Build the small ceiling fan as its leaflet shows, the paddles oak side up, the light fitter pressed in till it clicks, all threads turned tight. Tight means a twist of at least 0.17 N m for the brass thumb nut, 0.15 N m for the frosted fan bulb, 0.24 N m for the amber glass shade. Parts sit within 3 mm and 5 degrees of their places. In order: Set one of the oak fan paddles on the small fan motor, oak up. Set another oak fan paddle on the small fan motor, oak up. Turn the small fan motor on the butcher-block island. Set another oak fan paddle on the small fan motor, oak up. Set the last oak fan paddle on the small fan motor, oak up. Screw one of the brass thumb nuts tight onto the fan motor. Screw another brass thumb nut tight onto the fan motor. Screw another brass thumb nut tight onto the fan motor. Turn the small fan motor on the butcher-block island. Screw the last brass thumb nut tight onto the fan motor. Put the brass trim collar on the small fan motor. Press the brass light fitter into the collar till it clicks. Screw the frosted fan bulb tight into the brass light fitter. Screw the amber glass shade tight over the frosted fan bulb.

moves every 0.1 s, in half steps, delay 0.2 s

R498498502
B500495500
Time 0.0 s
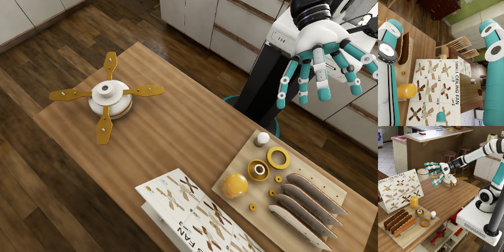C564 R579585310520542412405487472158t500410647i585472647m553573647r447573647l415472647e630502422

R500500502 B500484500
B499469500
B499456500
B499447500
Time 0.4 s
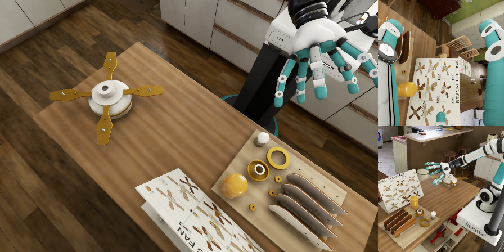C564 R573585316520543412405487472158t500410647i585472647m553573647r447573647l415472647e625502426

B499446500
B499450499
B500460499
B500473500
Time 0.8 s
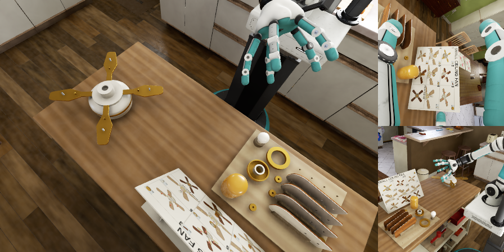C564 R554585331520542411405487473158t500410647i585472647m553573647r447573647l415472647e608502441

hold
hold
hold
hold
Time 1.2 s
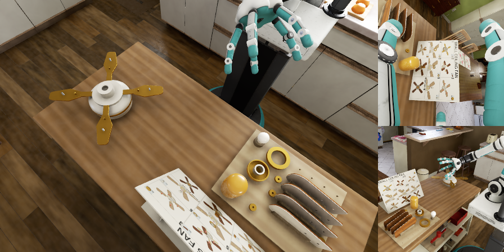C564 R552585333520542412405487472158t500410647i585472647m553573647r447573647l415472647e603502445

hold
hold
hold
hold
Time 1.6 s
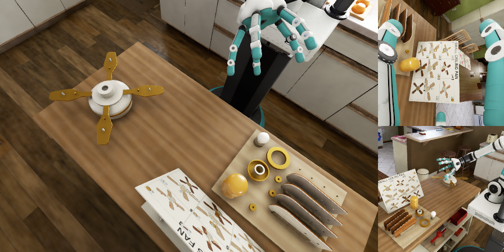C564 R552585334520542412405487473158t500410647i585472647m553573647r447573647l415472647e603502445

hold
R511500491504494500500t500503500i497501500m498497500r502497500l503501500
R526504478510488499500t500507500i493502500m496494500r504494500l507502500
R541520461520482497500t500510500i491503500m494492500r506492500l509503500
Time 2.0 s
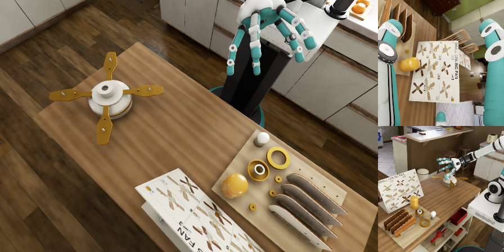C564 R553585333521543412405487471158t500411647i585472647m552572647r448572647l415472647e603502445

R554536450530476498500t500511500i490503500m494492500r506492500l510503500
R558548444540474501500t500509500i490503500m494492500r506492500l510503500
R560554444544476507500t500506500i490503500m494492500r506492500l510503500
R562556444543480515500t500505500i490504500m494491500r506491500l510504500
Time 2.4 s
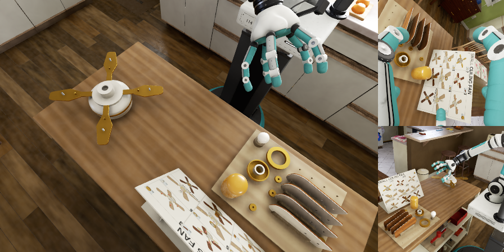C564 R564592323534561428411496454137t500424647i573476647m545562647r455562647l427476647e594501438

R564556445541484521500t500505500i490504500m494491500r506491500l510504500
R564558447536488527500t500506500i490504500m494491500r506491500l510504500
R564560447530490532500t500507500i489503500m493491500r507491500l511503500
R564562449523492536500t500508500i489503500m493491500r507491500l511503500
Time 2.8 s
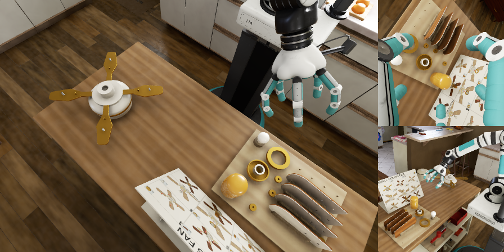C564 R578606311531584455418499442115t500430647i561481647m538551647r462552647l439481647e588502422

R564562449517496537500t500509500i489503500m493491500r507491500l511503500
R564564451507496537500t500509500i489504500m493491500r507491500l511504500
R564564451499496534500t500509500i489504500m493491500r507491500l511504500
R562566452494496530500t500509500i489504500m493490500r507490500l511504500
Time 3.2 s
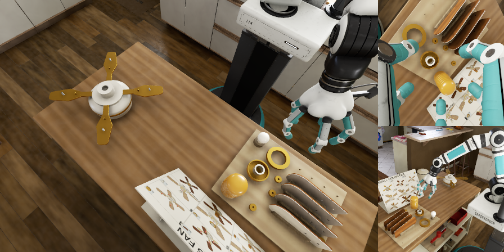C564 R592621299508594468423485438091t500441647i548484647m530541647r470541647l452484647e591506405

R562566454492496525500t500509500i489504500m493490500r507490500l511504500
R557566456490494521500t500510500i494502500m497495500r503495500l506502500
R553564458489494515500t500511500i495501500m497496500r503496500l505501500
R545560465489494509500t500511500
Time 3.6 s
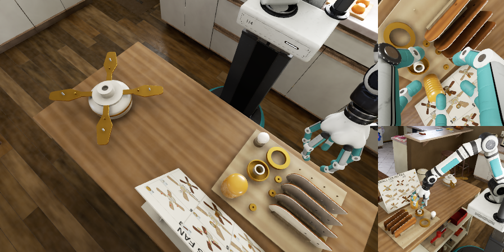C564 R605635288490593463431467436066t500452647i536489647m522531647r478531647l464489647e599513390

R536552471492496505500t500504499i493502498m496494498r504494498l507502498
R528544478494496504500t500513495i481506492m488483492r512483492l519506492
R519536485t500503500i500500499m500500499r500500499l500500499
R513526491498498502500t500506498i495502498m497496498r503496498l505502498
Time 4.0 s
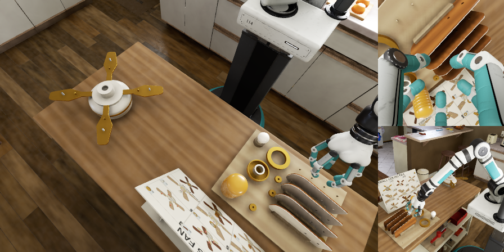C564 R614647281487590458435460435048t500463646i528491645m518524645r482524645l472491645e605521380

R506516496t500497502i510497504m506509504r494509504l490497504
R502506502
R498500504
R498498504
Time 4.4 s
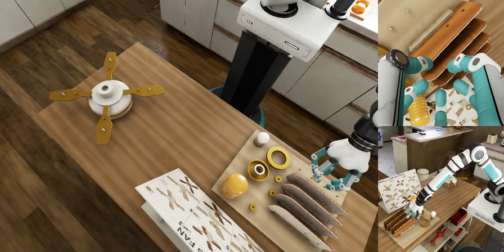C564 R616652279487589457436459435049t500466646i530490646m519526646r481526646l470490646e607524377

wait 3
R500496504
R500496506
hold
hold
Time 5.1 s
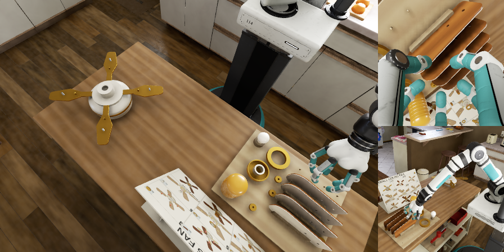C564 R616652279487589457436459435054t500465646i533489647m520528647r480528647l467489647e607524377

R500496502
hold
R500504504
R502520504498500500500
R502538504
R502552504
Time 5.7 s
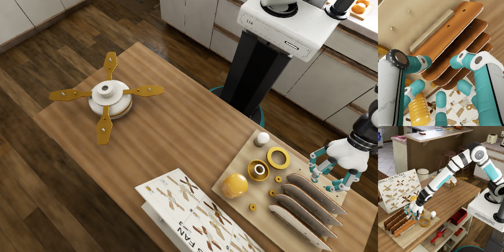C564 R616654279487589457436459435054t500465646i533489647m520528647r480528647l467489647e607525376

R502554502
R500548502
R500540504
R500534504
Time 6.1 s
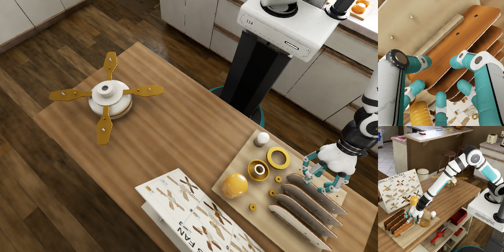C564 R616666279487589457436459435054t500465646i533489647m520528647r480528647l467489647e608531371

R500528502
R500520504
R500510504
hold
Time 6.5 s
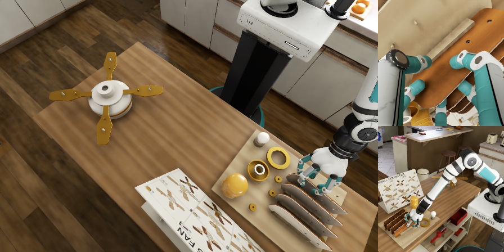C564 R616672279487589457436459435054t500465646i533489647m520528647r480528647l467489647e609535368

R500498502
hold
hold
Rt500511503i513496501m495493501r505493501l496499500
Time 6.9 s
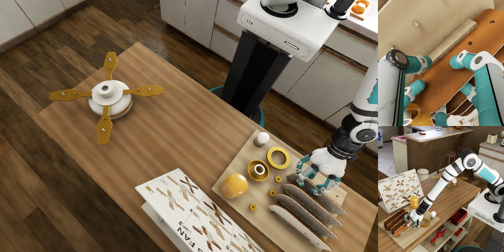C564 R616672279487589457436459435054t500465646i533489647m520528647r480528647l467489647e609535367

Rt500514501i518494503
Rt500518498i518494503m495493501r505493501
Rt500523492i519494501m495493500r505493500
Rt500522491i519494499m494492499r506492499
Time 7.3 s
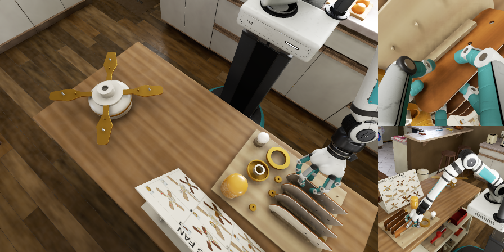C564 R616672279487589457436459435035t500478648i548484649m516522648r484522648l464488647e609535367

Rt500521490i519494498m494492498r505492498
Rt500517491i519494497
Rt500512493i519494496m497495498r504494498
Rt500515491i519494494m496492497r506491497
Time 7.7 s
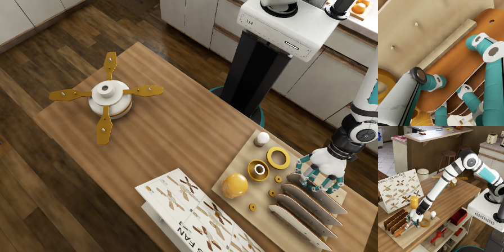C564 R616672279487589457436459435012t500502638i570477648m511517648r488517648l463488647e609535367

Rt500520482i518494493m495488495r506489496
Rt500522480i518494492m495486495r506486495
Rt500518484i517494491m496483493r505482491
Rt500514487i514495492m497480491r503480491
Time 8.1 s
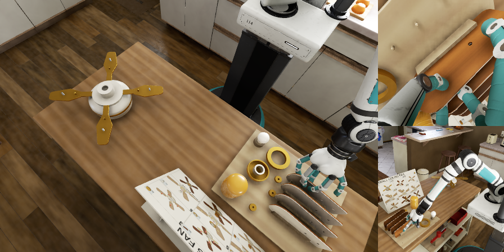C564 R616672279487589457436459435018t500507638i592470641m511520649r490520650l463488647e609535367

hold
hold
hold
R498496502
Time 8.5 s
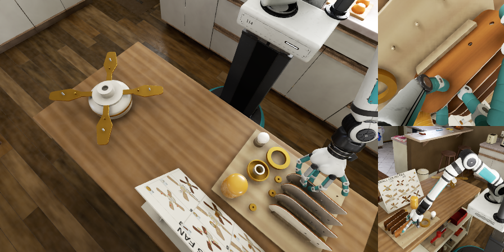C564 R616672279487589457436459435018t500507638i606465633m511519649r489519650l463488647e609535367

R500488502
R500480504
R500474504
R500474504
R500474502
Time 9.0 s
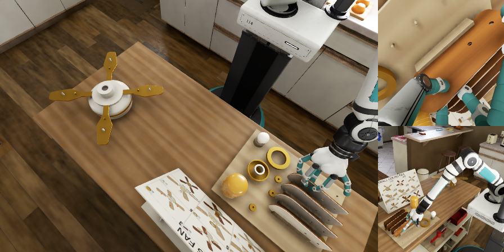C564 R616668279487589456436459435018t500508637i606465633m511519649r489519649l463488647e609533369

R500474504
R500470504
R500468504
R500474502
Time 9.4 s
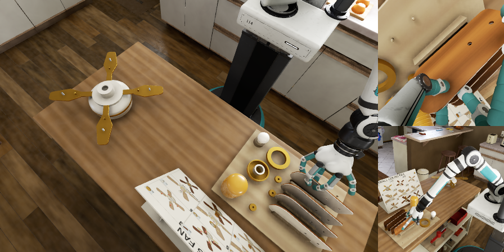C564 R616664280487589456436459435018t500508637i606465633m511519649r489519649l463488647e608530372

R500480502
hold
hold
hold
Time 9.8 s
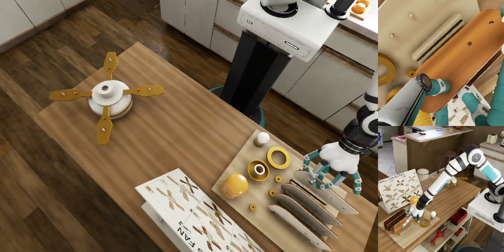C564 R616660280487589457436459435018t500508637i606465633m511519649r489519649l463488647e608528373

R498476502498494502500
R496450504496490506500
R483424507493486510500
R471412510495482514500
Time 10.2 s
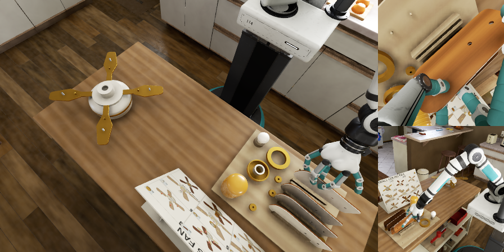C564 R616655279487588455439457434018t500508637i606465633m511519649r489519649l463488647e607525376

R449410510497482518500
R431418511498482522500
R417432514500480526500
R409444515504480528500
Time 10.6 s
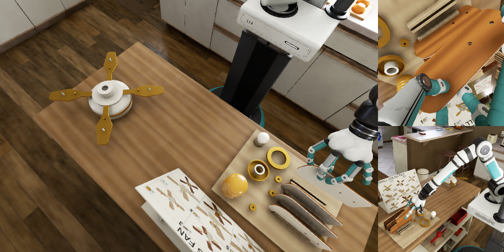C564 R605637281482585450455448428018t500508637i606465633m511519649r489519649l463488647e602516387

R405458515508482531500
R405468515510484531500
R407476515512482529500
R411482513514482529500
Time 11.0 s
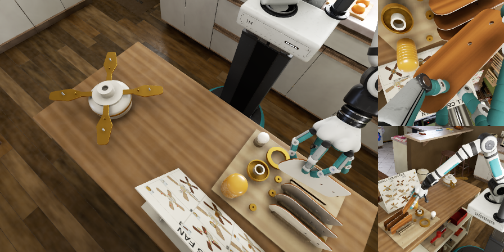C564 R585628284471582451478444420018t500508637i606465633m511519649r489519649l463488647e596511393

R413488514516484529500
R417492512518484527500
R419494514520482526500
R421496514520482526500
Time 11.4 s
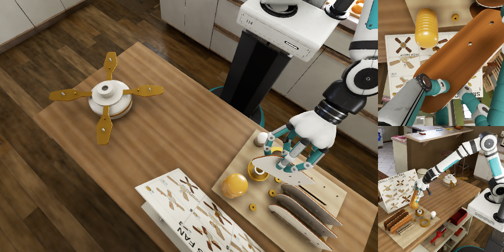C564 R565625286461581456500452412018t500508637i606465633m511519649r489519649l463488647e592511394

R421500514520484526500
R423502512522484524500
R425502513522484524500
R427502513522482522500
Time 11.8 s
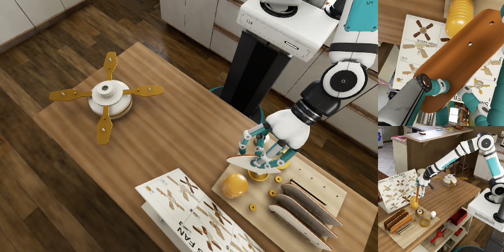C564 R548626288451579463520469407018t500508637i606465633m511519649r489519649l463488647e587513391

R427504513524482522500
R425506511526484522500
R427508511527484520500
R427508511527484518500
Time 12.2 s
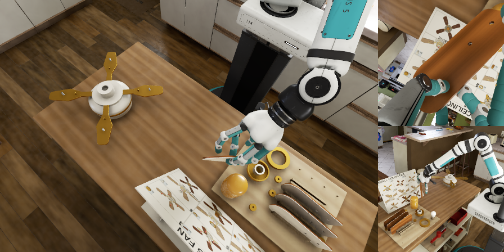C564 R531627290443577471536491407018t500508637i606465633m511519649r489519649l463488647e583516388

R427508515527484518500
R427510513527484518500
R427510513529484518500
R427512513531484516500
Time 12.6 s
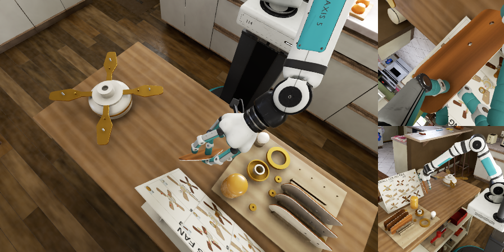C564 R515629292436574478547515413018t500508637i606465633m511519649r489519649l463488647e577520383

R427512513529484514500
R425514513529484514500
R425514513531486514500
R425516513531486514500
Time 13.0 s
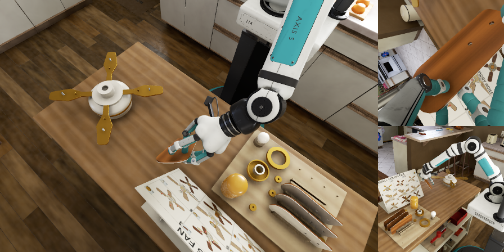C564 R499633295430570487554539426018t500508637i606465633m511519649r489519649l463488647e571525378

R423518512531486512500
R419518514531486512500
R417520512531486512500
R415522514531488512500
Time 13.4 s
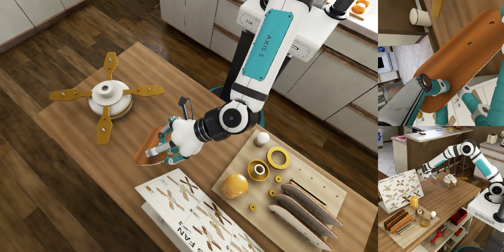C564 R482637297425566495556561444018t500508637i606465633m511519649r489519649l463488647e563533373

R411524513531488510500
R407526515533490510500
R402530517531490512500
R401532517529492512500
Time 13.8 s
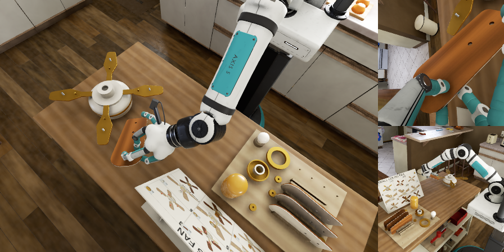C564 R462642299420560504555576466018t500508637i606465633m511519649r489519649l463488647e554546369

R401534517527494510500
R405534515523496510500
R415534514517496509500
R427530513511498511500
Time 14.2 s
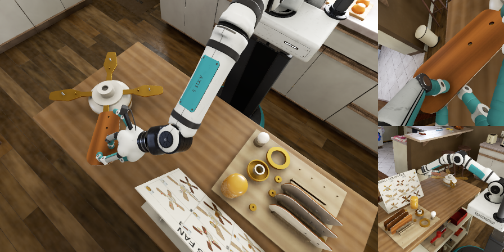C564 R440650302416552512550585485018t500508637i606465633m511519649r489519649l463488647e544564366

R441526512507498509500
R457524511506500506500
R473518508504500506500
R488514505
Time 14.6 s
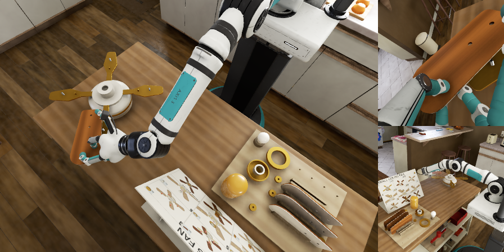C564 R427656305413546516546589492018t500508637i606465633m511519649r489519649l463488647e538580366

R496506504
hold
hold
hold
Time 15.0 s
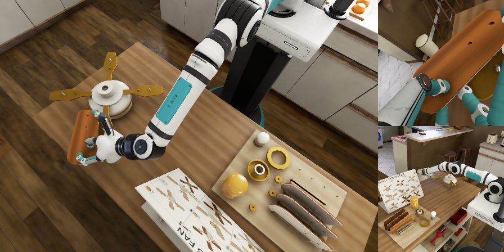C564 R425659305412545516544589493018t500508637i606465633m511519649r489519649l463488647e537584367

hold
R520500505502498500500
R540502507
R552502508502500500500
R549508510502500500500
R533512508
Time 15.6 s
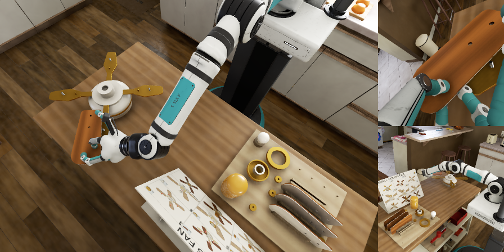C564 R432659306412544515544590494018t500508637i606465633m511519649r489519649l463488647e539578366

R520514505
R508516503
R502516502
R500514504
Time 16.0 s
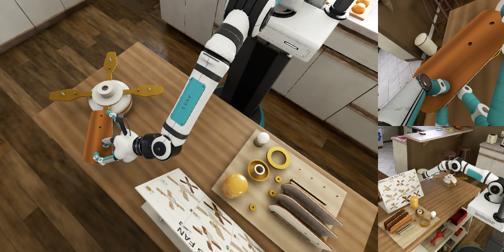C564 R437662306412544516544590495018t500508637i606465633m511519649r489519649l463488647e541576365

R500512504
R500512504
R500510504
R502506502
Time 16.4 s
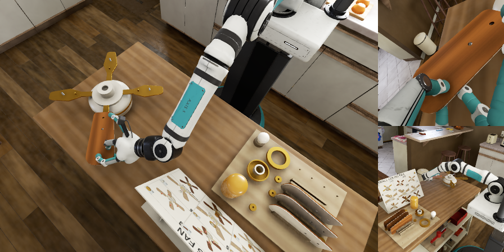C564 R437666306412544516544590495018t500508637i606465633m511519649r489519649l463488647e541579364

R502500502
hold
hold
Rt500493505i494502505m504503500r496502500l506502500
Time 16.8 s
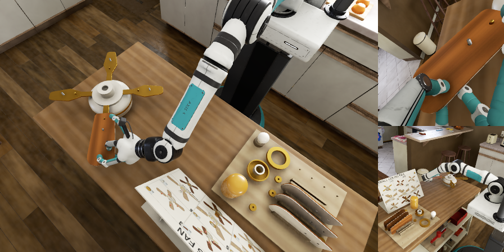C564 R437667306412544516544590495018t500508637i606465633m511519649r489519649l463488647e541580364

Rt500488502i489504508m505507499r495507499
Rt500488502i483506510
Rt500487502i482506509m505507499r496508499
Rt500485503i482506508r496505500
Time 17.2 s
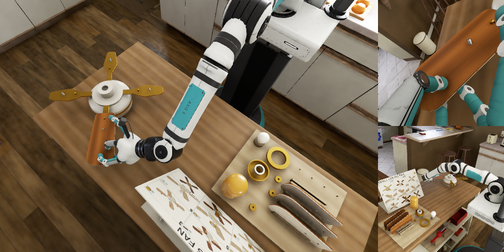C564 R437667306412544516544590495021t500499639i596469640m514524648r486523648l468490647e541580364

Rt500486503i481506507m503502500r497502500
Rt500486502i481506505m502500499r498500499
Rt500486501i481506504m501499499
Rt500485504i481506503m501499499
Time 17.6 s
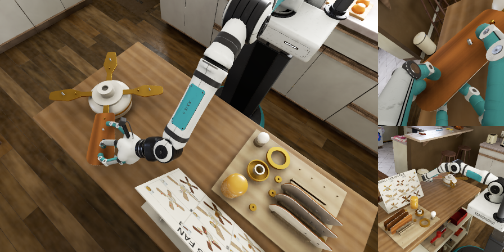C564 R437667306412544516544590495039t500482643i574476649m518527648r482527648l469490647e541580364

Ri481506501r499500499
Ri481506500
Ri481506499
R502498504t500495500i483505495m503504500r497503500l496498500
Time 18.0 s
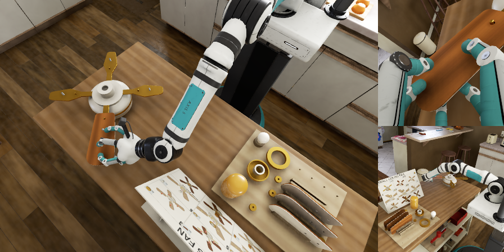C564 R437667306412544516544590495048t500468647i551483651m519526647r481526647l469490647e541580364

R520498505
R542496507m502503500
R566490505504498498500i499501499
R580482502506494496500
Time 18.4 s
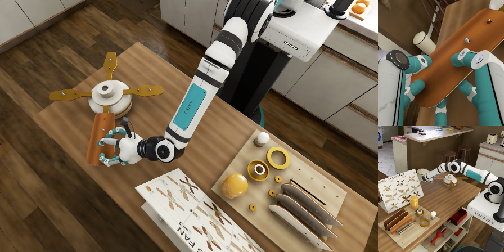C564 R443667307412544516544590495057t500463647i534488647m521530647r479529647l466488647e542576364

R591470495508490495500
R597460489510488495500
R601454485508486495500
R601454483502488494500
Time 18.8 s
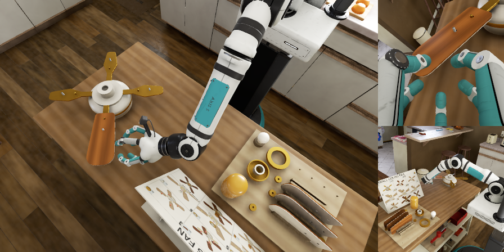C564 R463660305412546511547588505057t500463647i535489647m521530647r479529647l465488647e551562362

R599454483491494491500
R599456483477500488500
R599454483467506488500
R602456481461510485500
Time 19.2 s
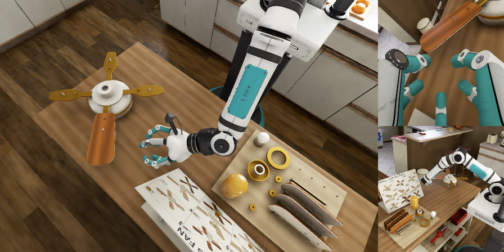C564 R482652301414551503551586501057t500463647i535489647m521530647r478529647l465488647e563546364

R602456481455514483500
R602458481451518480500
R602460479447522478500
R602460479446524476500
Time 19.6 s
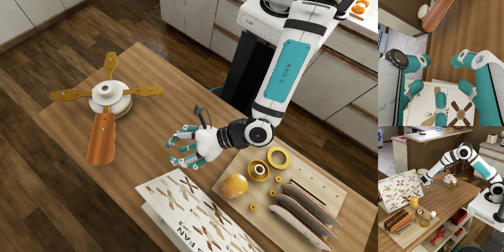C564 R504644297421560493559574469057t500463647i535489647m521530647r478529647l465488647e574533370

R602460479444526472500
R602462479444530470500
R604466480444532466500
R604468480445534464500
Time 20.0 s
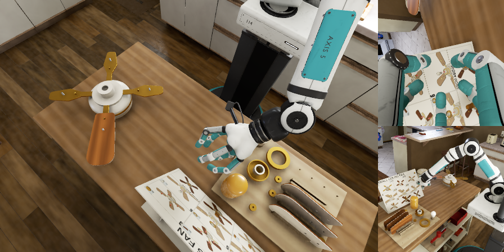C564 R527636292431569481561542433057t500463647i535489647m521530647r478529647l465488647e583523378

R604470480447536460500
R604472480449538458500
R604476478451538456500
R606480478453538454500
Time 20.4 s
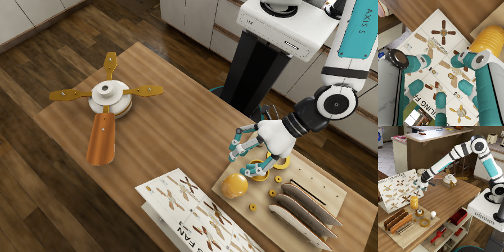C564 R550630287445577468545495411057t500463647i535489647m521530647r478529647l465488647e589517385

R608486478459538453500
R608490478463538451500
R606500478467536451500
R606508478471534454500
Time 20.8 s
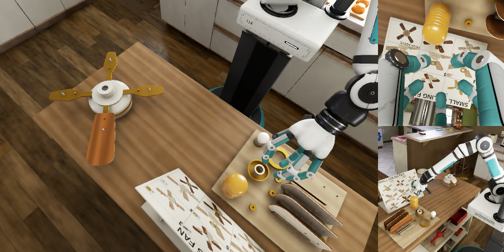C564 R573628281461582457510458410057t500463647i535489647m521530647r478529647l465488647e594514389

R604522478477534454500
R598538479483532457500
R584556482491530461500
R569570485495530466500
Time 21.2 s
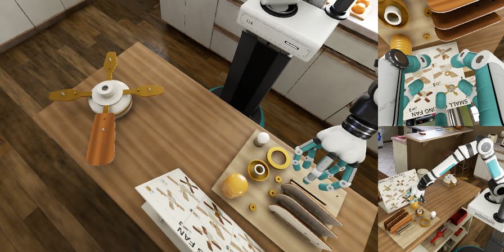C564 R596633276476584451471446421057t500463647i535489647m521530647r478529647l465488647e599516386

R551574490498526472500
R530572496502522478500
R516560499501518484500
R508548501501514490500
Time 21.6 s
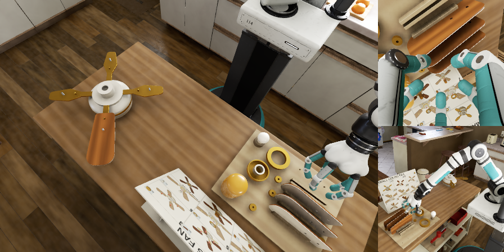C564 R608649273485588455445454430057t500463647i535489647m521530647r478529647l465488647e603524376

R504534502501508492500
R500524502500506494500
R498512504
hold
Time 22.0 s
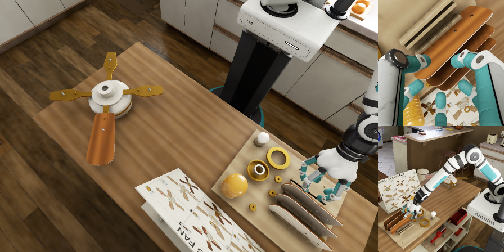C564 R609657273487589456437459434057t500463647i535489647m521530647r478529647l465488647e604529372

hold
R500496502
R500498500
R500512494
R499526490
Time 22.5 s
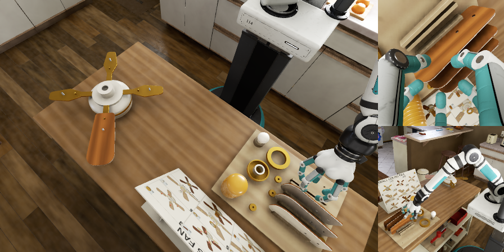C564 R609658273487589456437459435057t500463647i535489647m521530647r478529647l465488647e604529371

R499538492
R500542496500500500500
R500540502
R500532504
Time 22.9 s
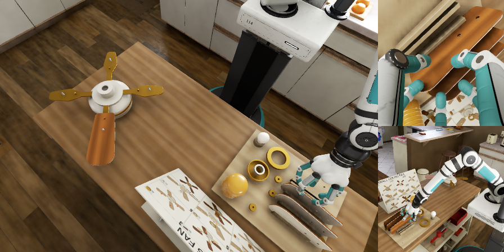C564 R609666271487589457436459435057t500463647i535489647m521530647r478529647l465488647e605535367

R500524504
R500516502
R500506502
hold
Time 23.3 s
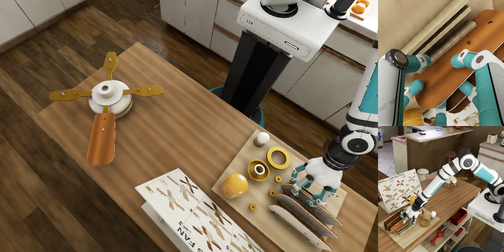C564 R609672271487589457436459435057t500463647i535489647m521530647r478529647l465488647e605539364

hold
Rt500512503i514495501m495493502r505493502l498500500
Rt500515501i518494503
Rt500519498i518494502
Rt500524492i519494501m494492500r506492500
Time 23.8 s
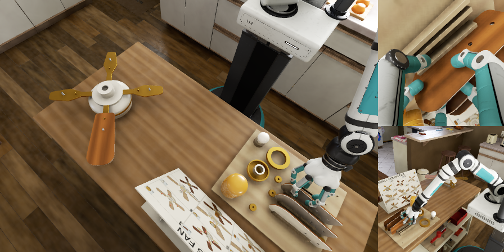C564 R609672271487589457436459435045t500472649i544486648m519526649r481526649l464488647e605539364

Rt500523490i519494499m493491498r507491498
Rt500522490i519494498m493491498r507491498
Rt500517490i519494496
Ri519494495m496493497r505493497
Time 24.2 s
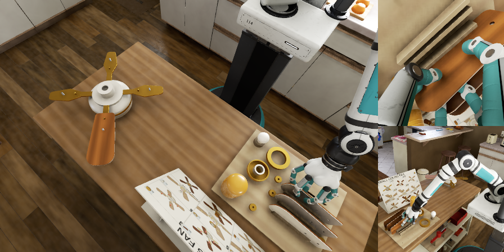C564 R609672271487589457436459435016t500496641i564479649m513518648r487518648l463488647e605539364

R500498504t500513491i518494494m494490495r506490495
Rt500517485i518494493m493486493r507486494
Rt500520482i518494492m493484492r506484493
Rt500519483i516495491m495482491r506482491
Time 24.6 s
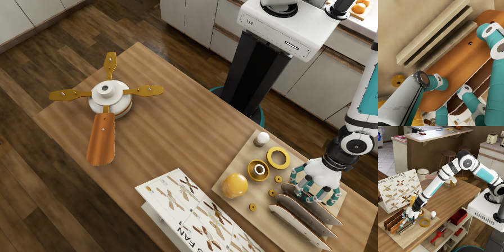C564 R609672271487589457436459435015t500504638i586472644m511518649r489518649l463488647e605539364

Rt500517485i513496492m496481491r504481491
hold
hold
hold
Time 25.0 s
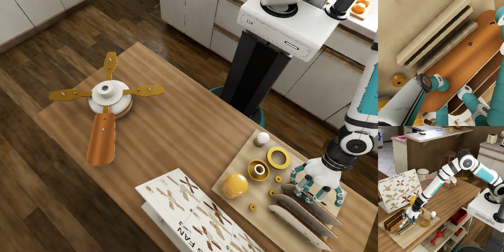C564 R609672271487589457436459435016t500506639i604466634m511519649r489519649l463488647e605539364

R500496502
R500488502
R500478504
R500474504
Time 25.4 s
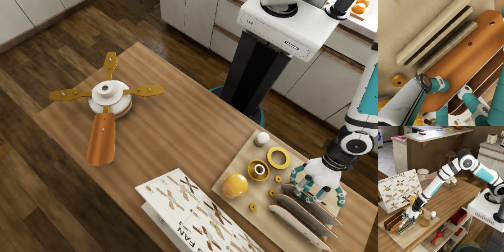C564 R609672271487589457436459435017t500507638i606466633m511519649r489519649l463488647e605538364

R500474504
R502474504
R502474504
R500472504
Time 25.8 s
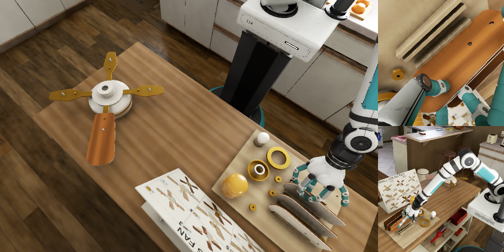C564 R609667271487589457436459435018t500508637i606466633m511519649r489518649l463488647e605535366

R500468502
R500472502
R500480504
hold
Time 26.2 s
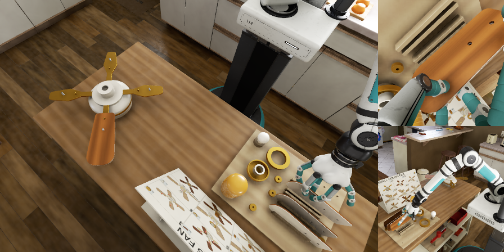C564 R609661271487589457437459435018t500508637i606466633m511519649r489518649l463488647e604532369

R500494502
hold
hold
R496478506498502498500
R487456511498506496500
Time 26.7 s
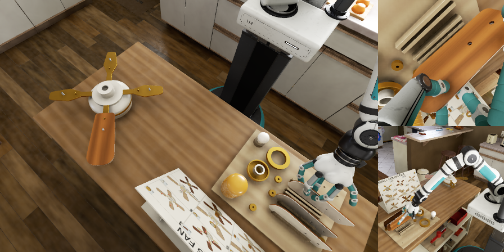C564 R609660271487589457436459435018t500508637i606466633m511519649r489518649l463488647e604532369

R468440526500514494500
R447436540503520490500
R430444551507526488500
R420456556509530487500
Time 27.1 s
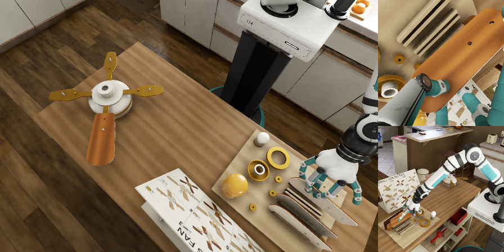C564 R604651274487590458431461439018t500508637i606466633m511519649r489518649l463488647e600524377

R422470554511530485500
R424478553511530483500
R428482551511530481500
R432486549509530481500
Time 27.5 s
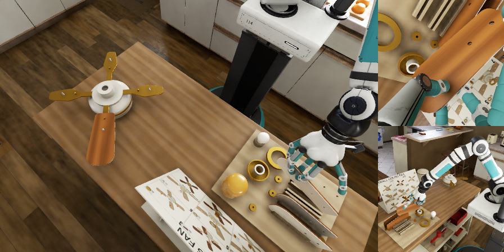C564 R588643286489594466415473454018t500508637i606466633m511519649r489518649l463488647e592517385

R434490549507530480500
R436490545507528480500
R439494544508528478500
R441496544506528478500
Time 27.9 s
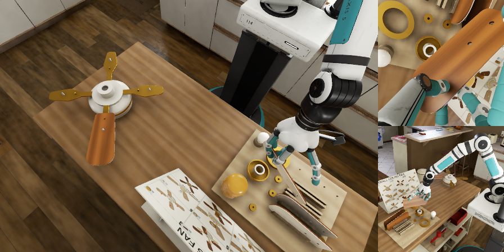C564 R573640296496597474404489473018t500508637i606466633m511519649r489518649l463488647e585514390

R443496542504528476500
R445496542502528476500
R445498542500528476500
R447500540500528478500
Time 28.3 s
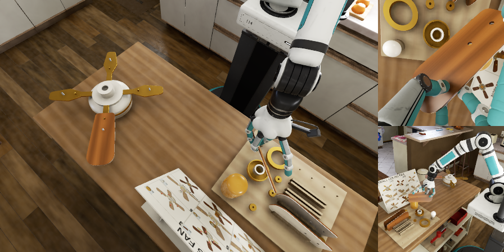C564 R561640304508597478400507493018t500508637i606466633m511519649r489518649l463488647e578513393

R449500540500528478500
R449500540498528476500
R449500540496528476500
R449502538494528477500
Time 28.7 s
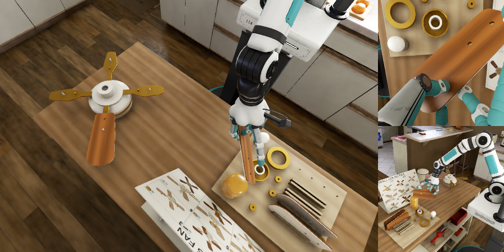C564 R550640313520595474404524514018t500508637i606466633m511519649r489518649l463488647e571513397

R451504539494528477500
R453504539494528477500
R453504539491530479500
R453504539490530479500
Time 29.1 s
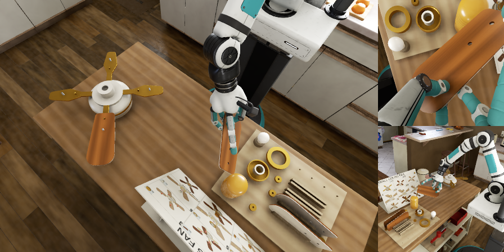C564 R539641320530589465415542532018t500508637i606466633m511519649r489518649l463488647e564514400

R453504539489528481500
R453506539489528481500
R455506541487530481500
R455506541487530483500
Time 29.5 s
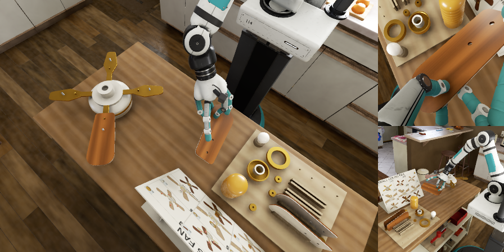C564 R529642327534581452431556546018t500508637i606466633m511519649r489518649l463488647e556515404

R455506541487530485500
R455508541487532485500
R453510541485532485500
R453510541485532487500
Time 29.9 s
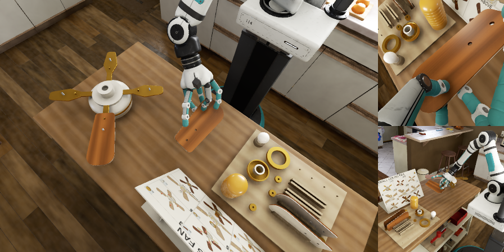C564 R519643335531571437451569553018t500508637i606466633m511519649r489518649l463488647e549517409

R453512543487532489500
R451512544487532491500
R450514546487532491500
R450516546486532493500
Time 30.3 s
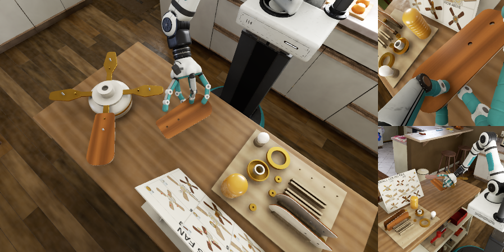C564 R508646344521561424471578555018t500508637i606466633m511519649r489518649l463488647e541520414

R448518548486534493500
R446520550486534495500
R450524552488532495500
R454528551490530495500
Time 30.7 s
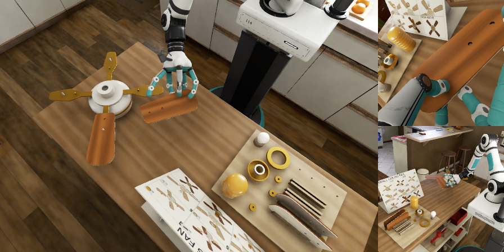C564 R496650353504552415490585552018t500508637i606466633m511519649r489518649l463488647e534525420

R465526544494524498500
R475524534496518498500
R486520523498512498500
R495514516498508498500
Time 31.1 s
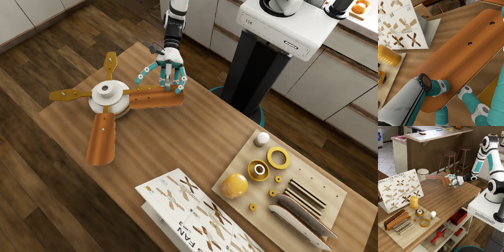C564 R486656364488547412503588547018t500508637i606466633m511519649r489518649l463488647e527531425

R499506508
R502500502500502500500
R502498500
hold
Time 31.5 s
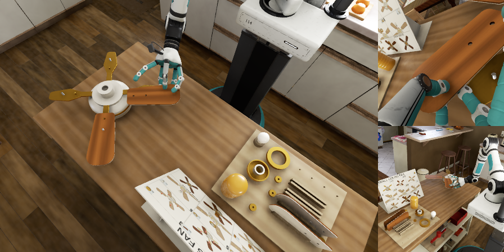C564 R484658366485546413506589546018t500508637i606466633m511519649r489518649l463488647e525532425

hold
hold
R504498500
hold
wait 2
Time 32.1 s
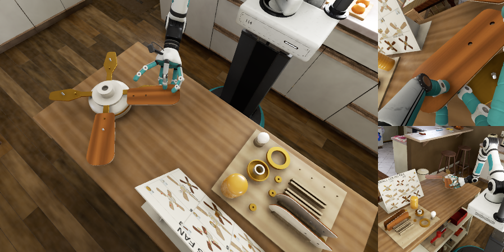C564 R485658366485546413506589546018t500508637i606466633m511519649r489518649l463488647e525532425

R505500516
R505502534498500502500
R504504548
R504508550
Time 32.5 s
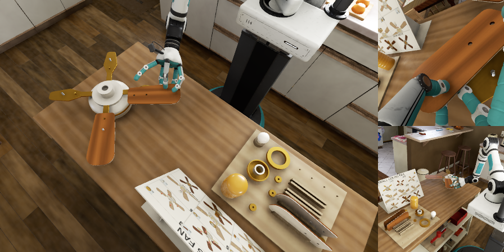C564 R485659370484546412505589545018t500508637i606466633m511519649r489518649l463488647e525533428

R505510542
R504512532500500502500
R503514518
R503514508
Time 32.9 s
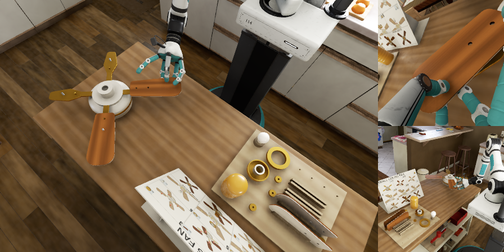C564 R486661378484545412505589545018t500508637i606466633m511519649r489518649l463488647e523535434

R504512502
R502512500
R502512500
R502512502
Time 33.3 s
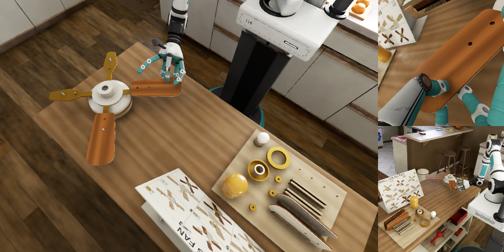C564 R486664379484545412505589545018t500508637i606466633m511519649r489518649l463488647e521537434

R502510502
R500508500
R502504500
hold
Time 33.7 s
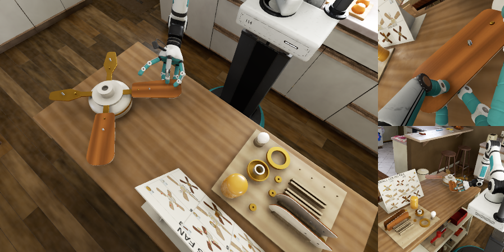C564 R486667379484545412505589545018t500508637i606466633m511519649r489518649l463488647e519539434

hold
hold
Rt500485507i491503508m505507500r495507500l506502500
Rt500489501i483505510
Rt500488501i483505510m505507499r495507499
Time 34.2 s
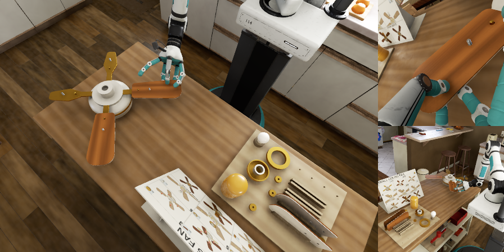C564 R486667379484545412505589545018t500507637i605466634m511519649r489518649l464489647e519540434

Rt500488500i482506509m505507500r495508500
Rt500484504i481506507m503503500r497503500
Rt500486503i481506506m503501499r497501499
Rt500486502i481506505
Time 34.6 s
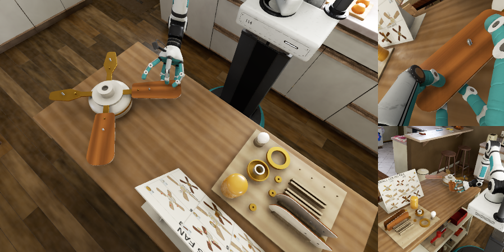C564 R486667379484545412505589545031t500492639i587472645m517527648r483526648l469490647e519540434

Rt500488500i481506503
Rt500486504i481506502m501500499r499500499
Ri481506501
Ri481506499
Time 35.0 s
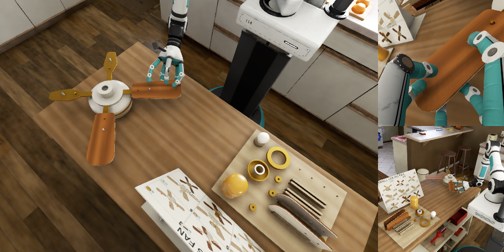C564 R486667379484545412505589545044t500475642i563479651m519527647r481526647l469490647e519540434

Ri481506498
R502498504t500497501i484505496m502502500r498503500l497499500
R501498520t500494500i493502496m504505500r496505500l494498500
R495498538500498502500t500491500i502500497m505507500r495508500l491497500
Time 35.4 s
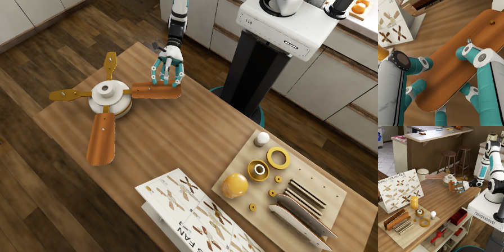C564 R486667379484545412505589545049t500467646i541487650m519527647r481526647l469490647e519540435

R482492549501492508500t500490500i507498499m506508500r494508500l490497500
R466482548505484518500i507498500
R448470524507466535500
R436462497511448547500
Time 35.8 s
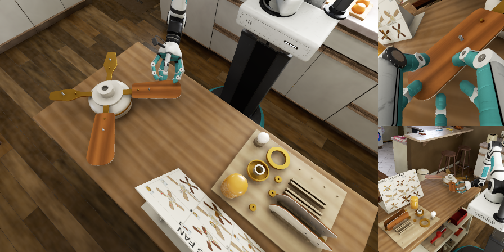C564 R483666387485545412499589546068t500457647i540487647m525534647r475534647l460487647e519539441

R435464483514440553500
R439466479516440553500
R445468480518440549500
R449470478519440547500
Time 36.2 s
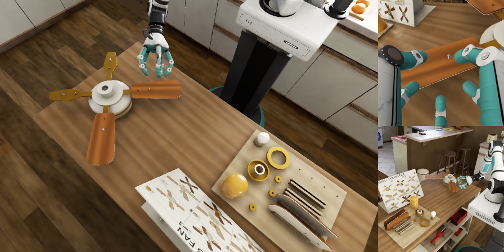C564 R470660387502551414452576544073t500455647i543486647m526536647r474536647l457486647e519539438

R453472479519442545500
R455474479519442545500
R455474479521442544500
R455476479521442542500
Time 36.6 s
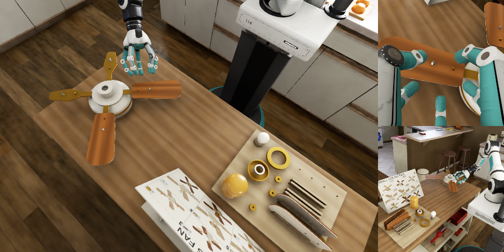C564 R459654382518566427414547521073t500455647i543486647m526536647r474536647l457486647e519540431

R455476479523442540500
R458478477525442538500
R456478475525444536500
R454480475525444536500
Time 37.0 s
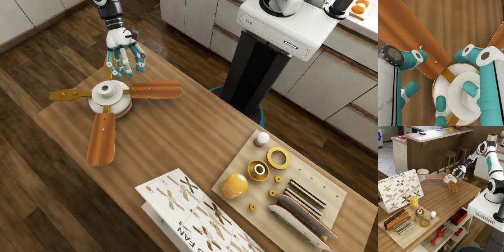C564 R449650378523583448403517485073t500455647i543486647m526536647r474536647l457486647e519542423

R452482472525446536500
R450484470528446534500
R446492470528450532500
R446500470526454530500
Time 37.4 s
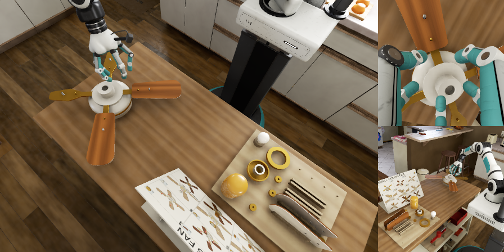C564 R438647373516595474415500447073t500455647i543486647m526536647r474536647l457486647e518547414

R456514475522464522500
R469522482517474515500
R485524491511484509500
R496518498508492505500
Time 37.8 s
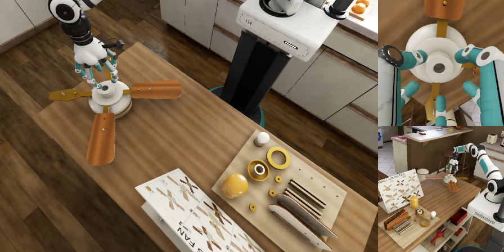C564 R426648368503600495436498423074t500455647i543486647m526536647r474536647l457486647e516556406

R502510500504496502500
hold
hold
hold
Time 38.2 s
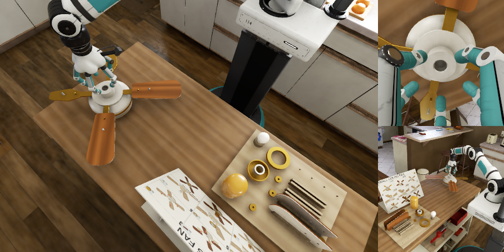C564 R425652367500600500442500419074t500455647i543486647m526536647r474536647l457486647e515559404

R504514502
R504528502
R504536502
R502536502
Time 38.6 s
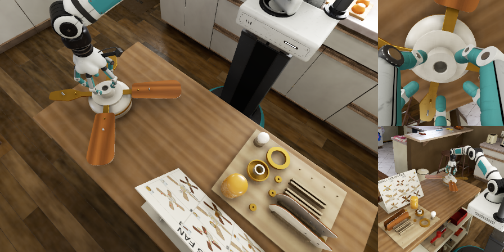C564 R425655367500600500442500419074t500455647i543486647m526536647r474536647l457486647e515560404

R502532502
R504526502
R504520500
R502514500
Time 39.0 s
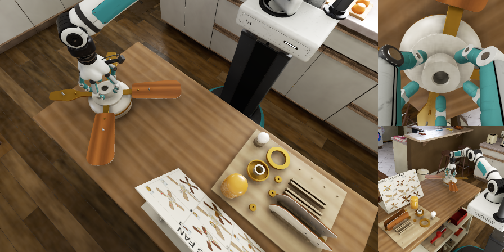C564 R425662367500600500441500419074t500455647i543486647m526536647r474536647l457486647e514563404

hold
hold
hold
Rt500504500i497501500m498497500r502497500l504501500
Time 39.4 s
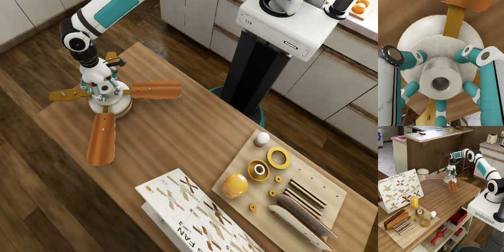C564 R425664367500600500441500419074t500455647i543486647m526536647r473536647l457486647e514565404

Rt500507500i493502500m496494500r504494500l507502500
Rt500510500i490503500m494492500r506492500l510503500
Rt500511500i489504500m493491500r507491500l511503500
Rt500504499i495502499m497496499r503496499l505502499
Rt500511496i486505494m491488494r510487494l515505494
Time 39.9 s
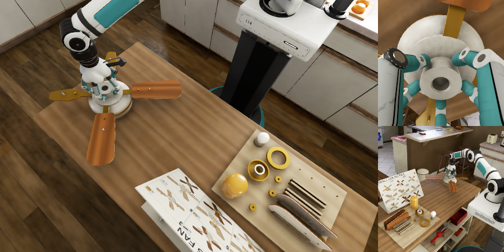C564 R425664367500600500441500419057t500464647i534489647m521529647r478530647l465489647e514565404

Rt500520490i474508486m483477486r518476485l527509486
Rt500525488i468510482m480472481r521471480l533510481
R504496500500510500500t500524488m480473482
R504496500500526500500l531510482
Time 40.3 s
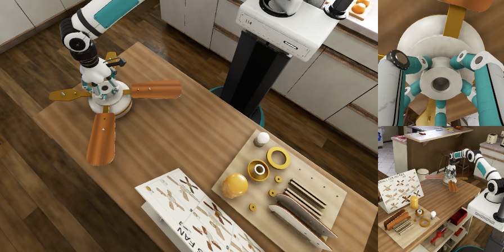C564 R425665367500600500441500419053t500466646i532490646m521527646r479528646l468490646e514565404

R504496500500544500500r520472482
R504496500500560500500i470512483m477476482r517471482l531506483
R504496500500572500500i472516483m474478482r514468482l533501483
R502496500500578500500t500522489i475520484m471482483r510466482l535495483
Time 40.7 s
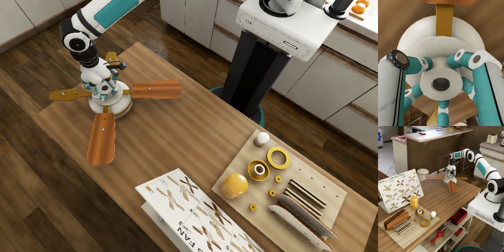C564 R425665367500600500421500439052t500467645i528483645m526522645r486532645l466498645e514565403

R502494500500582500500i477524484m468485483r507464482l536490482
R502494502500582500500i478525484m468485483r507464482l537490482
R502494502500582500500
R502496502500584500500i478524484m471485483l538493481
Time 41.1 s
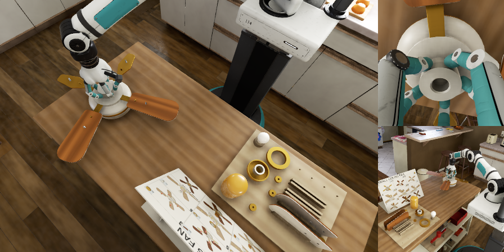C564 R425665367500600500400500491051t500467645i528485645m523523645r483531646l464495646e514565403

R502496502500584502500i478520485m473484484
R502496500500582502500i479516487m475484485
R502496500498582500500
R502496500498582500500
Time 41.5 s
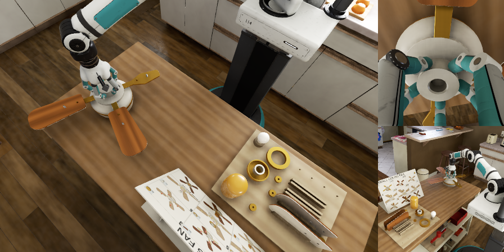C564 R425665367500600501412500548051t500466645i528492644m518525645r477528646l462491646e513565403

R502496500500582502500
R504496500500582502500i479513487m476485485r517468481l541497480
R504496500500582502500
R502496502500582502500
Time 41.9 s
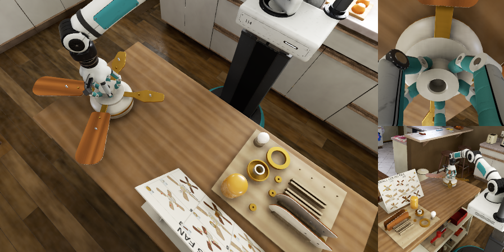C564 R425665367501600500453500588051t500466645i528492644m518525645r477528646l462491646e513566403

R500496502500582502500
R500496502500582502500i480512488m476486486l541496480
R502496500500578502500
R502496500500568502500
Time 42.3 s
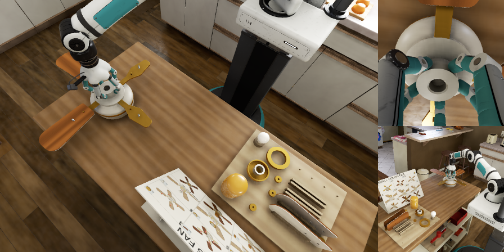C564 R425665367501600500510500599051t500466645i528492644m518525645r477528646l462490646e513566404

R502496500502554502500
R502496502502540502500i480511489m476487486r519469481l542496479
R504496500500526502500
hold
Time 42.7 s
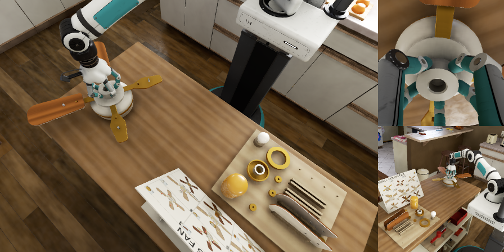C564 R425665367500600500547500588051t500466645i528492644m517525645r476528646l462490646e513565404

hold
R502496500502504500500t499523489i481510490m477487487r520468480
hold
Rt500512495i490505496m490492495r511483492l524499492
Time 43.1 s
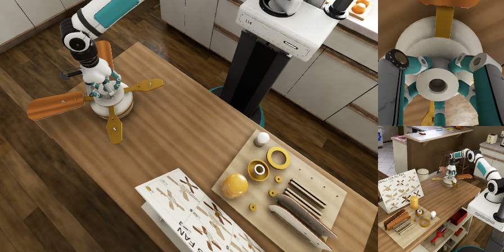C564 R425665367501600500551500586051t500466645i528492644m517525645r476528646l462490646e513565404

Rt500501500i500501500m499500500r500499500l501500500
Rt500499500i501500500m500501500r499500500l500499500
Rl500499500
Rt500500499m500501500r500500499l501499500
Rt500499500i501500500l500499500
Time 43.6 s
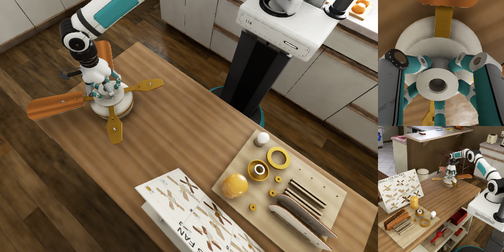C564 R425664367500600500552500585055t500464646i530491645m518526645r475530647l460490647e513565403

Rt500495500i505499500m502504500r498503500l497498500
Rt500491501i513496501m507510500r497506500l494496500
Rt500493501m508510501r497507501
Rm506506501r499504501l498498500
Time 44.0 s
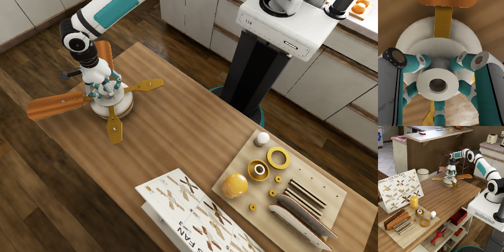C564 R425664367500600500553500585067t500457646i537489645m522532646r473534646l456487647e513565403

Ri503498501r501501500l501500500
Ri501499501l503500500
Rl502500500
R502486502t500504500i498501500m498498500r502497500l503501500
R502466502500498502500t500505500i494502500m496495500r504495500l506502500
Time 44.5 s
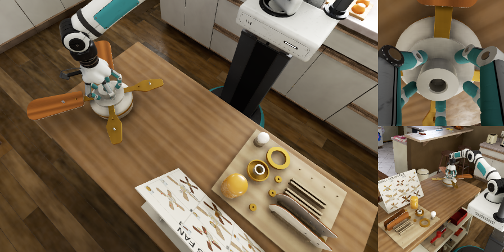C564 R425664367500600500553500585073t500456647i543486647m526536646r473536646l457486647e513565403

R517452493500494500500t500505500i495501500m497496500r503496500
R544452477502486498500t500505500i495501500m497496500r503496500l505502500
R569462461506478496500t500505500i495501500m497496500r503496500l505502500
R588474450506472496500t500501500i499501500m500499500r501500500l501500500
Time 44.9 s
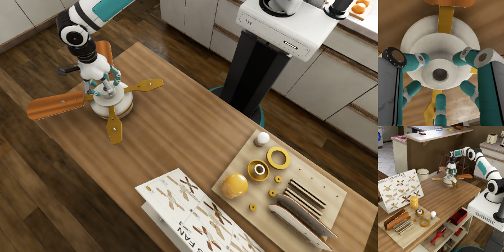C564 R429657365500600500548499588062t500461647i538488646m523532646r477532646l462488647e517557403

R596484445506468496500t500508497i488504496m493490496r507490496l512504496
R598488445508464497500t500501500i499501500m500499500r501499500l502500500
R596490443508460499500t500504499i495502499m497496499r503496499l506502498
R596492443506458500500t500509497i488504496m492490496r508490496l513504495
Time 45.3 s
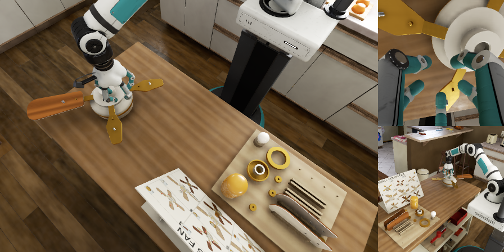C564 R449653354501600506526494596048t500468645i530490645m519526645r481526645l470490645e527545397

R598494445504456500500t500498501i502499501m501502501r499502501l498499501
R598494445504454500500
R598494445504452502500
R598494445504450504500
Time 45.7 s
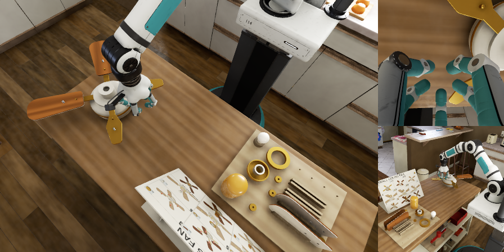C564 R469652341498599510493490599047t500467646i529490645m518525645r482525645l471491645e538536391

R598496445502450504500
R596496447502448504500
R596496447502446504500
R596496447502444504500
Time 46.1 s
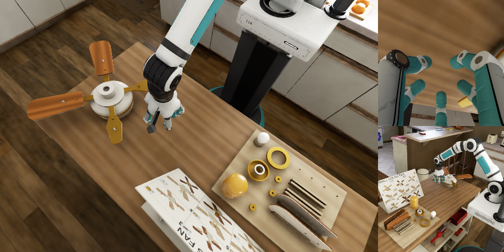C564 R493651328489599510452486587053t500465647i533489646m520528646r480528646l467489646e550529386

R596498447500444506500
R596498447500444506500
R598498447500444506500
R596500447498444506500
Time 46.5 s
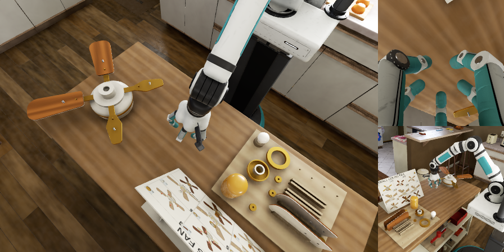C564 R511651317482598505425483563054t500465647i533489646m520528646r480528646l467489646e562525383

R596500447498444506500
R596498449498444506500
R596500449495446508500
R594502449495446508500
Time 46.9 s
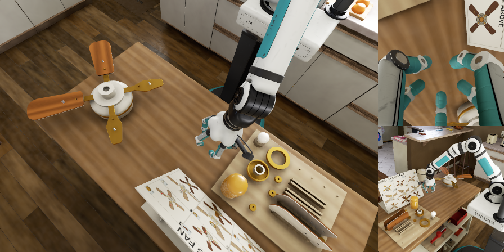C564 R532651305476597495406479527054t500465647i533489646m520528646r480528646l467489646e573523380

R594500447496448506500
R594500449494450506500
R594502449493450508500
R596504449493452508500
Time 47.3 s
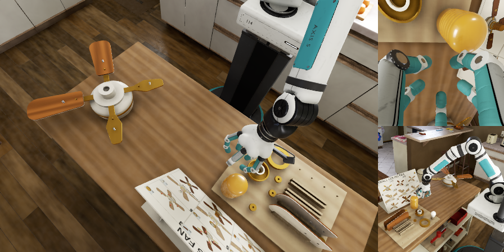C564 R553652292475595482404473490054t500465647i533489646m520528646r480528646l467489646e582523378

R596504447494454506500
R594502447494456506500
R592504449492458505500
R592506451492462505500
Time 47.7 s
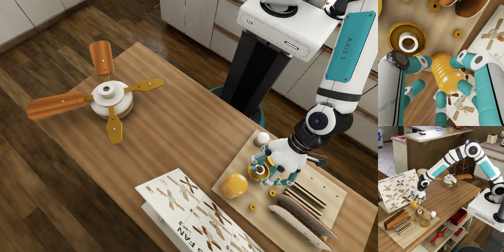C564 R577653279479593469417466456054t500465647i533489646m520528646r480528646l467489646e590525374

R586506452492466505500
R575508459492472503500
R561508466494478502500
R550508474496484502500
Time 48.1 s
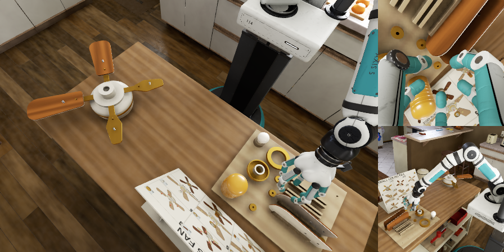C564 R593655269483590460429461441054t500465647i533489646m520528646r480528646l467489646e597530370

R537508483496488502500
R523510490498492500500
R510506495498494500500
R504502500
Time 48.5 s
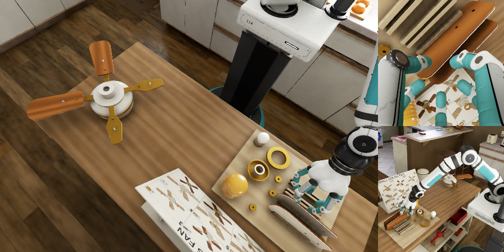C564 R601657264486589457436459435054t500465647i533489646m520528646r480528646l467489646e601533367

hold
hold
hold
hold
hold
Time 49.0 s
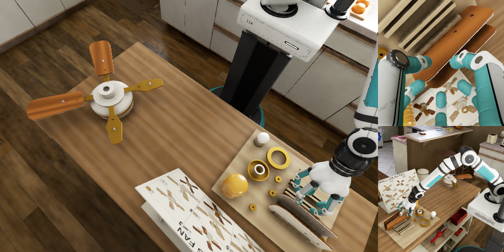C564 R602658264487589456437458435054t500465647i533489646m520528646r480528646l467489646e601534367

R498496504
hold
R498498504
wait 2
R500512498500502500500
R500528494
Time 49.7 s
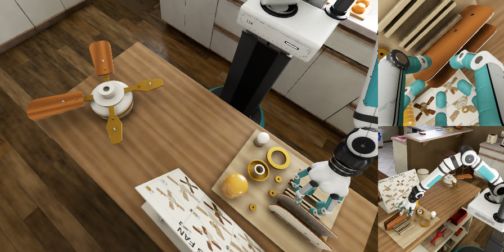C564 R602658264487589456436458435054t500465647i533489646m520528646r480528646l467489646e601534367

R500540496
R500544498
R500540502
R500534504
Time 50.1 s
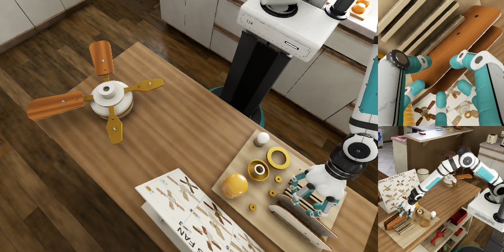C564 R602665262486589457436459435054t500465647i533489646m520528646r480528646l467489646e601539363

R500524504
R500516502
hold
R500500504
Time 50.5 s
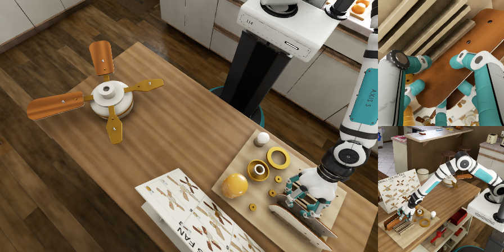C564 R602672262486589457436459435054t500465647i533489646m520528646r480528646l467489646e602543361

hold
hold
Rt500511500i512496500m495493501r505493501l496499500
Rt500513502i518494503
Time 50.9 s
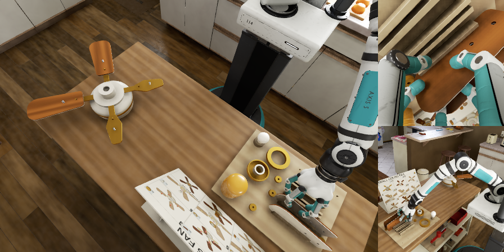C564 R602673263486589457436459435054t500465647i533489646m520528646r480528646l467489646e602543361

Rt500517499i518494503m495493501r505493501
Rt500520495i519494501m495493501r505493501
Rt500523491i519494500m495492500r505492500
Rt500522490i519494499m494492499r505492499
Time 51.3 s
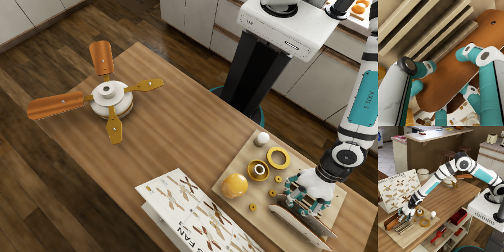C564 R602673263486589457436459435033t500480647i550484649m516522648r485522648l464488647e602543361

Rt500519489i519494497m495493498r506492497
Ri519494496m493490496r508489495
Rt500511493i519494494m492487494r508487493
Rt500515488i518494493m492485492r508485492
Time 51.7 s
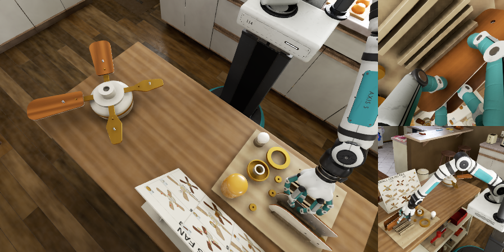C564 R602673262486589457436459435014t500503638i572476648m511517649r489517648l463488647e601543361

Rt500520480i518494492m492483491r507483491
Rt500519483i517494490m494483491r506482491
Rt500518484i514496492m495481491r504481491
hold
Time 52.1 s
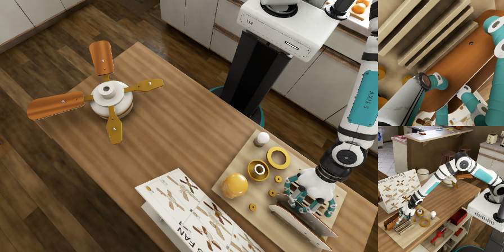C564 R602673263486589457436459435014t500504639i595469640m510517649r490518649l463488647e602543361

hold
hold
R500496502
R500488502
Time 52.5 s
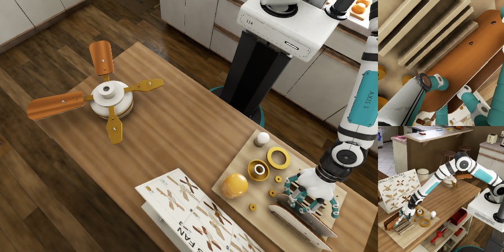C564 R602673263486589457436459435015t500505639i605466633m511518649r489518649l463488647e601543361

R500478502
R500474504
R500474504
R500474504
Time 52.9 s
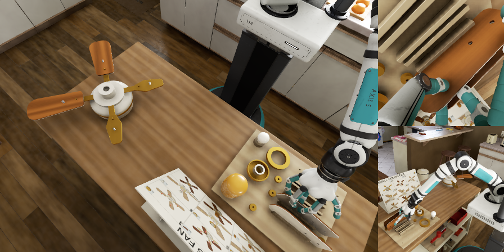C564 R602669262486589456436458435016t500507638i605466633m511518649r489518649l463488647e601541362

R500472504
R500472504
R500470504
R500472504
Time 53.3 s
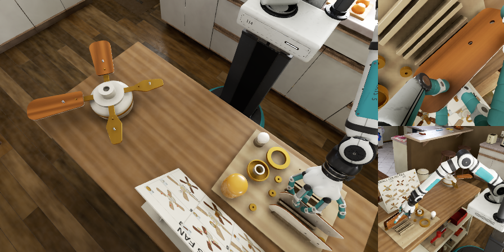C564 R602663262486589456436458435016t500507638i605466633m511518649r489518649l463488647e601538364

R500478504
hold
hold
hold
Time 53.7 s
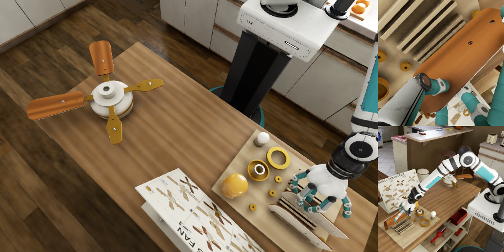C564 R602660263486589457436459435016t500507638i605466633m511518649r489518649l463488647e601536366

R498476502498500498500
R496450504496502498500
R483422507492504499500
R471406512490504499500
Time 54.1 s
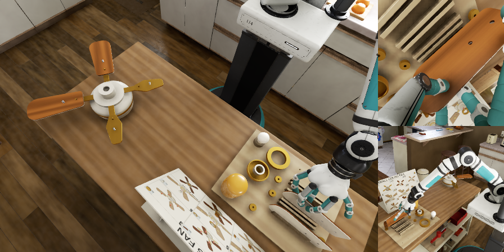C564 R601655262487589456435458436016t500507638i605466633m511518649r489518649l463488647e600533368

R449400514488506499500
R428404519490508501500
R412418522495502512500
R402432525500492522500
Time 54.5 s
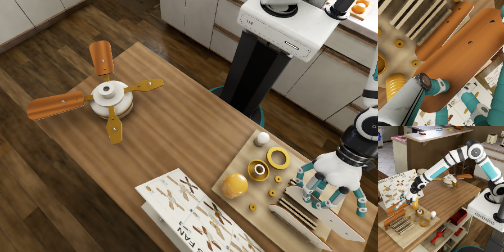C564 R591635265485585449433454442016t500507638i605466633m511518649r489518649l463488647e596521379

R398448525506484529500
R398458525508482531500
R402470525512480533500
R408478525514480533500
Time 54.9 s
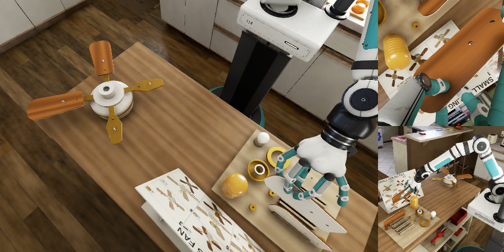C564 R569623269474582449449444435016t500507638i605466633m511518649r489518649l463488647e590516387

R414484522516480531500
R418488522516478529500
R422492520518478529500
R426494521518480529500
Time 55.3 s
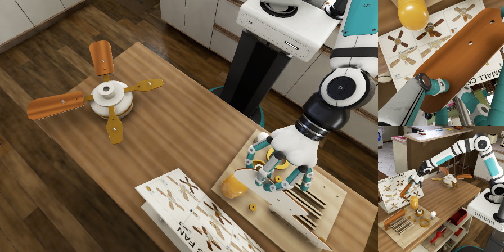C564 R547620274462580454477443421016t500507638i605466633m511518649r489518649l463488647e585515388

R428496519520480530500
R428498521522480528500
R432500519522478528500
R432500519522478528500
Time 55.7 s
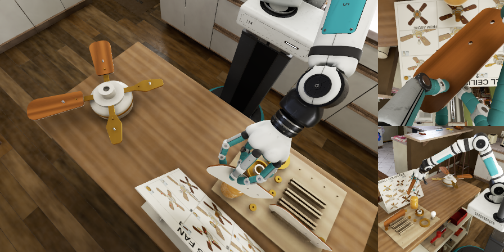C564 R533620277453578459499453412016t500507638i605466633m511518649r489518649l463488647e581516388

R434502519524480526500
R434504519524480524500
R435504517526480524500
R436506519526480524500
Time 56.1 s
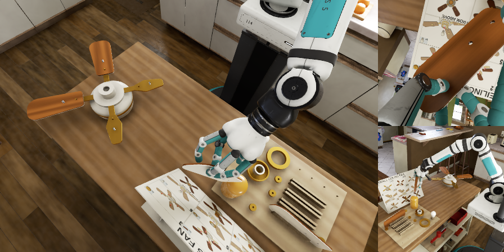C564 R517621281444575465524474406016t500507638i605466633m511518649r489518649l463488647e577518386

R437506517526480524500
R438508520528480524500
R438510520528482522500
R439508518528482522500
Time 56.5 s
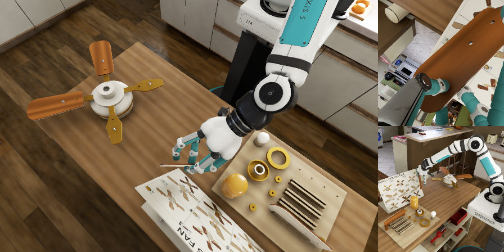C564 R504623284437571470539496408016t500507638i605466633m511518649r489518649l463488647e573521383

R436510519530482522500
R436512519531482520500
R436514519531482520500
R436514519531482520500
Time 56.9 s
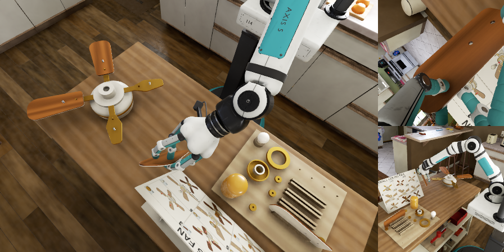C564 R490626288429567477550523416016t500507638i605466633m511518649r489518649l463488647e568525380

R436516519533482518500
R436518521533484518500
R434520521533484518500
R432520521533484516500
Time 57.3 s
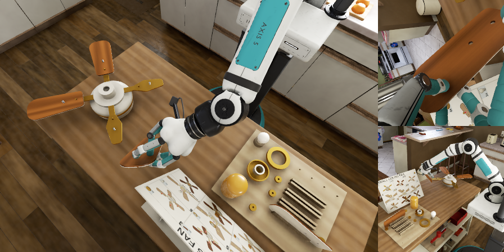C564 R476630292423561482555549432016t500507638i605466633m510518649r489518649l463488647e562531376

R432524521533486516500
R430526523533486516500
R428532525535486517500
R426536527535486517500
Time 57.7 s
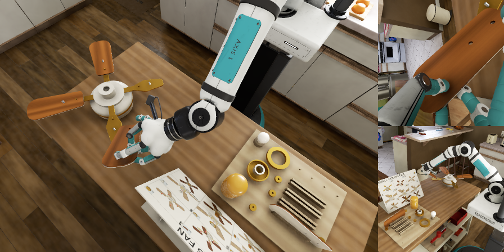C564 R461635296418555488554571454016t500507638i605466633m510518649r489518649l463488647e555539373

R426544529535488515500
R428548529535490515500
R438554530531492512500
R452556529527492508500
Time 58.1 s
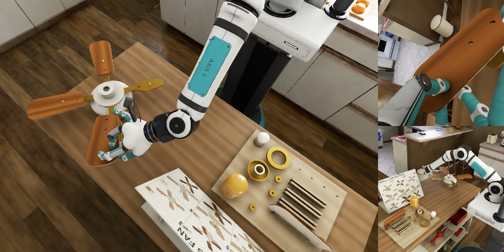C564 R445644301413548495548585480016t500507638i605466633m510518649r489518649l463488647e546551370

R472552524522492504500
R491544517518494501500
R503532512514496501500
R507520509510496501500
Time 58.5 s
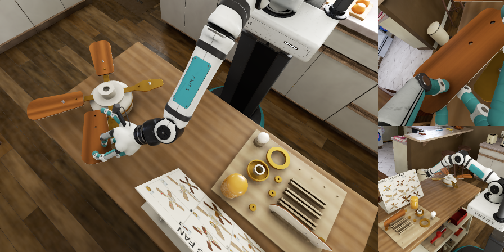C564 R438656306411546498546589498016t500507638i605466633m510518649r489518649l463488647e541561369

R506510506
R504502504
hold
hold
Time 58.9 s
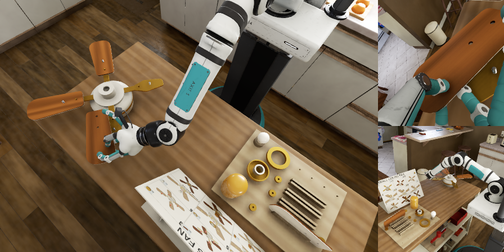C564 R439659307411546499546589503016t500507638i605466633m510518649r489518649l463488647e541563369

R520498507500498502500
R537500511
R547504512500498502500
R545508511
R533514508
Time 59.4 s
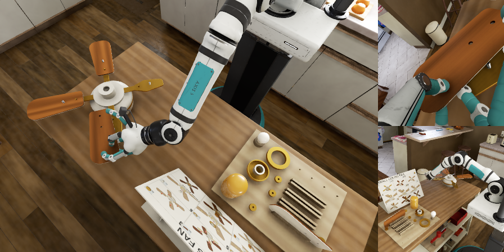C564 R444660308411545498545589503016t500507638i605466633m510518649r489518649l463488647e543559368

R518514505
R508516505
R504514504
R502514502
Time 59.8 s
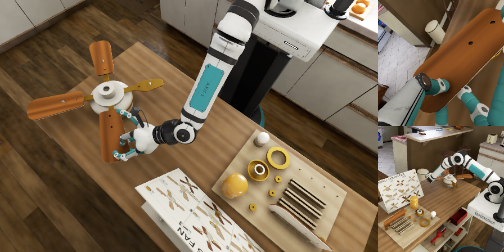C564 R450663309411545497544590504016t500507638i605466633m510518649r489518649l463488647e545559367

R500514502
R500512502
R500508504
R500504504
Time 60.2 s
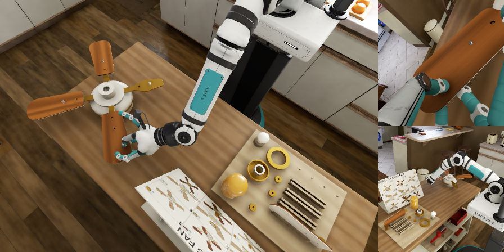C564 R450666309411545498545589504016t500507638i605466633m510518649r489518649l463488647e545562366

hold
R500498502
hold
Rt500494505i493502506m506508501r494508501l506502500
Rt500488502i487504509m505507500r495507500
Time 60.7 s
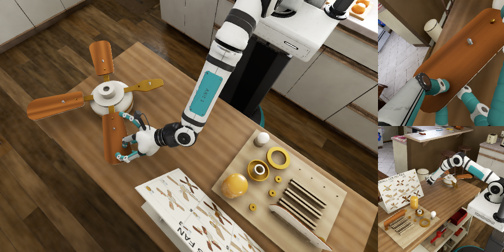C564 R450667309411545498545589504016t500507638i605466633m510518649r489518649l463488647e544563366

Ri482505510
Rt500487502i482506509m505507500r495507500
Rt500485503i482506508m504503499r497503499
Rt500486503i481506506m503501498r497502498
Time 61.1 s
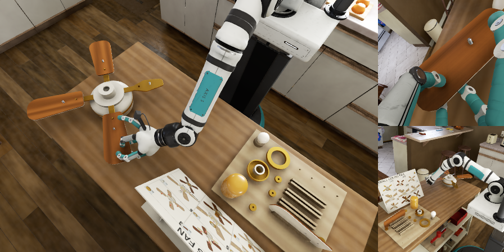C564 R450667309411545498545589504027t500495640i589471643m516525649r484525649l469490647e544563366

Rt500486502i481506505
Rt500486501i481506504r499500499
Rt500486503i481506502
Ri481506501m501501499
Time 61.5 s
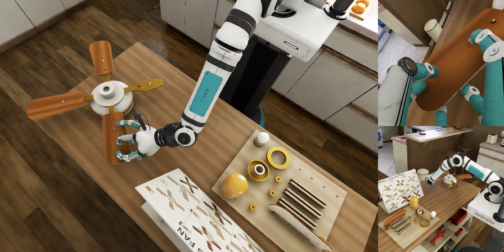C564 R450667309411545498545589504042t500477644i567478650m518526647r481526647l469490646e544563366

Ri481506499
Ri481506498
Ri484505497
R504498504t500498500i488504496m501501500r499501499l498499500
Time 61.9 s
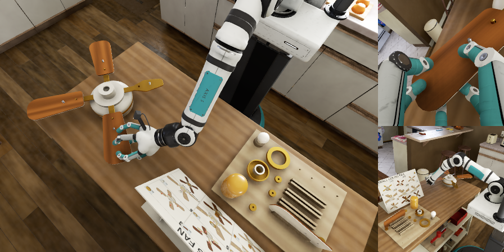C564 R450667309411545498544589504048t500468646i545486651m519527647r481526647l469490646e544563366

R519498509t500495500i496501497m502503500r497503499l496499500
R539498513i499500498r497503500
R559492512496500498500m502502500
R574484507492502493500
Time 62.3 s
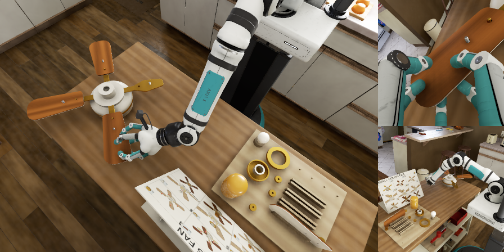C564 R454668310411545497544589504055t500464646i534489647m520529647r479528646l466489646e546560366

R587474492485504491500
R592466477475508486500
R595462469467512484500
R595462467463514483500
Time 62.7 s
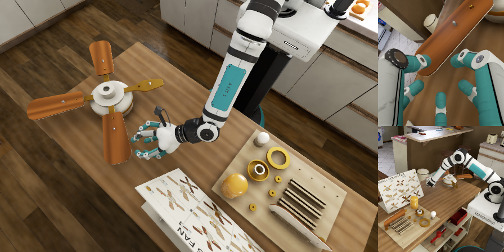C564 R475662307414551494551585489057t500463646i535488647m522530647r479529647l465489647e555549366

R595462465461518481500
R593460463458522477500
R593460463454524475500
R593462463452528474500
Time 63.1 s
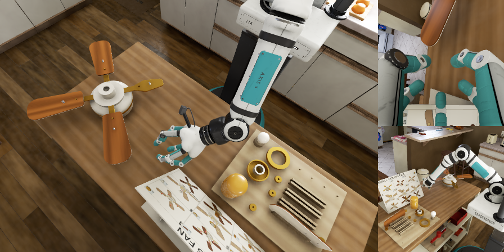C564 R493655300420559489558572462057t500463646i535488647m522530647r479529647l465489647e566539368

R593464461450530472500
R595466461450532470500
R595466461450534466500
R593466461450536464500
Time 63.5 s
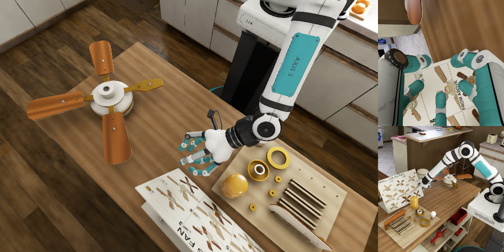C564 R514648291430569482557539428057t500463646i535488647m522530647r479529647l465489647e576531371

R593468461451538462500
R593472461453540460500
R595474461455540461500
R595474459459538459500
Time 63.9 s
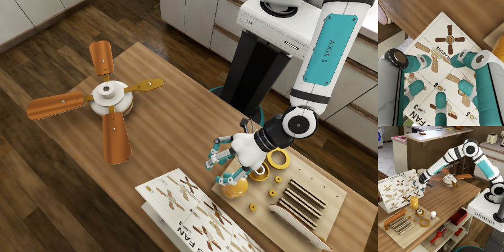C564 R535642282444578473538495408057t500463646i535488647m522530647r479529647l465489647e583525375

R595478459461538459500
R595482459463538457500
R595488459467536457500
R595492459471536458500
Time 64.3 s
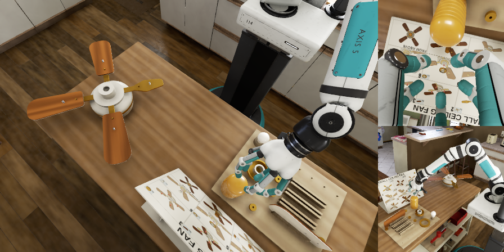C564 R557638272459584464503461408057t500463646i535488647m522530647r479529647l465489647e588523377

R595500457475534460500
R595510457479530462500
R589524460483526465500
R581538466486524467500
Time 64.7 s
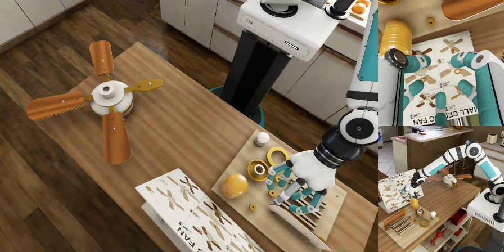C564 R578638263474586456467449420057t500463646i535488647m522530647r479529647l465489647e593526374

R562550474494522473500
R541556483498518478500
R525552490499514484500
R512544497499512488500
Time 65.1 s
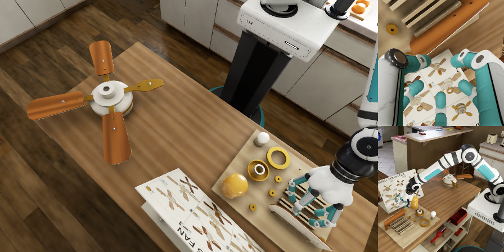C564 R593649256484588455444454431057t500463646i535488647m522530647r479529647l465489647e597533367

R506532500501508492500
R500522502500504496500
R498510504500502498500
hold
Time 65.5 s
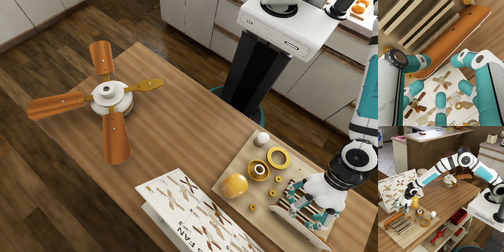C564 R594657255486589456437458435057t500463646i535488647m522530647r479529647l465489647e597538363

R500496504
hold
R500500502
R500514498
R500530496
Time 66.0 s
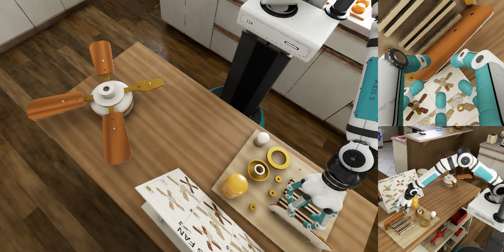C564 R594658255487589456436459435057t500463646i535488647m522530647r479529647l465489647e597539363

R500540496
R500544498
R500542502
R500534504
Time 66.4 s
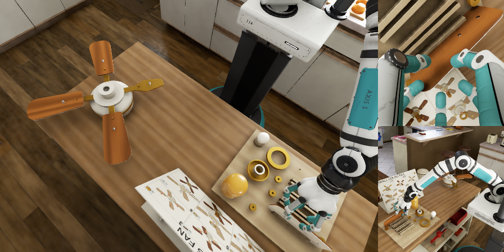C564 R594666254487589457436459435057t500463646i535488647m522530647r479529647l465489647e597544359

R500524504
R500516504
R500506502
R500500502
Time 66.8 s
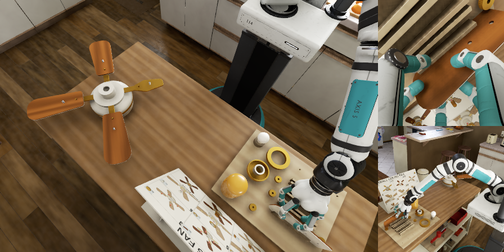C564 R594672254487589457436459435057t500463646i535488647m522530647r479529647l465489647e598548357

hold
hold
Rt500511500i512496500m494492500r506492500l498499500
Rt500512503i518494503m495493502r505493502
Rt500516500i518494502m495493501r505493501
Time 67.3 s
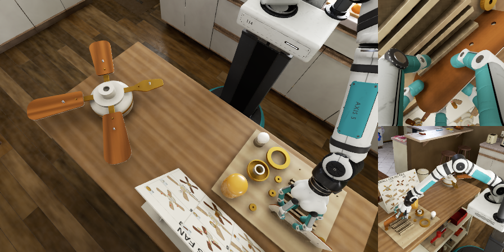C564 R594673254487589456436459435054t500465647i537488647m521528647r479528647l465489647e598548357

Rt500519496i519494501m495493501r505493501
Rt500523491i519494499m494492499r506492499
Rt500522490i519494498m494491498r506491498
Rt500521489i519494497r505494498
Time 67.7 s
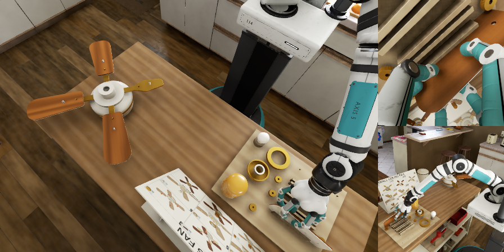C564 R594673254487589457436459435024t500489644i560480649m514520648r486519649l464488647e598548357

Rt500514492i519494495m495492498r506492497
Rt500512493i519494494m493490497r508490496
Rt500515488i518494493r507488495
Rt500521480i518494491m493486493r507485492
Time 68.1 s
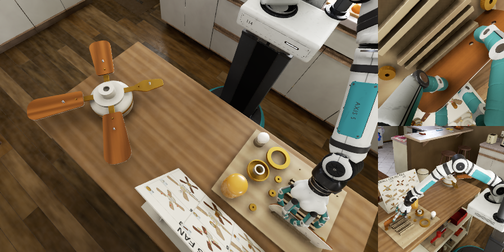C564 R594673254487589457436459435013t500503639i583473644m511517649r489517649l463488647e598548357

Rt500519483i515495492m493484491r506483491
Rt500517484i512496493m495482491r504481491
hold
hold
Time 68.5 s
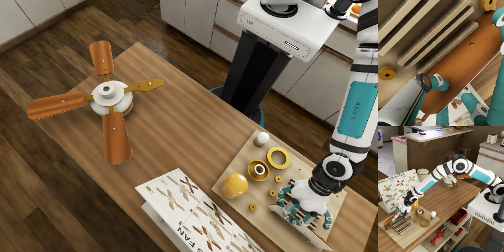C564 R594673254487589457436459435015t500505639i602467635m510518650r490518649l463488647e598548357

hold
R500496504
R500488504
R500478502
R500472502
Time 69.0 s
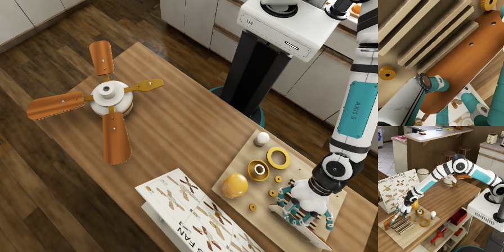C564 R594672254487589457436459435016t500506638i605466633m510518650r490518649l463488647e598548357

R500474504
R502474504
R502472502
R500470502
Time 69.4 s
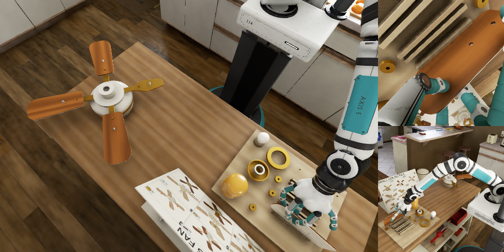C564 R594667254487589456436459435016t500507637i605466633m510518650r490518649l463488647e597545359

R500470504
R500472504
R500478502
hold
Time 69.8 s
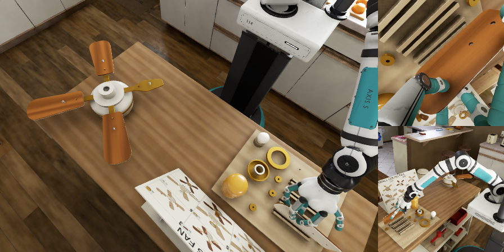C564 R595661254487589456436459435016t500507637i605466633m510518650r490518649l463488647e597541361

hold
hold
R495476508500504498500
R489456515500506496500
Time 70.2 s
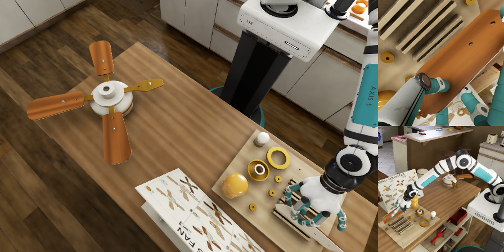C564 R595660254487589457436459435016t500507637i605466633m510518650r490518649l463488647e597541361

R471440534500510494500
R456436553505516490500
R441442566509520487500
R432456575511524485500
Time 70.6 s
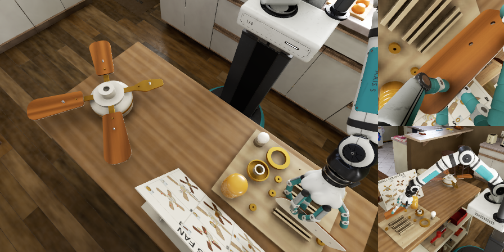C564 R589649260487590459430463440016t500507637i605466633m510518650r490518649l463488647e594532368

R428470579513526483500
R428476581513528483500
R430482577513528481500
R432486575512528479500
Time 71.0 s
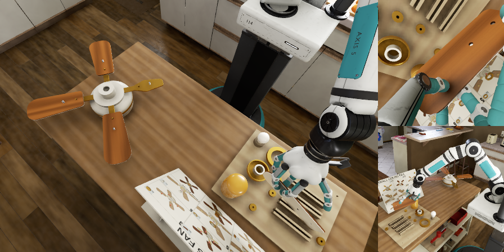C564 R574642276492595469416477452016t500507637i605466633m510518650r490518649l463488647e587522378

R435490571512528477500
R439492568510526477500
R441494566508526477500
R443496564508528477500
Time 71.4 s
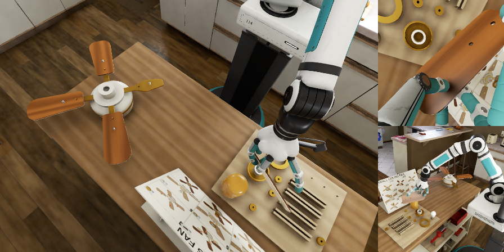C564 R560641292503597477405495469016t500507637i605466633m510518650r490518649l463488647e579518385

R445498562506528474500
R447498560504528474500
R448500558502526476500
R450500556502526476500
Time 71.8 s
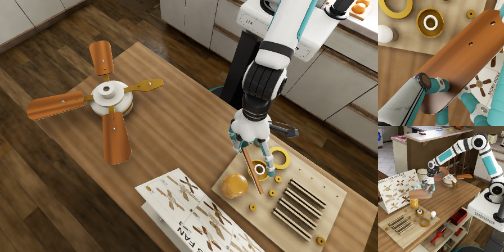C564 R549640304516596479402514490016t500507637i605466633m510518650r490518649l463488647e572516390

R452502557500528476500
R452502557498528476500
R454502557498528476500
R454504555496528476500
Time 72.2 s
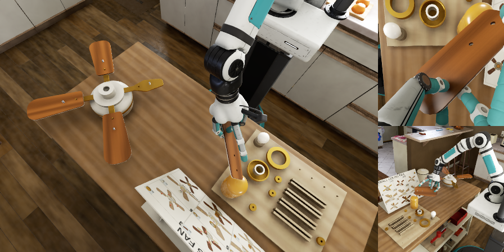C564 R538641316529592474406532509016t500507637i605466633m510518650r490518649l463488647e564516395

R456504553496528478500
R456506553494528477500
R456506553492528477500
R456506555491530479500
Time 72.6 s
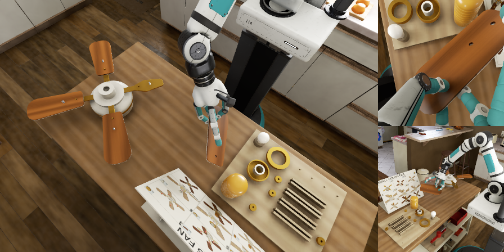C564 R529642327538585464417549527016t500507637i605466633m510518650r490518649l463488647e556517400

R456506553491530479500
R458508553491530479500
R460510553489530481500
R460508553487530483500
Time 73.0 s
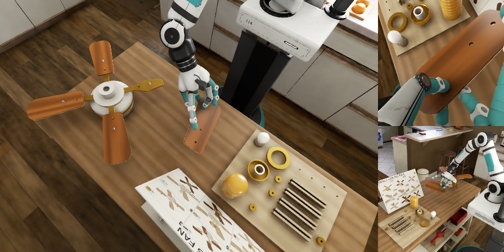C564 R519644337541576450434563540016t500507637i605466633m510518650r490518649l463488647e548518406

R460508553487530483500
R458510553489532483500
R458512553489532485500
R460514555487532487500
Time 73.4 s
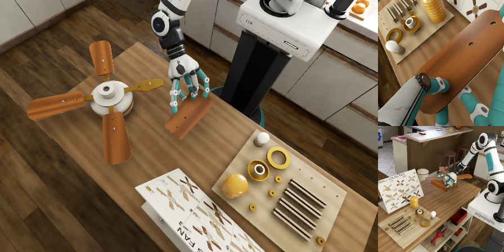C564 R510645348537565434453574548016t500507637i605466633m510518650r490518649l463488647e541521413

R460514557487532487500
R458516557487532487500
R456518559487532489500
R457522561487532491500
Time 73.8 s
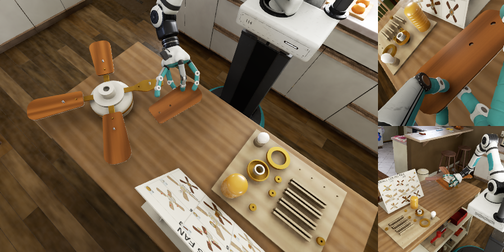C564 R500649360526555421473583549016t500507637i605466633m510518650r490518649l463488647e533525421

R459524561487530491500
R462526557489530491500
R468526550492524493500
R477524538494518496500
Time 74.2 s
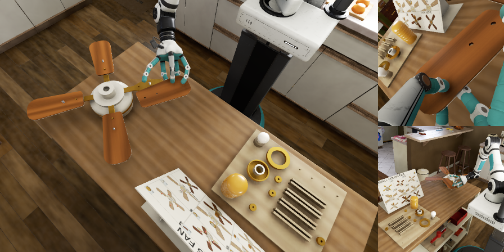C564 R490654372510546412491589545016t500507637i605466633m510518650r490518649l463488647e525532431

R488518527496512496500
R495514516498508498500
R499506508
R502500502500502500500
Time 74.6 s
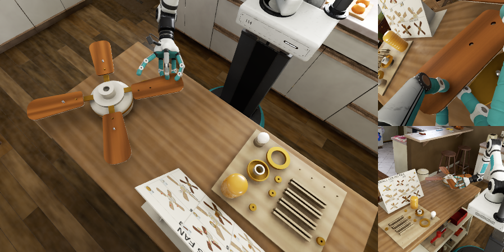C564 R486658378503543410498590543016t500507637i605466633m510518650r490518649l463488647e521537435

hold
hold
hold
hold
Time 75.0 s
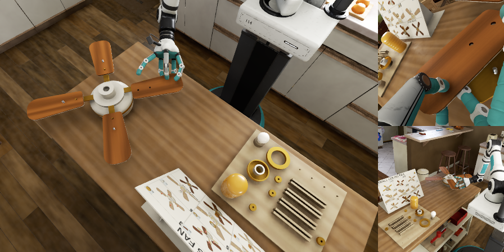C564 R486659378502543410499590543016t500507637i605466633m510518650r490518649l463488647e521537435

R504498500
hold
R504498500
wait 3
R499500520
R493502540498498502500
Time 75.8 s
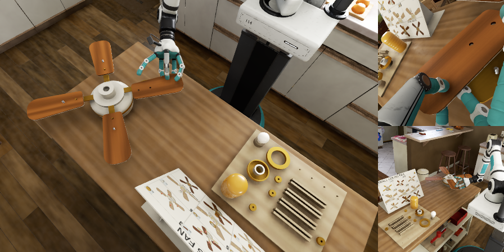C564 R486659378502543410499590543016t500507637i605466633m510518650r490518649l463488647e521537435

R490506549
R490510547
R494512534
R499514518
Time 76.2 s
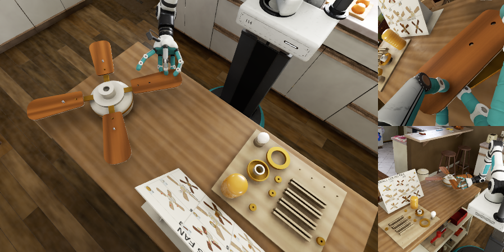C564 R484660387502542409498591542016t500507637i605466633m510518650r490518649l463488647e520539441

R502514506
R502514502
R502514500
R502514500
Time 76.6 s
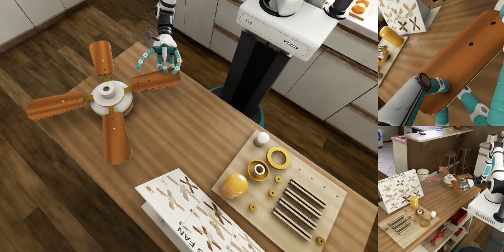C564 R484664390502542409498591542016t500507637i605466633m510518650r490518649l463488647e518542443

R502512500
R502510500
R504506500
hold
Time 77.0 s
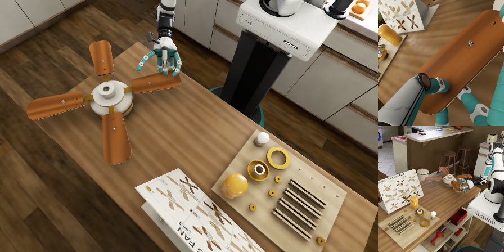C564 R484667390502542409498591542016t500507637i605466633m510518650r490518649l463488647e516545443

hold
R502498500
Rt500490508i494502506m506508501r494508501l506502500
Rt500482507i488504508m505507499r495507499
Rt500486504i483506510
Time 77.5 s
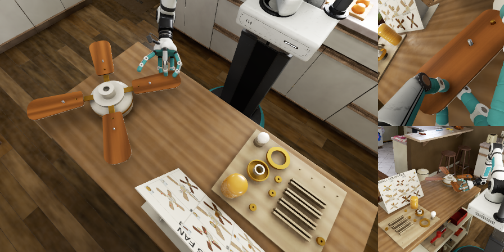C564 R484667390502542409498591542017t500506638i604466634m510519650r490519649l464488647e516545443

Rt500485503i482506509m506507499r495507499
Rt500485502i482506507m504503499r496503499
Rt500486502i481506506
Rt500485501i481506505m502500499r498500499
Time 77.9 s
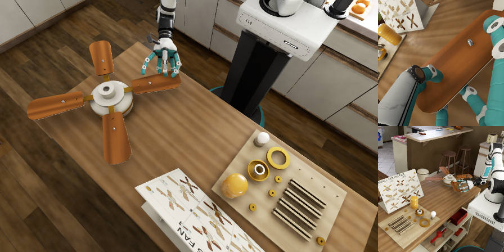C564 R484667390502542409498591542035t500486645i584472645m517527648r484527648l469490647e516545443

Rt500486501i481506503
Ri481506502m501500499
Ri481506501r499500500
Ri481506499
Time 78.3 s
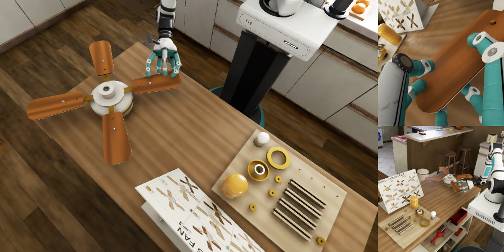C564 R484667390502542409498591542048t500469646i562480650m519527647r482527647l469490647e516545443

Ri481506498
Ri482506497
R502498502i486505497
R497498516
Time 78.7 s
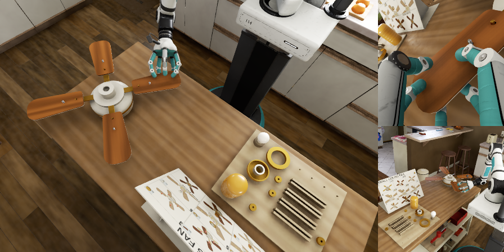C564 R484667390502542409498591542049t500467647i539487649m519527647r481526647l469490647e516545443

R492496533
R488490547
R488478549502502502500
R494460530502502506500
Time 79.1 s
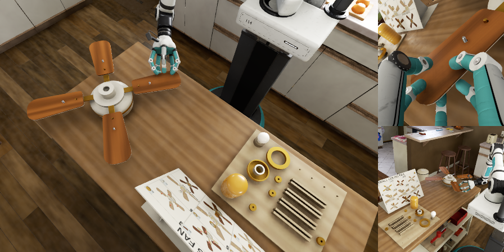C564 R482667396502542409498591542049t500467647i531490647m519527647r481526647l469490647e517545447

R501446508501500508500
R504446496501498508500
R505456492502498506500
R505470492
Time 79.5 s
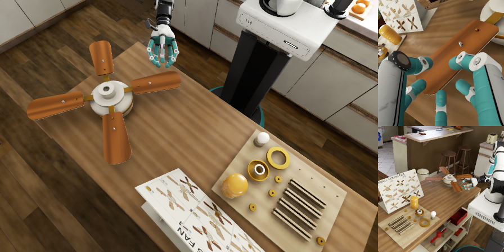C564 R481657399500543410493590543049t500467647i531490647m519527647r481526647l469490647e522537449

R502478496500498502500
hold
R502496500500500502500
hold
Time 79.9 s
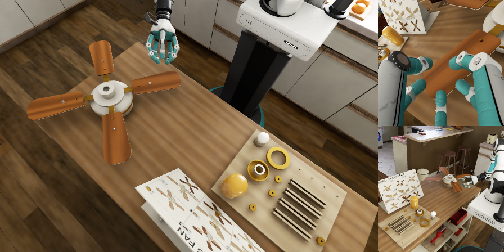C564 R481652398500544410491590543049t500467647i531490647m519527647r481526647l469490647e525533447

hold
R502498500 B500501500
B500508500
B500521500
B500536500
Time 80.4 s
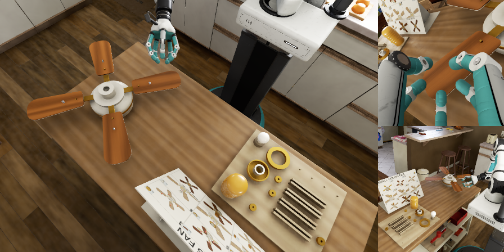C564 R481652398500544410491590543049t500467647i531490647m519527647r481526647l469490647e526533447

B500549499
B500556499
B501559500
B501556500
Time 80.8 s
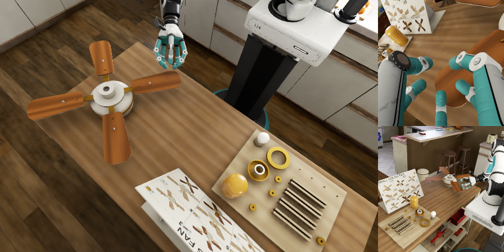C564 R494652388499544410491590543049t500467647i531490647m519527647r481526647l469490647e541533434

B500549499
B500538499
B500524500
B500510500
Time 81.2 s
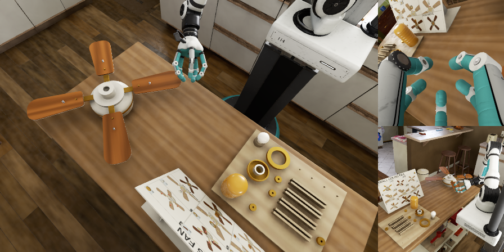C564 R512652373499544410491589544049t500467647i531490647m519527647r481526647l469490647e557533421

hold
hold
hold
hold
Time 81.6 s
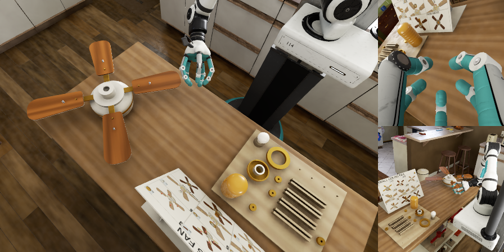C564 R515652371499544410491590543049t500467647i531490647m519527647r481526647l469490647e559533419

R506496496m500499500r500499500
R513492485504494504500t500504500i496501500m498496500r503496500l504501500
R526486468507484509500t500505500i495501500m497495500r503495500l505501500
R544486443515472515500t500505500i495501500r503495500l505502500
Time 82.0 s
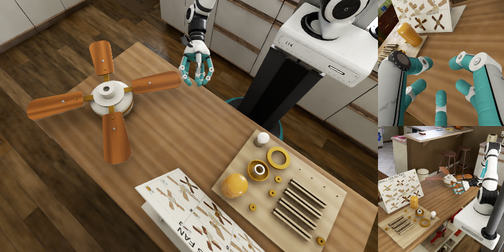C564 R515652370499544410490589544049t500467647i531490647m519526647r481526647l469490647e559532418

R558492424520462522500t500501500i499500500m499499500r501498500l501500500
R565496413524452528500t500504498i493502497m496494497r504494497l506502497
R569498411526446532500t500501500i498501500m499499500r501499500l501500500
R567500411523442538500t500503499i496502499m498497499r503496498l504501499
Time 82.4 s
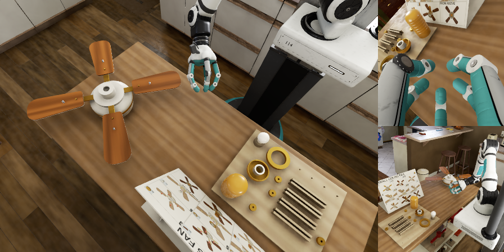C564 R525651357513555418468581549038t500472647i526491647m516522647r484521647l474491647e566525406

R567504413519438540500t500506497i492503496m495493496r506492495l509503496
R566504415517436539500t500512494i484505491m490486491r510486491l517506491
R566504417513432541500t500498501i502499501m501502501r498503501l498500501
R566506415509428543500t500498501i500500501m500500501r499502501l499500501
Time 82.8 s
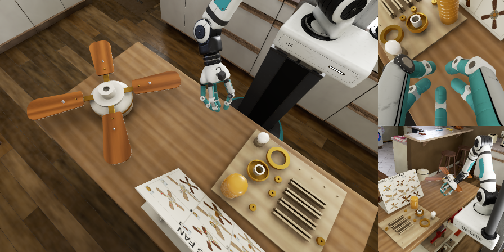C564 R540652338527573438428558537024t500478644i519494644m512516644r489515643l481494644e576519390

R566506415507426541500t500493504i511497506m507509506r493510506l489496506
R569508413503424538500
R569508413499422538500
R569510413497420536500t500499501
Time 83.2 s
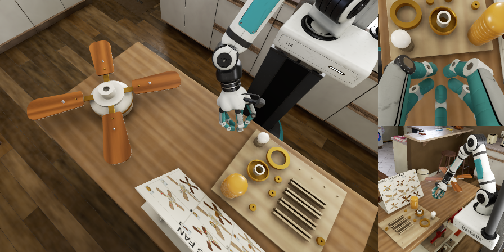C564 R554654320530586460405530493028t500476645i520494645m512517645r488517645l480493645e585517377

R569510413496420532500
R571512413496420528500
R571512413496420526500
R569512413494420524500
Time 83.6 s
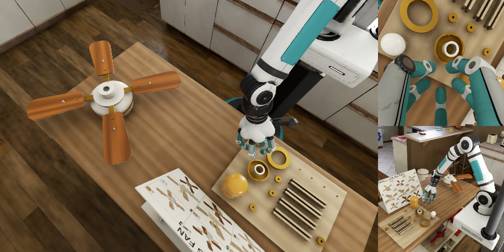C564 R571657298526594477426504433034t500474647i524493647m515520647r485520646l476492647e594519364

R568512415495422520500
R568512415497426518500
R568514415497428516500
R568516415497430514500
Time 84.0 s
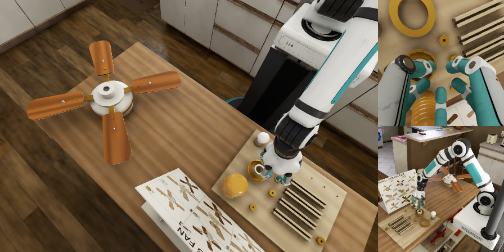C564 R585660282521597488470494405034t500474647i524493647m515520647r485520646l476492647e602526351

R568516415499432514500
R568516415501436514500
R568516415501442512500
R566518417499446512500
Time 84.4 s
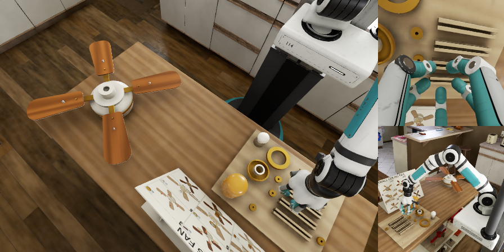C564 R599664263514599497523494403034t500474647i524493647m515520647r485520646l476492647e610536338

R564520420499450512500
R557520428497460510500
R551518438495468510500
R540516453495476508500
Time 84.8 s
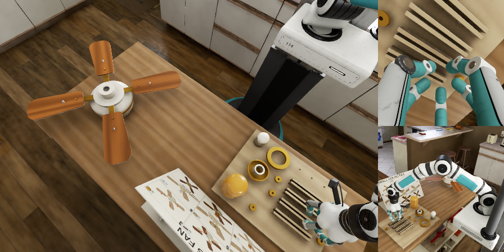C564 R614669244505600502559498419034t500474647i524493647m515520647r485520646l476492647e619551327

R533516464498482506500
R520514475498490504500
R511512487498494502500
R504504496
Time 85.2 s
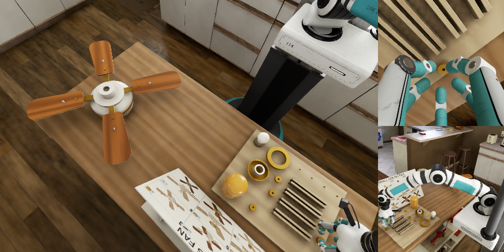C564 R622673234499600501572501431034t500474647i524493647m515520647r485520646l476492647e624561323

hold
hold
hold
hold
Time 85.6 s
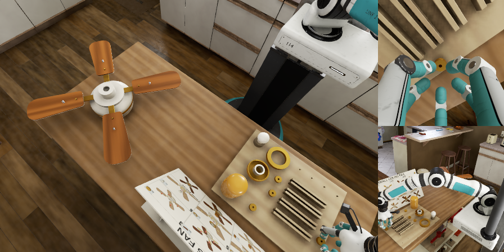C564 R623674233499600500573501432034t500474647i524493647m515520647r485520646l476492647e625562323

hold
R498498504
R496498506
hold
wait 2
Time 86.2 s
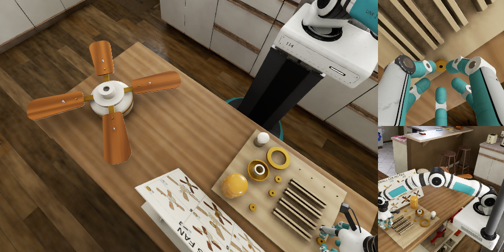C564 R622674233499600500573501432034t500474647i524493647m515520647r485520646l476492647e624562323

R500510502
R500524502498498500500
R500532502
R500532502
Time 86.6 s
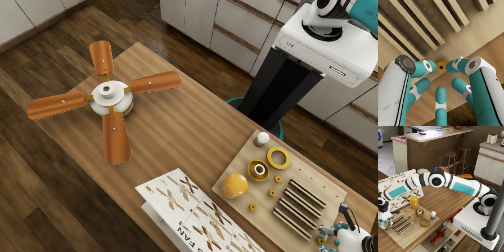C564 R622677233499600500573500432034t500474647i524493647m515520647r485520646l476492647e624564322

R500530504
R500522504
R500516502
R500512502
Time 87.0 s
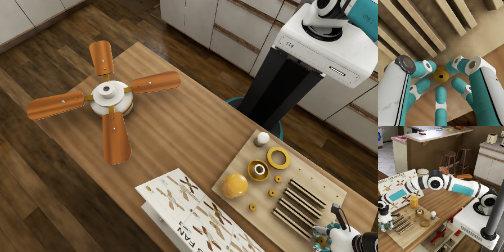C564 R622684233499600500573500432034t500474647i524493647m515520647r485520646l476492647e624568321

hold
hold
hold
Rt500504500i497501500m498497500r502498500l503501500
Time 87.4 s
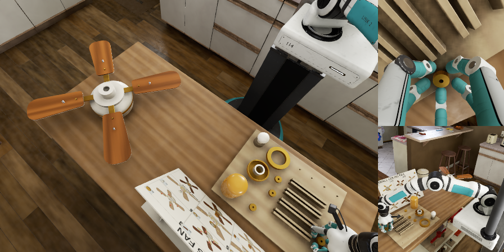C564 R622686233499600499573500432034t500474647i524493647m515520647r485520646l476492647e624570321

Rt500505500i495501500m497496500r503496500l504502500
Rt500505500m497496500l505502500
Rt500505500i495501500m496496500r503496500l505502500
Rt500504500i495502500m497496500r503496500l505502500
Rt500503498i495502497m496495497r503496497l505502497
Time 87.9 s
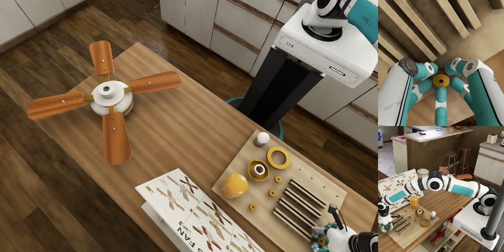C564 R622686233499600499573500432025t500480647i520493647m512517647r488517647l480493647e624570321

Rt500508495i489504493m493490492r507490493l511504493
Rt500513492i483505489m489484488r511485489l517505489
hold
R500492504
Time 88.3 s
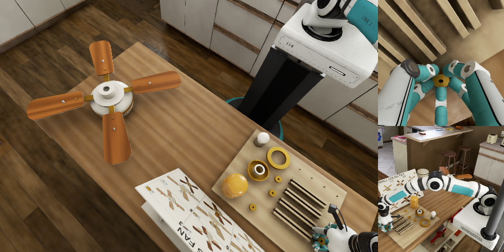C564 R622686233499600499573500432020t500482646i516495645m511514646r490514645l483494645e624570321

R500482504r509486491l515506491
R500470502
R500468502i485506491
R500474502
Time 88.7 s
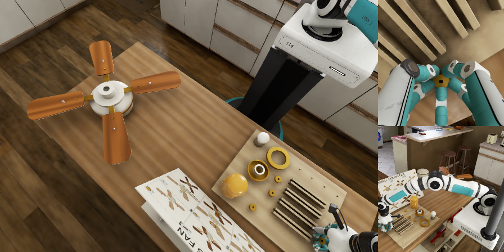C564 R622684233499600499573500432019t500482646i516494645m510514645r490514645l484494645e624567321

R500482504
hold
hold
hold
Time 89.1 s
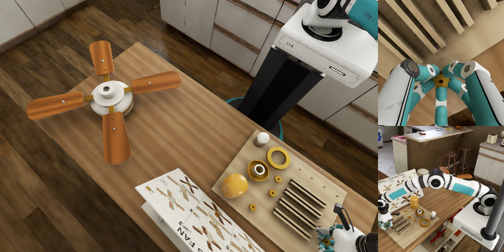C564 R622679233499600499573500432019t500482646i516495645m510514645r490514645l484494645e624565322

R493482510
R482464521500498498500
R461452539500494498500
R442454558500494500500
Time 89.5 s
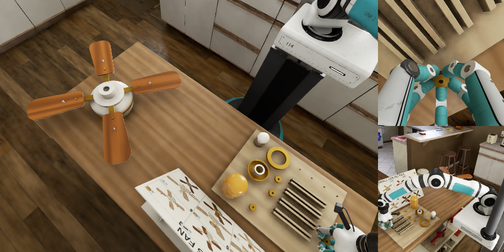C564 R621677234500600499574500432019t500482646i516495645m510514645r490514645l484494645e623561323

R431458569500494502500
R426462573498492500500
R424466575498490500500
R422468576498490502500i485505491m491485490r508485490l515505491
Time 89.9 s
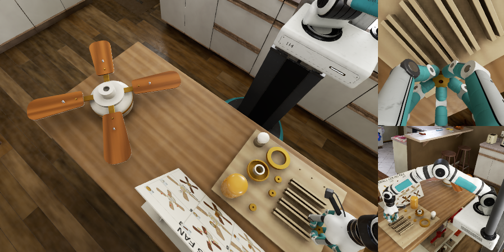C564 R608668246500600499577500436019t500482646i516495645m510514645r490514645l484495645e617545331

R424472577496490504500
R424474577496490504500
R422476576496488504500
R422476576496486504500
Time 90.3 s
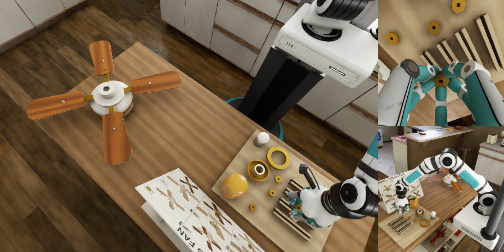C564 R592662262499600495582498442019t500482646i516494645m510514645r490514645l484494645e609532342

R422478576496486504500
R422478576496488506500
R422480576496488506500
R424482577498486506500
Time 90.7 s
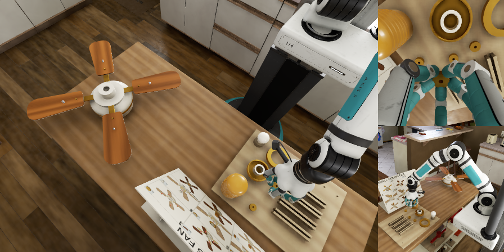C564 R572657279497600491587499451019t500482646i516494645m510514645r490514645l484494645e603523353

R422482578499486508500
R422482578499488508500
R422484576500488506500
R422484576502488506500
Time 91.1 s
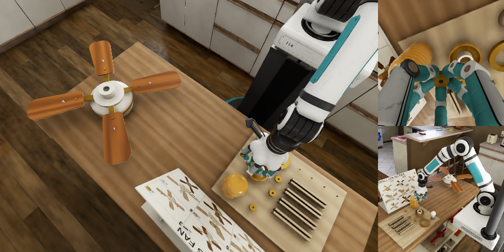C564 R558654294493599489591502460019t500482646i516494645m510514645r490514645l484494645e598518363

R422486576504488506500
R422486576504488504500t500513493m492485491r508486491l514507492
R422488578506488504500
R422488576506488504500
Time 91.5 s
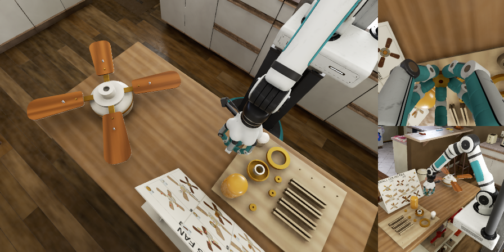C564 R540651310491599489595505468019t500482646i516494645m510514645r490514645l484494645e593516371

R422488576506488502500
R420488576506488500500
R420490576508490501500
R422492576508490499500
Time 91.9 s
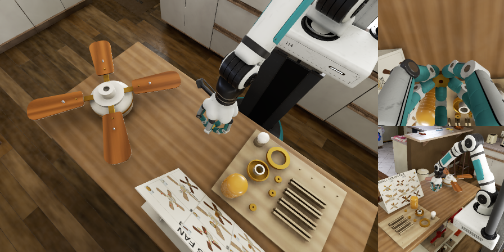C564 R523649326490599491597508477019t500482646i516494645m511514646r490514645l484495645e586516377

R422492576506490498500i486505492l515505491
R422492576506490496500
R422494576506492496500
R422496576504492496500
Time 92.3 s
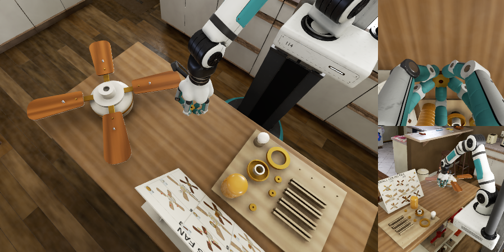C564 R506648342492600495599507486019t500482646i516494645m511514646r490514645l484494645e578519383

R422498576504492496500
R422500576504494496500
R424502573504494496500
R429506571502496496500
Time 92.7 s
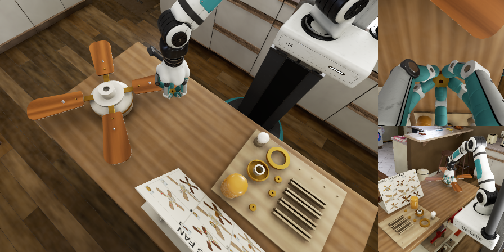C564 R486647361496600499600503492019t500482646i516494645m511514646r490514645l484494645e568526388

R435510563
R446514554500498500500
R459516541502498500500
R470518532502498498500
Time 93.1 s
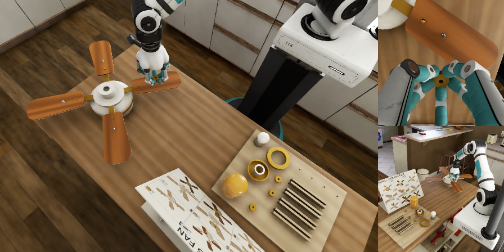C564 R473649373499600500600501494019t500482646i516494645m511514646r490514645l484494645e558534393

R483518519
R493516510500498500500
hold
hold
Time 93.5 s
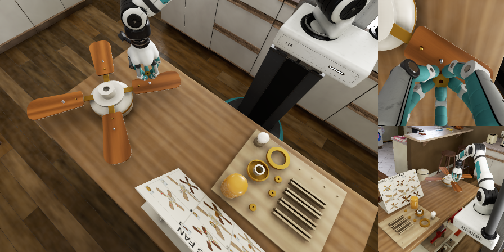C564 R467654379500600500600500496019t500482646i516494645m511514646r490514645l484494645e554540394

R502498500
hold
R502500500
R504512500
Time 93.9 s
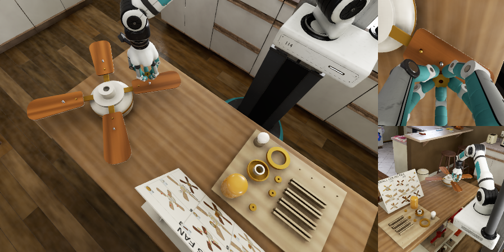C564 R467655379500600500600500496019t500482646i516494645m511514646r490514645l484494645e554540394

R506528500t500514492m492484490l514506491
R506534500
R504530500
R502524500
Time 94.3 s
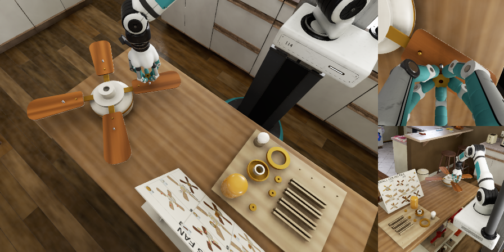C564 R467659379500600500600500496019t500482646i516494645m511514646r490514645l484494645e552543394

R502516500
R502512500
R504510500
R502506500
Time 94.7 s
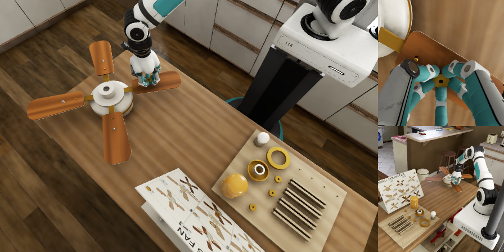C564 R467664379500600500600500496019t500482646i516494645m511514646r490514645l484495645e551545394

hold
hold
R502500500500544502500
R502500500500588502500
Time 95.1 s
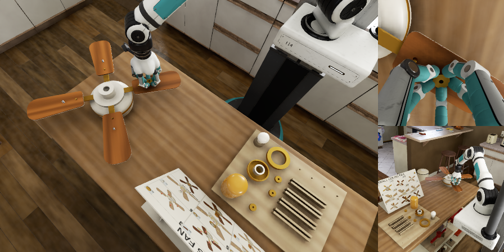C564 R467665379500600500600500496019t500483645i516494645m511514646r490514645l484495645e550545394

R502500500500604500500m490485490r506484491l514504492
R502500500500606500500
R502500500500606500500
R502500500498606500500
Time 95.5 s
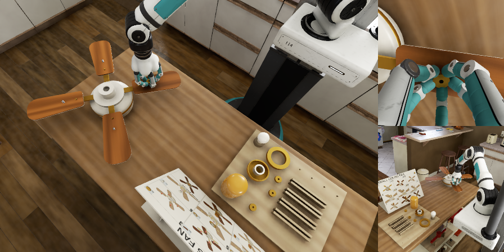C564 R467665379500600500580500440019t500482645i516493645m512513646r491515645l484495645e551545394

R502500500498606500500t501514492i486507492m490486490l514503492
R502500500500606500500
R502500500500606500500
R502500500500604500500
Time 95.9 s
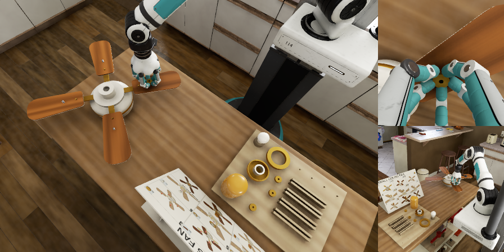C564 R467665379500600500505500400019t500482645i516494645m511514646r491514645l484495645e551545394

R502500500500604500500
R502500500500606500500
R502500500500606500500
R502500500500606500500
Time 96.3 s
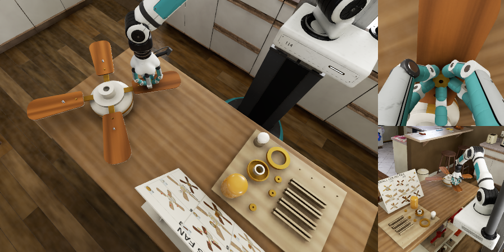C564 R467665379500600500441500419019t500482645i516494645m511514645r490514645l484494645e551545394

R502500498500606500500
R502500498500606500500
R502500500500606502500
R502500500500606502500
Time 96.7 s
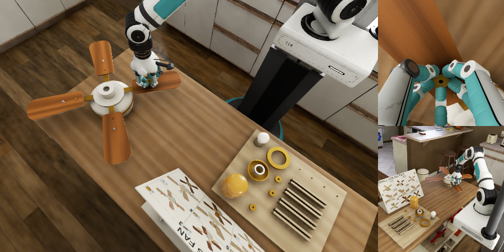C564 R467665379500600500400500494019t500482645i516494645m510514645r490514645l484494645e550545394

R502500500500606500500
R502500500500606500500
R502500500500606500500
R502500500500606502500
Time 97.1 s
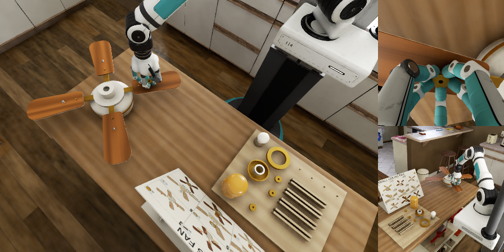C564 R467665379500600500425500566019t500482645i516495645m510514645r490514645l484494645e550545394

R502500500500606502500
R502500500500604500500
R502500500500604500500
R502500500500606500500
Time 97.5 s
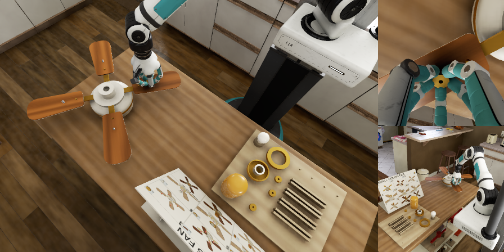C564 R467665379500600500483500599019t500482645i516495645m510514645r490514645l484494645e551545394

R502500500500606502500
R502500500500606502500
R502500500500606500500
R502500500500596500500
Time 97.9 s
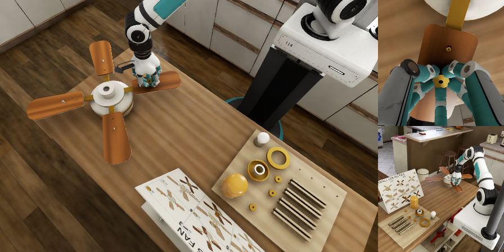C564 R467665379500600500557500582019t500482645i516495645m510514645r490514645l484494645e551545394

R502500500500558500500i487505492m492484490l514505492
hold
R502500500500504500500
hold
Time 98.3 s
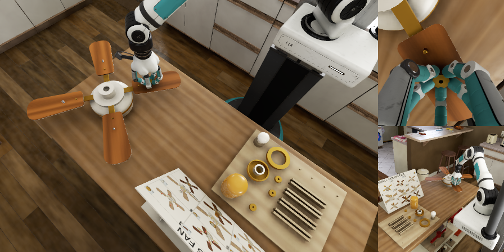C564 R467665379500600500591500540019t500482645i516495645m510514645r490514645l484494645e550545394

hold
Rt501510494i490503495m494489494r506489493l510504495
Rt500503499i497501499m498497499r502497499l503501499
Rt500499500i501500500m500501500r499500500l499500500
R502500500500492500500r499500500
R502500500500456500500t500499499m500500499r499500499
R502500500500418500500t500499500i501500500m501500500r499500500l499500500
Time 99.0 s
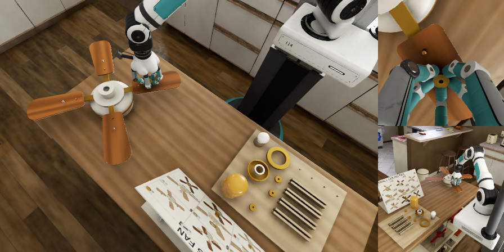C564 R467665379500600500591500540022t500481646i517494646m511516646r489515646l483494646e550545394

R502498500500400500500t500498500i502499500m502500500r499501500l498500500
R504496500500396500500m502500499
R504496500498394500500t500499500i501499499m501501499r500502499l499500499
R502496500498396500500r501501499
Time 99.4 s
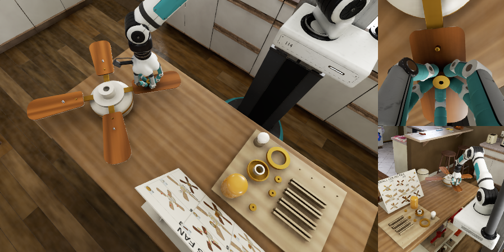C564 R467665379500600501544500590025t500479645i519494646m512516646r487516646l481494646e551545394

R502498500500396500500
R502498500500396500500t500499501i501499501m500501501r499501501l499499501
R502498500500396500500
R502496502500396500500t500499500i501500501
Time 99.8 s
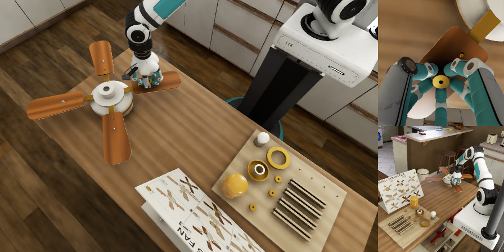C564 R467665379500600500477500597026t500479645i520494645m513517645r488517645l480494645e551545394

R504496500500396500500t500499500l499500500
R504496500500396500500i501500500m501501500r500501500l499500500
R502498500500396500500l498500501
R502498500500396500500i501499501
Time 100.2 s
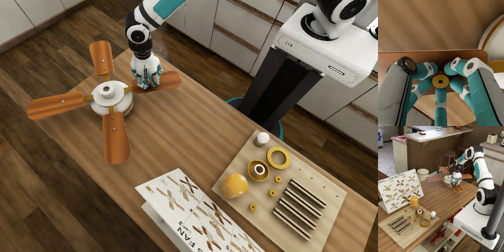C564 R467665379500600500416500554028t500478646i521493646m513518646r487518646l479493646e551545394

R502498500500394500500t500499501r499501501
R502496500500394500500
R502496502500396500500t500499500
R504496502500396500500
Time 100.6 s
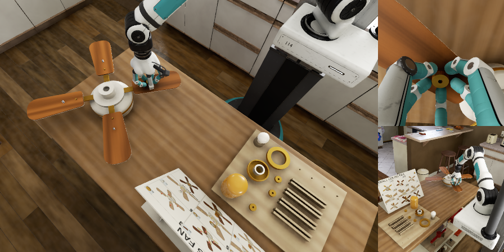C564 R467665379500600500402500478030t500477647i522492647m514519646r486519646l478493647e551545394

R504498500500396500500
R502498500500396500500
R502498500500396500500
R502496500500396500500
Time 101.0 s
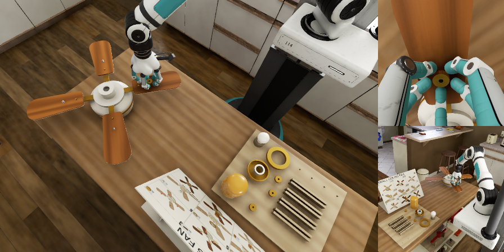C564 R467665379500600500446500416031t500476646i522492647m514519646r486519647l478493647e551545394

R504496500500396500500
R504496500500396500500
R502498500500396500500
R502498500500396500500
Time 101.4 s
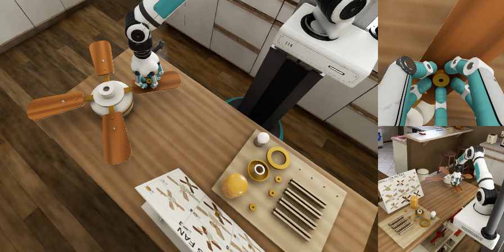C564 R467665379500600500521500402031t500476646i522492647m514519646r486519647l478493647e551545394

R502498500500396500500
R502496500500396500500
R502496500500396500500
R504498500500406502500
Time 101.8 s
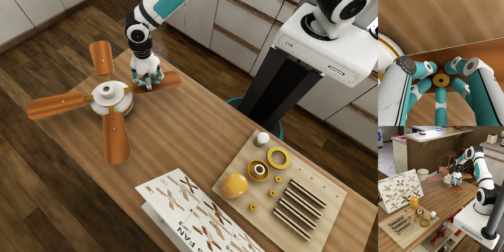C564 R467665379500600500583500445031t500476646i522492647m514519646r486519647l478493647e551545394

R504498500500442502500
R502496500500480500500
hold
hold
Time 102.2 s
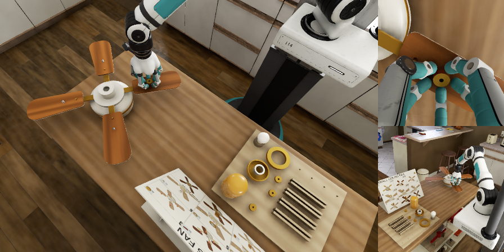C564 R467664379500600500600500497031t500476646i522492647m514519646r486519647l478493647e551545394

hold
hold
R506498500
R506498498
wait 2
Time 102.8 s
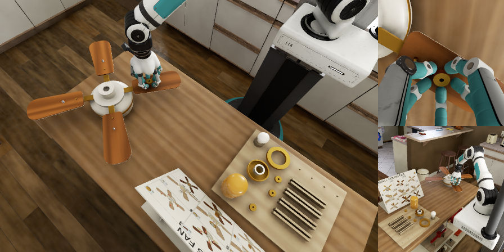C564 R468665379500600500600500496031t500476646i522492647m514519646r486519647l478493647e551545394

Ri499501500r501499500l501500500
Rt500503501i496502500m498498501r503496500l504501500
Rt500504501i495502500m498497501r503495500l505502500
Rt500505500i495502500m497496500r504495500l505502500
Rt500502499i497501499m499499499r501498499l501501499
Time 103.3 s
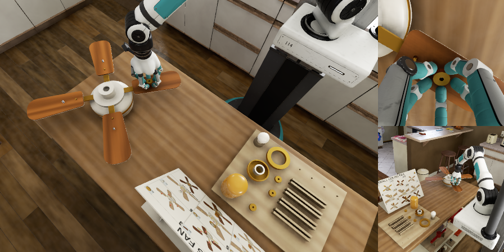C564 R468664379500600500600500496027t500478647i520493647m513518647r488517647l480493647e551545394

Rt500504498i493502496m497495497r504495497l505502497
R504498500500508500500t500507496i488504493m494492494r506492494l510503494
R504498500500544500500i489503494m495493495r505493495l509502495
R504498500500582500500t500507496i488504493m494492495r506492494l510503494
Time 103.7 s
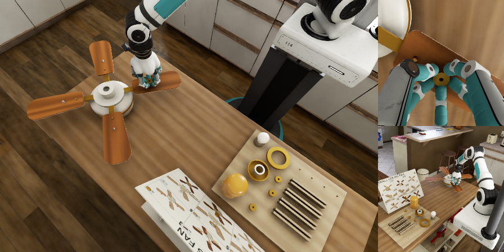C564 R468665379500600500600500494020t500481646i518494647m511515646r490513646l483495646e551545394

R504496500500600500500t500508495i486505492m493491494r507491493l512503493
R504496500500604500500t500510495i484505491m492490494r508490493l513503493
R504496500500606500500t500512494i482506490m491488492r509488492l516504491
R504496500500606500500i482506489r510488491
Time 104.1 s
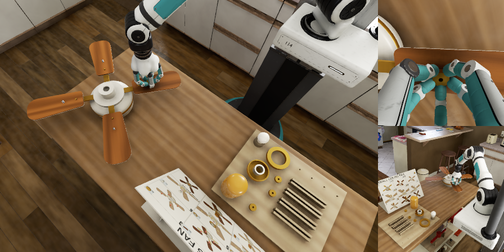C564 R467665379500600500574500433018t500481646i518494646m510514645r490512645l483495645e551545394

R504496500500604500500t500512493l517504490
R504496500500604500500l517503490
R506496500500604500500
R506496500500604500500
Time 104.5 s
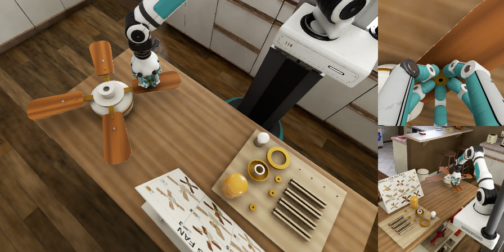C564 R467665379500600500505500400018t500482646i517495646m510514645r490512645l483495645e551545394

R506496500500604500500
R506496498500604500500
R506496498500604500500
R506496498500604500500
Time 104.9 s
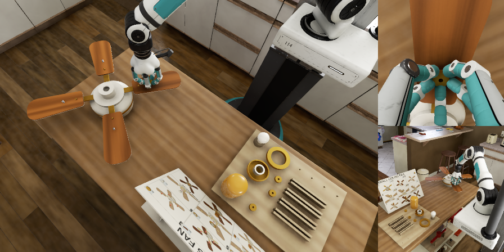C564 R467665379500600500426500432018t500482645i517495646m510514645r490512645l483495645e551545394

R506496500500606500500t500511494i482504490m491488491r511488490
R506496498500606500500
R506496498500604500500
R506496498498604500500
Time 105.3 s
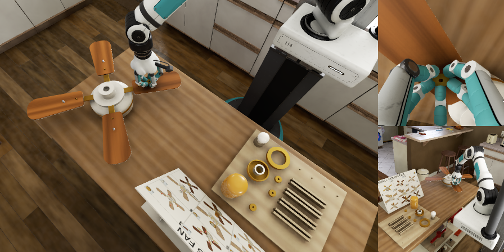C564 R467665379500600500400500495018t500482645i517495646m510514645r490512645l483495645e551545394

R504496500498604500500
R504496500500604500500
R504496498500604500500
R504496498500604500500
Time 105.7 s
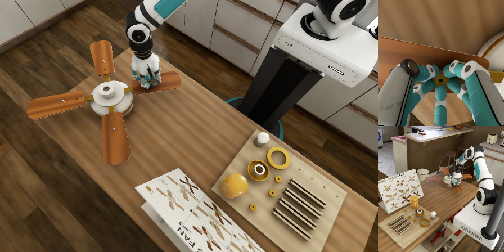C564 R468665379500600500425500566018t500482645i517495646m510514645r490512645l484496645e551545394

R504496498500604500500
R502496498500604500500
R502496498500604500500i482503489l517502490
R502496498500604500500
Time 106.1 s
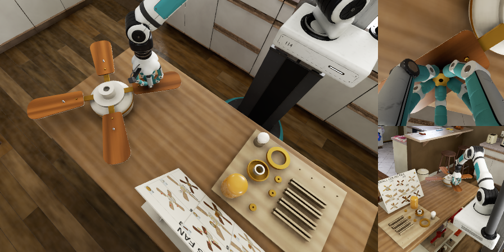C564 R468665379500600500493500600018t500482645i517495646m510514645r490512645l484496645e551545394

R502496500500604502500
R502496500500606502500
R500496500500606500500
R500496500500594500500
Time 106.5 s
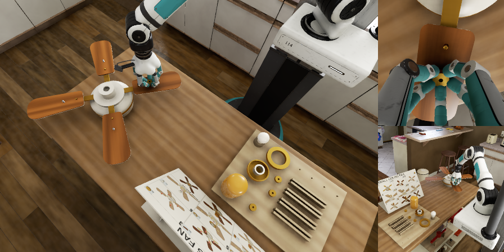C564 R468665379500600500565500576017t500482645i517494646m510514645r490512645l484495645e551545394

R500496500500556500500
hold
Ri482503490m490488491l518501490
R500496500500500502500
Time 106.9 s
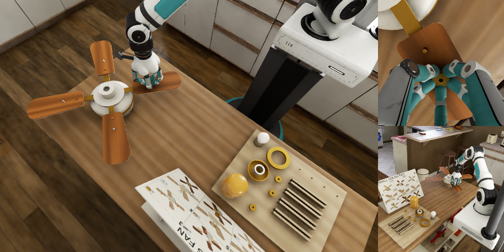C564 R468665379500600500592500540018t500482645i517494646m510514645r490512645l484495645e551545394

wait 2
Rt500508496i487502493m493492494r508491493l513501493
Rt500502499i496501498m498497498r502497498l504500498
R500496502500498500500t500499500i501500500m501500500r500501500l499500500
R500496502500490500500
R502496502500456500500t500499500m500500499r500500499
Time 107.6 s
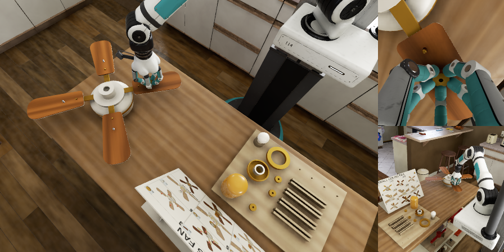C564 R468665379500600500592500540019t500482646i518495646m511515645r490513645l483495645e551545394

R502498502500418500500t500499500i501499500m500500499r500500499l500499500
R502498500500398500500t500498500m501501500r500501500l499499500
R502498500500394500500r501501499
R502498500500396502500m501501500
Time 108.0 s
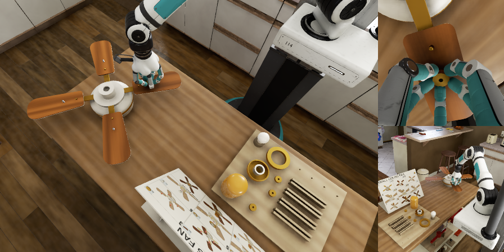C564 R468665379500600500568500573023t500480646i519494646m511515645r488514645l482494646e551545394

R502498500500396500500
R504496500500396500500t500501500
R502498500500396500500
R502498502500396500500m500499500r501499500
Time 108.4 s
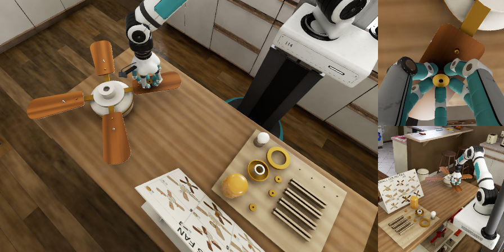C564 R468665379500600500497500600025t500479646i520494646m512516645r488515645l481494646e551545394

R502498502500396500500
R504498500500396500500
R504498500500396500500
R502498500500396500500
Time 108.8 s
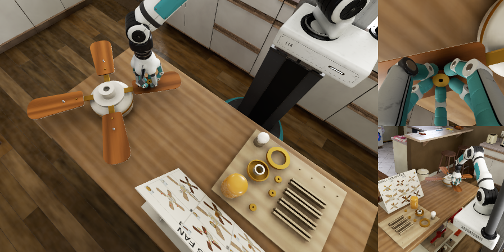C564 R468665379500600500421499561024t500479646i520494646m512516645r488515645l481494646e551545394

R502496500500396500500m499500500
R502496500500396500500
R502498500500396500500
R504498500500394500500
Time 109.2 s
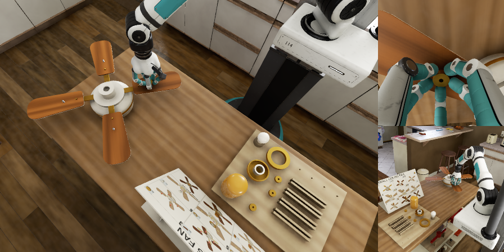C564 R468665379499600500400499498024t500480646i520494646m512516645r488515645l481494646e551544394

R504498500500394500500
R502498500500396500500
R502498500500396500500r501500500
R504498500500396500500
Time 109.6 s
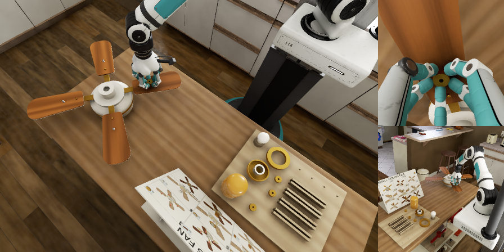C564 R467665379500600500438500422024t500480646i520494646m511516645r488515645l481494646e551545394

R504496500500396500500
R504496500500396500500
R502498500500396500500
R502498500500396500500
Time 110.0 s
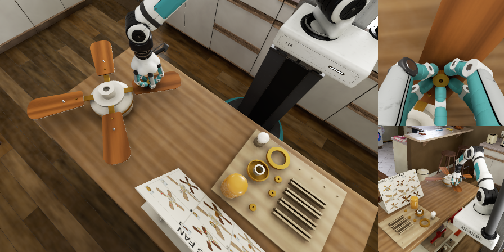C564 R468665379500600500501500400024t500480646i520494646m511516645r488515646l481494646e551545394

R502498500500396502500
R504498500500396502500
R504498502500396500500
R502498502500396500500
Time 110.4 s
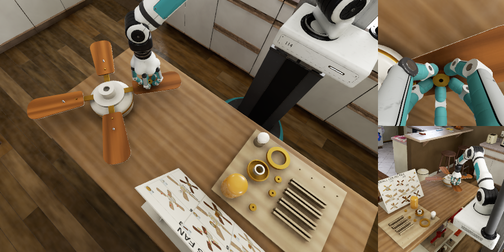C564 R468665378500600500571500430024t500480646i520494646m511516645r488515645l481494646e551545394

R502498500500406500500
R504496500500442500500
hold
Rr501500499
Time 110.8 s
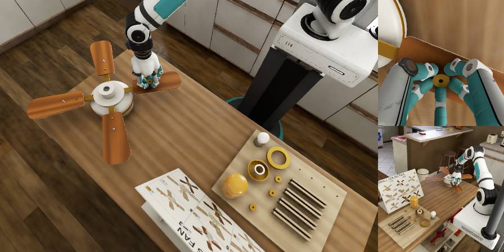C564 R468665379500600500600500493024t500479646i520494646m511516645r488515645l481494646e551545394

R502498500
Rt500500501i498500500m501501502r500502501l500500501
Rt500503501i496501501m499498502r499503502l503501501
Ri496501500
Rt500501499i498501499m500499499r500499500l501500499
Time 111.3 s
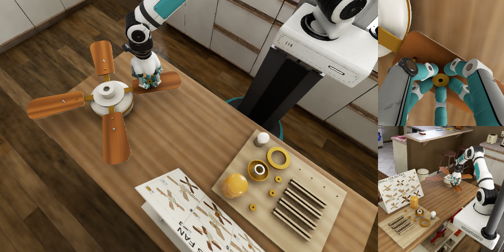C564 R468665379500600500600500496025t500479646i519494646m512517646r488516646l480494646e551545394

Rt500504497i493502495m497495496r504494496l506502496
Rt500508495i489504493m494491493r508489493l511503493
R502498500500510502500t500509495i487504492m493490493r508489493l513504493
R502496500500548502500i488504493
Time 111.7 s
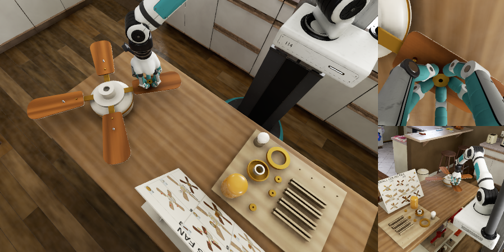C564 R468665379500600500600500496021t500481646i517494646m510514645r489515645l482494646e551545394

R502496500500586500500m494492495r506491495l511503495
R502496500500602500500t500508496i488505493m493491494r506490494l512503494
R502496500500604500500t500509495i486506492m492489493r507488493l514503492
R502496500500604500500t500511495i484506491m491488492r509486492l516503491
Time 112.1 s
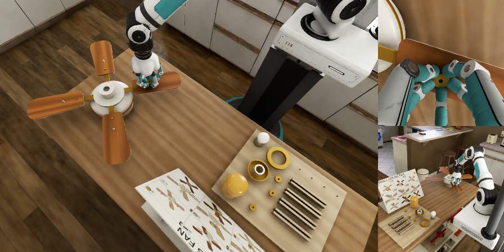C564 R468665379500600500589500454019t500482645i516494645m510514645r490515645l483495645e551545394

R502496500500604500500t500511494i483506490m490487491r509486491l517504490
R502496500500604500500
R502496500500604500500
R502496500500604500500
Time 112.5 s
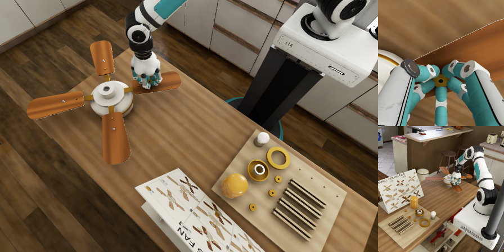C564 R468665379500600500532500405018t500483645i516494646m510513645r490515645l484495645e551545394

R502496500500604500500
R502496500500604500500
R502496502500606500500
R502496502500606500500i484508490l516503491
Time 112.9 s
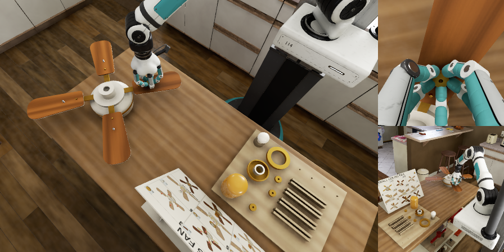C564 R468665379500600500456500410018t500483645i516494645m510513645r490515645l484495645e551545394

R504496502500604500500
R504496500500604500500
R502496500500604500500
R502496500500604500500
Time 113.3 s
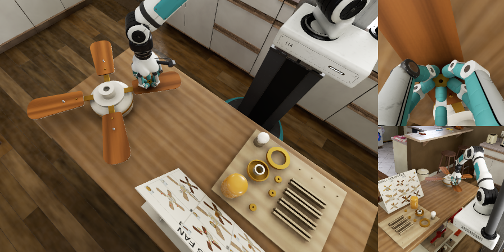C564 R468665379500600500403500477019t500483645i516495645m510514645r490515645l484495645e551545394

R504496502500604500500
R504496502500604500500
R504496500500604500500i484507490r509485490
R504496500500604500500
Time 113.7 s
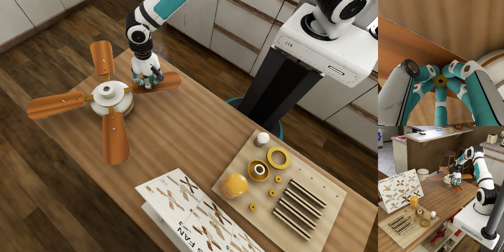C564 R468665379500600500414500552018t500483645i516495646m510514645r490515645l484495645e551545394

R504496500500604500500
R504496500500606500500
R504496500500606500500
R504496500500604502500
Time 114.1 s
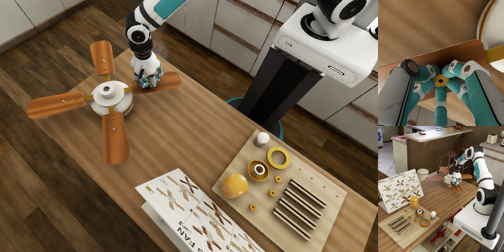C564 R468665379500600500466500594018t500483645i516495645m510514645r489514645l484495645e551545394

R504496500500604502500
R504496500500604500500
R502496500500604500500
R502496500500604500500
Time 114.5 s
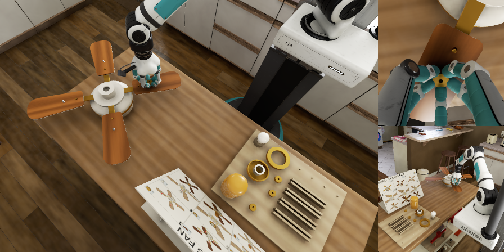C564 R468665379500600500542500591018t500483645i516495646m510514645r489514645l484495645e551545394

R504496500500592500500m491488492l517502491
R502496500500552500500
R502496500500516500500
Rt500509496i488505493m494490494r507488493l513502493
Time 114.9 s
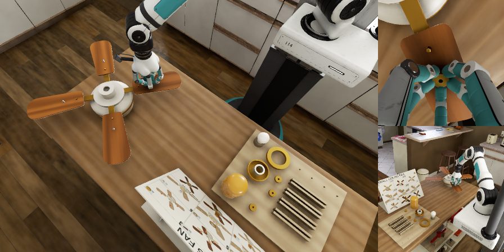C564 R468665379500600500591500542018t500482645i516495645m510514645r489514645l484494645e551545394

Rt500507496i490505494m495492495r506490493l511501494
hold
Rt500507497i490504495m496493496r506491495l510501495
Rt500503499i496502498m498497498r503496498l505501498
Rt500500501i499500500m500499500r500500501l501500500
Rt500499500i501500500m500501500l499500500
Rr500500499
R504498500500470500500t500499499i501500499m500500499r499500499l499499499
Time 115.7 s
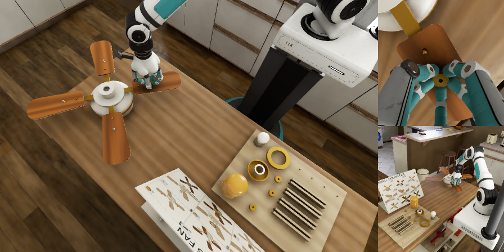C564 R468665379500600500591500540022t500481647i518494646m510515646r488516646l482494646e551545394

R504498500500426500500t500498499i502499499m501501499r499501499l499499499
R502498500500402500500r499502499
R502498500500396500500m502501500r500501500l499500500
R504498500500396500500
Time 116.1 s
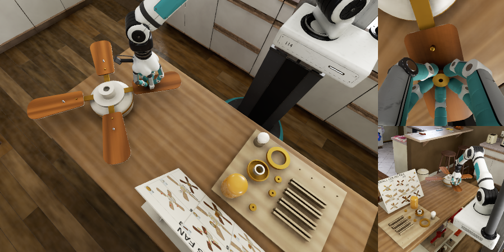C564 R468665379500600500565500576025t500479645i519494645m511516645r487516645l481493645e551545394

R504498500500396500500i501500501r500500501l499500501
R502498500500396500500t500499501i502500501m501501501r499501501l498500501
R502498500500396500500t500498501m501502501
R502498502500396500500r499502501l498500501
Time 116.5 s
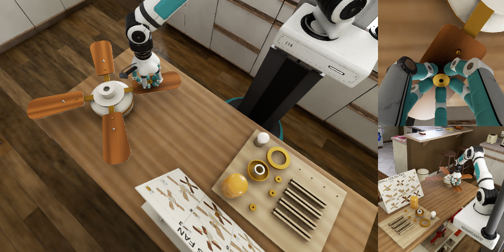C564 R468665379500600500493500600026t500478646i521493646m512517645r487517646l480493646e551545394

R502496502498396500500
R502496500498396500500
R502498500500396500500m501501501
R504498500500396500500
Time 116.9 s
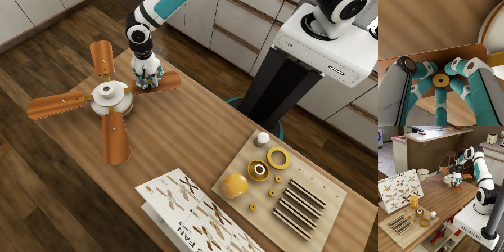C564 R468665379500600500425500566030t500477646i522493646m513518646r486519647l478493647e551545394

R504498500500396500500
R502498500500396502500
R502498500500396500500
R502496500500396500500
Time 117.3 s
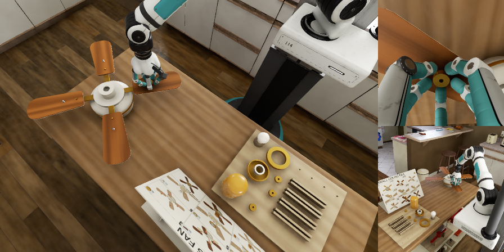C564 R468665379500600500400500494031t500477646i522493646m514519647r486519647l478493647e551545394

R502498500500396500500
R504498500500396500500
R504498500500394500500
R502496500500394500500
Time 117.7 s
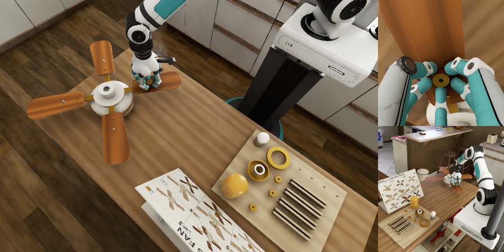C564 R468665379500600500433500426031t500477646i522493646m514519647r486519647l478493647e551545394

R502498502500396500500
R502498500500396500500
R502498500500396500500
R504498500500396500500
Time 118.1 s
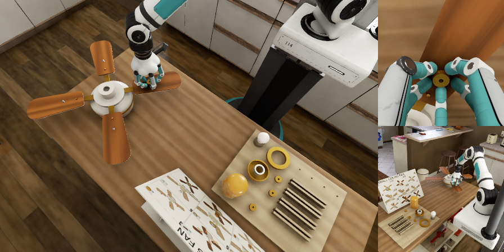C564 R468665379500600500505500400031t500477646i522493646m514519647r486519647l478493647e551545394

R504498500500396500500
R502496500500396502500
R502496500500396502500
R504498500500396500500
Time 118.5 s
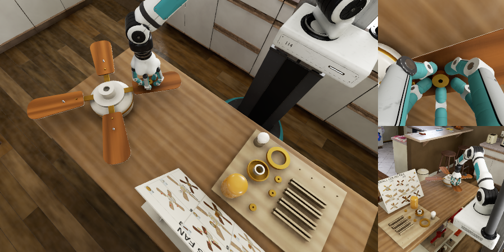C564 R468665379500600500574500433031t500477646i522493646m514519647r486519647l478493647e551545394

R502498500500398500500
R502498500500430500500
R502498502500472500500
hold
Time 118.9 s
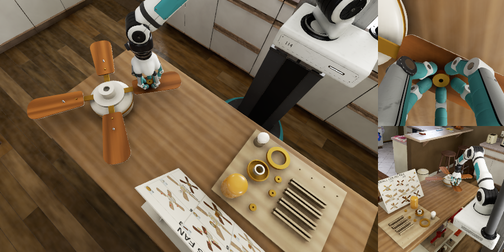C564 R468665379500600500600500494031t500477646i522493646m514519647r486519647l478493647e551545394

hold
Rm499499500r501499500l502500500
Rt500504500i496501500m497496500r503496500l505501500
Rl505502500
Rt500504500i496501500m497495500r503496500l505502500
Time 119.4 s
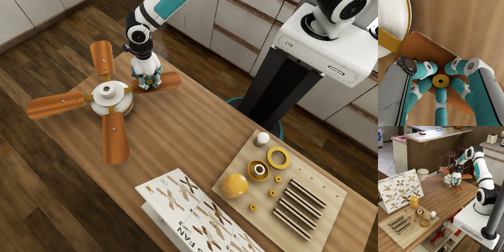C564 R468665379500600500600500497029t500477646i521493646m513518647r487518647l480493647e551545394

Rt500500499i499500500m499498499r501499499l502501499
R504498500500508500500t500503498i495501497m496495496r504495496l507502496
R504498500500544500500t500507496i490503494m493491493r507491493l512504492
R502496500500582500500t500509496i488504493m492489493r508489493l514505492
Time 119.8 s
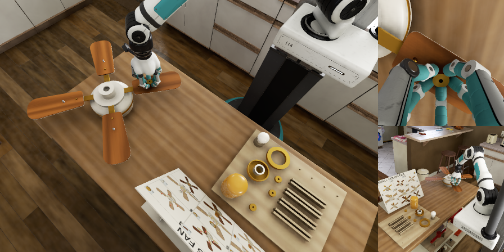C564 R468665379500600500600500494022t500480646i518494646m511515647r489515646l482494647e551545394

R502496500500602500500m492490493
R502496502500604500500t500509496i487505493m490488492r507488493l515505492
R502494502500604500500t500510494i485506491m489487490r508486491l517506489
R504494500500604500500t500511494m488486489r509485490l518506489
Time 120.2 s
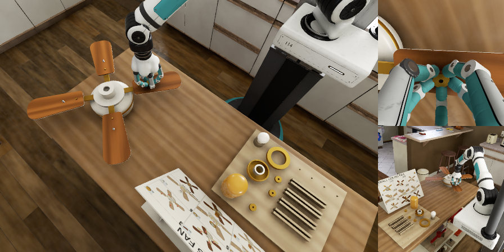C564 R468666379500600500574500432019t500482645i516494645m511514646r491514645l484494646e551545394

R504494500500604502500i485505491
R504494500500604500500
R502494500500606500500
R502494500500606500500
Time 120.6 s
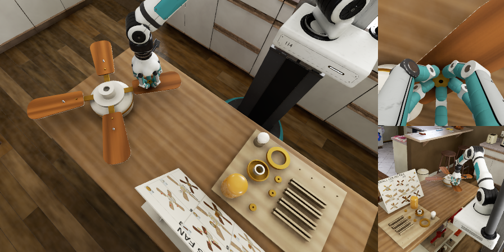C564 R468666379500600500505500400019t500483645i516495645m511514645r490514645l484494646e551545394

R502494500500604500500
R502494500500604500500
R504494500500604500500
R504494500500604500500
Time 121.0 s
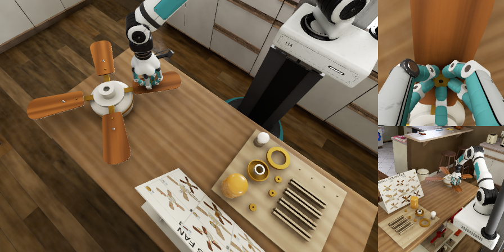C564 R468666379500600500433500426019t500483645i516495645m511514645r491514645l484494646e551545394

R504494500500604500500
R504494500500604500500
R504494500500604500500
R502494500500604500500l517507489
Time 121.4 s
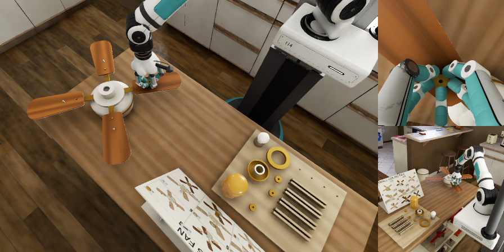C564 R468666379500600500400500494019t500483645i516495645m511514646r490514645l484494646e551545394

R504494500500604500500
R504494500500606500500
R504494500500606500500
R504494500500604502500
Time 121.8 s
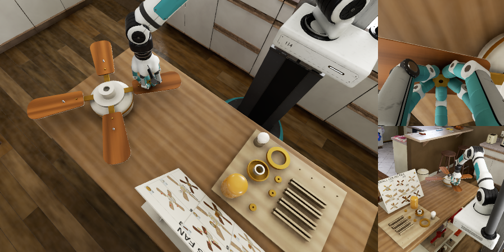C564 R468666379500600500425500566019t500483645i516495645m511514645r491514645l484494646e551545394

R504494500500604502500
R502494500500604500500
R502494500500604500500
R502494500500604500500
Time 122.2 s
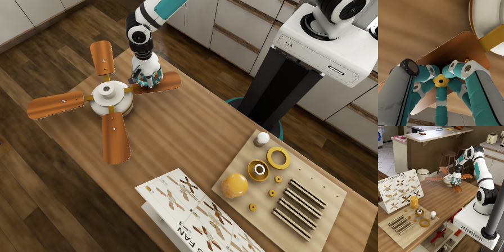C564 R468666379500600500493500600019t500483645i516495645m511514645r491514645l484494646e551545394

R504494500500604500500
R504494500500604500500
R502494500500604500500
R502494500500596500500
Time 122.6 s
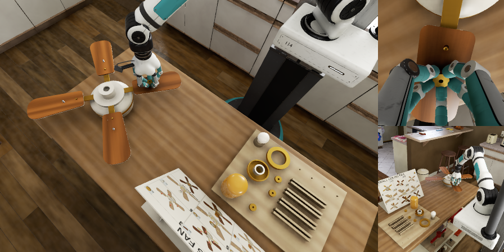C564 R468666379500600500565500576019t500483645i516495645m511514645r491514645l484494646e551545394

R504494500500558502500
hold
R502494500502502500500t500509495i488504493m491488492r507487492l514507492
Rt500507496i491503495m492491494r505490494l511506494
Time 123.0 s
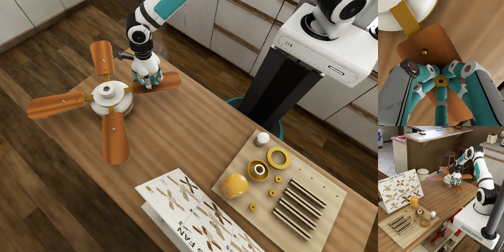C564 R468666379500600500592500540019t500482645i516495645m511514645r491514645l484494646e551545394

R502494500500500500500
Rt500505498i493502497m494493496r504492496l508504496
Rt500502499i498501499m498498499r501498499l503501499
Rt500499500i500500499m500500499r500500499l500500499
Ri500500499r500500499
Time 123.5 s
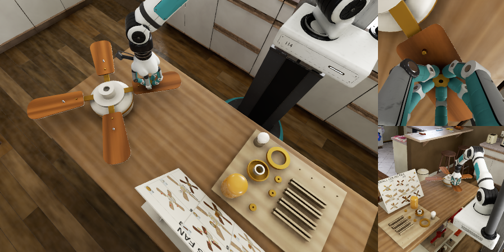C564 R468666379500600500592500540021t500482646i517495646m511515646r490515646l483494647e551545394

R504496500500490500500i500500499m500500499r500500499l500500499
R504496500500452500500t500499500i501500500m501500500l499500500
R504496500500414500500t500498500i502499500m501501500r499501500l498500500
R504498500500398500500
R502498500500396500500t500500499
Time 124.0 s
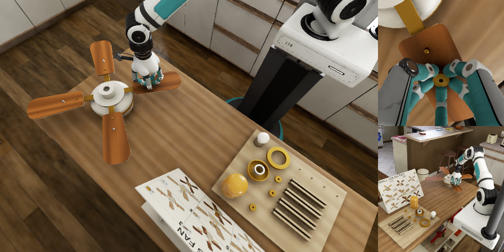C564 R468665379500600500580500561023t500480645i519495645m512516646r489516645l481494646e551545394

R502498502500396500500t500501500
R502498502500396500500t500499500i501500500m501501500r499502500l498499500
R504498500500396500500t500498501i502499501m501502500
R504498500500396500500t500497501m501502501r498502501
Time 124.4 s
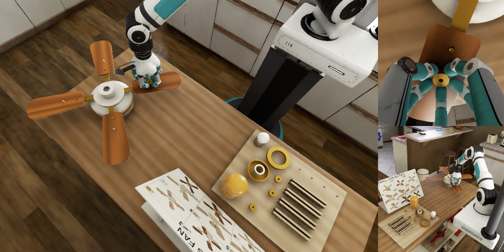C564 R468665379500600500514500599025t500480645i520494645m513517646r488517646l480494646e551545394

R502498500500396500500
R502498500500396500500i501500501
R502498500500396500500
R502496500500396500500
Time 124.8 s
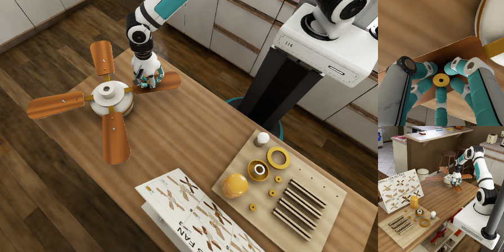C564 R468665379500600500441499580030t500477646i521493646m514519647r487519646l478493646e551545394

R502496500500398500500
R504498502500398500500
R504498502500396500500
R502498500500396500500
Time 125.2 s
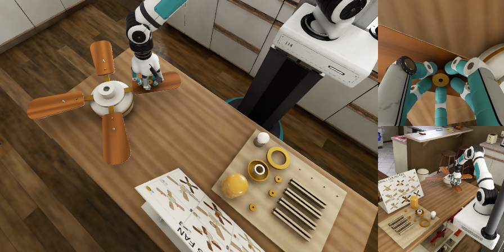C564 R468665379499600500401499516030t500477646i522493647m514519647r486519646l478493646e551545394

R502498500500396500500
R502498500500396500500
R502496500500396500500
R502498500500396500500
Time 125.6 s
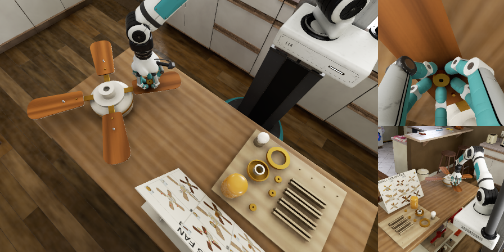C564 R468665379500600500418500442030t500477646i522493647m514519647r486519646l478493646e551545394

R504498500500396500500
R504498500500396500500
R502496500500396500500
R502498500500396500500
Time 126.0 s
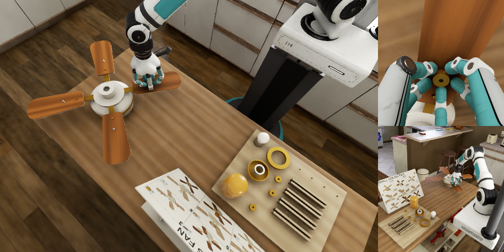C564 R468665379500600500483500402030t500477646i522493647m514519647r486519646l478493646e551545394

R502498500500396502500
R504498500500398502500
R504496500500428500500
R502498500500468500500
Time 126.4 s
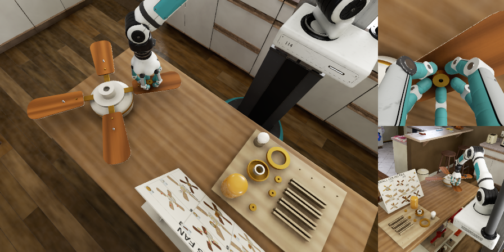C564 R468665379500600500557500418030t500477646i522493647m514519647r486519646l478493646e551545394

R502498500
hold
Ri499500500m499499500
Rt500503500i496501500m497496500r502497500l503501500
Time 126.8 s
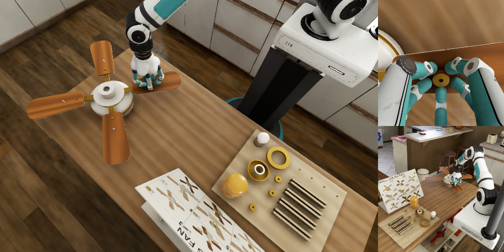C564 R468665379500600500574500433030t500477646i522493647m514519647r486519646l478493646e551545394

Rt500504500i495502500r503496500l504501500
Ri495502500m496495500l504501500
Rt500504501i496501500r503496500l504501500
Rt500503499i494502497m496495497r503496498l505501498
R502498500500502500500t500507496i488504493m493490493r507490493l511503494
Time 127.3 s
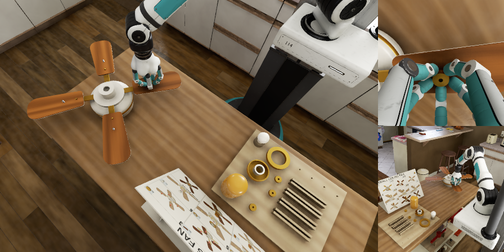C564 R468665379500600500574500433022t500480646i518494647m511515647r489516647l481494647e551545394

R502498500500532500500t500509494i484505490m491487490r509487490l514505491
R502496500500574500500i485505491
R502496502500600500500t500509494i484506490m490488491r509487491l515504491
R502496502500606500500t500511493i482508488m489486489r511486489l517504489
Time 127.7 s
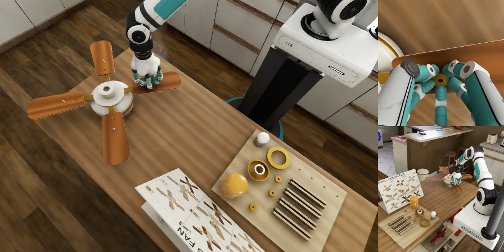C564 R468665379500600500562500421018t500482646i517494646m510513646r490514646l483495646e551545394

R502496502500606500500t500514492i479509485m486483486r513482486l521505487
R502494502502606500500t500514492i478509484m486482485l522505486
R502494502502606500500
R502494500500606500500i478509485r514482485
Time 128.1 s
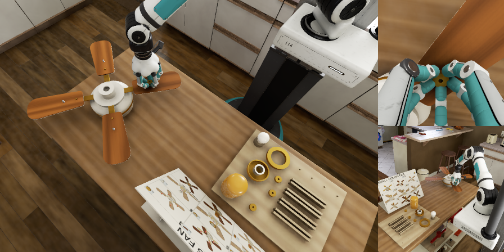C564 R468666379500600500488500401018t500483645i516494646m510513646r490514645l483495645e551545394

R502494500500606502500
R504494502500604500500
R504494502500604500500
R504494502500606500500
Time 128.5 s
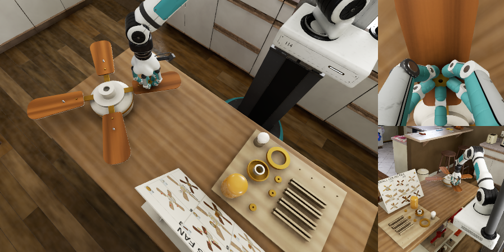C564 R468666378500600500421500439018t500483645i516494646m510513646r489514645l483495645e551545394

R504494500500606500500
R504494500500606500500
R504494500500604500500
R504494500500596500500i478511485m485483486r513482486l522503486
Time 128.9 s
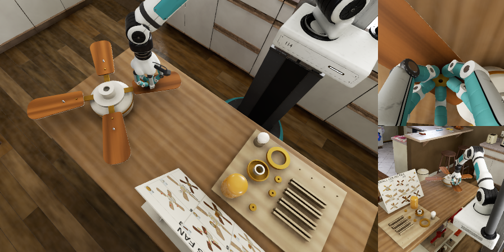C564 R467666379500600500401500512017t500483645i516494646m510512646r490514645l483496645e551545394

R504494500500584500500
R504494500500570500500m482485485l523499486
R504494500500558500500r509481487
R504494500500544500500i479512484m480487485r508480487l523497486
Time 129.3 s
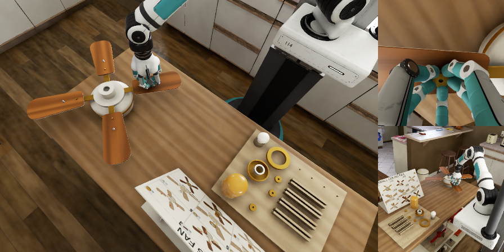C564 R468666379500600500430500572017t500483645i516493646m513511646r493515645l483498645e551545394

R504494500500532500500
R504494500500518500500i479513484m479487485l524495486
hold
Rm478488485r507480487l524494486
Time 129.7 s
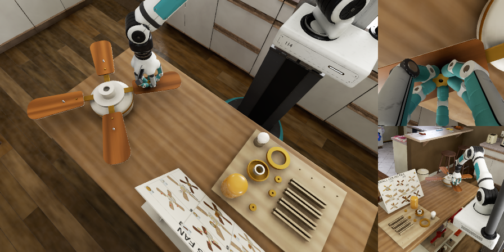C564 R468666379500600500454500589017t500483645i516493646m513510645r493515645l483498645e551545394

hold
R504494500502506500500i479513484m478489485r506479487l524493486
R502494500502530500500
R502494500500552500500i479513485m477489486l524492486
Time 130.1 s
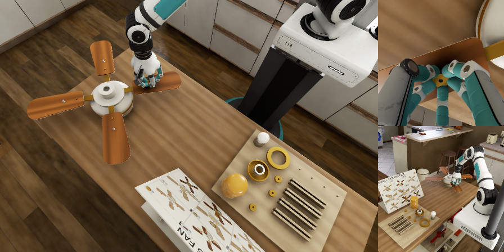C564 R468666379500600500455500589017t500482645i516494646m512511645r493514645l483497645e551545394

R502494500500548502500
R502494500500532502500
R502494500500518500500t501515491m477491486r506480488l526492485
hold
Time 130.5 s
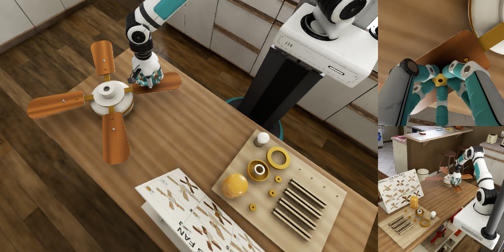C564 R468666379500600500481500598017t500482645i516495645m512510645r492514645l483496645e551545394

Rt501515491i481511486m476491485r506479486l520506487
Rt501515492i482510488m478489486r508477485l516518488
Rt500511494i489506492m488489490r509483489l513511491
Rt500503498i497502498m496497497r504493496l505504497
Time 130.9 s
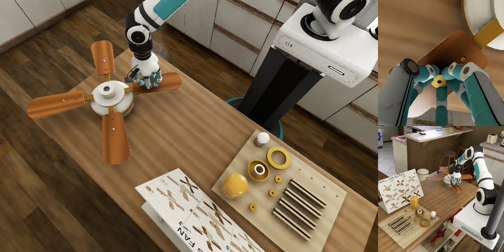C564 R467666378500600500486500599017t500483645i513497644m509512645r489515646l489485643e551545394

R508494503500500500500t500498501i501499501m501500500r501499500l501498500
Rt500498500i501499500r500499500l500499500
Rt500499500i501500500m500501500r500499500
Rt500499499i501500499r499500499l500500499
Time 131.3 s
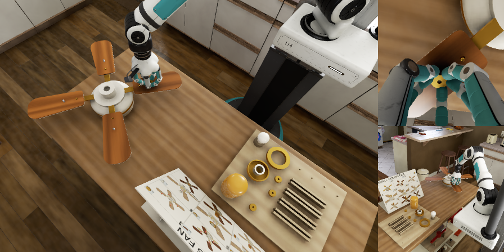C564 R467665378500600500487500599021t500481646i515496645m511512646r490517647l488484644e551545394

R504500500500492500500t500498499i502500499m501503499r498502499l498499499
R504500500500456500500i503499499m501503499
R504498500500418500500t500499500m501503499
R504496500500400500500i501499500m501501500
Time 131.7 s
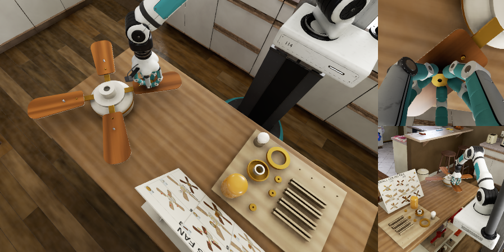C564 R467665379500600500481500598024t500479645i517496645m512514645r489518646l486483644e551545394

R502498500500398500500
R502498500500398500500
R502498500500396500500t500499501i503499501m501503501r499501501l496504502
R502498500500396500500t500498501i504498501m501504501l494506502
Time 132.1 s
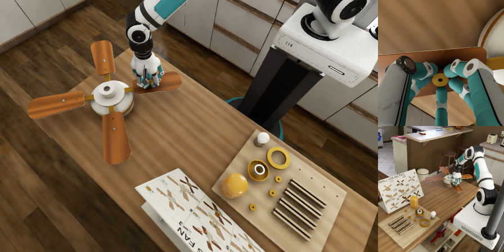C564 R468665379500600500420500560027t500478645i519495645m513516645r488519646l485483644e551545394

R504498500500398500500t500498501r498501500l494507502
R504498500500398500500t500498501i503498501r498501500l495505501
R502496500500396500500i502499501l497503501
R502496502500404500500m501501501l498502501
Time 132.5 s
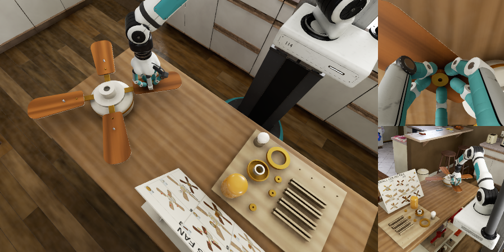C564 R468665379500600500401500487031t500476646i522493646m514519646r486520646l480489646e551545394

R502498502500440500500
Rl499501500
hold
hold
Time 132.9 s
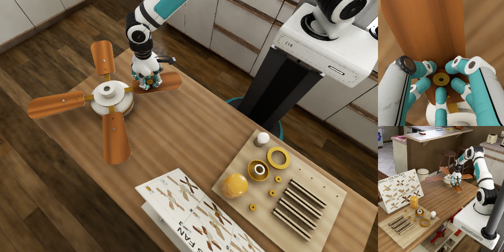C564 R468665379500600500423500436034t500476647i523492646m515520647r485520646l477492647e551545394

Rt500504500i497501500m498497500r502498500l503501500
Rt500505500i496501500m497496500r502497500l504501500
Rt500505500i496501500m497496500r502496500
Rt500505500i496501500m496495500r503496500l504502500
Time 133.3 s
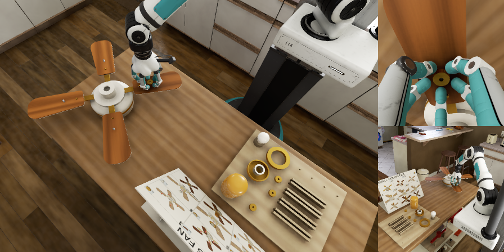C564 R468665379500600500422500437029t500478647i522493646m513518647r486519646l478493646e551545394

Rt500501500i496502500r503496500l504502500
R502496500500504500500t500500499i496501500l504502500
R502498500500528500500t500508496i491503495m494492494r505494495l508502495
R502498500500552502500t500514493i485505490m490486489r508488491l514504491
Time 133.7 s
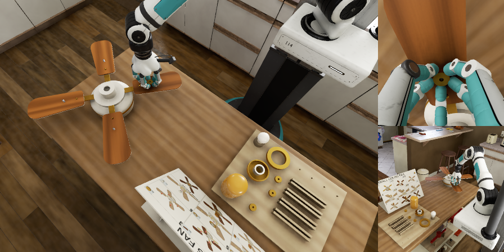C564 R468665379500600500422500438022t500480647i519494647m511515648r489515647l483495647e551545394

R502498500500564502500i484506489m490486489r509488490l515504490
R502496500500562500500i485508490m489487490r507488492l514502492
R502494500500540500500t500513493i484511490m486487489r507485491l517500491
Rt500515492i482514488m483486487r506483490l520497489
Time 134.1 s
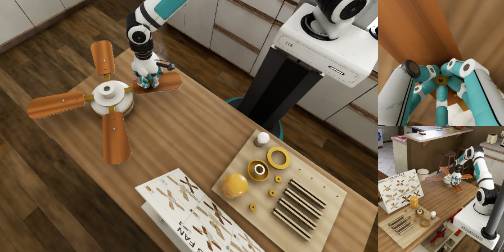C564 R468666379500600500403500475018t500483646i516490645m513511646r493515644l483499645e551545394

Rt500517490i480515485m480485485r507480488l522496487
Rr506480488l522495487
R500494500500506502500i481516485m479486485l523494487
R502494500500526502500r505480488l523494487
R502494500500546500500i481516485m478487485l523493487
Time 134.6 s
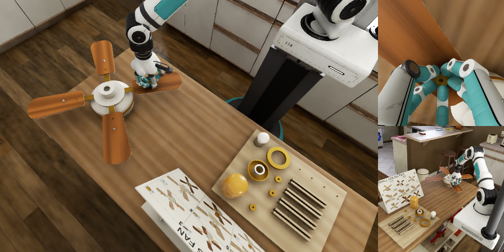C564 R468666379500600500402500481017t500483646i516491645m513511646r493514644l484499644e551545394

R502494500500548500500
R502494500500540502500m476489485r504480489l523490488
R502494500500534502500m475490485r503480489l524489487
R500494500500532500500
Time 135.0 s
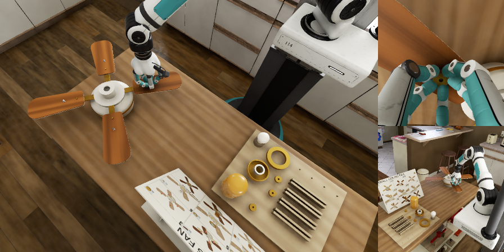C564 R468666379500600500400500509018t500482646i516494645m514510645r494514644l483500644e551545394

R500496502500522500500i483513487m474491485r503477487l522502487
Ri487511490m477491486l517512488
Ri495507496m483491487l512520489
Rt500513492i491501494m493491493r511476484
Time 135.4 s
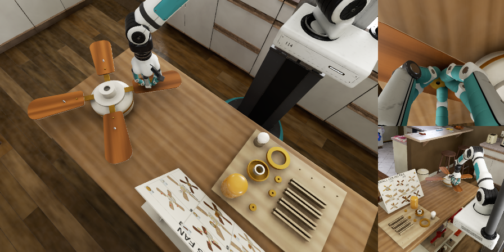C564 R467665378500600500404500526015t500486644i506500639m501511642r487517647l491484642e551545393

Rm498483490r517479483l512518490
Ri493499496m497485491r517479484l513515491
Rt500504497i500498500m500490495r513484488l508513494
Rt500494501i511494505m508501501r505495495l497509500
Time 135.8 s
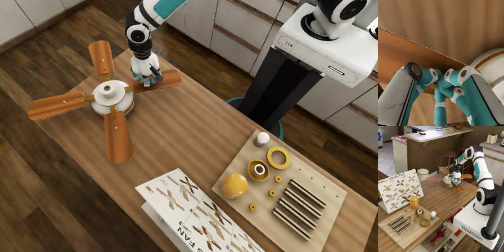C564 R467664378500600500404500527013t500489643i504501638m498512641r487517647l491485642e551545394

Rt500487504i519492509m514509505r499502499l488505504
R508504505500496500500t500487504i518493509m514510506r498503500l487505505
Rm510508504l488505504
R504506504500492500500i505498502r497501500l487506505
R504506504500464500500i502499500l485506505
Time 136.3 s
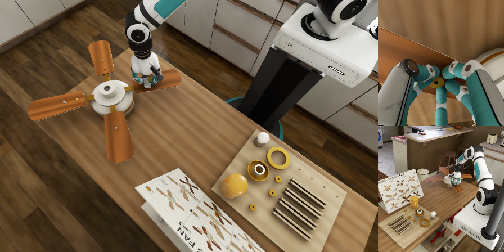C564 R468664378500600500404500526031t500477646i522493646m512519646r486521647l487486643e551544394

R502504504500432500500l488506504
R502500502500416500500r500500501l493507502
R504498500500414500500r501500500l501502500
R504498500500416500500l504499499
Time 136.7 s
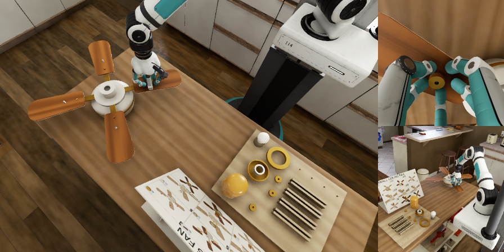C564 R467665379500600500400500493034t500475647i523492646m514520646r484521646l472492648e551545394

R504498500500422500500l506498498
R504498500500450500500
hold
hold
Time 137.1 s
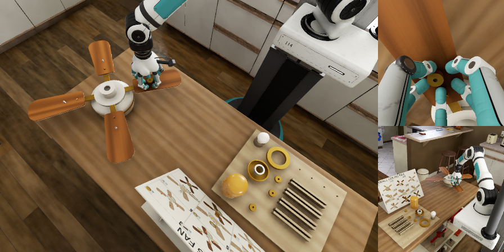C564 R468665379500600500422500437034t500475647i524492646m514520646r485521646l475492647e551545394

hold
Rt500504500i497501500m499497500r502497500
Rt500506500i496501500m498496500r503496500
Ri495501500
Rt500500499i495502500m497496500r503496500
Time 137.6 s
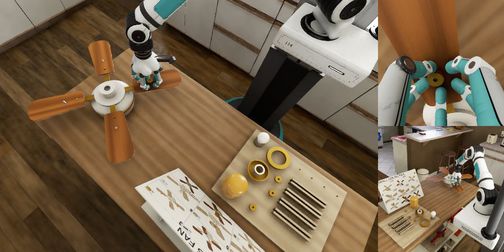C564 R468665379500600500423500437029t500478647i522493647m513519646r487519647l475492647e551545394

Ri495502500m497496500r503496500
R500498500500506500500t500506498i496501498m498497498r502497498l506502498
R502498500500528500500t500512495i490503494m494492494r506491494l513504494
R502496500500552502500
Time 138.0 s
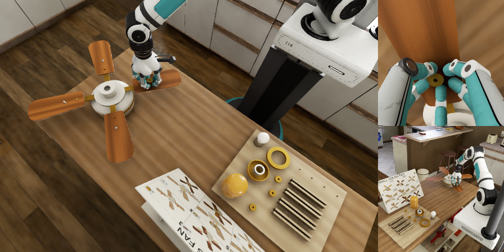C564 R468665379500600500422500437023t500477647i517495647m511515646r489515647l475492647e551545394

R502496498500564502500t500512494i491503494m495493495r506491494l514503493
R502496498500562500500t500513494i491503494m496494496r505488493l516501493
R502496498500540500500t500514493i489505493m493493495r504485492l517499492
Rt500516491i487507491m491492493r503483490l520497490
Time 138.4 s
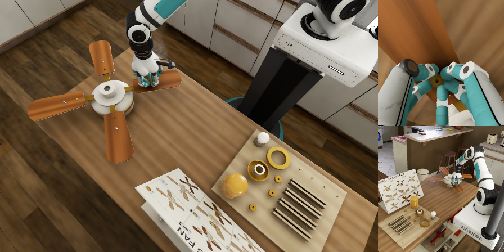C564 R468666379500600500405500470016t500480646i513495644m508509642r495515644l478497645e551545394

Rt500518490i486508490m490491492r503481489l523496489
Rt500519489i486509489m490491491r503480488l525495487
Rl525494487
Ri487509490m490492492r502480488
R504494500m490493492r502479488l526493486
R504492500
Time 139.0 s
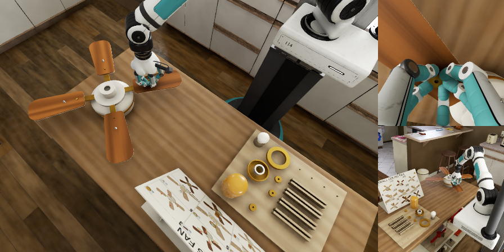C564 R468666379500600500402500481013t500481646i510497642m507507641r495514644l477498646e551545394

Ri488508491r501479488l527492486
Rm490494493
hold
Rt500520488m490495494r500479488l528491485
R504494500500516500500
R504494500500542500500i489506492m490496494r499478488l528490485
R506494502502554500500
R506494502502548500500i491508493m491497495l530488484
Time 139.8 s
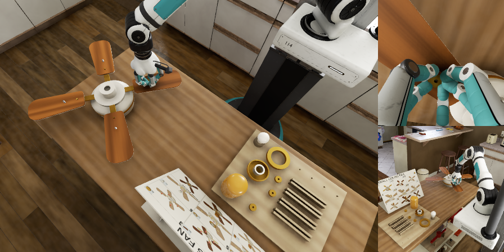C564 R467665378500600500401500488012t500482646i510498641m506507641r495513644l476497646e551545394

R508496503500538500500r497478489
R508498503500536500500t501518489i487504491m494491493r496483492l529489484
R508498503500530498500
Rt501519489r494482493l530490484
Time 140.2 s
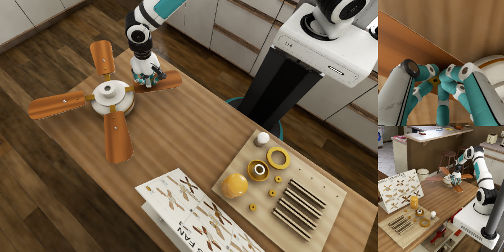C564 R467665378499600499402499519011t500481646i509496641m505507640r496513643l476498646e551544394

Rt501522487r493480492l526504485
Rt501521487r493479491
Rt501519489
Rt500509495i494503496m496495496r497489496l514502493
Rt500499500i501500500m500499500r500499500l501499500
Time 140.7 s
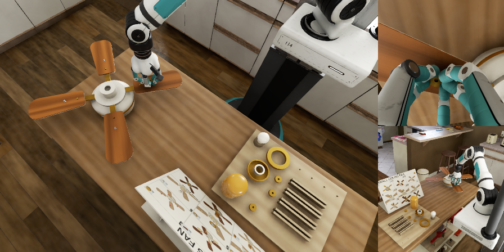C564 R467665378500600499404500528012t500482646i509496641m505507640r497514643l478490646e551544394

Rm501500500r499500500l500499500
Rt500499500i501500500m501501500l500498500
Rt500499500i501500500r499500500l499498500
Ri501500500m501501500
Rt500496500i503500500m502503500r498502500l496499500
Rt500497500r498502499l497499500
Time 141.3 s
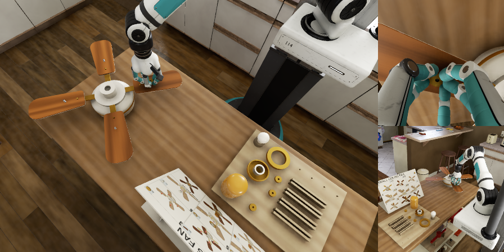C564 R468665379500600500404500529016t500480646i511495642m507508641r496517644l476488646e551545394

Ri502500500r498502499l499500500
Rr498501499l501500500
Rr499500500l503501500
hold
Rl503501500
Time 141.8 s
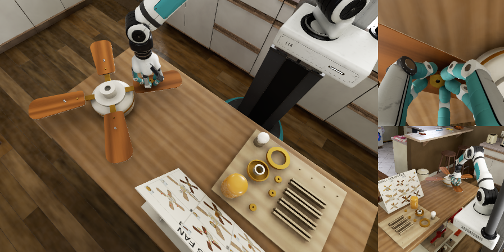C564 R468665379500600500404500529022t500477646i514495642m509511641r494519643l475488646e551545394

R500498500
Rt500498500i505499502m502504503r496501502l500502500
Ri506498503m503505504r495501502
Rl500502500
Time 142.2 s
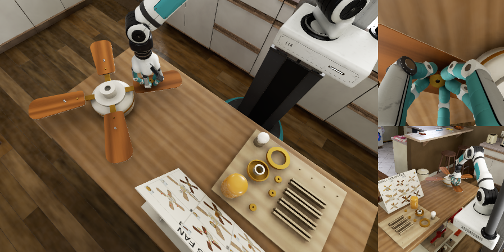C564 R468665379500600500404500529022t500477646i514495642m509511641r493519643l477489647e551545394

hold
R504494500m501501500l500502499
R504478500
R506458496500496502500l501501500
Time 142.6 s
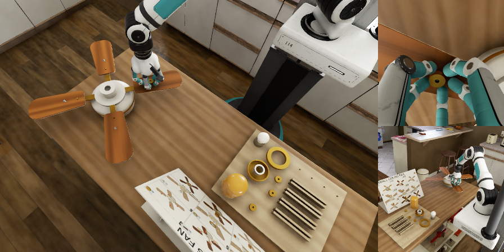C564 R468665379500600500404500529028t500475646i519493645m512516644r489519645l476490647e551545394

R526448474500486504500i502500500m501502500
R548444447499472508500i503500501m502503501r498501501l500500501
R561448430499462510500i504499501m502503502r497501501l499500500
R568454425499456512500i503499502m502503502
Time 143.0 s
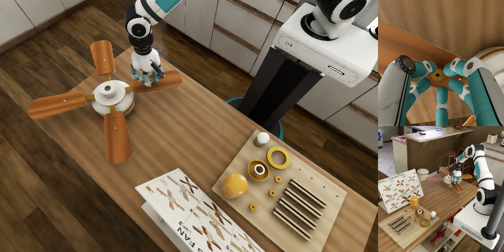C564 R471657375498600499402498522029t500475646i520493645m512517644r489519645l477492647e557536392

R570462423499452514500r498501501
R570464421499448516500t500499500
R570466421499446516500i501500500
R572468421499444516500
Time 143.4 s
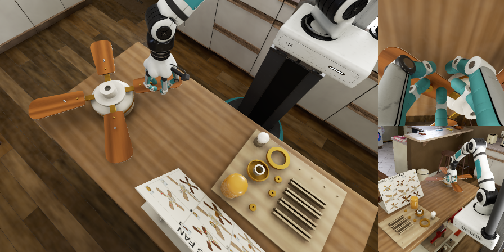C564 R485648358488599497401488488033t500475646i524492647m514520646r486520646l476492647e571523387

R572470421499440514500
R570472421501438516500
R570476421501438516500
R572478421503436516500
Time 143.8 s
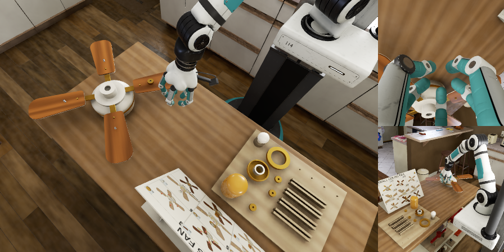C564 R500641340479597489418477448034t500474646i524492646m515520646r486521647l476492647e584515384

R570480421505436514500
R570482421505436514500
R570486419507434513500
R570488419507434513500
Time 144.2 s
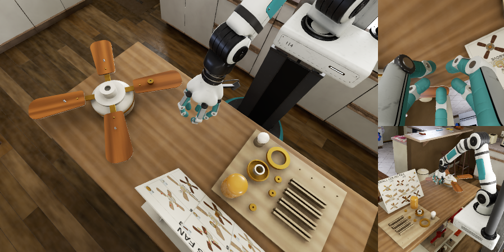C564 R515637323474595481454471416034t500474646i524492646m515520646r486521647l476492647e594511381

R570492419509434511500
R570496419509434511500
R570500419511434509500
R570504419512436507500
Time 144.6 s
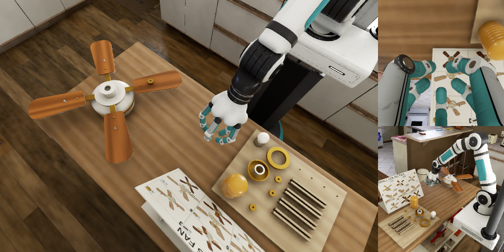C564 R532635302477594475510477403034t500474646i524492646m515520646r486521647l476492647e599511377

R570510419514438505500
R568518421514438505500
R566526423514440503500
R564534424516442501500
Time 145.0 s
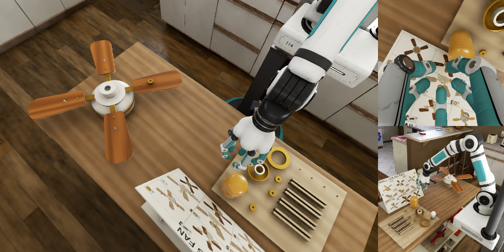C564 R546637286483595476549487414034t500474646i524492646m515520646r486521647l476492647e601514367

R561546428518446499500
R555560434518450497500
R546572445518456495500
R537578457516462495500
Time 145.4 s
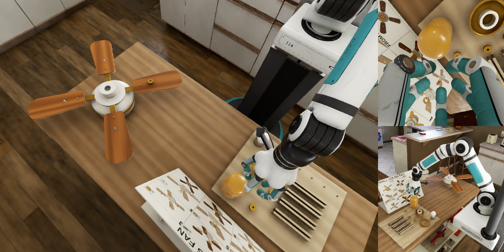C564 R560646270491598483581497441034t500474646i524492646m515520646r486521647l476492647e601525352

R526578470514470495500
R515572481512476495500
R509558491510482497500
R504544498506488498500
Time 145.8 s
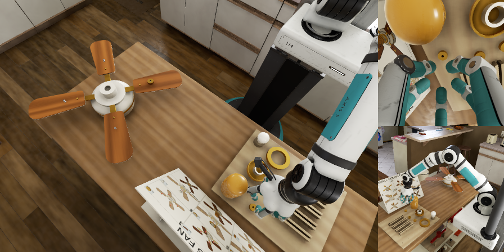C564 R567663261498600495593500464034t500474646i524492646m515520646r486521647l476492647e599540339

R502534502504494498500
R500524502502496498500
R500512502
hold
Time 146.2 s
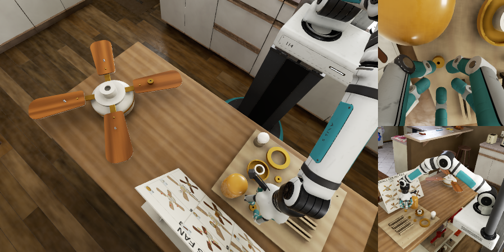C564 R568673260500600500596500472034t500474646i524492646m515520646r486521647l476492647e598547335

hold
hold
hold
hold
R498498504
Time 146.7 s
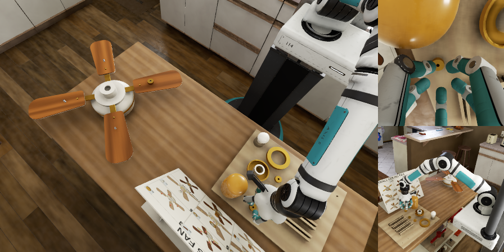C564 R568674260500600500596500473034t500474646i524492646m515520646r486521647l476492647e598547335

hold
hold
hold
R496510500
R494524498
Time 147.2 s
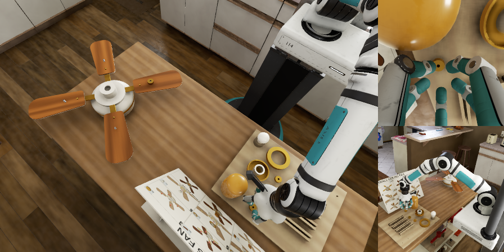C564 R568674260500600500596500473034t500474646i524492646m515520646r486521647l476492647e598547335

R494534500
R498536502
R500530502
R500524504
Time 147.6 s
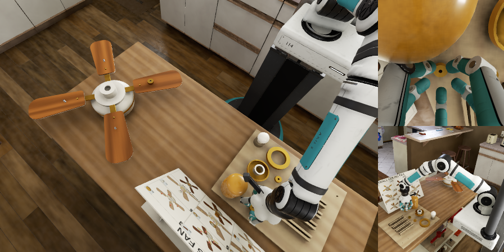C564 R567682259500600500596500473034t500474646i524492646m515520646r486521647l476492647e596552332

R500518502
R500514502
hold
hold
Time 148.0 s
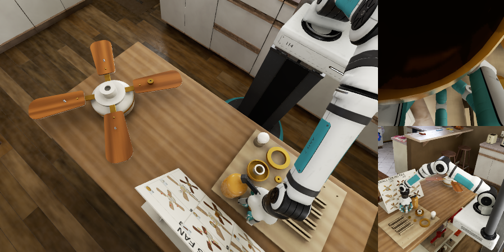C564 R567686259500600500596500473034t500474646i524492646m515520646r486521647l476492647e596556331

hold
R500498504
Rt500501500i499500500m500499500r501498500l501501500
Rt500504500i496501500m498497500r503496500l504502500
Rr503495500
Rt500504500i496502500m497497500r503495500l505502500
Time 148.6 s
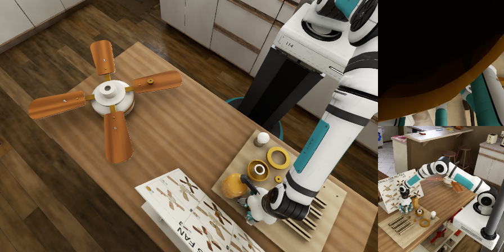C564 R567686259500600500596500473033t500475646i524492646m515520646r486520647l476492647e596556331

Rt500504500i495502500m497497500r503496500l505501500
Rt500504500i495502500m497497500l505501500
Ri498501500m499498500r501499499l502500500
Rt500503498i495502496m497496497r504494496l506502496
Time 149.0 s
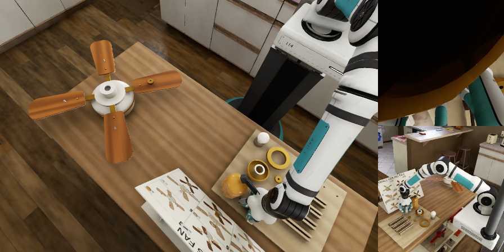C564 R567686259500600500596500473023t500480646i519494647m511516646r489515647l481494647e596556331

Rt500507495i488504492m493490493r508488492l513504492
Rt500508495i487504492m493490493r509488492l513504492
R500496502r508490493
R500492502i488503494m494492495
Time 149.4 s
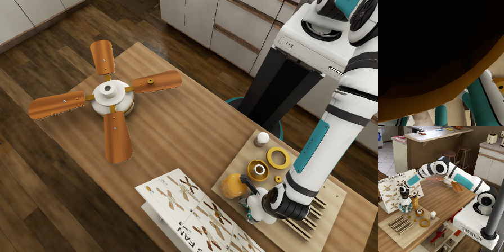C564 R567686259500600500596500473018t500482645i518495645m510514645r490513646l483495646e596556331

R500488502
R500478504m493492495l511503494
R500470504
R500472502
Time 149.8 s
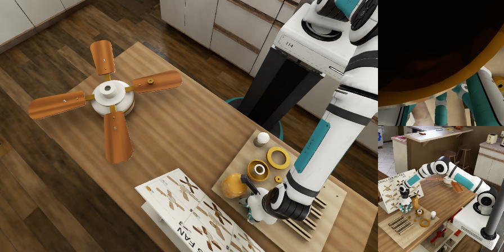C564 R567684259500600500596500473018t500482645i518495646m510514645r491513646l483495645e596554332

R500478502
hold
hold
hold
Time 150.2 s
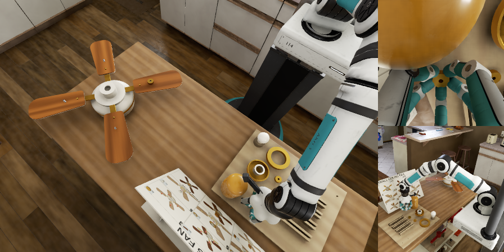C564 R567679259500600500596500473018t500482645i518495646m510514645r491513646l483495646e596551333

hold
R500478504498500500500
R500454504496500502500
R500428504494500502500
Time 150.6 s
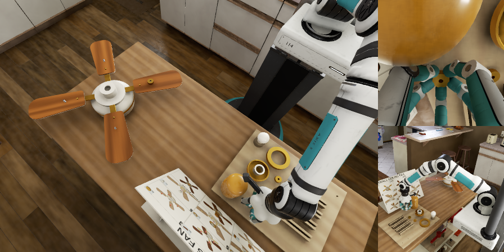C564 R567678259500600500596500473018t500482645i518495646m510514645r491513646l483495646e597550333

R502416504494500502500i488502494r507491494l512502494
R500414504494500504500
R500422504494500504500
R500436502494500502500
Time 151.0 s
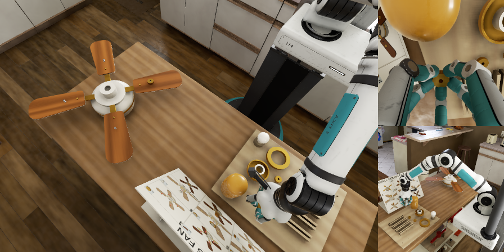C564 R567662260498600495596501473018t500482645i518494646m510514645r491513646l483494646e599539340

R500450502494500502500
R500464504496500502500
R502474504
R500486502
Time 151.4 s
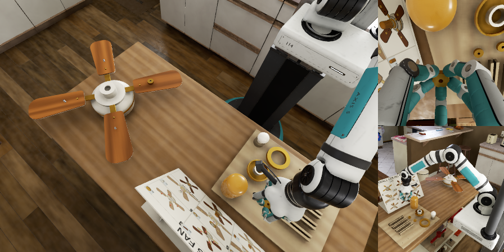C564 R567651259496599491596501473018t500482645i518494646m510514645r490513646l483494646e601532345

R500494502
hold
hold
R500496502498500500500 B500499500
B500494500
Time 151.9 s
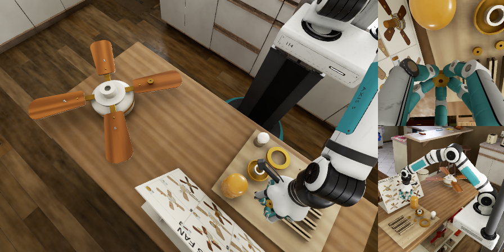C564 R567649259496599491596501473018t500482645i518494646m510514645r490513646l483494646e601531345

B500484500
B500472500
B500461500
Ri487501494m492493494l512502494 B500451500
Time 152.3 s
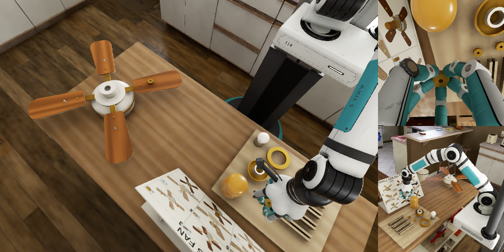C564 R564649262496599490596501473018t500482645i518494646m510514645r490513646l483494646e596531350

R500498504 B501444500
B501439500
B500435500
B500434499
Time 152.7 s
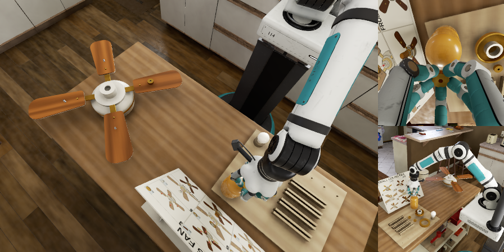C564 R547649276496599490596501472018t500482645i517494646m510514645r490513646l483494646e578531364

B500435499
B500438500
B500443500
B501450500
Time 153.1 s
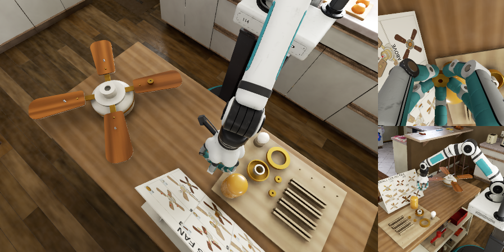C564 R525649294496599490596501472018t500482645i517494646m510514645r490513646l483494646e557531382

Rt500508496m494493496r508492495 B501459500
B500469500
B500481500
B500492500
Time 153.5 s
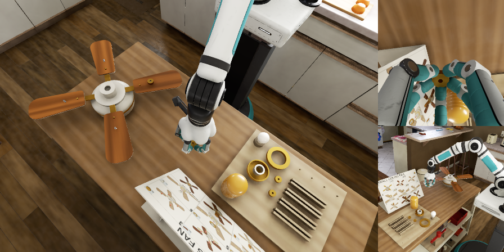C564 R509649307496599490596501472018t500482645i517494646m510514645r490513646l483494646e543531394

hold
hold
hold
hold
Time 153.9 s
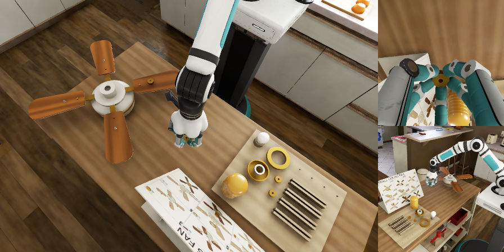C564 R507649309496599490596501472018t500482645i517494646m510514645r491513646l483494646e541531395

hold
R489488515498500502500
R476480530496500502500
R456478553494500504500m493493495r507491494l513501494
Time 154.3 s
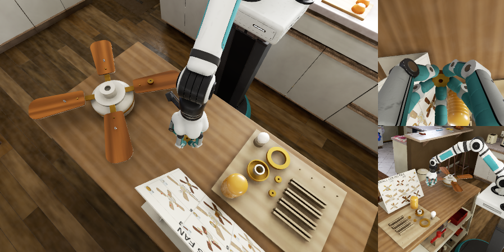C564 R507649310496599490596501472018t500482645i517494646m510514645r491513646l483494646e541530396

R437484568492498505500
R428488577491496509500
R426492581491496511500
R428494583493494512500t500509495i487502493m492492494r508491493l513502492
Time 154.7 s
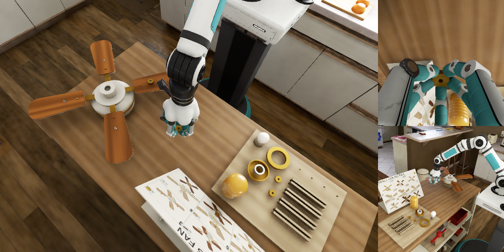C564 R496646321493599485596503473018t500482645i517494646m510514645r490513646l483494646e538523405

R428496583493492514500t500508496m493493495r508492494l513502493
R426498581495490514500t500509495m493492494r508491493
R426498581499490512500m493493495r507492495l512502494
R426498581503488512500i487501494
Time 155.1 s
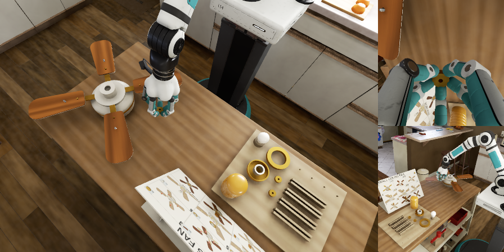C564 R479645338485596478597510478018t500481645i518494646m510513645r491513646l484494646e534518415

R426500583505488510500i487502493m493492494r508491494l513502493
R426502581507488509500
R426502581510488507500t500508496i488501494m493493495r508492494
R426504581512488503500t500510495i486502493m492492494r509490493l514502492
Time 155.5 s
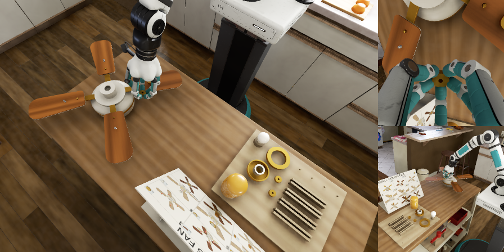C564 R463645355479595479597518487018t500482645i517494646m510513645r490513646l483494646e529517422

R426504581512488499500t500509495m493492494r508491493
R424504579514490495500t500510494i485502492m492491493r509489492l515503491
R424504579515490493500t500512494i483503491m491489492r510488491l517503491
R426508579515490491500t500513493i482503490m490489491r511488491l517504490
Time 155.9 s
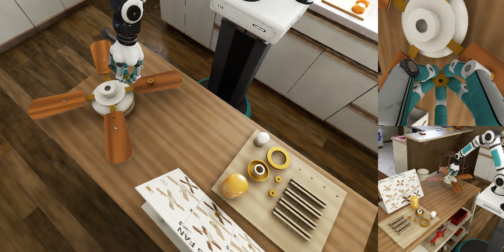C564 R447646372481597485598519498018t500482645i517494646m510513645r491513646l484494646e521520427

R426508579513490489500t500511494i484502491m491490492r509489492l516503491
R426510577511492487500t500510495i486502492m492492494r508491493l514502492
R430510573511494487500t500509495i487501493m493493495r508492494l513502493
R439512566509496489500i488501494m493494496r507492495l512501494
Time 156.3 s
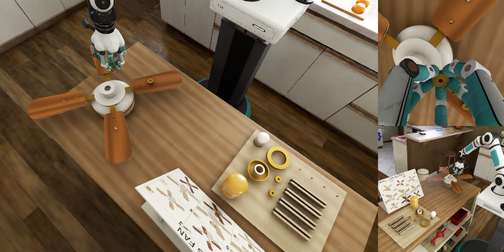C564 R430648389489599493599511507017t500482645i517494646m510513645r491513646l484494646e509527430

R448512556507498492500
R459514545504500494500m493493495
R469512536502500496500
R480512523500500496500
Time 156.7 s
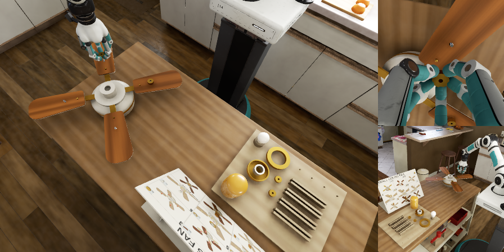C564 R417652402498600499599502510018t500482645i517494646m510514645r490513646l484494646e500536433

R489510513
R498506506502500500500
hold
hold
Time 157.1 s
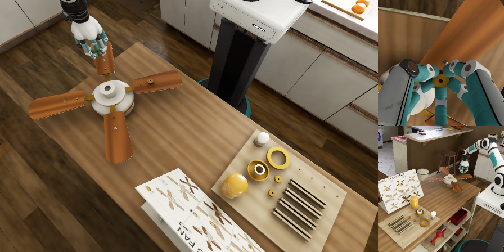C564 R413655406500600499600500510018t500482645i517494646m510514645r490513646l483494646e496540434

hold
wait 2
R504498500
R506498498
hold
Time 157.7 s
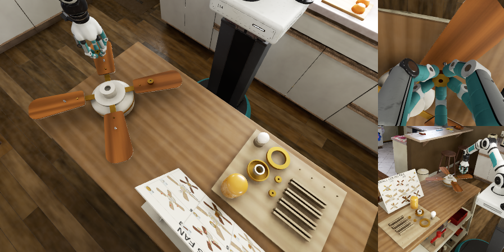C564 R413655406500600500600500510018t500482645i517494646m510514645r490513646l483494646e497539434

hold
hold
R505512508
R509526513
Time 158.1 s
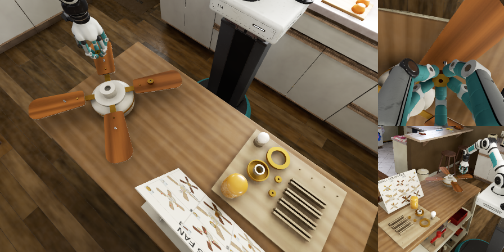C564 R414655406500600500600500510018t500482645i517494646m510514645r490513646l483494646e497539434

R509534511498500500500
R506532506
R502524504
R502516500
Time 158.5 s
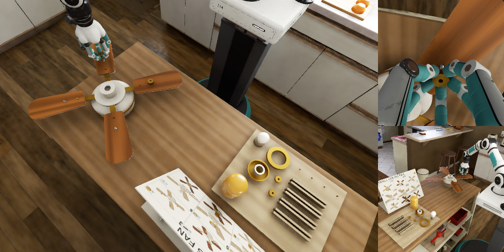C564 R415661408500600499600500510018t500482645i517494646m510514645r490513646l483494646e495541434

R502514500
R502512500
hold
Ri487501494m493491494r508490493l513502493
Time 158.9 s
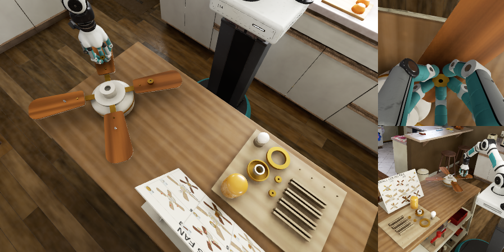C564 R415665408500600499600500510018t500482645i517494646m510514645r490513646l483494646e494543434

Rt500510495i485502493m492490493r510489492l515502492
Rt500511494i483503491m491488491r511487490l517503490
Rt500509495i486502493m492491493r509490493l514502493
Rt500503499i495501498m497497498r503497498l505501498
Rt500499500i501500500m500501500r500501500l499500500
Rm500501500r499501500
Rt500499500i501499500m500501500l499499500
Rt500499500m501501500r499501500l499499500
Rt500498500i501499500m501501500r499501500l498499500
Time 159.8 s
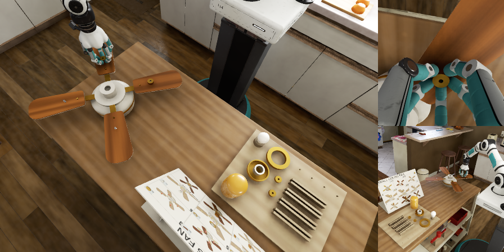C564 R415665408500600499600500510021t500480645i519494646m511515646r489514646l482494646e494543434

Rm501501500
Rt500499500
R502494502t500501500m501501500r499501500
R500492504t500499500i501499500m501502500r498503500l498500500
Rt500499501i502499500m501502501
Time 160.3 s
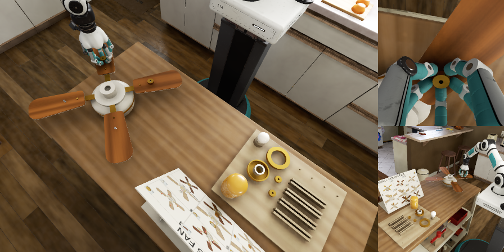C564 R415665408500600499600500510024t500479645i520493646m512516646r488515646l480493646e494543434

Rt500498501m501502501r498503500
hold
hold
Rt500503500i498501500m498498500r502497500l502501500
Rt500504500i496502500m497496500l504501500
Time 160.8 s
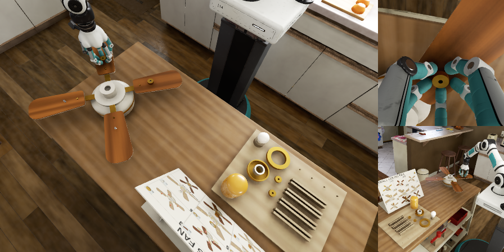C564 R414665408500600499600500510029t500478646i522493646m513518646r486519646l479493646e494543434

Rt500505500r503496500
Rt500504500i496502500m498496500r503496500l504501500
R502496500500502500500t500501499i499500499m499498499r501499499l502500499
R502498500500508500500t500504497i494502496m496494496r504494496l507502496
R502498502500544500500t500508495i489503494m492490493r507490493l512504493
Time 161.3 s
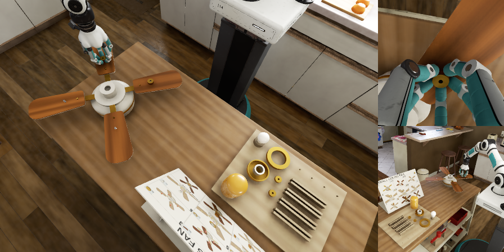C564 R414665408500600499600500510021t500482647i518494646m511515647r488516647l481494647e494543434

R502496502500582500500i489504494m492490493r507490493l512504493
R502496502500600500500m491491493
R502496500500604500500t500509495i488504493m490489491r508488492l514504492
R502496500502604500500t500510494i486504492m489487490r509487491l516505491
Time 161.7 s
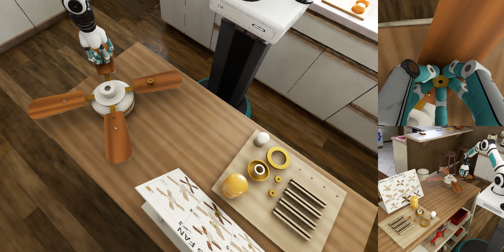C564 R414665408500600499595500469019t500483645i516495645m511513646r490515645l482494645e494543434

R502496502502604500500t500511494i485505491m488487490r510486490l517505490
R500496502500604500500
R500496502500606500500i486504492
R502494502500606500500
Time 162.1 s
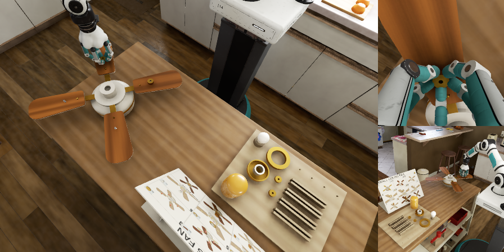C564 R415665408500600500546500411018t500483645i516495645m511513645r490514645l483495645e494543434

R502496502500604500500
R500496502500604500500
R500496502500604500500
R500496502500604500500
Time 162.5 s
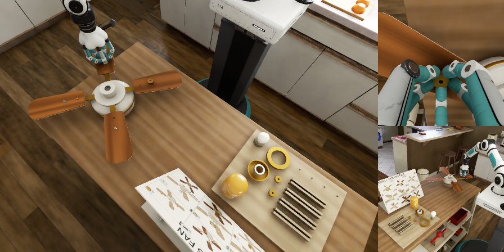C564 R415665408500600500470500405018t500483645i516495645m511513646r490514645l483495645e494543434

R500496502500604500500m487488490r508486491l516504491
R502496502500604500500
R502496502500606500500
R502496502500606500500
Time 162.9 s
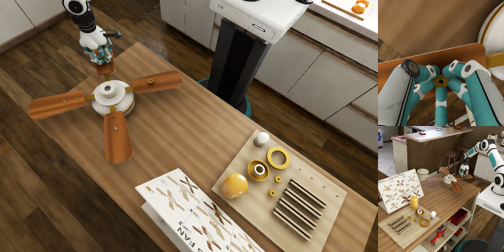C564 R415665408500600500412500453018t500483645i516495645m511513646r490514645l483494645e494543434

R502496502500604500500
R502496504500604500500
R502496504500604500500
R502496502500604500500
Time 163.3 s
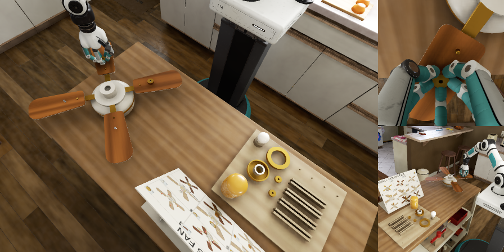C564 R414665408500600500404500529018t500483645i516495645m511513645r490514645l483494645e494543434

R502496502500604500500m486488489r509487491
R502496502500604500500
R502496502500606500500
R502496502500606500500
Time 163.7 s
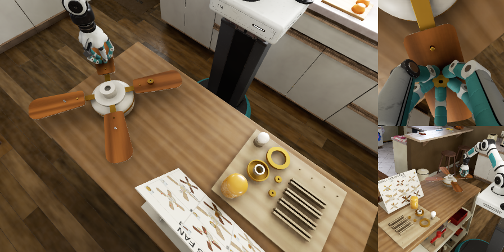C564 R414665408500600500461500592018t500483645i516495645m510513645r489514645l483494645e494543434

R502496502500604500500
R502496502500604500500
R502496502500604500500i486503492m487488490l517505490
R502496502500604500500
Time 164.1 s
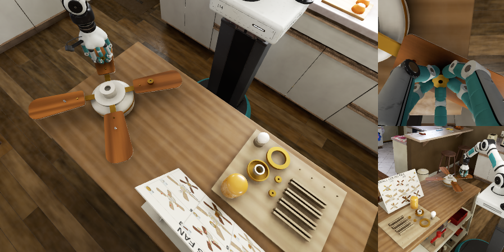C564 R414665408500600499528501596018t500483645i516495645m510513645r489514645l483494645e494543434

R502496502500594500500
R502496502500556500500
R502496500500520500500
hold
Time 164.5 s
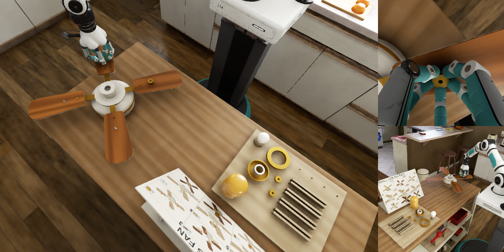C564 R414665408500600499584500555018t500483645i516495645m510513645r489514645l483494645e494543434

Rt500509495i488502494m489490492r508490493l515505491
Rt500507497i491501496m490493494r506492495l512504494
hold
R502494502l512504493
Rt500507496r507492495
hold
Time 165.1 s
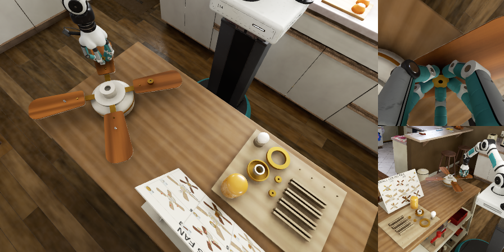C564 R414665408500600499585500552019t500482646i517495645m510514646r489514646l482494646e494543434

hold
Rt500505497i494501497m493494495r505494496l509503495
Rt500501499i498500499m498498499r501498499l503501499
Rt500499500i501500500m500501500r500501500l499500500
R502496500500492500500m500501500r500501500
R502496500500456500500t500499500i501500500m500501500r500501500
R502498500500418500500i501499500m501501500l500500499
R502498500500400502500t500498500i502499500m502502500r499502500l498499500
R504498500500396502500r499502499l498499500
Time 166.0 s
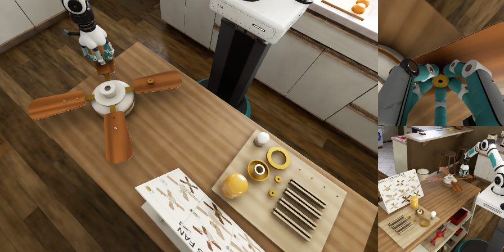C564 R414665408500600499572500569023t500481646i518495646m510516646r487516646l481494646e494543434

R504498502500396500500r499501499
R502498502500396500500t500498500i501499500m501501500r499501500
R502498502500396500500i502499500m501501500
R502498500500396500500t500498501i502499501r500501501
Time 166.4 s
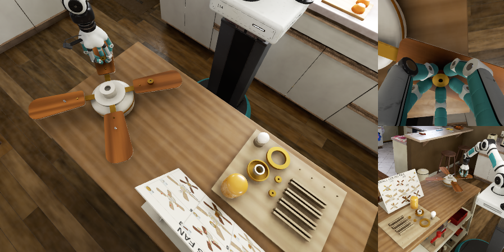C564 R414665408500600500503500600026t500479646i520494646m512517646r487517645l479493646e494543434

R502498500500396500500l499500501
R502498500500396502500
R502498500498396500500m501501500
R502498500498394500500
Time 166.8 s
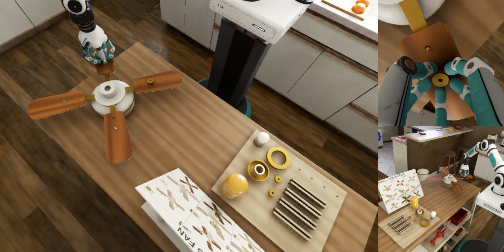C564 R414665408500600500432500573029t500477647i522493646m513518646r486519646l478493646e494543434

R502498502500394500500
R504498502500396502500
R502498500500396502500
R502498500500396500500
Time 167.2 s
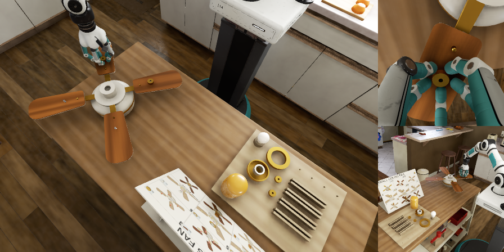C564 R414665408500600500400500503030t500477647i522493647m514519646r486519646l478493647e494543434

R502498500500396500500
R502498502500396500500
R502496502500396500500
R502496500500396502500
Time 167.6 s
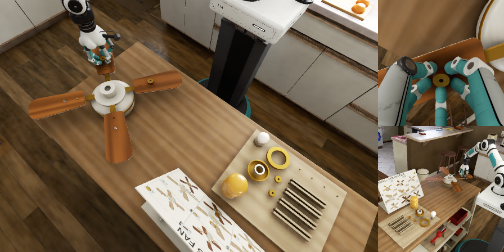C564 R414665408500600499426500432030t500477647i522493647m514519646r486519646l478493647e494543434

R502498500500396502500
R502498500500396500500
R502498500500396500500
R502498502500396500500
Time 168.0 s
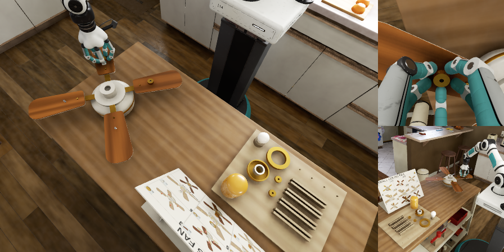C564 R414665408500600500495500400030t500477647i522493647m514519646r486519646l478493647e494543434

R504498502500396500500
R502498500500396502500
R502498500498396502500
R502498500500396500500
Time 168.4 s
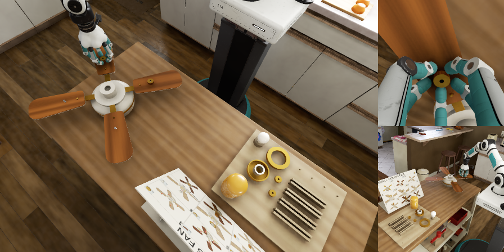C564 R414665408500600500567500426030t500477647i522493647m514519646r486519646l478493647e494543434

R502498502500396500500
R502498500500406500500
R504498502500442500500
hold
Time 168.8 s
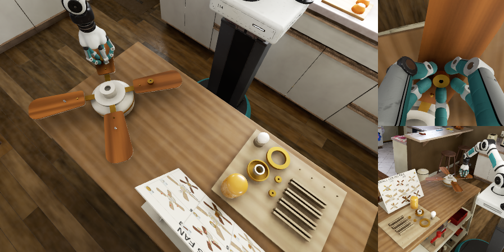C564 R414665408500600500600500493030t500477647i522493647m514519646r486519646l478493647e494543434

hold
Rt500501500l501500500
Rt500504500i497501500m498498501r502497500l504501500
Rt500505500i495502500m498497501r503496500l505502500
Rt500505500m497496500r503496500l506502500
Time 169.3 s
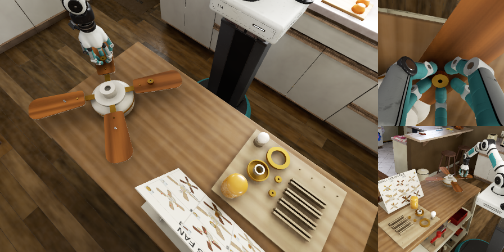C564 R414665408500600500600500510029t500478647i522493647m514519646r487518647l479493647e494543434

Rt500501499i499501499m499498499r501499499l502501499
Rt500506497i493502496m495493496r505493496l508503495
R502498500500508500500t500511494i487504492m492488492r509487491l515505491
R502496500500544500500t500514493i483506490m489485490r511484489l519506489
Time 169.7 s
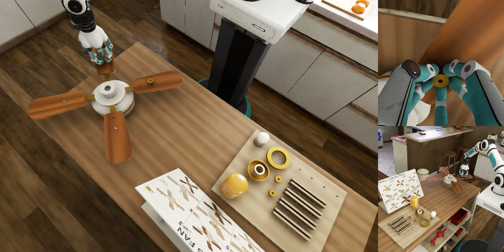C564 R414665408500600500600500510023t500481647i518494646m511516646r489516647l482494647e494543434

R502496500500582502500t500509495i490504494m494491494r506489493l512504493
R502496502500600502500m493491494l512503493
R502494502500604500500t500510495i488505493m492490493r506486492l515503492
R500496500500606500500t500511493i486506491m491488491r508484490l517504490
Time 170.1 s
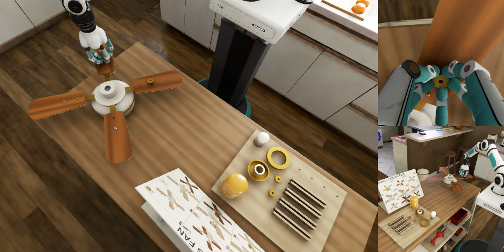C564 R414665408500600500595500469019t500483646i516494645m510514645r491515646l483495646e494543434

R500496500500604500500t500512493m490487490l518505489
R500494500500604500500
R500494502500604500500m491487491r508484490
R500494502500604500500
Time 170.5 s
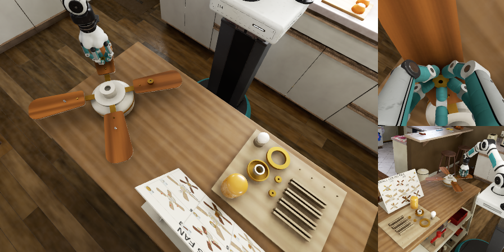C564 R415665408500600500546500411018t500483646i515495645m510514645r490515646l483495646e494543434

R500494502500604500500
R500494502500606500500
R500494502500606500500
R500494502500604500500
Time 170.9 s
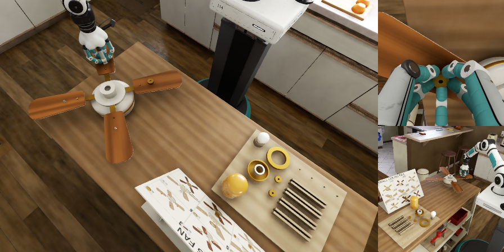C564 R415665408500600500470500405018t500483646i516495645m510514645r490515646l483495646e494543434

R500494502500604500500i486507491r507483490l517504490
R500494502500604500500
R500494504500604500500
R500494504500604500500
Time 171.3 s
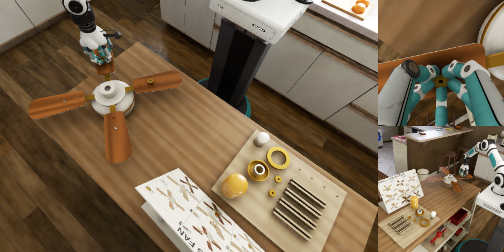C564 R415665408500600499411500454018t500483646i516495645m510514645r490515646l483495646e494543434

R502494504500604500500
R502494504500604500500
R502494504500604500500
R502494504500604500500
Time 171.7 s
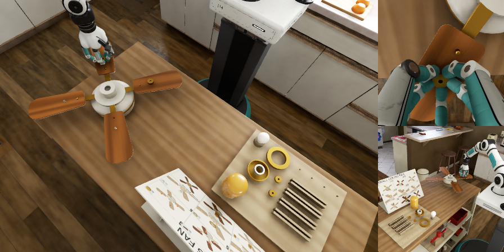C564 R414665408500600499404500529018t500483646i516495645m510514645r490515646l483494646e494543434

R502494502500604500500
R502494502500604500500
R502494502500604500500
R502494502500606500500
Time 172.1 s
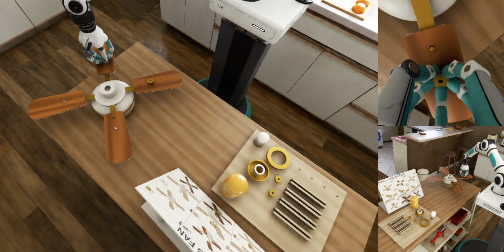C564 R414665408500600499461500592018t500483646i516495645m510513645r490515646l483494646e494543434

R502494502500606500500r506483490
R502494502500604500500
R502494502500604500500
R502494502500604500500
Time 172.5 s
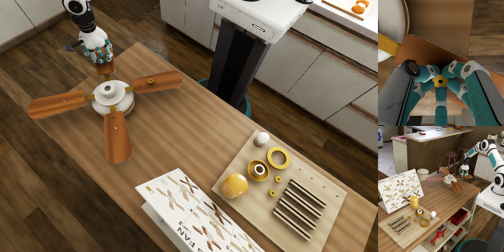C564 R414665408500600500528500596018t500483646i515495645m509514645r490514646l483494646e494543434

R502494500500594500500
R502494500500556500500
R502494500500520500500
Rt500510495i489506494m494489493r505485492l515504492
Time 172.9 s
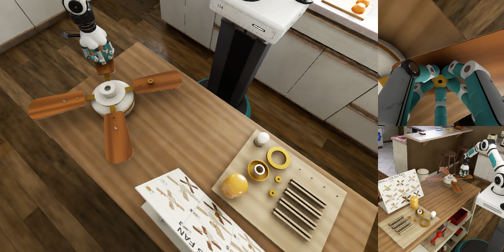C564 R414665408500600500584500555018t500483646i515495645m509514645r489514646l483494646e494543434

Rt500508496i492505496m495492495r504488494l512504494
hold
R502494500i492504495m496492495
Rt500504498i496502498m498496498r502494497l506502497
Rt500499500i500500499m500499500r500499500l501500500
Ri501500500m500500499r499500500l499500500
Rm500500499r500500499
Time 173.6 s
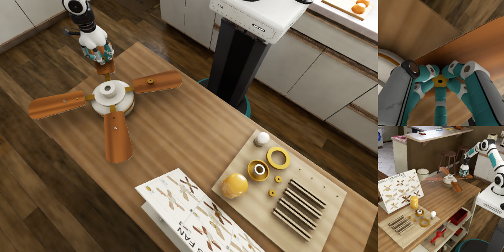C564 R414665408500600500585500552020t500482646i516495645m510514645r489515646l482494647e494543434

R502496500500472500500t500499499i501500499m500500499r499500499l499500499
R502498500500430500500i501499500m501501500r499501500
R504498500500404500500t500497500i502499500m502502500r498502500l498499500
R504498502500396500500r499502500l498499500
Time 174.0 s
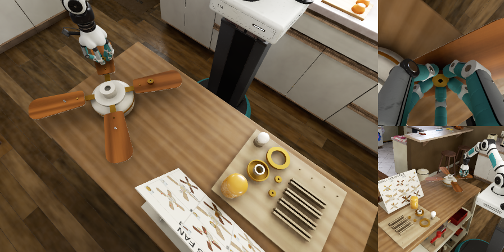C564 R414665408500600500570500571024t500480646i518495645m510517646r487516646l481493646e494543434

R504498502500396500500m501501500
R502498502498396500500i501500500
R502498500498396500500i502499500m501500500l499500500
R502498502500396502500t500499500i502499501m501501501r500501500l499500500
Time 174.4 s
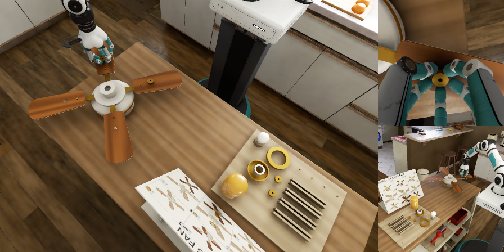C564 R414665408500600500510500599028t500478646i519494645m512518645r486518646l479493646e494543434

R502498500500396502500i502499501m502501501
R502498500500396500500
R502498500500396500500
R502498502500396500500
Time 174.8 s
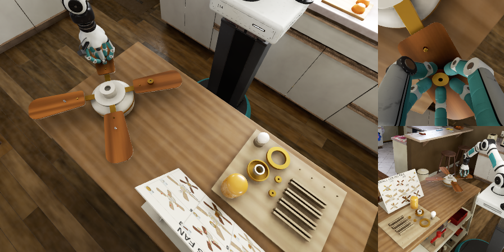C564 R414665408500600500438500578030t500477646i521493646m513518646r486519646l478493646e494543434

R502498502500396500500i501500500
R502498500500396500500
R502498500498396500500
R502498500498396500500
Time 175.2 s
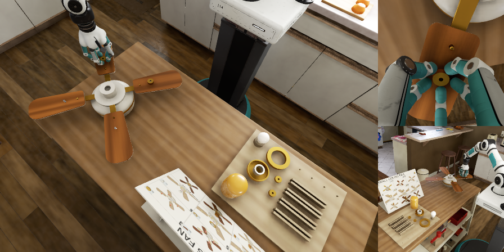C564 R414665408500600500400500502030t500477646i522493646m514518646r486519646l478493646e494543434

R502498502500396502500
R504498500500396502500
R504498500500396500500
R502496500500394500500
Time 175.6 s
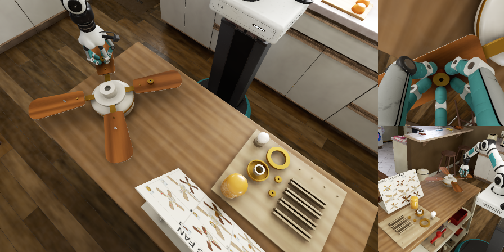C564 R414665408500600499421500438030t500477646i522493646m514518646r486519646l478493646e494543434

R502498502500394502500
R502498502500396502500
R502498500500396500500
R502496500500396500500
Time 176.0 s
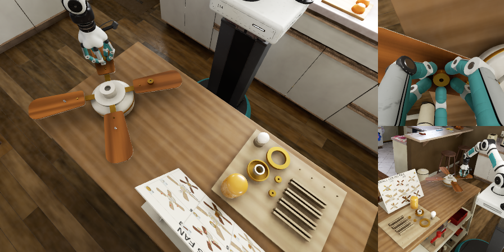C564 R414665408500600499488499401030t500477646i522493646m514518646r486519646l478493646e494543434

R502498500500396500500
R502498502500396502500
R502498500500396502500
R502498500500396500500
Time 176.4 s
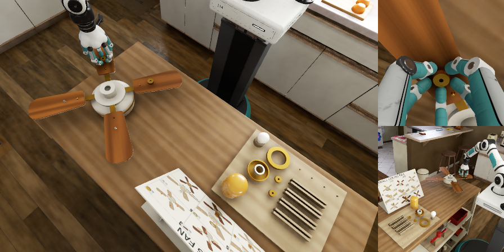C564 R414665408500600500569500427030t500477646i522493646m514518646r486519646l478493646e494543434

R502498500500396500500
R502498502498398500500
R502496502498426500500
R502498502500468502500
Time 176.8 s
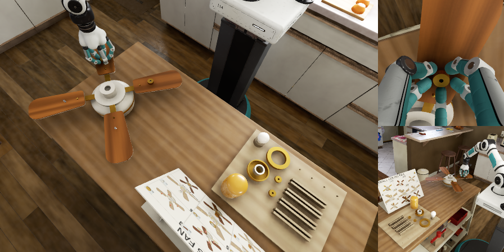C564 R414665408500600500599500486030t500477646i522493646m514518646r486519646l478493646e494543434

hold
hold
R502496500
Rt500503500i497501500m498497500r502497500l503501500
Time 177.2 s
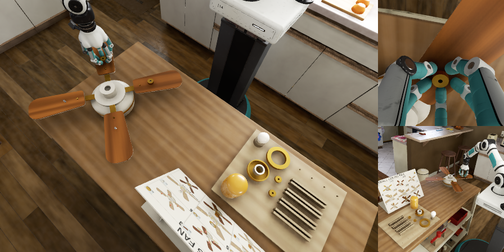C564 R414665408500600500600500510030t500477646i522493646m514518646r486519646l478493646e494543434

Rt500504500i496501500m497497500l504502500
Rm497497500r503497500l504502500
Rt500504500i496501500m497497500r503496500l504502500
R502498500500508500500t500501500i498501499m499498499r501498499l503501499
R502498500500544500500t500504497i493502496m495493495r504494495l508503495
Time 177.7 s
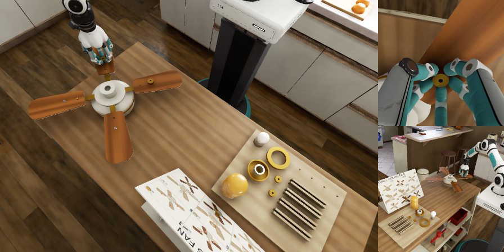C564 R414665408500600500600500510023t500480646i519494646m511516647r488516646l481494647e494543434

R502498502500582500500t500508495i488504493m492489492r507490492l513504492
R502498502500600500500r507490493
R502496502500604500500t500508496i488504493m490490492r507489493l514504492
R502496502500606500500t500509495i487504492m489488491r509487492l516505491
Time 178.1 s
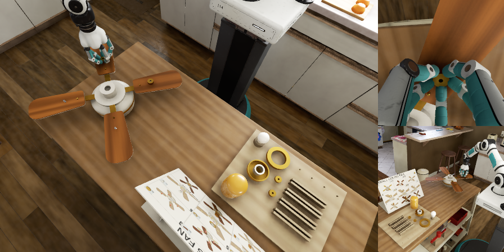C564 R414665408500600500595500469019t500482645i516495645m511514645r490515645l483494646e494543434

R502496500500606500500t500510494i486505491m488487490r509486491l517505490
R502496500500604498500t500510495
R500496502500604498500m488488490r509487491l516506490
R500496502500604500500i486504492
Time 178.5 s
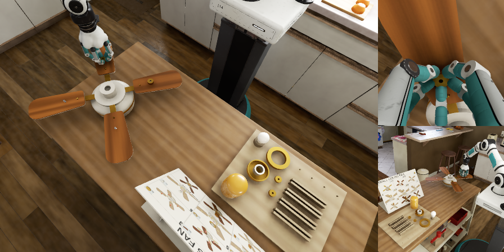C564 R415665408500600500545500411018t500483645i516495645m511513645r490514645l483494645e494543434

R502496502500604500500
R502496502500604500500
R500496502500604500500
R500496502500604500500
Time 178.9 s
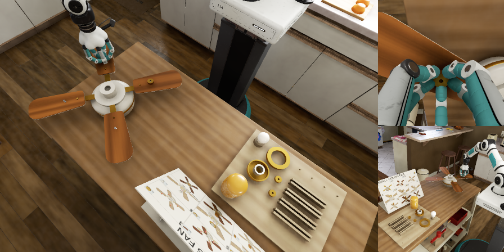C564 R415665408500600499470500405018t500483645i516495645m511514645r490514645l484494645e494543434

R500496502500604500500
R500496502500604500500m486488490
R500496502500604500500
R500496502500606500500
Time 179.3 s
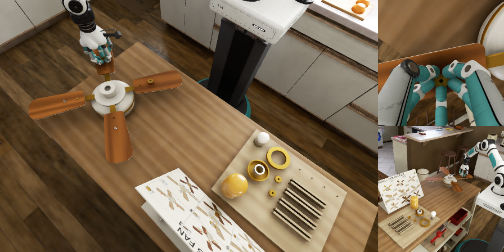C564 R415665408500600499412500453018t500483645i516495645m511513645r490514645l484494645e494543434

R500496502500606500500
R502496502500604500500
R502496502500604500500
R502496502500604500500
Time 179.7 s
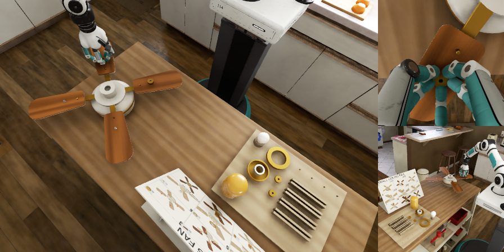C564 R414665408500600499408500538018t500483645i516495645m511513645r490514645l484494645e494543434

R502496504500604500500
R502496504500604500500
R502496502500604500500
R502496502500604500500t500510494i485504491m486489490r508487492l515507491
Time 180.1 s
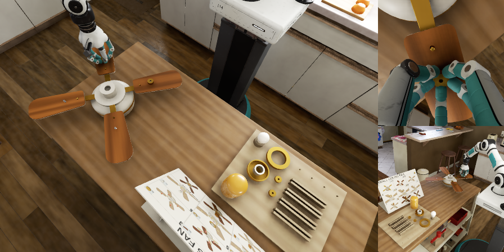C564 R414665408500600499461501592018t500483645i516495645m511513645r490514645l484494645e494543434

R502496502500604500500
R502496502500604498500
R502496502500604498500
R502496502502604500500
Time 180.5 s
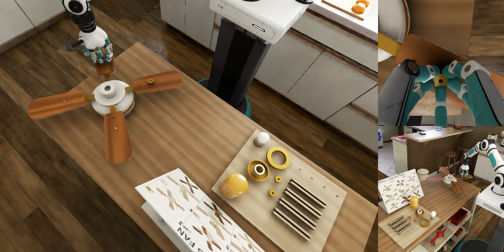C564 R414665408500600499537501593018t500483645i516495645m510514645r489514645l483494646e494543434

R504496502502596500500
R504496502500558500500i486503492r510488491l516508490
hold
hold
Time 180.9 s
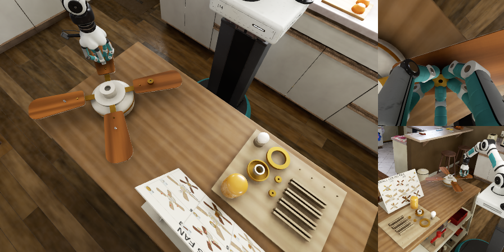C564 R414665408500600500584500554018t500483645i515495644m510514645r489514645l483494646e494543434

Ri487503492m488489491r509488492
Rt500505498i494501497m494495496r504494497l508504496
Rt500499500i499500500m499500500r500500501l500500501
Ri501500500m500501500r500501500l499500500
R502498500500492500500m500501500
R502498500500456500500t500500499i501500499m500501499r500501499l500500499
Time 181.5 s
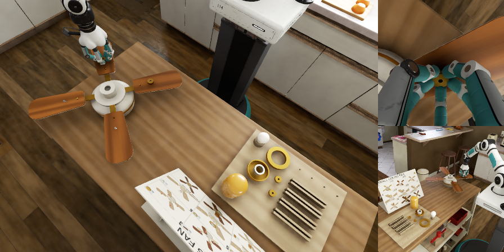C564 R414665408500600499585500552021t500481646i516495645m511515646r489515646l482493647e494543434

R502498500500418502500t500499499m501501499r499501499l499500499
R502498500500398502500i501499499
R502498500500396500500t500499500m501501500r500501499
R502498500500396500500i500499500
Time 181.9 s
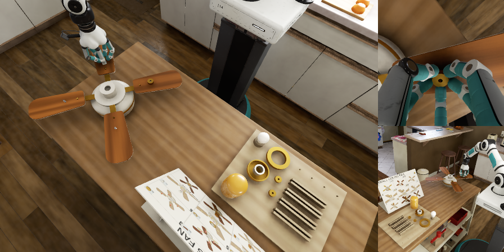C564 R414665408500600499557501582023t500480645i518495645m511516645r488516645l481493646e494543434

R502498502500396500500
R504498502500396500500
R504498502498396500500
R502498500498396500500t500501500r500500501
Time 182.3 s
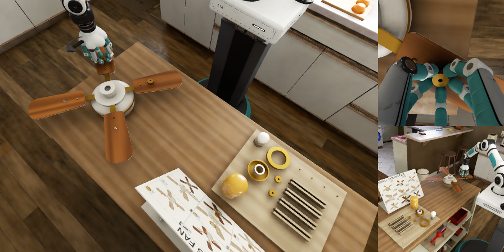C564 R414665408500600500483500599025t500480645i519494645m512516645r488517645l480493646e494543434

R502498500500396502500
R502498500500396502500
R502498502500396500500i499500500
R502498502500396500500
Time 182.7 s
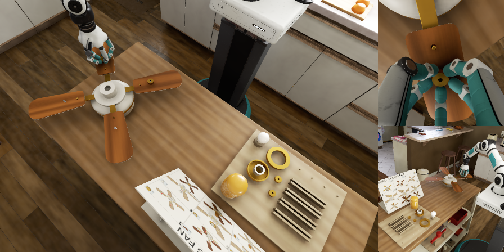C564 R414665408500600500414500550025t500480645i519494645m512516645r488517646l480493646e494543434

R502498500500396500500
R502498500500394500500
R502498502500394500500
R502498502500396502500
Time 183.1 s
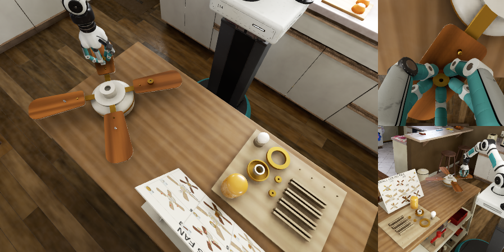C564 R414665408500600500401500484025t500480645i519494645m512516645r488517646l480493646e494544434

R502498502498396502500
R502496500500396500500
R502496502500396500500i499500499
R502498500500396500500
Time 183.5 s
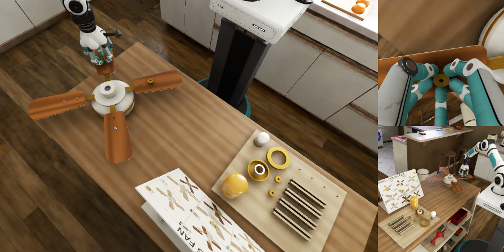C564 R414665408500600499441499419025t500480645i519494645m512517645r488517646l480493646e494543434

R502498500500396500500
R502498500500396502500
R502498502500396502500i499500500
R502498502500396500500
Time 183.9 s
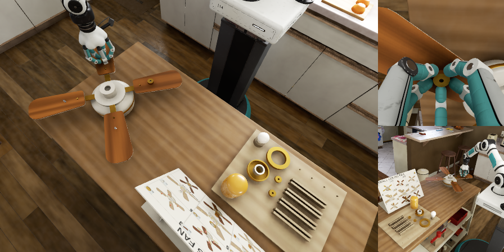C564 R414665408500600500515500401025t500480645i519494645m512517645r488517646l480493646e494543434

R502498500500396500500t500499500i501500500l499500500
R502498500500396500500i501500500
R502498500500396502500
R502498500498396502500
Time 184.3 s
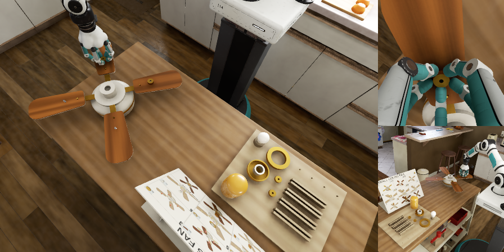C564 R414665408500600500580500440025t500480645i519494645m512517645r488517646l480493646e494544434

R502498502498406500500
R502496502500442500500t500499501i501499501m501501501r500501500
Ri502499501r499501500l499500500
Rl499500501
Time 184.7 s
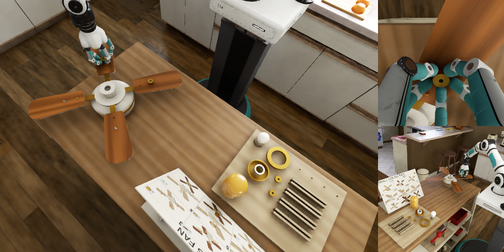C564 R414665408500600499600500506026t500479645i519494645m512517645r487517646l479493646e494543434

Rt500499501r499501501
Ri501500501m501501501
Rt500499500i501500501
R502500500t500499500
hold
Ri501500500
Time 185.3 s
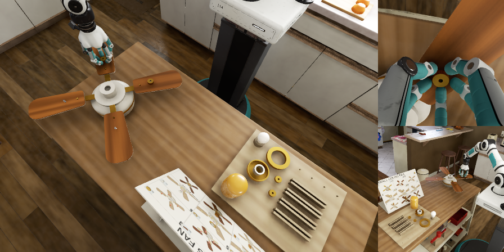C564 R414665408500600500600500510030t500477646i522493646m513518647r486519647l478493647e494543434

R502498502
hold
Rm500499500
Rt500504500i497501500m498497500r502497500l504501500
Rt500505500i496501500m497496500r503496500l505502500
Rt500505500i496501500m497496500r503496500l505502500
Rt500504500i495501500r501498500l504501500
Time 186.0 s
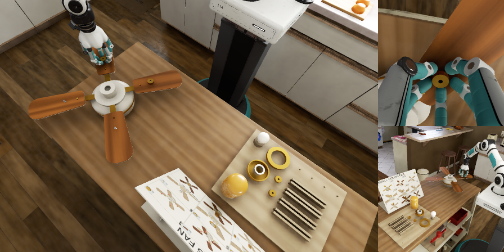C564 R414665408500600500600500510025t500480647i521494646m512516647r487517647l480494647e494544434

Rt500501499i498501499m498497498r502497498l504501498
Rt500505497i493502496m494493495r506492495l509503495
R502498502500528500500t500508495i489503493m492489492r509488492l513505492
R502498502500570500500r508489493
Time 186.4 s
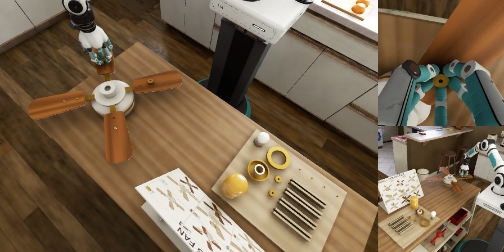C564 R414665408500600500600500510021t500482646i517494646m511514647r489516647l482494647e494544434

R502496502500596500500t500508496i490504494m492490493l513504492
R502496502500604500500t500509495i489505493m490489492r508487491l515504491
R502496502500604500500t500510494i487506492m489488491r510486490l517504490
R502496502500604500500t500511493i486507491m488486489r511484489l518504489
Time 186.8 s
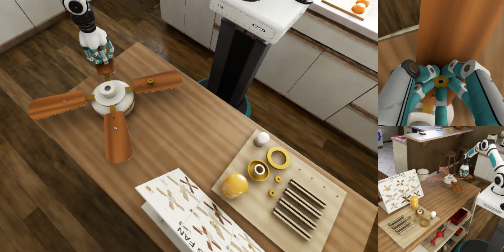C564 R414666408500600499586500449019t500483645i516494645m511513646r489515646l483495646e494543434

R502496502500604500500t500511494
R502496500500604498500l518504489
R502496500500604498500
R500496502502604500500
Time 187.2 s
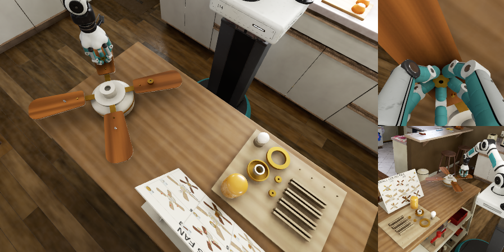C564 R415666408500600499526499403018t500484645i516494645m511513646r489515646l483495646e494543434

R502496502502604500500
R502496502500604500500
R500496502500606500500
R500496502500606500500
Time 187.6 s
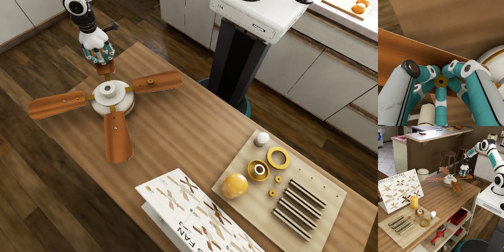C564 R415666408500600500451500413018t500484645i516494645m511513646r489515646l484495646e494543434

R500496502500604500500
R500496502500604500500
R502496502500604500500i486508491m487487489r510485490l518503490
R502496502500604500500
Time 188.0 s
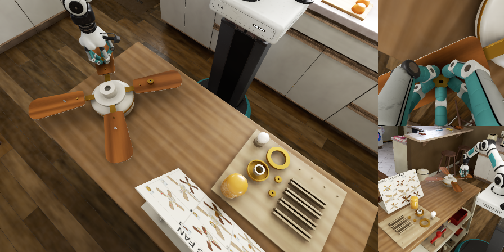C564 R415666408500600500404500473018t500483645i516494645m511513646r490514646l484495646e494544434

R502496502500604500500
R502496502500604500500
R502496504500604500500
R502496504500606500500
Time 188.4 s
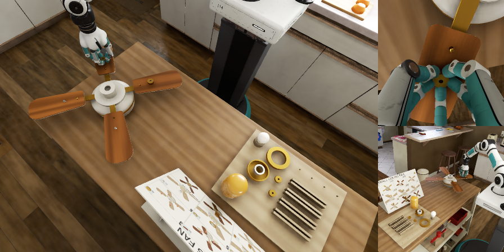C564 R414666408500600500412500548018t500483645i516494645m510513646r489514646l484494646e494544434

R502496502500606500500
R502496502500604500500
R502496502500604500500
R502496502500604500500
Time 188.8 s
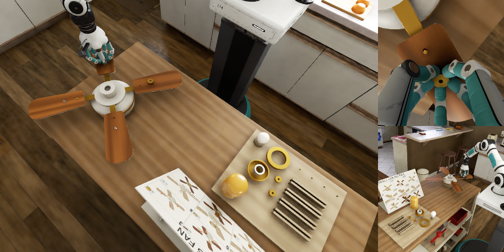C564 R414666408500600500472500596018t500483646i516494645m510513645r489514646l484494646e494544434

R502496502500604500500
R502496502500604500500m488487490r512486490
R502496502500604500500
R502496502500604500500
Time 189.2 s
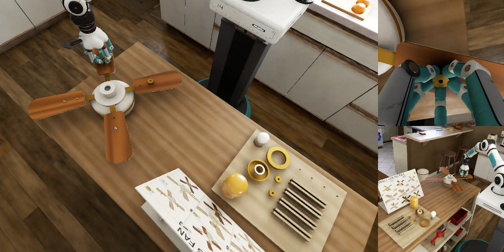C564 R414666408500600500548500588018t500483645i516494645m510513645r489514646l484494646e494544434

R502496502500574500500
R502496502500532500500
hold
hold
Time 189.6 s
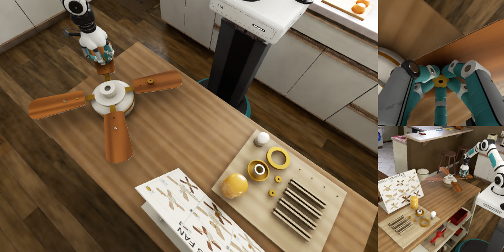C564 R414666408500600499585500552018t500483645i516495645m510513645r489514646l483494646e494544434

Rt500508496i491505495m492491494r508491494l512503494
Rt500502499i498501499m498498499r502498499l503501499
Rt500499500i501500500m500501500r500501500l499500500
R502498502500492500500
R502498502500456500500t500499499m500501499r500500499l500500499
R502498500500416502500i501500499m501500499r500500499l500500499
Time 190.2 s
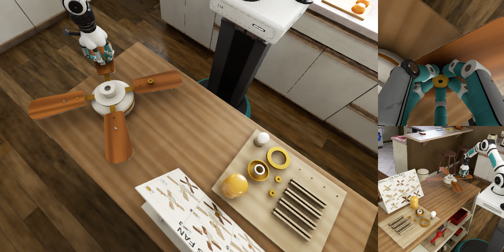C564 R414666408500600499584500554022t500481646i518494645m510515646r488516647l481494647e494544434

R504498500500398502500t500498500i503499500m502502500r499502499l498499499
R504498500500396500500t500498500i502499500m502502500
R502498502500396500500m501501500
R502498500500394500500m501501500l499500500
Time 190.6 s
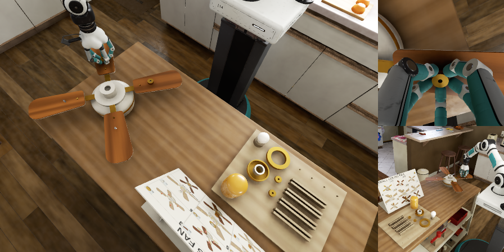C564 R414666408500600500531500595025t500479646i519494645m512516646r487517646l480493646e494544434

R502498500500394500500t500499501i501500501m501501501r499501501l499500501
R502498500500396502500
R502498502498396502500t500499501i502500502m501501501
R502498502498396500500t500499500i502499501m501501500l499500500
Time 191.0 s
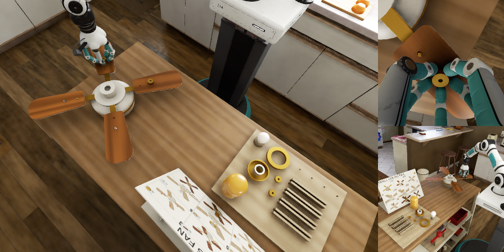C564 R414666408500600500455500589029t500478646i520493646m513518646r486518646l479492647e494544434

R502496500500396500500
R502498500500394500500
R502498500500394500500
R502498502500396502500
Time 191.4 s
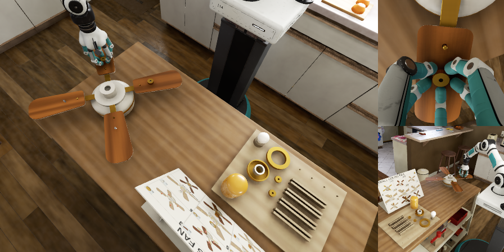C564 R414666408500600499405500531030t500477646i522493647m514518646r486519647l478492647e494544434

R502498500500396502500
R502498500500394500500
R502498500500394500500
R502498502500396500500
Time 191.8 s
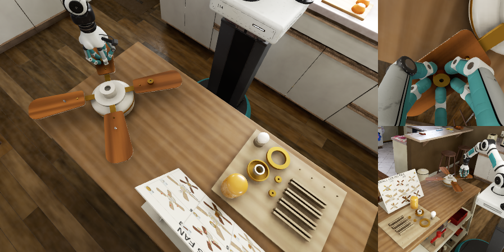C564 R414666408500600500411500455030t500477646i522492647m514519646r486519647l478492647e494544434

R504498502500396500500
R502498500500396502500
R502498500500394502500
R502496500500394500500
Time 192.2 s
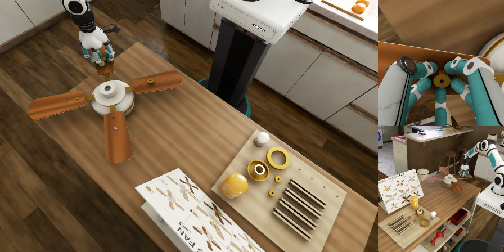C564 R414666408500600500469500405030t500477646i522492647m514519646r486519647l478492647e494544434

R502496500500400500500
R502498500500436500500
R504498502500476500500
hold
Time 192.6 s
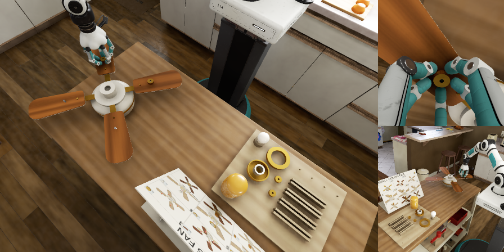C564 R414666408500600500534500406030t500477646i522492647m514519646r486519647l478492647e494544434

hold
R502498500t500501500i499501500m499500500r501499500l501501500
Rt500504500i495502500m497497500r503496500l504502500
Rl505502500
Rt500505500i495502500m498496500r503496500l505502500
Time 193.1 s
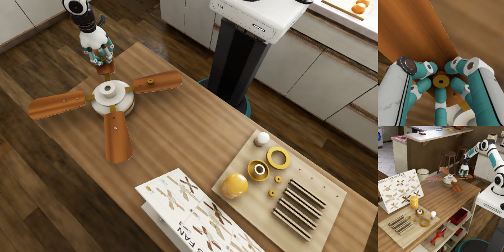C564 R414666408500600500536500407030t500477646i522493647m513519646r486518647l478493647e494544434

Rt500501500i498501499m500499500r501499499l502501499
R502498500500508500500t500504498i492502496m496494497r505494496l507502496
R502498502500544500500t500510494i484505490m491487491r510487490l515505490
R502498502500582500500t500515491i477508485m486481485r515480485l523507485
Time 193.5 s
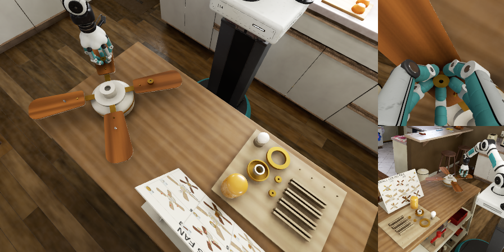C564 R414666408500600500535500406022t500482646i518494647m512516647r488516647l482494647e494544434

R502496502500602500500t500515491i477508484r514480485l523507485
R502494502500606500500t500514492m485483486
R502494502500606500500l521507486
R502494500500606500500
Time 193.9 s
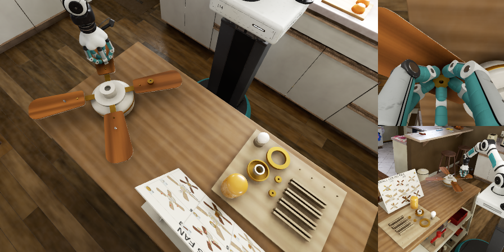C564 R414666408500600500476500403018t500484645i516495646m512513645r490514645l484495645e494544434

R500494500500606500500r512480486
R500494502500606500500
R500494502500606500500
R500494502500606500500
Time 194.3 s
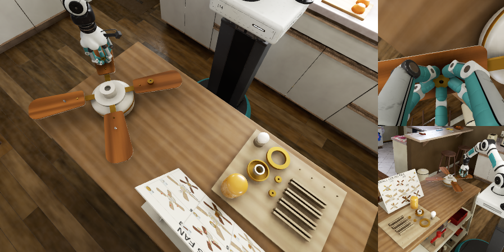C564 R415666408500600499414500449018t500484645i516494646m512513645r490514645l484495645e494544434

R500494502500606500500m484484486r512481486
R500494502500606500500
R500494502500604500500
R500494502502604500500
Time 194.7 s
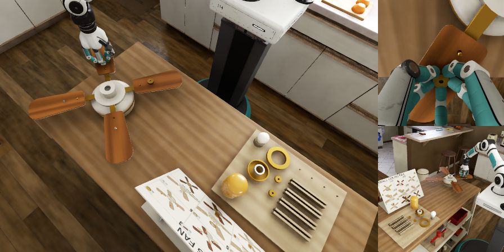C564 R415666408500600499403500526017t500484645i516494646m511513645r490514645l484494645e494544434

R502494502502602500500
R502494502500594500500i478509485m483486486
R500494504500580500500
R500494504500566500500i479511485m481487486r510479486l521504487
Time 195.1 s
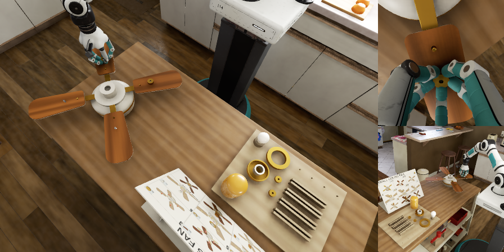C564 R415666408500600500447500585018t500484645i516493646m513512645r492515645l484495645e494544434

R500494504500554500500
R500494504500542500500i479512485m479488486r508479486l521502487
R500494504500528502500
R500494504500514502500i480513485m478489486r507478486l522501487
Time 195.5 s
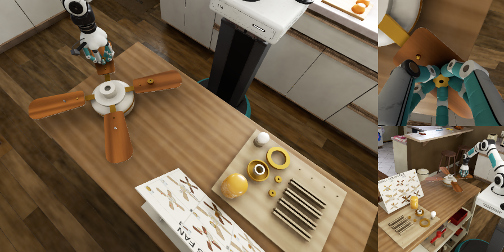C564 R415666408501600499490501600018t500483645i515492645m513511645r493515645l484496645e494544434

hold
hold
R502494504500514500500t501515491i481515486m478490487r506477486l522500487
R502494504500524500500
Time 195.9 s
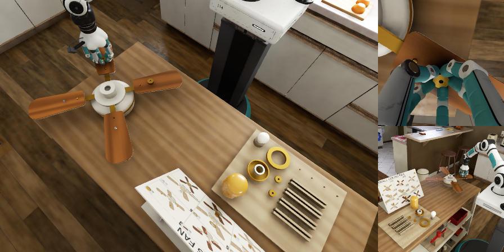C564 R414666408500600499499501600018t500483645i514492645m513511645r493515645l484496645e494544434

R502494504500522500500t501515490i482516486m477490486r505476485l523499486
R502494502502516500500
Rt501515491i484516487m478492487r505475485l525498485
Rt501515491m482489488r504475485
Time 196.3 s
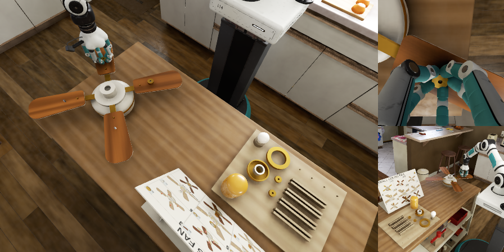C564 R414666408500600499512501599017t500483645i513492645m512511645r492515645l482496646e494544434

Rt501515491i484517487m486488489r503474485
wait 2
Ri484518486m487487489r502474485
R502492500
Ri485519486m488486489r502473484
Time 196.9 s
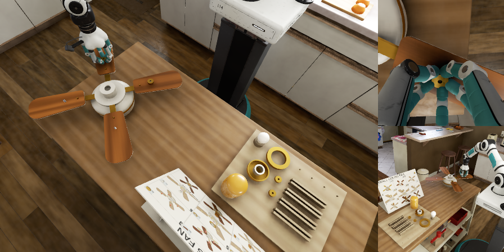C564 R414666408500600500514500599017t500483645i513493645m506514644r492515645l483495646e494544434

R502490500
hold
Rm489486489r502473484l526499484
hold
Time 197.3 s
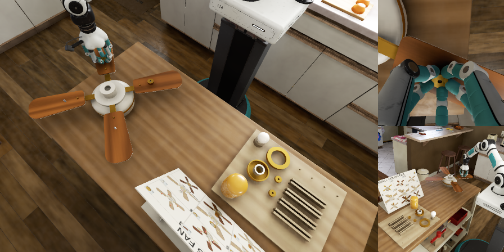C564 R414666408500600500513500599017t500483645i514495645m507514644r491515645l483495646e494544434

R502492500498514500500i484516486m490486489
R502492500498534500500
R502492500500540500500
R502492500502530500500m491486490l525501484
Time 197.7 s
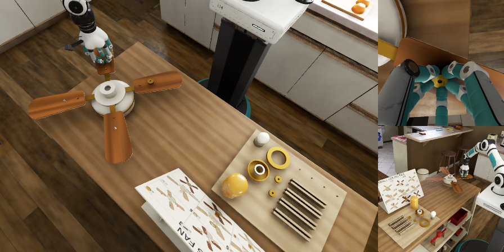C564 R414666408500600499524501597017t500483645i515495645m507514644r491515645l483494646e494544434

R502492498500518500500
hold
hold
Rt500512493i485509490m492490493r505479488l519502489
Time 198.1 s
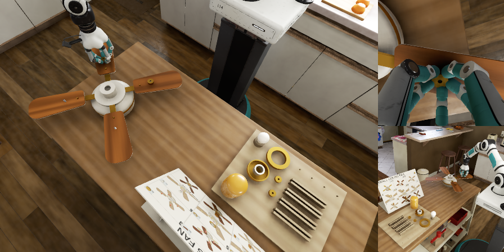C564 R414666408501600499537500593017t500483645i515494645m508513644r492515645l483495646e494544434

Rt500504498i495505497m497496498r501493497l507500497
Rt500499500i500501500m500501500r499500500l500499500
R502492500i501501500r499500500l500499500
Ri501501499m500500499r499499499l500499499
Rt500499500i501500499m500500499r499499499l500499499
Rt500497500i503500500m502502499r498500499l498499499
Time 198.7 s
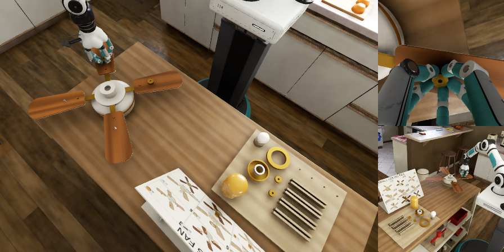C564 R414665408500600499538501593021t500482645i516493646m509515645r491518646l480495647e494543434

Rt500496500i505499500m502503499r497501499l497498499
Rt500497500i503499500m502502500r497501499
Rt500499500l499499500
Rt500499500i502499500m501501501r498501500l499500501
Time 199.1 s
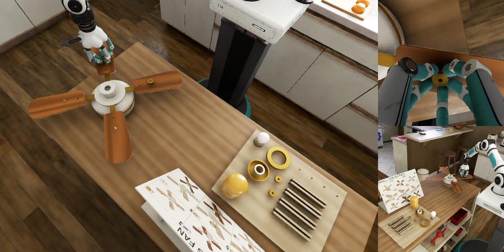C564 R414665408500600499538501593026t500478645i519493645m511517644r489519645l478493645e494543434

Rt500498501i503500501m502502501r498501501l499500501
R502500502i503500501m503502501
R502502502t500498501i503500501m503502501r498501501l499499501
hold
Rm501501501r499501501
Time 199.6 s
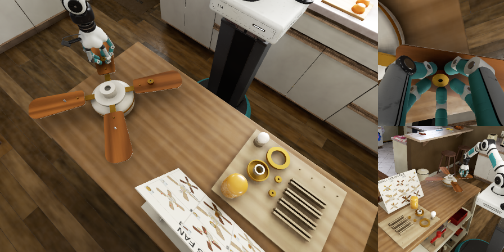C564 R414665408500600499538501593031t500476646i522492646m514519645r486520646l477493646e494544434

Rt500499500
hold
R504488500t500502500i498501500m499498500r501498500l502501500
R504468500t500503499i496501498m497496498r503496498l505502498
R519458489500492502500t500501500i500500501m499500500r501499500l501501500
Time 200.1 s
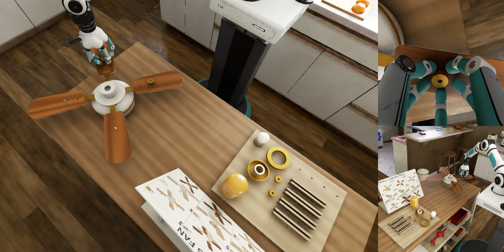C564 R414665408500600499538500593034t500475646i524492646m515520646r485521647l476492647e494543434

R553462468500476502500t500501499i498500499m499498499r501498499l503501499
R580474448500464500500t500506498i492502497m495494497r505493497l508503497
R591482438500456500500t500499500i499500500m501500500r500499500l501500500
R595488439500450502500t500503499i495502498m497496498r503495498l505502498
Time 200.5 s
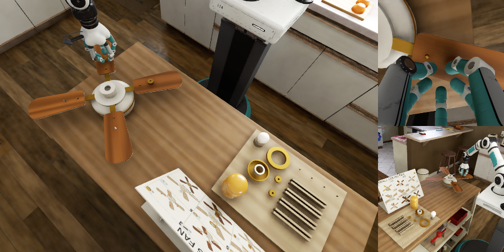C564 R424658402500600499523501597027t500478645i520493645m512517645r488517645l481494646e501534432

R597492439500446504500t500497502i504499502m502503502r497504502l495498502
R597494439498444504500
R595494439498442504500m502503502
R593494439498438504500
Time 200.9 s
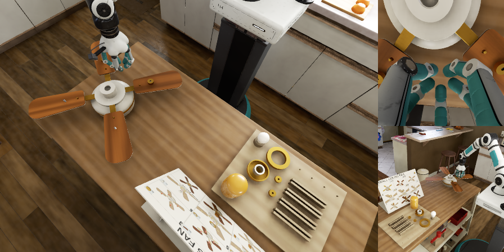C564 R444656388497600498483501599026t500478646i520493646m512517645r487517646l480494646e513525427

R595496439498434504500
R595498439498432506500
R593498439498430506500
R593498439500428506500
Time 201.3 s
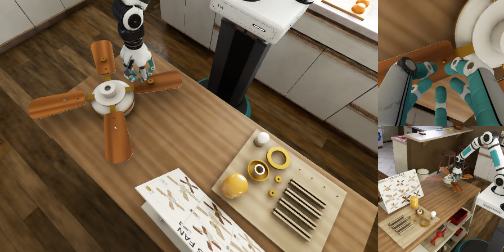C564 R465655375494600495439500579029t500477647i521493646m513518646r486519646l478493646e523520423

R593500439500426506500
R593500441500426504500
R593500441500424504500
R593500439500424504500
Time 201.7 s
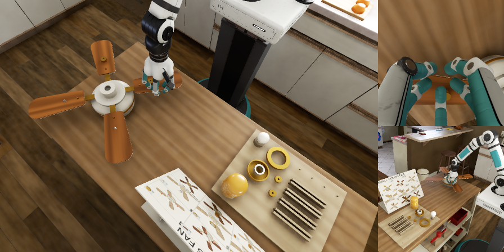C564 R485656361493599492406496535029t500477647i521493646m513518646r486519646l478493646e533517418

R593500439502422504500
R593500441502422504500
R593502441502422504500
R593504441502422504500
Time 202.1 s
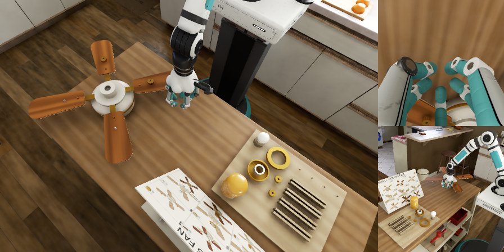C564 R505656347494599490403492478029t500477647i521493646m513518646r486519646l478493646e541517412

R591504438504424504500
R591504438504424502500
R591504440506426502500
R593504441506426502500
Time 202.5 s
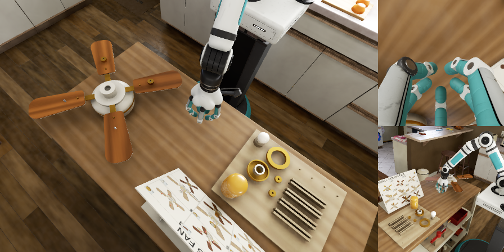C564 R525657333496599490432491428029t500477647i521493646m513518646r486519646l478493646e549520405

R593504439504428500500
R591506438504430500500
R591508438506432500500
R593508441506436500500
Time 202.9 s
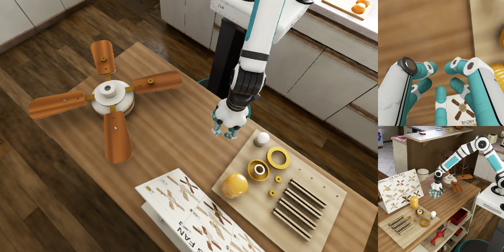C564 R546659320499600494479494402029t500477647i521493646m513518646r486519646l478493647e557525397

R593510441504438500500
R591510440504440500500
R591512438504442500500
R591516440502446500500
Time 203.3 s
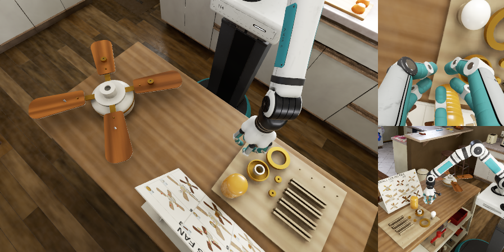C564 R566661306500600498526499404029t500477647i521493646m513518646r486519646l478493647e566535387

R588518442500452500500
R582520446500458500500
R572522453500464498500
R559524462498470498500
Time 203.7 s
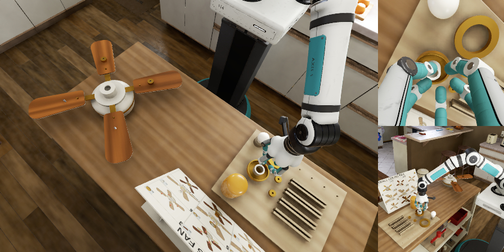C564 R585666293499600500560501420029t500477647i521493646m513518646r486519646l478493647e575548379

R544524471496478500500
R531522482498486500500
R517520491500490500500
R508514499
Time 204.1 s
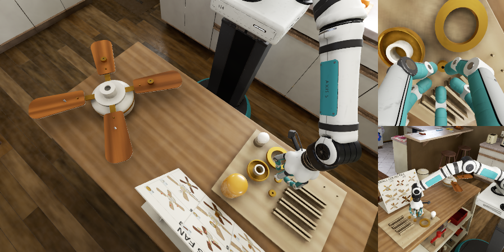C564 R596672286500600500573500432029t500477647i521493646m513518646r486519646l478493647e580559375

hold
R500498502
hold
hold
hold
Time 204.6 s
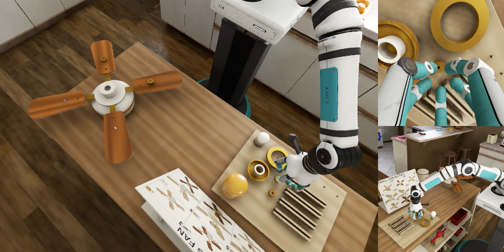C564 R596674285500600500574500433029t500477647i521493646m513518646r486519646l478493647e581562374

R500496504
R498496504
R498496504
R498496504
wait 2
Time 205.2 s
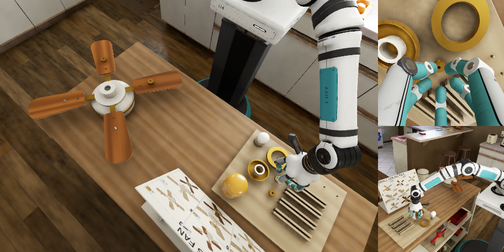C564 R596673286500600500574500433029t500477647i521493646m513518646r486519646l478493647e581561374

R498512498500494498500
R496526496500490498500
R496536496
R498536498498498500500
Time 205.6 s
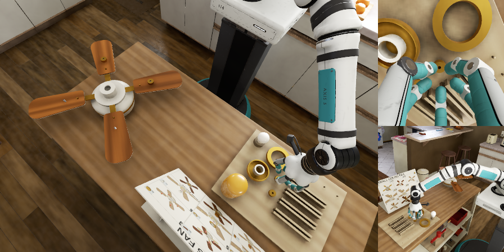C564 R596676285500600500577500436029t500477647i521493646m513518646r486519646l478493647e580564373

R500532502
R500526504
R500518502
R500512502
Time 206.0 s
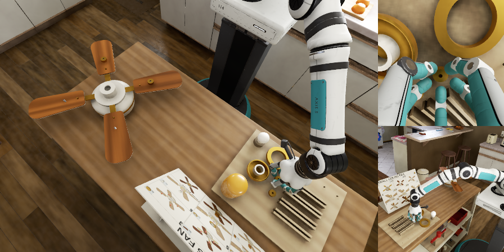C564 R596684284500600500577500437029t500477647i521493646m513518646r486519646l478493647e580570372

R500506504
R500502504
hold
hold
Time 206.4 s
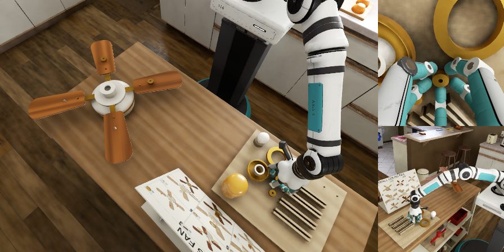C564 R596686284501600500577499436029t500477647i521493646m513518646r486518646l478493647e580571372

Rt500502500i499500501m499500501r501500501l501501500
Rt500505500i496501500m497497500r503497500l505502500
Rt500505500i496502500
Rt500504500i495502500m497496500r503496500l505501500
Rt500504498i495502498m497495498r503496498l505501498
Rt500509495i488504493m492489493r507490493l512504493
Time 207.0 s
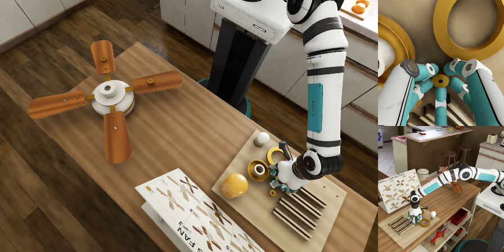C564 R596686284500600500577499436022t500481647i519494647m511516647r489515646l481494647e580571372

Rt500511493i485505490m490487490r509488490l515505490
R500492504t500509495i488504493m492489492r508490493l513504492
R500486504t500508496i489503494m493490493r507491494l511504493
R500476502m492490493
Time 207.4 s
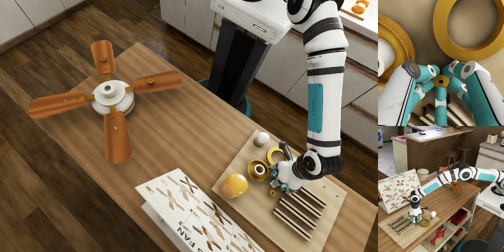C564 R596686284500600500577500436018t500483646i517495646m510514646r490514645l483494646e580571372

R500470502
R500472502i489502494l512504494
R500478504
R500488504
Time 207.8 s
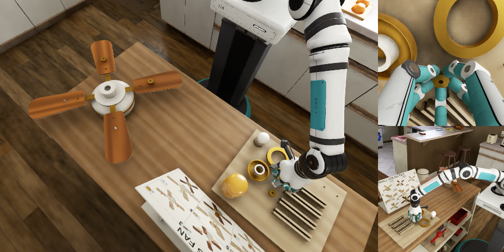C564 R596681284500600500577499436018t500483646i517495646m510514646r490514645l483494646e580567372

hold
hold
R494478506498496500500
R485456507496492500500
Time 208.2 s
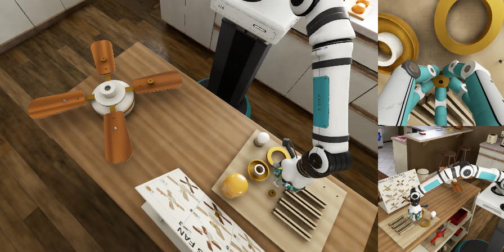C564 R596680284500600500577499436018t500483646i517495646m510514646r490514645l483494646e580567373

R465438511494490500500t500509495i488503493m491490493r508490494l513505493
R442434520494488500500t500508495m492491493r507491494l512505493
R422436524492484501500i489502494
R410446529490482501500t500508496
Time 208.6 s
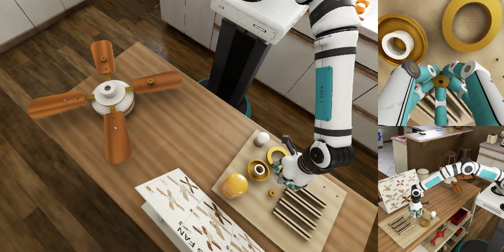C564 R590670286501600496581497441018t500483646i517495646m510514646r490514645l483494646e576554376

R403456531490480503500
R401464531492480503500
R401468531492478505500
R399472531491476507500m492491494l512504493
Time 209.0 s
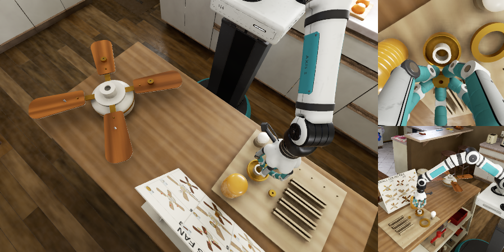C564 R571660291500599489588495454018t500483646i517495645m510514645r490514645l483495646e567540384

R399476531493474508500
R397478531495472510500
R397480531495472510500t500509495i488502493m491490493r508491493
R397482531497472510500t500510494i486503492m490488492r509489492l515505491
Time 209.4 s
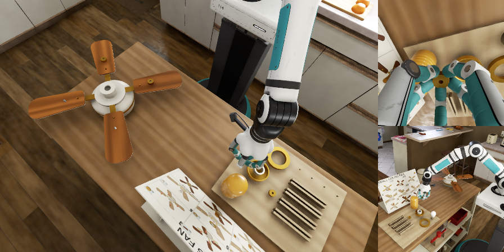C564 R549655297499599483596496471018t500483646i517495645m510514645r490514645l483495646e557532390

R397484531499472510500t500512494i484503491m489487491r510487491l516506490
R397486531501470510500i483503491m488486490r511487491l517506490
R397488531505470510500t500512494
R397490531507470509500
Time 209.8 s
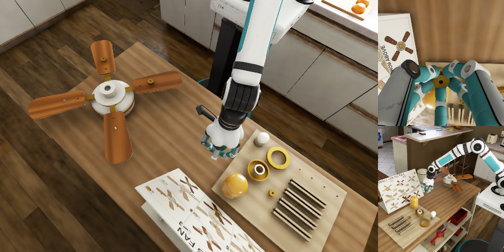C564 R526652302496598481600503492018t500483646i516495645m510514646r490513645l483495646e548529395

R397492531508472507500
R395490530508472505500
R395492530510472505500
R395494530512472503500
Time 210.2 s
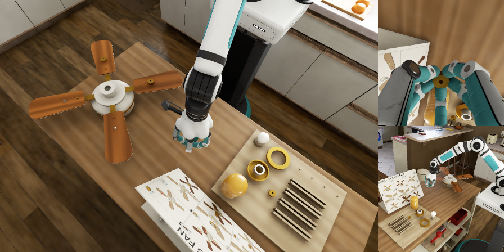C564 R504650308494599485599508515018t500483646i516495646m510514646r490514645l483495646e539531396

R395496530512474501500
R395498530510476499500
R395498530510478499500
R396500528510480499500
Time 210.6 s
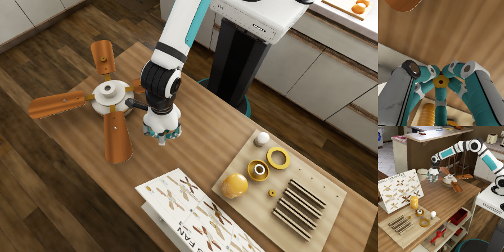C564 R481649314496600492593507535018t500483646i516495646m510514646r490514645l483495646e528538396

R400502529508482497500
R404504529506484496500t500510494i486502492m489489492r508489492l514505492
R414504526504488498500t500508496i488501494m491492494r507491494l511504494
R426506523502490500500
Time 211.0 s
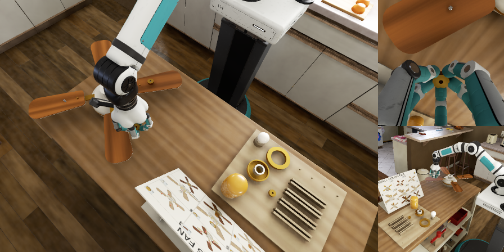C564 R459650320499600499587502549018t500483646i516495646m510514646r490514645l483495646e516549396

R440508520500494500500
R455510517500496500500
R471510510
R481510507500498502500
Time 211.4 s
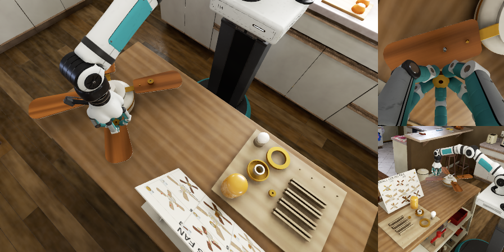C564 R444652325500600500584500555018t500483646i516494646m510514646r490514645l483494646e509559396

hold
hold
R502498502
hold
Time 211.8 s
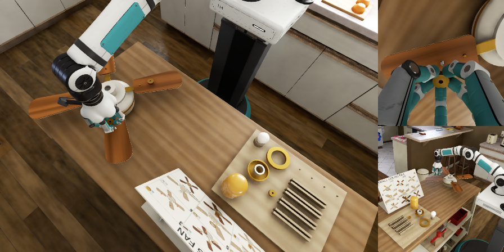C564 R440654325499600501583500556018t500483646i516494646m510514646r490514645l483495646e508561396

hold
hold
R500514506498500500500
R499530508498502498500
R499536508
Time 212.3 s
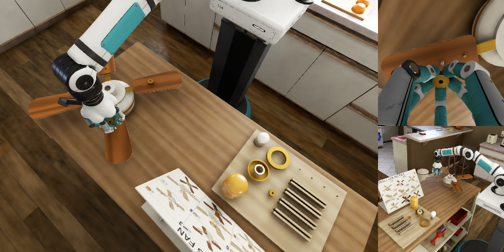C564 R440655325499600500583501556018t500483646i516494646m510514646r490514645l483495646e508562396

R500532504
R500526502
R502520502
R500514502
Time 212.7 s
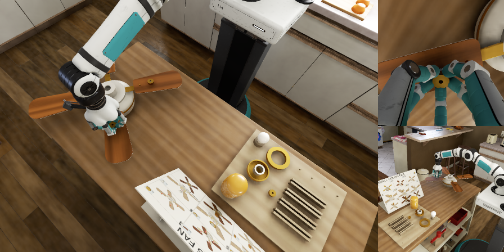C564 R440663326500600500584500555018t500483646i516494646m510514646r490514645l483494646e507566396

R500510502
hold
hold
R500500502498542500500
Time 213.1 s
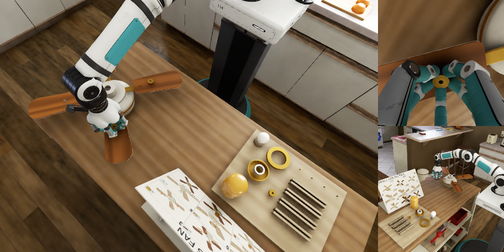C564 R440665326500600500584500555018t500483646i516494646m510514646r490514645l483495646e506567395

R502500502500586500500t500509495i487502493m490490492r508489493l513504493
R502498502500604500500t500511494i485503492m488488491r509488492l515505492
R502500502500606500500t500512493i483503490m487487489r510486490l517505490
R502498502500604500500
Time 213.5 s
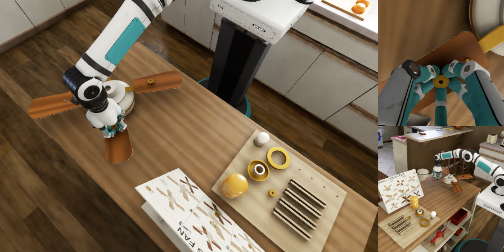C564 R440665326500600499600500498018t500483646i516494646m510514646r490514645l483495646e506567395

R500498502500604500500
R500498502500604500500l517506490
R500498502500604500500
R500498502500604498500
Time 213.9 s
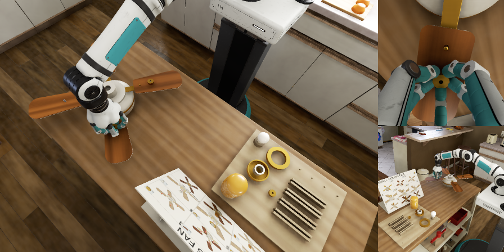C564 R440665326500600500576500435018t500483646i516494645m510514645r490514645l483494646e507567395

R500498502498606498500
R500498502500606500500
R500498502500604500500
R500498502500604500500
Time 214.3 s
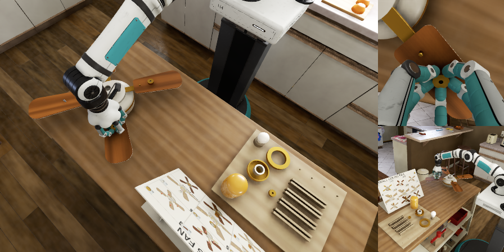C564 R440665326500600500508500400018t500483646i516494645m510514645r490513645l483495646e506567395

R500498502500604500500
R500498502500604500500
R500498502498604500500
R500498502498606500500
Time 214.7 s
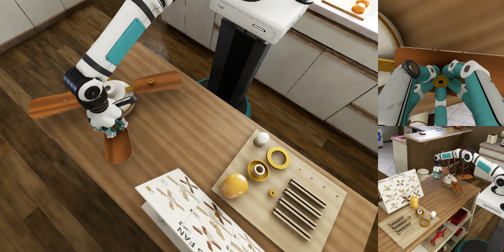C564 R440665326500600500429500429018t500483646i516494645m510514645r490513645l483494646e507567395

R500498502500606500500
R500498502500604500500
R500498502498604500500
R500498502498604500500
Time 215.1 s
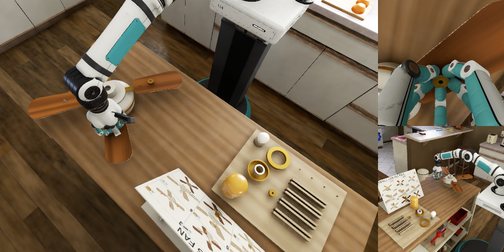C564 R440665326500600500400500490018t500483646i516494645m510514645r490513645l483494646e507567395

R500498502500604498500
R502498502500604498500
R502498502500604500500
R502498502500604500500
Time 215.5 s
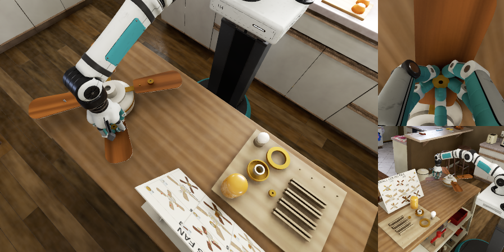C564 R440665326501600500422501563018t500483646i516494645m510514645r490513645l483495646e506567395

R502498502500606500500
R500498502500606500500
R502498502500604500500
R502496502500604500500
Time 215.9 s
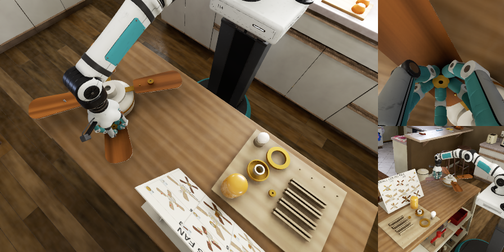C564 R440665326500600500490501599018t500483646i516494645m510514645r490513645l483495646e506567395

R502498502500594500500
R502498502500556500500
R502496502500520500500
hold
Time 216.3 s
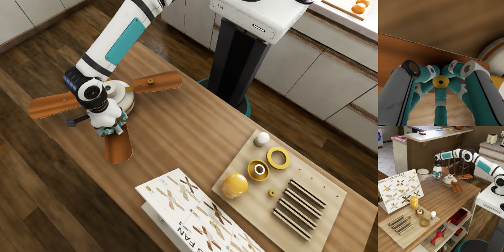C564 R440665326500600499550500587018t500483646i516494645m510514645r490513645l483495646e506567395

hold
Rt499509495i488502493m491491493r507490493l512504493
Rt500503498i496501498m497497498r502497498l504501498
Rt500499500i501500500m500501500r500501500l499500500
R500498502500492500500
R500498502500456500500t500499500m500501500r499500500l499500500
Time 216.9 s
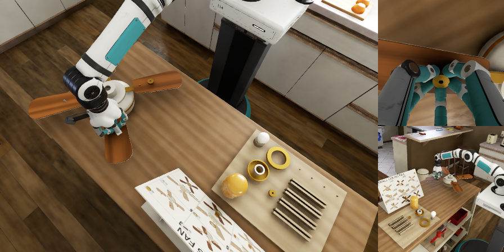C564 R440665326500600499551500586021t500482646i518494646m511515646r489515646l482494646e506567395

R502498502500418500500i500499500r499500500
R502498502500400500500t500497500i502498500m502501500r499502500l498499500
R500498504498396500500t500498500i502498499m502501499r500502499
R500498504498394500500m502501499r500502499
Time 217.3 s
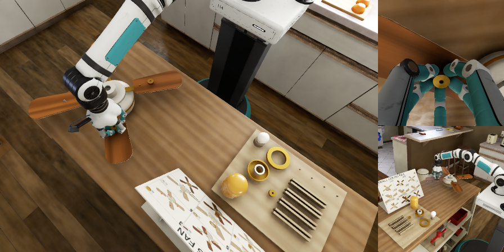C564 R440665326500600500503500600024t500481646i519494646m511517646r487515646l481494646e506567395

R500496504500394502500t500499500i501500500r500501500
R502496502500396502500t500498500i501500501m500501501l499500500
R502498502500396500500i501500501m500501501r499501501l499500500
R502498502500396500500i501500501r499501501
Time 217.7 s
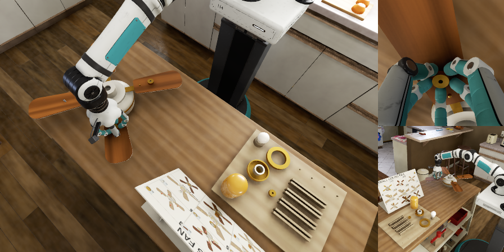C564 R440665326500600500432500573027t500478646i521493646m513518645r487517645l479493646e507567395

R500498504500396500500m501501501r499501501
R500496504500396500500i501500500l499500500
R500498502500396500500r500501500
R502496502498396500500r500501500
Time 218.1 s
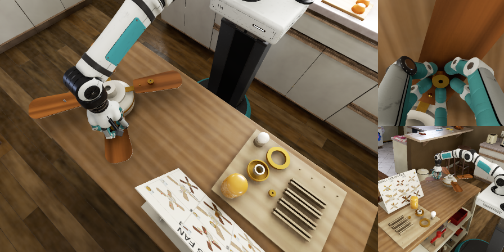C564 R440665326500600500400500504030t500477646i522493646m514519647r486518646l479493646e507567395

R502498502500396500500
R500496504500396500500
R502498502500396500500
R502496502500396500500
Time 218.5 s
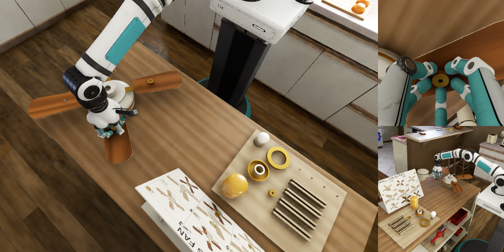C564 R440665326500600500426500432030t500477646i522493646m514519647r486519646l478493646e506567395

R502498502500396500500
R500498504498396500500
R500498504498396500500
R500496504500396502500
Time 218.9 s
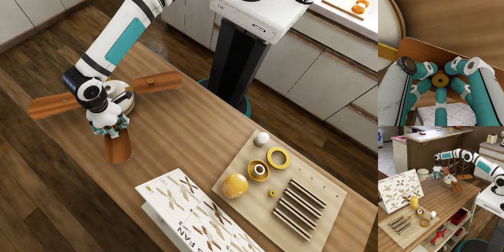C564 R440665326501600499505499400030t500477646i522493646m514519647r486519646l478493646e506567395

R502496502500396502500
R502496502500394500500
R502498502500394500500
R500498504500396500500
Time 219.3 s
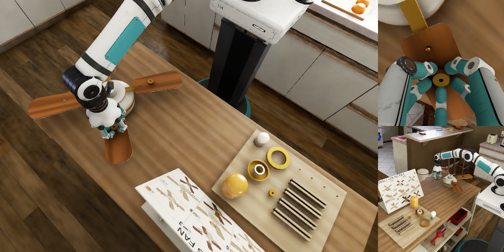C564 R440664326500600500567500426030t500477646i522493646m514519647r486519646l478493646e507567395

R500498502498396502500
R500498502498396502500
R502496504500396500500
R502496504500396500500
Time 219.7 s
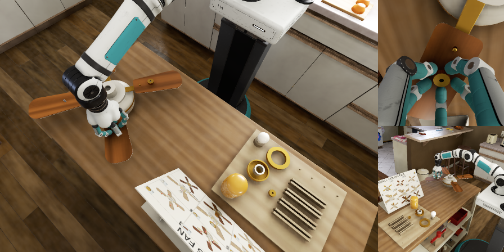C564 R440665326500600499600500494030t500477646i522493646m514519647r486519646l478493646e507566396

R502498502500406500500
R500498502500444500500
R500498502500480500500
hold
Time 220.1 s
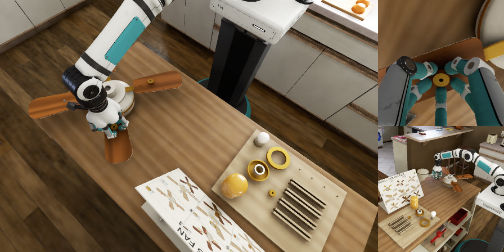C564 R440664326500600500584500554030t500477646i522493646m514519647r486519646l478493646e507567395

hold
Rt500501500i499501500m498498499r501499500l501500500
Rt500504500i496501500m497496499r503496500l504501500
Rt500504501m497496500
Rt500504500i496501500m498496500r503496500l504501500
R502498504498502500500t500499500i499500500m500499500r501499500l501500500
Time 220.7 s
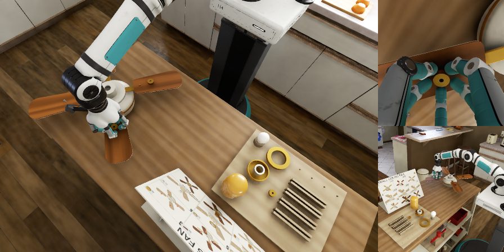C564 R440664326500600500583500556024t500480646i520493646m512516646r488516647l480494646e506567395

R502498504498508500500t500503498i495502497m497495497r504495497l505502497
R502498502500544500500t500508495i488504493m492490493r508489492l512504493
R500498502500582500500t500513493i482506489m489485489r512484488l517506489
R500496502500600500500r511485489l516504491
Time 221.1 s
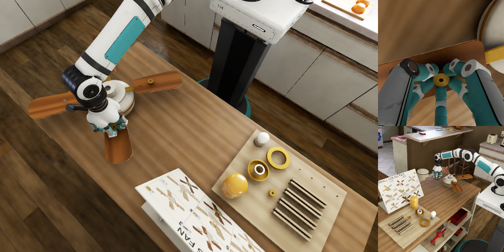C564 R440665326500600499590500543020t500482646i517493646m511514646r490515646l483495645e507566396

R500496502500604500500i484507490m489487490r510486490
R502496502500604500500i485508490
R502496502500604500500l515502491
R502496502500606500500
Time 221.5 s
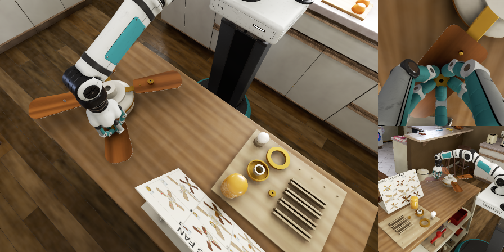C564 R440665326500600499598500479018t500483645i516493645m511513645r490514645l484496645e507566396

R502496502500606498500
R502496502500604498500
R502496502500604500500
R502496502500604500500
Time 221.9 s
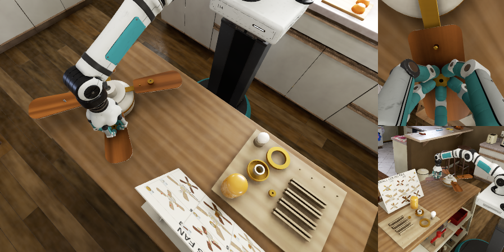C564 R440665326500600499554499416018t500483645i516493645m511513645r490514645l484495645e506567396

R502496502500604500500i485509490
R502496502500604500500
R502496502500604500500
R502496502500604498500
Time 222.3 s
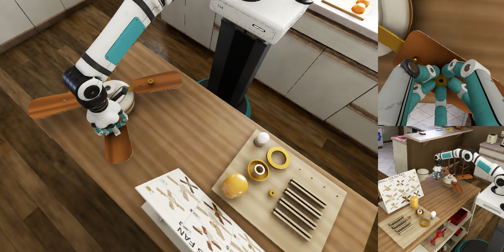C564 R440665326500600500479500402018t500483645i516493645m511513645r490514645l484495645e507566395

R500496502498604498500
R500496502498604500500
R502496502500604500500
R502496502500606500500
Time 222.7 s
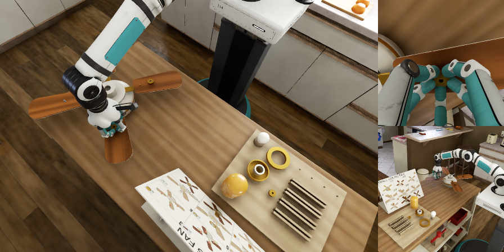C564 R440665326500600499417500445018t500483645i516494645m510514645r489514645l484495645e506566396

R500496502500606500500
R500496502500604500500m489487490r512487490l516502491
R500496502500604500500
R500496502500604500500
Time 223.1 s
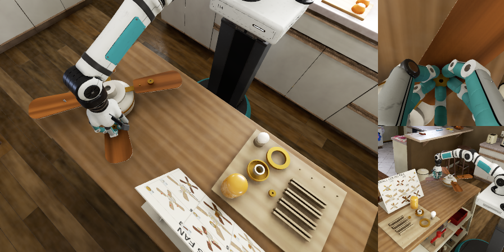C564 R440665326500600500402500520018t500483645i516494645m510514645r489514645l484495645e507567395

R500496502500604500500
R500496502500604500500
R500496502498604500500
R500496502498604500500
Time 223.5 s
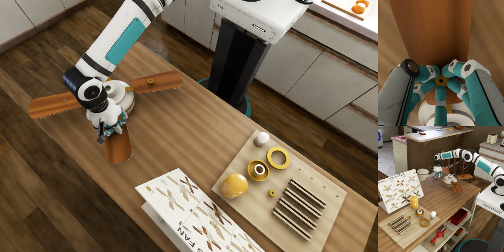C564 R440665326500600500452500588018t500483645i516494645m510514645r489514645l484495645e507567395

R500496502500604500500
R500496502500604500500i486509490r512488490
R500496502500596500500
R500496502500558500500
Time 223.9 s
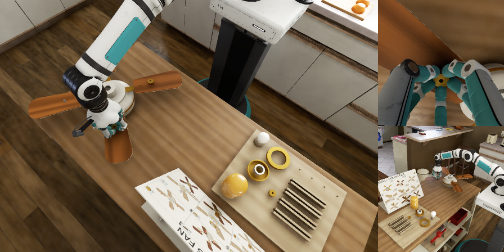C564 R440665326500600500518500598018t500483645i516494645m510514645r489514645l484495645e507567395

hold
R502496502500502500500
hold
Rt500507496i490506494m492490493r509491493l511501494
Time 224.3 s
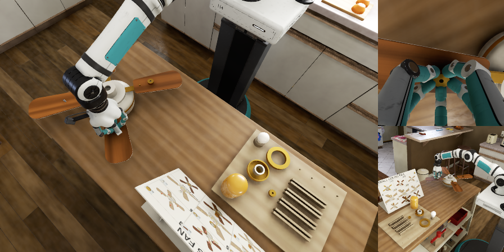C564 R440665326500600500551500586018t500483645i517494645m510514645r490514645l484495645e506567395

Rt500502499i497502498m498497498r503497498l503500498
Rt500499500i501500500m500501500r499500500l499500500
R500496504
R500496504500490500500t500499500m500500499r499500500l499500500
R500498504500452500500i501500500m500500499r500501500l499499500
R502498502500414500500t500499499m501501499r500501499
R502498502500398500500m501501500
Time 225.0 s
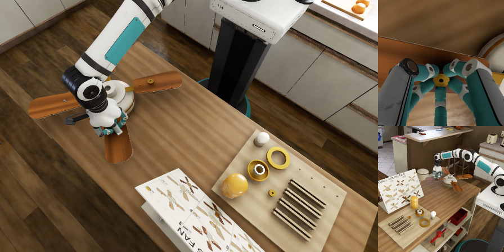C564 R440665326500600500537500593023t500481645i518494645m511516645r487516646l482495645e506567395

R502498502498396500500
R500498504498396500500
R500498504500396502500
R500498504500396502500
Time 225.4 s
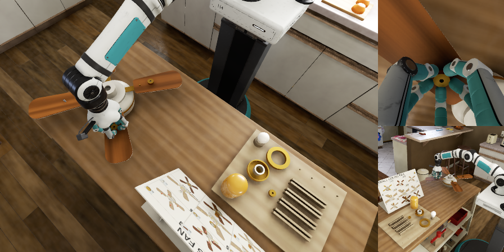C564 R440665326500600499462501593025t500480644i519494645m512517645r488517645l481494645e506567395

R502498502500396500500
R502498502500396500500
R502498502500396500500
R500498504500396500500
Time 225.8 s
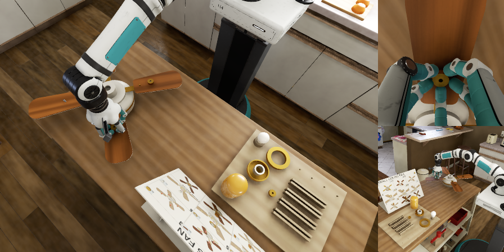C564 R440665326500600500408500539025t500480644i519494645m512517645r488517645l481494645e507567395

R500498504500396500500
R500498502498396500500
R502498502498396500500
R502498504500396500500
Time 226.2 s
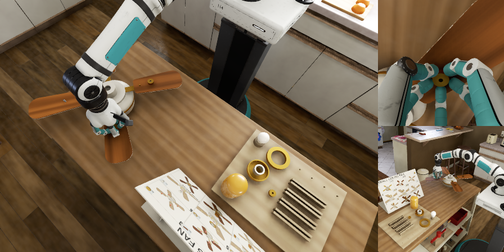C564 R440665326500600499407500464025t500480644i519494645m512517645r488517645l481494645e507566395

R500496504500396500500
R500498502500396500500l501501499
R500498502500396502500
R502498502500394502500
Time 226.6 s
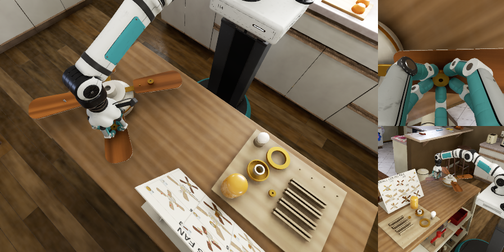C564 R440665326500600499459500409025t500480645i519494645m512517645r488517645l481494645e506567396

R502496502500396500500
R502498502500396500500
R500498502500396500500i499500499
R500498502500396500500
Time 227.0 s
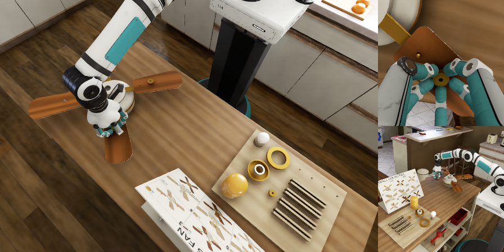C564 R440665326500600500535500406025t500480645i519494645m512517645r488517645l481494645e506567395

R502498504498396500500
R502498504498396502500
R500498504500396502500
R502498502500396500500
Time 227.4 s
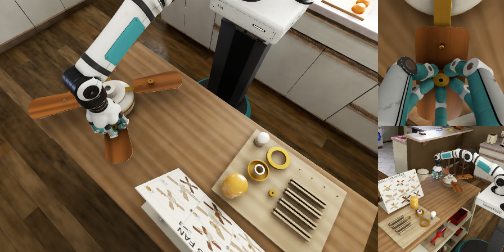C564 R440665326500600499591500458025t500480645i519494645m512517645r488517645l482494644e507566396

R502498502500396500500
R502498502500396500500
R500498502500408500500
R500498502498446500500
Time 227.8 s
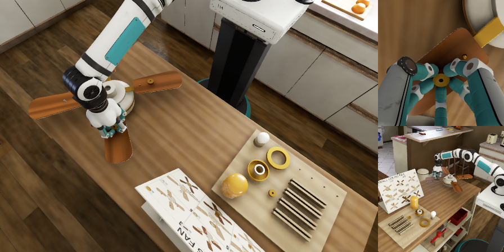C564 R440665326500600500594500534025t500480645i519494645m512517645r488517645l482494644e507567395

hold
hold
Rm500499500
Rt500498502i502500502m500500501r500500501l498499502
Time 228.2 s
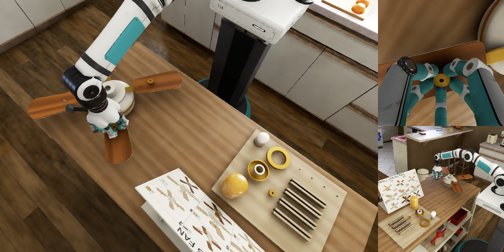C564 R440665326500600499583500555025t500480645i519493645m512517646r488517645l481494645e506567396

Rt500501502i499501502m499498501r501498501l501500502
Rm498498501r502498501
Rt500504501i496501501m498497501r502497501l503501501
Rt500501499i497501498m498498498r502498498l502500498
Rt500505497i492503495m495493495r505493495l508502495
R502498502500514500500t500509494i487504491m491488491r508489491l513504492
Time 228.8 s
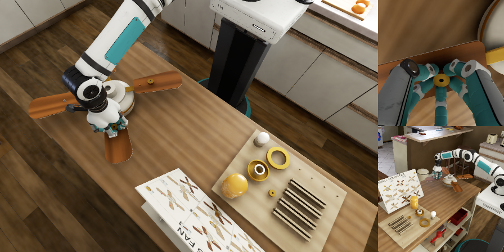C564 R440665326500600499583500555022t500481647i518494647m512516647r489515647l482494647e506567396

R502496502500552500500t500510494i486505491m491487491r509488491l514505492
R500496502500588500500r508489492l513505493
R500496504500602500500t500507496i488504493m493489493r506490494l510504494
R502494504500604500500t500508495i487505492m492488492r507489493l512504493
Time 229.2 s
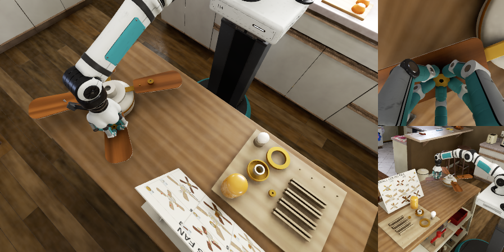C564 R440665326500600499595500532019t500483645i517494645m511515645r490514645l484495645e506567395

R502496504500604500500t500510495i485506491m491486491r508487492l514505492
R502496502500604500500t500511494r509487491
R502494502500604500500
R502496502500604498500r508487491
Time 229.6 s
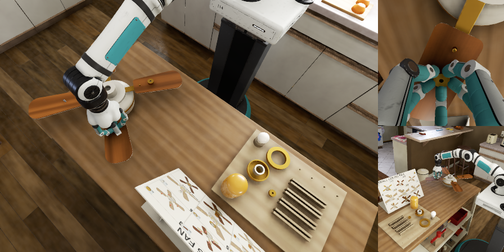C564 R440665326500600499590500457019t500482645i516494645m511515645r490514645l484495645e507566396

R502496502500604498500
R502496502500606500500
R502496502500606500500
R502496502500604500500
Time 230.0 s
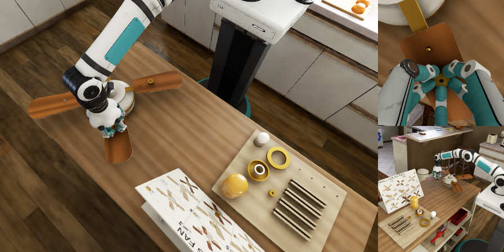C564 R440665326500600500533500406019t500482645i517494645m511515645r490514645l484495645e507567395

R502496502500604500500
R502496502500604500500
R502496502498604498500
R502496502498604498500
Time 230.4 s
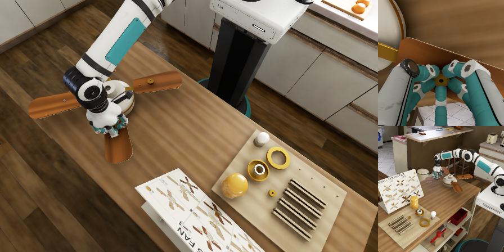C564 R440665326500600500457500410019t500482645i517494645m510515645r490514645l484495645e507567395

R502496502500604500500
R502496500500604500500
R502496500500604500500
R500496502500606500500
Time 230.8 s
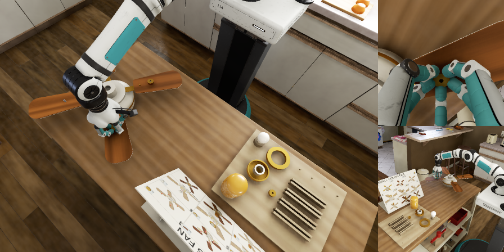C564 R440665326500600500406500465019t500482645i516494645m510515645r490514645l484495645e507567395

R500496502500606500500
R500496502498604500500
R500496500498604500500
R500496500500604500500
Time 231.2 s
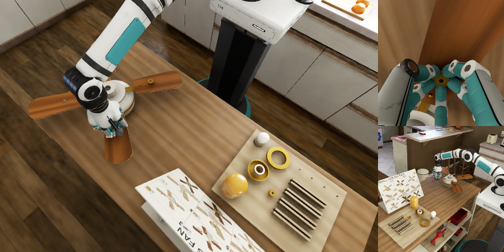C564 R440665326500600500409500542019t500482645i516494645m510515645r490514645l484495645e507567395

R500496502500604500500
R500496502500604500500
R500496502500604500500
R500496502500604500500
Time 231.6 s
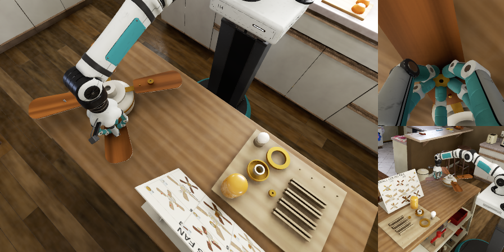C564 R440665326500600500465500593019t500483645i516494645m510515645r490514645l484495645e506567395

R500496502500604500500m492485491r507487492
R500496502500588500500
R500496502500550500500
hold
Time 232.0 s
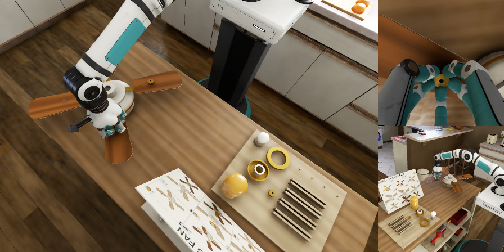C564 R440665326500600500539500592019t500483645i516495645m510515645r490514645l484495645e506567395

hold
Rt500509495i487505492m493487492r506489493l512505493
Rt500504498i494502497m497494497r503495497l505502497
Rt500499500i501500500m500500501r500501500l499500500
R500496504500492500500m500501500
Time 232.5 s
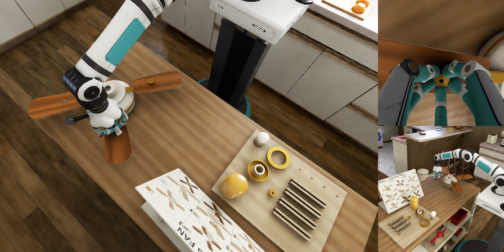C564 R440665326500600500551500586019t500482645i517495645m511515646r490514645l484495645e506567395

R500496504500456500500t500499500i501500500r499500500
R502498502498418500500t500499500m501500499r500500499l500500499
R502498502498400500500i501499499m501500499r500501499l499500499
R502498504500396502500m501500499
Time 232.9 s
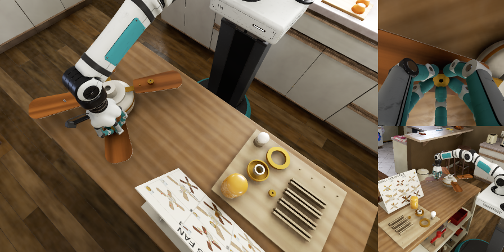C564 R440665326500600500522500598023t500481645i519495646m511517646r488515646l482493645e506567395

R500498504500394502500
R500498502500396500500i501500500
R500498504500396500500
R502498504500396500500
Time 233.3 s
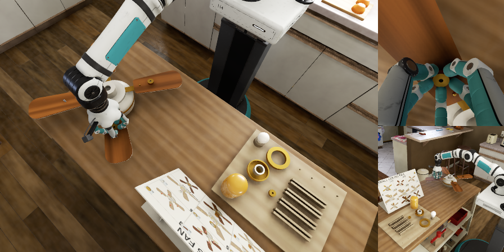C564 R440665326500600500447500585024t500480645i519494645m512517645r488516645l481493645e507567395

R502498502498396500500
R502498502500396500500
R500498504500396500500t500499500i501500501m501501501r499500501l499500501
R500498502500396500500
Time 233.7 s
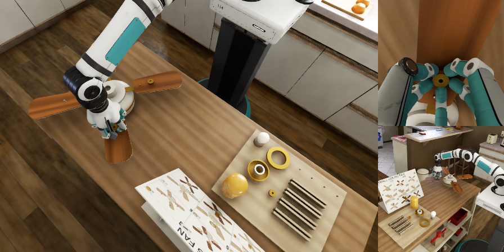C564 R440665326500600500403500523025t500480646i519494645m512517645r488517645l481493645e507567395

R500498502500396500500
R502498502500394500500
R502498504500396500500t500499500i500499500r500501500l499500500
R502498504498396500500t500498501i501499501m501501501
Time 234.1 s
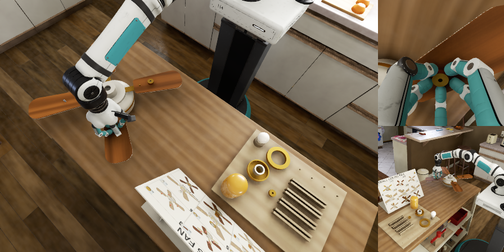C564 R440665326500600500415500448026t500479646i521494646m513518646r487517646l480493646e506567395

R502498502498396500500r499502501l498499501
R500498502500396502500i502500501
R500498502500396502500i501500500
R502498504500396500500m500501500
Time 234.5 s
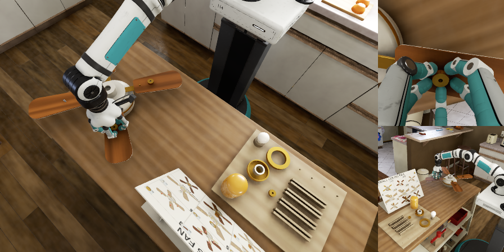C564 R440665326500600499486499401029t500477646i522493647m514518647r487518646l478493647e507567395

R502498504500396500500
R500498502500396500500
R500498502500396500500
R502498502500396502500
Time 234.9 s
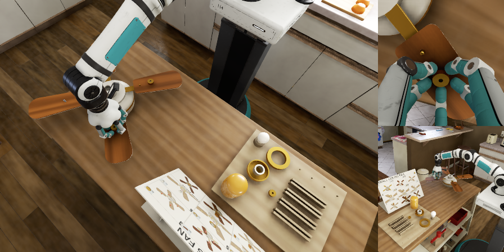C564 R440665326500600500551499414030t500477646i522493646m514519647r487519647l478493647e506567395

R502496504498396502500
R502496504498396500500
R500498504500396500500t500499500
R500498502500394502500
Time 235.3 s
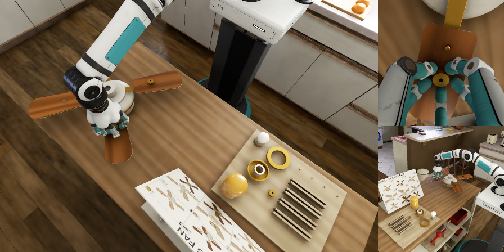C564 R440665326500600499597500475030t500477646i522493646m514519647r487519647l478493647e506566396

R502498502500394500500
R502498502500406500500
R500498502500444500500
hold
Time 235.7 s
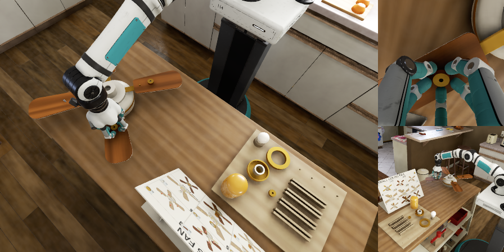C564 R440665326500600500588500548031t500476646i522493646m514519647r487519647l478493647e506567395

hold
Rm500499500
Rt500504500i497501500m498496500r502497500l504501500
Rt500505500i496501500m497496500r503496500l505502500
Rt500505500i496501500m497496500r503496500l505502500
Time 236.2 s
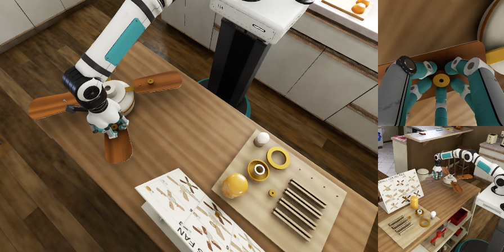C564 R440665326500600500583500555030t500476646i522493646m514519647r487519647l478493647e506567395

Rt500504500i495501500m497497500r502496500l504502500
Rt500503498i495501497m496495497r503496497l505502497
R502498504500508500500t500507496i489504494m493490493r507490493l511504493
R502498502500544500500t500511493i483506489m489485488r511485488l518506488
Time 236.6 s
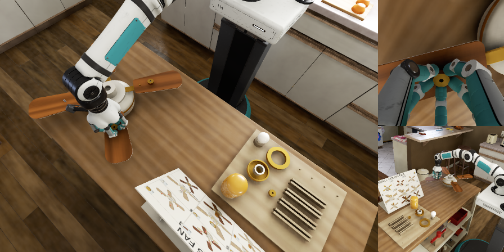C564 R440665326500600500583500555021t500482647i518494647m511515647r489515647l482494647e506567395

R500496502500582500500t500512494m489485489l518506489
R500496502498600500500t500511494i483506490
R500496502500604500500m488487490r510487491l517504490
R502496502500604500500
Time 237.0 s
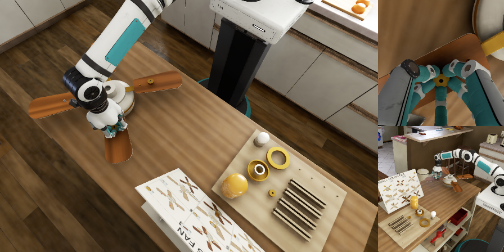C564 R440665326500600500599500517018t500483645i517494646m511513646r490514645l484495646e506567395

R502496502500604500500
R502496502500604500500
R502496502500604500500
R502496502500604500500
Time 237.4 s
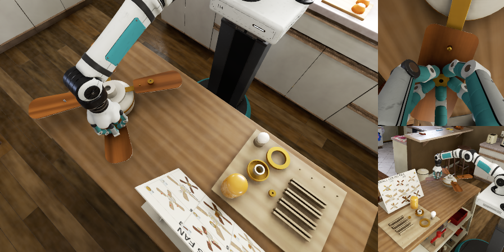C564 R440665326500600500582500443018t500483645i517494646m511513646r490513645l484495646e507567395

R502496502500606500500
R502496502500606500500l518503490
R502496502498604498500
R502496502498604498500
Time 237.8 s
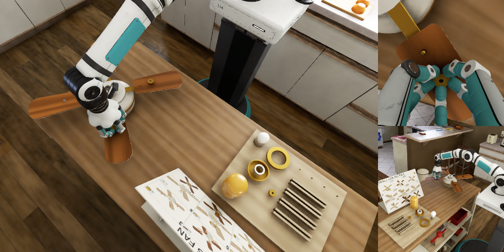C564 R440665326500600500518500402018t500483645i517494646m511513646r490513645l483495646e507567395

R500496502500604500500
R502496502500604500500
R502496502500604500500
R502496502500604500500
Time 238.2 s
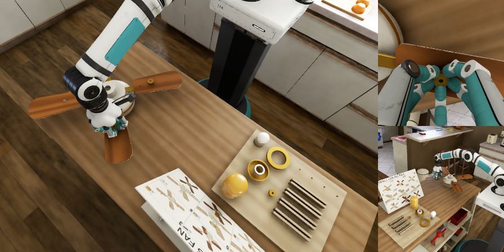C564 R440665326500600500444500417018t500483645i517494646m510514646r490513645l484494646e507567395

R502496502500604500500
R500496502500604500500
R500496502498604500500
R502496502498604500500
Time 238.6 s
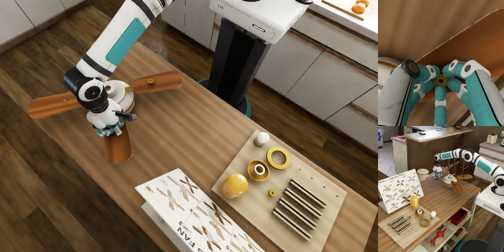C564 R440665326500600500400500490018t500483645i517494645m510514646r490513645l483494646e507567395

R502496502500606498500
R500496502500606498500
R500496502500604500500
R502496502500604502500
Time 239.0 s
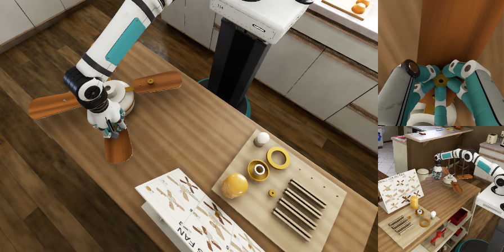C564 R440666326501600500417501555018t500483645i517494645m510514646r489513645l483494646e506567395

R502496502500604500500
R500496502500604500500
R500496502500604500500
R502496502500604500500
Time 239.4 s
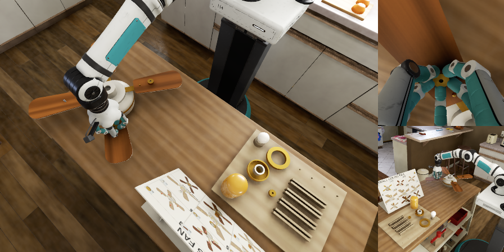C564 R440666326500600500480500598018t500483645i517494645m510514646r489513645l483494646e506567395

R500496502500594500500i483505490r511488491l518503489
R500496502500558500500
hold
hold
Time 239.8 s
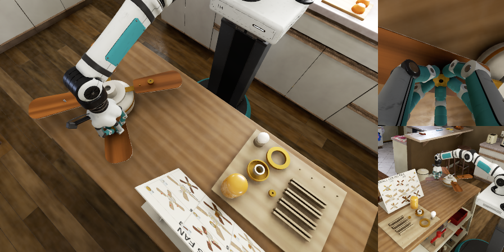C564 R440666326500600500548500588018t500483645i517494645m510514646r490513646l484494646e506567395

Ri484504490m489488491r511489491l517503490
Rt500505497i492502496m494494496r505494496l509502496
Rt500499500i500501500m500499500r500499500l501500500
Ri501500500m501500500r499500500l499500500
R502498502500492500500t500499500m500500499r500501500
R502498502500456500500i500500499m500500499l500499499
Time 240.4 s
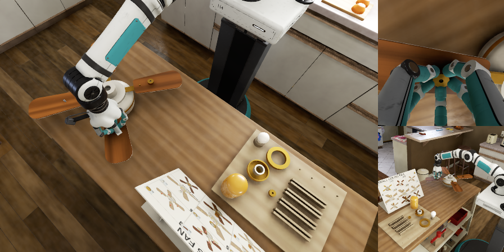C564 R440665326500600500551500586020t500482646i518494646m511515647r489514646l482494647e506567395

R502498502498418500500t500498499i501499499m501501499r500501499l499499499
R502498504498400500500t500497500i502499500m501501500r499502499l498499500
R500498504500396502500i502499500m501501499
R500498504500396502500t500499500i501500500
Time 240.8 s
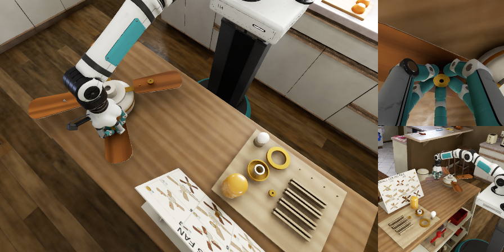C564 R440665326500600499512501599024t500480645i519494645m512517646r488516646l482494646e506567395

R502498502500396500500i501500500m501501500l498500500
R502498502500396500500t500499501i501500501r499501501
R500498502500396500500t500498501m501501501r499501501
R500498504500396500500i501499501m501501501r499502501l499500501
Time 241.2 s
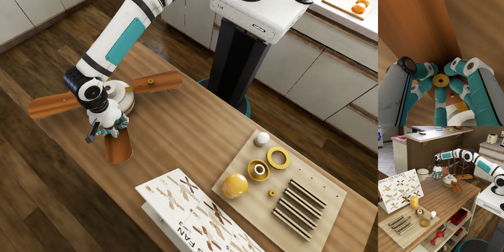C564 R440665326500600500439500579027t500479645i521493645m513517645r487517645l480493646e507567395

R502498504500396500500l499500501
R502498504500396500500i501500500
R502498502500396500500
R500498502500396500500
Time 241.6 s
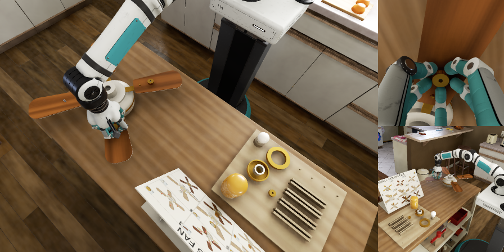C564 R440665326500600500400500504030t500477646i522493646m513518646r486519646l478493647e507567395

R500498502498394500500
R500498504498396500500
R502498504500396500500
R502498502500396502500
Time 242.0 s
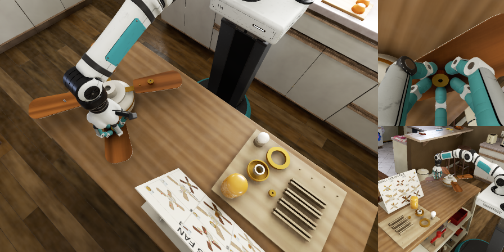C564 R440665326500600499420500439030t500477646i522493646m513518646r486519646l478493647e506567396

R502498502500396502500
R500496502500396500500
R500498502500396500500
R500498504500396500500
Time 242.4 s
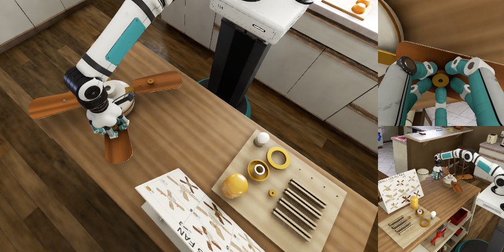C564 R440665326500600499486499401030t500477646i522493646m513518646r486519646l478493647e506567395

R502498504500396500500
R502498502500396500500
R502498502500396502500
R502498502498396502500
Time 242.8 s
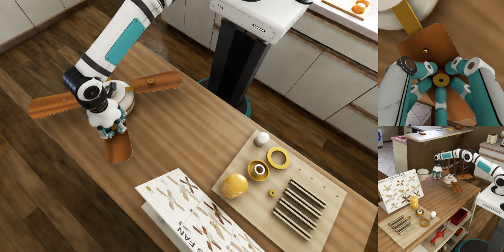C564 R440665326500600500559500419030t500477646i522493646m513518646r486519646l478493647e506567395

R502498502498396500500
R500498504500396500500
R500498504500394500500
R500498504500394500500
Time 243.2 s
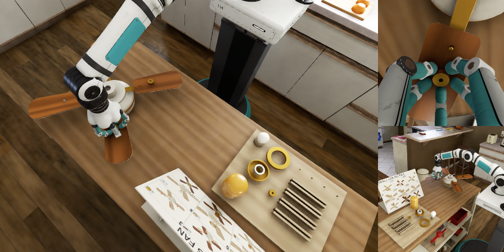C564 R440665326500600499599500484030t500477646i522493646m513518646r486519646l478493647e506567395

R500498502500406502500
R502496502498444502500
hold
R500498504500498500500
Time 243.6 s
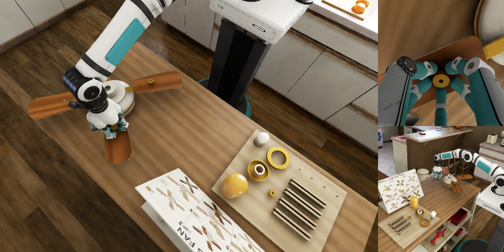C564 R440665326500600500585500553030t500477646i522493646m513518646r486519646l478493647e507567395

hold
hold
R502498502t500501500i498500500m499499500r501499500l503501500
Rt500504500i495501500m497496500r503496500l505501500
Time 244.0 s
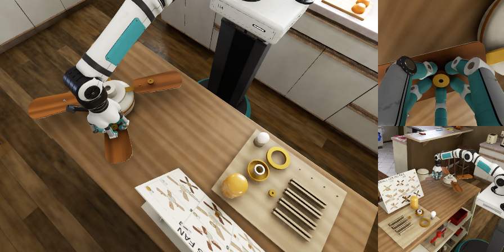C564 R440665326500600500583500555030t500477646i522493646m513518646r486519646l478493647e506567395

Rl505502499
Rt500504500i495502500m497496500r503496500l504501499
Rt500501500i498501499m499498499r501499499
R500498502500508500500t500506497i491503495m494492495r506492495l510503495
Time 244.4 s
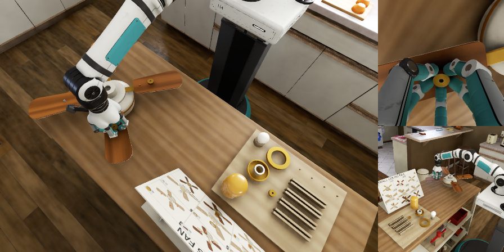C564 R440665326500600500583500555023t500481646i518494647m511516647r488516647l482494647e507567395

R500498502500544500500t500511494i484505490m489485489r510486490l517506490
R502496502500584500500t500514491i480507486m487482485r513482486l521507486
R502496504500602500500t500514491i479508486m486481485r512482486l522506486
R500496502500606500500t500514491r512481486l522506485
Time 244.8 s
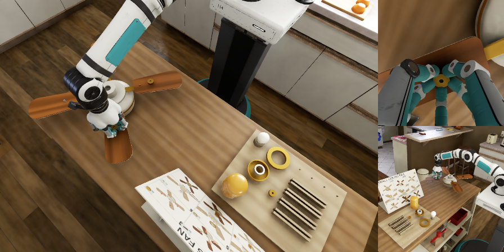C564 R440666326500600500599500517018t500483645i516493645m511513645r491515645l484496645e507567395

R500494502500606500500
R502494502498606500500i480510486
R502494502498606500500m485483486r511481487l522505486
R502494502500606498500
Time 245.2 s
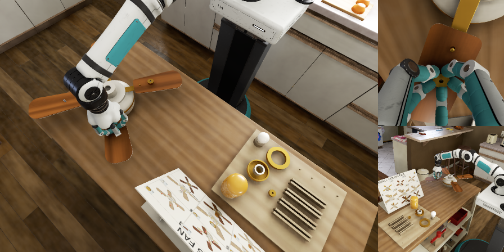C564 R440666326500600499587500450018t500483645i516493645m511513645r491515645l484496645e507567395

R502494502500606498500
R502494502500606500500
R502494502500604500500
R502494502500604500500
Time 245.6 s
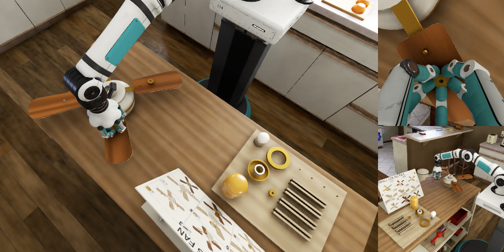C564 R440666326500600499516500401018t500483645i516493645m510513645r490514645l484495645e506567395

R502494502500606500500i481511486r510481486l523505485
R502494502500606498500
R502494502500602498500
R502494502500592500500
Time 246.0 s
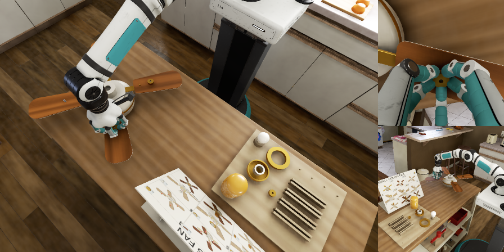C564 R440666326500600500442500419018t500483645i516493645m510513645r490514645l484496645e506567395

R502494502500580500500
R502494502498568500500i481513486m484484486r510481487l523502485
R502494502498554500500i482515486m482485486l524500485
R502494500500540500500t500513493i482516486m481486486r509480487l524498485
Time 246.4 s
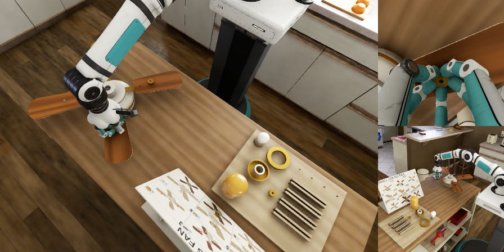C564 R440666326500600500409500458018t500483644i515491645m513512645r491514645l484498645e506567395

R500494500500528500500
Ri483518486m480487486r508480487l525496485
hold
hold
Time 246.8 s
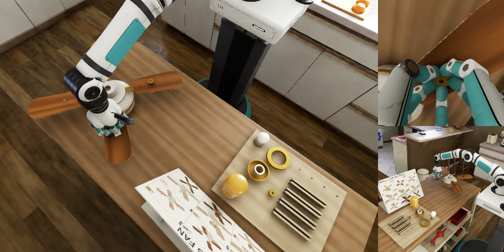C564 R440666326500600500403500477017t500483645i515491645m513512645r491514645l484498645e506567395

R502494502500520500500i483519486m479487486r508480487l525495485
R502494502500536500500
R502494500500532500500i483520485l526494484
R502494500498520500500i484521485m478488485l526493484
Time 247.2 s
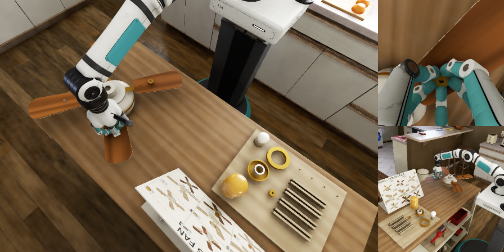C564 R440666326500600500401500490017t500484645i515491645m512512645r491514645l484498645e506567395

R500494502498510500500
Ri484522485r508480487l526491484
hold
Rm477488485
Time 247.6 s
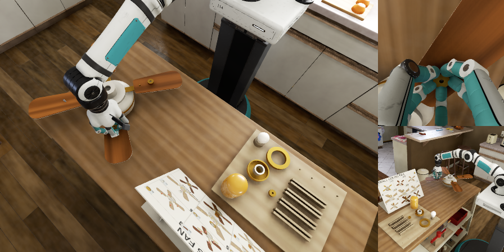C564 R440666326500600499400500498017t500484644i515492645m512512645r491514645l484498645e506567395

Rt500510495i485515489m485488489r507485491l521498488
R502494502t500503498i495505497m494497497r502495497l507499497
Rt500499500i501500500m501500500r500501500l500501500
Rm500501500l499500500
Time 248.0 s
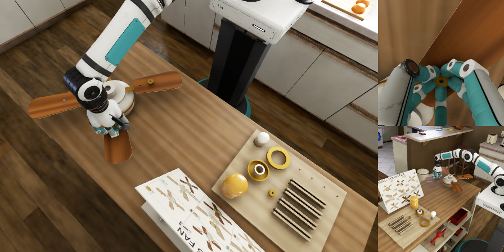C564 R440666326500600499400500498018t500483645i515491645m513512646r490514645l484497645e506567396

Rt500499500
Ri501501499m500501499r500500499l500499499
Rt500497499i503500499m501502499r499501499l498498499
Ri504499499m502503499r498502499l498497499
Rt500498500i503499500l498497499
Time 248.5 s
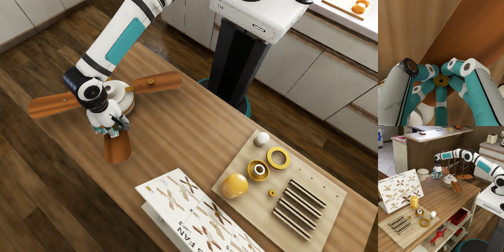C564 R440665326500600499400500499022t500481645i517491645m514514646r489516645l481497646e506567396

Rt500499501i502500501m501503501l497498501
Rt500497501i503501501m500503501r498502501l497498501
Rt500497501i503501501m500503501
Rt500497501i503501501m500503501r498502502l498499501
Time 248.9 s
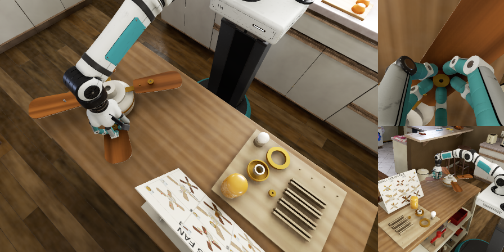C564 R440665326500600499400500499030t500478645i522491645m515518646r487518645l478494646e506567396

R500490502t500498501l498499501
R500474502
R502462502
R502458504
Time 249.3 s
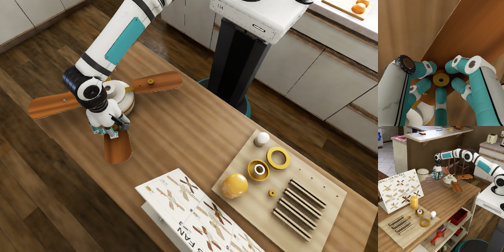C564 R440663326500600499400500499034t500475646i524492646m515520646r485520647l476493646e507566396

R502464504500500502500
R500472504
R502484502
hold
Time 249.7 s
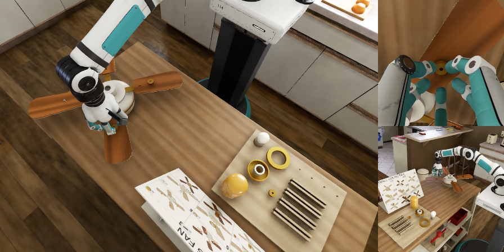C564 R440656326499600499400499499034t500475646i524492646m515520646r485520647l476493647e508561397

R500498502498500500500
hold
hold
B500505500
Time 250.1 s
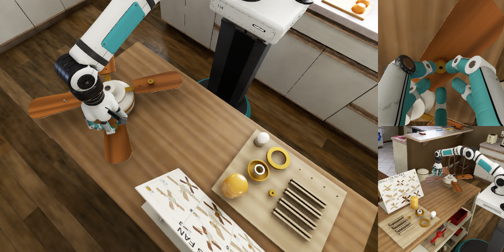C564 R440656326499600498400499499034t500475646i524492646m515520646r485520647l476493647e508560397

B500517500
R504496500 B501531500
B501540500
B501538500
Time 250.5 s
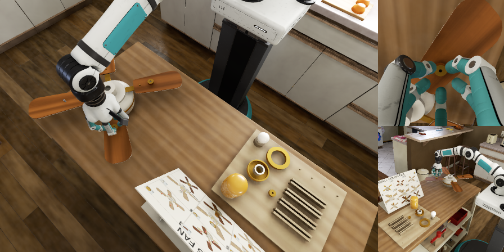C564 R444655322500600498400500499034t500475646i524492646m515520646r485520647l476493647e513560393

B500526500
hold
hold
hold
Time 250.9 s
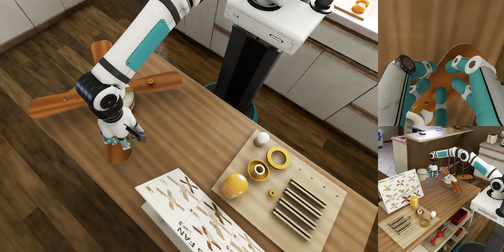C564 R455655313499600499400499499034t500475646i524492646m515520646r485520647l476493647e522560385

hold
hold
hold
hold
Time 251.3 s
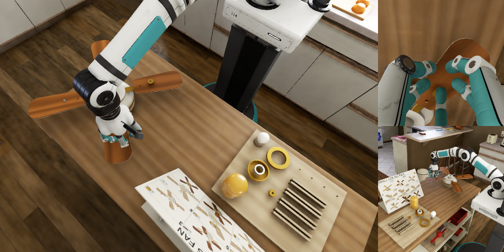C564 R453655314499600498400499499034t500475646i524492646m515520646r485520647l476493647e521560385

hold
R495484516500498500500t500498500i502500500m501501500r499501500l499499500
R488472529500496500500t500495500i505499500m503504500r497504500l496498500
R476468554500492500500t500492500i508498500m504507500r495507500l492497500
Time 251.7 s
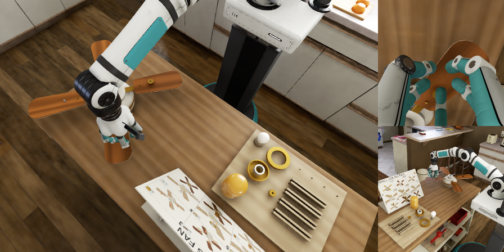C564 R453654315499600499400499498035t500475646i524492646m515520646r485520647l476492647e521559386

R464472576500488500500t500490500i510497500m506509500r494509500l490497500
R457476589500484500500t500489500i511496500m507510500r493510500l489496500
R455482595500480498500t500488500i511496500m507510500r493510500l489496500
R453488597502476500500i509497500l491497500
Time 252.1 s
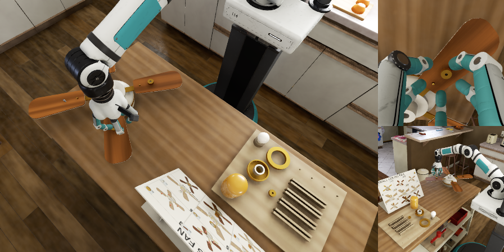C564 R446649329499600498401499490056t500464646i534489646m521529646r479529647l466489647e519551393

R453492595502476500500
R457496593500478500500m502502500r498502500
R459500589500480500500m501501500
R462504579500484502500
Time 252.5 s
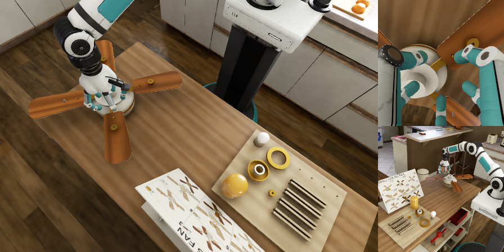C564 R436647349500600498404499473072t500456646i542486646m526536646r474536647l458486647e515546403

R469508566500490502500
R476512552502494500500
R483516541
R490516525502498500500
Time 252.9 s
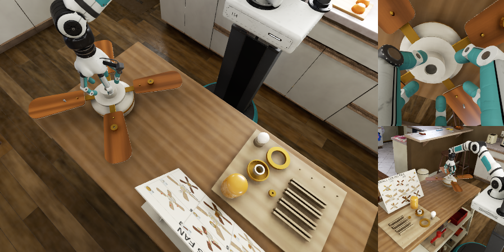C564 R428649364500600498407499464073t500455646i543486646m526536646r473536647l457486647e511546409

R495512514500498500500
R500506506
R502502502500500500500
R502498500
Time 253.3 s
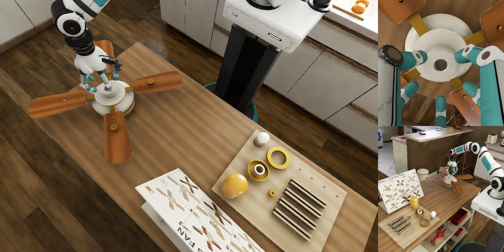C564 R427652368500600499407500463073t500455646i543486646m526536646r473536647l457486647e510547410

hold
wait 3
R504498500
hold
hold
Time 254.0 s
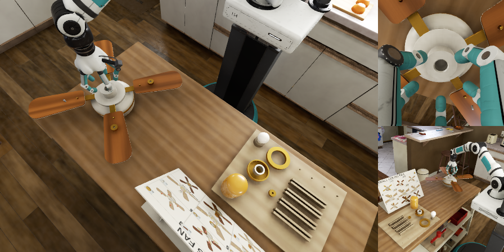C564 R427652367500600499407500463073t500455646i543486646m526536646r473536647l457486647e510547410

hold
R504512500502500500500
R504526498
R504534498
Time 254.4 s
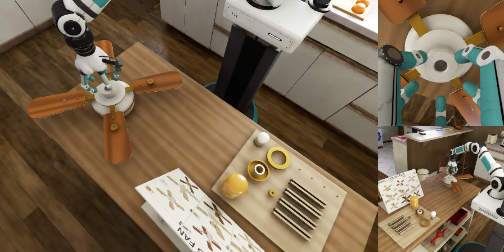C564 R427653367500600500407500463073t500455646i543486646m526536646r473536647l457486647e510548410

R502534500
R504532502
R502526502
R502520502
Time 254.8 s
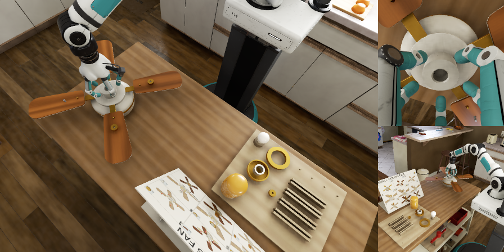C564 R427661367500600500407500463073t500455646i543486646m526536646r473536647l457486647e508552409

R502512500
R502504500
hold
hold
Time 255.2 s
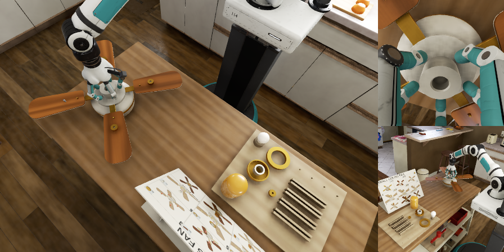C564 R427664367500600500407500463073t500455646i543486646m526536646r473536647l457486647e508553408

hold
Rt500503500i498501500m498497500r502497500l503501500
Rt500506500i494502500m496495500r504494500l507502500
Rt500509500i491503500m494492500r506492500l510503500
Rt500511500i490504500m493491500r507491500l511504500
Rt500506500i490503500m497496500r503496500l505502500
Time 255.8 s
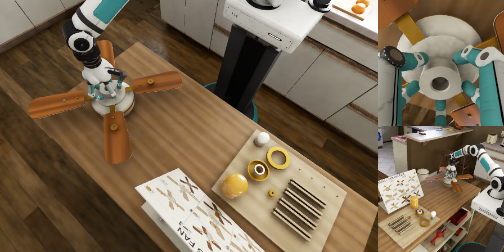C564 R427664367500600500407500463062t500461646i538488646m523532647r477531647l463488647e508553408

Rt500499500i496501500m500499500r500500499l499500499
Rt500505498i494502498m495493497r505493497l509503497
Rt500516493i482506491m486481490r514481490l523508490
Rt500525489i471510484m480472483r521472483l535511482
Rt500526487i468511481m479471480r522470480l537512479
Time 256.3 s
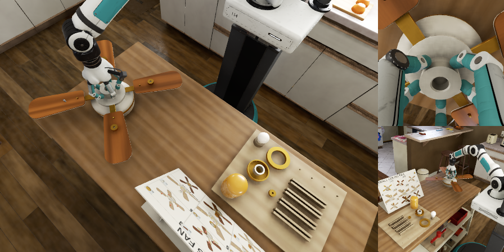C564 R427664367500600500407500463053t500465646i532489646m520528646r479528646l465489647e508553408

R502498502500506500500l536511480
R502498502500520500500t500525488
R502496500500538500500r520470481l536510480
R502496500500556500500i469513482m477473481r518469481l536508481
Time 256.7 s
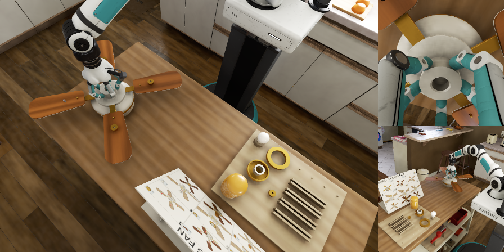C564 R427665367500600500405500469052t500466646i532488646m521526646r482529646l466491646e507553408

R502496500500566500500i470516482m474475481r514467481l536504481
R502496500500574500500i471521481m470478480r510465481l537499481
R502496500500578500500i472524481m467480480r506463481l537496481
R502496502500578502500i472525481r506463481l537496481
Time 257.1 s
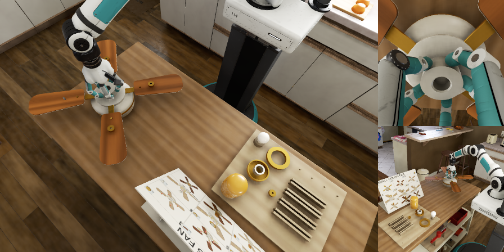C564 R427665367500600500401500512052t500466646i530483645m527523646r488532646l467496646e507554408

R502496502500578502500m468480481r508463481
R502496502500576500500
R502496500500572500500i473522482r511463480l538503480
R502496500500562500500
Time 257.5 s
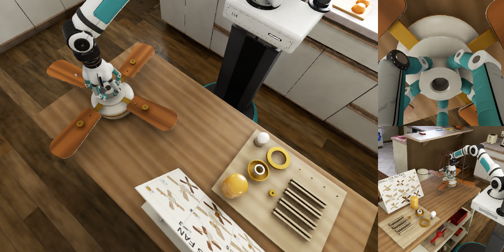C564 R427665367500600500425500567051t500466646i529488645m519526646r480529646l466488647e507554408

R502498500500550500500i475520482m476476481r515465479l538507479
R502498500498536502500
R502496502498522502500
Ri476519483m478475482l538509479
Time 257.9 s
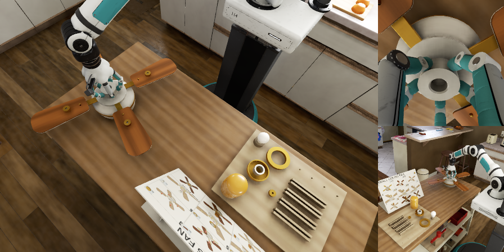C564 R427665367501600501448500585052t500467646i529489645m517527646r478528647l465486647e507554408

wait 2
Rl538511479
Rt500519492i479512488m483480488r513472486l530508486
Rt500506498i493505497m494493497r505490497l511503497
Rt500499500i501500500m500500501r500500501l500499500
R502498500m500501500r499500500
Rl500499500
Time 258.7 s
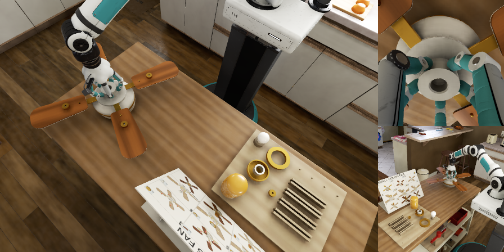C564 R427664367501600500451500587054t500465646i529488646m518528647r477530647l464486647e507554408

Rt500500499i500501499m500501499r500500499
Rt500498499i503500499m501502499r499501499l498500499
Rt500493500i509498500m505506499r497504499l495499499
Rt500490501i512497501m507508500r495507499l492499499
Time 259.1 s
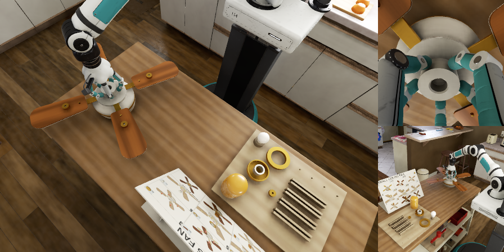C564 R427664367500600500452500588058t500464646i531489645m519530646r476531647l463485647e507554408

Rt500493501m506506501r497505500l495500500
Ri505499501l498501500
Ri502500501r501500500
Rm501500500
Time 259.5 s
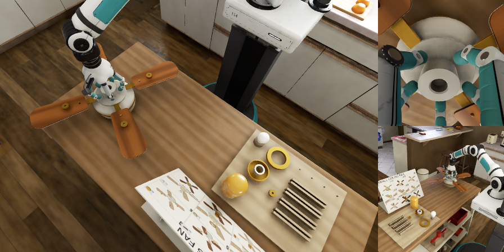C564 R427664367500600500452500588074t500455646i542486646m526537647r473537646l457485647e507554408

R502494502t500501500i499501500m499498500r501499500l502501500
R502478502500502500500t500505500i496502500m497495500r503496500l505502500
R506458500500500502500t500508500i492503500m495493500r505494500l508503500
R527448488500492502500t500511500i490503500m494491500r506492500l510503500
R552450472500480502500t500511500i489503500m493490500r507491500l511504500
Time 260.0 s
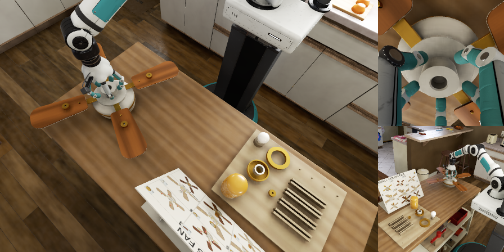C564 R428660367500600500452500588065t500460646i539487647m524533647r476534646l461487647e509551409

R573458457498470502500t500511500i489504500m493490500r507491500l511504500
R586468450498462504500i489503500m496494500r507490500l511504500
R592474447498458506500t500505500i495502500m497495500r503496500l505502500
R594478447498454506500t500504500i496501500m498497500r503496500l504501500
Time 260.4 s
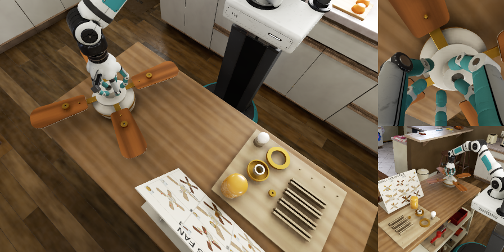C564 R442652358497600499435499576040t500473647i527491647m516522647r483523647l473491647e518538407

R594480447498450506500t500503499i496501498m497496498r502497498l504501498
R594482447495448508500t500507497i489503495m493491495r506491495l511503495
R594484447495448510500t500501500i499501500m499499500r500499500l502500500
R594486449495446510500t500503499i495502498m497496498r503496499l505502498
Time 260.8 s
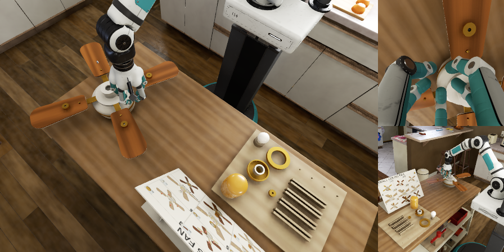C564 R462648346493600495412496548028t500478645i520493645m513517645r487518645l480493645e531528404

R594488449497442508500t500497502i505499503m503504503r498503503l495499503
R594488447497440508500m502503502
R594490447497440510500l496499502
R594490447497438510500
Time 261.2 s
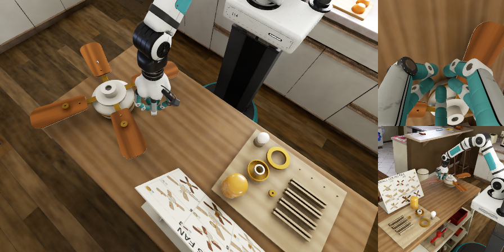C564 R482645334489599488401490507028t500478646i521493646m513517646r487518646l479494646e542521403

R592492449499438510500
R592492449499438508500
R592494447501436508500
R592496447501436508500
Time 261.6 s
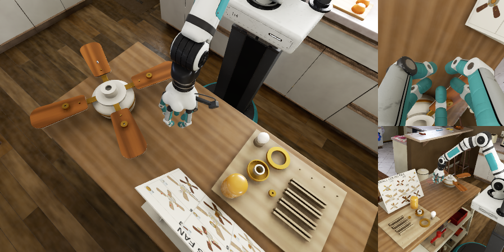C564 R503644322488598482409482462030t500477647i522493647m513519647r487519647l478493647e552518401

R592498447503436508500
R592500449503436508500
R592502449506438506500
R592502447506438506500
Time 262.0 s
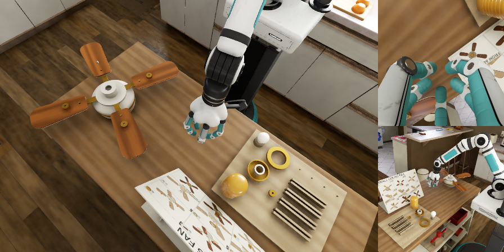C564 R525644309491598480444478420030t500477647i522493647m513519647r487519647l478493647e559518396

R592504447506438504500
R592506447508440505500
R592510447508442505500
R592514447508444505500
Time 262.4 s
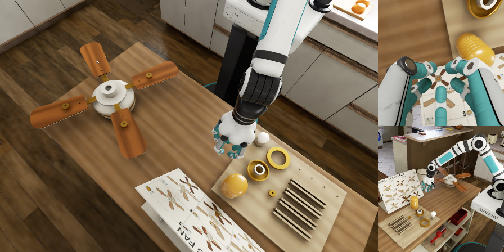C564 R543645298495598482481481404030t500477647i522493647m513519647r487519647l478493647e566522389

R590518446508446503500
R590522448508446503500
R588528448508448503500
R586536450510452503500
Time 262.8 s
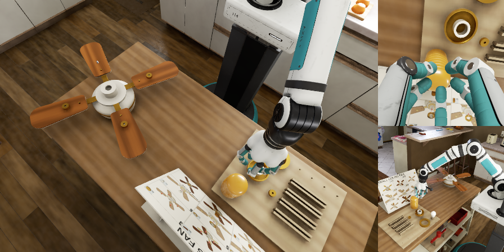C564 R566650285498599488527489404030t500477647i522493647m513519647r487519647l478493647e573531379

R580546454510458501500
R571552459508462501500
R556556468506468500500
R542558477506476500500
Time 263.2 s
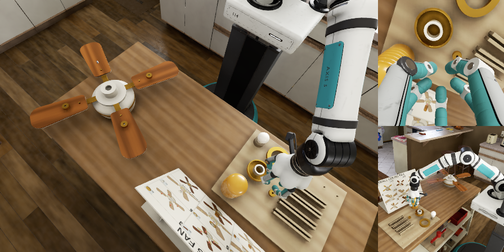C564 R583661275499600495556497417030t500477647i522493647m513519647r487519647l478493647e580546368

R525554488504484498500
R512544495504488498500
R504530498502492500500
R502522502502496500500
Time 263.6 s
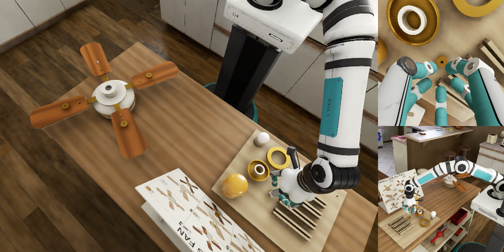C564 R587671272500600499565500424030t500477647i522493647m514519647r487519647l478493647e583559362

R502510504500498500500
hold
hold
hold
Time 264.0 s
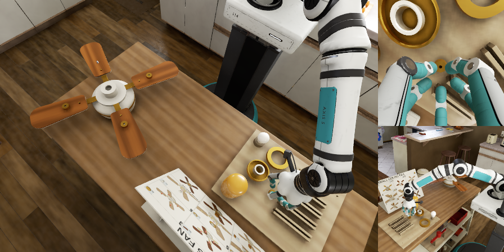C564 R588674272500600500566500425030t500477647i522493647m514519647r487519647l478493647e584562361

hold
R500498502
R500506502
R498518502
R498528502
R500532502
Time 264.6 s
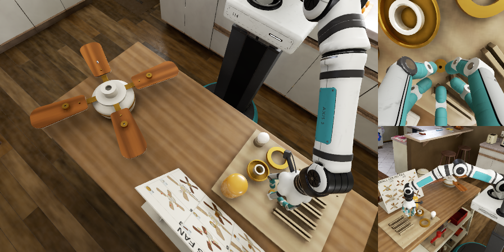C564 R588677272500600500566500425030t500477647i522493647m514519647r487519647l478493647e583563361

R500530502
R500526502
R500520502
R500516504
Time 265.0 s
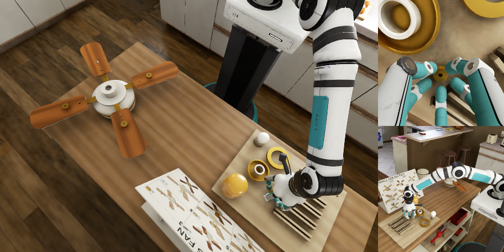C564 R588683271500600500566500425030t500477647i522493647m514519647r487519647l478493647e583568359

R500508504
hold
hold
hold
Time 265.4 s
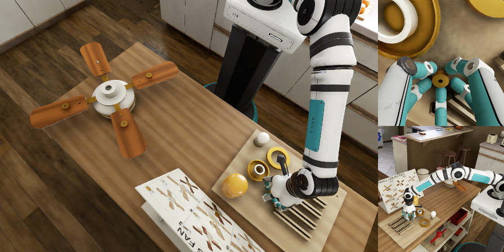C564 R588686271500600500566500425030t500477647i522493647m513519647r487519647l478493647e584570359

hold
hold
R498496504
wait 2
R500498504
hold
Rt500502500i498501500m499498500r501498500l502500500
Rt500505500i494502500m497495500r503496500l505501500
Rt500505500
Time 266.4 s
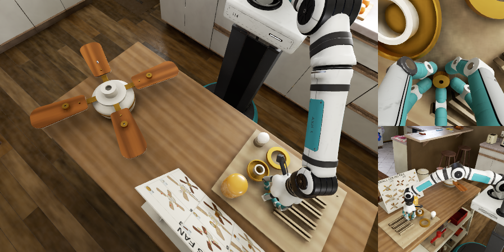C564 R587686272500600500566500425030t500477647i522493647m513519647r487518647l478493647e583570359

Rt500501499i498500499m499498499r501499499l502501499
Rt500504498i494502497m496494497r504495497l507502497
Rt500509495i487504493m491489492r508489493l513505493
Rt500514493i481506489m487483488r512484489l519507488
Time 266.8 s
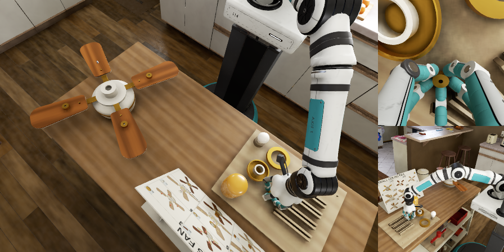C564 R587686272500600500566500425022t500481646i518494646m512515647r489515646l482494647e583570359

Rm488484488
Rm488485489
R500492502t500509495i486503492m489488491r509487492l515506492
R500488502t500507497i489502494m491490493r507490494l512505494
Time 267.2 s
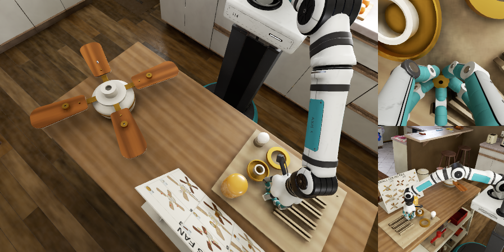C564 R587686272500600500566500425018t500483645i516496646m511513646r490514646l484494646e583570359

R500478504
R500470504t500508496r508490493l512506493
R500468502
R500476504
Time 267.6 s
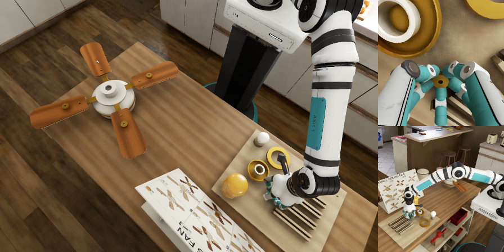C564 R587682272500600500566500425019t500482646i516495646m511514646r489514646l483494646e583567360

hold
hold
hold
R498476504498498500500
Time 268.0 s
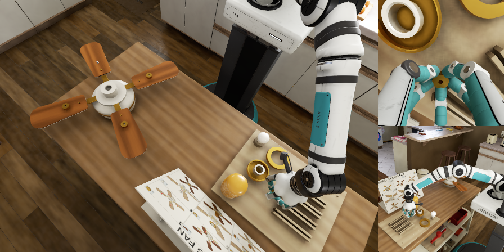C564 R587680272500600500566500425019t500483646i516495646m511514646r490514646l483494646e583565360

R491452509496494500500
R474430522496492500500t500509495i488502493r509489493l513507492
R457422535496492500500t500508495m491490493r508490493l512507492
R440424546494490500500t500509495r509489493l513507492
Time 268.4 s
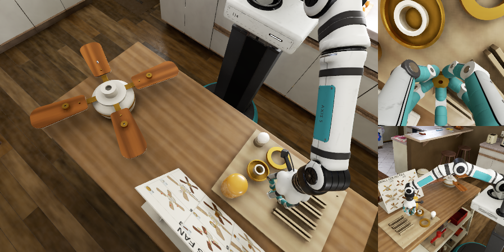C564 R584669274500600497569498428019t500483646i516495646m511514646r490514646l483494646e582556363

R430436557496490500500t500508496i489502494r508490493l512506493
R421446562496490502500
R419456564496490504500i488502493m490489492r508489492l513507492
R417462566496488504500t500510495i486503492m489488491r509487491l515507491
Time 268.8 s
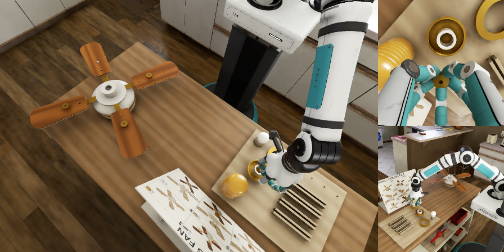C564 R570657284500600494574496433019t500483646i516495645m511514646r490514646l483494646e575538373

R415468566496488504500t500511494i485503491m488487490r510487491l516507490
R413472568496488504500
R413476568498488504500i484504491r510486491l516508490
R413480568498488506500t500512493i484504490m487486489r511485489l517508489
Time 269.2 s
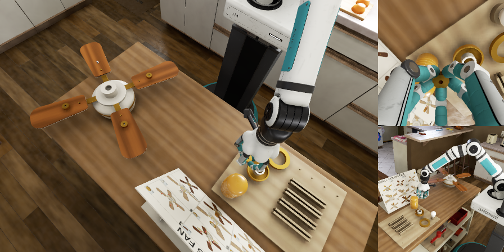C564 R552651298498599490580495440018t500483646i516495645m511514646r490514645l483494646e568526384

R413482568498486506500
R413484570498486506500
R413486570498488506500
R413488570500486506500
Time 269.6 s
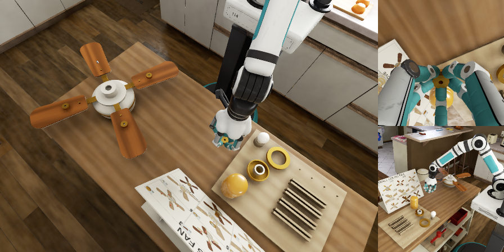C564 R532647312496599487586497449018t500483645i516496645m511514646r490514646l484494646e561519394

R411490570502486506500
R411492570504486506500
R411492568504486506500
R413494568504486506500
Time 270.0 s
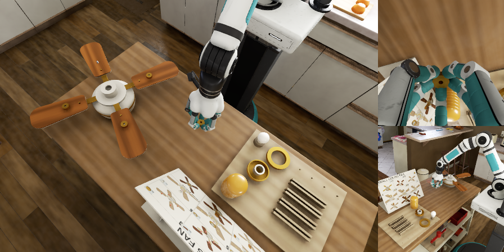C564 R513645326493599487591500458018t500483645i516496645m511514646r490514646l484494646e555516402

R413494568504488506500
R411494570506488504500
R411496570506486502500
R411500568506486500500
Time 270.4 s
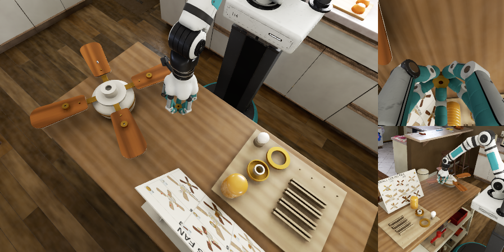C564 R494644341491599489594505467018t500483645i516496645m511514646r490514646l484494646e548516408

R411500568508488501500
R411500568508488501500t500511494i484503491l517509489
R413500570508486499500
R413502570508488497500
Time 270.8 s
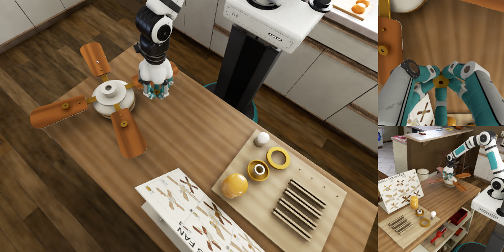C564 R474645355492599493597506477018t500483645i516496645m511514646r490514646l483494646e539518411

R411504568506488496500
R411504568504488496500
R413504568504488496500
R413506568504490496500
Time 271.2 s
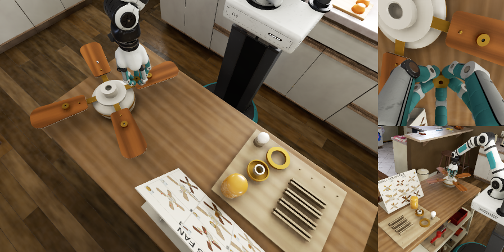C564 R455646369496600497599503487018t500483645i516495645m511514646r490514646l483495646e528524415

R413508568504490496500
R413508568504490496500
R413510566502490496500
R415512566502492498500
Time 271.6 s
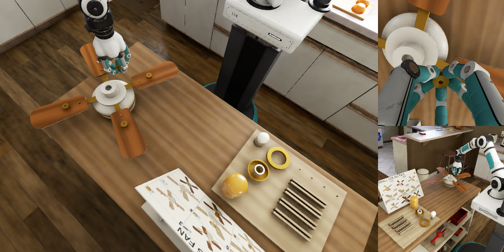C564 R435648384500600500600500495018t500483645i516495645m511514646r490514646l483495646e516533419

R419512564502494500500
R428512557500496502500
R438512550
R451512539500498502500m486486489l517510489
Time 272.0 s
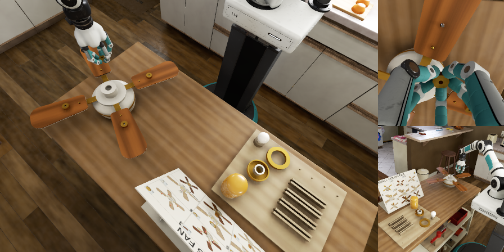C564 R417651397502600500600498500018t500483645i516495645m511514646r490514646l483495646e506546424

R462512529
R474510520500498502500
R487510513
hold
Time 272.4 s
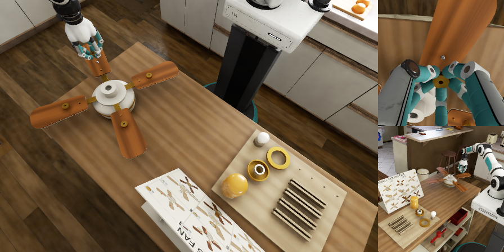C564 R408654404501600500600499501018t500483645i516495645m511514646r490514646l483495646e500555426

R502498502500500502500
R502496500
hold
hold
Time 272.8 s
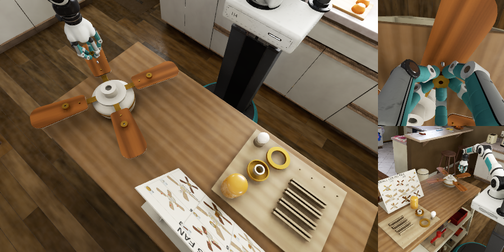C564 R407655405500600500600500502018t500483645i516495645m511514646r490514646l483495646e500555427

Ri485503492m486486488r511484488l517509489
R504496498
R504496496
hold
hold
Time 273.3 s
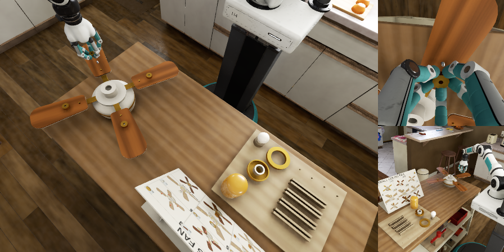C564 R407655404500600500600500502018t500483645i516495645m511514646r490514645l483495646e500555426

hold
R506512506
R507526511500500502500
R505534508
R504530504
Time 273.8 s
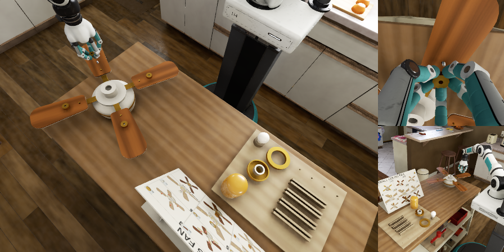C564 R408657405500600500600500502018t500483645i516495645m511514646r490514645l483495646e500556427

R504524502
R502518500
R502512500
R502510500
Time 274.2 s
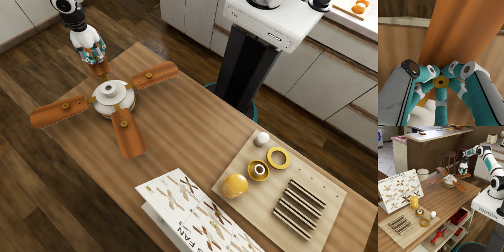C564 R408663406500600500600500502018t500483645i516495645m511514646r490514645l483495646e499558427

hold
hold
hold
hold
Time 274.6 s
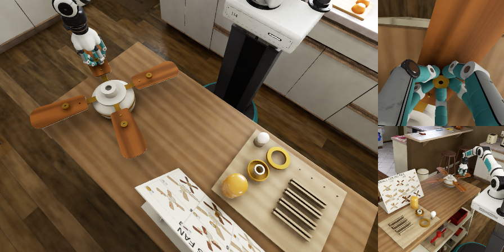C564 R408665406500600500600500502018t500483645i516495645m511514646r490514645l483495646e498559427

R504500500500544500500
R504500500500588500500
R502500500500604500500
R502500500500606500500
R502500500500606500500
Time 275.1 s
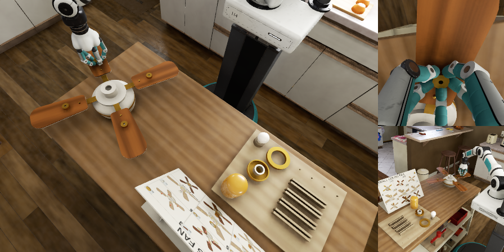C564 R408665406500600500592500462018t500483645i516495645m511514646r490514645l483495646e498559427

R502500500500606500500
R502500500500606500500
R502500500500606500500
R502500500500606500500
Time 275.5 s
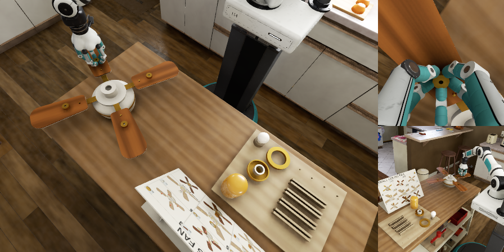C564 R408665406500600500539500408018t500483645i516495646m511514646r490514645l484495646e498560427

R502500500500606502500
R502500502500604502500
R502500502498604500500
R502500502498606500500
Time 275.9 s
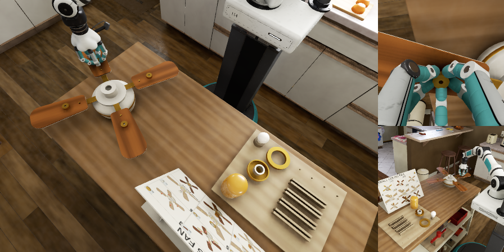C564 R408665405499600500463500407018t500483645i516495646m511514646r490514645l484495646e498559427

R502500502500606500500
R502500502500606500500
R502500502500606500500
R502500502500606500500
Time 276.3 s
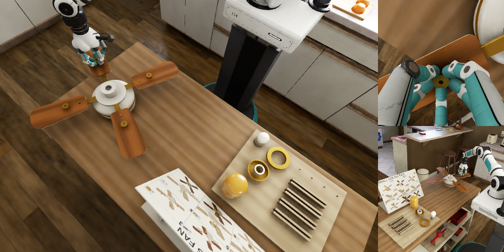C564 R408665405500600500408500460018t500483645i516495646m511514646r490514645l484495646e498559427

R502500502500606500500
R502500502500606500500
R502500502500604500500
R502498502500604500500
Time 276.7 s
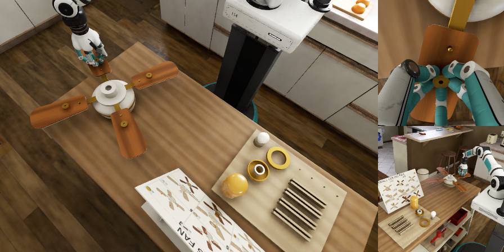C564 R408665405500600500407500537018t500483645i516495646m511514646r490514645l484495646e498559427

R502498502500606500500
R502500502500606500500i485505491m485487489r510484489l517508489
R502498502500604500500
R504498502500604502500
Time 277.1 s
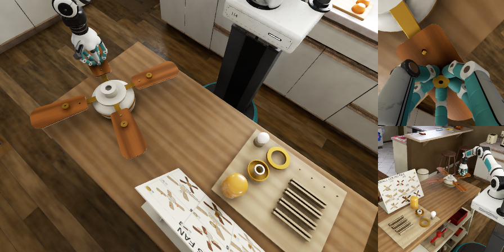C564 R408665405500600500469500595018t500483645i516495646m511514646r490514645l483495646e498560427

R504500502500604502500
R504498502500604500500
R504498502500604500500
R502498502500606500500
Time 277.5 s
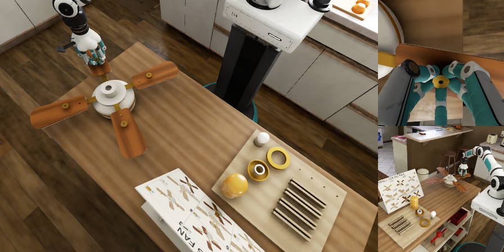C564 R408665405499600500536500593018t500483645i516495645m510514646r490514645l484494646e498559427

R504498500500596500500
R504498500500556500500i485504491m486486488r511485489l516510489
R504498500500518500500
hold
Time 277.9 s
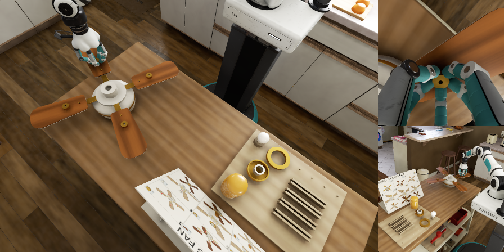C564 R408665406499600500588500547018t500483645i516496645m510514646r490514645l484494646e498559427

R502498502500500500500
hold
hold
R504498500t500508496i489502495m490490493r508489493l512507493
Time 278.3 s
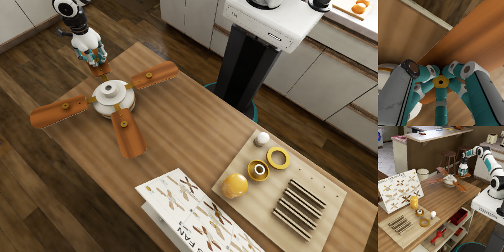C564 R408665406500600500590500544018t500483645i516496645m510514646r490514645l483495646e498559427

Rt500502499i497501499m497497498r502497498l504502498
Rt500499500i501500500m500501500r500501500l499500500
R504500500500492500500
R502500500500456500500t500499500m500501500r500501500l499500500
R502498500500418500500i501500500r500501500
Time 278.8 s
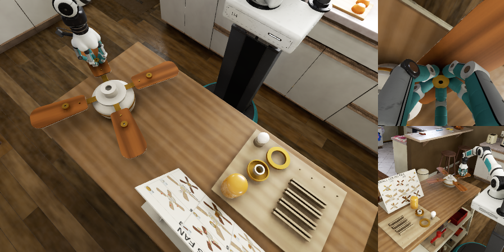C564 R408665406500600500589500545021t500481646i517495646m511515646r489515646l482494646e498559427

R502498500500400500500t500498500i502499500m502502500r499502500l498500500
R504496500500396500500i502498499r499502499l498500499
R504496500500396500500
R502496500500396500500i500499500r499500500l499500500
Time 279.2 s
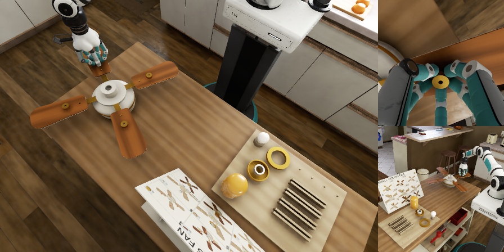C564 R408666406500600500539500592025t500479646i519495646m512517646r488517646l480493646e498559427

R502496502500396500500t500499500i502499501m501501500r499501501l499500501
R502498502500396500500t500498500l499500501
R502496500498396500500i502499501
R502496500498396500500l499500500
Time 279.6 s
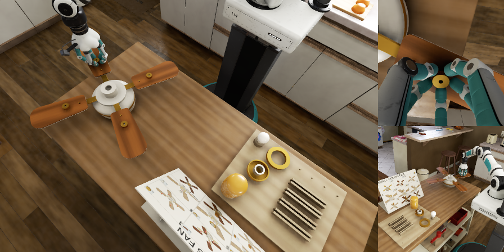C564 R408665406500600500464500593028t500478646i521494646m513518646r487518646l479493646e498559427

R502496500500396502500m500501500
R504498500500394502500
R504498500500394500500
R502496500500396500500
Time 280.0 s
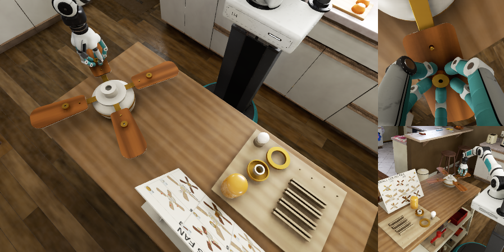C564 R408665406499600500413500549029t500477646i522493646m513519646r487518646l478493646e498559427

R502496500500396500500
R502496500500396500500
R504498502500396500500
R504498502500396500500
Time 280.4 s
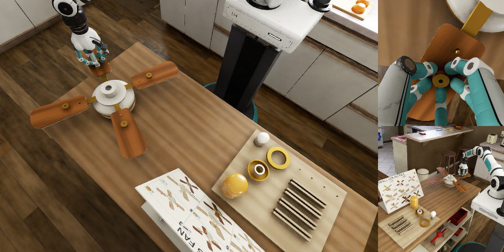C564 R408665405500600499404500473029t500477646i522493646m513519646r487518646l478493646e498559427

R502496500500396502500
R502496500500396502500
R504496500502396500500
R504498500502396500500
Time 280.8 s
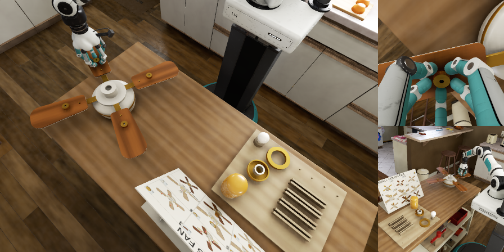C564 R408665406500600499450499413029t500477646i522493646m513519646r487518646l478493646e498559427

R502498500500396500500
R502498500500396500500
R502496500500396500500
R504496500500396500500
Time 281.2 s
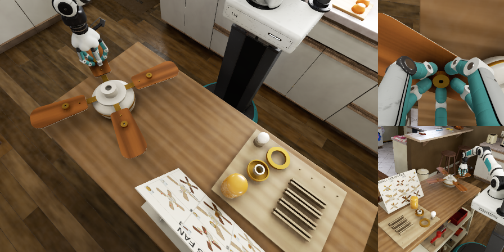C564 R408665406500600500525500403029t500477646i522493646m513519646r487518646l478493646e498559427

R504496500500396502500
R502496500500396502500
R502496500500396500500
R502498500500406500500
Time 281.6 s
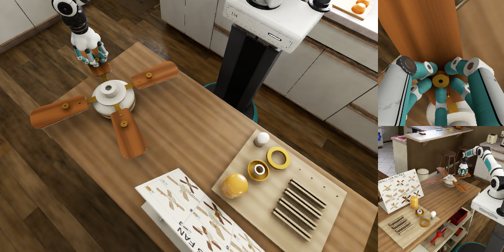C564 R408665406499600500586501449029t500477646i522493646m513519646r487518646l478493646e499559427

R502498500500442500500
hold
hold
Rt500499500
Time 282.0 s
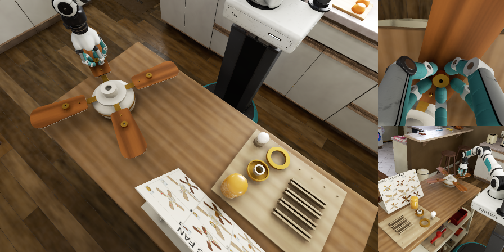C564 R408665406500600500600500502029t500477646i522493646m513519646r487518646l478493646e498559427

Rt500502500i497501500m498497500r501498500l503501500
Rt500503500i496501500m498496500r502497500l504501500
Rt500503500i495501500m498496500l504501500
Rt500503501i496501500m498496500r502497501l505501500
Rt500503501i497501500r500501500
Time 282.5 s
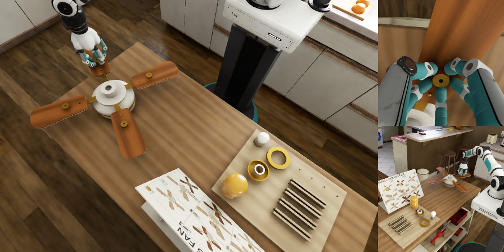C564 R408665406500600500600500501025t500479646i519494647m512517646r488517646l480494647e498559427

R504498500500508500500t500499500i498501499m499499499r501499499l501500499
R504498500500544500500t500503498i493503496m496495496r504494496l507502496
R502498500500582500500t500508495i486505492m491489492r509488493l514504492
R502498500500600500500i486505492r508488493l514504492
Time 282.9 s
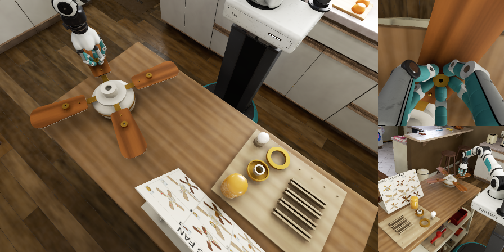C564 R408665406500600500600500495022t500481647i518494647m511515647r488516646l482494647e498559427

R502496502500604500500t500508495i484506490m491488492r509488492l516504491
R502496502500606502500t500509494i482507488m489486490r510486490l517505489
R502496500500606502500t500510495r511486490l518505489
R502496500500604500500t500509495i482507489l518504489
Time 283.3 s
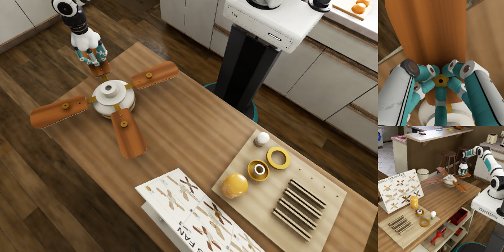C564 R408665406500600500570500429018t500483645i516494646m511513645r490514646l483495646e498559427

R502496500500604500500
R502496502500604500500i482508489
R502496502500604500500
R502496502500604500500
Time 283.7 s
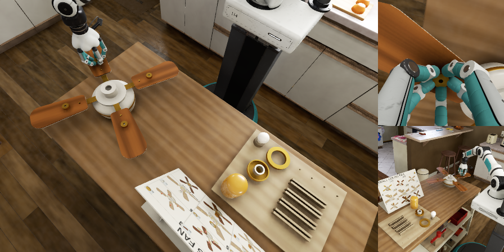C564 R408665405500600500500500400018t500483645i516493646m511513645r490514645l483496646e498559427

R502496502500604500500
R502496502500604500500
R502496502500604500500
R502496502500604500500m488487490l518503490
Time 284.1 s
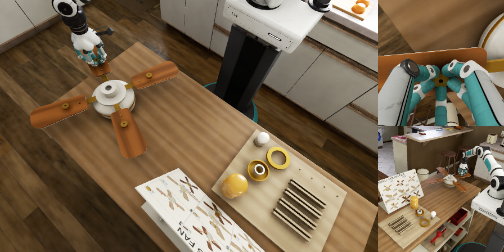C564 R408665405500600500430500429018t500483645i516494646m511513645r490514645l483496646e498559427

R502496502500606500500
R502496502500606500500
R504496502500604500500
R504496502500604500500
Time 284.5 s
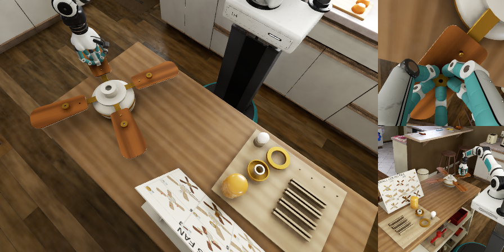C564 R408665405500600500400500499018t500483645i516494646m511513645r490514645l483495646e498559427

R504496502500604500500
R504496502500604500500
R504496500500604500500
R504496500500604500500
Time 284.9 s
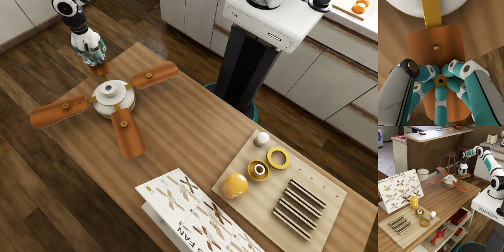C564 R408665406500600499428500570018t500483645i516494646m511513645r490514645l483495646e498559427

R504496500500604500500
R502496500500604500500
R502496500500604500500
R502496500500606500500
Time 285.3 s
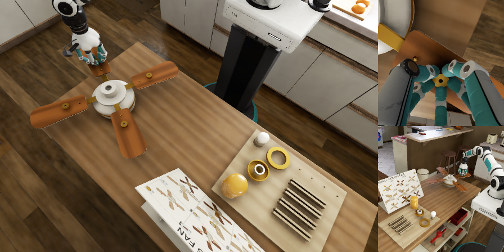C564 R408665406500600499498501600018t500483645i516494646m510513645r490514645l483495646e498559427

R502496500500606500500
R502496500500604500500i482509488m488487490l519503489
R502496500500594500500
R502496500500556500500
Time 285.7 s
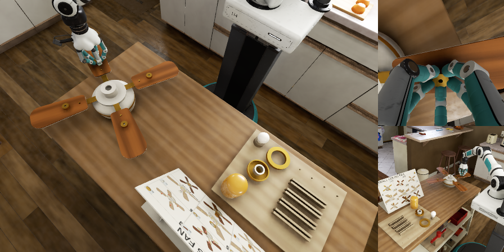C564 R408665406500600500569500572018t500483645i516494646m510513645r490514645l483495646e498559427

R502496500500520500500
hold
Rt500509495i482507488r512487489
Rt500506497i487505492m492490493r509491493l513502493
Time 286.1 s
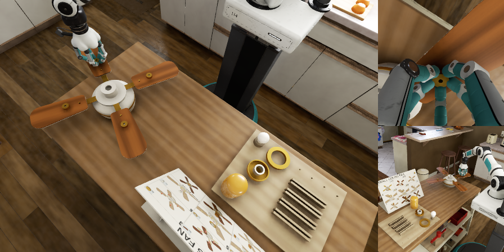C564 R408665406500600500590500544018t500483645i516494646m510513645r489514645l483495646e498559427

Rt500502499i496502498m497497498r503497498l504501498
Rt500499500i501500500m500501500r499500500l499500500
hold
R504496500500488500500t500499500i501500500m500500499r500500499
R504498500500452500500t500499500m500500499r500500499l500499500
R502498500500416502500t500498500i502500500m501501500r500501500l499499500
R502498500500398502500m501501500
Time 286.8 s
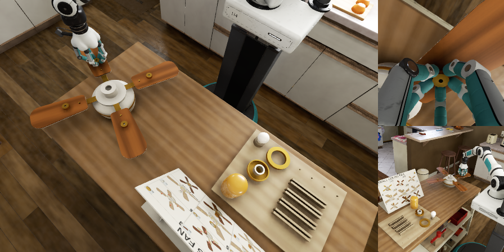C564 R408665405500600500582500558022t500481645i519494646m511515645r488515646l481494646e498559427

R504498502500396500500r500501500
R504498502500396500500t500501500
R502498500500396500500t500501500i501499500m501501500r499501500l498500500
R502496500500396500500t500499501i502499500m502502501r499502501
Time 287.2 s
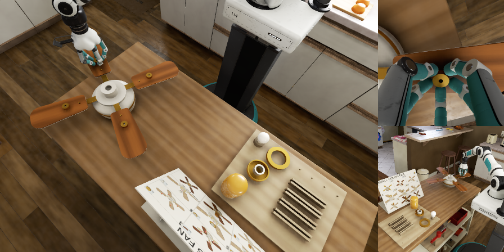C564 R408665406500600500529500596025t500479645i520494646m512516646r488516646l480493646e498559427

R504498500500396500500
R504498500500396500500
R502498500500396502500t500498500
R502496500500396502500t500498500m500501500r500501500l499499500
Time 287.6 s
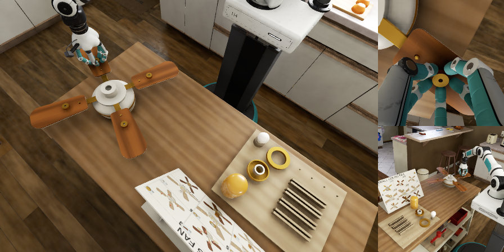C564 R408665406500600500453500588027t500479646i522493646m513518646r487518646l479493646e498559427

R504496502500396500500
R504498500500394500500
R502498500500396500500
R502498500500396500500
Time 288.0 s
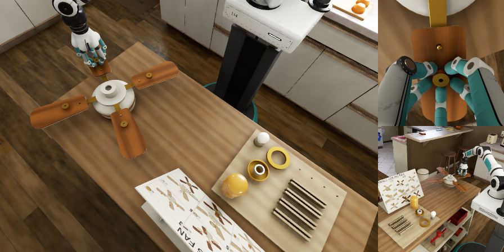C564 R408665406500600500404500530030t500477646i522493647m513518646r487518647l478493646e498559427

R502496500500396500500
R502498500500396500500
R504498500500396500500
R504498502500396502500
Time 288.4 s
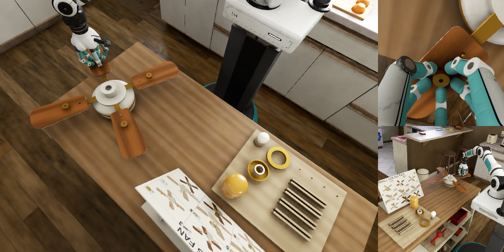C564 R408665405500600500416500445030t500477646i522493647m513519646r487519647l478492646e498559427

R502496500500396502500
R502496500502396500500
R502498500502396500500
R504498500500396500500
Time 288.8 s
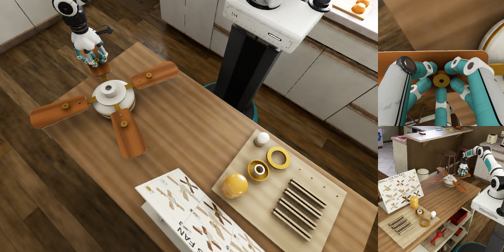C564 R408665406500600500469500405030t500477646i522493647m513519646r487519647l478492646e498559427

R504498500500396500500
R502498500500396500500
R502498500500396500500
R504498500500396500500
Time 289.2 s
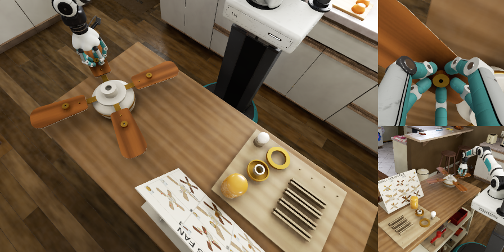C564 R408665406500600500545500411030t500477646i522493647m513519646r487519647l478492646e498559427

R504496500500394502500
R502496500498394502500
R502496502500408500500
R502498502500448500500
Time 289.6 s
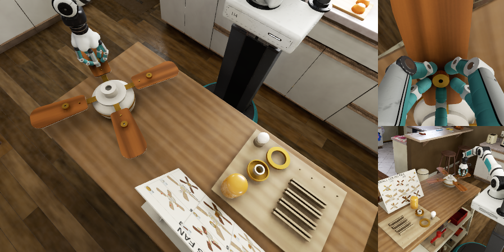C564 R408665405499600500595501469030t500477646i522493647m513519646r487519647l478492646e498559427

hold
hold
hold
Rt500503500i496501500m498497500r502497500l504501500
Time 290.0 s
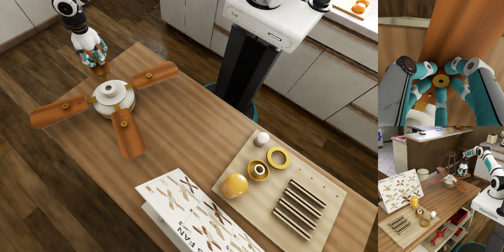C564 R408665406500600500600500501030t500477646i522493647m513519646r487519647l478492646e498559427

Rt500504500i496502500m498496500r503496500l504502500
Rt500504500i495502500m497496500l505502500
Rt500504500i496501500m498497500r502496500l504502500
R504498500500508500500t500501499i497501498m498498498r502497498l503501498
R504498500500544500500t500505496i491503494m494492494r506491494l509503494
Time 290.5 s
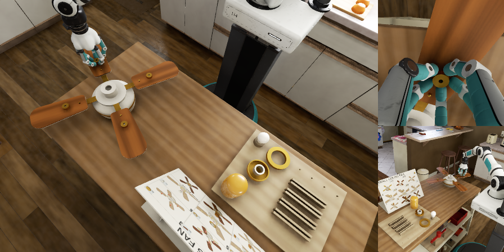C564 R408665406500600500600500501023t500480646i518494647m512516647r489516647l481494647e498559427

R502498500500582500500t500510494i485505490m490487490r510486490l516505490
R502496500500600500500t500512493i483506489m490486490r510485489l517505489
R502494500500604500500i484506491
R502494500500604500500i485507491l516504491
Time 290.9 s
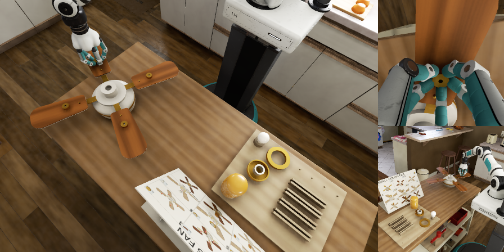C564 R408665406500600500588500452019t500482645i516494645m510514645r491515646l483495645e498559427

R502494502500604500500t500511495
R502494502500606500500r508484490
R502494502500606500500
R502494500500604500500
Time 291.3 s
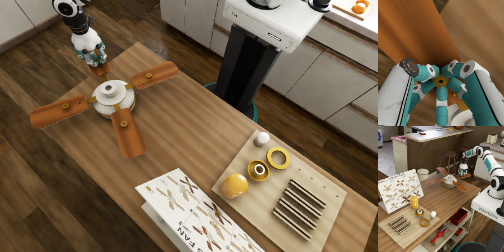C564 R408665405500600500538500408019t500482645i516494645m510513645r491515645l483495645e498559427

R502496500500604500500
R502496502500604500500
R502494502500604500500
R502496502500604500500t500511494i485508490r507483490l516503491
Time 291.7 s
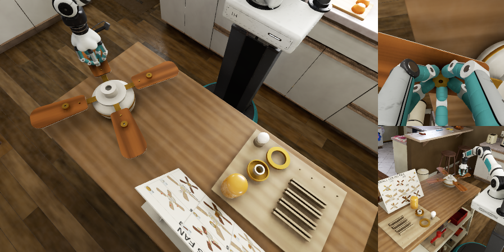C564 R408665405500600500462500408019t500482645i516494645m510513645r491515645l484495645e498559427

R502496502500604500500
R502496502500604500500
R502496502500604500500
R502496502500606500500
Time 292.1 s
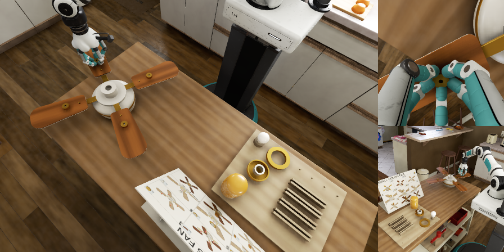C564 R408665405500600500408500461019t500482645i516495645m510514645r490514645l484494645e498559427

R502496502500606500500
R504496502500604500500
R504496502500604500500
R504496502500604500500
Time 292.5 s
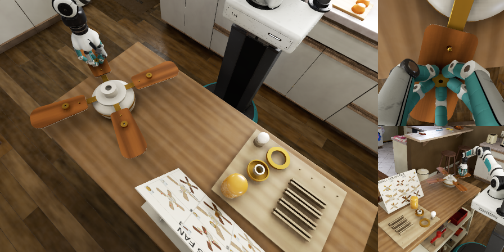C564 R408665405500600500407500537019t500482645i516495645m510514645r490514645l484494645e498559427

R504496502500604502500
R504496502500604502500
R504496502500604500500
R504496502500604500500t500512493i485508491m492487492r507484490l516505491
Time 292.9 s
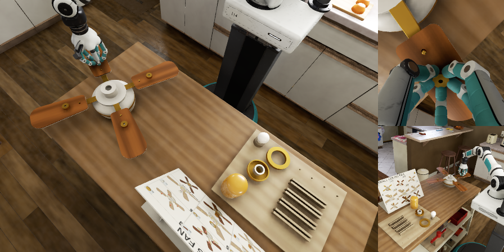C564 R408665405499600500460500592019t500482645i516495645m510514645r490514645l484494645e498559427

R504496500500604500500
R504496500500604500500
R502496500500606500500
R502496500500606500500
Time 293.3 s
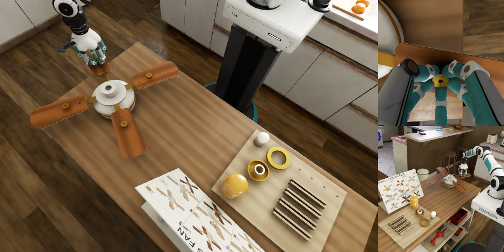C564 R408666406500600500536500593019t500482645i516495645m510514645r490514646l484494645e498559427

R504496500500594500500
R504496500500556500500
R502496500500520500500
Rt500510495i488506493m494489494r506486492l514504492
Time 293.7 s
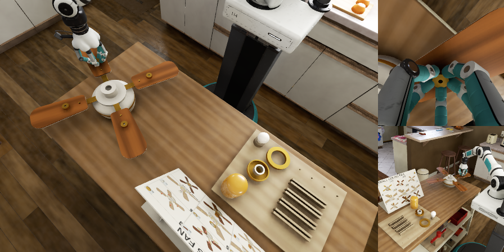C564 R408666406500600500588500547019t500482645i516495645m510514645r490514646l483494646e498559427

Rt500508496i491505495m496491496r504488494l511503494
Rt500505497i494504496m497494497r503491496l508502496
Rt500502499i498501499m499498499r501497499l502501499
Rt500500499i500500499m500500499r500500499l499500500
Rt500499500i500500499
R504496500500488500500i500500499m500500499r500500499
R504496500500452500500t500499500i501500500m501500500r499500500l500499500
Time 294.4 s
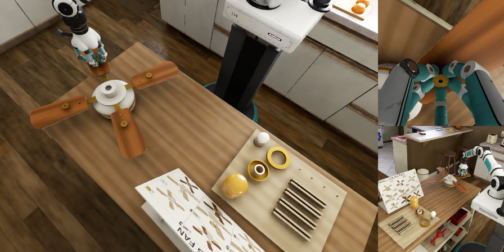C564 R408665406500600500590500544022t500481645i517494646m511515646r489516646l482494646e498559427

R502496500500416500500t500498500i502500500m501501500r499501500l499499500
R502498500500398500500
R504498500500396502500t500500499l498500499
R504498502500396502500t500501500l499501499
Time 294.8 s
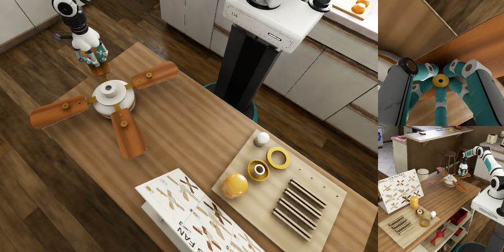C564 R408665405500600500563500578024t500479646i519494645m511516646r488516646l481493646e498560427

R504498502500396500500t500500501i501499500m501501500r499501500l499500500
R502498500500396500500t500499501i502499501m501502501l498500501
R502498500500396500500t500498501i502499501m502502501r499502501
R502496500500396500500i502499501
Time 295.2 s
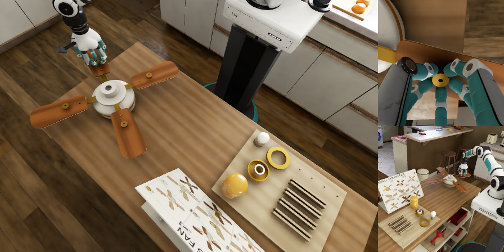C564 R408665406500600500490500599026t500479646i520494645m512517646r488517646l480493646e498559427

R504496500500396500500
R504498500500396500500t500499500
R502498500500396500500
R502498500500396500500i501500500
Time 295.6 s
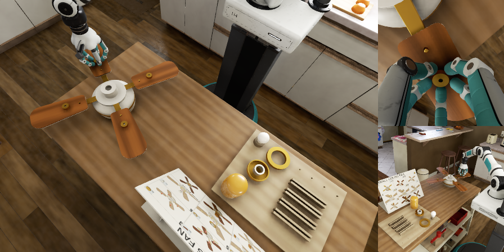C564 R408665406500600500423500564029t500478646i521493646m513518646r487519647l478493646e498559427

R502498500500396500500r499500500
R504498500500394500500
R504496500500394500500
R502496502500396500500
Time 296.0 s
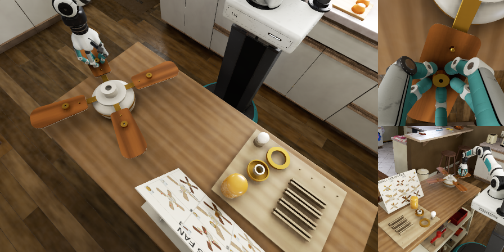C564 R408665405500600500400500491030t500477646i522493646m513518646r486519647l478493646e498559427

R502498502500396502500
R502498500500396502500
R504496500500396500500
R504496500500396500500
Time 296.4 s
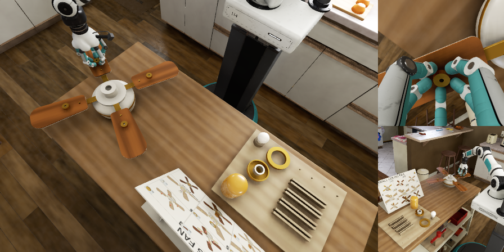C564 R408665406500600500436499423030t500477646i522493646m513518646r486519647l478493646e498559427

R502498500500396500500
R502498500500396500500
R502498500500396502500
R504498500500396502500
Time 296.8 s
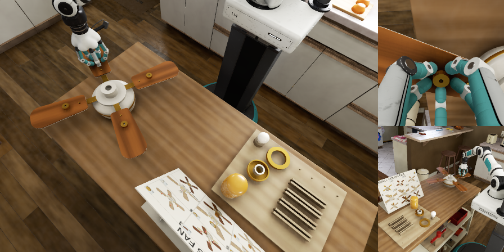C564 R408665406500600500508500400030t500477646i522493646m513518646r486519647l478493646e498559427

R504498500502396500500
R502498500502396500500
R502498500500396500500
R502496500498396500500
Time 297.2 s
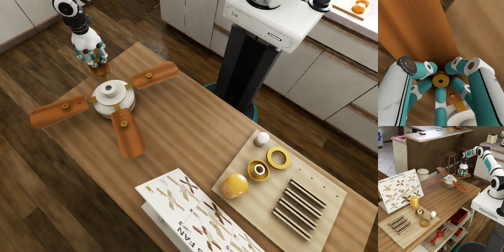C564 R408665406500600500576500435030t500477646i522493646m513518646r486519647l478493646e498559427

R504496502500408500500
R504498502500448502500
R502498500500484502500
R502496500500498500500
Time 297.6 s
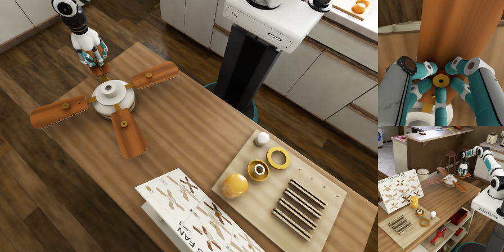C564 R408665406500600500600500499030t500477646i522493646m513518646r486519647l478493646e498559427

hold
hold
Rt500502500i498500500m499498500r502498500l502500500
Rt500504500i496501500m497496500r504496500l504501500
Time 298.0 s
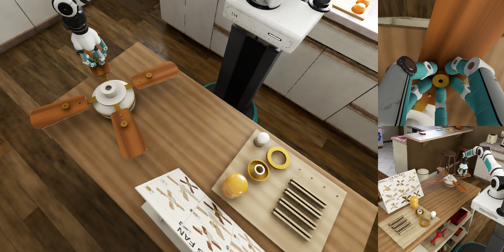C564 R408665406500600500600500501030t500477646i522493646m513518646r486519647l478493646e498559427

Rt500504500i496501500
Rt500504500i496502500m497496500r503496500l504502500
Rt500501499i498501499m499499499r502498498l502501499
R502498500500508500500t500504498i493502496m495494496r505493495l507503496
R502498500500544500500t500508495i489503493m492490492r508489492l512504492
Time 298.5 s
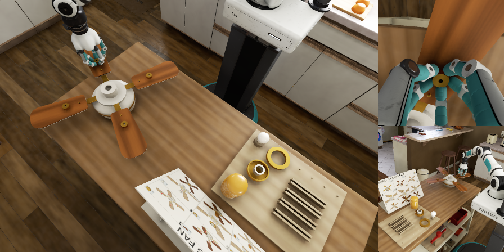C564 R408665406500600500600500501021t500481647i518494647m511515647r489515647l481494647e498559427

R502498500500582500500m492490493l512504493
R502496500500602502500i490504494r507489493l512503493
R502496502500604502500t500508496i488504493m490489492r508487492l514504493
R502496502500604500500t500510495i486505492m488487490r509485490l516505491
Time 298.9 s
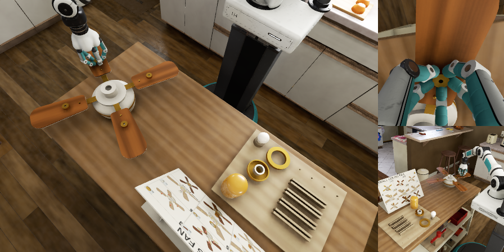C564 R408666405500600500592500461019t500483645i516494645m511513646r491515646l483495645e498559427

R502496500500604500500t500510494i485505491
R502496500500604500500l516505490
R502496500500604500500r509485490
R502496502500606500500
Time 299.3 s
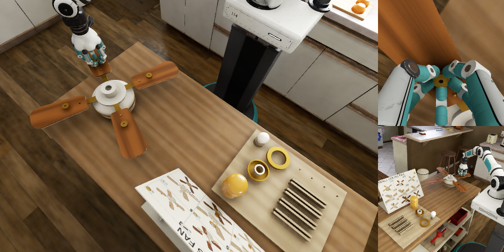C564 R408666405500600500538500408018t500483645i516495645m511513645r491514646l483494645e498559427

R502496502500606500500
R502496502500604500500
R502496502500604500500
R502496500500604500500
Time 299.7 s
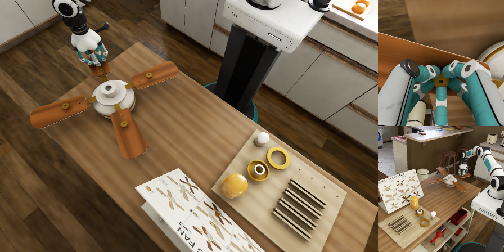C564 R408666405500600500462500408018t500483645i516495645m511513645r491514646l483494645e498559427

R502496500500604500500m487488490
R502496502500604500500
R502496502500604500500
R502496502500604500500
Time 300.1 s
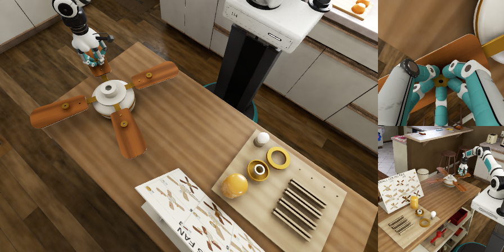C564 R408666405500600500408500461018t500483645i516495645m511513645r491514645l483494645e498560427

R504496502500604500500
R504496502500604500500
R502496502500606500500
R502496502500606500500
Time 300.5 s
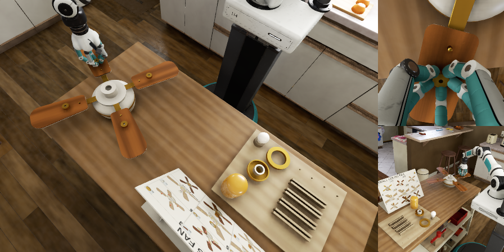C564 R408666405500600500407500537018t500483645i516495645m511513645r490514645l483494645e498559427

R504496500500604500500m487488490l515507491
R504496500500604500500
R502496500500604500500
R502496500500604500500
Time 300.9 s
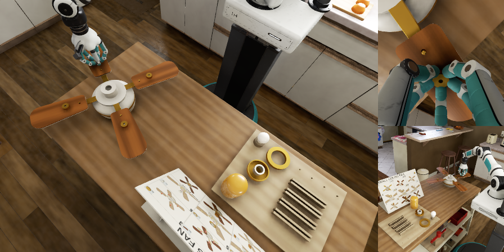C564 R408666406500600500460500592018t500483645i516495645m511513645r490514645l483494645e498559427

R504496502500604500500
R504496500500604500500
R502496500500604500500
R502496500502604500500
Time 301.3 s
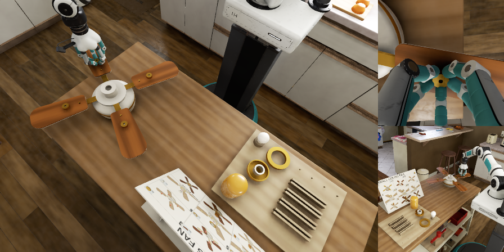C564 R408666406500600499536500593018t500483645i516495645m510513645r490514646l483494645e498560427

R502496500502596500500
R502496500500558502500i486504492m487488490l517506490
hold
Rt500508496i489503494m488491492r508488493l514505492
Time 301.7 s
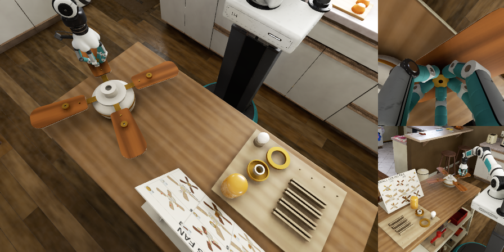C564 R408666406500600500589500545018t500483645i516495645m510513645r490514646l483494645e498560427

R502496500500500500500t500506497i491502496m490493494r506490494l511505494
Rt500504498i494502497m493495496r504493496l508503496
Rt500501499i498501499m498498499r502498499l503501499
Rt500500499i500500499m500499500r500500499l500500499
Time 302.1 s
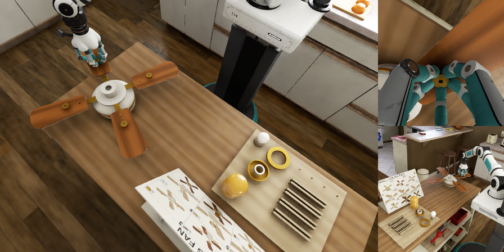C564 R408666406500600500590500544019t500482645i517495645m511514646r490514646l482494646e498559427

Rt500499500m500500499l500500499
R504498500500490500500i500500499m500500499r500500499l500500499
R504498500500452500500t500499500i501500500m500501499l499500500
R502496500500414500500t500499500i501499500m501501500r499501500l499500500
R502496500500398500500t500499500m501501500
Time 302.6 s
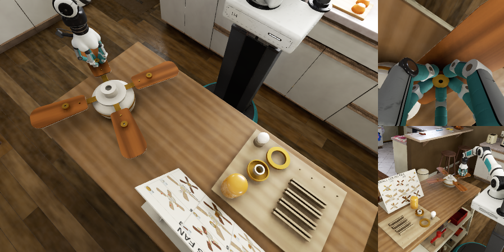C564 R408666406500600500576500564022t500480645i519495645m511515645r488515646l481493646e498559427

R504498502500394500500
R504498502500394500500
R502498500500396502500i501500500m501501500r499501500l499500500
R502498500500396502500
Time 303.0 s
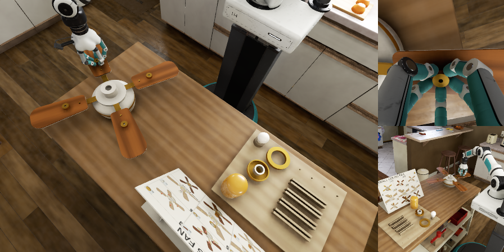C564 R408666406500600500518500598024t500480645i519494645m512516645r488516646l480493646e498559427

R504498500500394500500
R504496500500394500500r500501500
R502498500500396500500t500499500r500501500
R502498500500396500500t500499501i501499501m500501501l499500501
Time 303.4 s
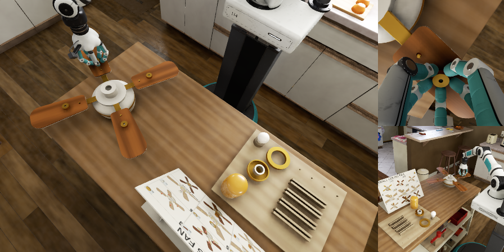C564 R408666406499600500443500582026t500480645i520494645m513517646r487517646l480493646e498559427

R502498500500396500500t500498501i502499501
R502496502500394500500t500498501m501502501r499501501
R504496502500394500500l499500500
R504498500500396500500i501500501
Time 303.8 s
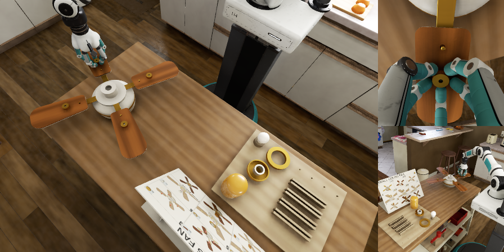C564 R408666406500600500402500518028t500478646i521493646m513518646r487518646l479493647e498559427

R502498500500396500500
R502498500500396500500
R502498500500394500500t500499500
R504498500500394502500
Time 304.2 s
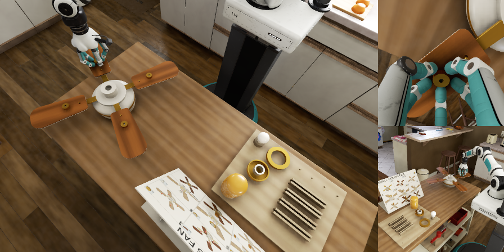C564 R408666406500600500417500444030t500477646i522493647m514519647r486519647l478493646e498560427

R504498500500396502500
R504496500500396500500
R502496500502396500500
R502498500500402500500
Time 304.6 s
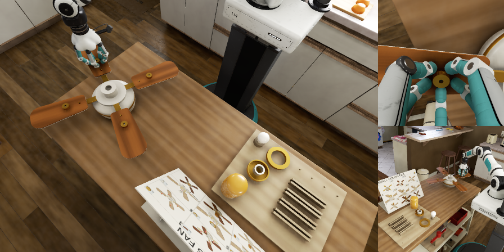C564 R408666406500600500482500402031t500476646i522493647m514519647r486519647l478493646e498559427

R502498500500438500500
hold
R504496500500496502500
hold
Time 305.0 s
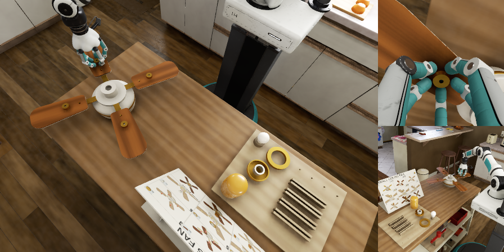C564 R408666406500600500528500404031t500476646i522493647m514519647r486519647l478493646e498560427

hold
R502498500500502500500t500501500i498501500m499498500r501498500l501500500
Rt500504500i495502500m497496500r503496500l504501500
Rr503496500
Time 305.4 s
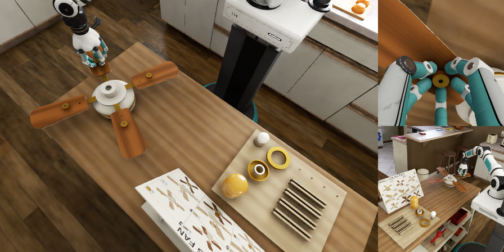C564 R408666406500600500528500404030t500476646i522493647m514519647r486518647l478493646e498559427

Rt500504500i495501500m497496500r503496500l504501500
Ri499500499m499499499r501499499
R502498502500508500500t500504498i493502496m495494496r505494496l506502497
R502498502500544500500t500509495i485505491m491487491r509487491l514504492
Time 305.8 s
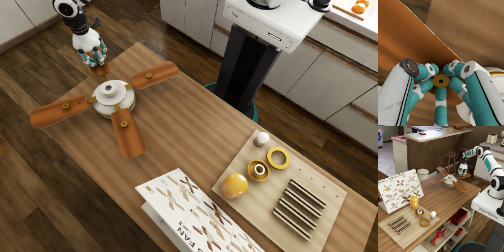C564 R408666405500600500528500404022t500481647i518494647m512516647r489515647l482494647e498559427

R502496500500584500500t500511494i483506490m489485490r511485490l516505490
R502496500500602500500t500511494i483506490m489485489r511484489l516505490
R502494502500606500500t500513492i480507487m487483487r512482487l519506488
R502494502500606500500t500515491i478508485m486481485r513480485l520507486
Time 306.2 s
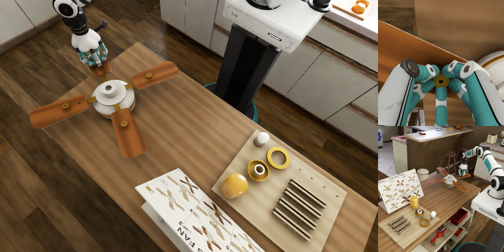C564 R408666405500600500468500405019t500482645i516494646m511514646r491514646l484495645e498560427

R502494502500606500500
R504494500500606500500l520507487
R504494500500606500500r512480485
R502494500500606502500
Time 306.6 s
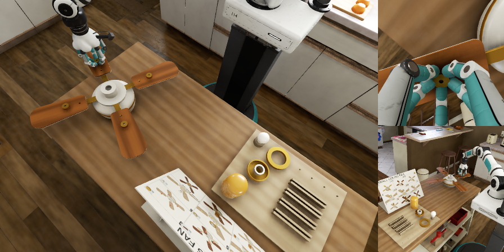C564 R408666406500600500415500448018t500483645i516494646m510514646r491514646l484495645e498560427

R502494500500606502500
R502494500500604500500
R502494500500604500500
R502492500500606500500
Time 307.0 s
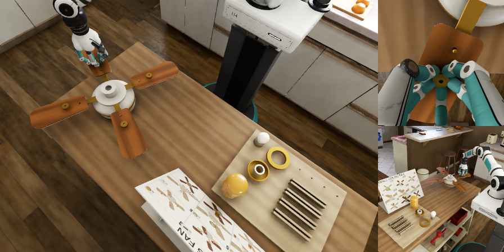C564 R408666406500600500403500524018t500482645i516494646m510514646r491514646l484495645e498559427

R502492500500606500500
R502494502500602500500t500514492i480509486m488482487r510481487l518506488
R502492502500592502500t500510494i486509491m491488491r506485491l514503492
R504492500500580502500i487512491m489490492r504483491l515500492
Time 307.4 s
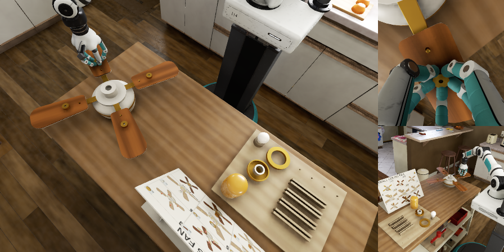C564 R408666406500600500447500585018t500482645i515492645m512512645r493515646l483497645e498560427

R504492500500568500500t500511494i486513490m487490491r504482490l516499491
R502492500500554500500t500512493i484515488m485488489r505479488l519499489
R502492500500540500500t500514492i482516486m484487488r506477486l521499488
R504492500500528500500t500515491i481517485m483486487r506476485l523499486
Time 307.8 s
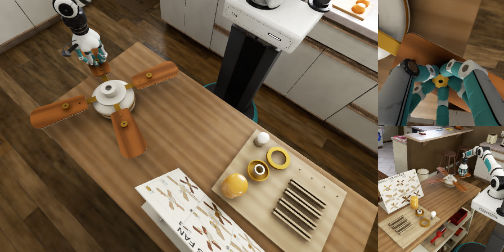C564 R408666406500600500496500600018t500482645i514491645m512511645r493515646l483497645e498559427

Rm483487487r505475485
Ri482518485m482487487l523498486
hold
Ri482519485m482488487r504474484l524497486
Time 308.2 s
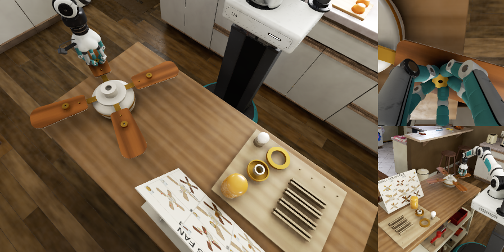C564 R408666406500600500507500600017t500483645i514491645m512511645r493515646l483497645e498560427

R502492500500512502500
R502492500500536502500i483520485m482488487r503473484l524496486
R502492500500548500500
R502492500500540500500i483521485m482488487r503473484l525495486
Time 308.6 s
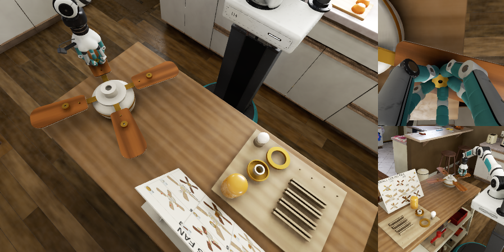C564 R408666406500600500518500598017t500483645i514492645m511511645r493515646l483497645e498559427

R502492500500524500500
R502492500500512500500i484523485m481489487r502472484l525494485
hold
Rl525493485
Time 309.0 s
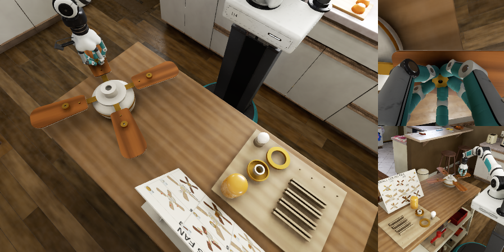C564 R408666406500600500536500593017t500483645i514492645m511511645r492515646l483497645e498560427

Rt501514492m480488487r509477485
Rt500508496i487511491m489491493r508488492l516497492
Rt500501499i498502499m498498499r502499499l503500499
Rt500499500i500499500m501500500r501501500l500501500
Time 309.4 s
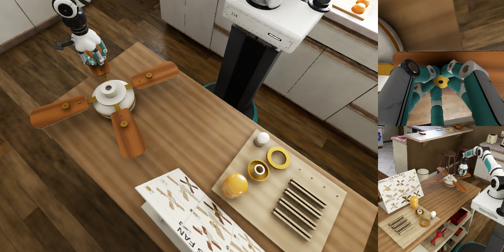C564 R408666405500600500536500593018t500484645i515493646m511513646r484508645l483495645e498560427

Ri501500500r500501500l499500500
Rt500500499m500501499r500501499
Rt500499499i501501499r500501499l500499499
Rt500496499i504500499m502504499r499503499l498498498
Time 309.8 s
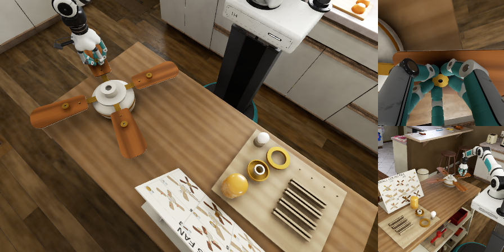C564 R408665406500600500537500593022t500481645i516491646m513513646r483511646l480495646e498559427

Rt500496500i505500499m502503500r498503500l497498499
Rt500498500i504499500r499502500
Rt500500501i503499501m501502501r499503501
Rt500499501i503500501m501503501r501505501l499499501
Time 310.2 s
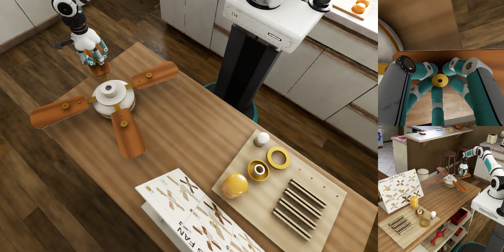C564 R408665406500600500537500593028t500478644i520491645m514516645r482514645l478493645e498560427

Rt500498502i503501501m501503501r502505501l499499501
Rt500496501i503501501m501504501r502505501l498499501
R504482500t500493501i506499501m503506501r499506501l495498501
R506462498t500491500i508498500m504508500r496508500l492497500
R531452486500496500500t500489500i510497500m506509500r494509500l490497500
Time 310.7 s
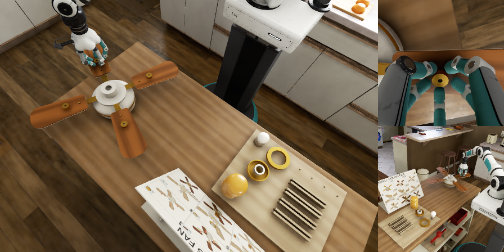C564 R408664406500600500537500593036t500474646i524492646m516521647r484520647l475492646e498559427

R564456469500492498500t500489500i511497500m507509500r494510500l489496500
R590464454500490500500t500489500i512496500m507510500r493510500l488496500
R598470451500488500500t500489500i512496500m507510500r493510500l488496500
R600474451500486500500t500489500i512496500m507510500r493510500l488496500
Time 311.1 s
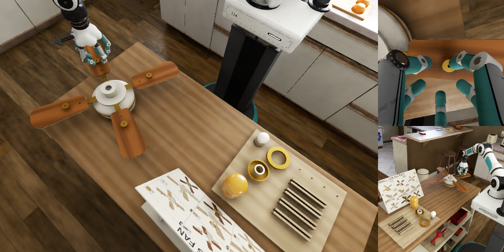C564 R417657401501600500534500594058t500462646i535489646m522530647r478529647l465489646e506545425

R598478451500486502500t500489500i512496500m507510500r493510500l489496500
R598480451498486504500t500489500i511497500m507510500r493510500l489496500
R600482451496486506500t500490500i510497500m506509500r494509500l490497500
R600484453496484506500
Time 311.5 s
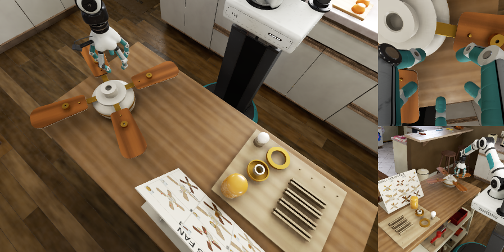C564 R438652390498600500524500597086t500449646i549484647m530541647r470541647l452484646e519529421

R600484451496482506500
R600486451495482508500m501501500
R600486453495482508500
R598488453496480506500
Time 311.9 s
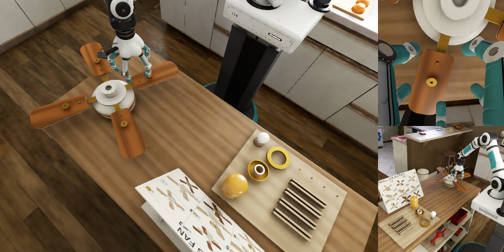C564 R459648379493600496512504599102t500441646i556482647m535548647r465548647l444482646e533519419

R598488451494480506500
R598490451494478506500
R598490453494478506500
R598492453494478504500
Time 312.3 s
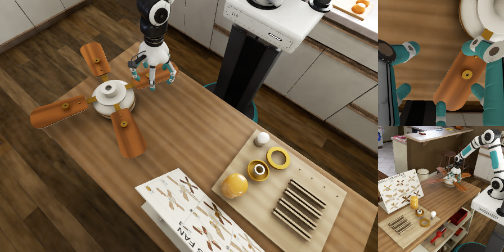C564 R480646369488599491497508600103t500440646i556482647m535548647r465548647l444482646e546512419

R598492453496476504500
R598494453496474504500
R598496453496474502500
R598496453496474500500
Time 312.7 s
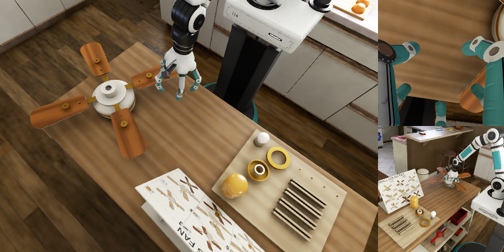C564 R502645358486598486479511597103t500440646i556482647m535548647r465548647l444482646e557508419

R598496453496474500500
R598498453498474500500
R596500451498474498500
R596502451500474496500
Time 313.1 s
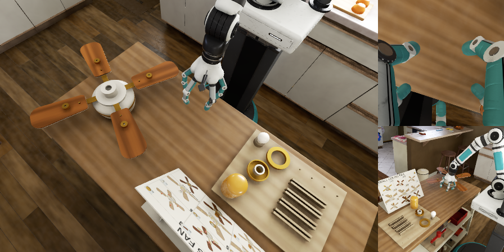C564 R523644347488597481460512591103t500440646i556482647m535548647r465548647l444482646e565507417

R596504451502474496500
R596506453502474498500
R596506453502474498500
R596508451504474496500
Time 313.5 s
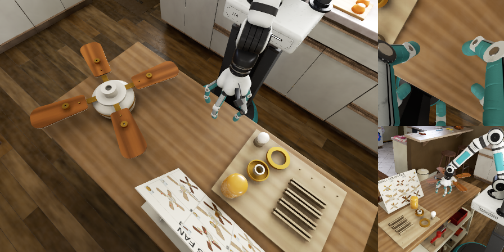C564 R544645336492598481443512582103t500440646i556482647m535548647r465548647l444482646e570508412

R596512451506476496500
R596516451506476496500
R596520453506478496500
R594526453506478496500
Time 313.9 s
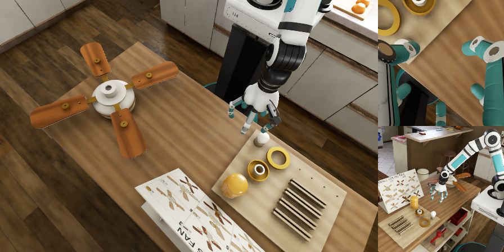C564 R566648325497599484429509570103t500440646i556482647m535548647r465548647l444482646e576512403

R592532453508480499500
R585540456508482499500
R579546460508484499500
R566552469508486499500
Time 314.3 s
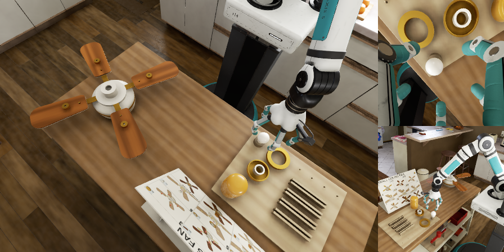C564 R586655315499600490419505559103t500440646i556482647m535548647r465548647l444482646e583520390

R552556476508490501500
R533554484506494500500
R517546491506496500500
R508534499
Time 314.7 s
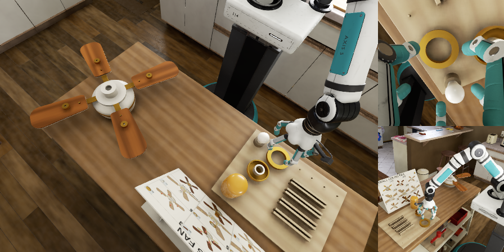C564 R599667308500600497414501551103t500440646i556482647m535548647r465548647l444482646e589531379

R504524502502500500500
R500512502
hold
hold
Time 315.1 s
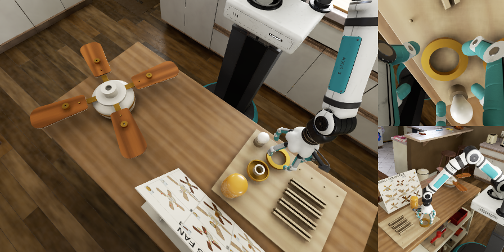C564 R601674307499600500414499550103t500440646i556482647m535548647r465548647l444482646e591536375

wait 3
R500498506
R498498506
hold
hold
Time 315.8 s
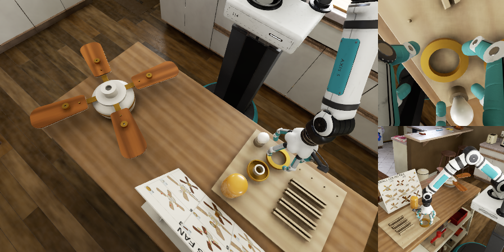C564 R601674307499600500414499550103t500440646i556482647m535548647r465548647l444482646e590536376

hold
R498508496500500498500
R495522490
R495532490
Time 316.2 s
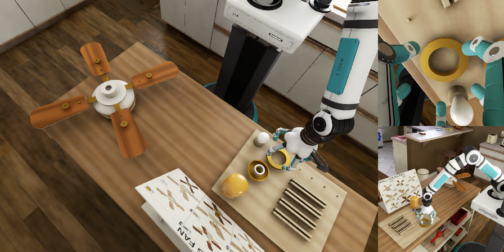C564 R601675307500600500413500550103t500440646i556482647m535548647r465548647l444482646e590537375

R496536496
R498532500
R500526504
R500518504
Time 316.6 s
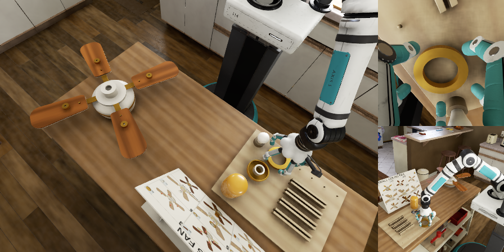C564 R600683305500600500414500550103t500440646i556482647m535548647r465548647l444482646e590542371

R500512502
R500506502
hold
hold
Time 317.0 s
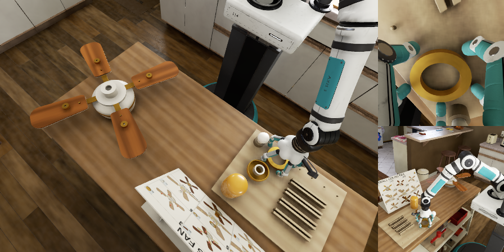C564 R600686305500600500414500550103t500440646i556482647m535548647r465548647l444482646e590545370

Rt500502500i498501500m499499500r501499500l502501500
Rt500505500i495502500m497496500r503496500l505502500
Rt500509500i492503500m495493500r505493500l508503500
Rt500505500i495501500m494492500r506492500l505501500
Rt500505500i495501500m497496500r503496500l505501500
Rt500504500i495501500m498496500r500499500l505501500
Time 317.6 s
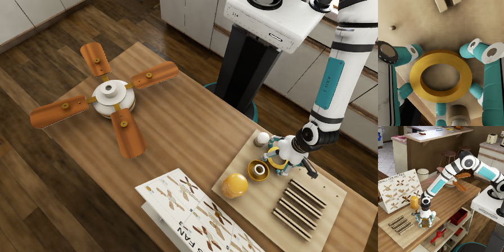C564 R600686305500600500414500550089t500448646i551484647m531543647r469543647l450484646e590545370

R500498502t500508499i488504498m494491498r507491498l511504498
Rt500516496i477508494m486481493r515480493l522508494
Rt500523494i469510490m481473489r520472489l531510490
R500494502m481474490
R500488502t500522494m482475490
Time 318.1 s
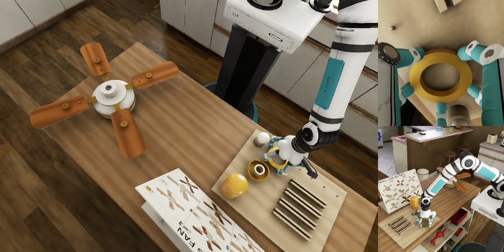C564 R600686305500600500414500550083t500450646i548485646m529540646r471541646l452484646e590545370

R500478504t500521494i471509491m482476491r518475491l528510491
R500472504m483477491r517475491
R500472502
R500480502t500520495i472509492m483477492r517476492l527510492
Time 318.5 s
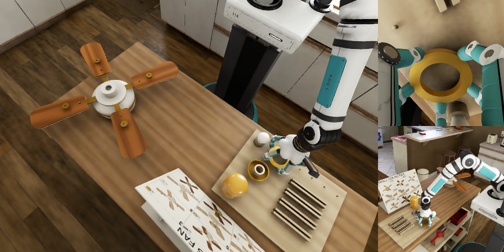C564 R600683305500600500414500550083t500450646i548485646m529540646r471541646l453484646e590542371

R500488502
hold
Ri473508492m483478492r516476492
Rt500519495l526509492
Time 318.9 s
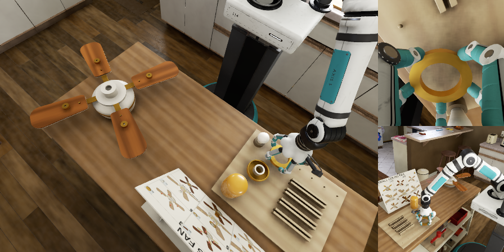C564 R600680305500600500414500550083t500450646i548485646m529540646r471541646l453484646e590541372

R500494504m484478492
R498478506498502500500
R491456507496502500500
R475434512494504500500
R456420519494508500500
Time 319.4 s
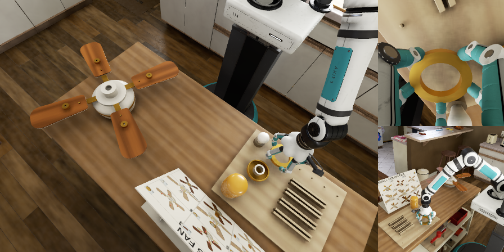C564 R599676305500600499414501551083t500450646i548485646m529540646r471541646l452484646e589537374

R436420525494514500500
R423430532496516500500
R413442536496518500500
R407452537494520500500
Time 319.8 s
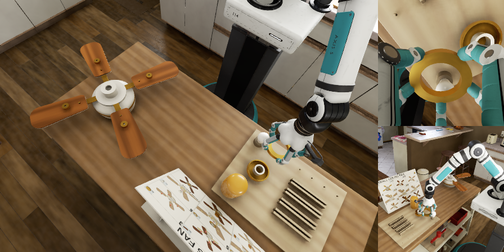C564 R586660310501600494419504558083t500450646i548485646m529540646r471541646l452484646e582524385

R403462539490520501500
R403468539488522503500l526510492
R401472541488524503500
R401476541488524503500
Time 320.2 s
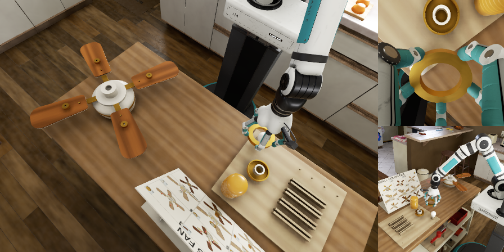C564 R566651317499599487429508570083t500450646i548485646m529540646r471541646l452484646e574516396

R399480541488524503500
R399484541490524505500
R399486541492524505500
R399488541492524503500
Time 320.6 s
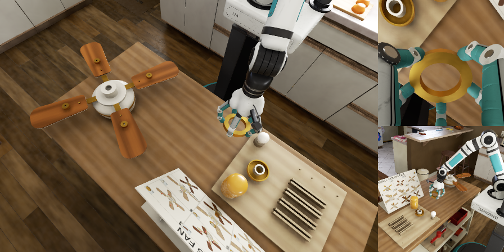C564 R544647325494598479442514580083t500450646i548485646m529540646r471541646l452484646e567511405

R399490541494524504500
R399492541496524504500
R399494541498524502500
R397496541502524502500
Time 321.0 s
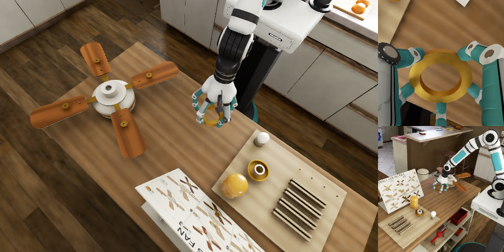C564 R519645334488596475459518590083t500450646i548485646m529540646r471541646l452484646e561510410

R397498541504524500500
R397498539504524498500
R397498541504522496500
R397500541506522496500
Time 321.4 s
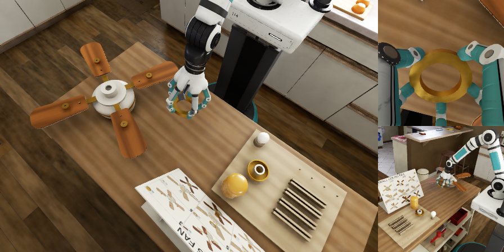C564 R496645342485597480476516596083t500450646i548485646m529540646r471541646l452484646e553512411

R397502539508522495500
R397504539509520493500
R397506539509518491500i472507492m483478492l526511492
R397506539509518491500
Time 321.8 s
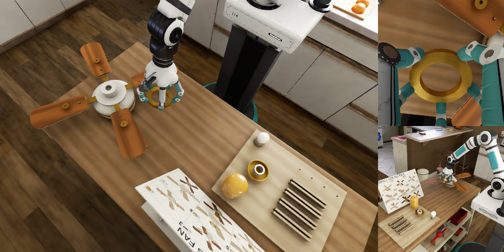C564 R476646350488598487490512599083t500450646i548485646m529540646r471541646l452484646e541518410

R399508539509518491500
R399510539509518491500
R401512539509516493500
R405512537507514492500
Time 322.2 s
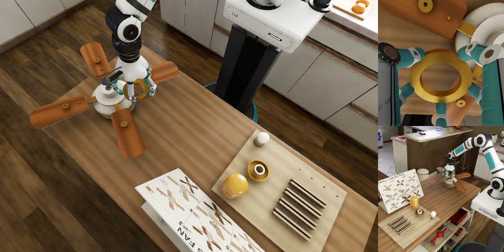C564 R454648358495600495504505600083t500450646i548485646m529540646r471541646l452484646e527528409

R415514532504512494500
R428514529502512496500
R442514524502508498500
R456514519500506500500
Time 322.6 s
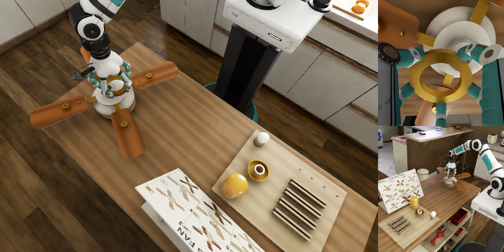C564 R435652365500600499514501599083t500450646i548485646m529540646r471541646l452484646e515541409

R473512512500504500500
R483510507
R494506504
hold
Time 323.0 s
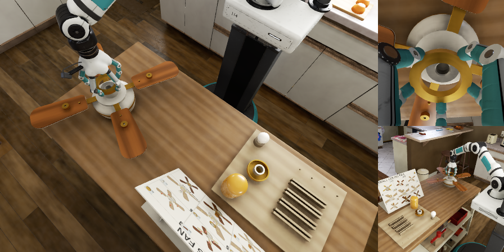C564 R428655367501600500517500598083t500450646i548485646m529540646r471541646l452484646e510548410

hold
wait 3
R504498500
hold
hold
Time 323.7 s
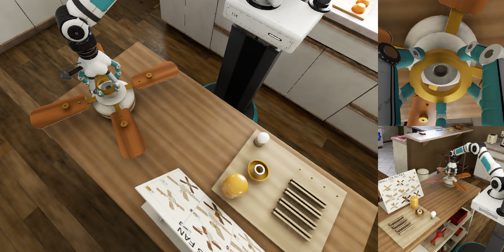C564 R428656367500600500517500599083t500450646i548485646m529540646r471541646l452484646e510548410

hold
R502508502500502502500
R502518502
R502520502
R500516502
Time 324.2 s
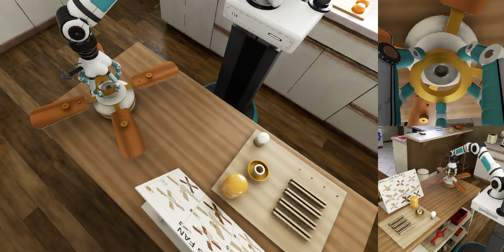C564 R428657367500600500518500598083t500450646i548485646m529540646r471541646l452484646e510549409

R502516502
R502516502
R502514500
R502514500
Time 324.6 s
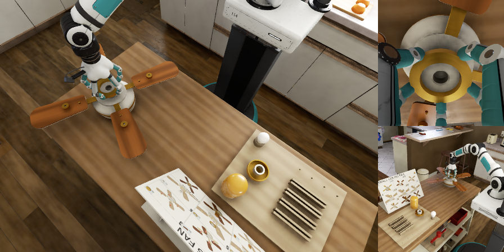C564 R428661367500600500518500598083t500450646i548485646m529540646r471541646l452484646e509551409

R502514502
R502516502
R502514502
R502512500
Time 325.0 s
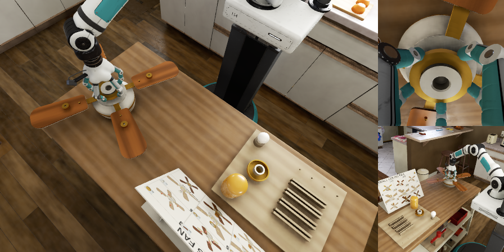C564 R428665367499600500518500598083t500450646i548485646m529540646r471541646l452484646e508553409

hold
hold
Rt500515496i479506494m487484495r511481495l520509495
Rt500505499i493502499m495494499r504493499l507503499
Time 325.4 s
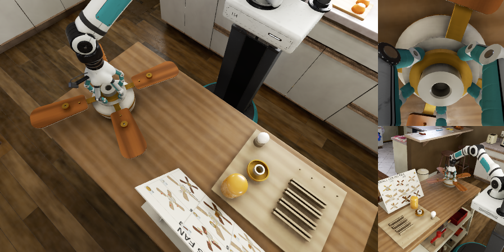C564 R428667367500600500518500598085t500449646i549485646m529540646r470541646l452484646e507554408

Rt500499500i500500501m500500501r500500501l500500501
R502500502i501500500m501500500r500501500l499500500
Rt500499500m500501500
Ri500500499r500500499l500500499
Rt500497500i502499500m501502500r498502500l498499500
R502500502500500500500t500493500i506497500m505506500r496505500l494498500
Rt500492500i508497500m507509500r494507500l492497500
Rt500495500i505498500m507509500r494508500l493498500
Ri503499500m505507499r495506500l495499500
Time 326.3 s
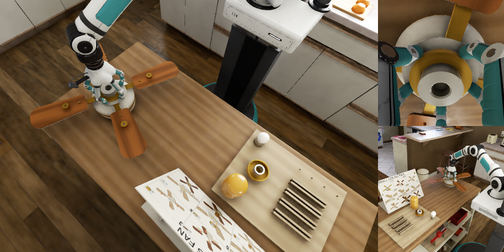C564 R428667367500600500518500598095t500443646i553483647m532544646r468545646l447483646e507554408

R502496500t500503500i498501500m500499500r500499500l501501500
R502480500t500504500i494502500m496495500r504494500l506502500
R504456500t500516498i479507497m486480498r515480497l522507497
R512436497500498502500t500501500i499500500m499499500r501500500l501500500
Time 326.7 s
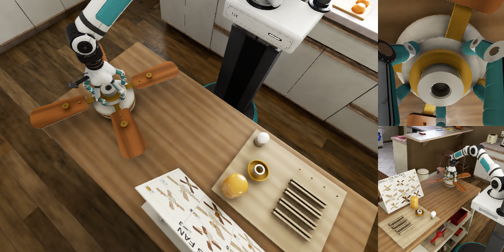C564 R428667367500600500518500598105t500442646i556482646m537550646r463550646l443482646e508553408

R525428492498496504500i503499501m501501501r499502501l497499501
R550434478498492506500t500494501i509497501m504506501r495506501
R575444463495488508500
R590454454495486508500t500499500
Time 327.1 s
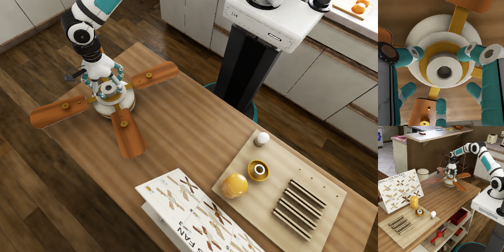C564 R431654366497600499516502599094t500445646i551483647m532544647r468545647l449483646e514541410

R594462453495484508500
R596472453493482510500
R596476455491482509500
R596478455491482509500
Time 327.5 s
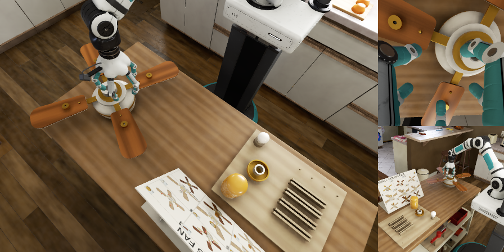C564 R450645356491599495504506600096t500444646i553483646m533545647r467545646l447483647e529527409

R596480453491482509500
R596484453491480509500
R596486455491478507500
R596488455494478506500
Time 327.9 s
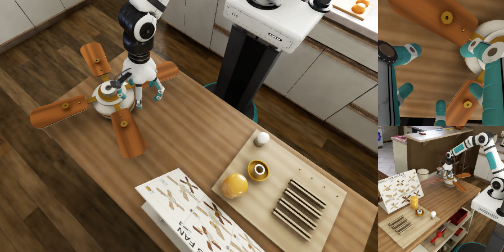C564 R471641345484598487490512599096t500444646i553483646m533545647r467545646l447483647e542518409

R596490453494480506500
R596492453494478504500
R598494455494478504500
R596498455496478502500
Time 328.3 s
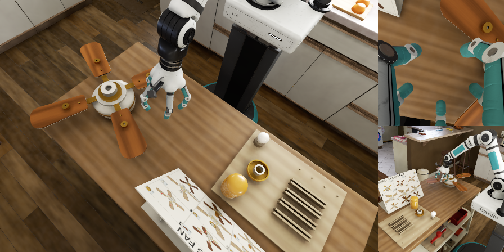C564 R492639334482596479474516595096t500444646i553483646m533545647r467545646l447483647e553513410

R596500453498478500500
R594502453498476498500
R594502453500476498500
R594506453502478498500
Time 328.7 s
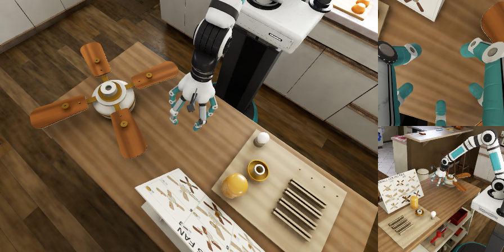C564 R513639324484595474458517589096t500444646i553483646m533545647r467545646l447483647e560512407

R596510453504478496500
R594512453506478496500
R592516453508478497500
R592522455508478497500
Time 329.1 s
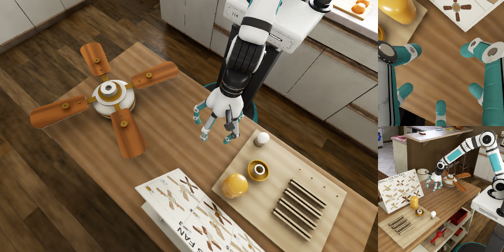C564 R534641313490596475443515581096t500444646i553483646m533545647r467545646l447483647e565514401

R592526455510478495500
R590532454512480495500
R585540456512482497500
R579552460512484497500
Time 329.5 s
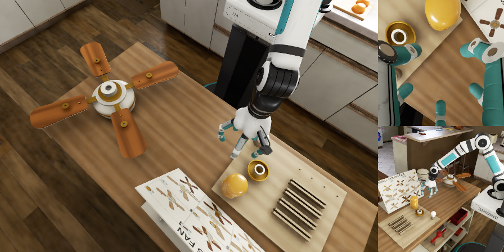C564 R554646302496598482431510572096t500444646i553483646m533545647r467545646l447483647e571521390

R569558465514486497500
R552562474514488497500
R537560483510492499500
R523554492508496499500
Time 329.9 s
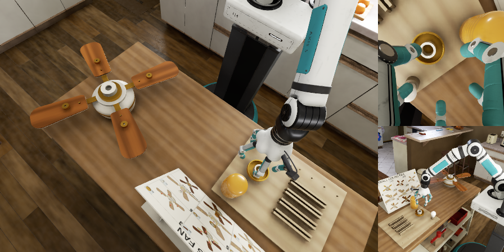C564 R570658294499600492424504564096t500444646i553483646m533545647r467545646l447483647e576533377

R512544497506498498500
R504532498504498498500
R502520500502498500500
R500510502
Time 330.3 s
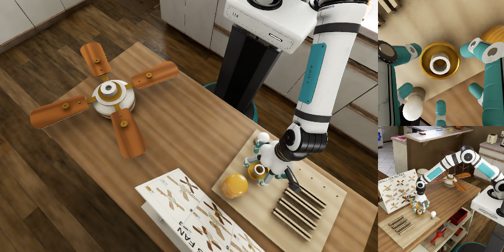C564 R575670292500600499422500562096t500444646i553483646m533545647r467545646l447483647e577542371

R500502504500500500500
hold
hold
hold
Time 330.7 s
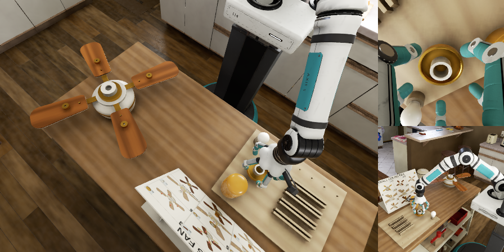C564 R575672292499600500421500562096t500444646i553483646m533545647r467545646l447483647e577543370

hold
hold
R498496504
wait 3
R500514500
R502530498
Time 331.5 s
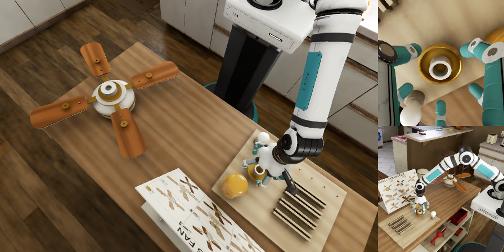C564 R575672292500600500421500562096t500444646i553483646m533545647r467545646l447483647e577543370

R502536498
R500532502
R500524504
R500516504
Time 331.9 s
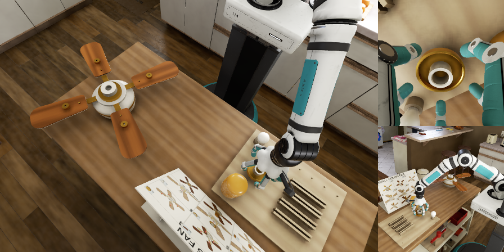C564 R575679291499600500421499562096t500444646i553483646m533545647r467545646l447483647e577548367

R500508502
hold
hold
hold
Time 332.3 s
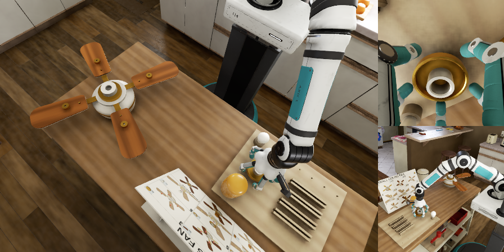C564 R575682291499600500421500562096t500444646i553483646m533545647r467545646l447483647e577549366

Rt500504500i497501500m498497500r502497500l503501500
Rt500507500i493502500m496494500r504495500l507502500
Rt500510500i490503500m494492500r506492500l510503500
Rt500511500i489504500m494491500r507491500l511503500
Rt500508499i489504498m493490498r507490498l512504498
Rt500519494i473509491m483477490r517477491l528509490
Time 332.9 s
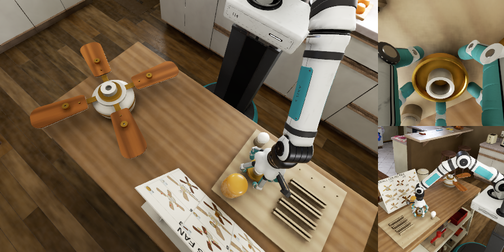C564 R575682291500600500421500562081t500452646i546485647m528539647r471539646l454485647e577549366

Rt500531487i459513479m474464478r526465479l542514478
Rt500533486i457514477m473463476r527463477l544514476
R500494502i457513477
R500490502
R500484504
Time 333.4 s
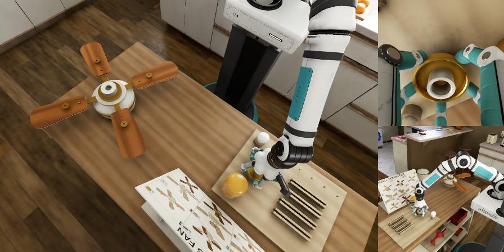C564 R575682291500600500421500562074t500455646i543487646m526537646r473537646l457486646e577549366

R500478504
R500474502
R500474502
R500482502
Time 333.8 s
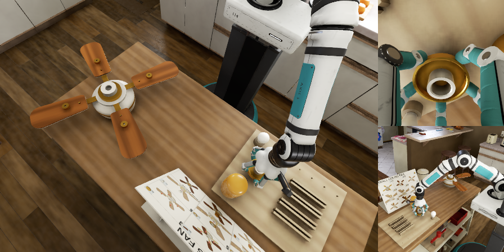C564 R575678291499600500421500562074t500455646i543487646m526537646r473537646l457486646e577547368

hold
hold
hold
R496476506496502500500
R487456511494502500500
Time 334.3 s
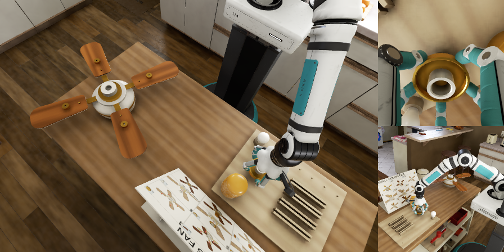C564 R575676291499600500421500562074t500455646i543487646m526537646r473536646l457486646e577546368

R464438523492506499500i457511477m474463477
R443434534490512499500
R425438543488516501500
R414448548488516501500
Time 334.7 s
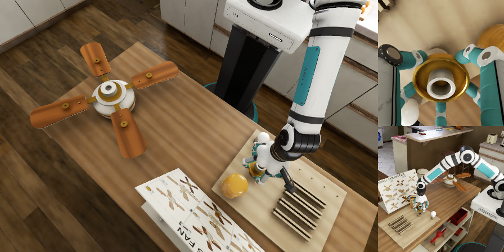C564 R570667294500600495423503564074t500455646i543487646m526537646r474536646l457486646e574535376

R410458550488518503500
R408464551488520503500
R406470551490520503500
R404472553492522503500
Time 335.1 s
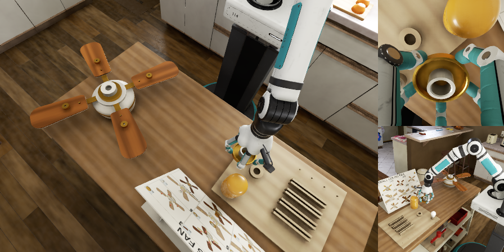C564 R551657303497599486432509573074t500455646i543487646m526536646r474536646l457486646e566524387

R404476553492522503500
R406480553494522504500
R404482553496522502500
R404482551496522502500
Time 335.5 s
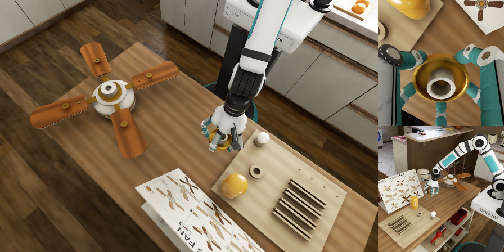C564 R530652314493598480445513582074t500455646i543487646m526536646r474537646l457486646e560519396

R404484553498522502500
R404488553502522502500
R402488553502522500500
R402490551504522498500
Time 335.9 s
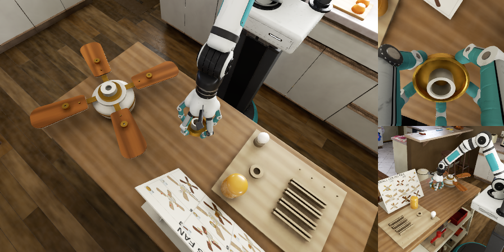C564 R509649325489597479459515590074t500455646i543487646m526536646r474537646l457486646e553517402

R402490551506522496500
R402492553506522496500
R402492553506522496500
R402494553506522494500
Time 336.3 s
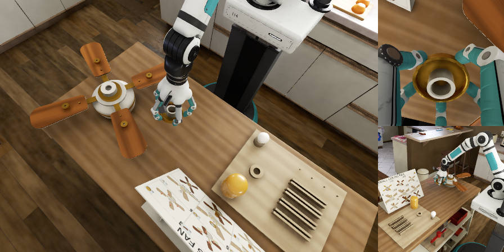C564 R488647335488598484475512596074t500455646i543487646m526536646r474536646l457486646e544519405

R402496551509520493500
R402498551509520493500
R402498551509518493500
R402500553507518490500t500532486i457510478
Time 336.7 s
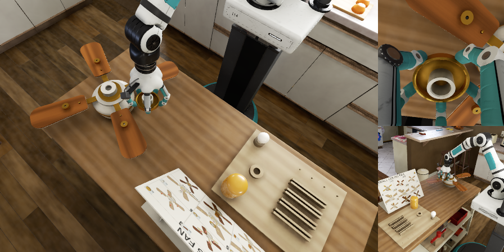C564 R466647346491599491491508599074t500455646i543487646m526536646r474536646l457486646e533525406

R404502551507518492500
R408504549506516494500
R419506544504514494500
R429508539502512496500
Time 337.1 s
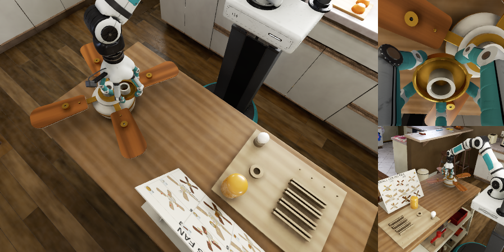C564 R445647357497600498505503600074t500455646i543486646m527536646r474537646l457486646e520536408

R444508530500510498500
R458508523500508500500
R473510516
R485510509502502500500
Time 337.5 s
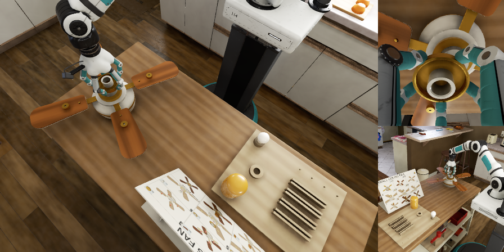C564 R430650365501600499514501599074t500455646i543486646m527536646r474537646l457486646e512545409

R494504506
hold
hold
hold
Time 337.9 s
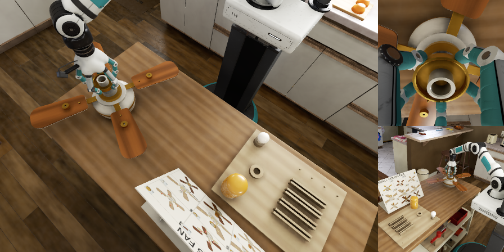C564 R427652366501600500515500599074t500455646i543486646m527536646r474537646l457486646e510548409

hold
hold
R504498498
hold
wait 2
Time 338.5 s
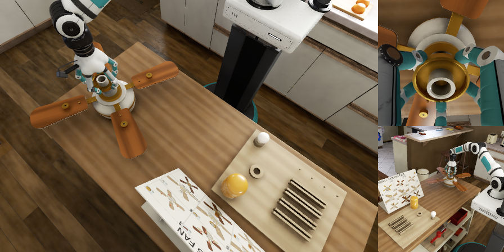C564 R427652366501600500515500599074t500455646i543486646m527536646r474537646l457486646e510548409

R505504508498500502500
R507512513r525463478l543513478
R505516510500502502500
R504516504
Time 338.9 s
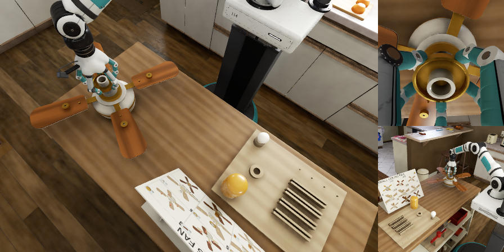C564 R428653367500600499515501599074t500455646i543486646m527536646r474537646l457486646e510547410

R502514500
R502512500
R502508500
R502508500
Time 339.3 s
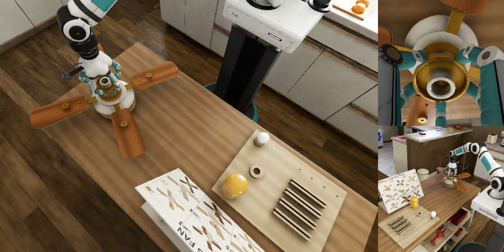C564 R428657367500600500516500599074t500455646i543486646m527536646r474536646l457486646e510548410

hold
hold
hold
R502504502
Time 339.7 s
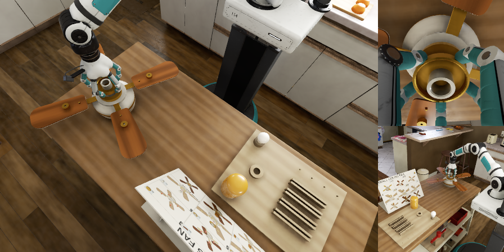C564 R428658367499600500516500599074t500455646i543486646m526536646r474536646l457486646e509549409

R502510502
R502514500
R502520500
R502526500
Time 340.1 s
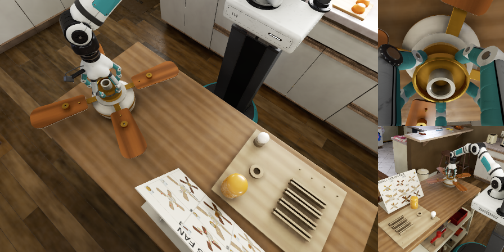C564 R428659367499600500516500599074t500455646i543486646m526536646r473536646l457486646e509550409

R502530502i458513478r526464478l543514477
R502530500
hold
hold
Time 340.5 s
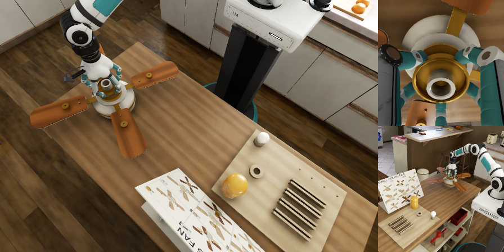C564 R428659367499600500516500599074t500455645i543487645m526537646r474537645l457487646e509551409

R502522502
R502514502
R502506500
R502498500
R502494500
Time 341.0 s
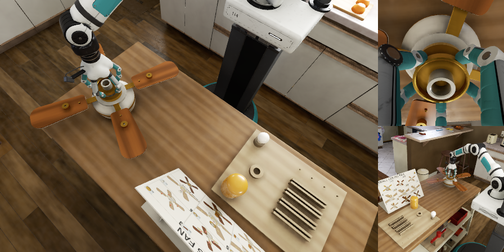C564 R428659367500600500516500599074t500455646i543487646m526537646r474537646l457487646e509550409

R502490502
hold
hold
Rt500517495i476507492m485480492r515480492l524508492
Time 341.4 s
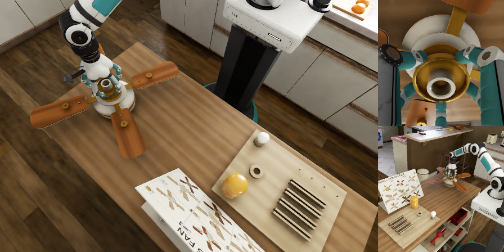C564 R428659367500600500516500599074t500455646i543487646m526536646r474536646l457486646e509549409

Rt500501500i499500500m500499500r500500501l501500500
Rt500499500i501500500m500501500l499500500
R502492500r500500499
Rt500500499m500500499r500500499
Rt500500499i500500499l500500499
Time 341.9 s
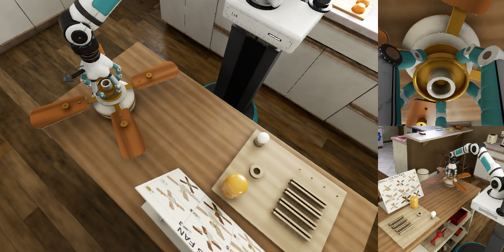C564 R428658367500600500516500599078t500453646i545486646m528539646r472538647l455486646e509549409

Rt500496500i504498500m503503500r498503500l496499500
Rt500490500i509496500m506507500r495507500l491497500
Rt500491501r495507500
Rt500495501i505498501m503504501r497504501l495498501
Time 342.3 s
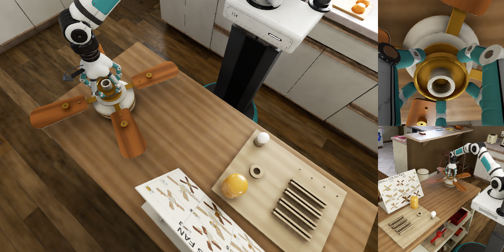C564 R428658367499600500516501599086t500449646i549485646m530541646r470541646l452485646e510549409

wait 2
Ri499500500
R502500502
hold
R502498502
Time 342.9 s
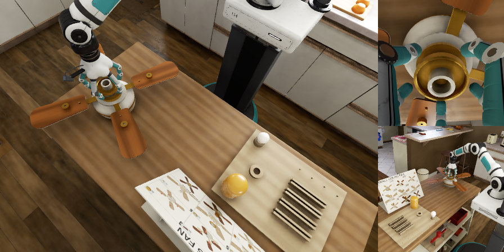C564 R428658367499600500516501599096t500444647i554483647m533546647r467545647l446483647e509549409

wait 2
R502478502t500504500i497501500m498497500r502497500l503501500
R506458500500498500500t500507500i493502500m496494500r504494500l507502500
R529448494500488500500t500510500i490503500m494492500r506492500l510503500
R555454488498478502500t500511500i489503500m493491500r507491500l511503500
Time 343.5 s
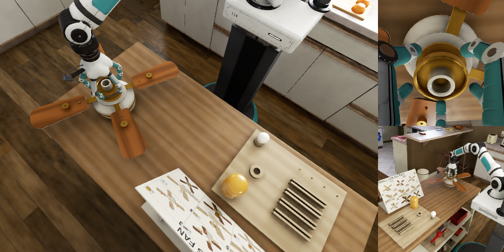C564 R428655367499600500516501599093t500446647i552483647m532544647r468544647l448483647e511546410

R582466478498466504500t500511500i489504500m493491500r507490500l511503500
R600478473498454506500t500503499i496501499m497496499r503496499l505501499
R606488472497446508500t500509497i487504496m492489496r508489496l514505496
R608492472497442510500t500502500i498501500m499498500r501498500l503501500
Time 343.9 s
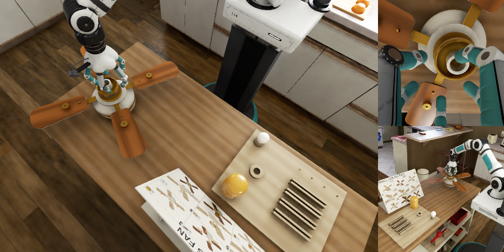C564 R441647364497600498495502600068t500459647i540487647m525534647r476534647l460487647e522532410

R608494472497438512500t500502500i497501499m498497499r502497499l504501499
R608494472495436514500t500508498i489504497m493490497r507490496l511504496
R606496474495432514500t500500501i501500501m500501501r499501501l498500501
R606498474497428514500t500504499i495502499m497495499r503495499l505502499
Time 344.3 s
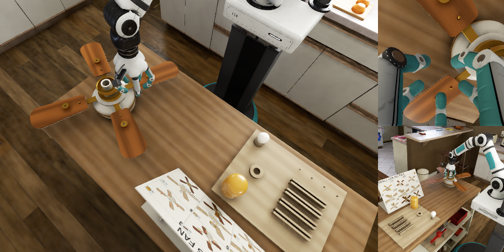C564 R464646357490599493452501588058t500462646i535489645m522530645r479529646l466489646e537520411

R606500474501426514500t500496502i507498503m504506503r495507503l493497503
R606502472501424514500m503504501
R606502472501420514500
R604502474503418514500
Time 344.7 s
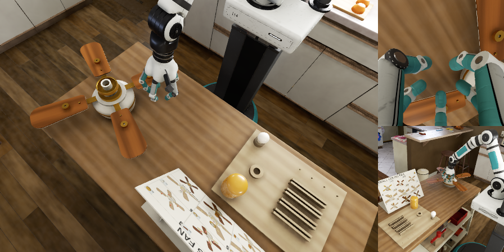C564 R487646351485598485414494550053t500464646i533490646m520527646r480527646l468490646e549513413

R604502474505418514500
R604504474507418513500l499500500
R604506474507418511500
R604506472509418511500
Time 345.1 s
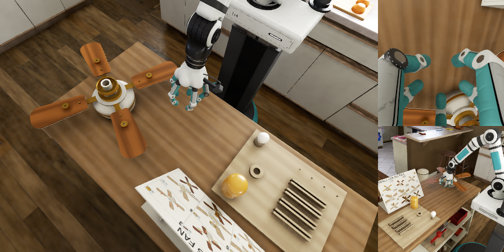C564 R510647344485597479402482491059t500463647i536489647m522530646r478531647l465488647e559509413

R604506472511418509500
R604508472512418507500
R602510471512420507500
R602512471514420505500
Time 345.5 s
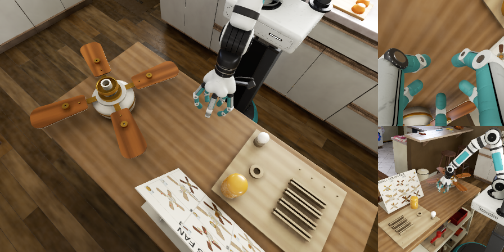C564 R533648338490597479427478435060t500463647i536489647m522530646r478531647l464488647e566509411

R604514472516424503500
R602516471516426503500
R600518473516430501500
R596520475514438501500
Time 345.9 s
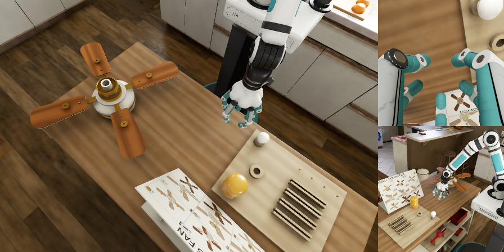C564 R556652331496599486477485404060t500463647i536489647m522530646r478531647l464488647e572512403

R584524478510448499500
R570526481508456499500
R553528486508468499500
R539528491506476500500
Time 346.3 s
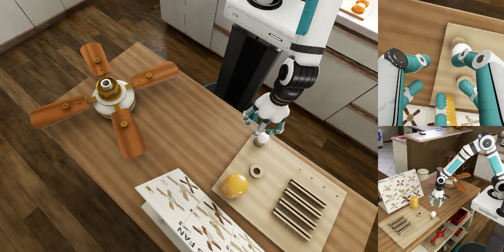C564 R576657326499600495521495402060t500463647i536489647m522531646r478531647l464488647e579517394

R522524496504486500500
R510518499502492498500
R502508502
R500502504500500500500
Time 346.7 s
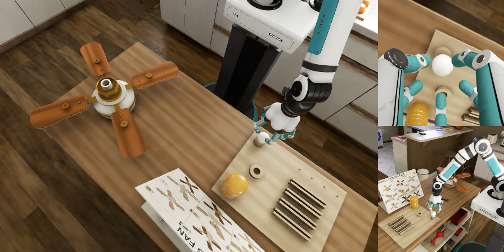C564 R583663324499600499536500407060t500463647i536489647m522531646r478531647l464488647e581521389

hold
R500498502
hold
hold
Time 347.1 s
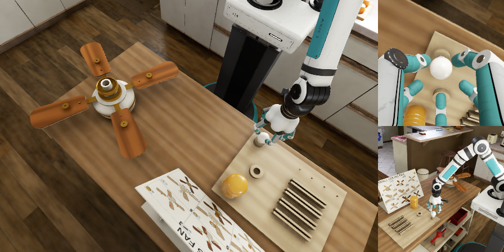C564 R584664324499600500537500407060t500463647i536489647m522531646r478531647l464488647e582522388

R498496504
R496496504
hold
hold
hold
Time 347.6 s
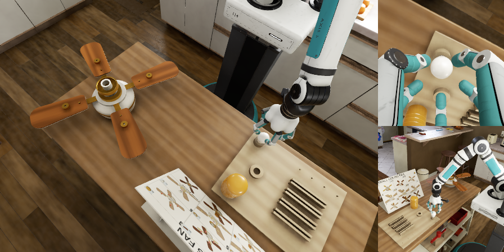C564 R583664324499600499537500407060t500463647i536489647m522531646r478531647l464488647e581521389

R502510498
R502524494500498498500
R502532494
R500534498500500500500
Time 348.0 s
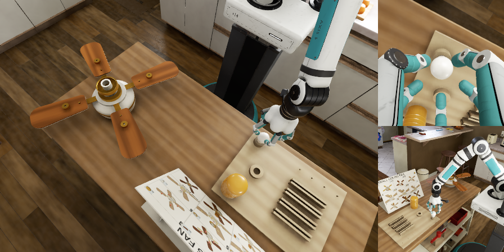C564 R583666323500600500537500407060t500463647i536489647m522531646r478531647l464488647e581523386

R500528502
R500524504
R500518504
R500512502
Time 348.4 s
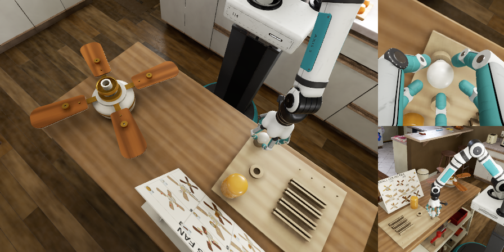C564 R583673322500600500538500407060t500463647i536489647m522531646r478531647l464488647e581527382

R500504502
hold
hold
R500498502
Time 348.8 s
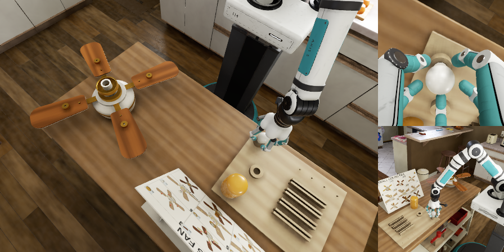C564 R583675322500600500537500407060t500463647i536489647m522531646r478531647l464488647e581528381

Rt500502500i498500500m499499500r501498500l502501500
Rt500505500i494502500m497496500r503496500l505502500
Rt500508500i491503500m495494500r505493500l508503500
Rt500505500i494502500m494492500r506491500l505502500
Rt500505500i494502500m497496500r503496500l505502500
Rt500505500i496501500m497496500r503496500l505502500
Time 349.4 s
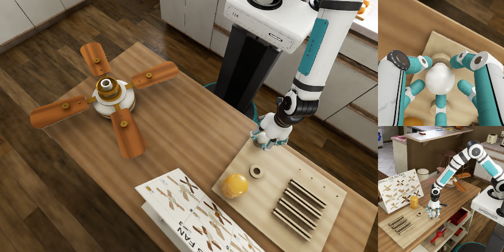C564 R583675322500600500537500407048t500469647i530490647m519526646r481526647l469490647e581529381

Rt500504498i494502497m498496498r504495497l506502497
Rt500510495i484505492m491488493r510486492l515505492
Rt500516491i476507486m486480487r515479486l523507487
R500494502t500517491i475508486m485480487r515478486l524507487
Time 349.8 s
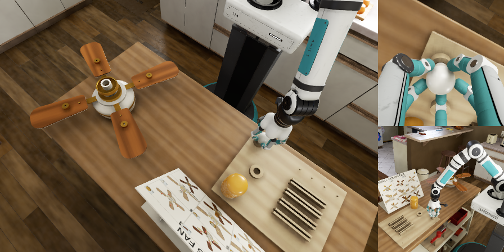C564 R583675322500600500537500407041t500471647i527492647m517523646r484523647l472492647e581529381

R500490504
R500482504r515479486
R500474502
R500468502
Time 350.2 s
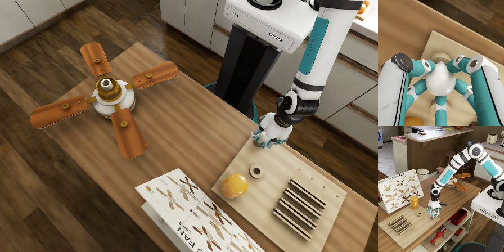C564 R583674322500600500537500407038t500473645i526492646m515522645r484522646l474492645e581527382

R500470504
R500474502
R500482502
R500490502
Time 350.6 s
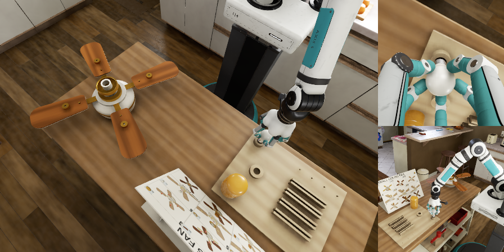C564 R583668322500600500537500407038t500473645i526492646m515522645r484522646l474492645e581524385

hold
hold
R483486507498498500500
R465472513496496500500
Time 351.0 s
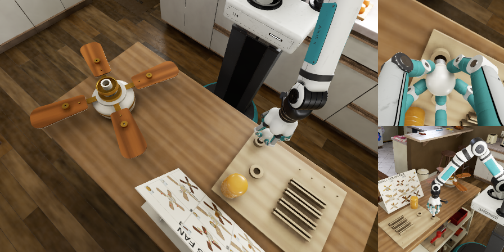C564 R583666322500600500537500407038t500473645i526492646m515522645r484522646l474492645e581524386

R436464523494494500500
R416462530492492501500
R401464533490488503500
R397466533490484505500
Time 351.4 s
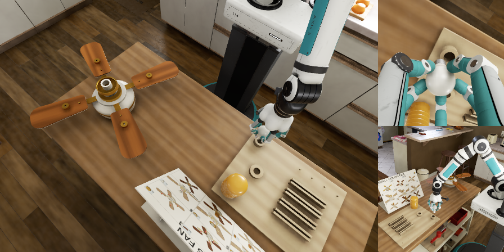C564 R571660326500600495541496409038t500473645i526492646m515522645r484522646l474492645e576518393

R397468535487482509500
R397470535487478511500
R397470537489476513500
R395472534491474513500
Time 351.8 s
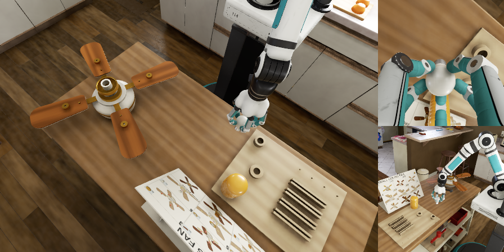C564 R551654331497599487552491415038t500473645i526492646m515522645r484522646l474492645e568512403

R395472534495470514500
R395472534499468516500
R395474532503468516500
R395474532505468514500
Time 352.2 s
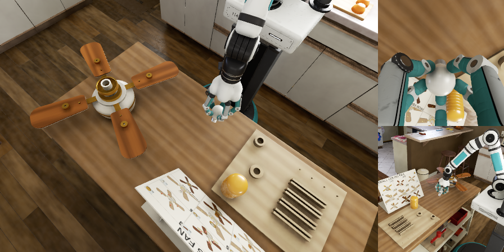C564 R528648338492598480569492429038t500473645i526492646m515522645r484522646l474492645e562510411

R395476534507466513500m486480487l523508488
R393474534509464511500
R393476532513462509500
R393476532514462507500
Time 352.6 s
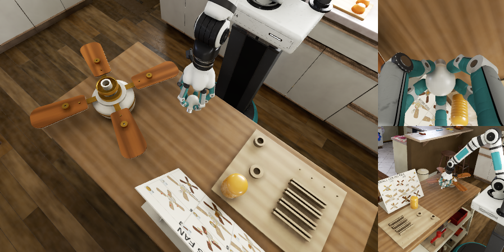C564 R503642345487597482587502451038t500473645i526492646m516522645r484522646l474492645e555510415

R395476532514462505500
R395476534516464501500
R393478534516464499500
R391480532514464497500
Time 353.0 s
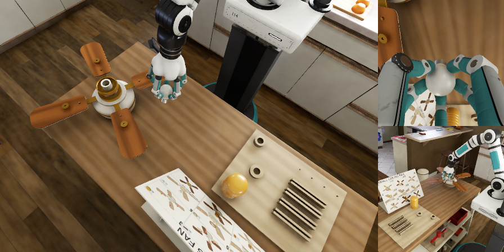C564 R482638351488598487596509475038t500473645i526492646m516522645r484522646l474492645e546513414

R393480532512466495500
R393482532511468493500
R395482532509472493500
R399484531506476494500
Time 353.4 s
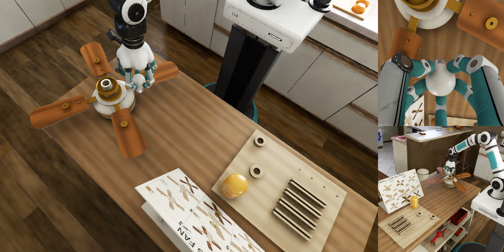C564 R459634358494600495600506502038t500473645i526492646m516522645r484522646l474492645e533522413

R410488529504480496500
R422492526504484498500
R436496521502488498500
R449500514500492500500
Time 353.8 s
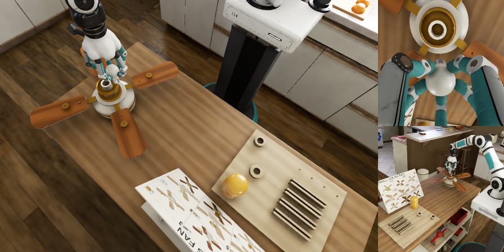C564 R438632364499600499598501519038t500473645i526492646m516522645r484522646l474492645e520533412

R465504511500494502500
R481506507
R494504504
R500500502500500500500
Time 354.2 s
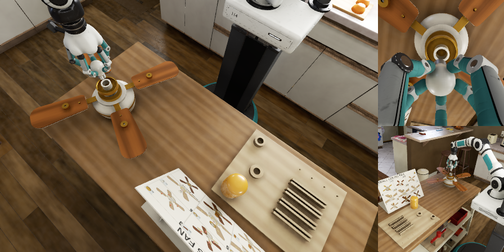C564 R428632367500600500597500525038t500473645i526492646m516522645r484522646l474492645e515539412

hold
hold
hold
hold
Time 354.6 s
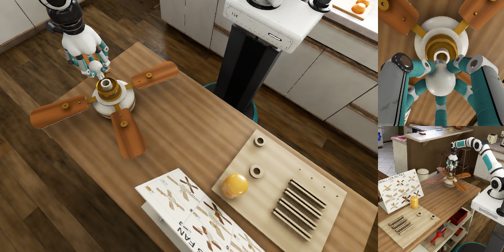C564 R427633367500600500597500525038t500473645i526492646m516522645r484522646l474492645e514540412

R504498500
Ri476509486m485481486l522508488
R504498500
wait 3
R504512504
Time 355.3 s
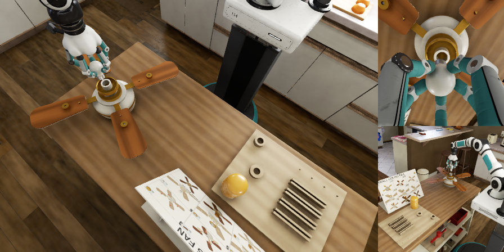C564 R428633367500600500597500525038t500473645i526492646m515522645r484522646l474492645e514539412

R506526506
R506532506
R504528504
R502524502
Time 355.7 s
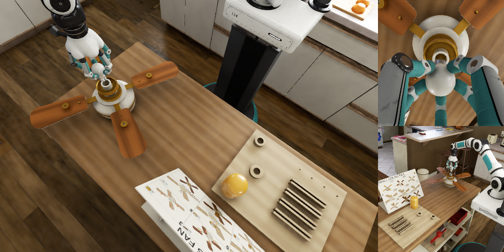C564 R428638368500600500597500525038t500473645i526492646m515522645r484522646l474492645e514540412

R502518502
R502514502
R502512502
R502510502
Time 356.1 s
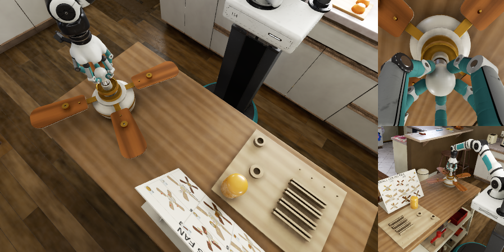C564 R428642368500600500597500525038t500473645i526492646m515522645r484522646l474492645e513542411

R502510502
hold
Ri477508487m487481488r517480486l523509488
hold
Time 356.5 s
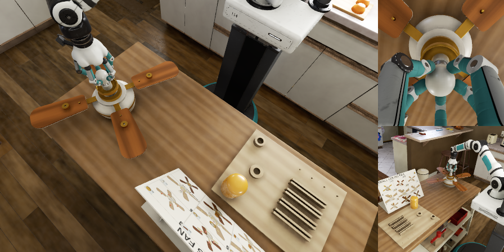C564 R428644368500600500597500525038t500472645i525492645m515522645r484521646l473492646e512543411

hold
R502502502498542500500
R502502502498586500500
R502502502500604500500
R502502502502606500500
R500502502500606500500
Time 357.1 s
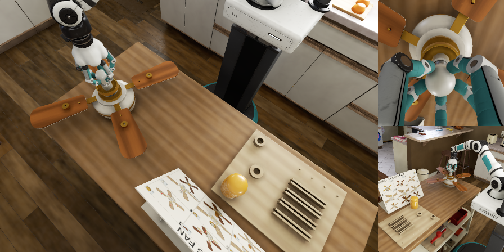C564 R428644368500600499599500486038t500473645i525492645m515521645r484522646l473492646e512543411

R500502502500606500500
R502502504500606500500
R502502504500606500500
R502502504500606500500
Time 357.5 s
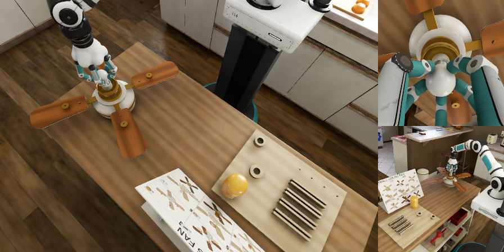C564 R428645368500600500560500420038t500473645i525492645m516522645r485522646l474492645e512543411

R502500504500606500500t500516492m485481487r515478485l523507488
R502500504500606500500
R502502504500606500500
R502500504500606500500
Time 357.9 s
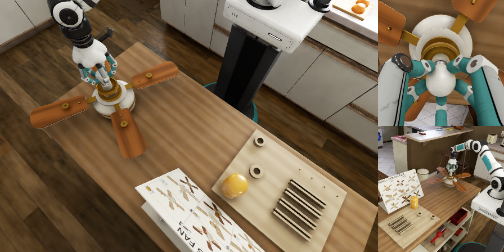C564 R428645367500600499486499401038t500473645i525492645m515522645r484522646l474492645e513543411

R502500504500606500500
R502500504500606498500
R502500504500606498500
R502500504500606500500
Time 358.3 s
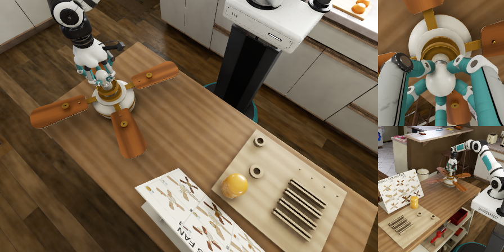C564 R428645367499600499421499439038t500473645i525492645m515522645r484522646l474492645e512543411

R502500504502606500500
R502500504500606498500
R502500504500606498500
R502500504500606500500
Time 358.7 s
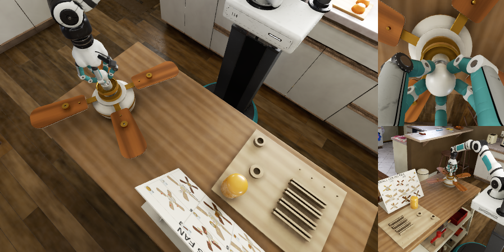C564 R428645367500600500401500513038t500473645i525492645m515522645r484522645l474492645e512543411

R504500504500604500500
R504500504500604500500
R502500504500606500500
R504500504500606500500
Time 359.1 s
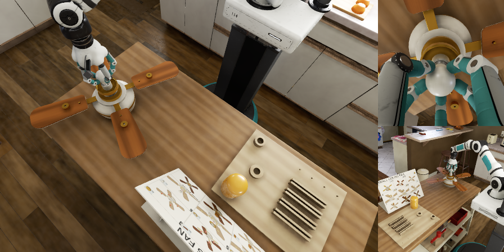C564 R428645368500600500438500579038t500473645i525492645m515522645r484522645l474492645e512543411

R504500502500606500500
R502500502500606498500
R502500502500606498500
R502500502500604500500
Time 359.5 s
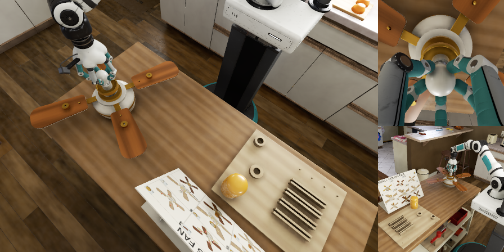C564 R428645368499600500512500599038t500472645i525492645m515522645r484521645l474492645e512543411

R502500502500594500500m486481488r516479486l523509488
R502500502500558500500
hold
hold
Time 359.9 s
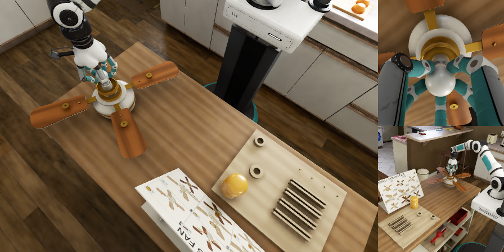C564 R428645368500600500574500567038t500473645i525492645m515522645r484522645l474492646e512543411

Ri478508488m486482488r515480486l522508488
Rt500508497i489504496m493491496r508490495l511504496
Rt500499500i499500500m500499500r500499500l501500500
Ri501500500m501500500r500501500l499500500
Rm500500499
Rt500500499i500500499m500501499r500500499l500500499
R502498502500492500500t500499500i501500500m500501500r499501500l499500500
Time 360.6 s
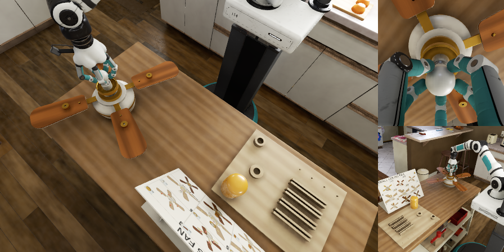C564 R428645368500600500576500565041t500470646i527491646m516523645r483523646l472491646e512543411

R502498502498456500500t500497500i503499500m502502500r498502500l498499500
R502498502498416502500l498499500
R502496502500398502500i501499500m501501500r499501500
R502496500500396500500i502499500m501502501r499502500l498499500
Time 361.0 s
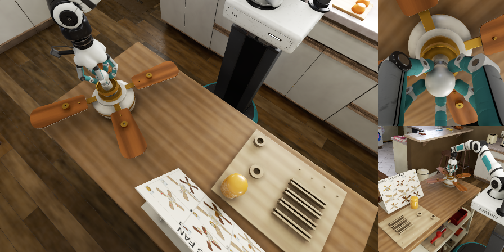C564 R428646368500600500560500580045t500469645i529491646m517524645r482524646l470491646e512543411

R502496500500396500500t500499500i503499500m502502501r499502500
R502498502500396500500t500498501i503499501l498499501
R502496502500396500500m502502501r499502501
R502498500500396500500
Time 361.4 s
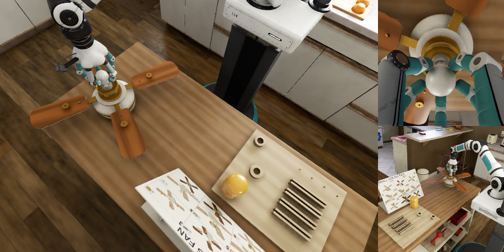C564 R428645368500600500486500599049t500467645i531490646m519526646r481526646l468490646e512543411

R502498500500396500500
R502498502500396500500
R500496502498396500500
R500496502498396500500
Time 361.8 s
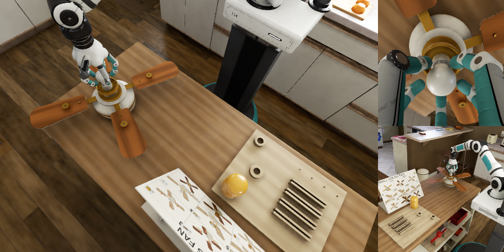C564 R428645368500600500421500561052t500466646i533490647m520527646r480528647l467489647e512543411

R502498502500396500500
R502498502500396500500
R502498500500396500500
R502496500500396502500
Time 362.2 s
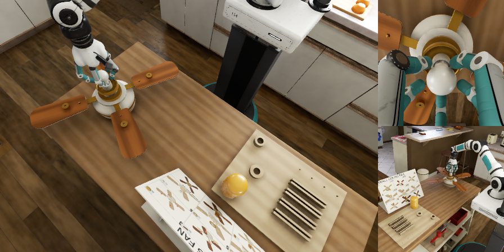C564 R428645368500600500401500488052t500466646i533490647m520527646r480528647l467489647e512543411

R504498502500396502500
R502496502500396500500
R502498502500396500500
R502498500500396500500
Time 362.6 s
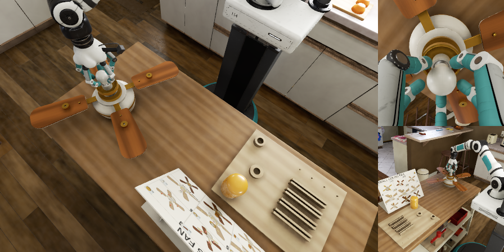C564 R428645368500600500438499421052t500466646i533490647m520527646r480528647l467489647e512543411

R502498500500396500500
R502496502500396500500
R502496502500396500500
R502496502500396502500
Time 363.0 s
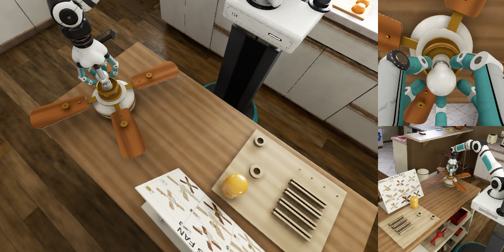C564 R428645368500600500511500401052t500466646i533490647m520527646r480528647l467489647e512543411

R502498500500396502500
R502498500500396500500
R502498502500396500500
R502498502500396500500
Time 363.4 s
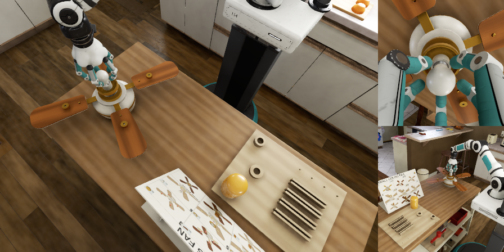C564 R428644368500600500578500437052t500466646i533490647m520527646r480528647l467489647e512543411

R502496502500396500500
R502498502500406500500
R502498502500442500500
hold
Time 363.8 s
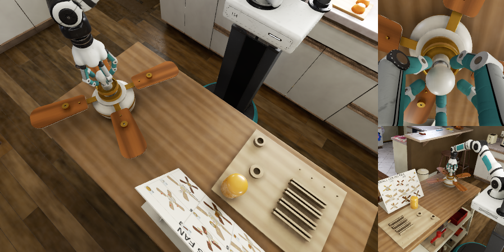C564 R428644368500600500600500509052t500466646i533490647m520527646r480528647l467489647e512543411

hold
Ri499500500r500499500l501500500
Rt500503500i496501500m498497500r502496500l504502500
Rt500504500i495502500m497497500r503495500l505502500
Rt500504500i495502500m497496500r503496500l505502500
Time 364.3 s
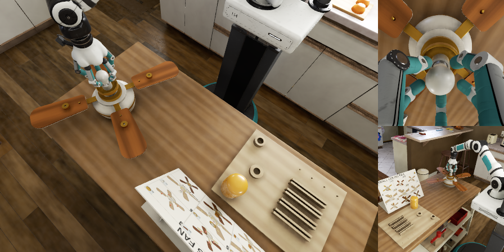C564 R428644368500600500597500526052t500466646i532490647m520527646r480528647l468489647e512543411

Rt500504500i495502500m497496500r503496500l505502500
Rt500504500m497496500r501499499l501500499
R502498502500508500500t500503499i494502498m497496498r504495497l507502497
R502498502500544500500t500510495i484505492m491488493r510486492l517505492
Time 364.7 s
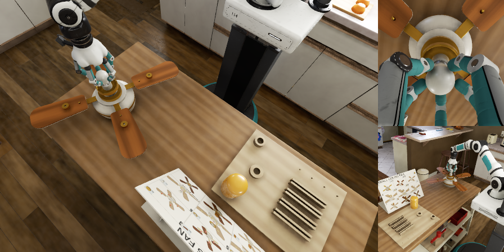C564 R428644368500600500597500525043t500470647i527491647m517523647r483524647l471491648e512543411

R502498502500582500500t500517491i476508486m486481487r516478486l526508486
R502498502500600502500t500518491i475508485m485480486r516477485l528509484
R502498502500604502500
R502496502500604500500t500516492l527508485
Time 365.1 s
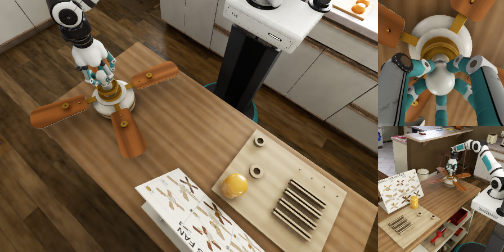C564 R428645368500600500599500485039t500472646i525492646m516521646r484523646l473491646e512543411

R500496502500604500500
R500496502500606500500r514477486
R500496502500606500500
R500496502500604500500
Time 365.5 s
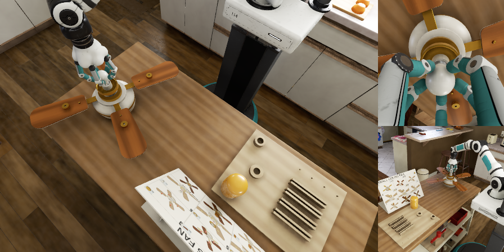C564 R428645368500600500560500420039t500472645i525492646m516521645r484523646l473491646e512543411

R500496504500604500500
R500496504500604500500
R500496504500604500500
R500496504500604500500m484482487
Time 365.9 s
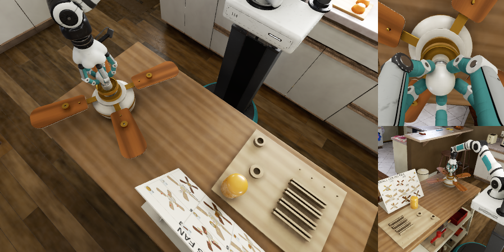C564 R428645367500600500486500401039t500472645i525492646m516521645r484523646l473491646e512543411

R502496504500604500500
R502496504500604500500
R502496504500604500500
R502496506500604500500
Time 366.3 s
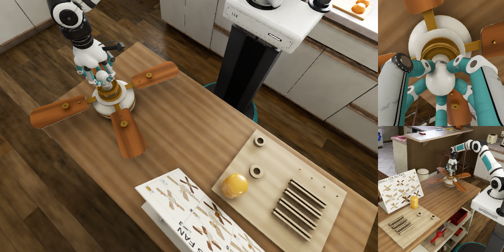C564 R428645367500600499420500440039t500473645i525492646m516521645r484523646l473491646e512543411

R502496506500606500500r513476486
R502498504500606500500
R502498504500604498500
R504496504500604498500
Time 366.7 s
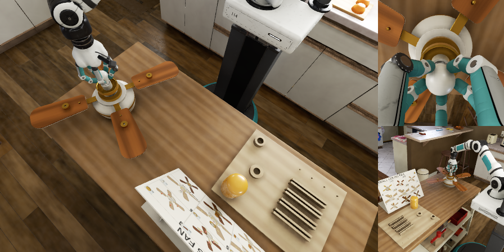C564 R428645367499600499403500523038t500472646i525492646m516521645r484523646l473491646e512543411

R504496504500604500500
R504498504500604500500
R504498504500604500500
R504498504500604498500
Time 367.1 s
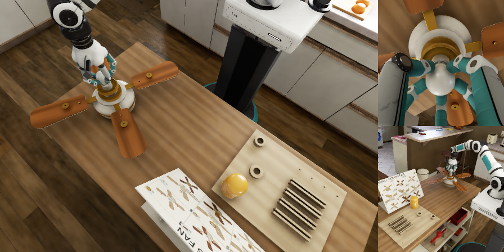C564 R428645367499600499439500579038t500472646i525492646m516521645r484522646l473491646e512543411

R504496502500604498500
R504498502500604500500
R504498502500604500500t500517491r512477486l526510485
R504496502500604500500
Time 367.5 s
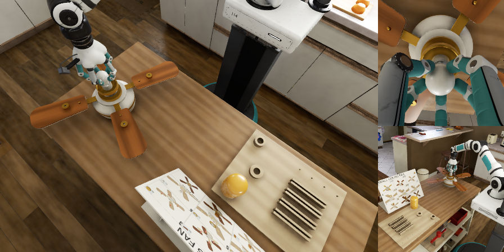C564 R428645368500600499512500599038t500472646i525492646m516521645r484522646l473491646e512543411

R502498502500594500500
R502496502500558500500
hold
hold
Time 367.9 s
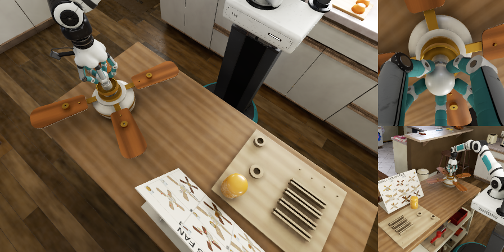C564 R428646368500600500574501568038t500472645i525492646m516521645r484522646l473491646e512543411

hold
R502496500500500500500
Rt500512495i482506491m489488492r509483491l519507491
Rt500504499i495502498m497496498r503495498l506502498
Rt500499500i501500500m501500500r500500501l499500500
Rr499500500
Rt500499500m500501500
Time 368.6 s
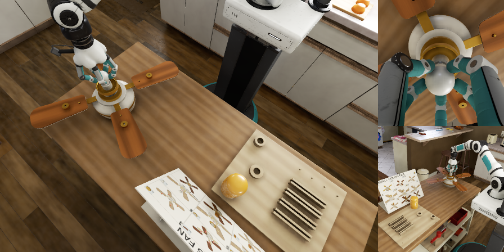C564 R428645368500600500576500565042t500471646i527492646m517522646r483524647l471491647e512543411

Rt500499499i500500499r500500499l500500499
R502498502500488500500t500497499i502499499m501502499r498502499l498499499
R502498502500452500500i503499499m501502499l497499499
R502498502500416500500t500499500i502499500l498499500
R504498502500400500500t500500501i503499501m502502501r499502501l498499501
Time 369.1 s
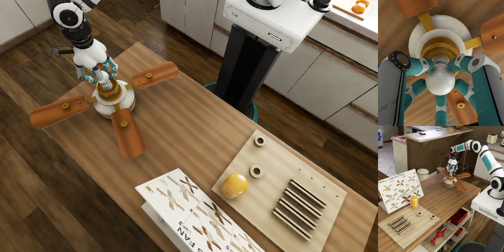C564 R428645368500600500565500576046t500468645i529491645m518524645r481525646l469490646e512543411

R504498502500398500500t500499501i503499501m502502501
R502498500500396500500m502502501l499500500
R500498500500396500500t500498501m501502501r499501500
R502498502498398500500
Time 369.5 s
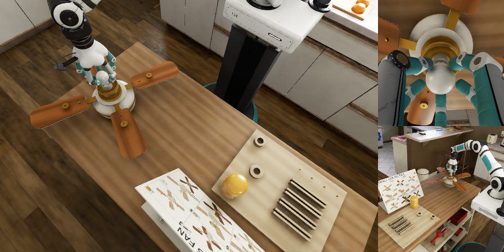C564 R428645368500600500495500600050t500467646i532490646m519526646r480527647l467489647e512543411

R502498502498398500500i501499500
R502498502500396500500
R502498502500396502500
R502498502500396500500
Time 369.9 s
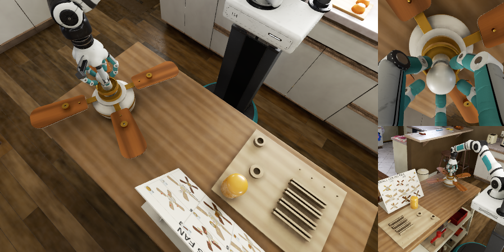C564 R428645368500600500427500568052t500466647i533489646m520528646r480528647l467489646e512543411

R502498502500398500500
R502498500500398500500
R502498500500396500500
R502498500500396500500
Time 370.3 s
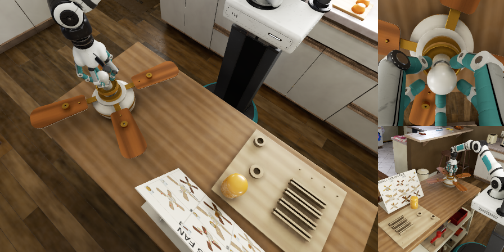C564 R428645368500600500400500498052t500466647i533489646m520528646r480528647l467489646e512543411

R502498502500398500500
R502498502500398500500
R502498502500396500500
R502498502500396500500
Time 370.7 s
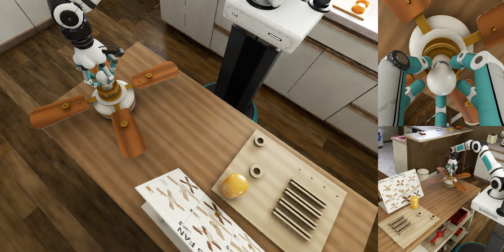C564 R428645368500600500430500429052t500466647i533489646m520528646r480528647l467489646e512543411

R502498502500398500500
R502498502500398500500
R502498500500396500500
R502496500500396500500
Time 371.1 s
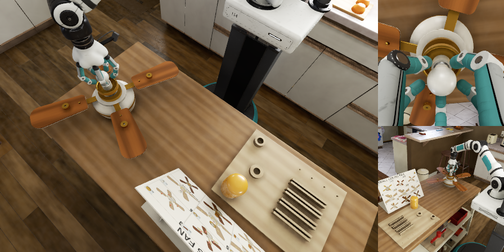C564 R428646368500600500500500400052t500466647i533489646m520528646r480528647l467489646e512543411

R502498500498398500500
R502498502498398500500
R502498502500396502500
R502498502500396502500
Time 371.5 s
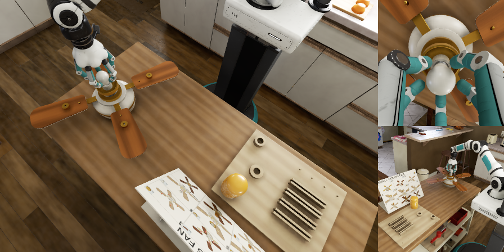C564 R428645368500600500576500435052t500466647i533489646m520528646r480528647l467489646e512543411

R502498502500420500500
R502498502500462500500
hold
hold
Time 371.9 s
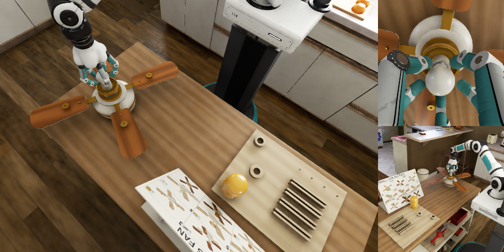C564 R428646368500600500597500476052t500466647i533489646m520528646r480528647l467489646e512543411

Rt500502500i499501500m499499500r501499500l501500500
Rt500505500i496502500m497496500r503496500l504501500
Rt500505500
Rt500505500i496501500m497496500r503496500l504502500
Rt500504500i496501500m497496500r503496500l504502500
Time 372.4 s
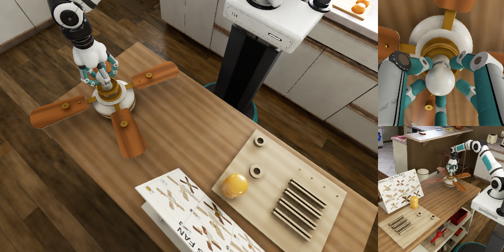C564 R428645368500600500597500476045t500470647i530490646m518525647r481525647l470490646e512543411

R502498502500508500500t500501500i496501500r501500500l505502500
R502498502500544500500t500506497i494502497m496494497r505493496l507502497
R502498502500582500500t500515493i483506491m488484490r512483490l519506490
R502498502500600500500t500521489i475508485m483477483r517475483l527508484
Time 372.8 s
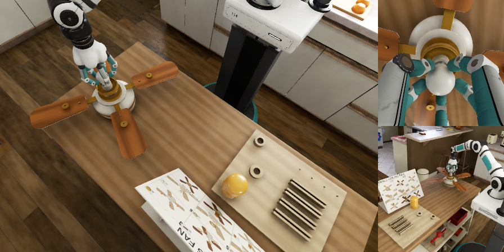C564 R428645368500600500593500463042t500471647i527491646m517523647r483524647l472491647e512543411

R502498502500604500500t500521489i474508485m482477483r517475483l528508484
R502496502500606500500t500521489m482477483r517475483l528508484
R500494502500606500500t500521488i474509484m481476482r517474482l529508483
R500496502500604500500
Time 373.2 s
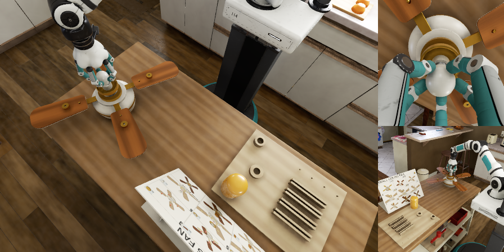C564 R428646368500600500541500409038t500474646i525492645m516521646r484523646l473492646e512543411

R500496502500604500500
R500496502500606500500
R500496502500606500500t500522488i473509483m480475480r517473481l530507482
R500496504500604500500m479475480r517472481
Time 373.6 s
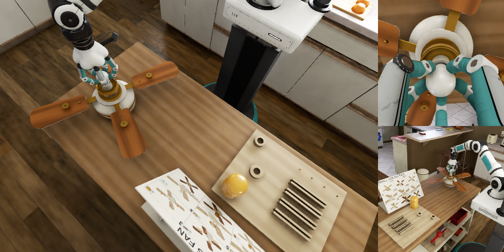C564 R428646367500600500456500410038t500474646i525492645m516521646r485523646l474492645e512544411

R500496504500604500500
R502496504500604500500
R502496504500606500500i473510483
R502496504500606500500
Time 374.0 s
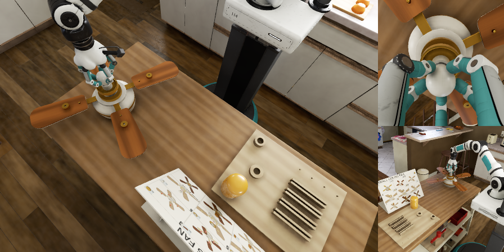C564 R428646367500600500409500458037t500474646i525492645m516521646r484523646l474492645e512543411

R502496504500604500500
R502496504500604500500
R502496504500604500500
R502496504500602500500
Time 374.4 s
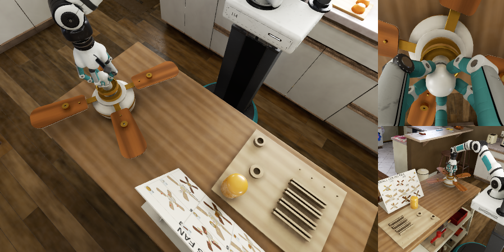C564 R428646367500600500406500534037t500474646i525492645m516521646r484522646l474492645e512543411

R502496504500594500500
R502496504500584500500
R502496504500570500500
R502496504500556500500i474510484m478477481r516473482
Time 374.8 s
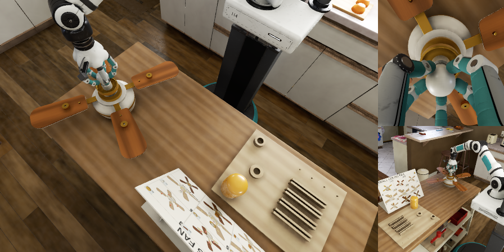C564 R428647367500600500450500587037t500474646i525492645m516521646r485523646l474492645e512543411

R502496504500542500500
R502496504500530500500
R502496504500518500500i474513484r512471482l530503483
Ri474515483m474480480r510471482
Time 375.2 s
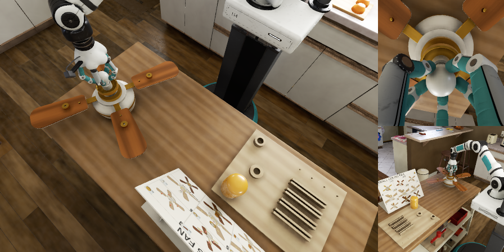C564 R428647367500600500480500598037t500474646i525489645m519519646r488524645l474494645e512543411

Ri475516484m473481481r509470483l529500483
hold
Rt500515493i481510490m481485488r508479489l521502489
Rt500505498i494503497m494495497r502493497l507500497
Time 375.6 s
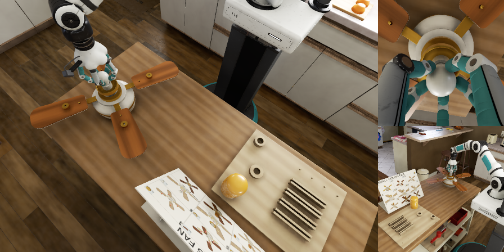C564 R428647367500600500482500598037t500474646i525489645m519519645r488523645l474494645e512543411

Rt500499500i500499500m501500500r501500500l500501500
Rr500501500l500501500
Ri500501500m500501500l500501500
Rt500500499i500501499r499501499l500500499
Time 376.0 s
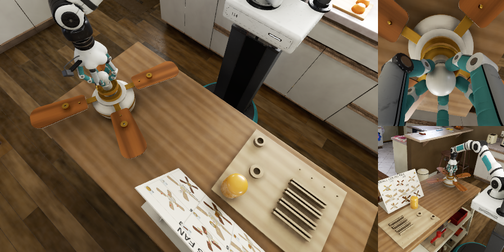C564 R428646368500600500483500599041t500471647i527487646m521520646r487525646l472494646e512543411

R502498502500500500500t500498499i503500499m501503499r498502499l498499499
Rt500493500i508500500m503508500r494506500l493497500
Rt500491500i511500501m503509500r493505501l491495500
Rt500494500i507500501m501507501r494504501l494496501
Rm500504501r496501501
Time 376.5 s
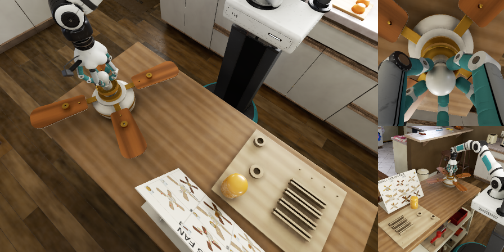C564 R428646368500600500483500599050t500466646i531488645m522525646r484529645l468492646e512543411

R502496500
R502482500
R502468502t500500501i500501501r499500500
R502460502
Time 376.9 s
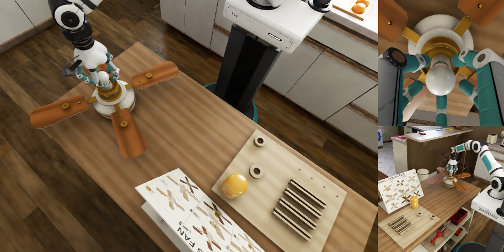C564 R428646368500600500483500599059t500462646i536488646m523530647r479531646l464489646e512543411

R502464502
R502472502
R502480500
hold
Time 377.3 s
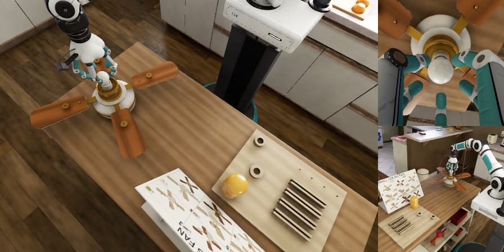C564 R428639368500600500483500599060t500462647i536488647m523530647r478531646l464489646e514540412

R502496502
hold
R502498502
hold
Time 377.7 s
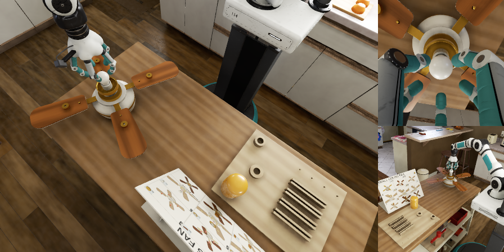C564 R428637368500600500483500599060t500462647i536489647m523530647r478531646l464489646e514540412

R502488500e498494498
R502474502e498478498
R502458502e498464500
R502448502e500458500
R502446502e500458500
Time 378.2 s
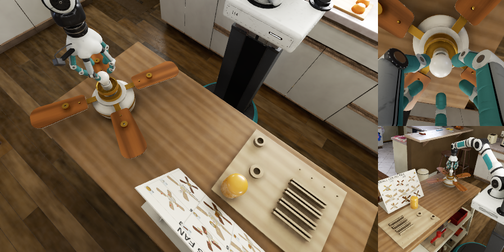C564 R428633368500600500483500599060t500462647i536489647m523530647r478531646l464489646e514535412

R502452502e500460500
R502458500e498462498
R502458500e498462498
R502458502e498462498
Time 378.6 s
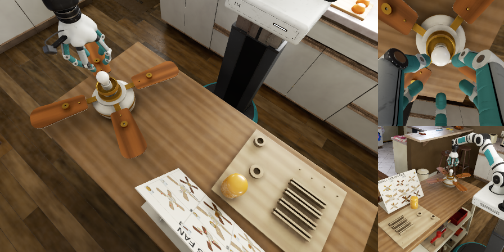C564 R428623368500600500483500599060t500462647i536489647m523530647r478531646l464489646e514526412

R502458502e498462500
R502466502e496464498
R502480502e496476498
hold
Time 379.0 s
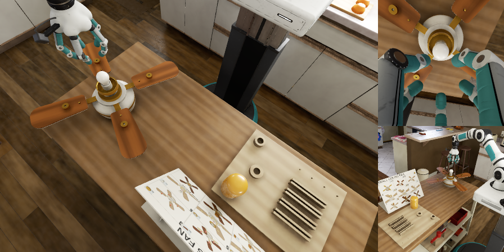C564 R428613368500600500483500599060t500462647i536489647m523530647r478531646l464489646e514517412

hold
hold
hold
R506496498500498500500
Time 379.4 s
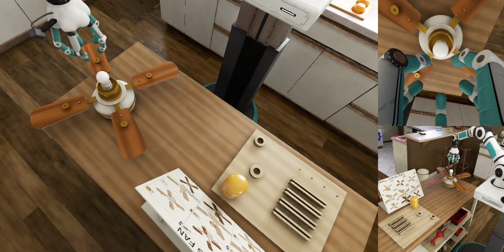C564 R428613368500600500483500599060t500462647i536489647m523530647r478531646l464489646e514516412

R517492491500492500500t500497500i503499500m502503500r498503500l497498500
R532490478498484502500t500493500i506498500m504506500r496506500l494497500
R555494462498472504500t500490500i509497500m506509500r494508500l491497500
R574502447498460506500t500490500i510496500m506509500r494508500l490497500
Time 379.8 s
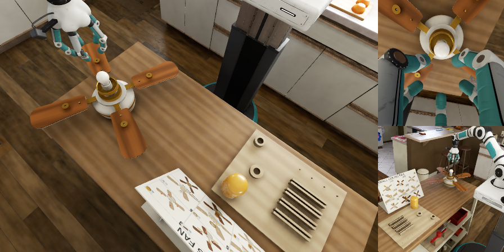C564 R430612366500600500479500598062t500461647i537488647m523531647r477532646l462488646e516513411

R585510440497450508500
R587516438497444510500
R587518440495440510500
R585520440495436510500i501500500r499501500
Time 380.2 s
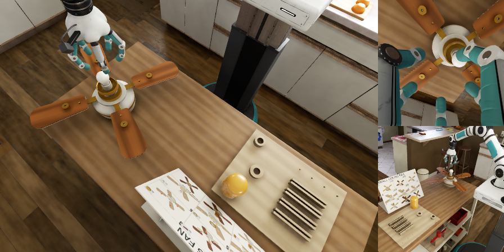C564 R446614355495600497449500586084t500450647i547484647m530540647r471540647l453485646e526505408

R585520440497434510500
R585522440497432512500
R585522440499428512500
R585522440499426510500
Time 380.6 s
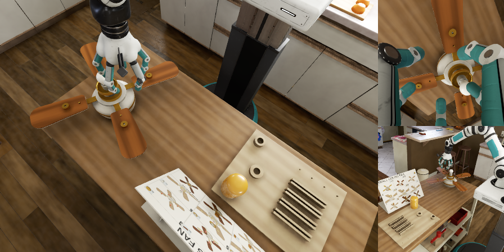C564 R464618341490599491415496553085t500449647i548484647m530541647r470541646l452484646e535501404

R583524440501426510500
R580524442503426510500
R582526442505424508500
R583526440505424508500
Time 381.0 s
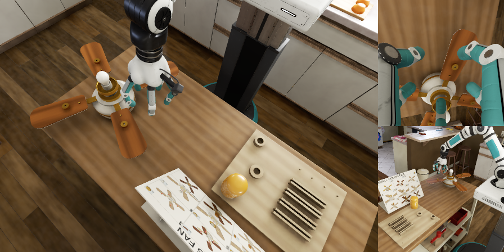C564 R482624327488598486401487500085t500449647i548484647m530541647r470541646l452484646e542500398

R583526440506424506500
R581524440508424505500
R580526442510424505500
R580528442510426503500
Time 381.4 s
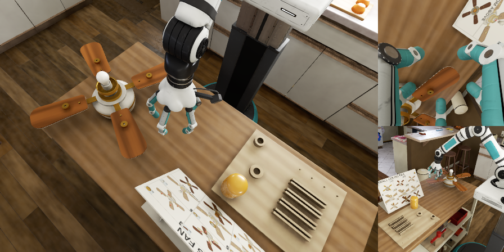C564 R500630314490598485418483445085t500449647i548484647m530541647r470541646l452484646e547504390

R580528442510430503500
R581528440510432501500
R581530440512434501500
R580532442512436499500
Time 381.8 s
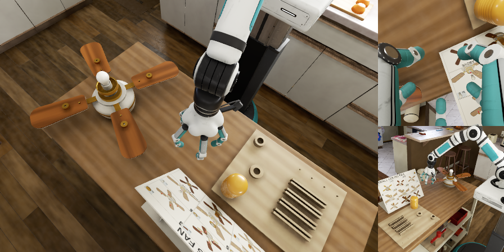C564 R518637300495599489459488410085t500449647i548484647m530541647r470541646l452484646e553512380

R578532444510442499500
R574530445508448499500
R566530453506456498500
R555528460504464498500
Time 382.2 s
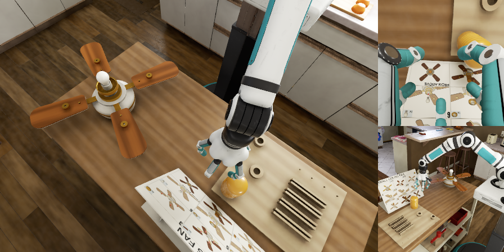C564 R536644287498600497504497400085t500449647i548484647m530541647r470541646l452484646e560524369

R544524469502474498500
R534520478500480500500
R521516488498486500500
R513512493498492500500
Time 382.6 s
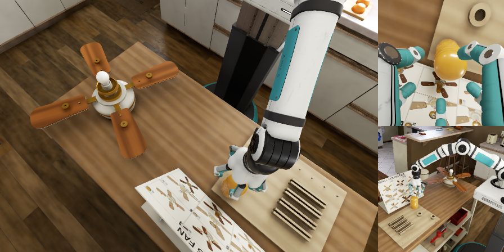C564 R547650279500600500528500404085t500449647i548484647m530541647r470541646l452484646e564534364

R504506498
hold
hold
hold
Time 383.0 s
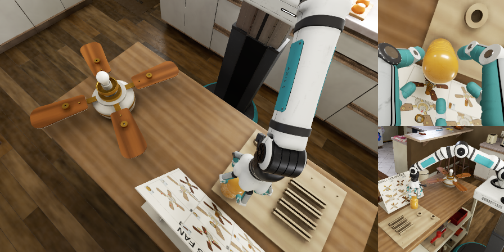C564 R549653277500600499534500406085t500449647i548484647m530541647r470541646l452484646e565536363

hold
hold
R498496506
hold
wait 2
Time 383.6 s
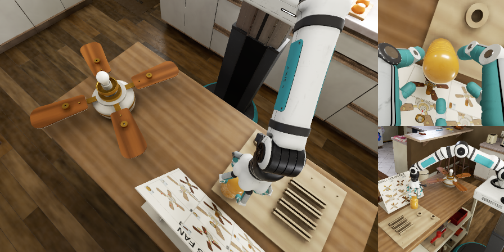C564 R549653277500600499533499406085t500449647i548484647m530541647r470541646l452484646e565535363

R500514500502500498500
R500532498
R498542498
R500542500
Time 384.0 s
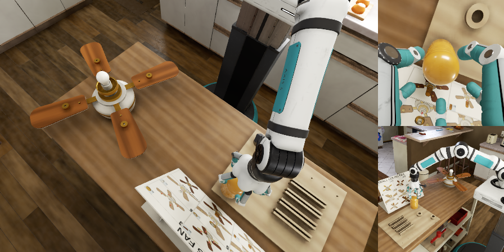C564 R549656277500600501533500406085t500449647i548484647m530541647r470541646l452484646e564539362

R500536502
R500528502
R500520504
R500516504
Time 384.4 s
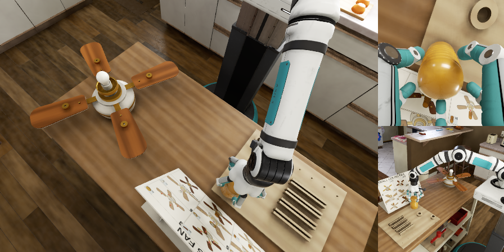C564 R549664276500600501533500406085t500449647i548484647m530541647r470541646l452484646e564546360

hold
R500500502
hold
hold
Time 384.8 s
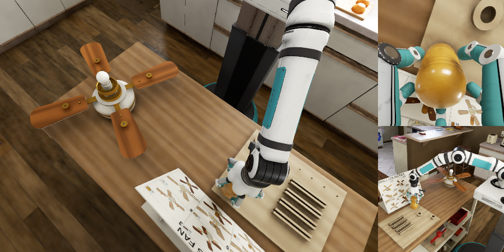C564 R549667276500600500533500406085t500449647i548484647m530541647r470541646l452484646e564547360

Rt500504500i496501500m498497500r502497500l503501500
Rt500507500i493502500m496494500r504495500l506502500
Rt500510500i490503500m494492500r506492500l510503500
Rt500506500i495502500m497496500r503496500l505501500
Rt500505500i495502500m497496500r503496500l505501500
Rt500505499i494502499m496495499r504495499l505502499
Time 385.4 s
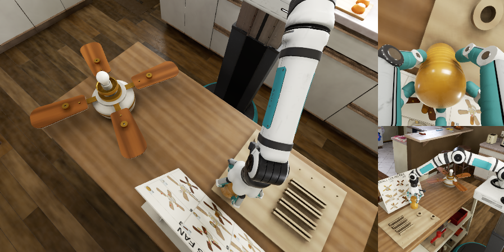C564 R549667276500600500533500406071t500457647i541486647m526535647r474536647l458486647e564547360

Rt500514495i482506494m489485494r512484494l518506494
Rt500522491i472509487m482476487r518475487l529510487
R500494504t500520492i474508489m483478489r517476489l527509489
R500490504t500517493i477507490m485480490r515478490l524508490
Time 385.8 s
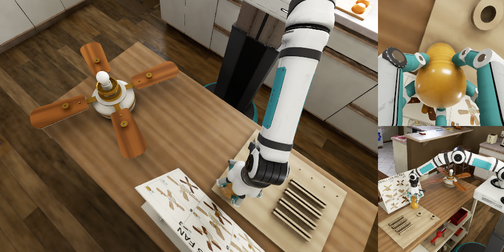C564 R549667276500600500533500406065t500461646i537488646m524533646r476535646l461487646e564548360

R500482502t500516494i479507491m486481491r514479491l523508491
R500474502
R500470504
R500474504
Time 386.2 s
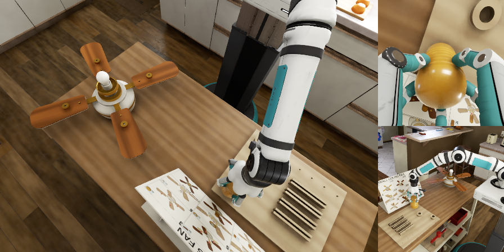C564 R549664276500600500533500406065t500461646i537488646m524532646r476534646l461487646e564545360

R500480504
hold
hold
hold
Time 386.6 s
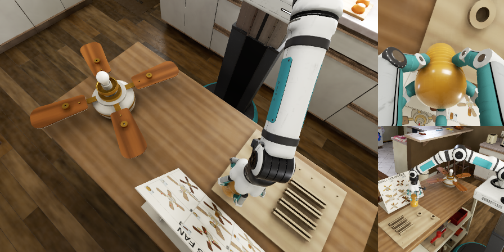C564 R549661276500600500533500406065t500461646i537488646m524532646r476534646l461487646e564543361

R489482511500498500500
R474466522498496500500
R453454539496490502500
R436450553496486502500
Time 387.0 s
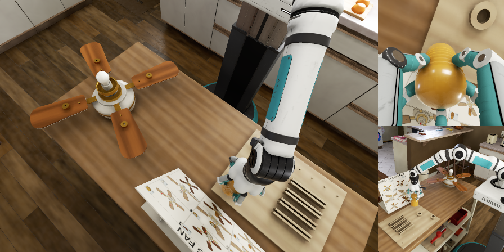C564 R546658278500600500535500406065t500461646i537488646m524532646r476534646l461487646e563539362

R425448561494482504500
R423450565492478503500r513478490
R423450565492474505500
R421452564491472507500
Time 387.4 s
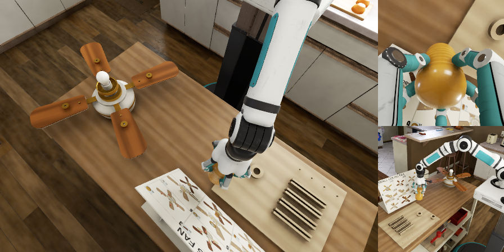C564 R531648290499600495547496412065t500461646i537488646m524532646r476534646l461487646e556523371

R421454566493470510500
R421456566493468512500
R419456566495466512500
R419458566497464512500
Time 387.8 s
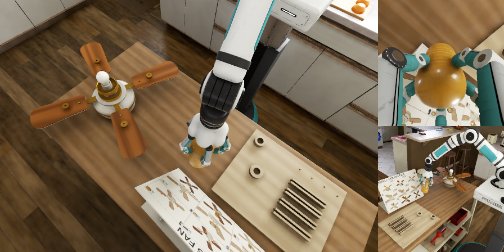C564 R514639303494599488566495425065t500461646i537488646m524532646r475534646l461487646e550510382

R419458566499464512500
R419458566501464512500m485481491l523510491
R419460566503462510500
R419462566505462510500
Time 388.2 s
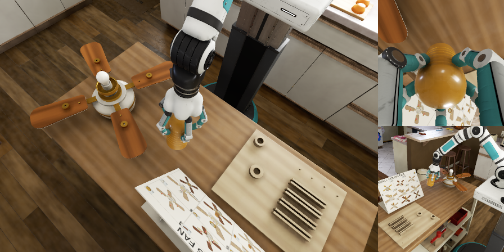C564 R496630317489598484584500446065t500461646i537488646m524532646r475534646l461487646e545503393

R417462566507464509500
R417462566510464507500
R417464566512464505500
R415464566512464503500
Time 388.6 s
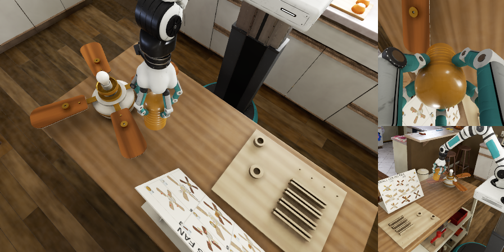C564 R478623330488598486596508471065t500461646i537488646m523533646r475534646l461487646e540500401

R415466566512466501500
R415468566512468499500
R417470566512470497500
R417472566510474497500
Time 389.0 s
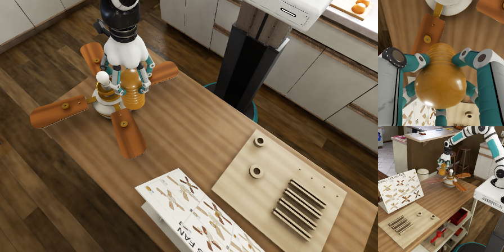C564 R459616344490599492600509498065t500461646i537488646m523533646r475534646l461487646e533501406

R417476566508476495500
R419480564508480495500
R427488559506484496500
R438496550504488496500
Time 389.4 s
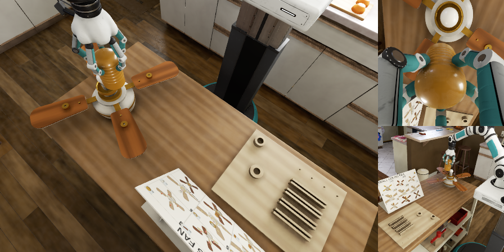C564 R441611358496600497599505516065t500461646i537488646m523533646r475534646l461487646e523507410

R451504541502492496500
R464512529502494498500
R479514518502496498500
R491514507502498498500
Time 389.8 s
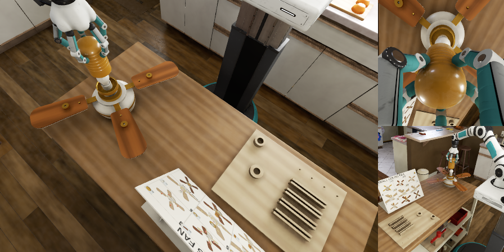C564 R430612367499600499597501524065t500461646i537488646m523533646r475534646l461487646e515514412

R500506504
R504500502
hold
hold
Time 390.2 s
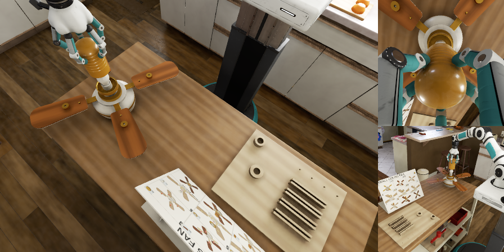C564 R428615368500600500597500525065t500461646i537488646m523533646r475534646l461487646e514516412

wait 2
R502496500
hold
R504498500i479506492r513477490l522511491
R504498500
hold
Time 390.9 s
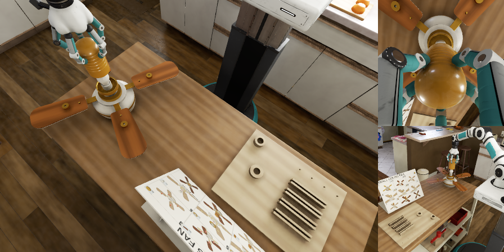C564 R428615368500600501597500525065t500461646i537488646m523533646r475534646l461487646e514516412

hold
R500516502498498500500
R498540502
R496558504
R498564502
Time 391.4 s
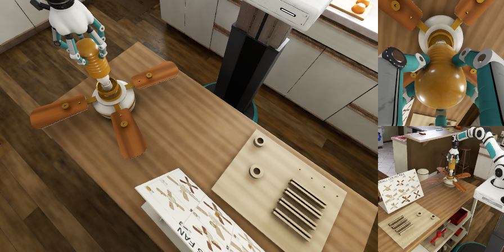C564 R428618367500600500597500525065t500461646i537488646m523533646r475534646l461487646e513518411

R500558502
R504546502
R504530502
R502520502
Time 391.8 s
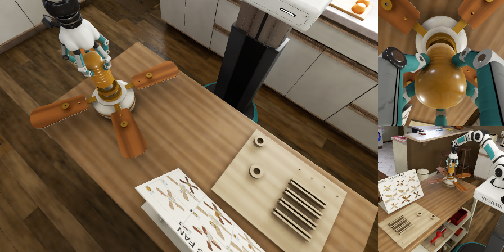C564 R427631368500600500597500525065t500461646i537488646m523533646r475534646l461487646e509524410

R502516500500498500500
R502514500
hold
hold
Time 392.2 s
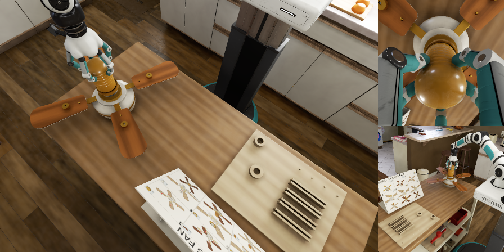C564 R428636368500600500597500526065t500461646i537488646m523533646r475534646l461487646e508527409

hold
R502500500498544500500l524510490
R502500500498588500500
R502500500500606500500
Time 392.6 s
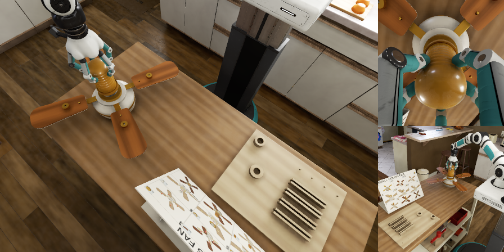C564 R428637368500600500597500523065t500461646i537488646m524533646r475535646l461488646e508527409

R500500500500608500500
R500500500500608500500
R500500500498608500500r513475489
R498500500498608500500
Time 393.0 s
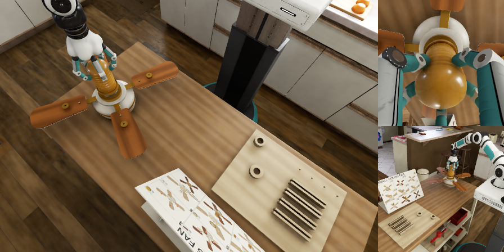C564 R428637368500600500586500448065t500461646i537488646m524533646r476535646l461488646e508527409

R498498500500608500500
R498498500500608500500
R498498500500608502500
R498498500500608502500t500518494i478508491m483481490r513475489l525511490
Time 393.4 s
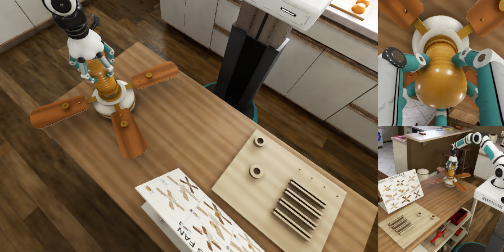C564 R428637368500600500523500403065t500461646i537488646m524532646r476534646l461487646e508527409

R496498502498608500500i477508491m483480490r513474489
R496498502498608500500t500518493r513474488l526511489
R496498502500608502500m483481490l525511489
R498498502500606502500i478508491r513475489l524511490
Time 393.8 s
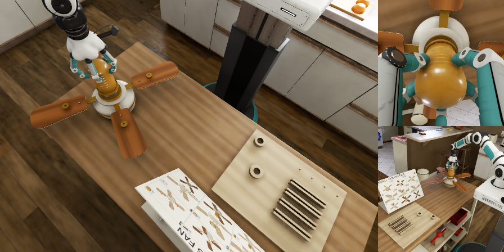C564 R428637367501600500446500416065t500461646i537487646m524532646r476534646l461487646e508527409

R498498504500606502500
R498498504500608500500t500519493i477509490m483481490l526511489
R498498504500608500500
R498498504500608502500
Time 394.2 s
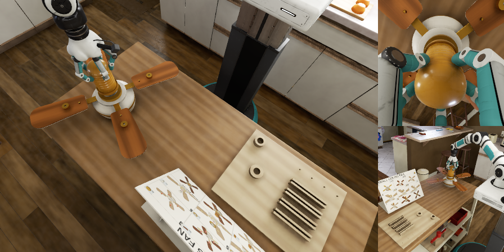C564 R428637367500600500402500478065t500460646i537487646m524532646r476534646l461487646e508527409

R498498504500608502500
R498498504500608500500
R498498506500608500500
R500498506500608500500i478508491l525512489
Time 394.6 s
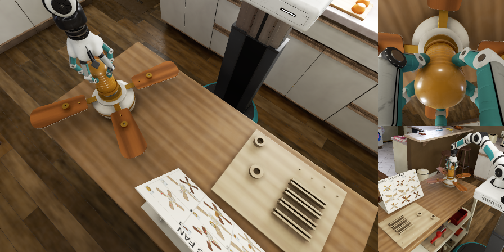C564 R428637367500600499416500555064t500460646i537488646m523532646r475534646l461487646e508527409

R500498504500608500500
R500498504500608500500
R500498504502606500500
R502498504500606500500
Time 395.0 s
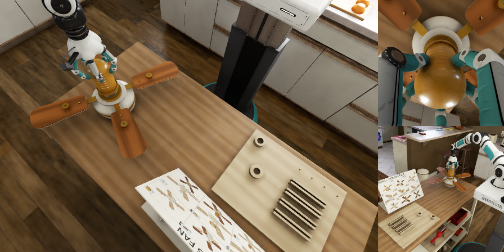C564 R428637367500600499481501598065t500460646i537488646m523532646r475534646l461487646e508527409

R502498504500606500500
R502498502500606500500
R502498502500578500500
R502498502500536500500
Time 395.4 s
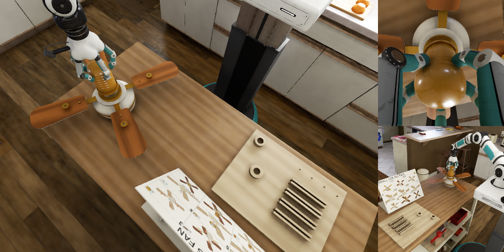C564 R428638368500600499557501582065t500461646i537488646m523532646r475534646l461487646e508527409

hold
hold
Rt500513496i484505495m489486494r510482493l518509494
Rt500504499i495501499m497496499r503495499l506503499
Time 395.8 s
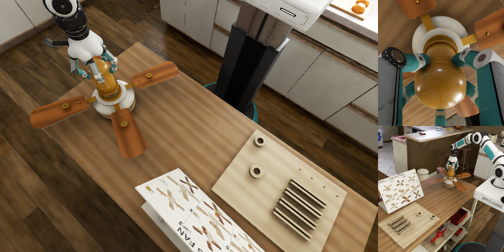C564 R428637368499600500576501565068t500459646i538488646m524534646r474535647l459486646e508527409

Rt500499500i501500500m501500500r500500501l499500500
Rr500501500
Rt500499500m500501500
R502500500500492500500i501500500r500500499l500500499
R502500500500456500500t500497500i503499500m502502500r498502500l498499500
R502498502500418500500t500493500i507497500m504504500r497504500l494499500
R502496502500398500500i507497500m504505500l494499501
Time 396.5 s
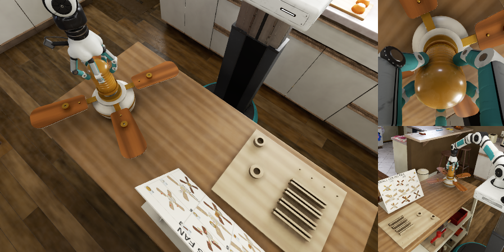C564 R428638368500600500566500575070t500458646i540488646m524535646r473536646l458485646e508527409

R502496502500396500500i504498500m502503500r499502500l497500500
R502498502500396500500t500499500
R502498502500396500500l501500500
R502498502500396500500
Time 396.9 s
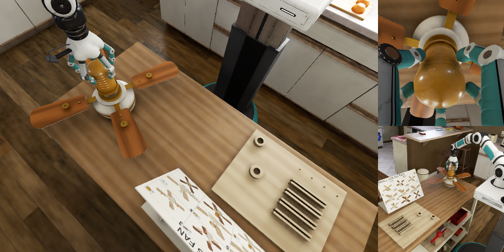C564 R428638368500600500496500600080t500452646i545485646m528539646r471539646l454485646e508527409

R502496500498396500500
R502498500498396500500
R502498502500396500500
R502498502500394502500
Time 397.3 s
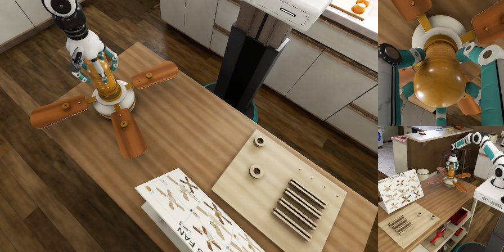C564 R428637367500600499427501568080t500452646i545485646m528539646r471539646l454485646e508527409

R502496502500394502500
R502496502500396500500
R502496500500396500500
R502498500500396500500
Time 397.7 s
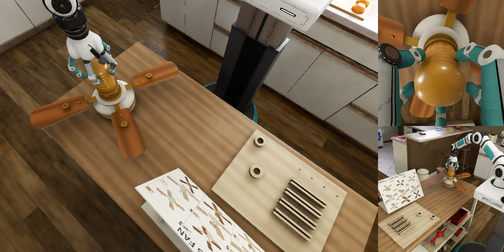C564 R428637368500600500400500496080t500452646i545485646m528539646r471539646l454485646e508527409

R502498502500396500500
R502498502500396500500
R502498502500396500500
R502498502500396502500
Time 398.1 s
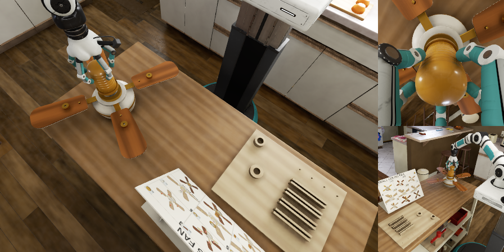C564 R428637368500600500432500427080t500452646i545485646m528539646r471539646l454485646e508527409

R502496500500396502500
R502496500500396500500
R502496500500396500500
R502498502500396500500
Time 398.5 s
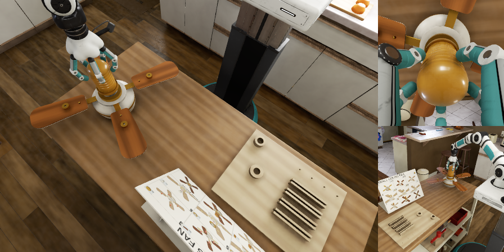C564 R428637367500600500503500400080t500452646i545485646m528539646r471539646l454485646e508527409

R502498502500398500500
R502498502500430500500
R504498502500472502500
hold
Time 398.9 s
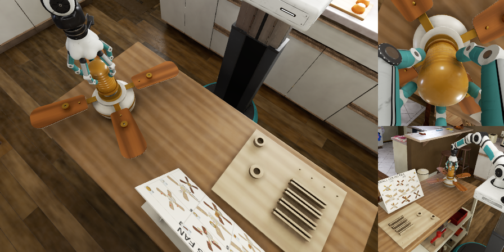C564 R428637368500600500565500424080t500452646i545485646m528539646r471539646l454485646e508527409

hold
Rt500501500m500499500
Rt500504500i496502500m498497500r502497500l504502500
Rt500505500m498496500r504494500
Rt500505500i496502500m498496500r503496500l504502500
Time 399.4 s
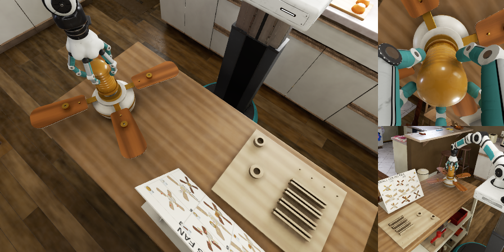C564 R428637368500600500567500426079t500453646i545485646m528538646r472539646l455485646e509526409

Rt500505500i496501500m497496500r503496500l504501500
R502498502500508500500t500505500i496501500r500501500l504501500
R500498502500546500500t500501500i499500500m499500500r500500501l501500500
R500500502500584500500t500511496i485505495m490487495r510486495l515505495
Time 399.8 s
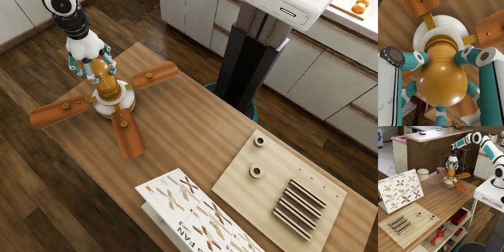C564 R428637368500600500565500424069t500459647i540487646m526535646r475535646l460487646e509526409

R502500500500604500500t500522491i470510487m480474486r520472486l530510487
R502500500500608500500t500527487i463513480m475468480r523467480l536511481
R500500500498608500500t500525489i465512482m476470482r522470482l533511483
R500500500498606500500t500523490i467512484m477472484r521472484l531510485
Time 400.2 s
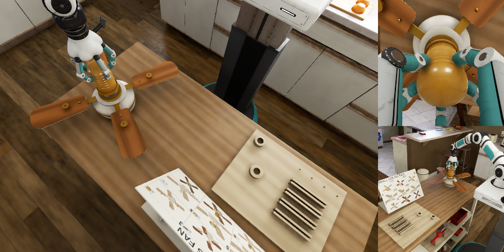C564 R428637368500600500500500400065t500461645i538486646m526533646r476533646l463488645e508527409

R500502500500606500500t500522491i469512485m478474485r520474485l529510486
R500502500500608500500
R500502500500608500500i469512486m478475486r519474486l528510487
R498504500500608500500
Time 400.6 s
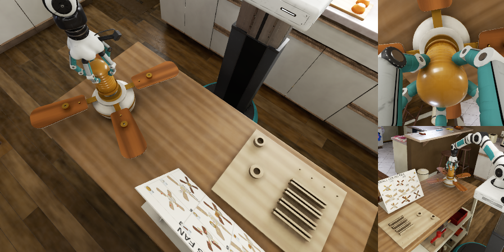C564 R428638368500600500429500430064t500461645i538486646m526532646r476533646l463488645e508527409

R498504500498606500500
R498506500498606500500
R496506500500608500500
R496506502500608500500
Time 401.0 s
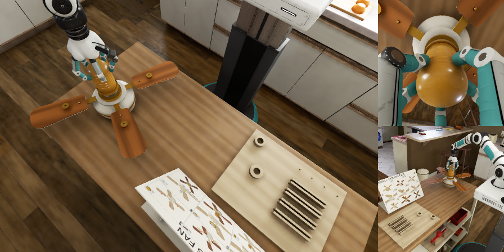C564 R428638368500600499400500502064t500461645i538486646m526532646r476533646l463487645e508527409

R496508502500606500500
R496508502500600500500i470512486r521475486l529510486
R498508502500590500500
R498510504500576500500
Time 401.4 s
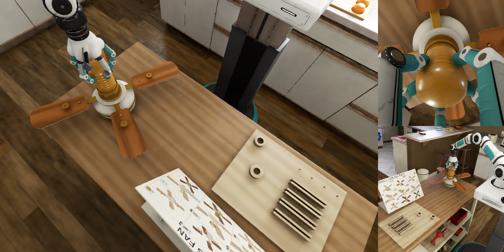C564 R428638367500600500431500572064t500461645i537487645m525533646r475532646l463487645e508528409

R498510504500562500500
R498510504500548500500
R496510504500538500500
R496510504500524500500
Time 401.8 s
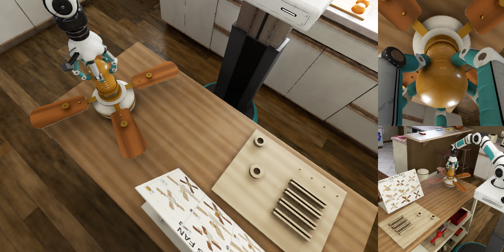C564 R428638367500600500471500596064t500461645i537486645m526532645r476533646l463488645e508528409

hold
Rt500521491i471514486l530508487
hold
hold
R498510504500516500500
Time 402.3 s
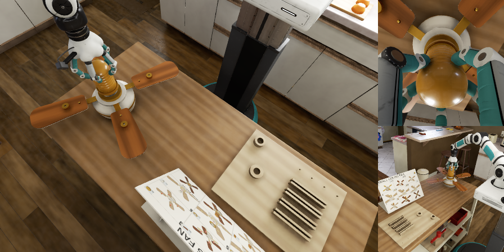C564 R428638367500600500480500598064t500461645i537486645m526532645r476533646l463488645e508528409

R498512504500534500500t500522491i470514485m477475485l530507486
R496512504500538500500
R496512506500532500500i472519485m473478485r516471485l532502486
R498512506500522500500i473521486m471480486r514470486l532499487
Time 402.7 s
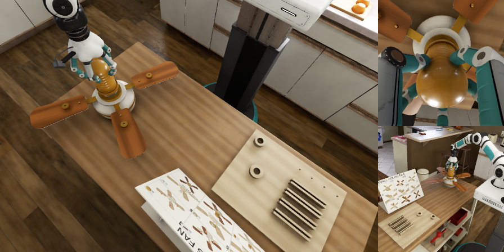C564 R428638367500600500496500600065t500462645i536482645m530530645r480536646l462492645e508528409

hold
Ri472522485m470480485r514470486l532499487
hold
Rt500521491i472520485m471479485r515471486l531501487
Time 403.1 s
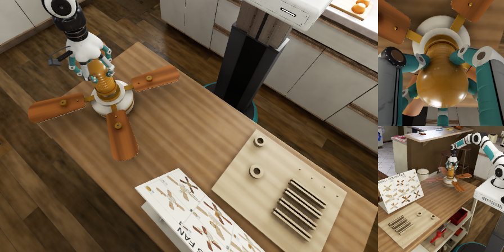C564 R427638367499600500504500600064t500461645i537483645m529530645r479535645l463491645e508528409

Rt500510496i486508495m488489495r507485495l515501495
Rt500499500i500499500m500499500r501500500l500501500
Rm501500500r500501500
Ri500501500m500501500l499500500
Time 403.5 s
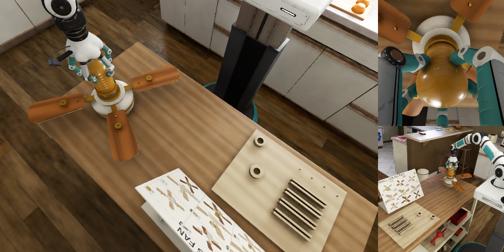C564 R427638367499600500504500600066t500460645i538482645m529530645r479535646l462490645e508528409

Rt500501500i500501500r500501500
Rt500499500i500501500m500501500r499501500l499499500
Rt500495500i504500500m502505500r496504500l495498500
Rt500490501i509501501m502510501r494505501l491496501
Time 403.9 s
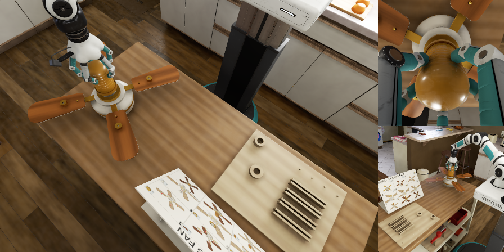C564 R427639367499600500506500600069t500458646i539482646m531532646r478536646l460490645e508528409

Rt500490501i510502501m501509501r494504501l492496502
Rt500495501i507502501m499505501r495502501l495496502
Rt500499500i502502500m498501500l499498500
R502488500t500498500i502500500m500503500r497503500l497498500
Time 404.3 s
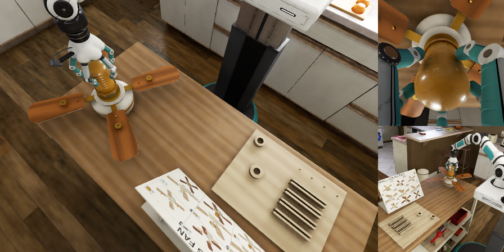C564 R428640368500600500506500600086t500448647i549483647m532541647r472541647l452486647e508528409

R502470502t500494500i505498500m503505500r495506500l494497500
R502450502t500491500i509497500m505508500r494508500l490496500
R504436502500498500500t500489500i511497500m506509500r493509500l489496500
R512426505498486504500t500489500i511497500m507510500r493509500l489496500
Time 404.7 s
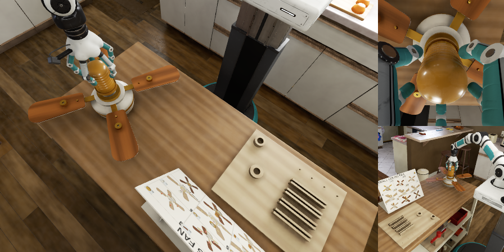C564 R428632368500600500506500600100t500442647i555482647m534546647r466547647l445482647e509525410

R523422512495466510500r495507500l492497500
R540426523495444514500i505498500
R554436530497428516500
R560448532501428518500
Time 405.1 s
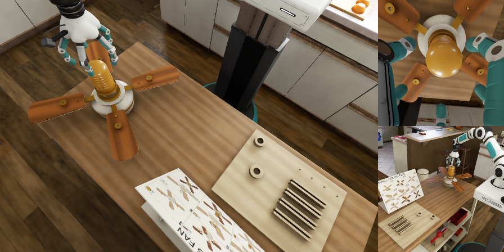C564 R432619370494600496482503598118t500433647i564480647m540554647r461554647l436479647e518510414

R556458530501436518500
R548468524501450514500
R539474521501464510500
R527480516502478506500
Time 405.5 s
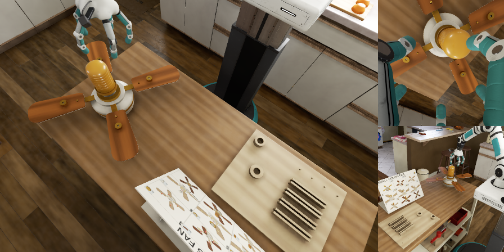C564 R443609376484598491439497579119t500433647i565479647m540555647r460555647l436479647e531495421

R519486511502488502500
R512492507502494500500
hold
R502496502500500500500
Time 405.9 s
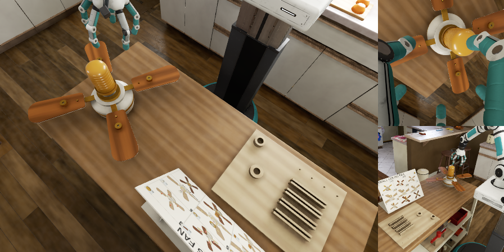C564 R448606378482598490430494571119t500433647i565479647m540555647r460555647l436479647e536491424

hold
hold
hold
hold
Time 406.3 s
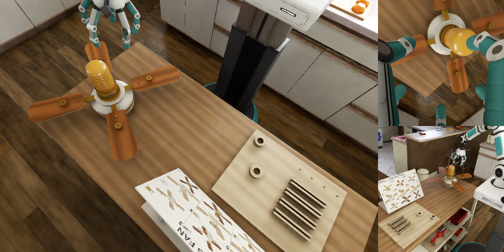C564 R448606378482598490430494571119t500433647i565479647m540555647r460555647l436479647e537491424

hold
hold
hold
hold
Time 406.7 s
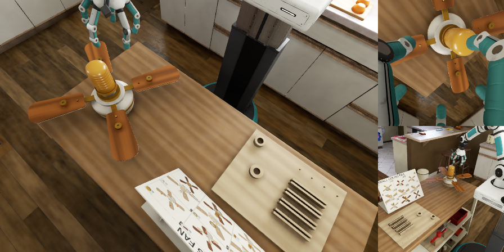C564 R448606378482598490430494571119t500433647i565479647m540555647r460555647l436479647e537491424

hold
hold
hold
hold
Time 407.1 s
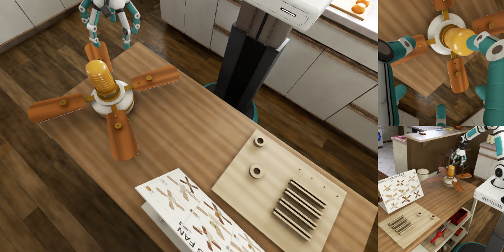C564 R448606378482598490430494571119t500433647i565479647m540555647r460555647l436479647e537491424

done
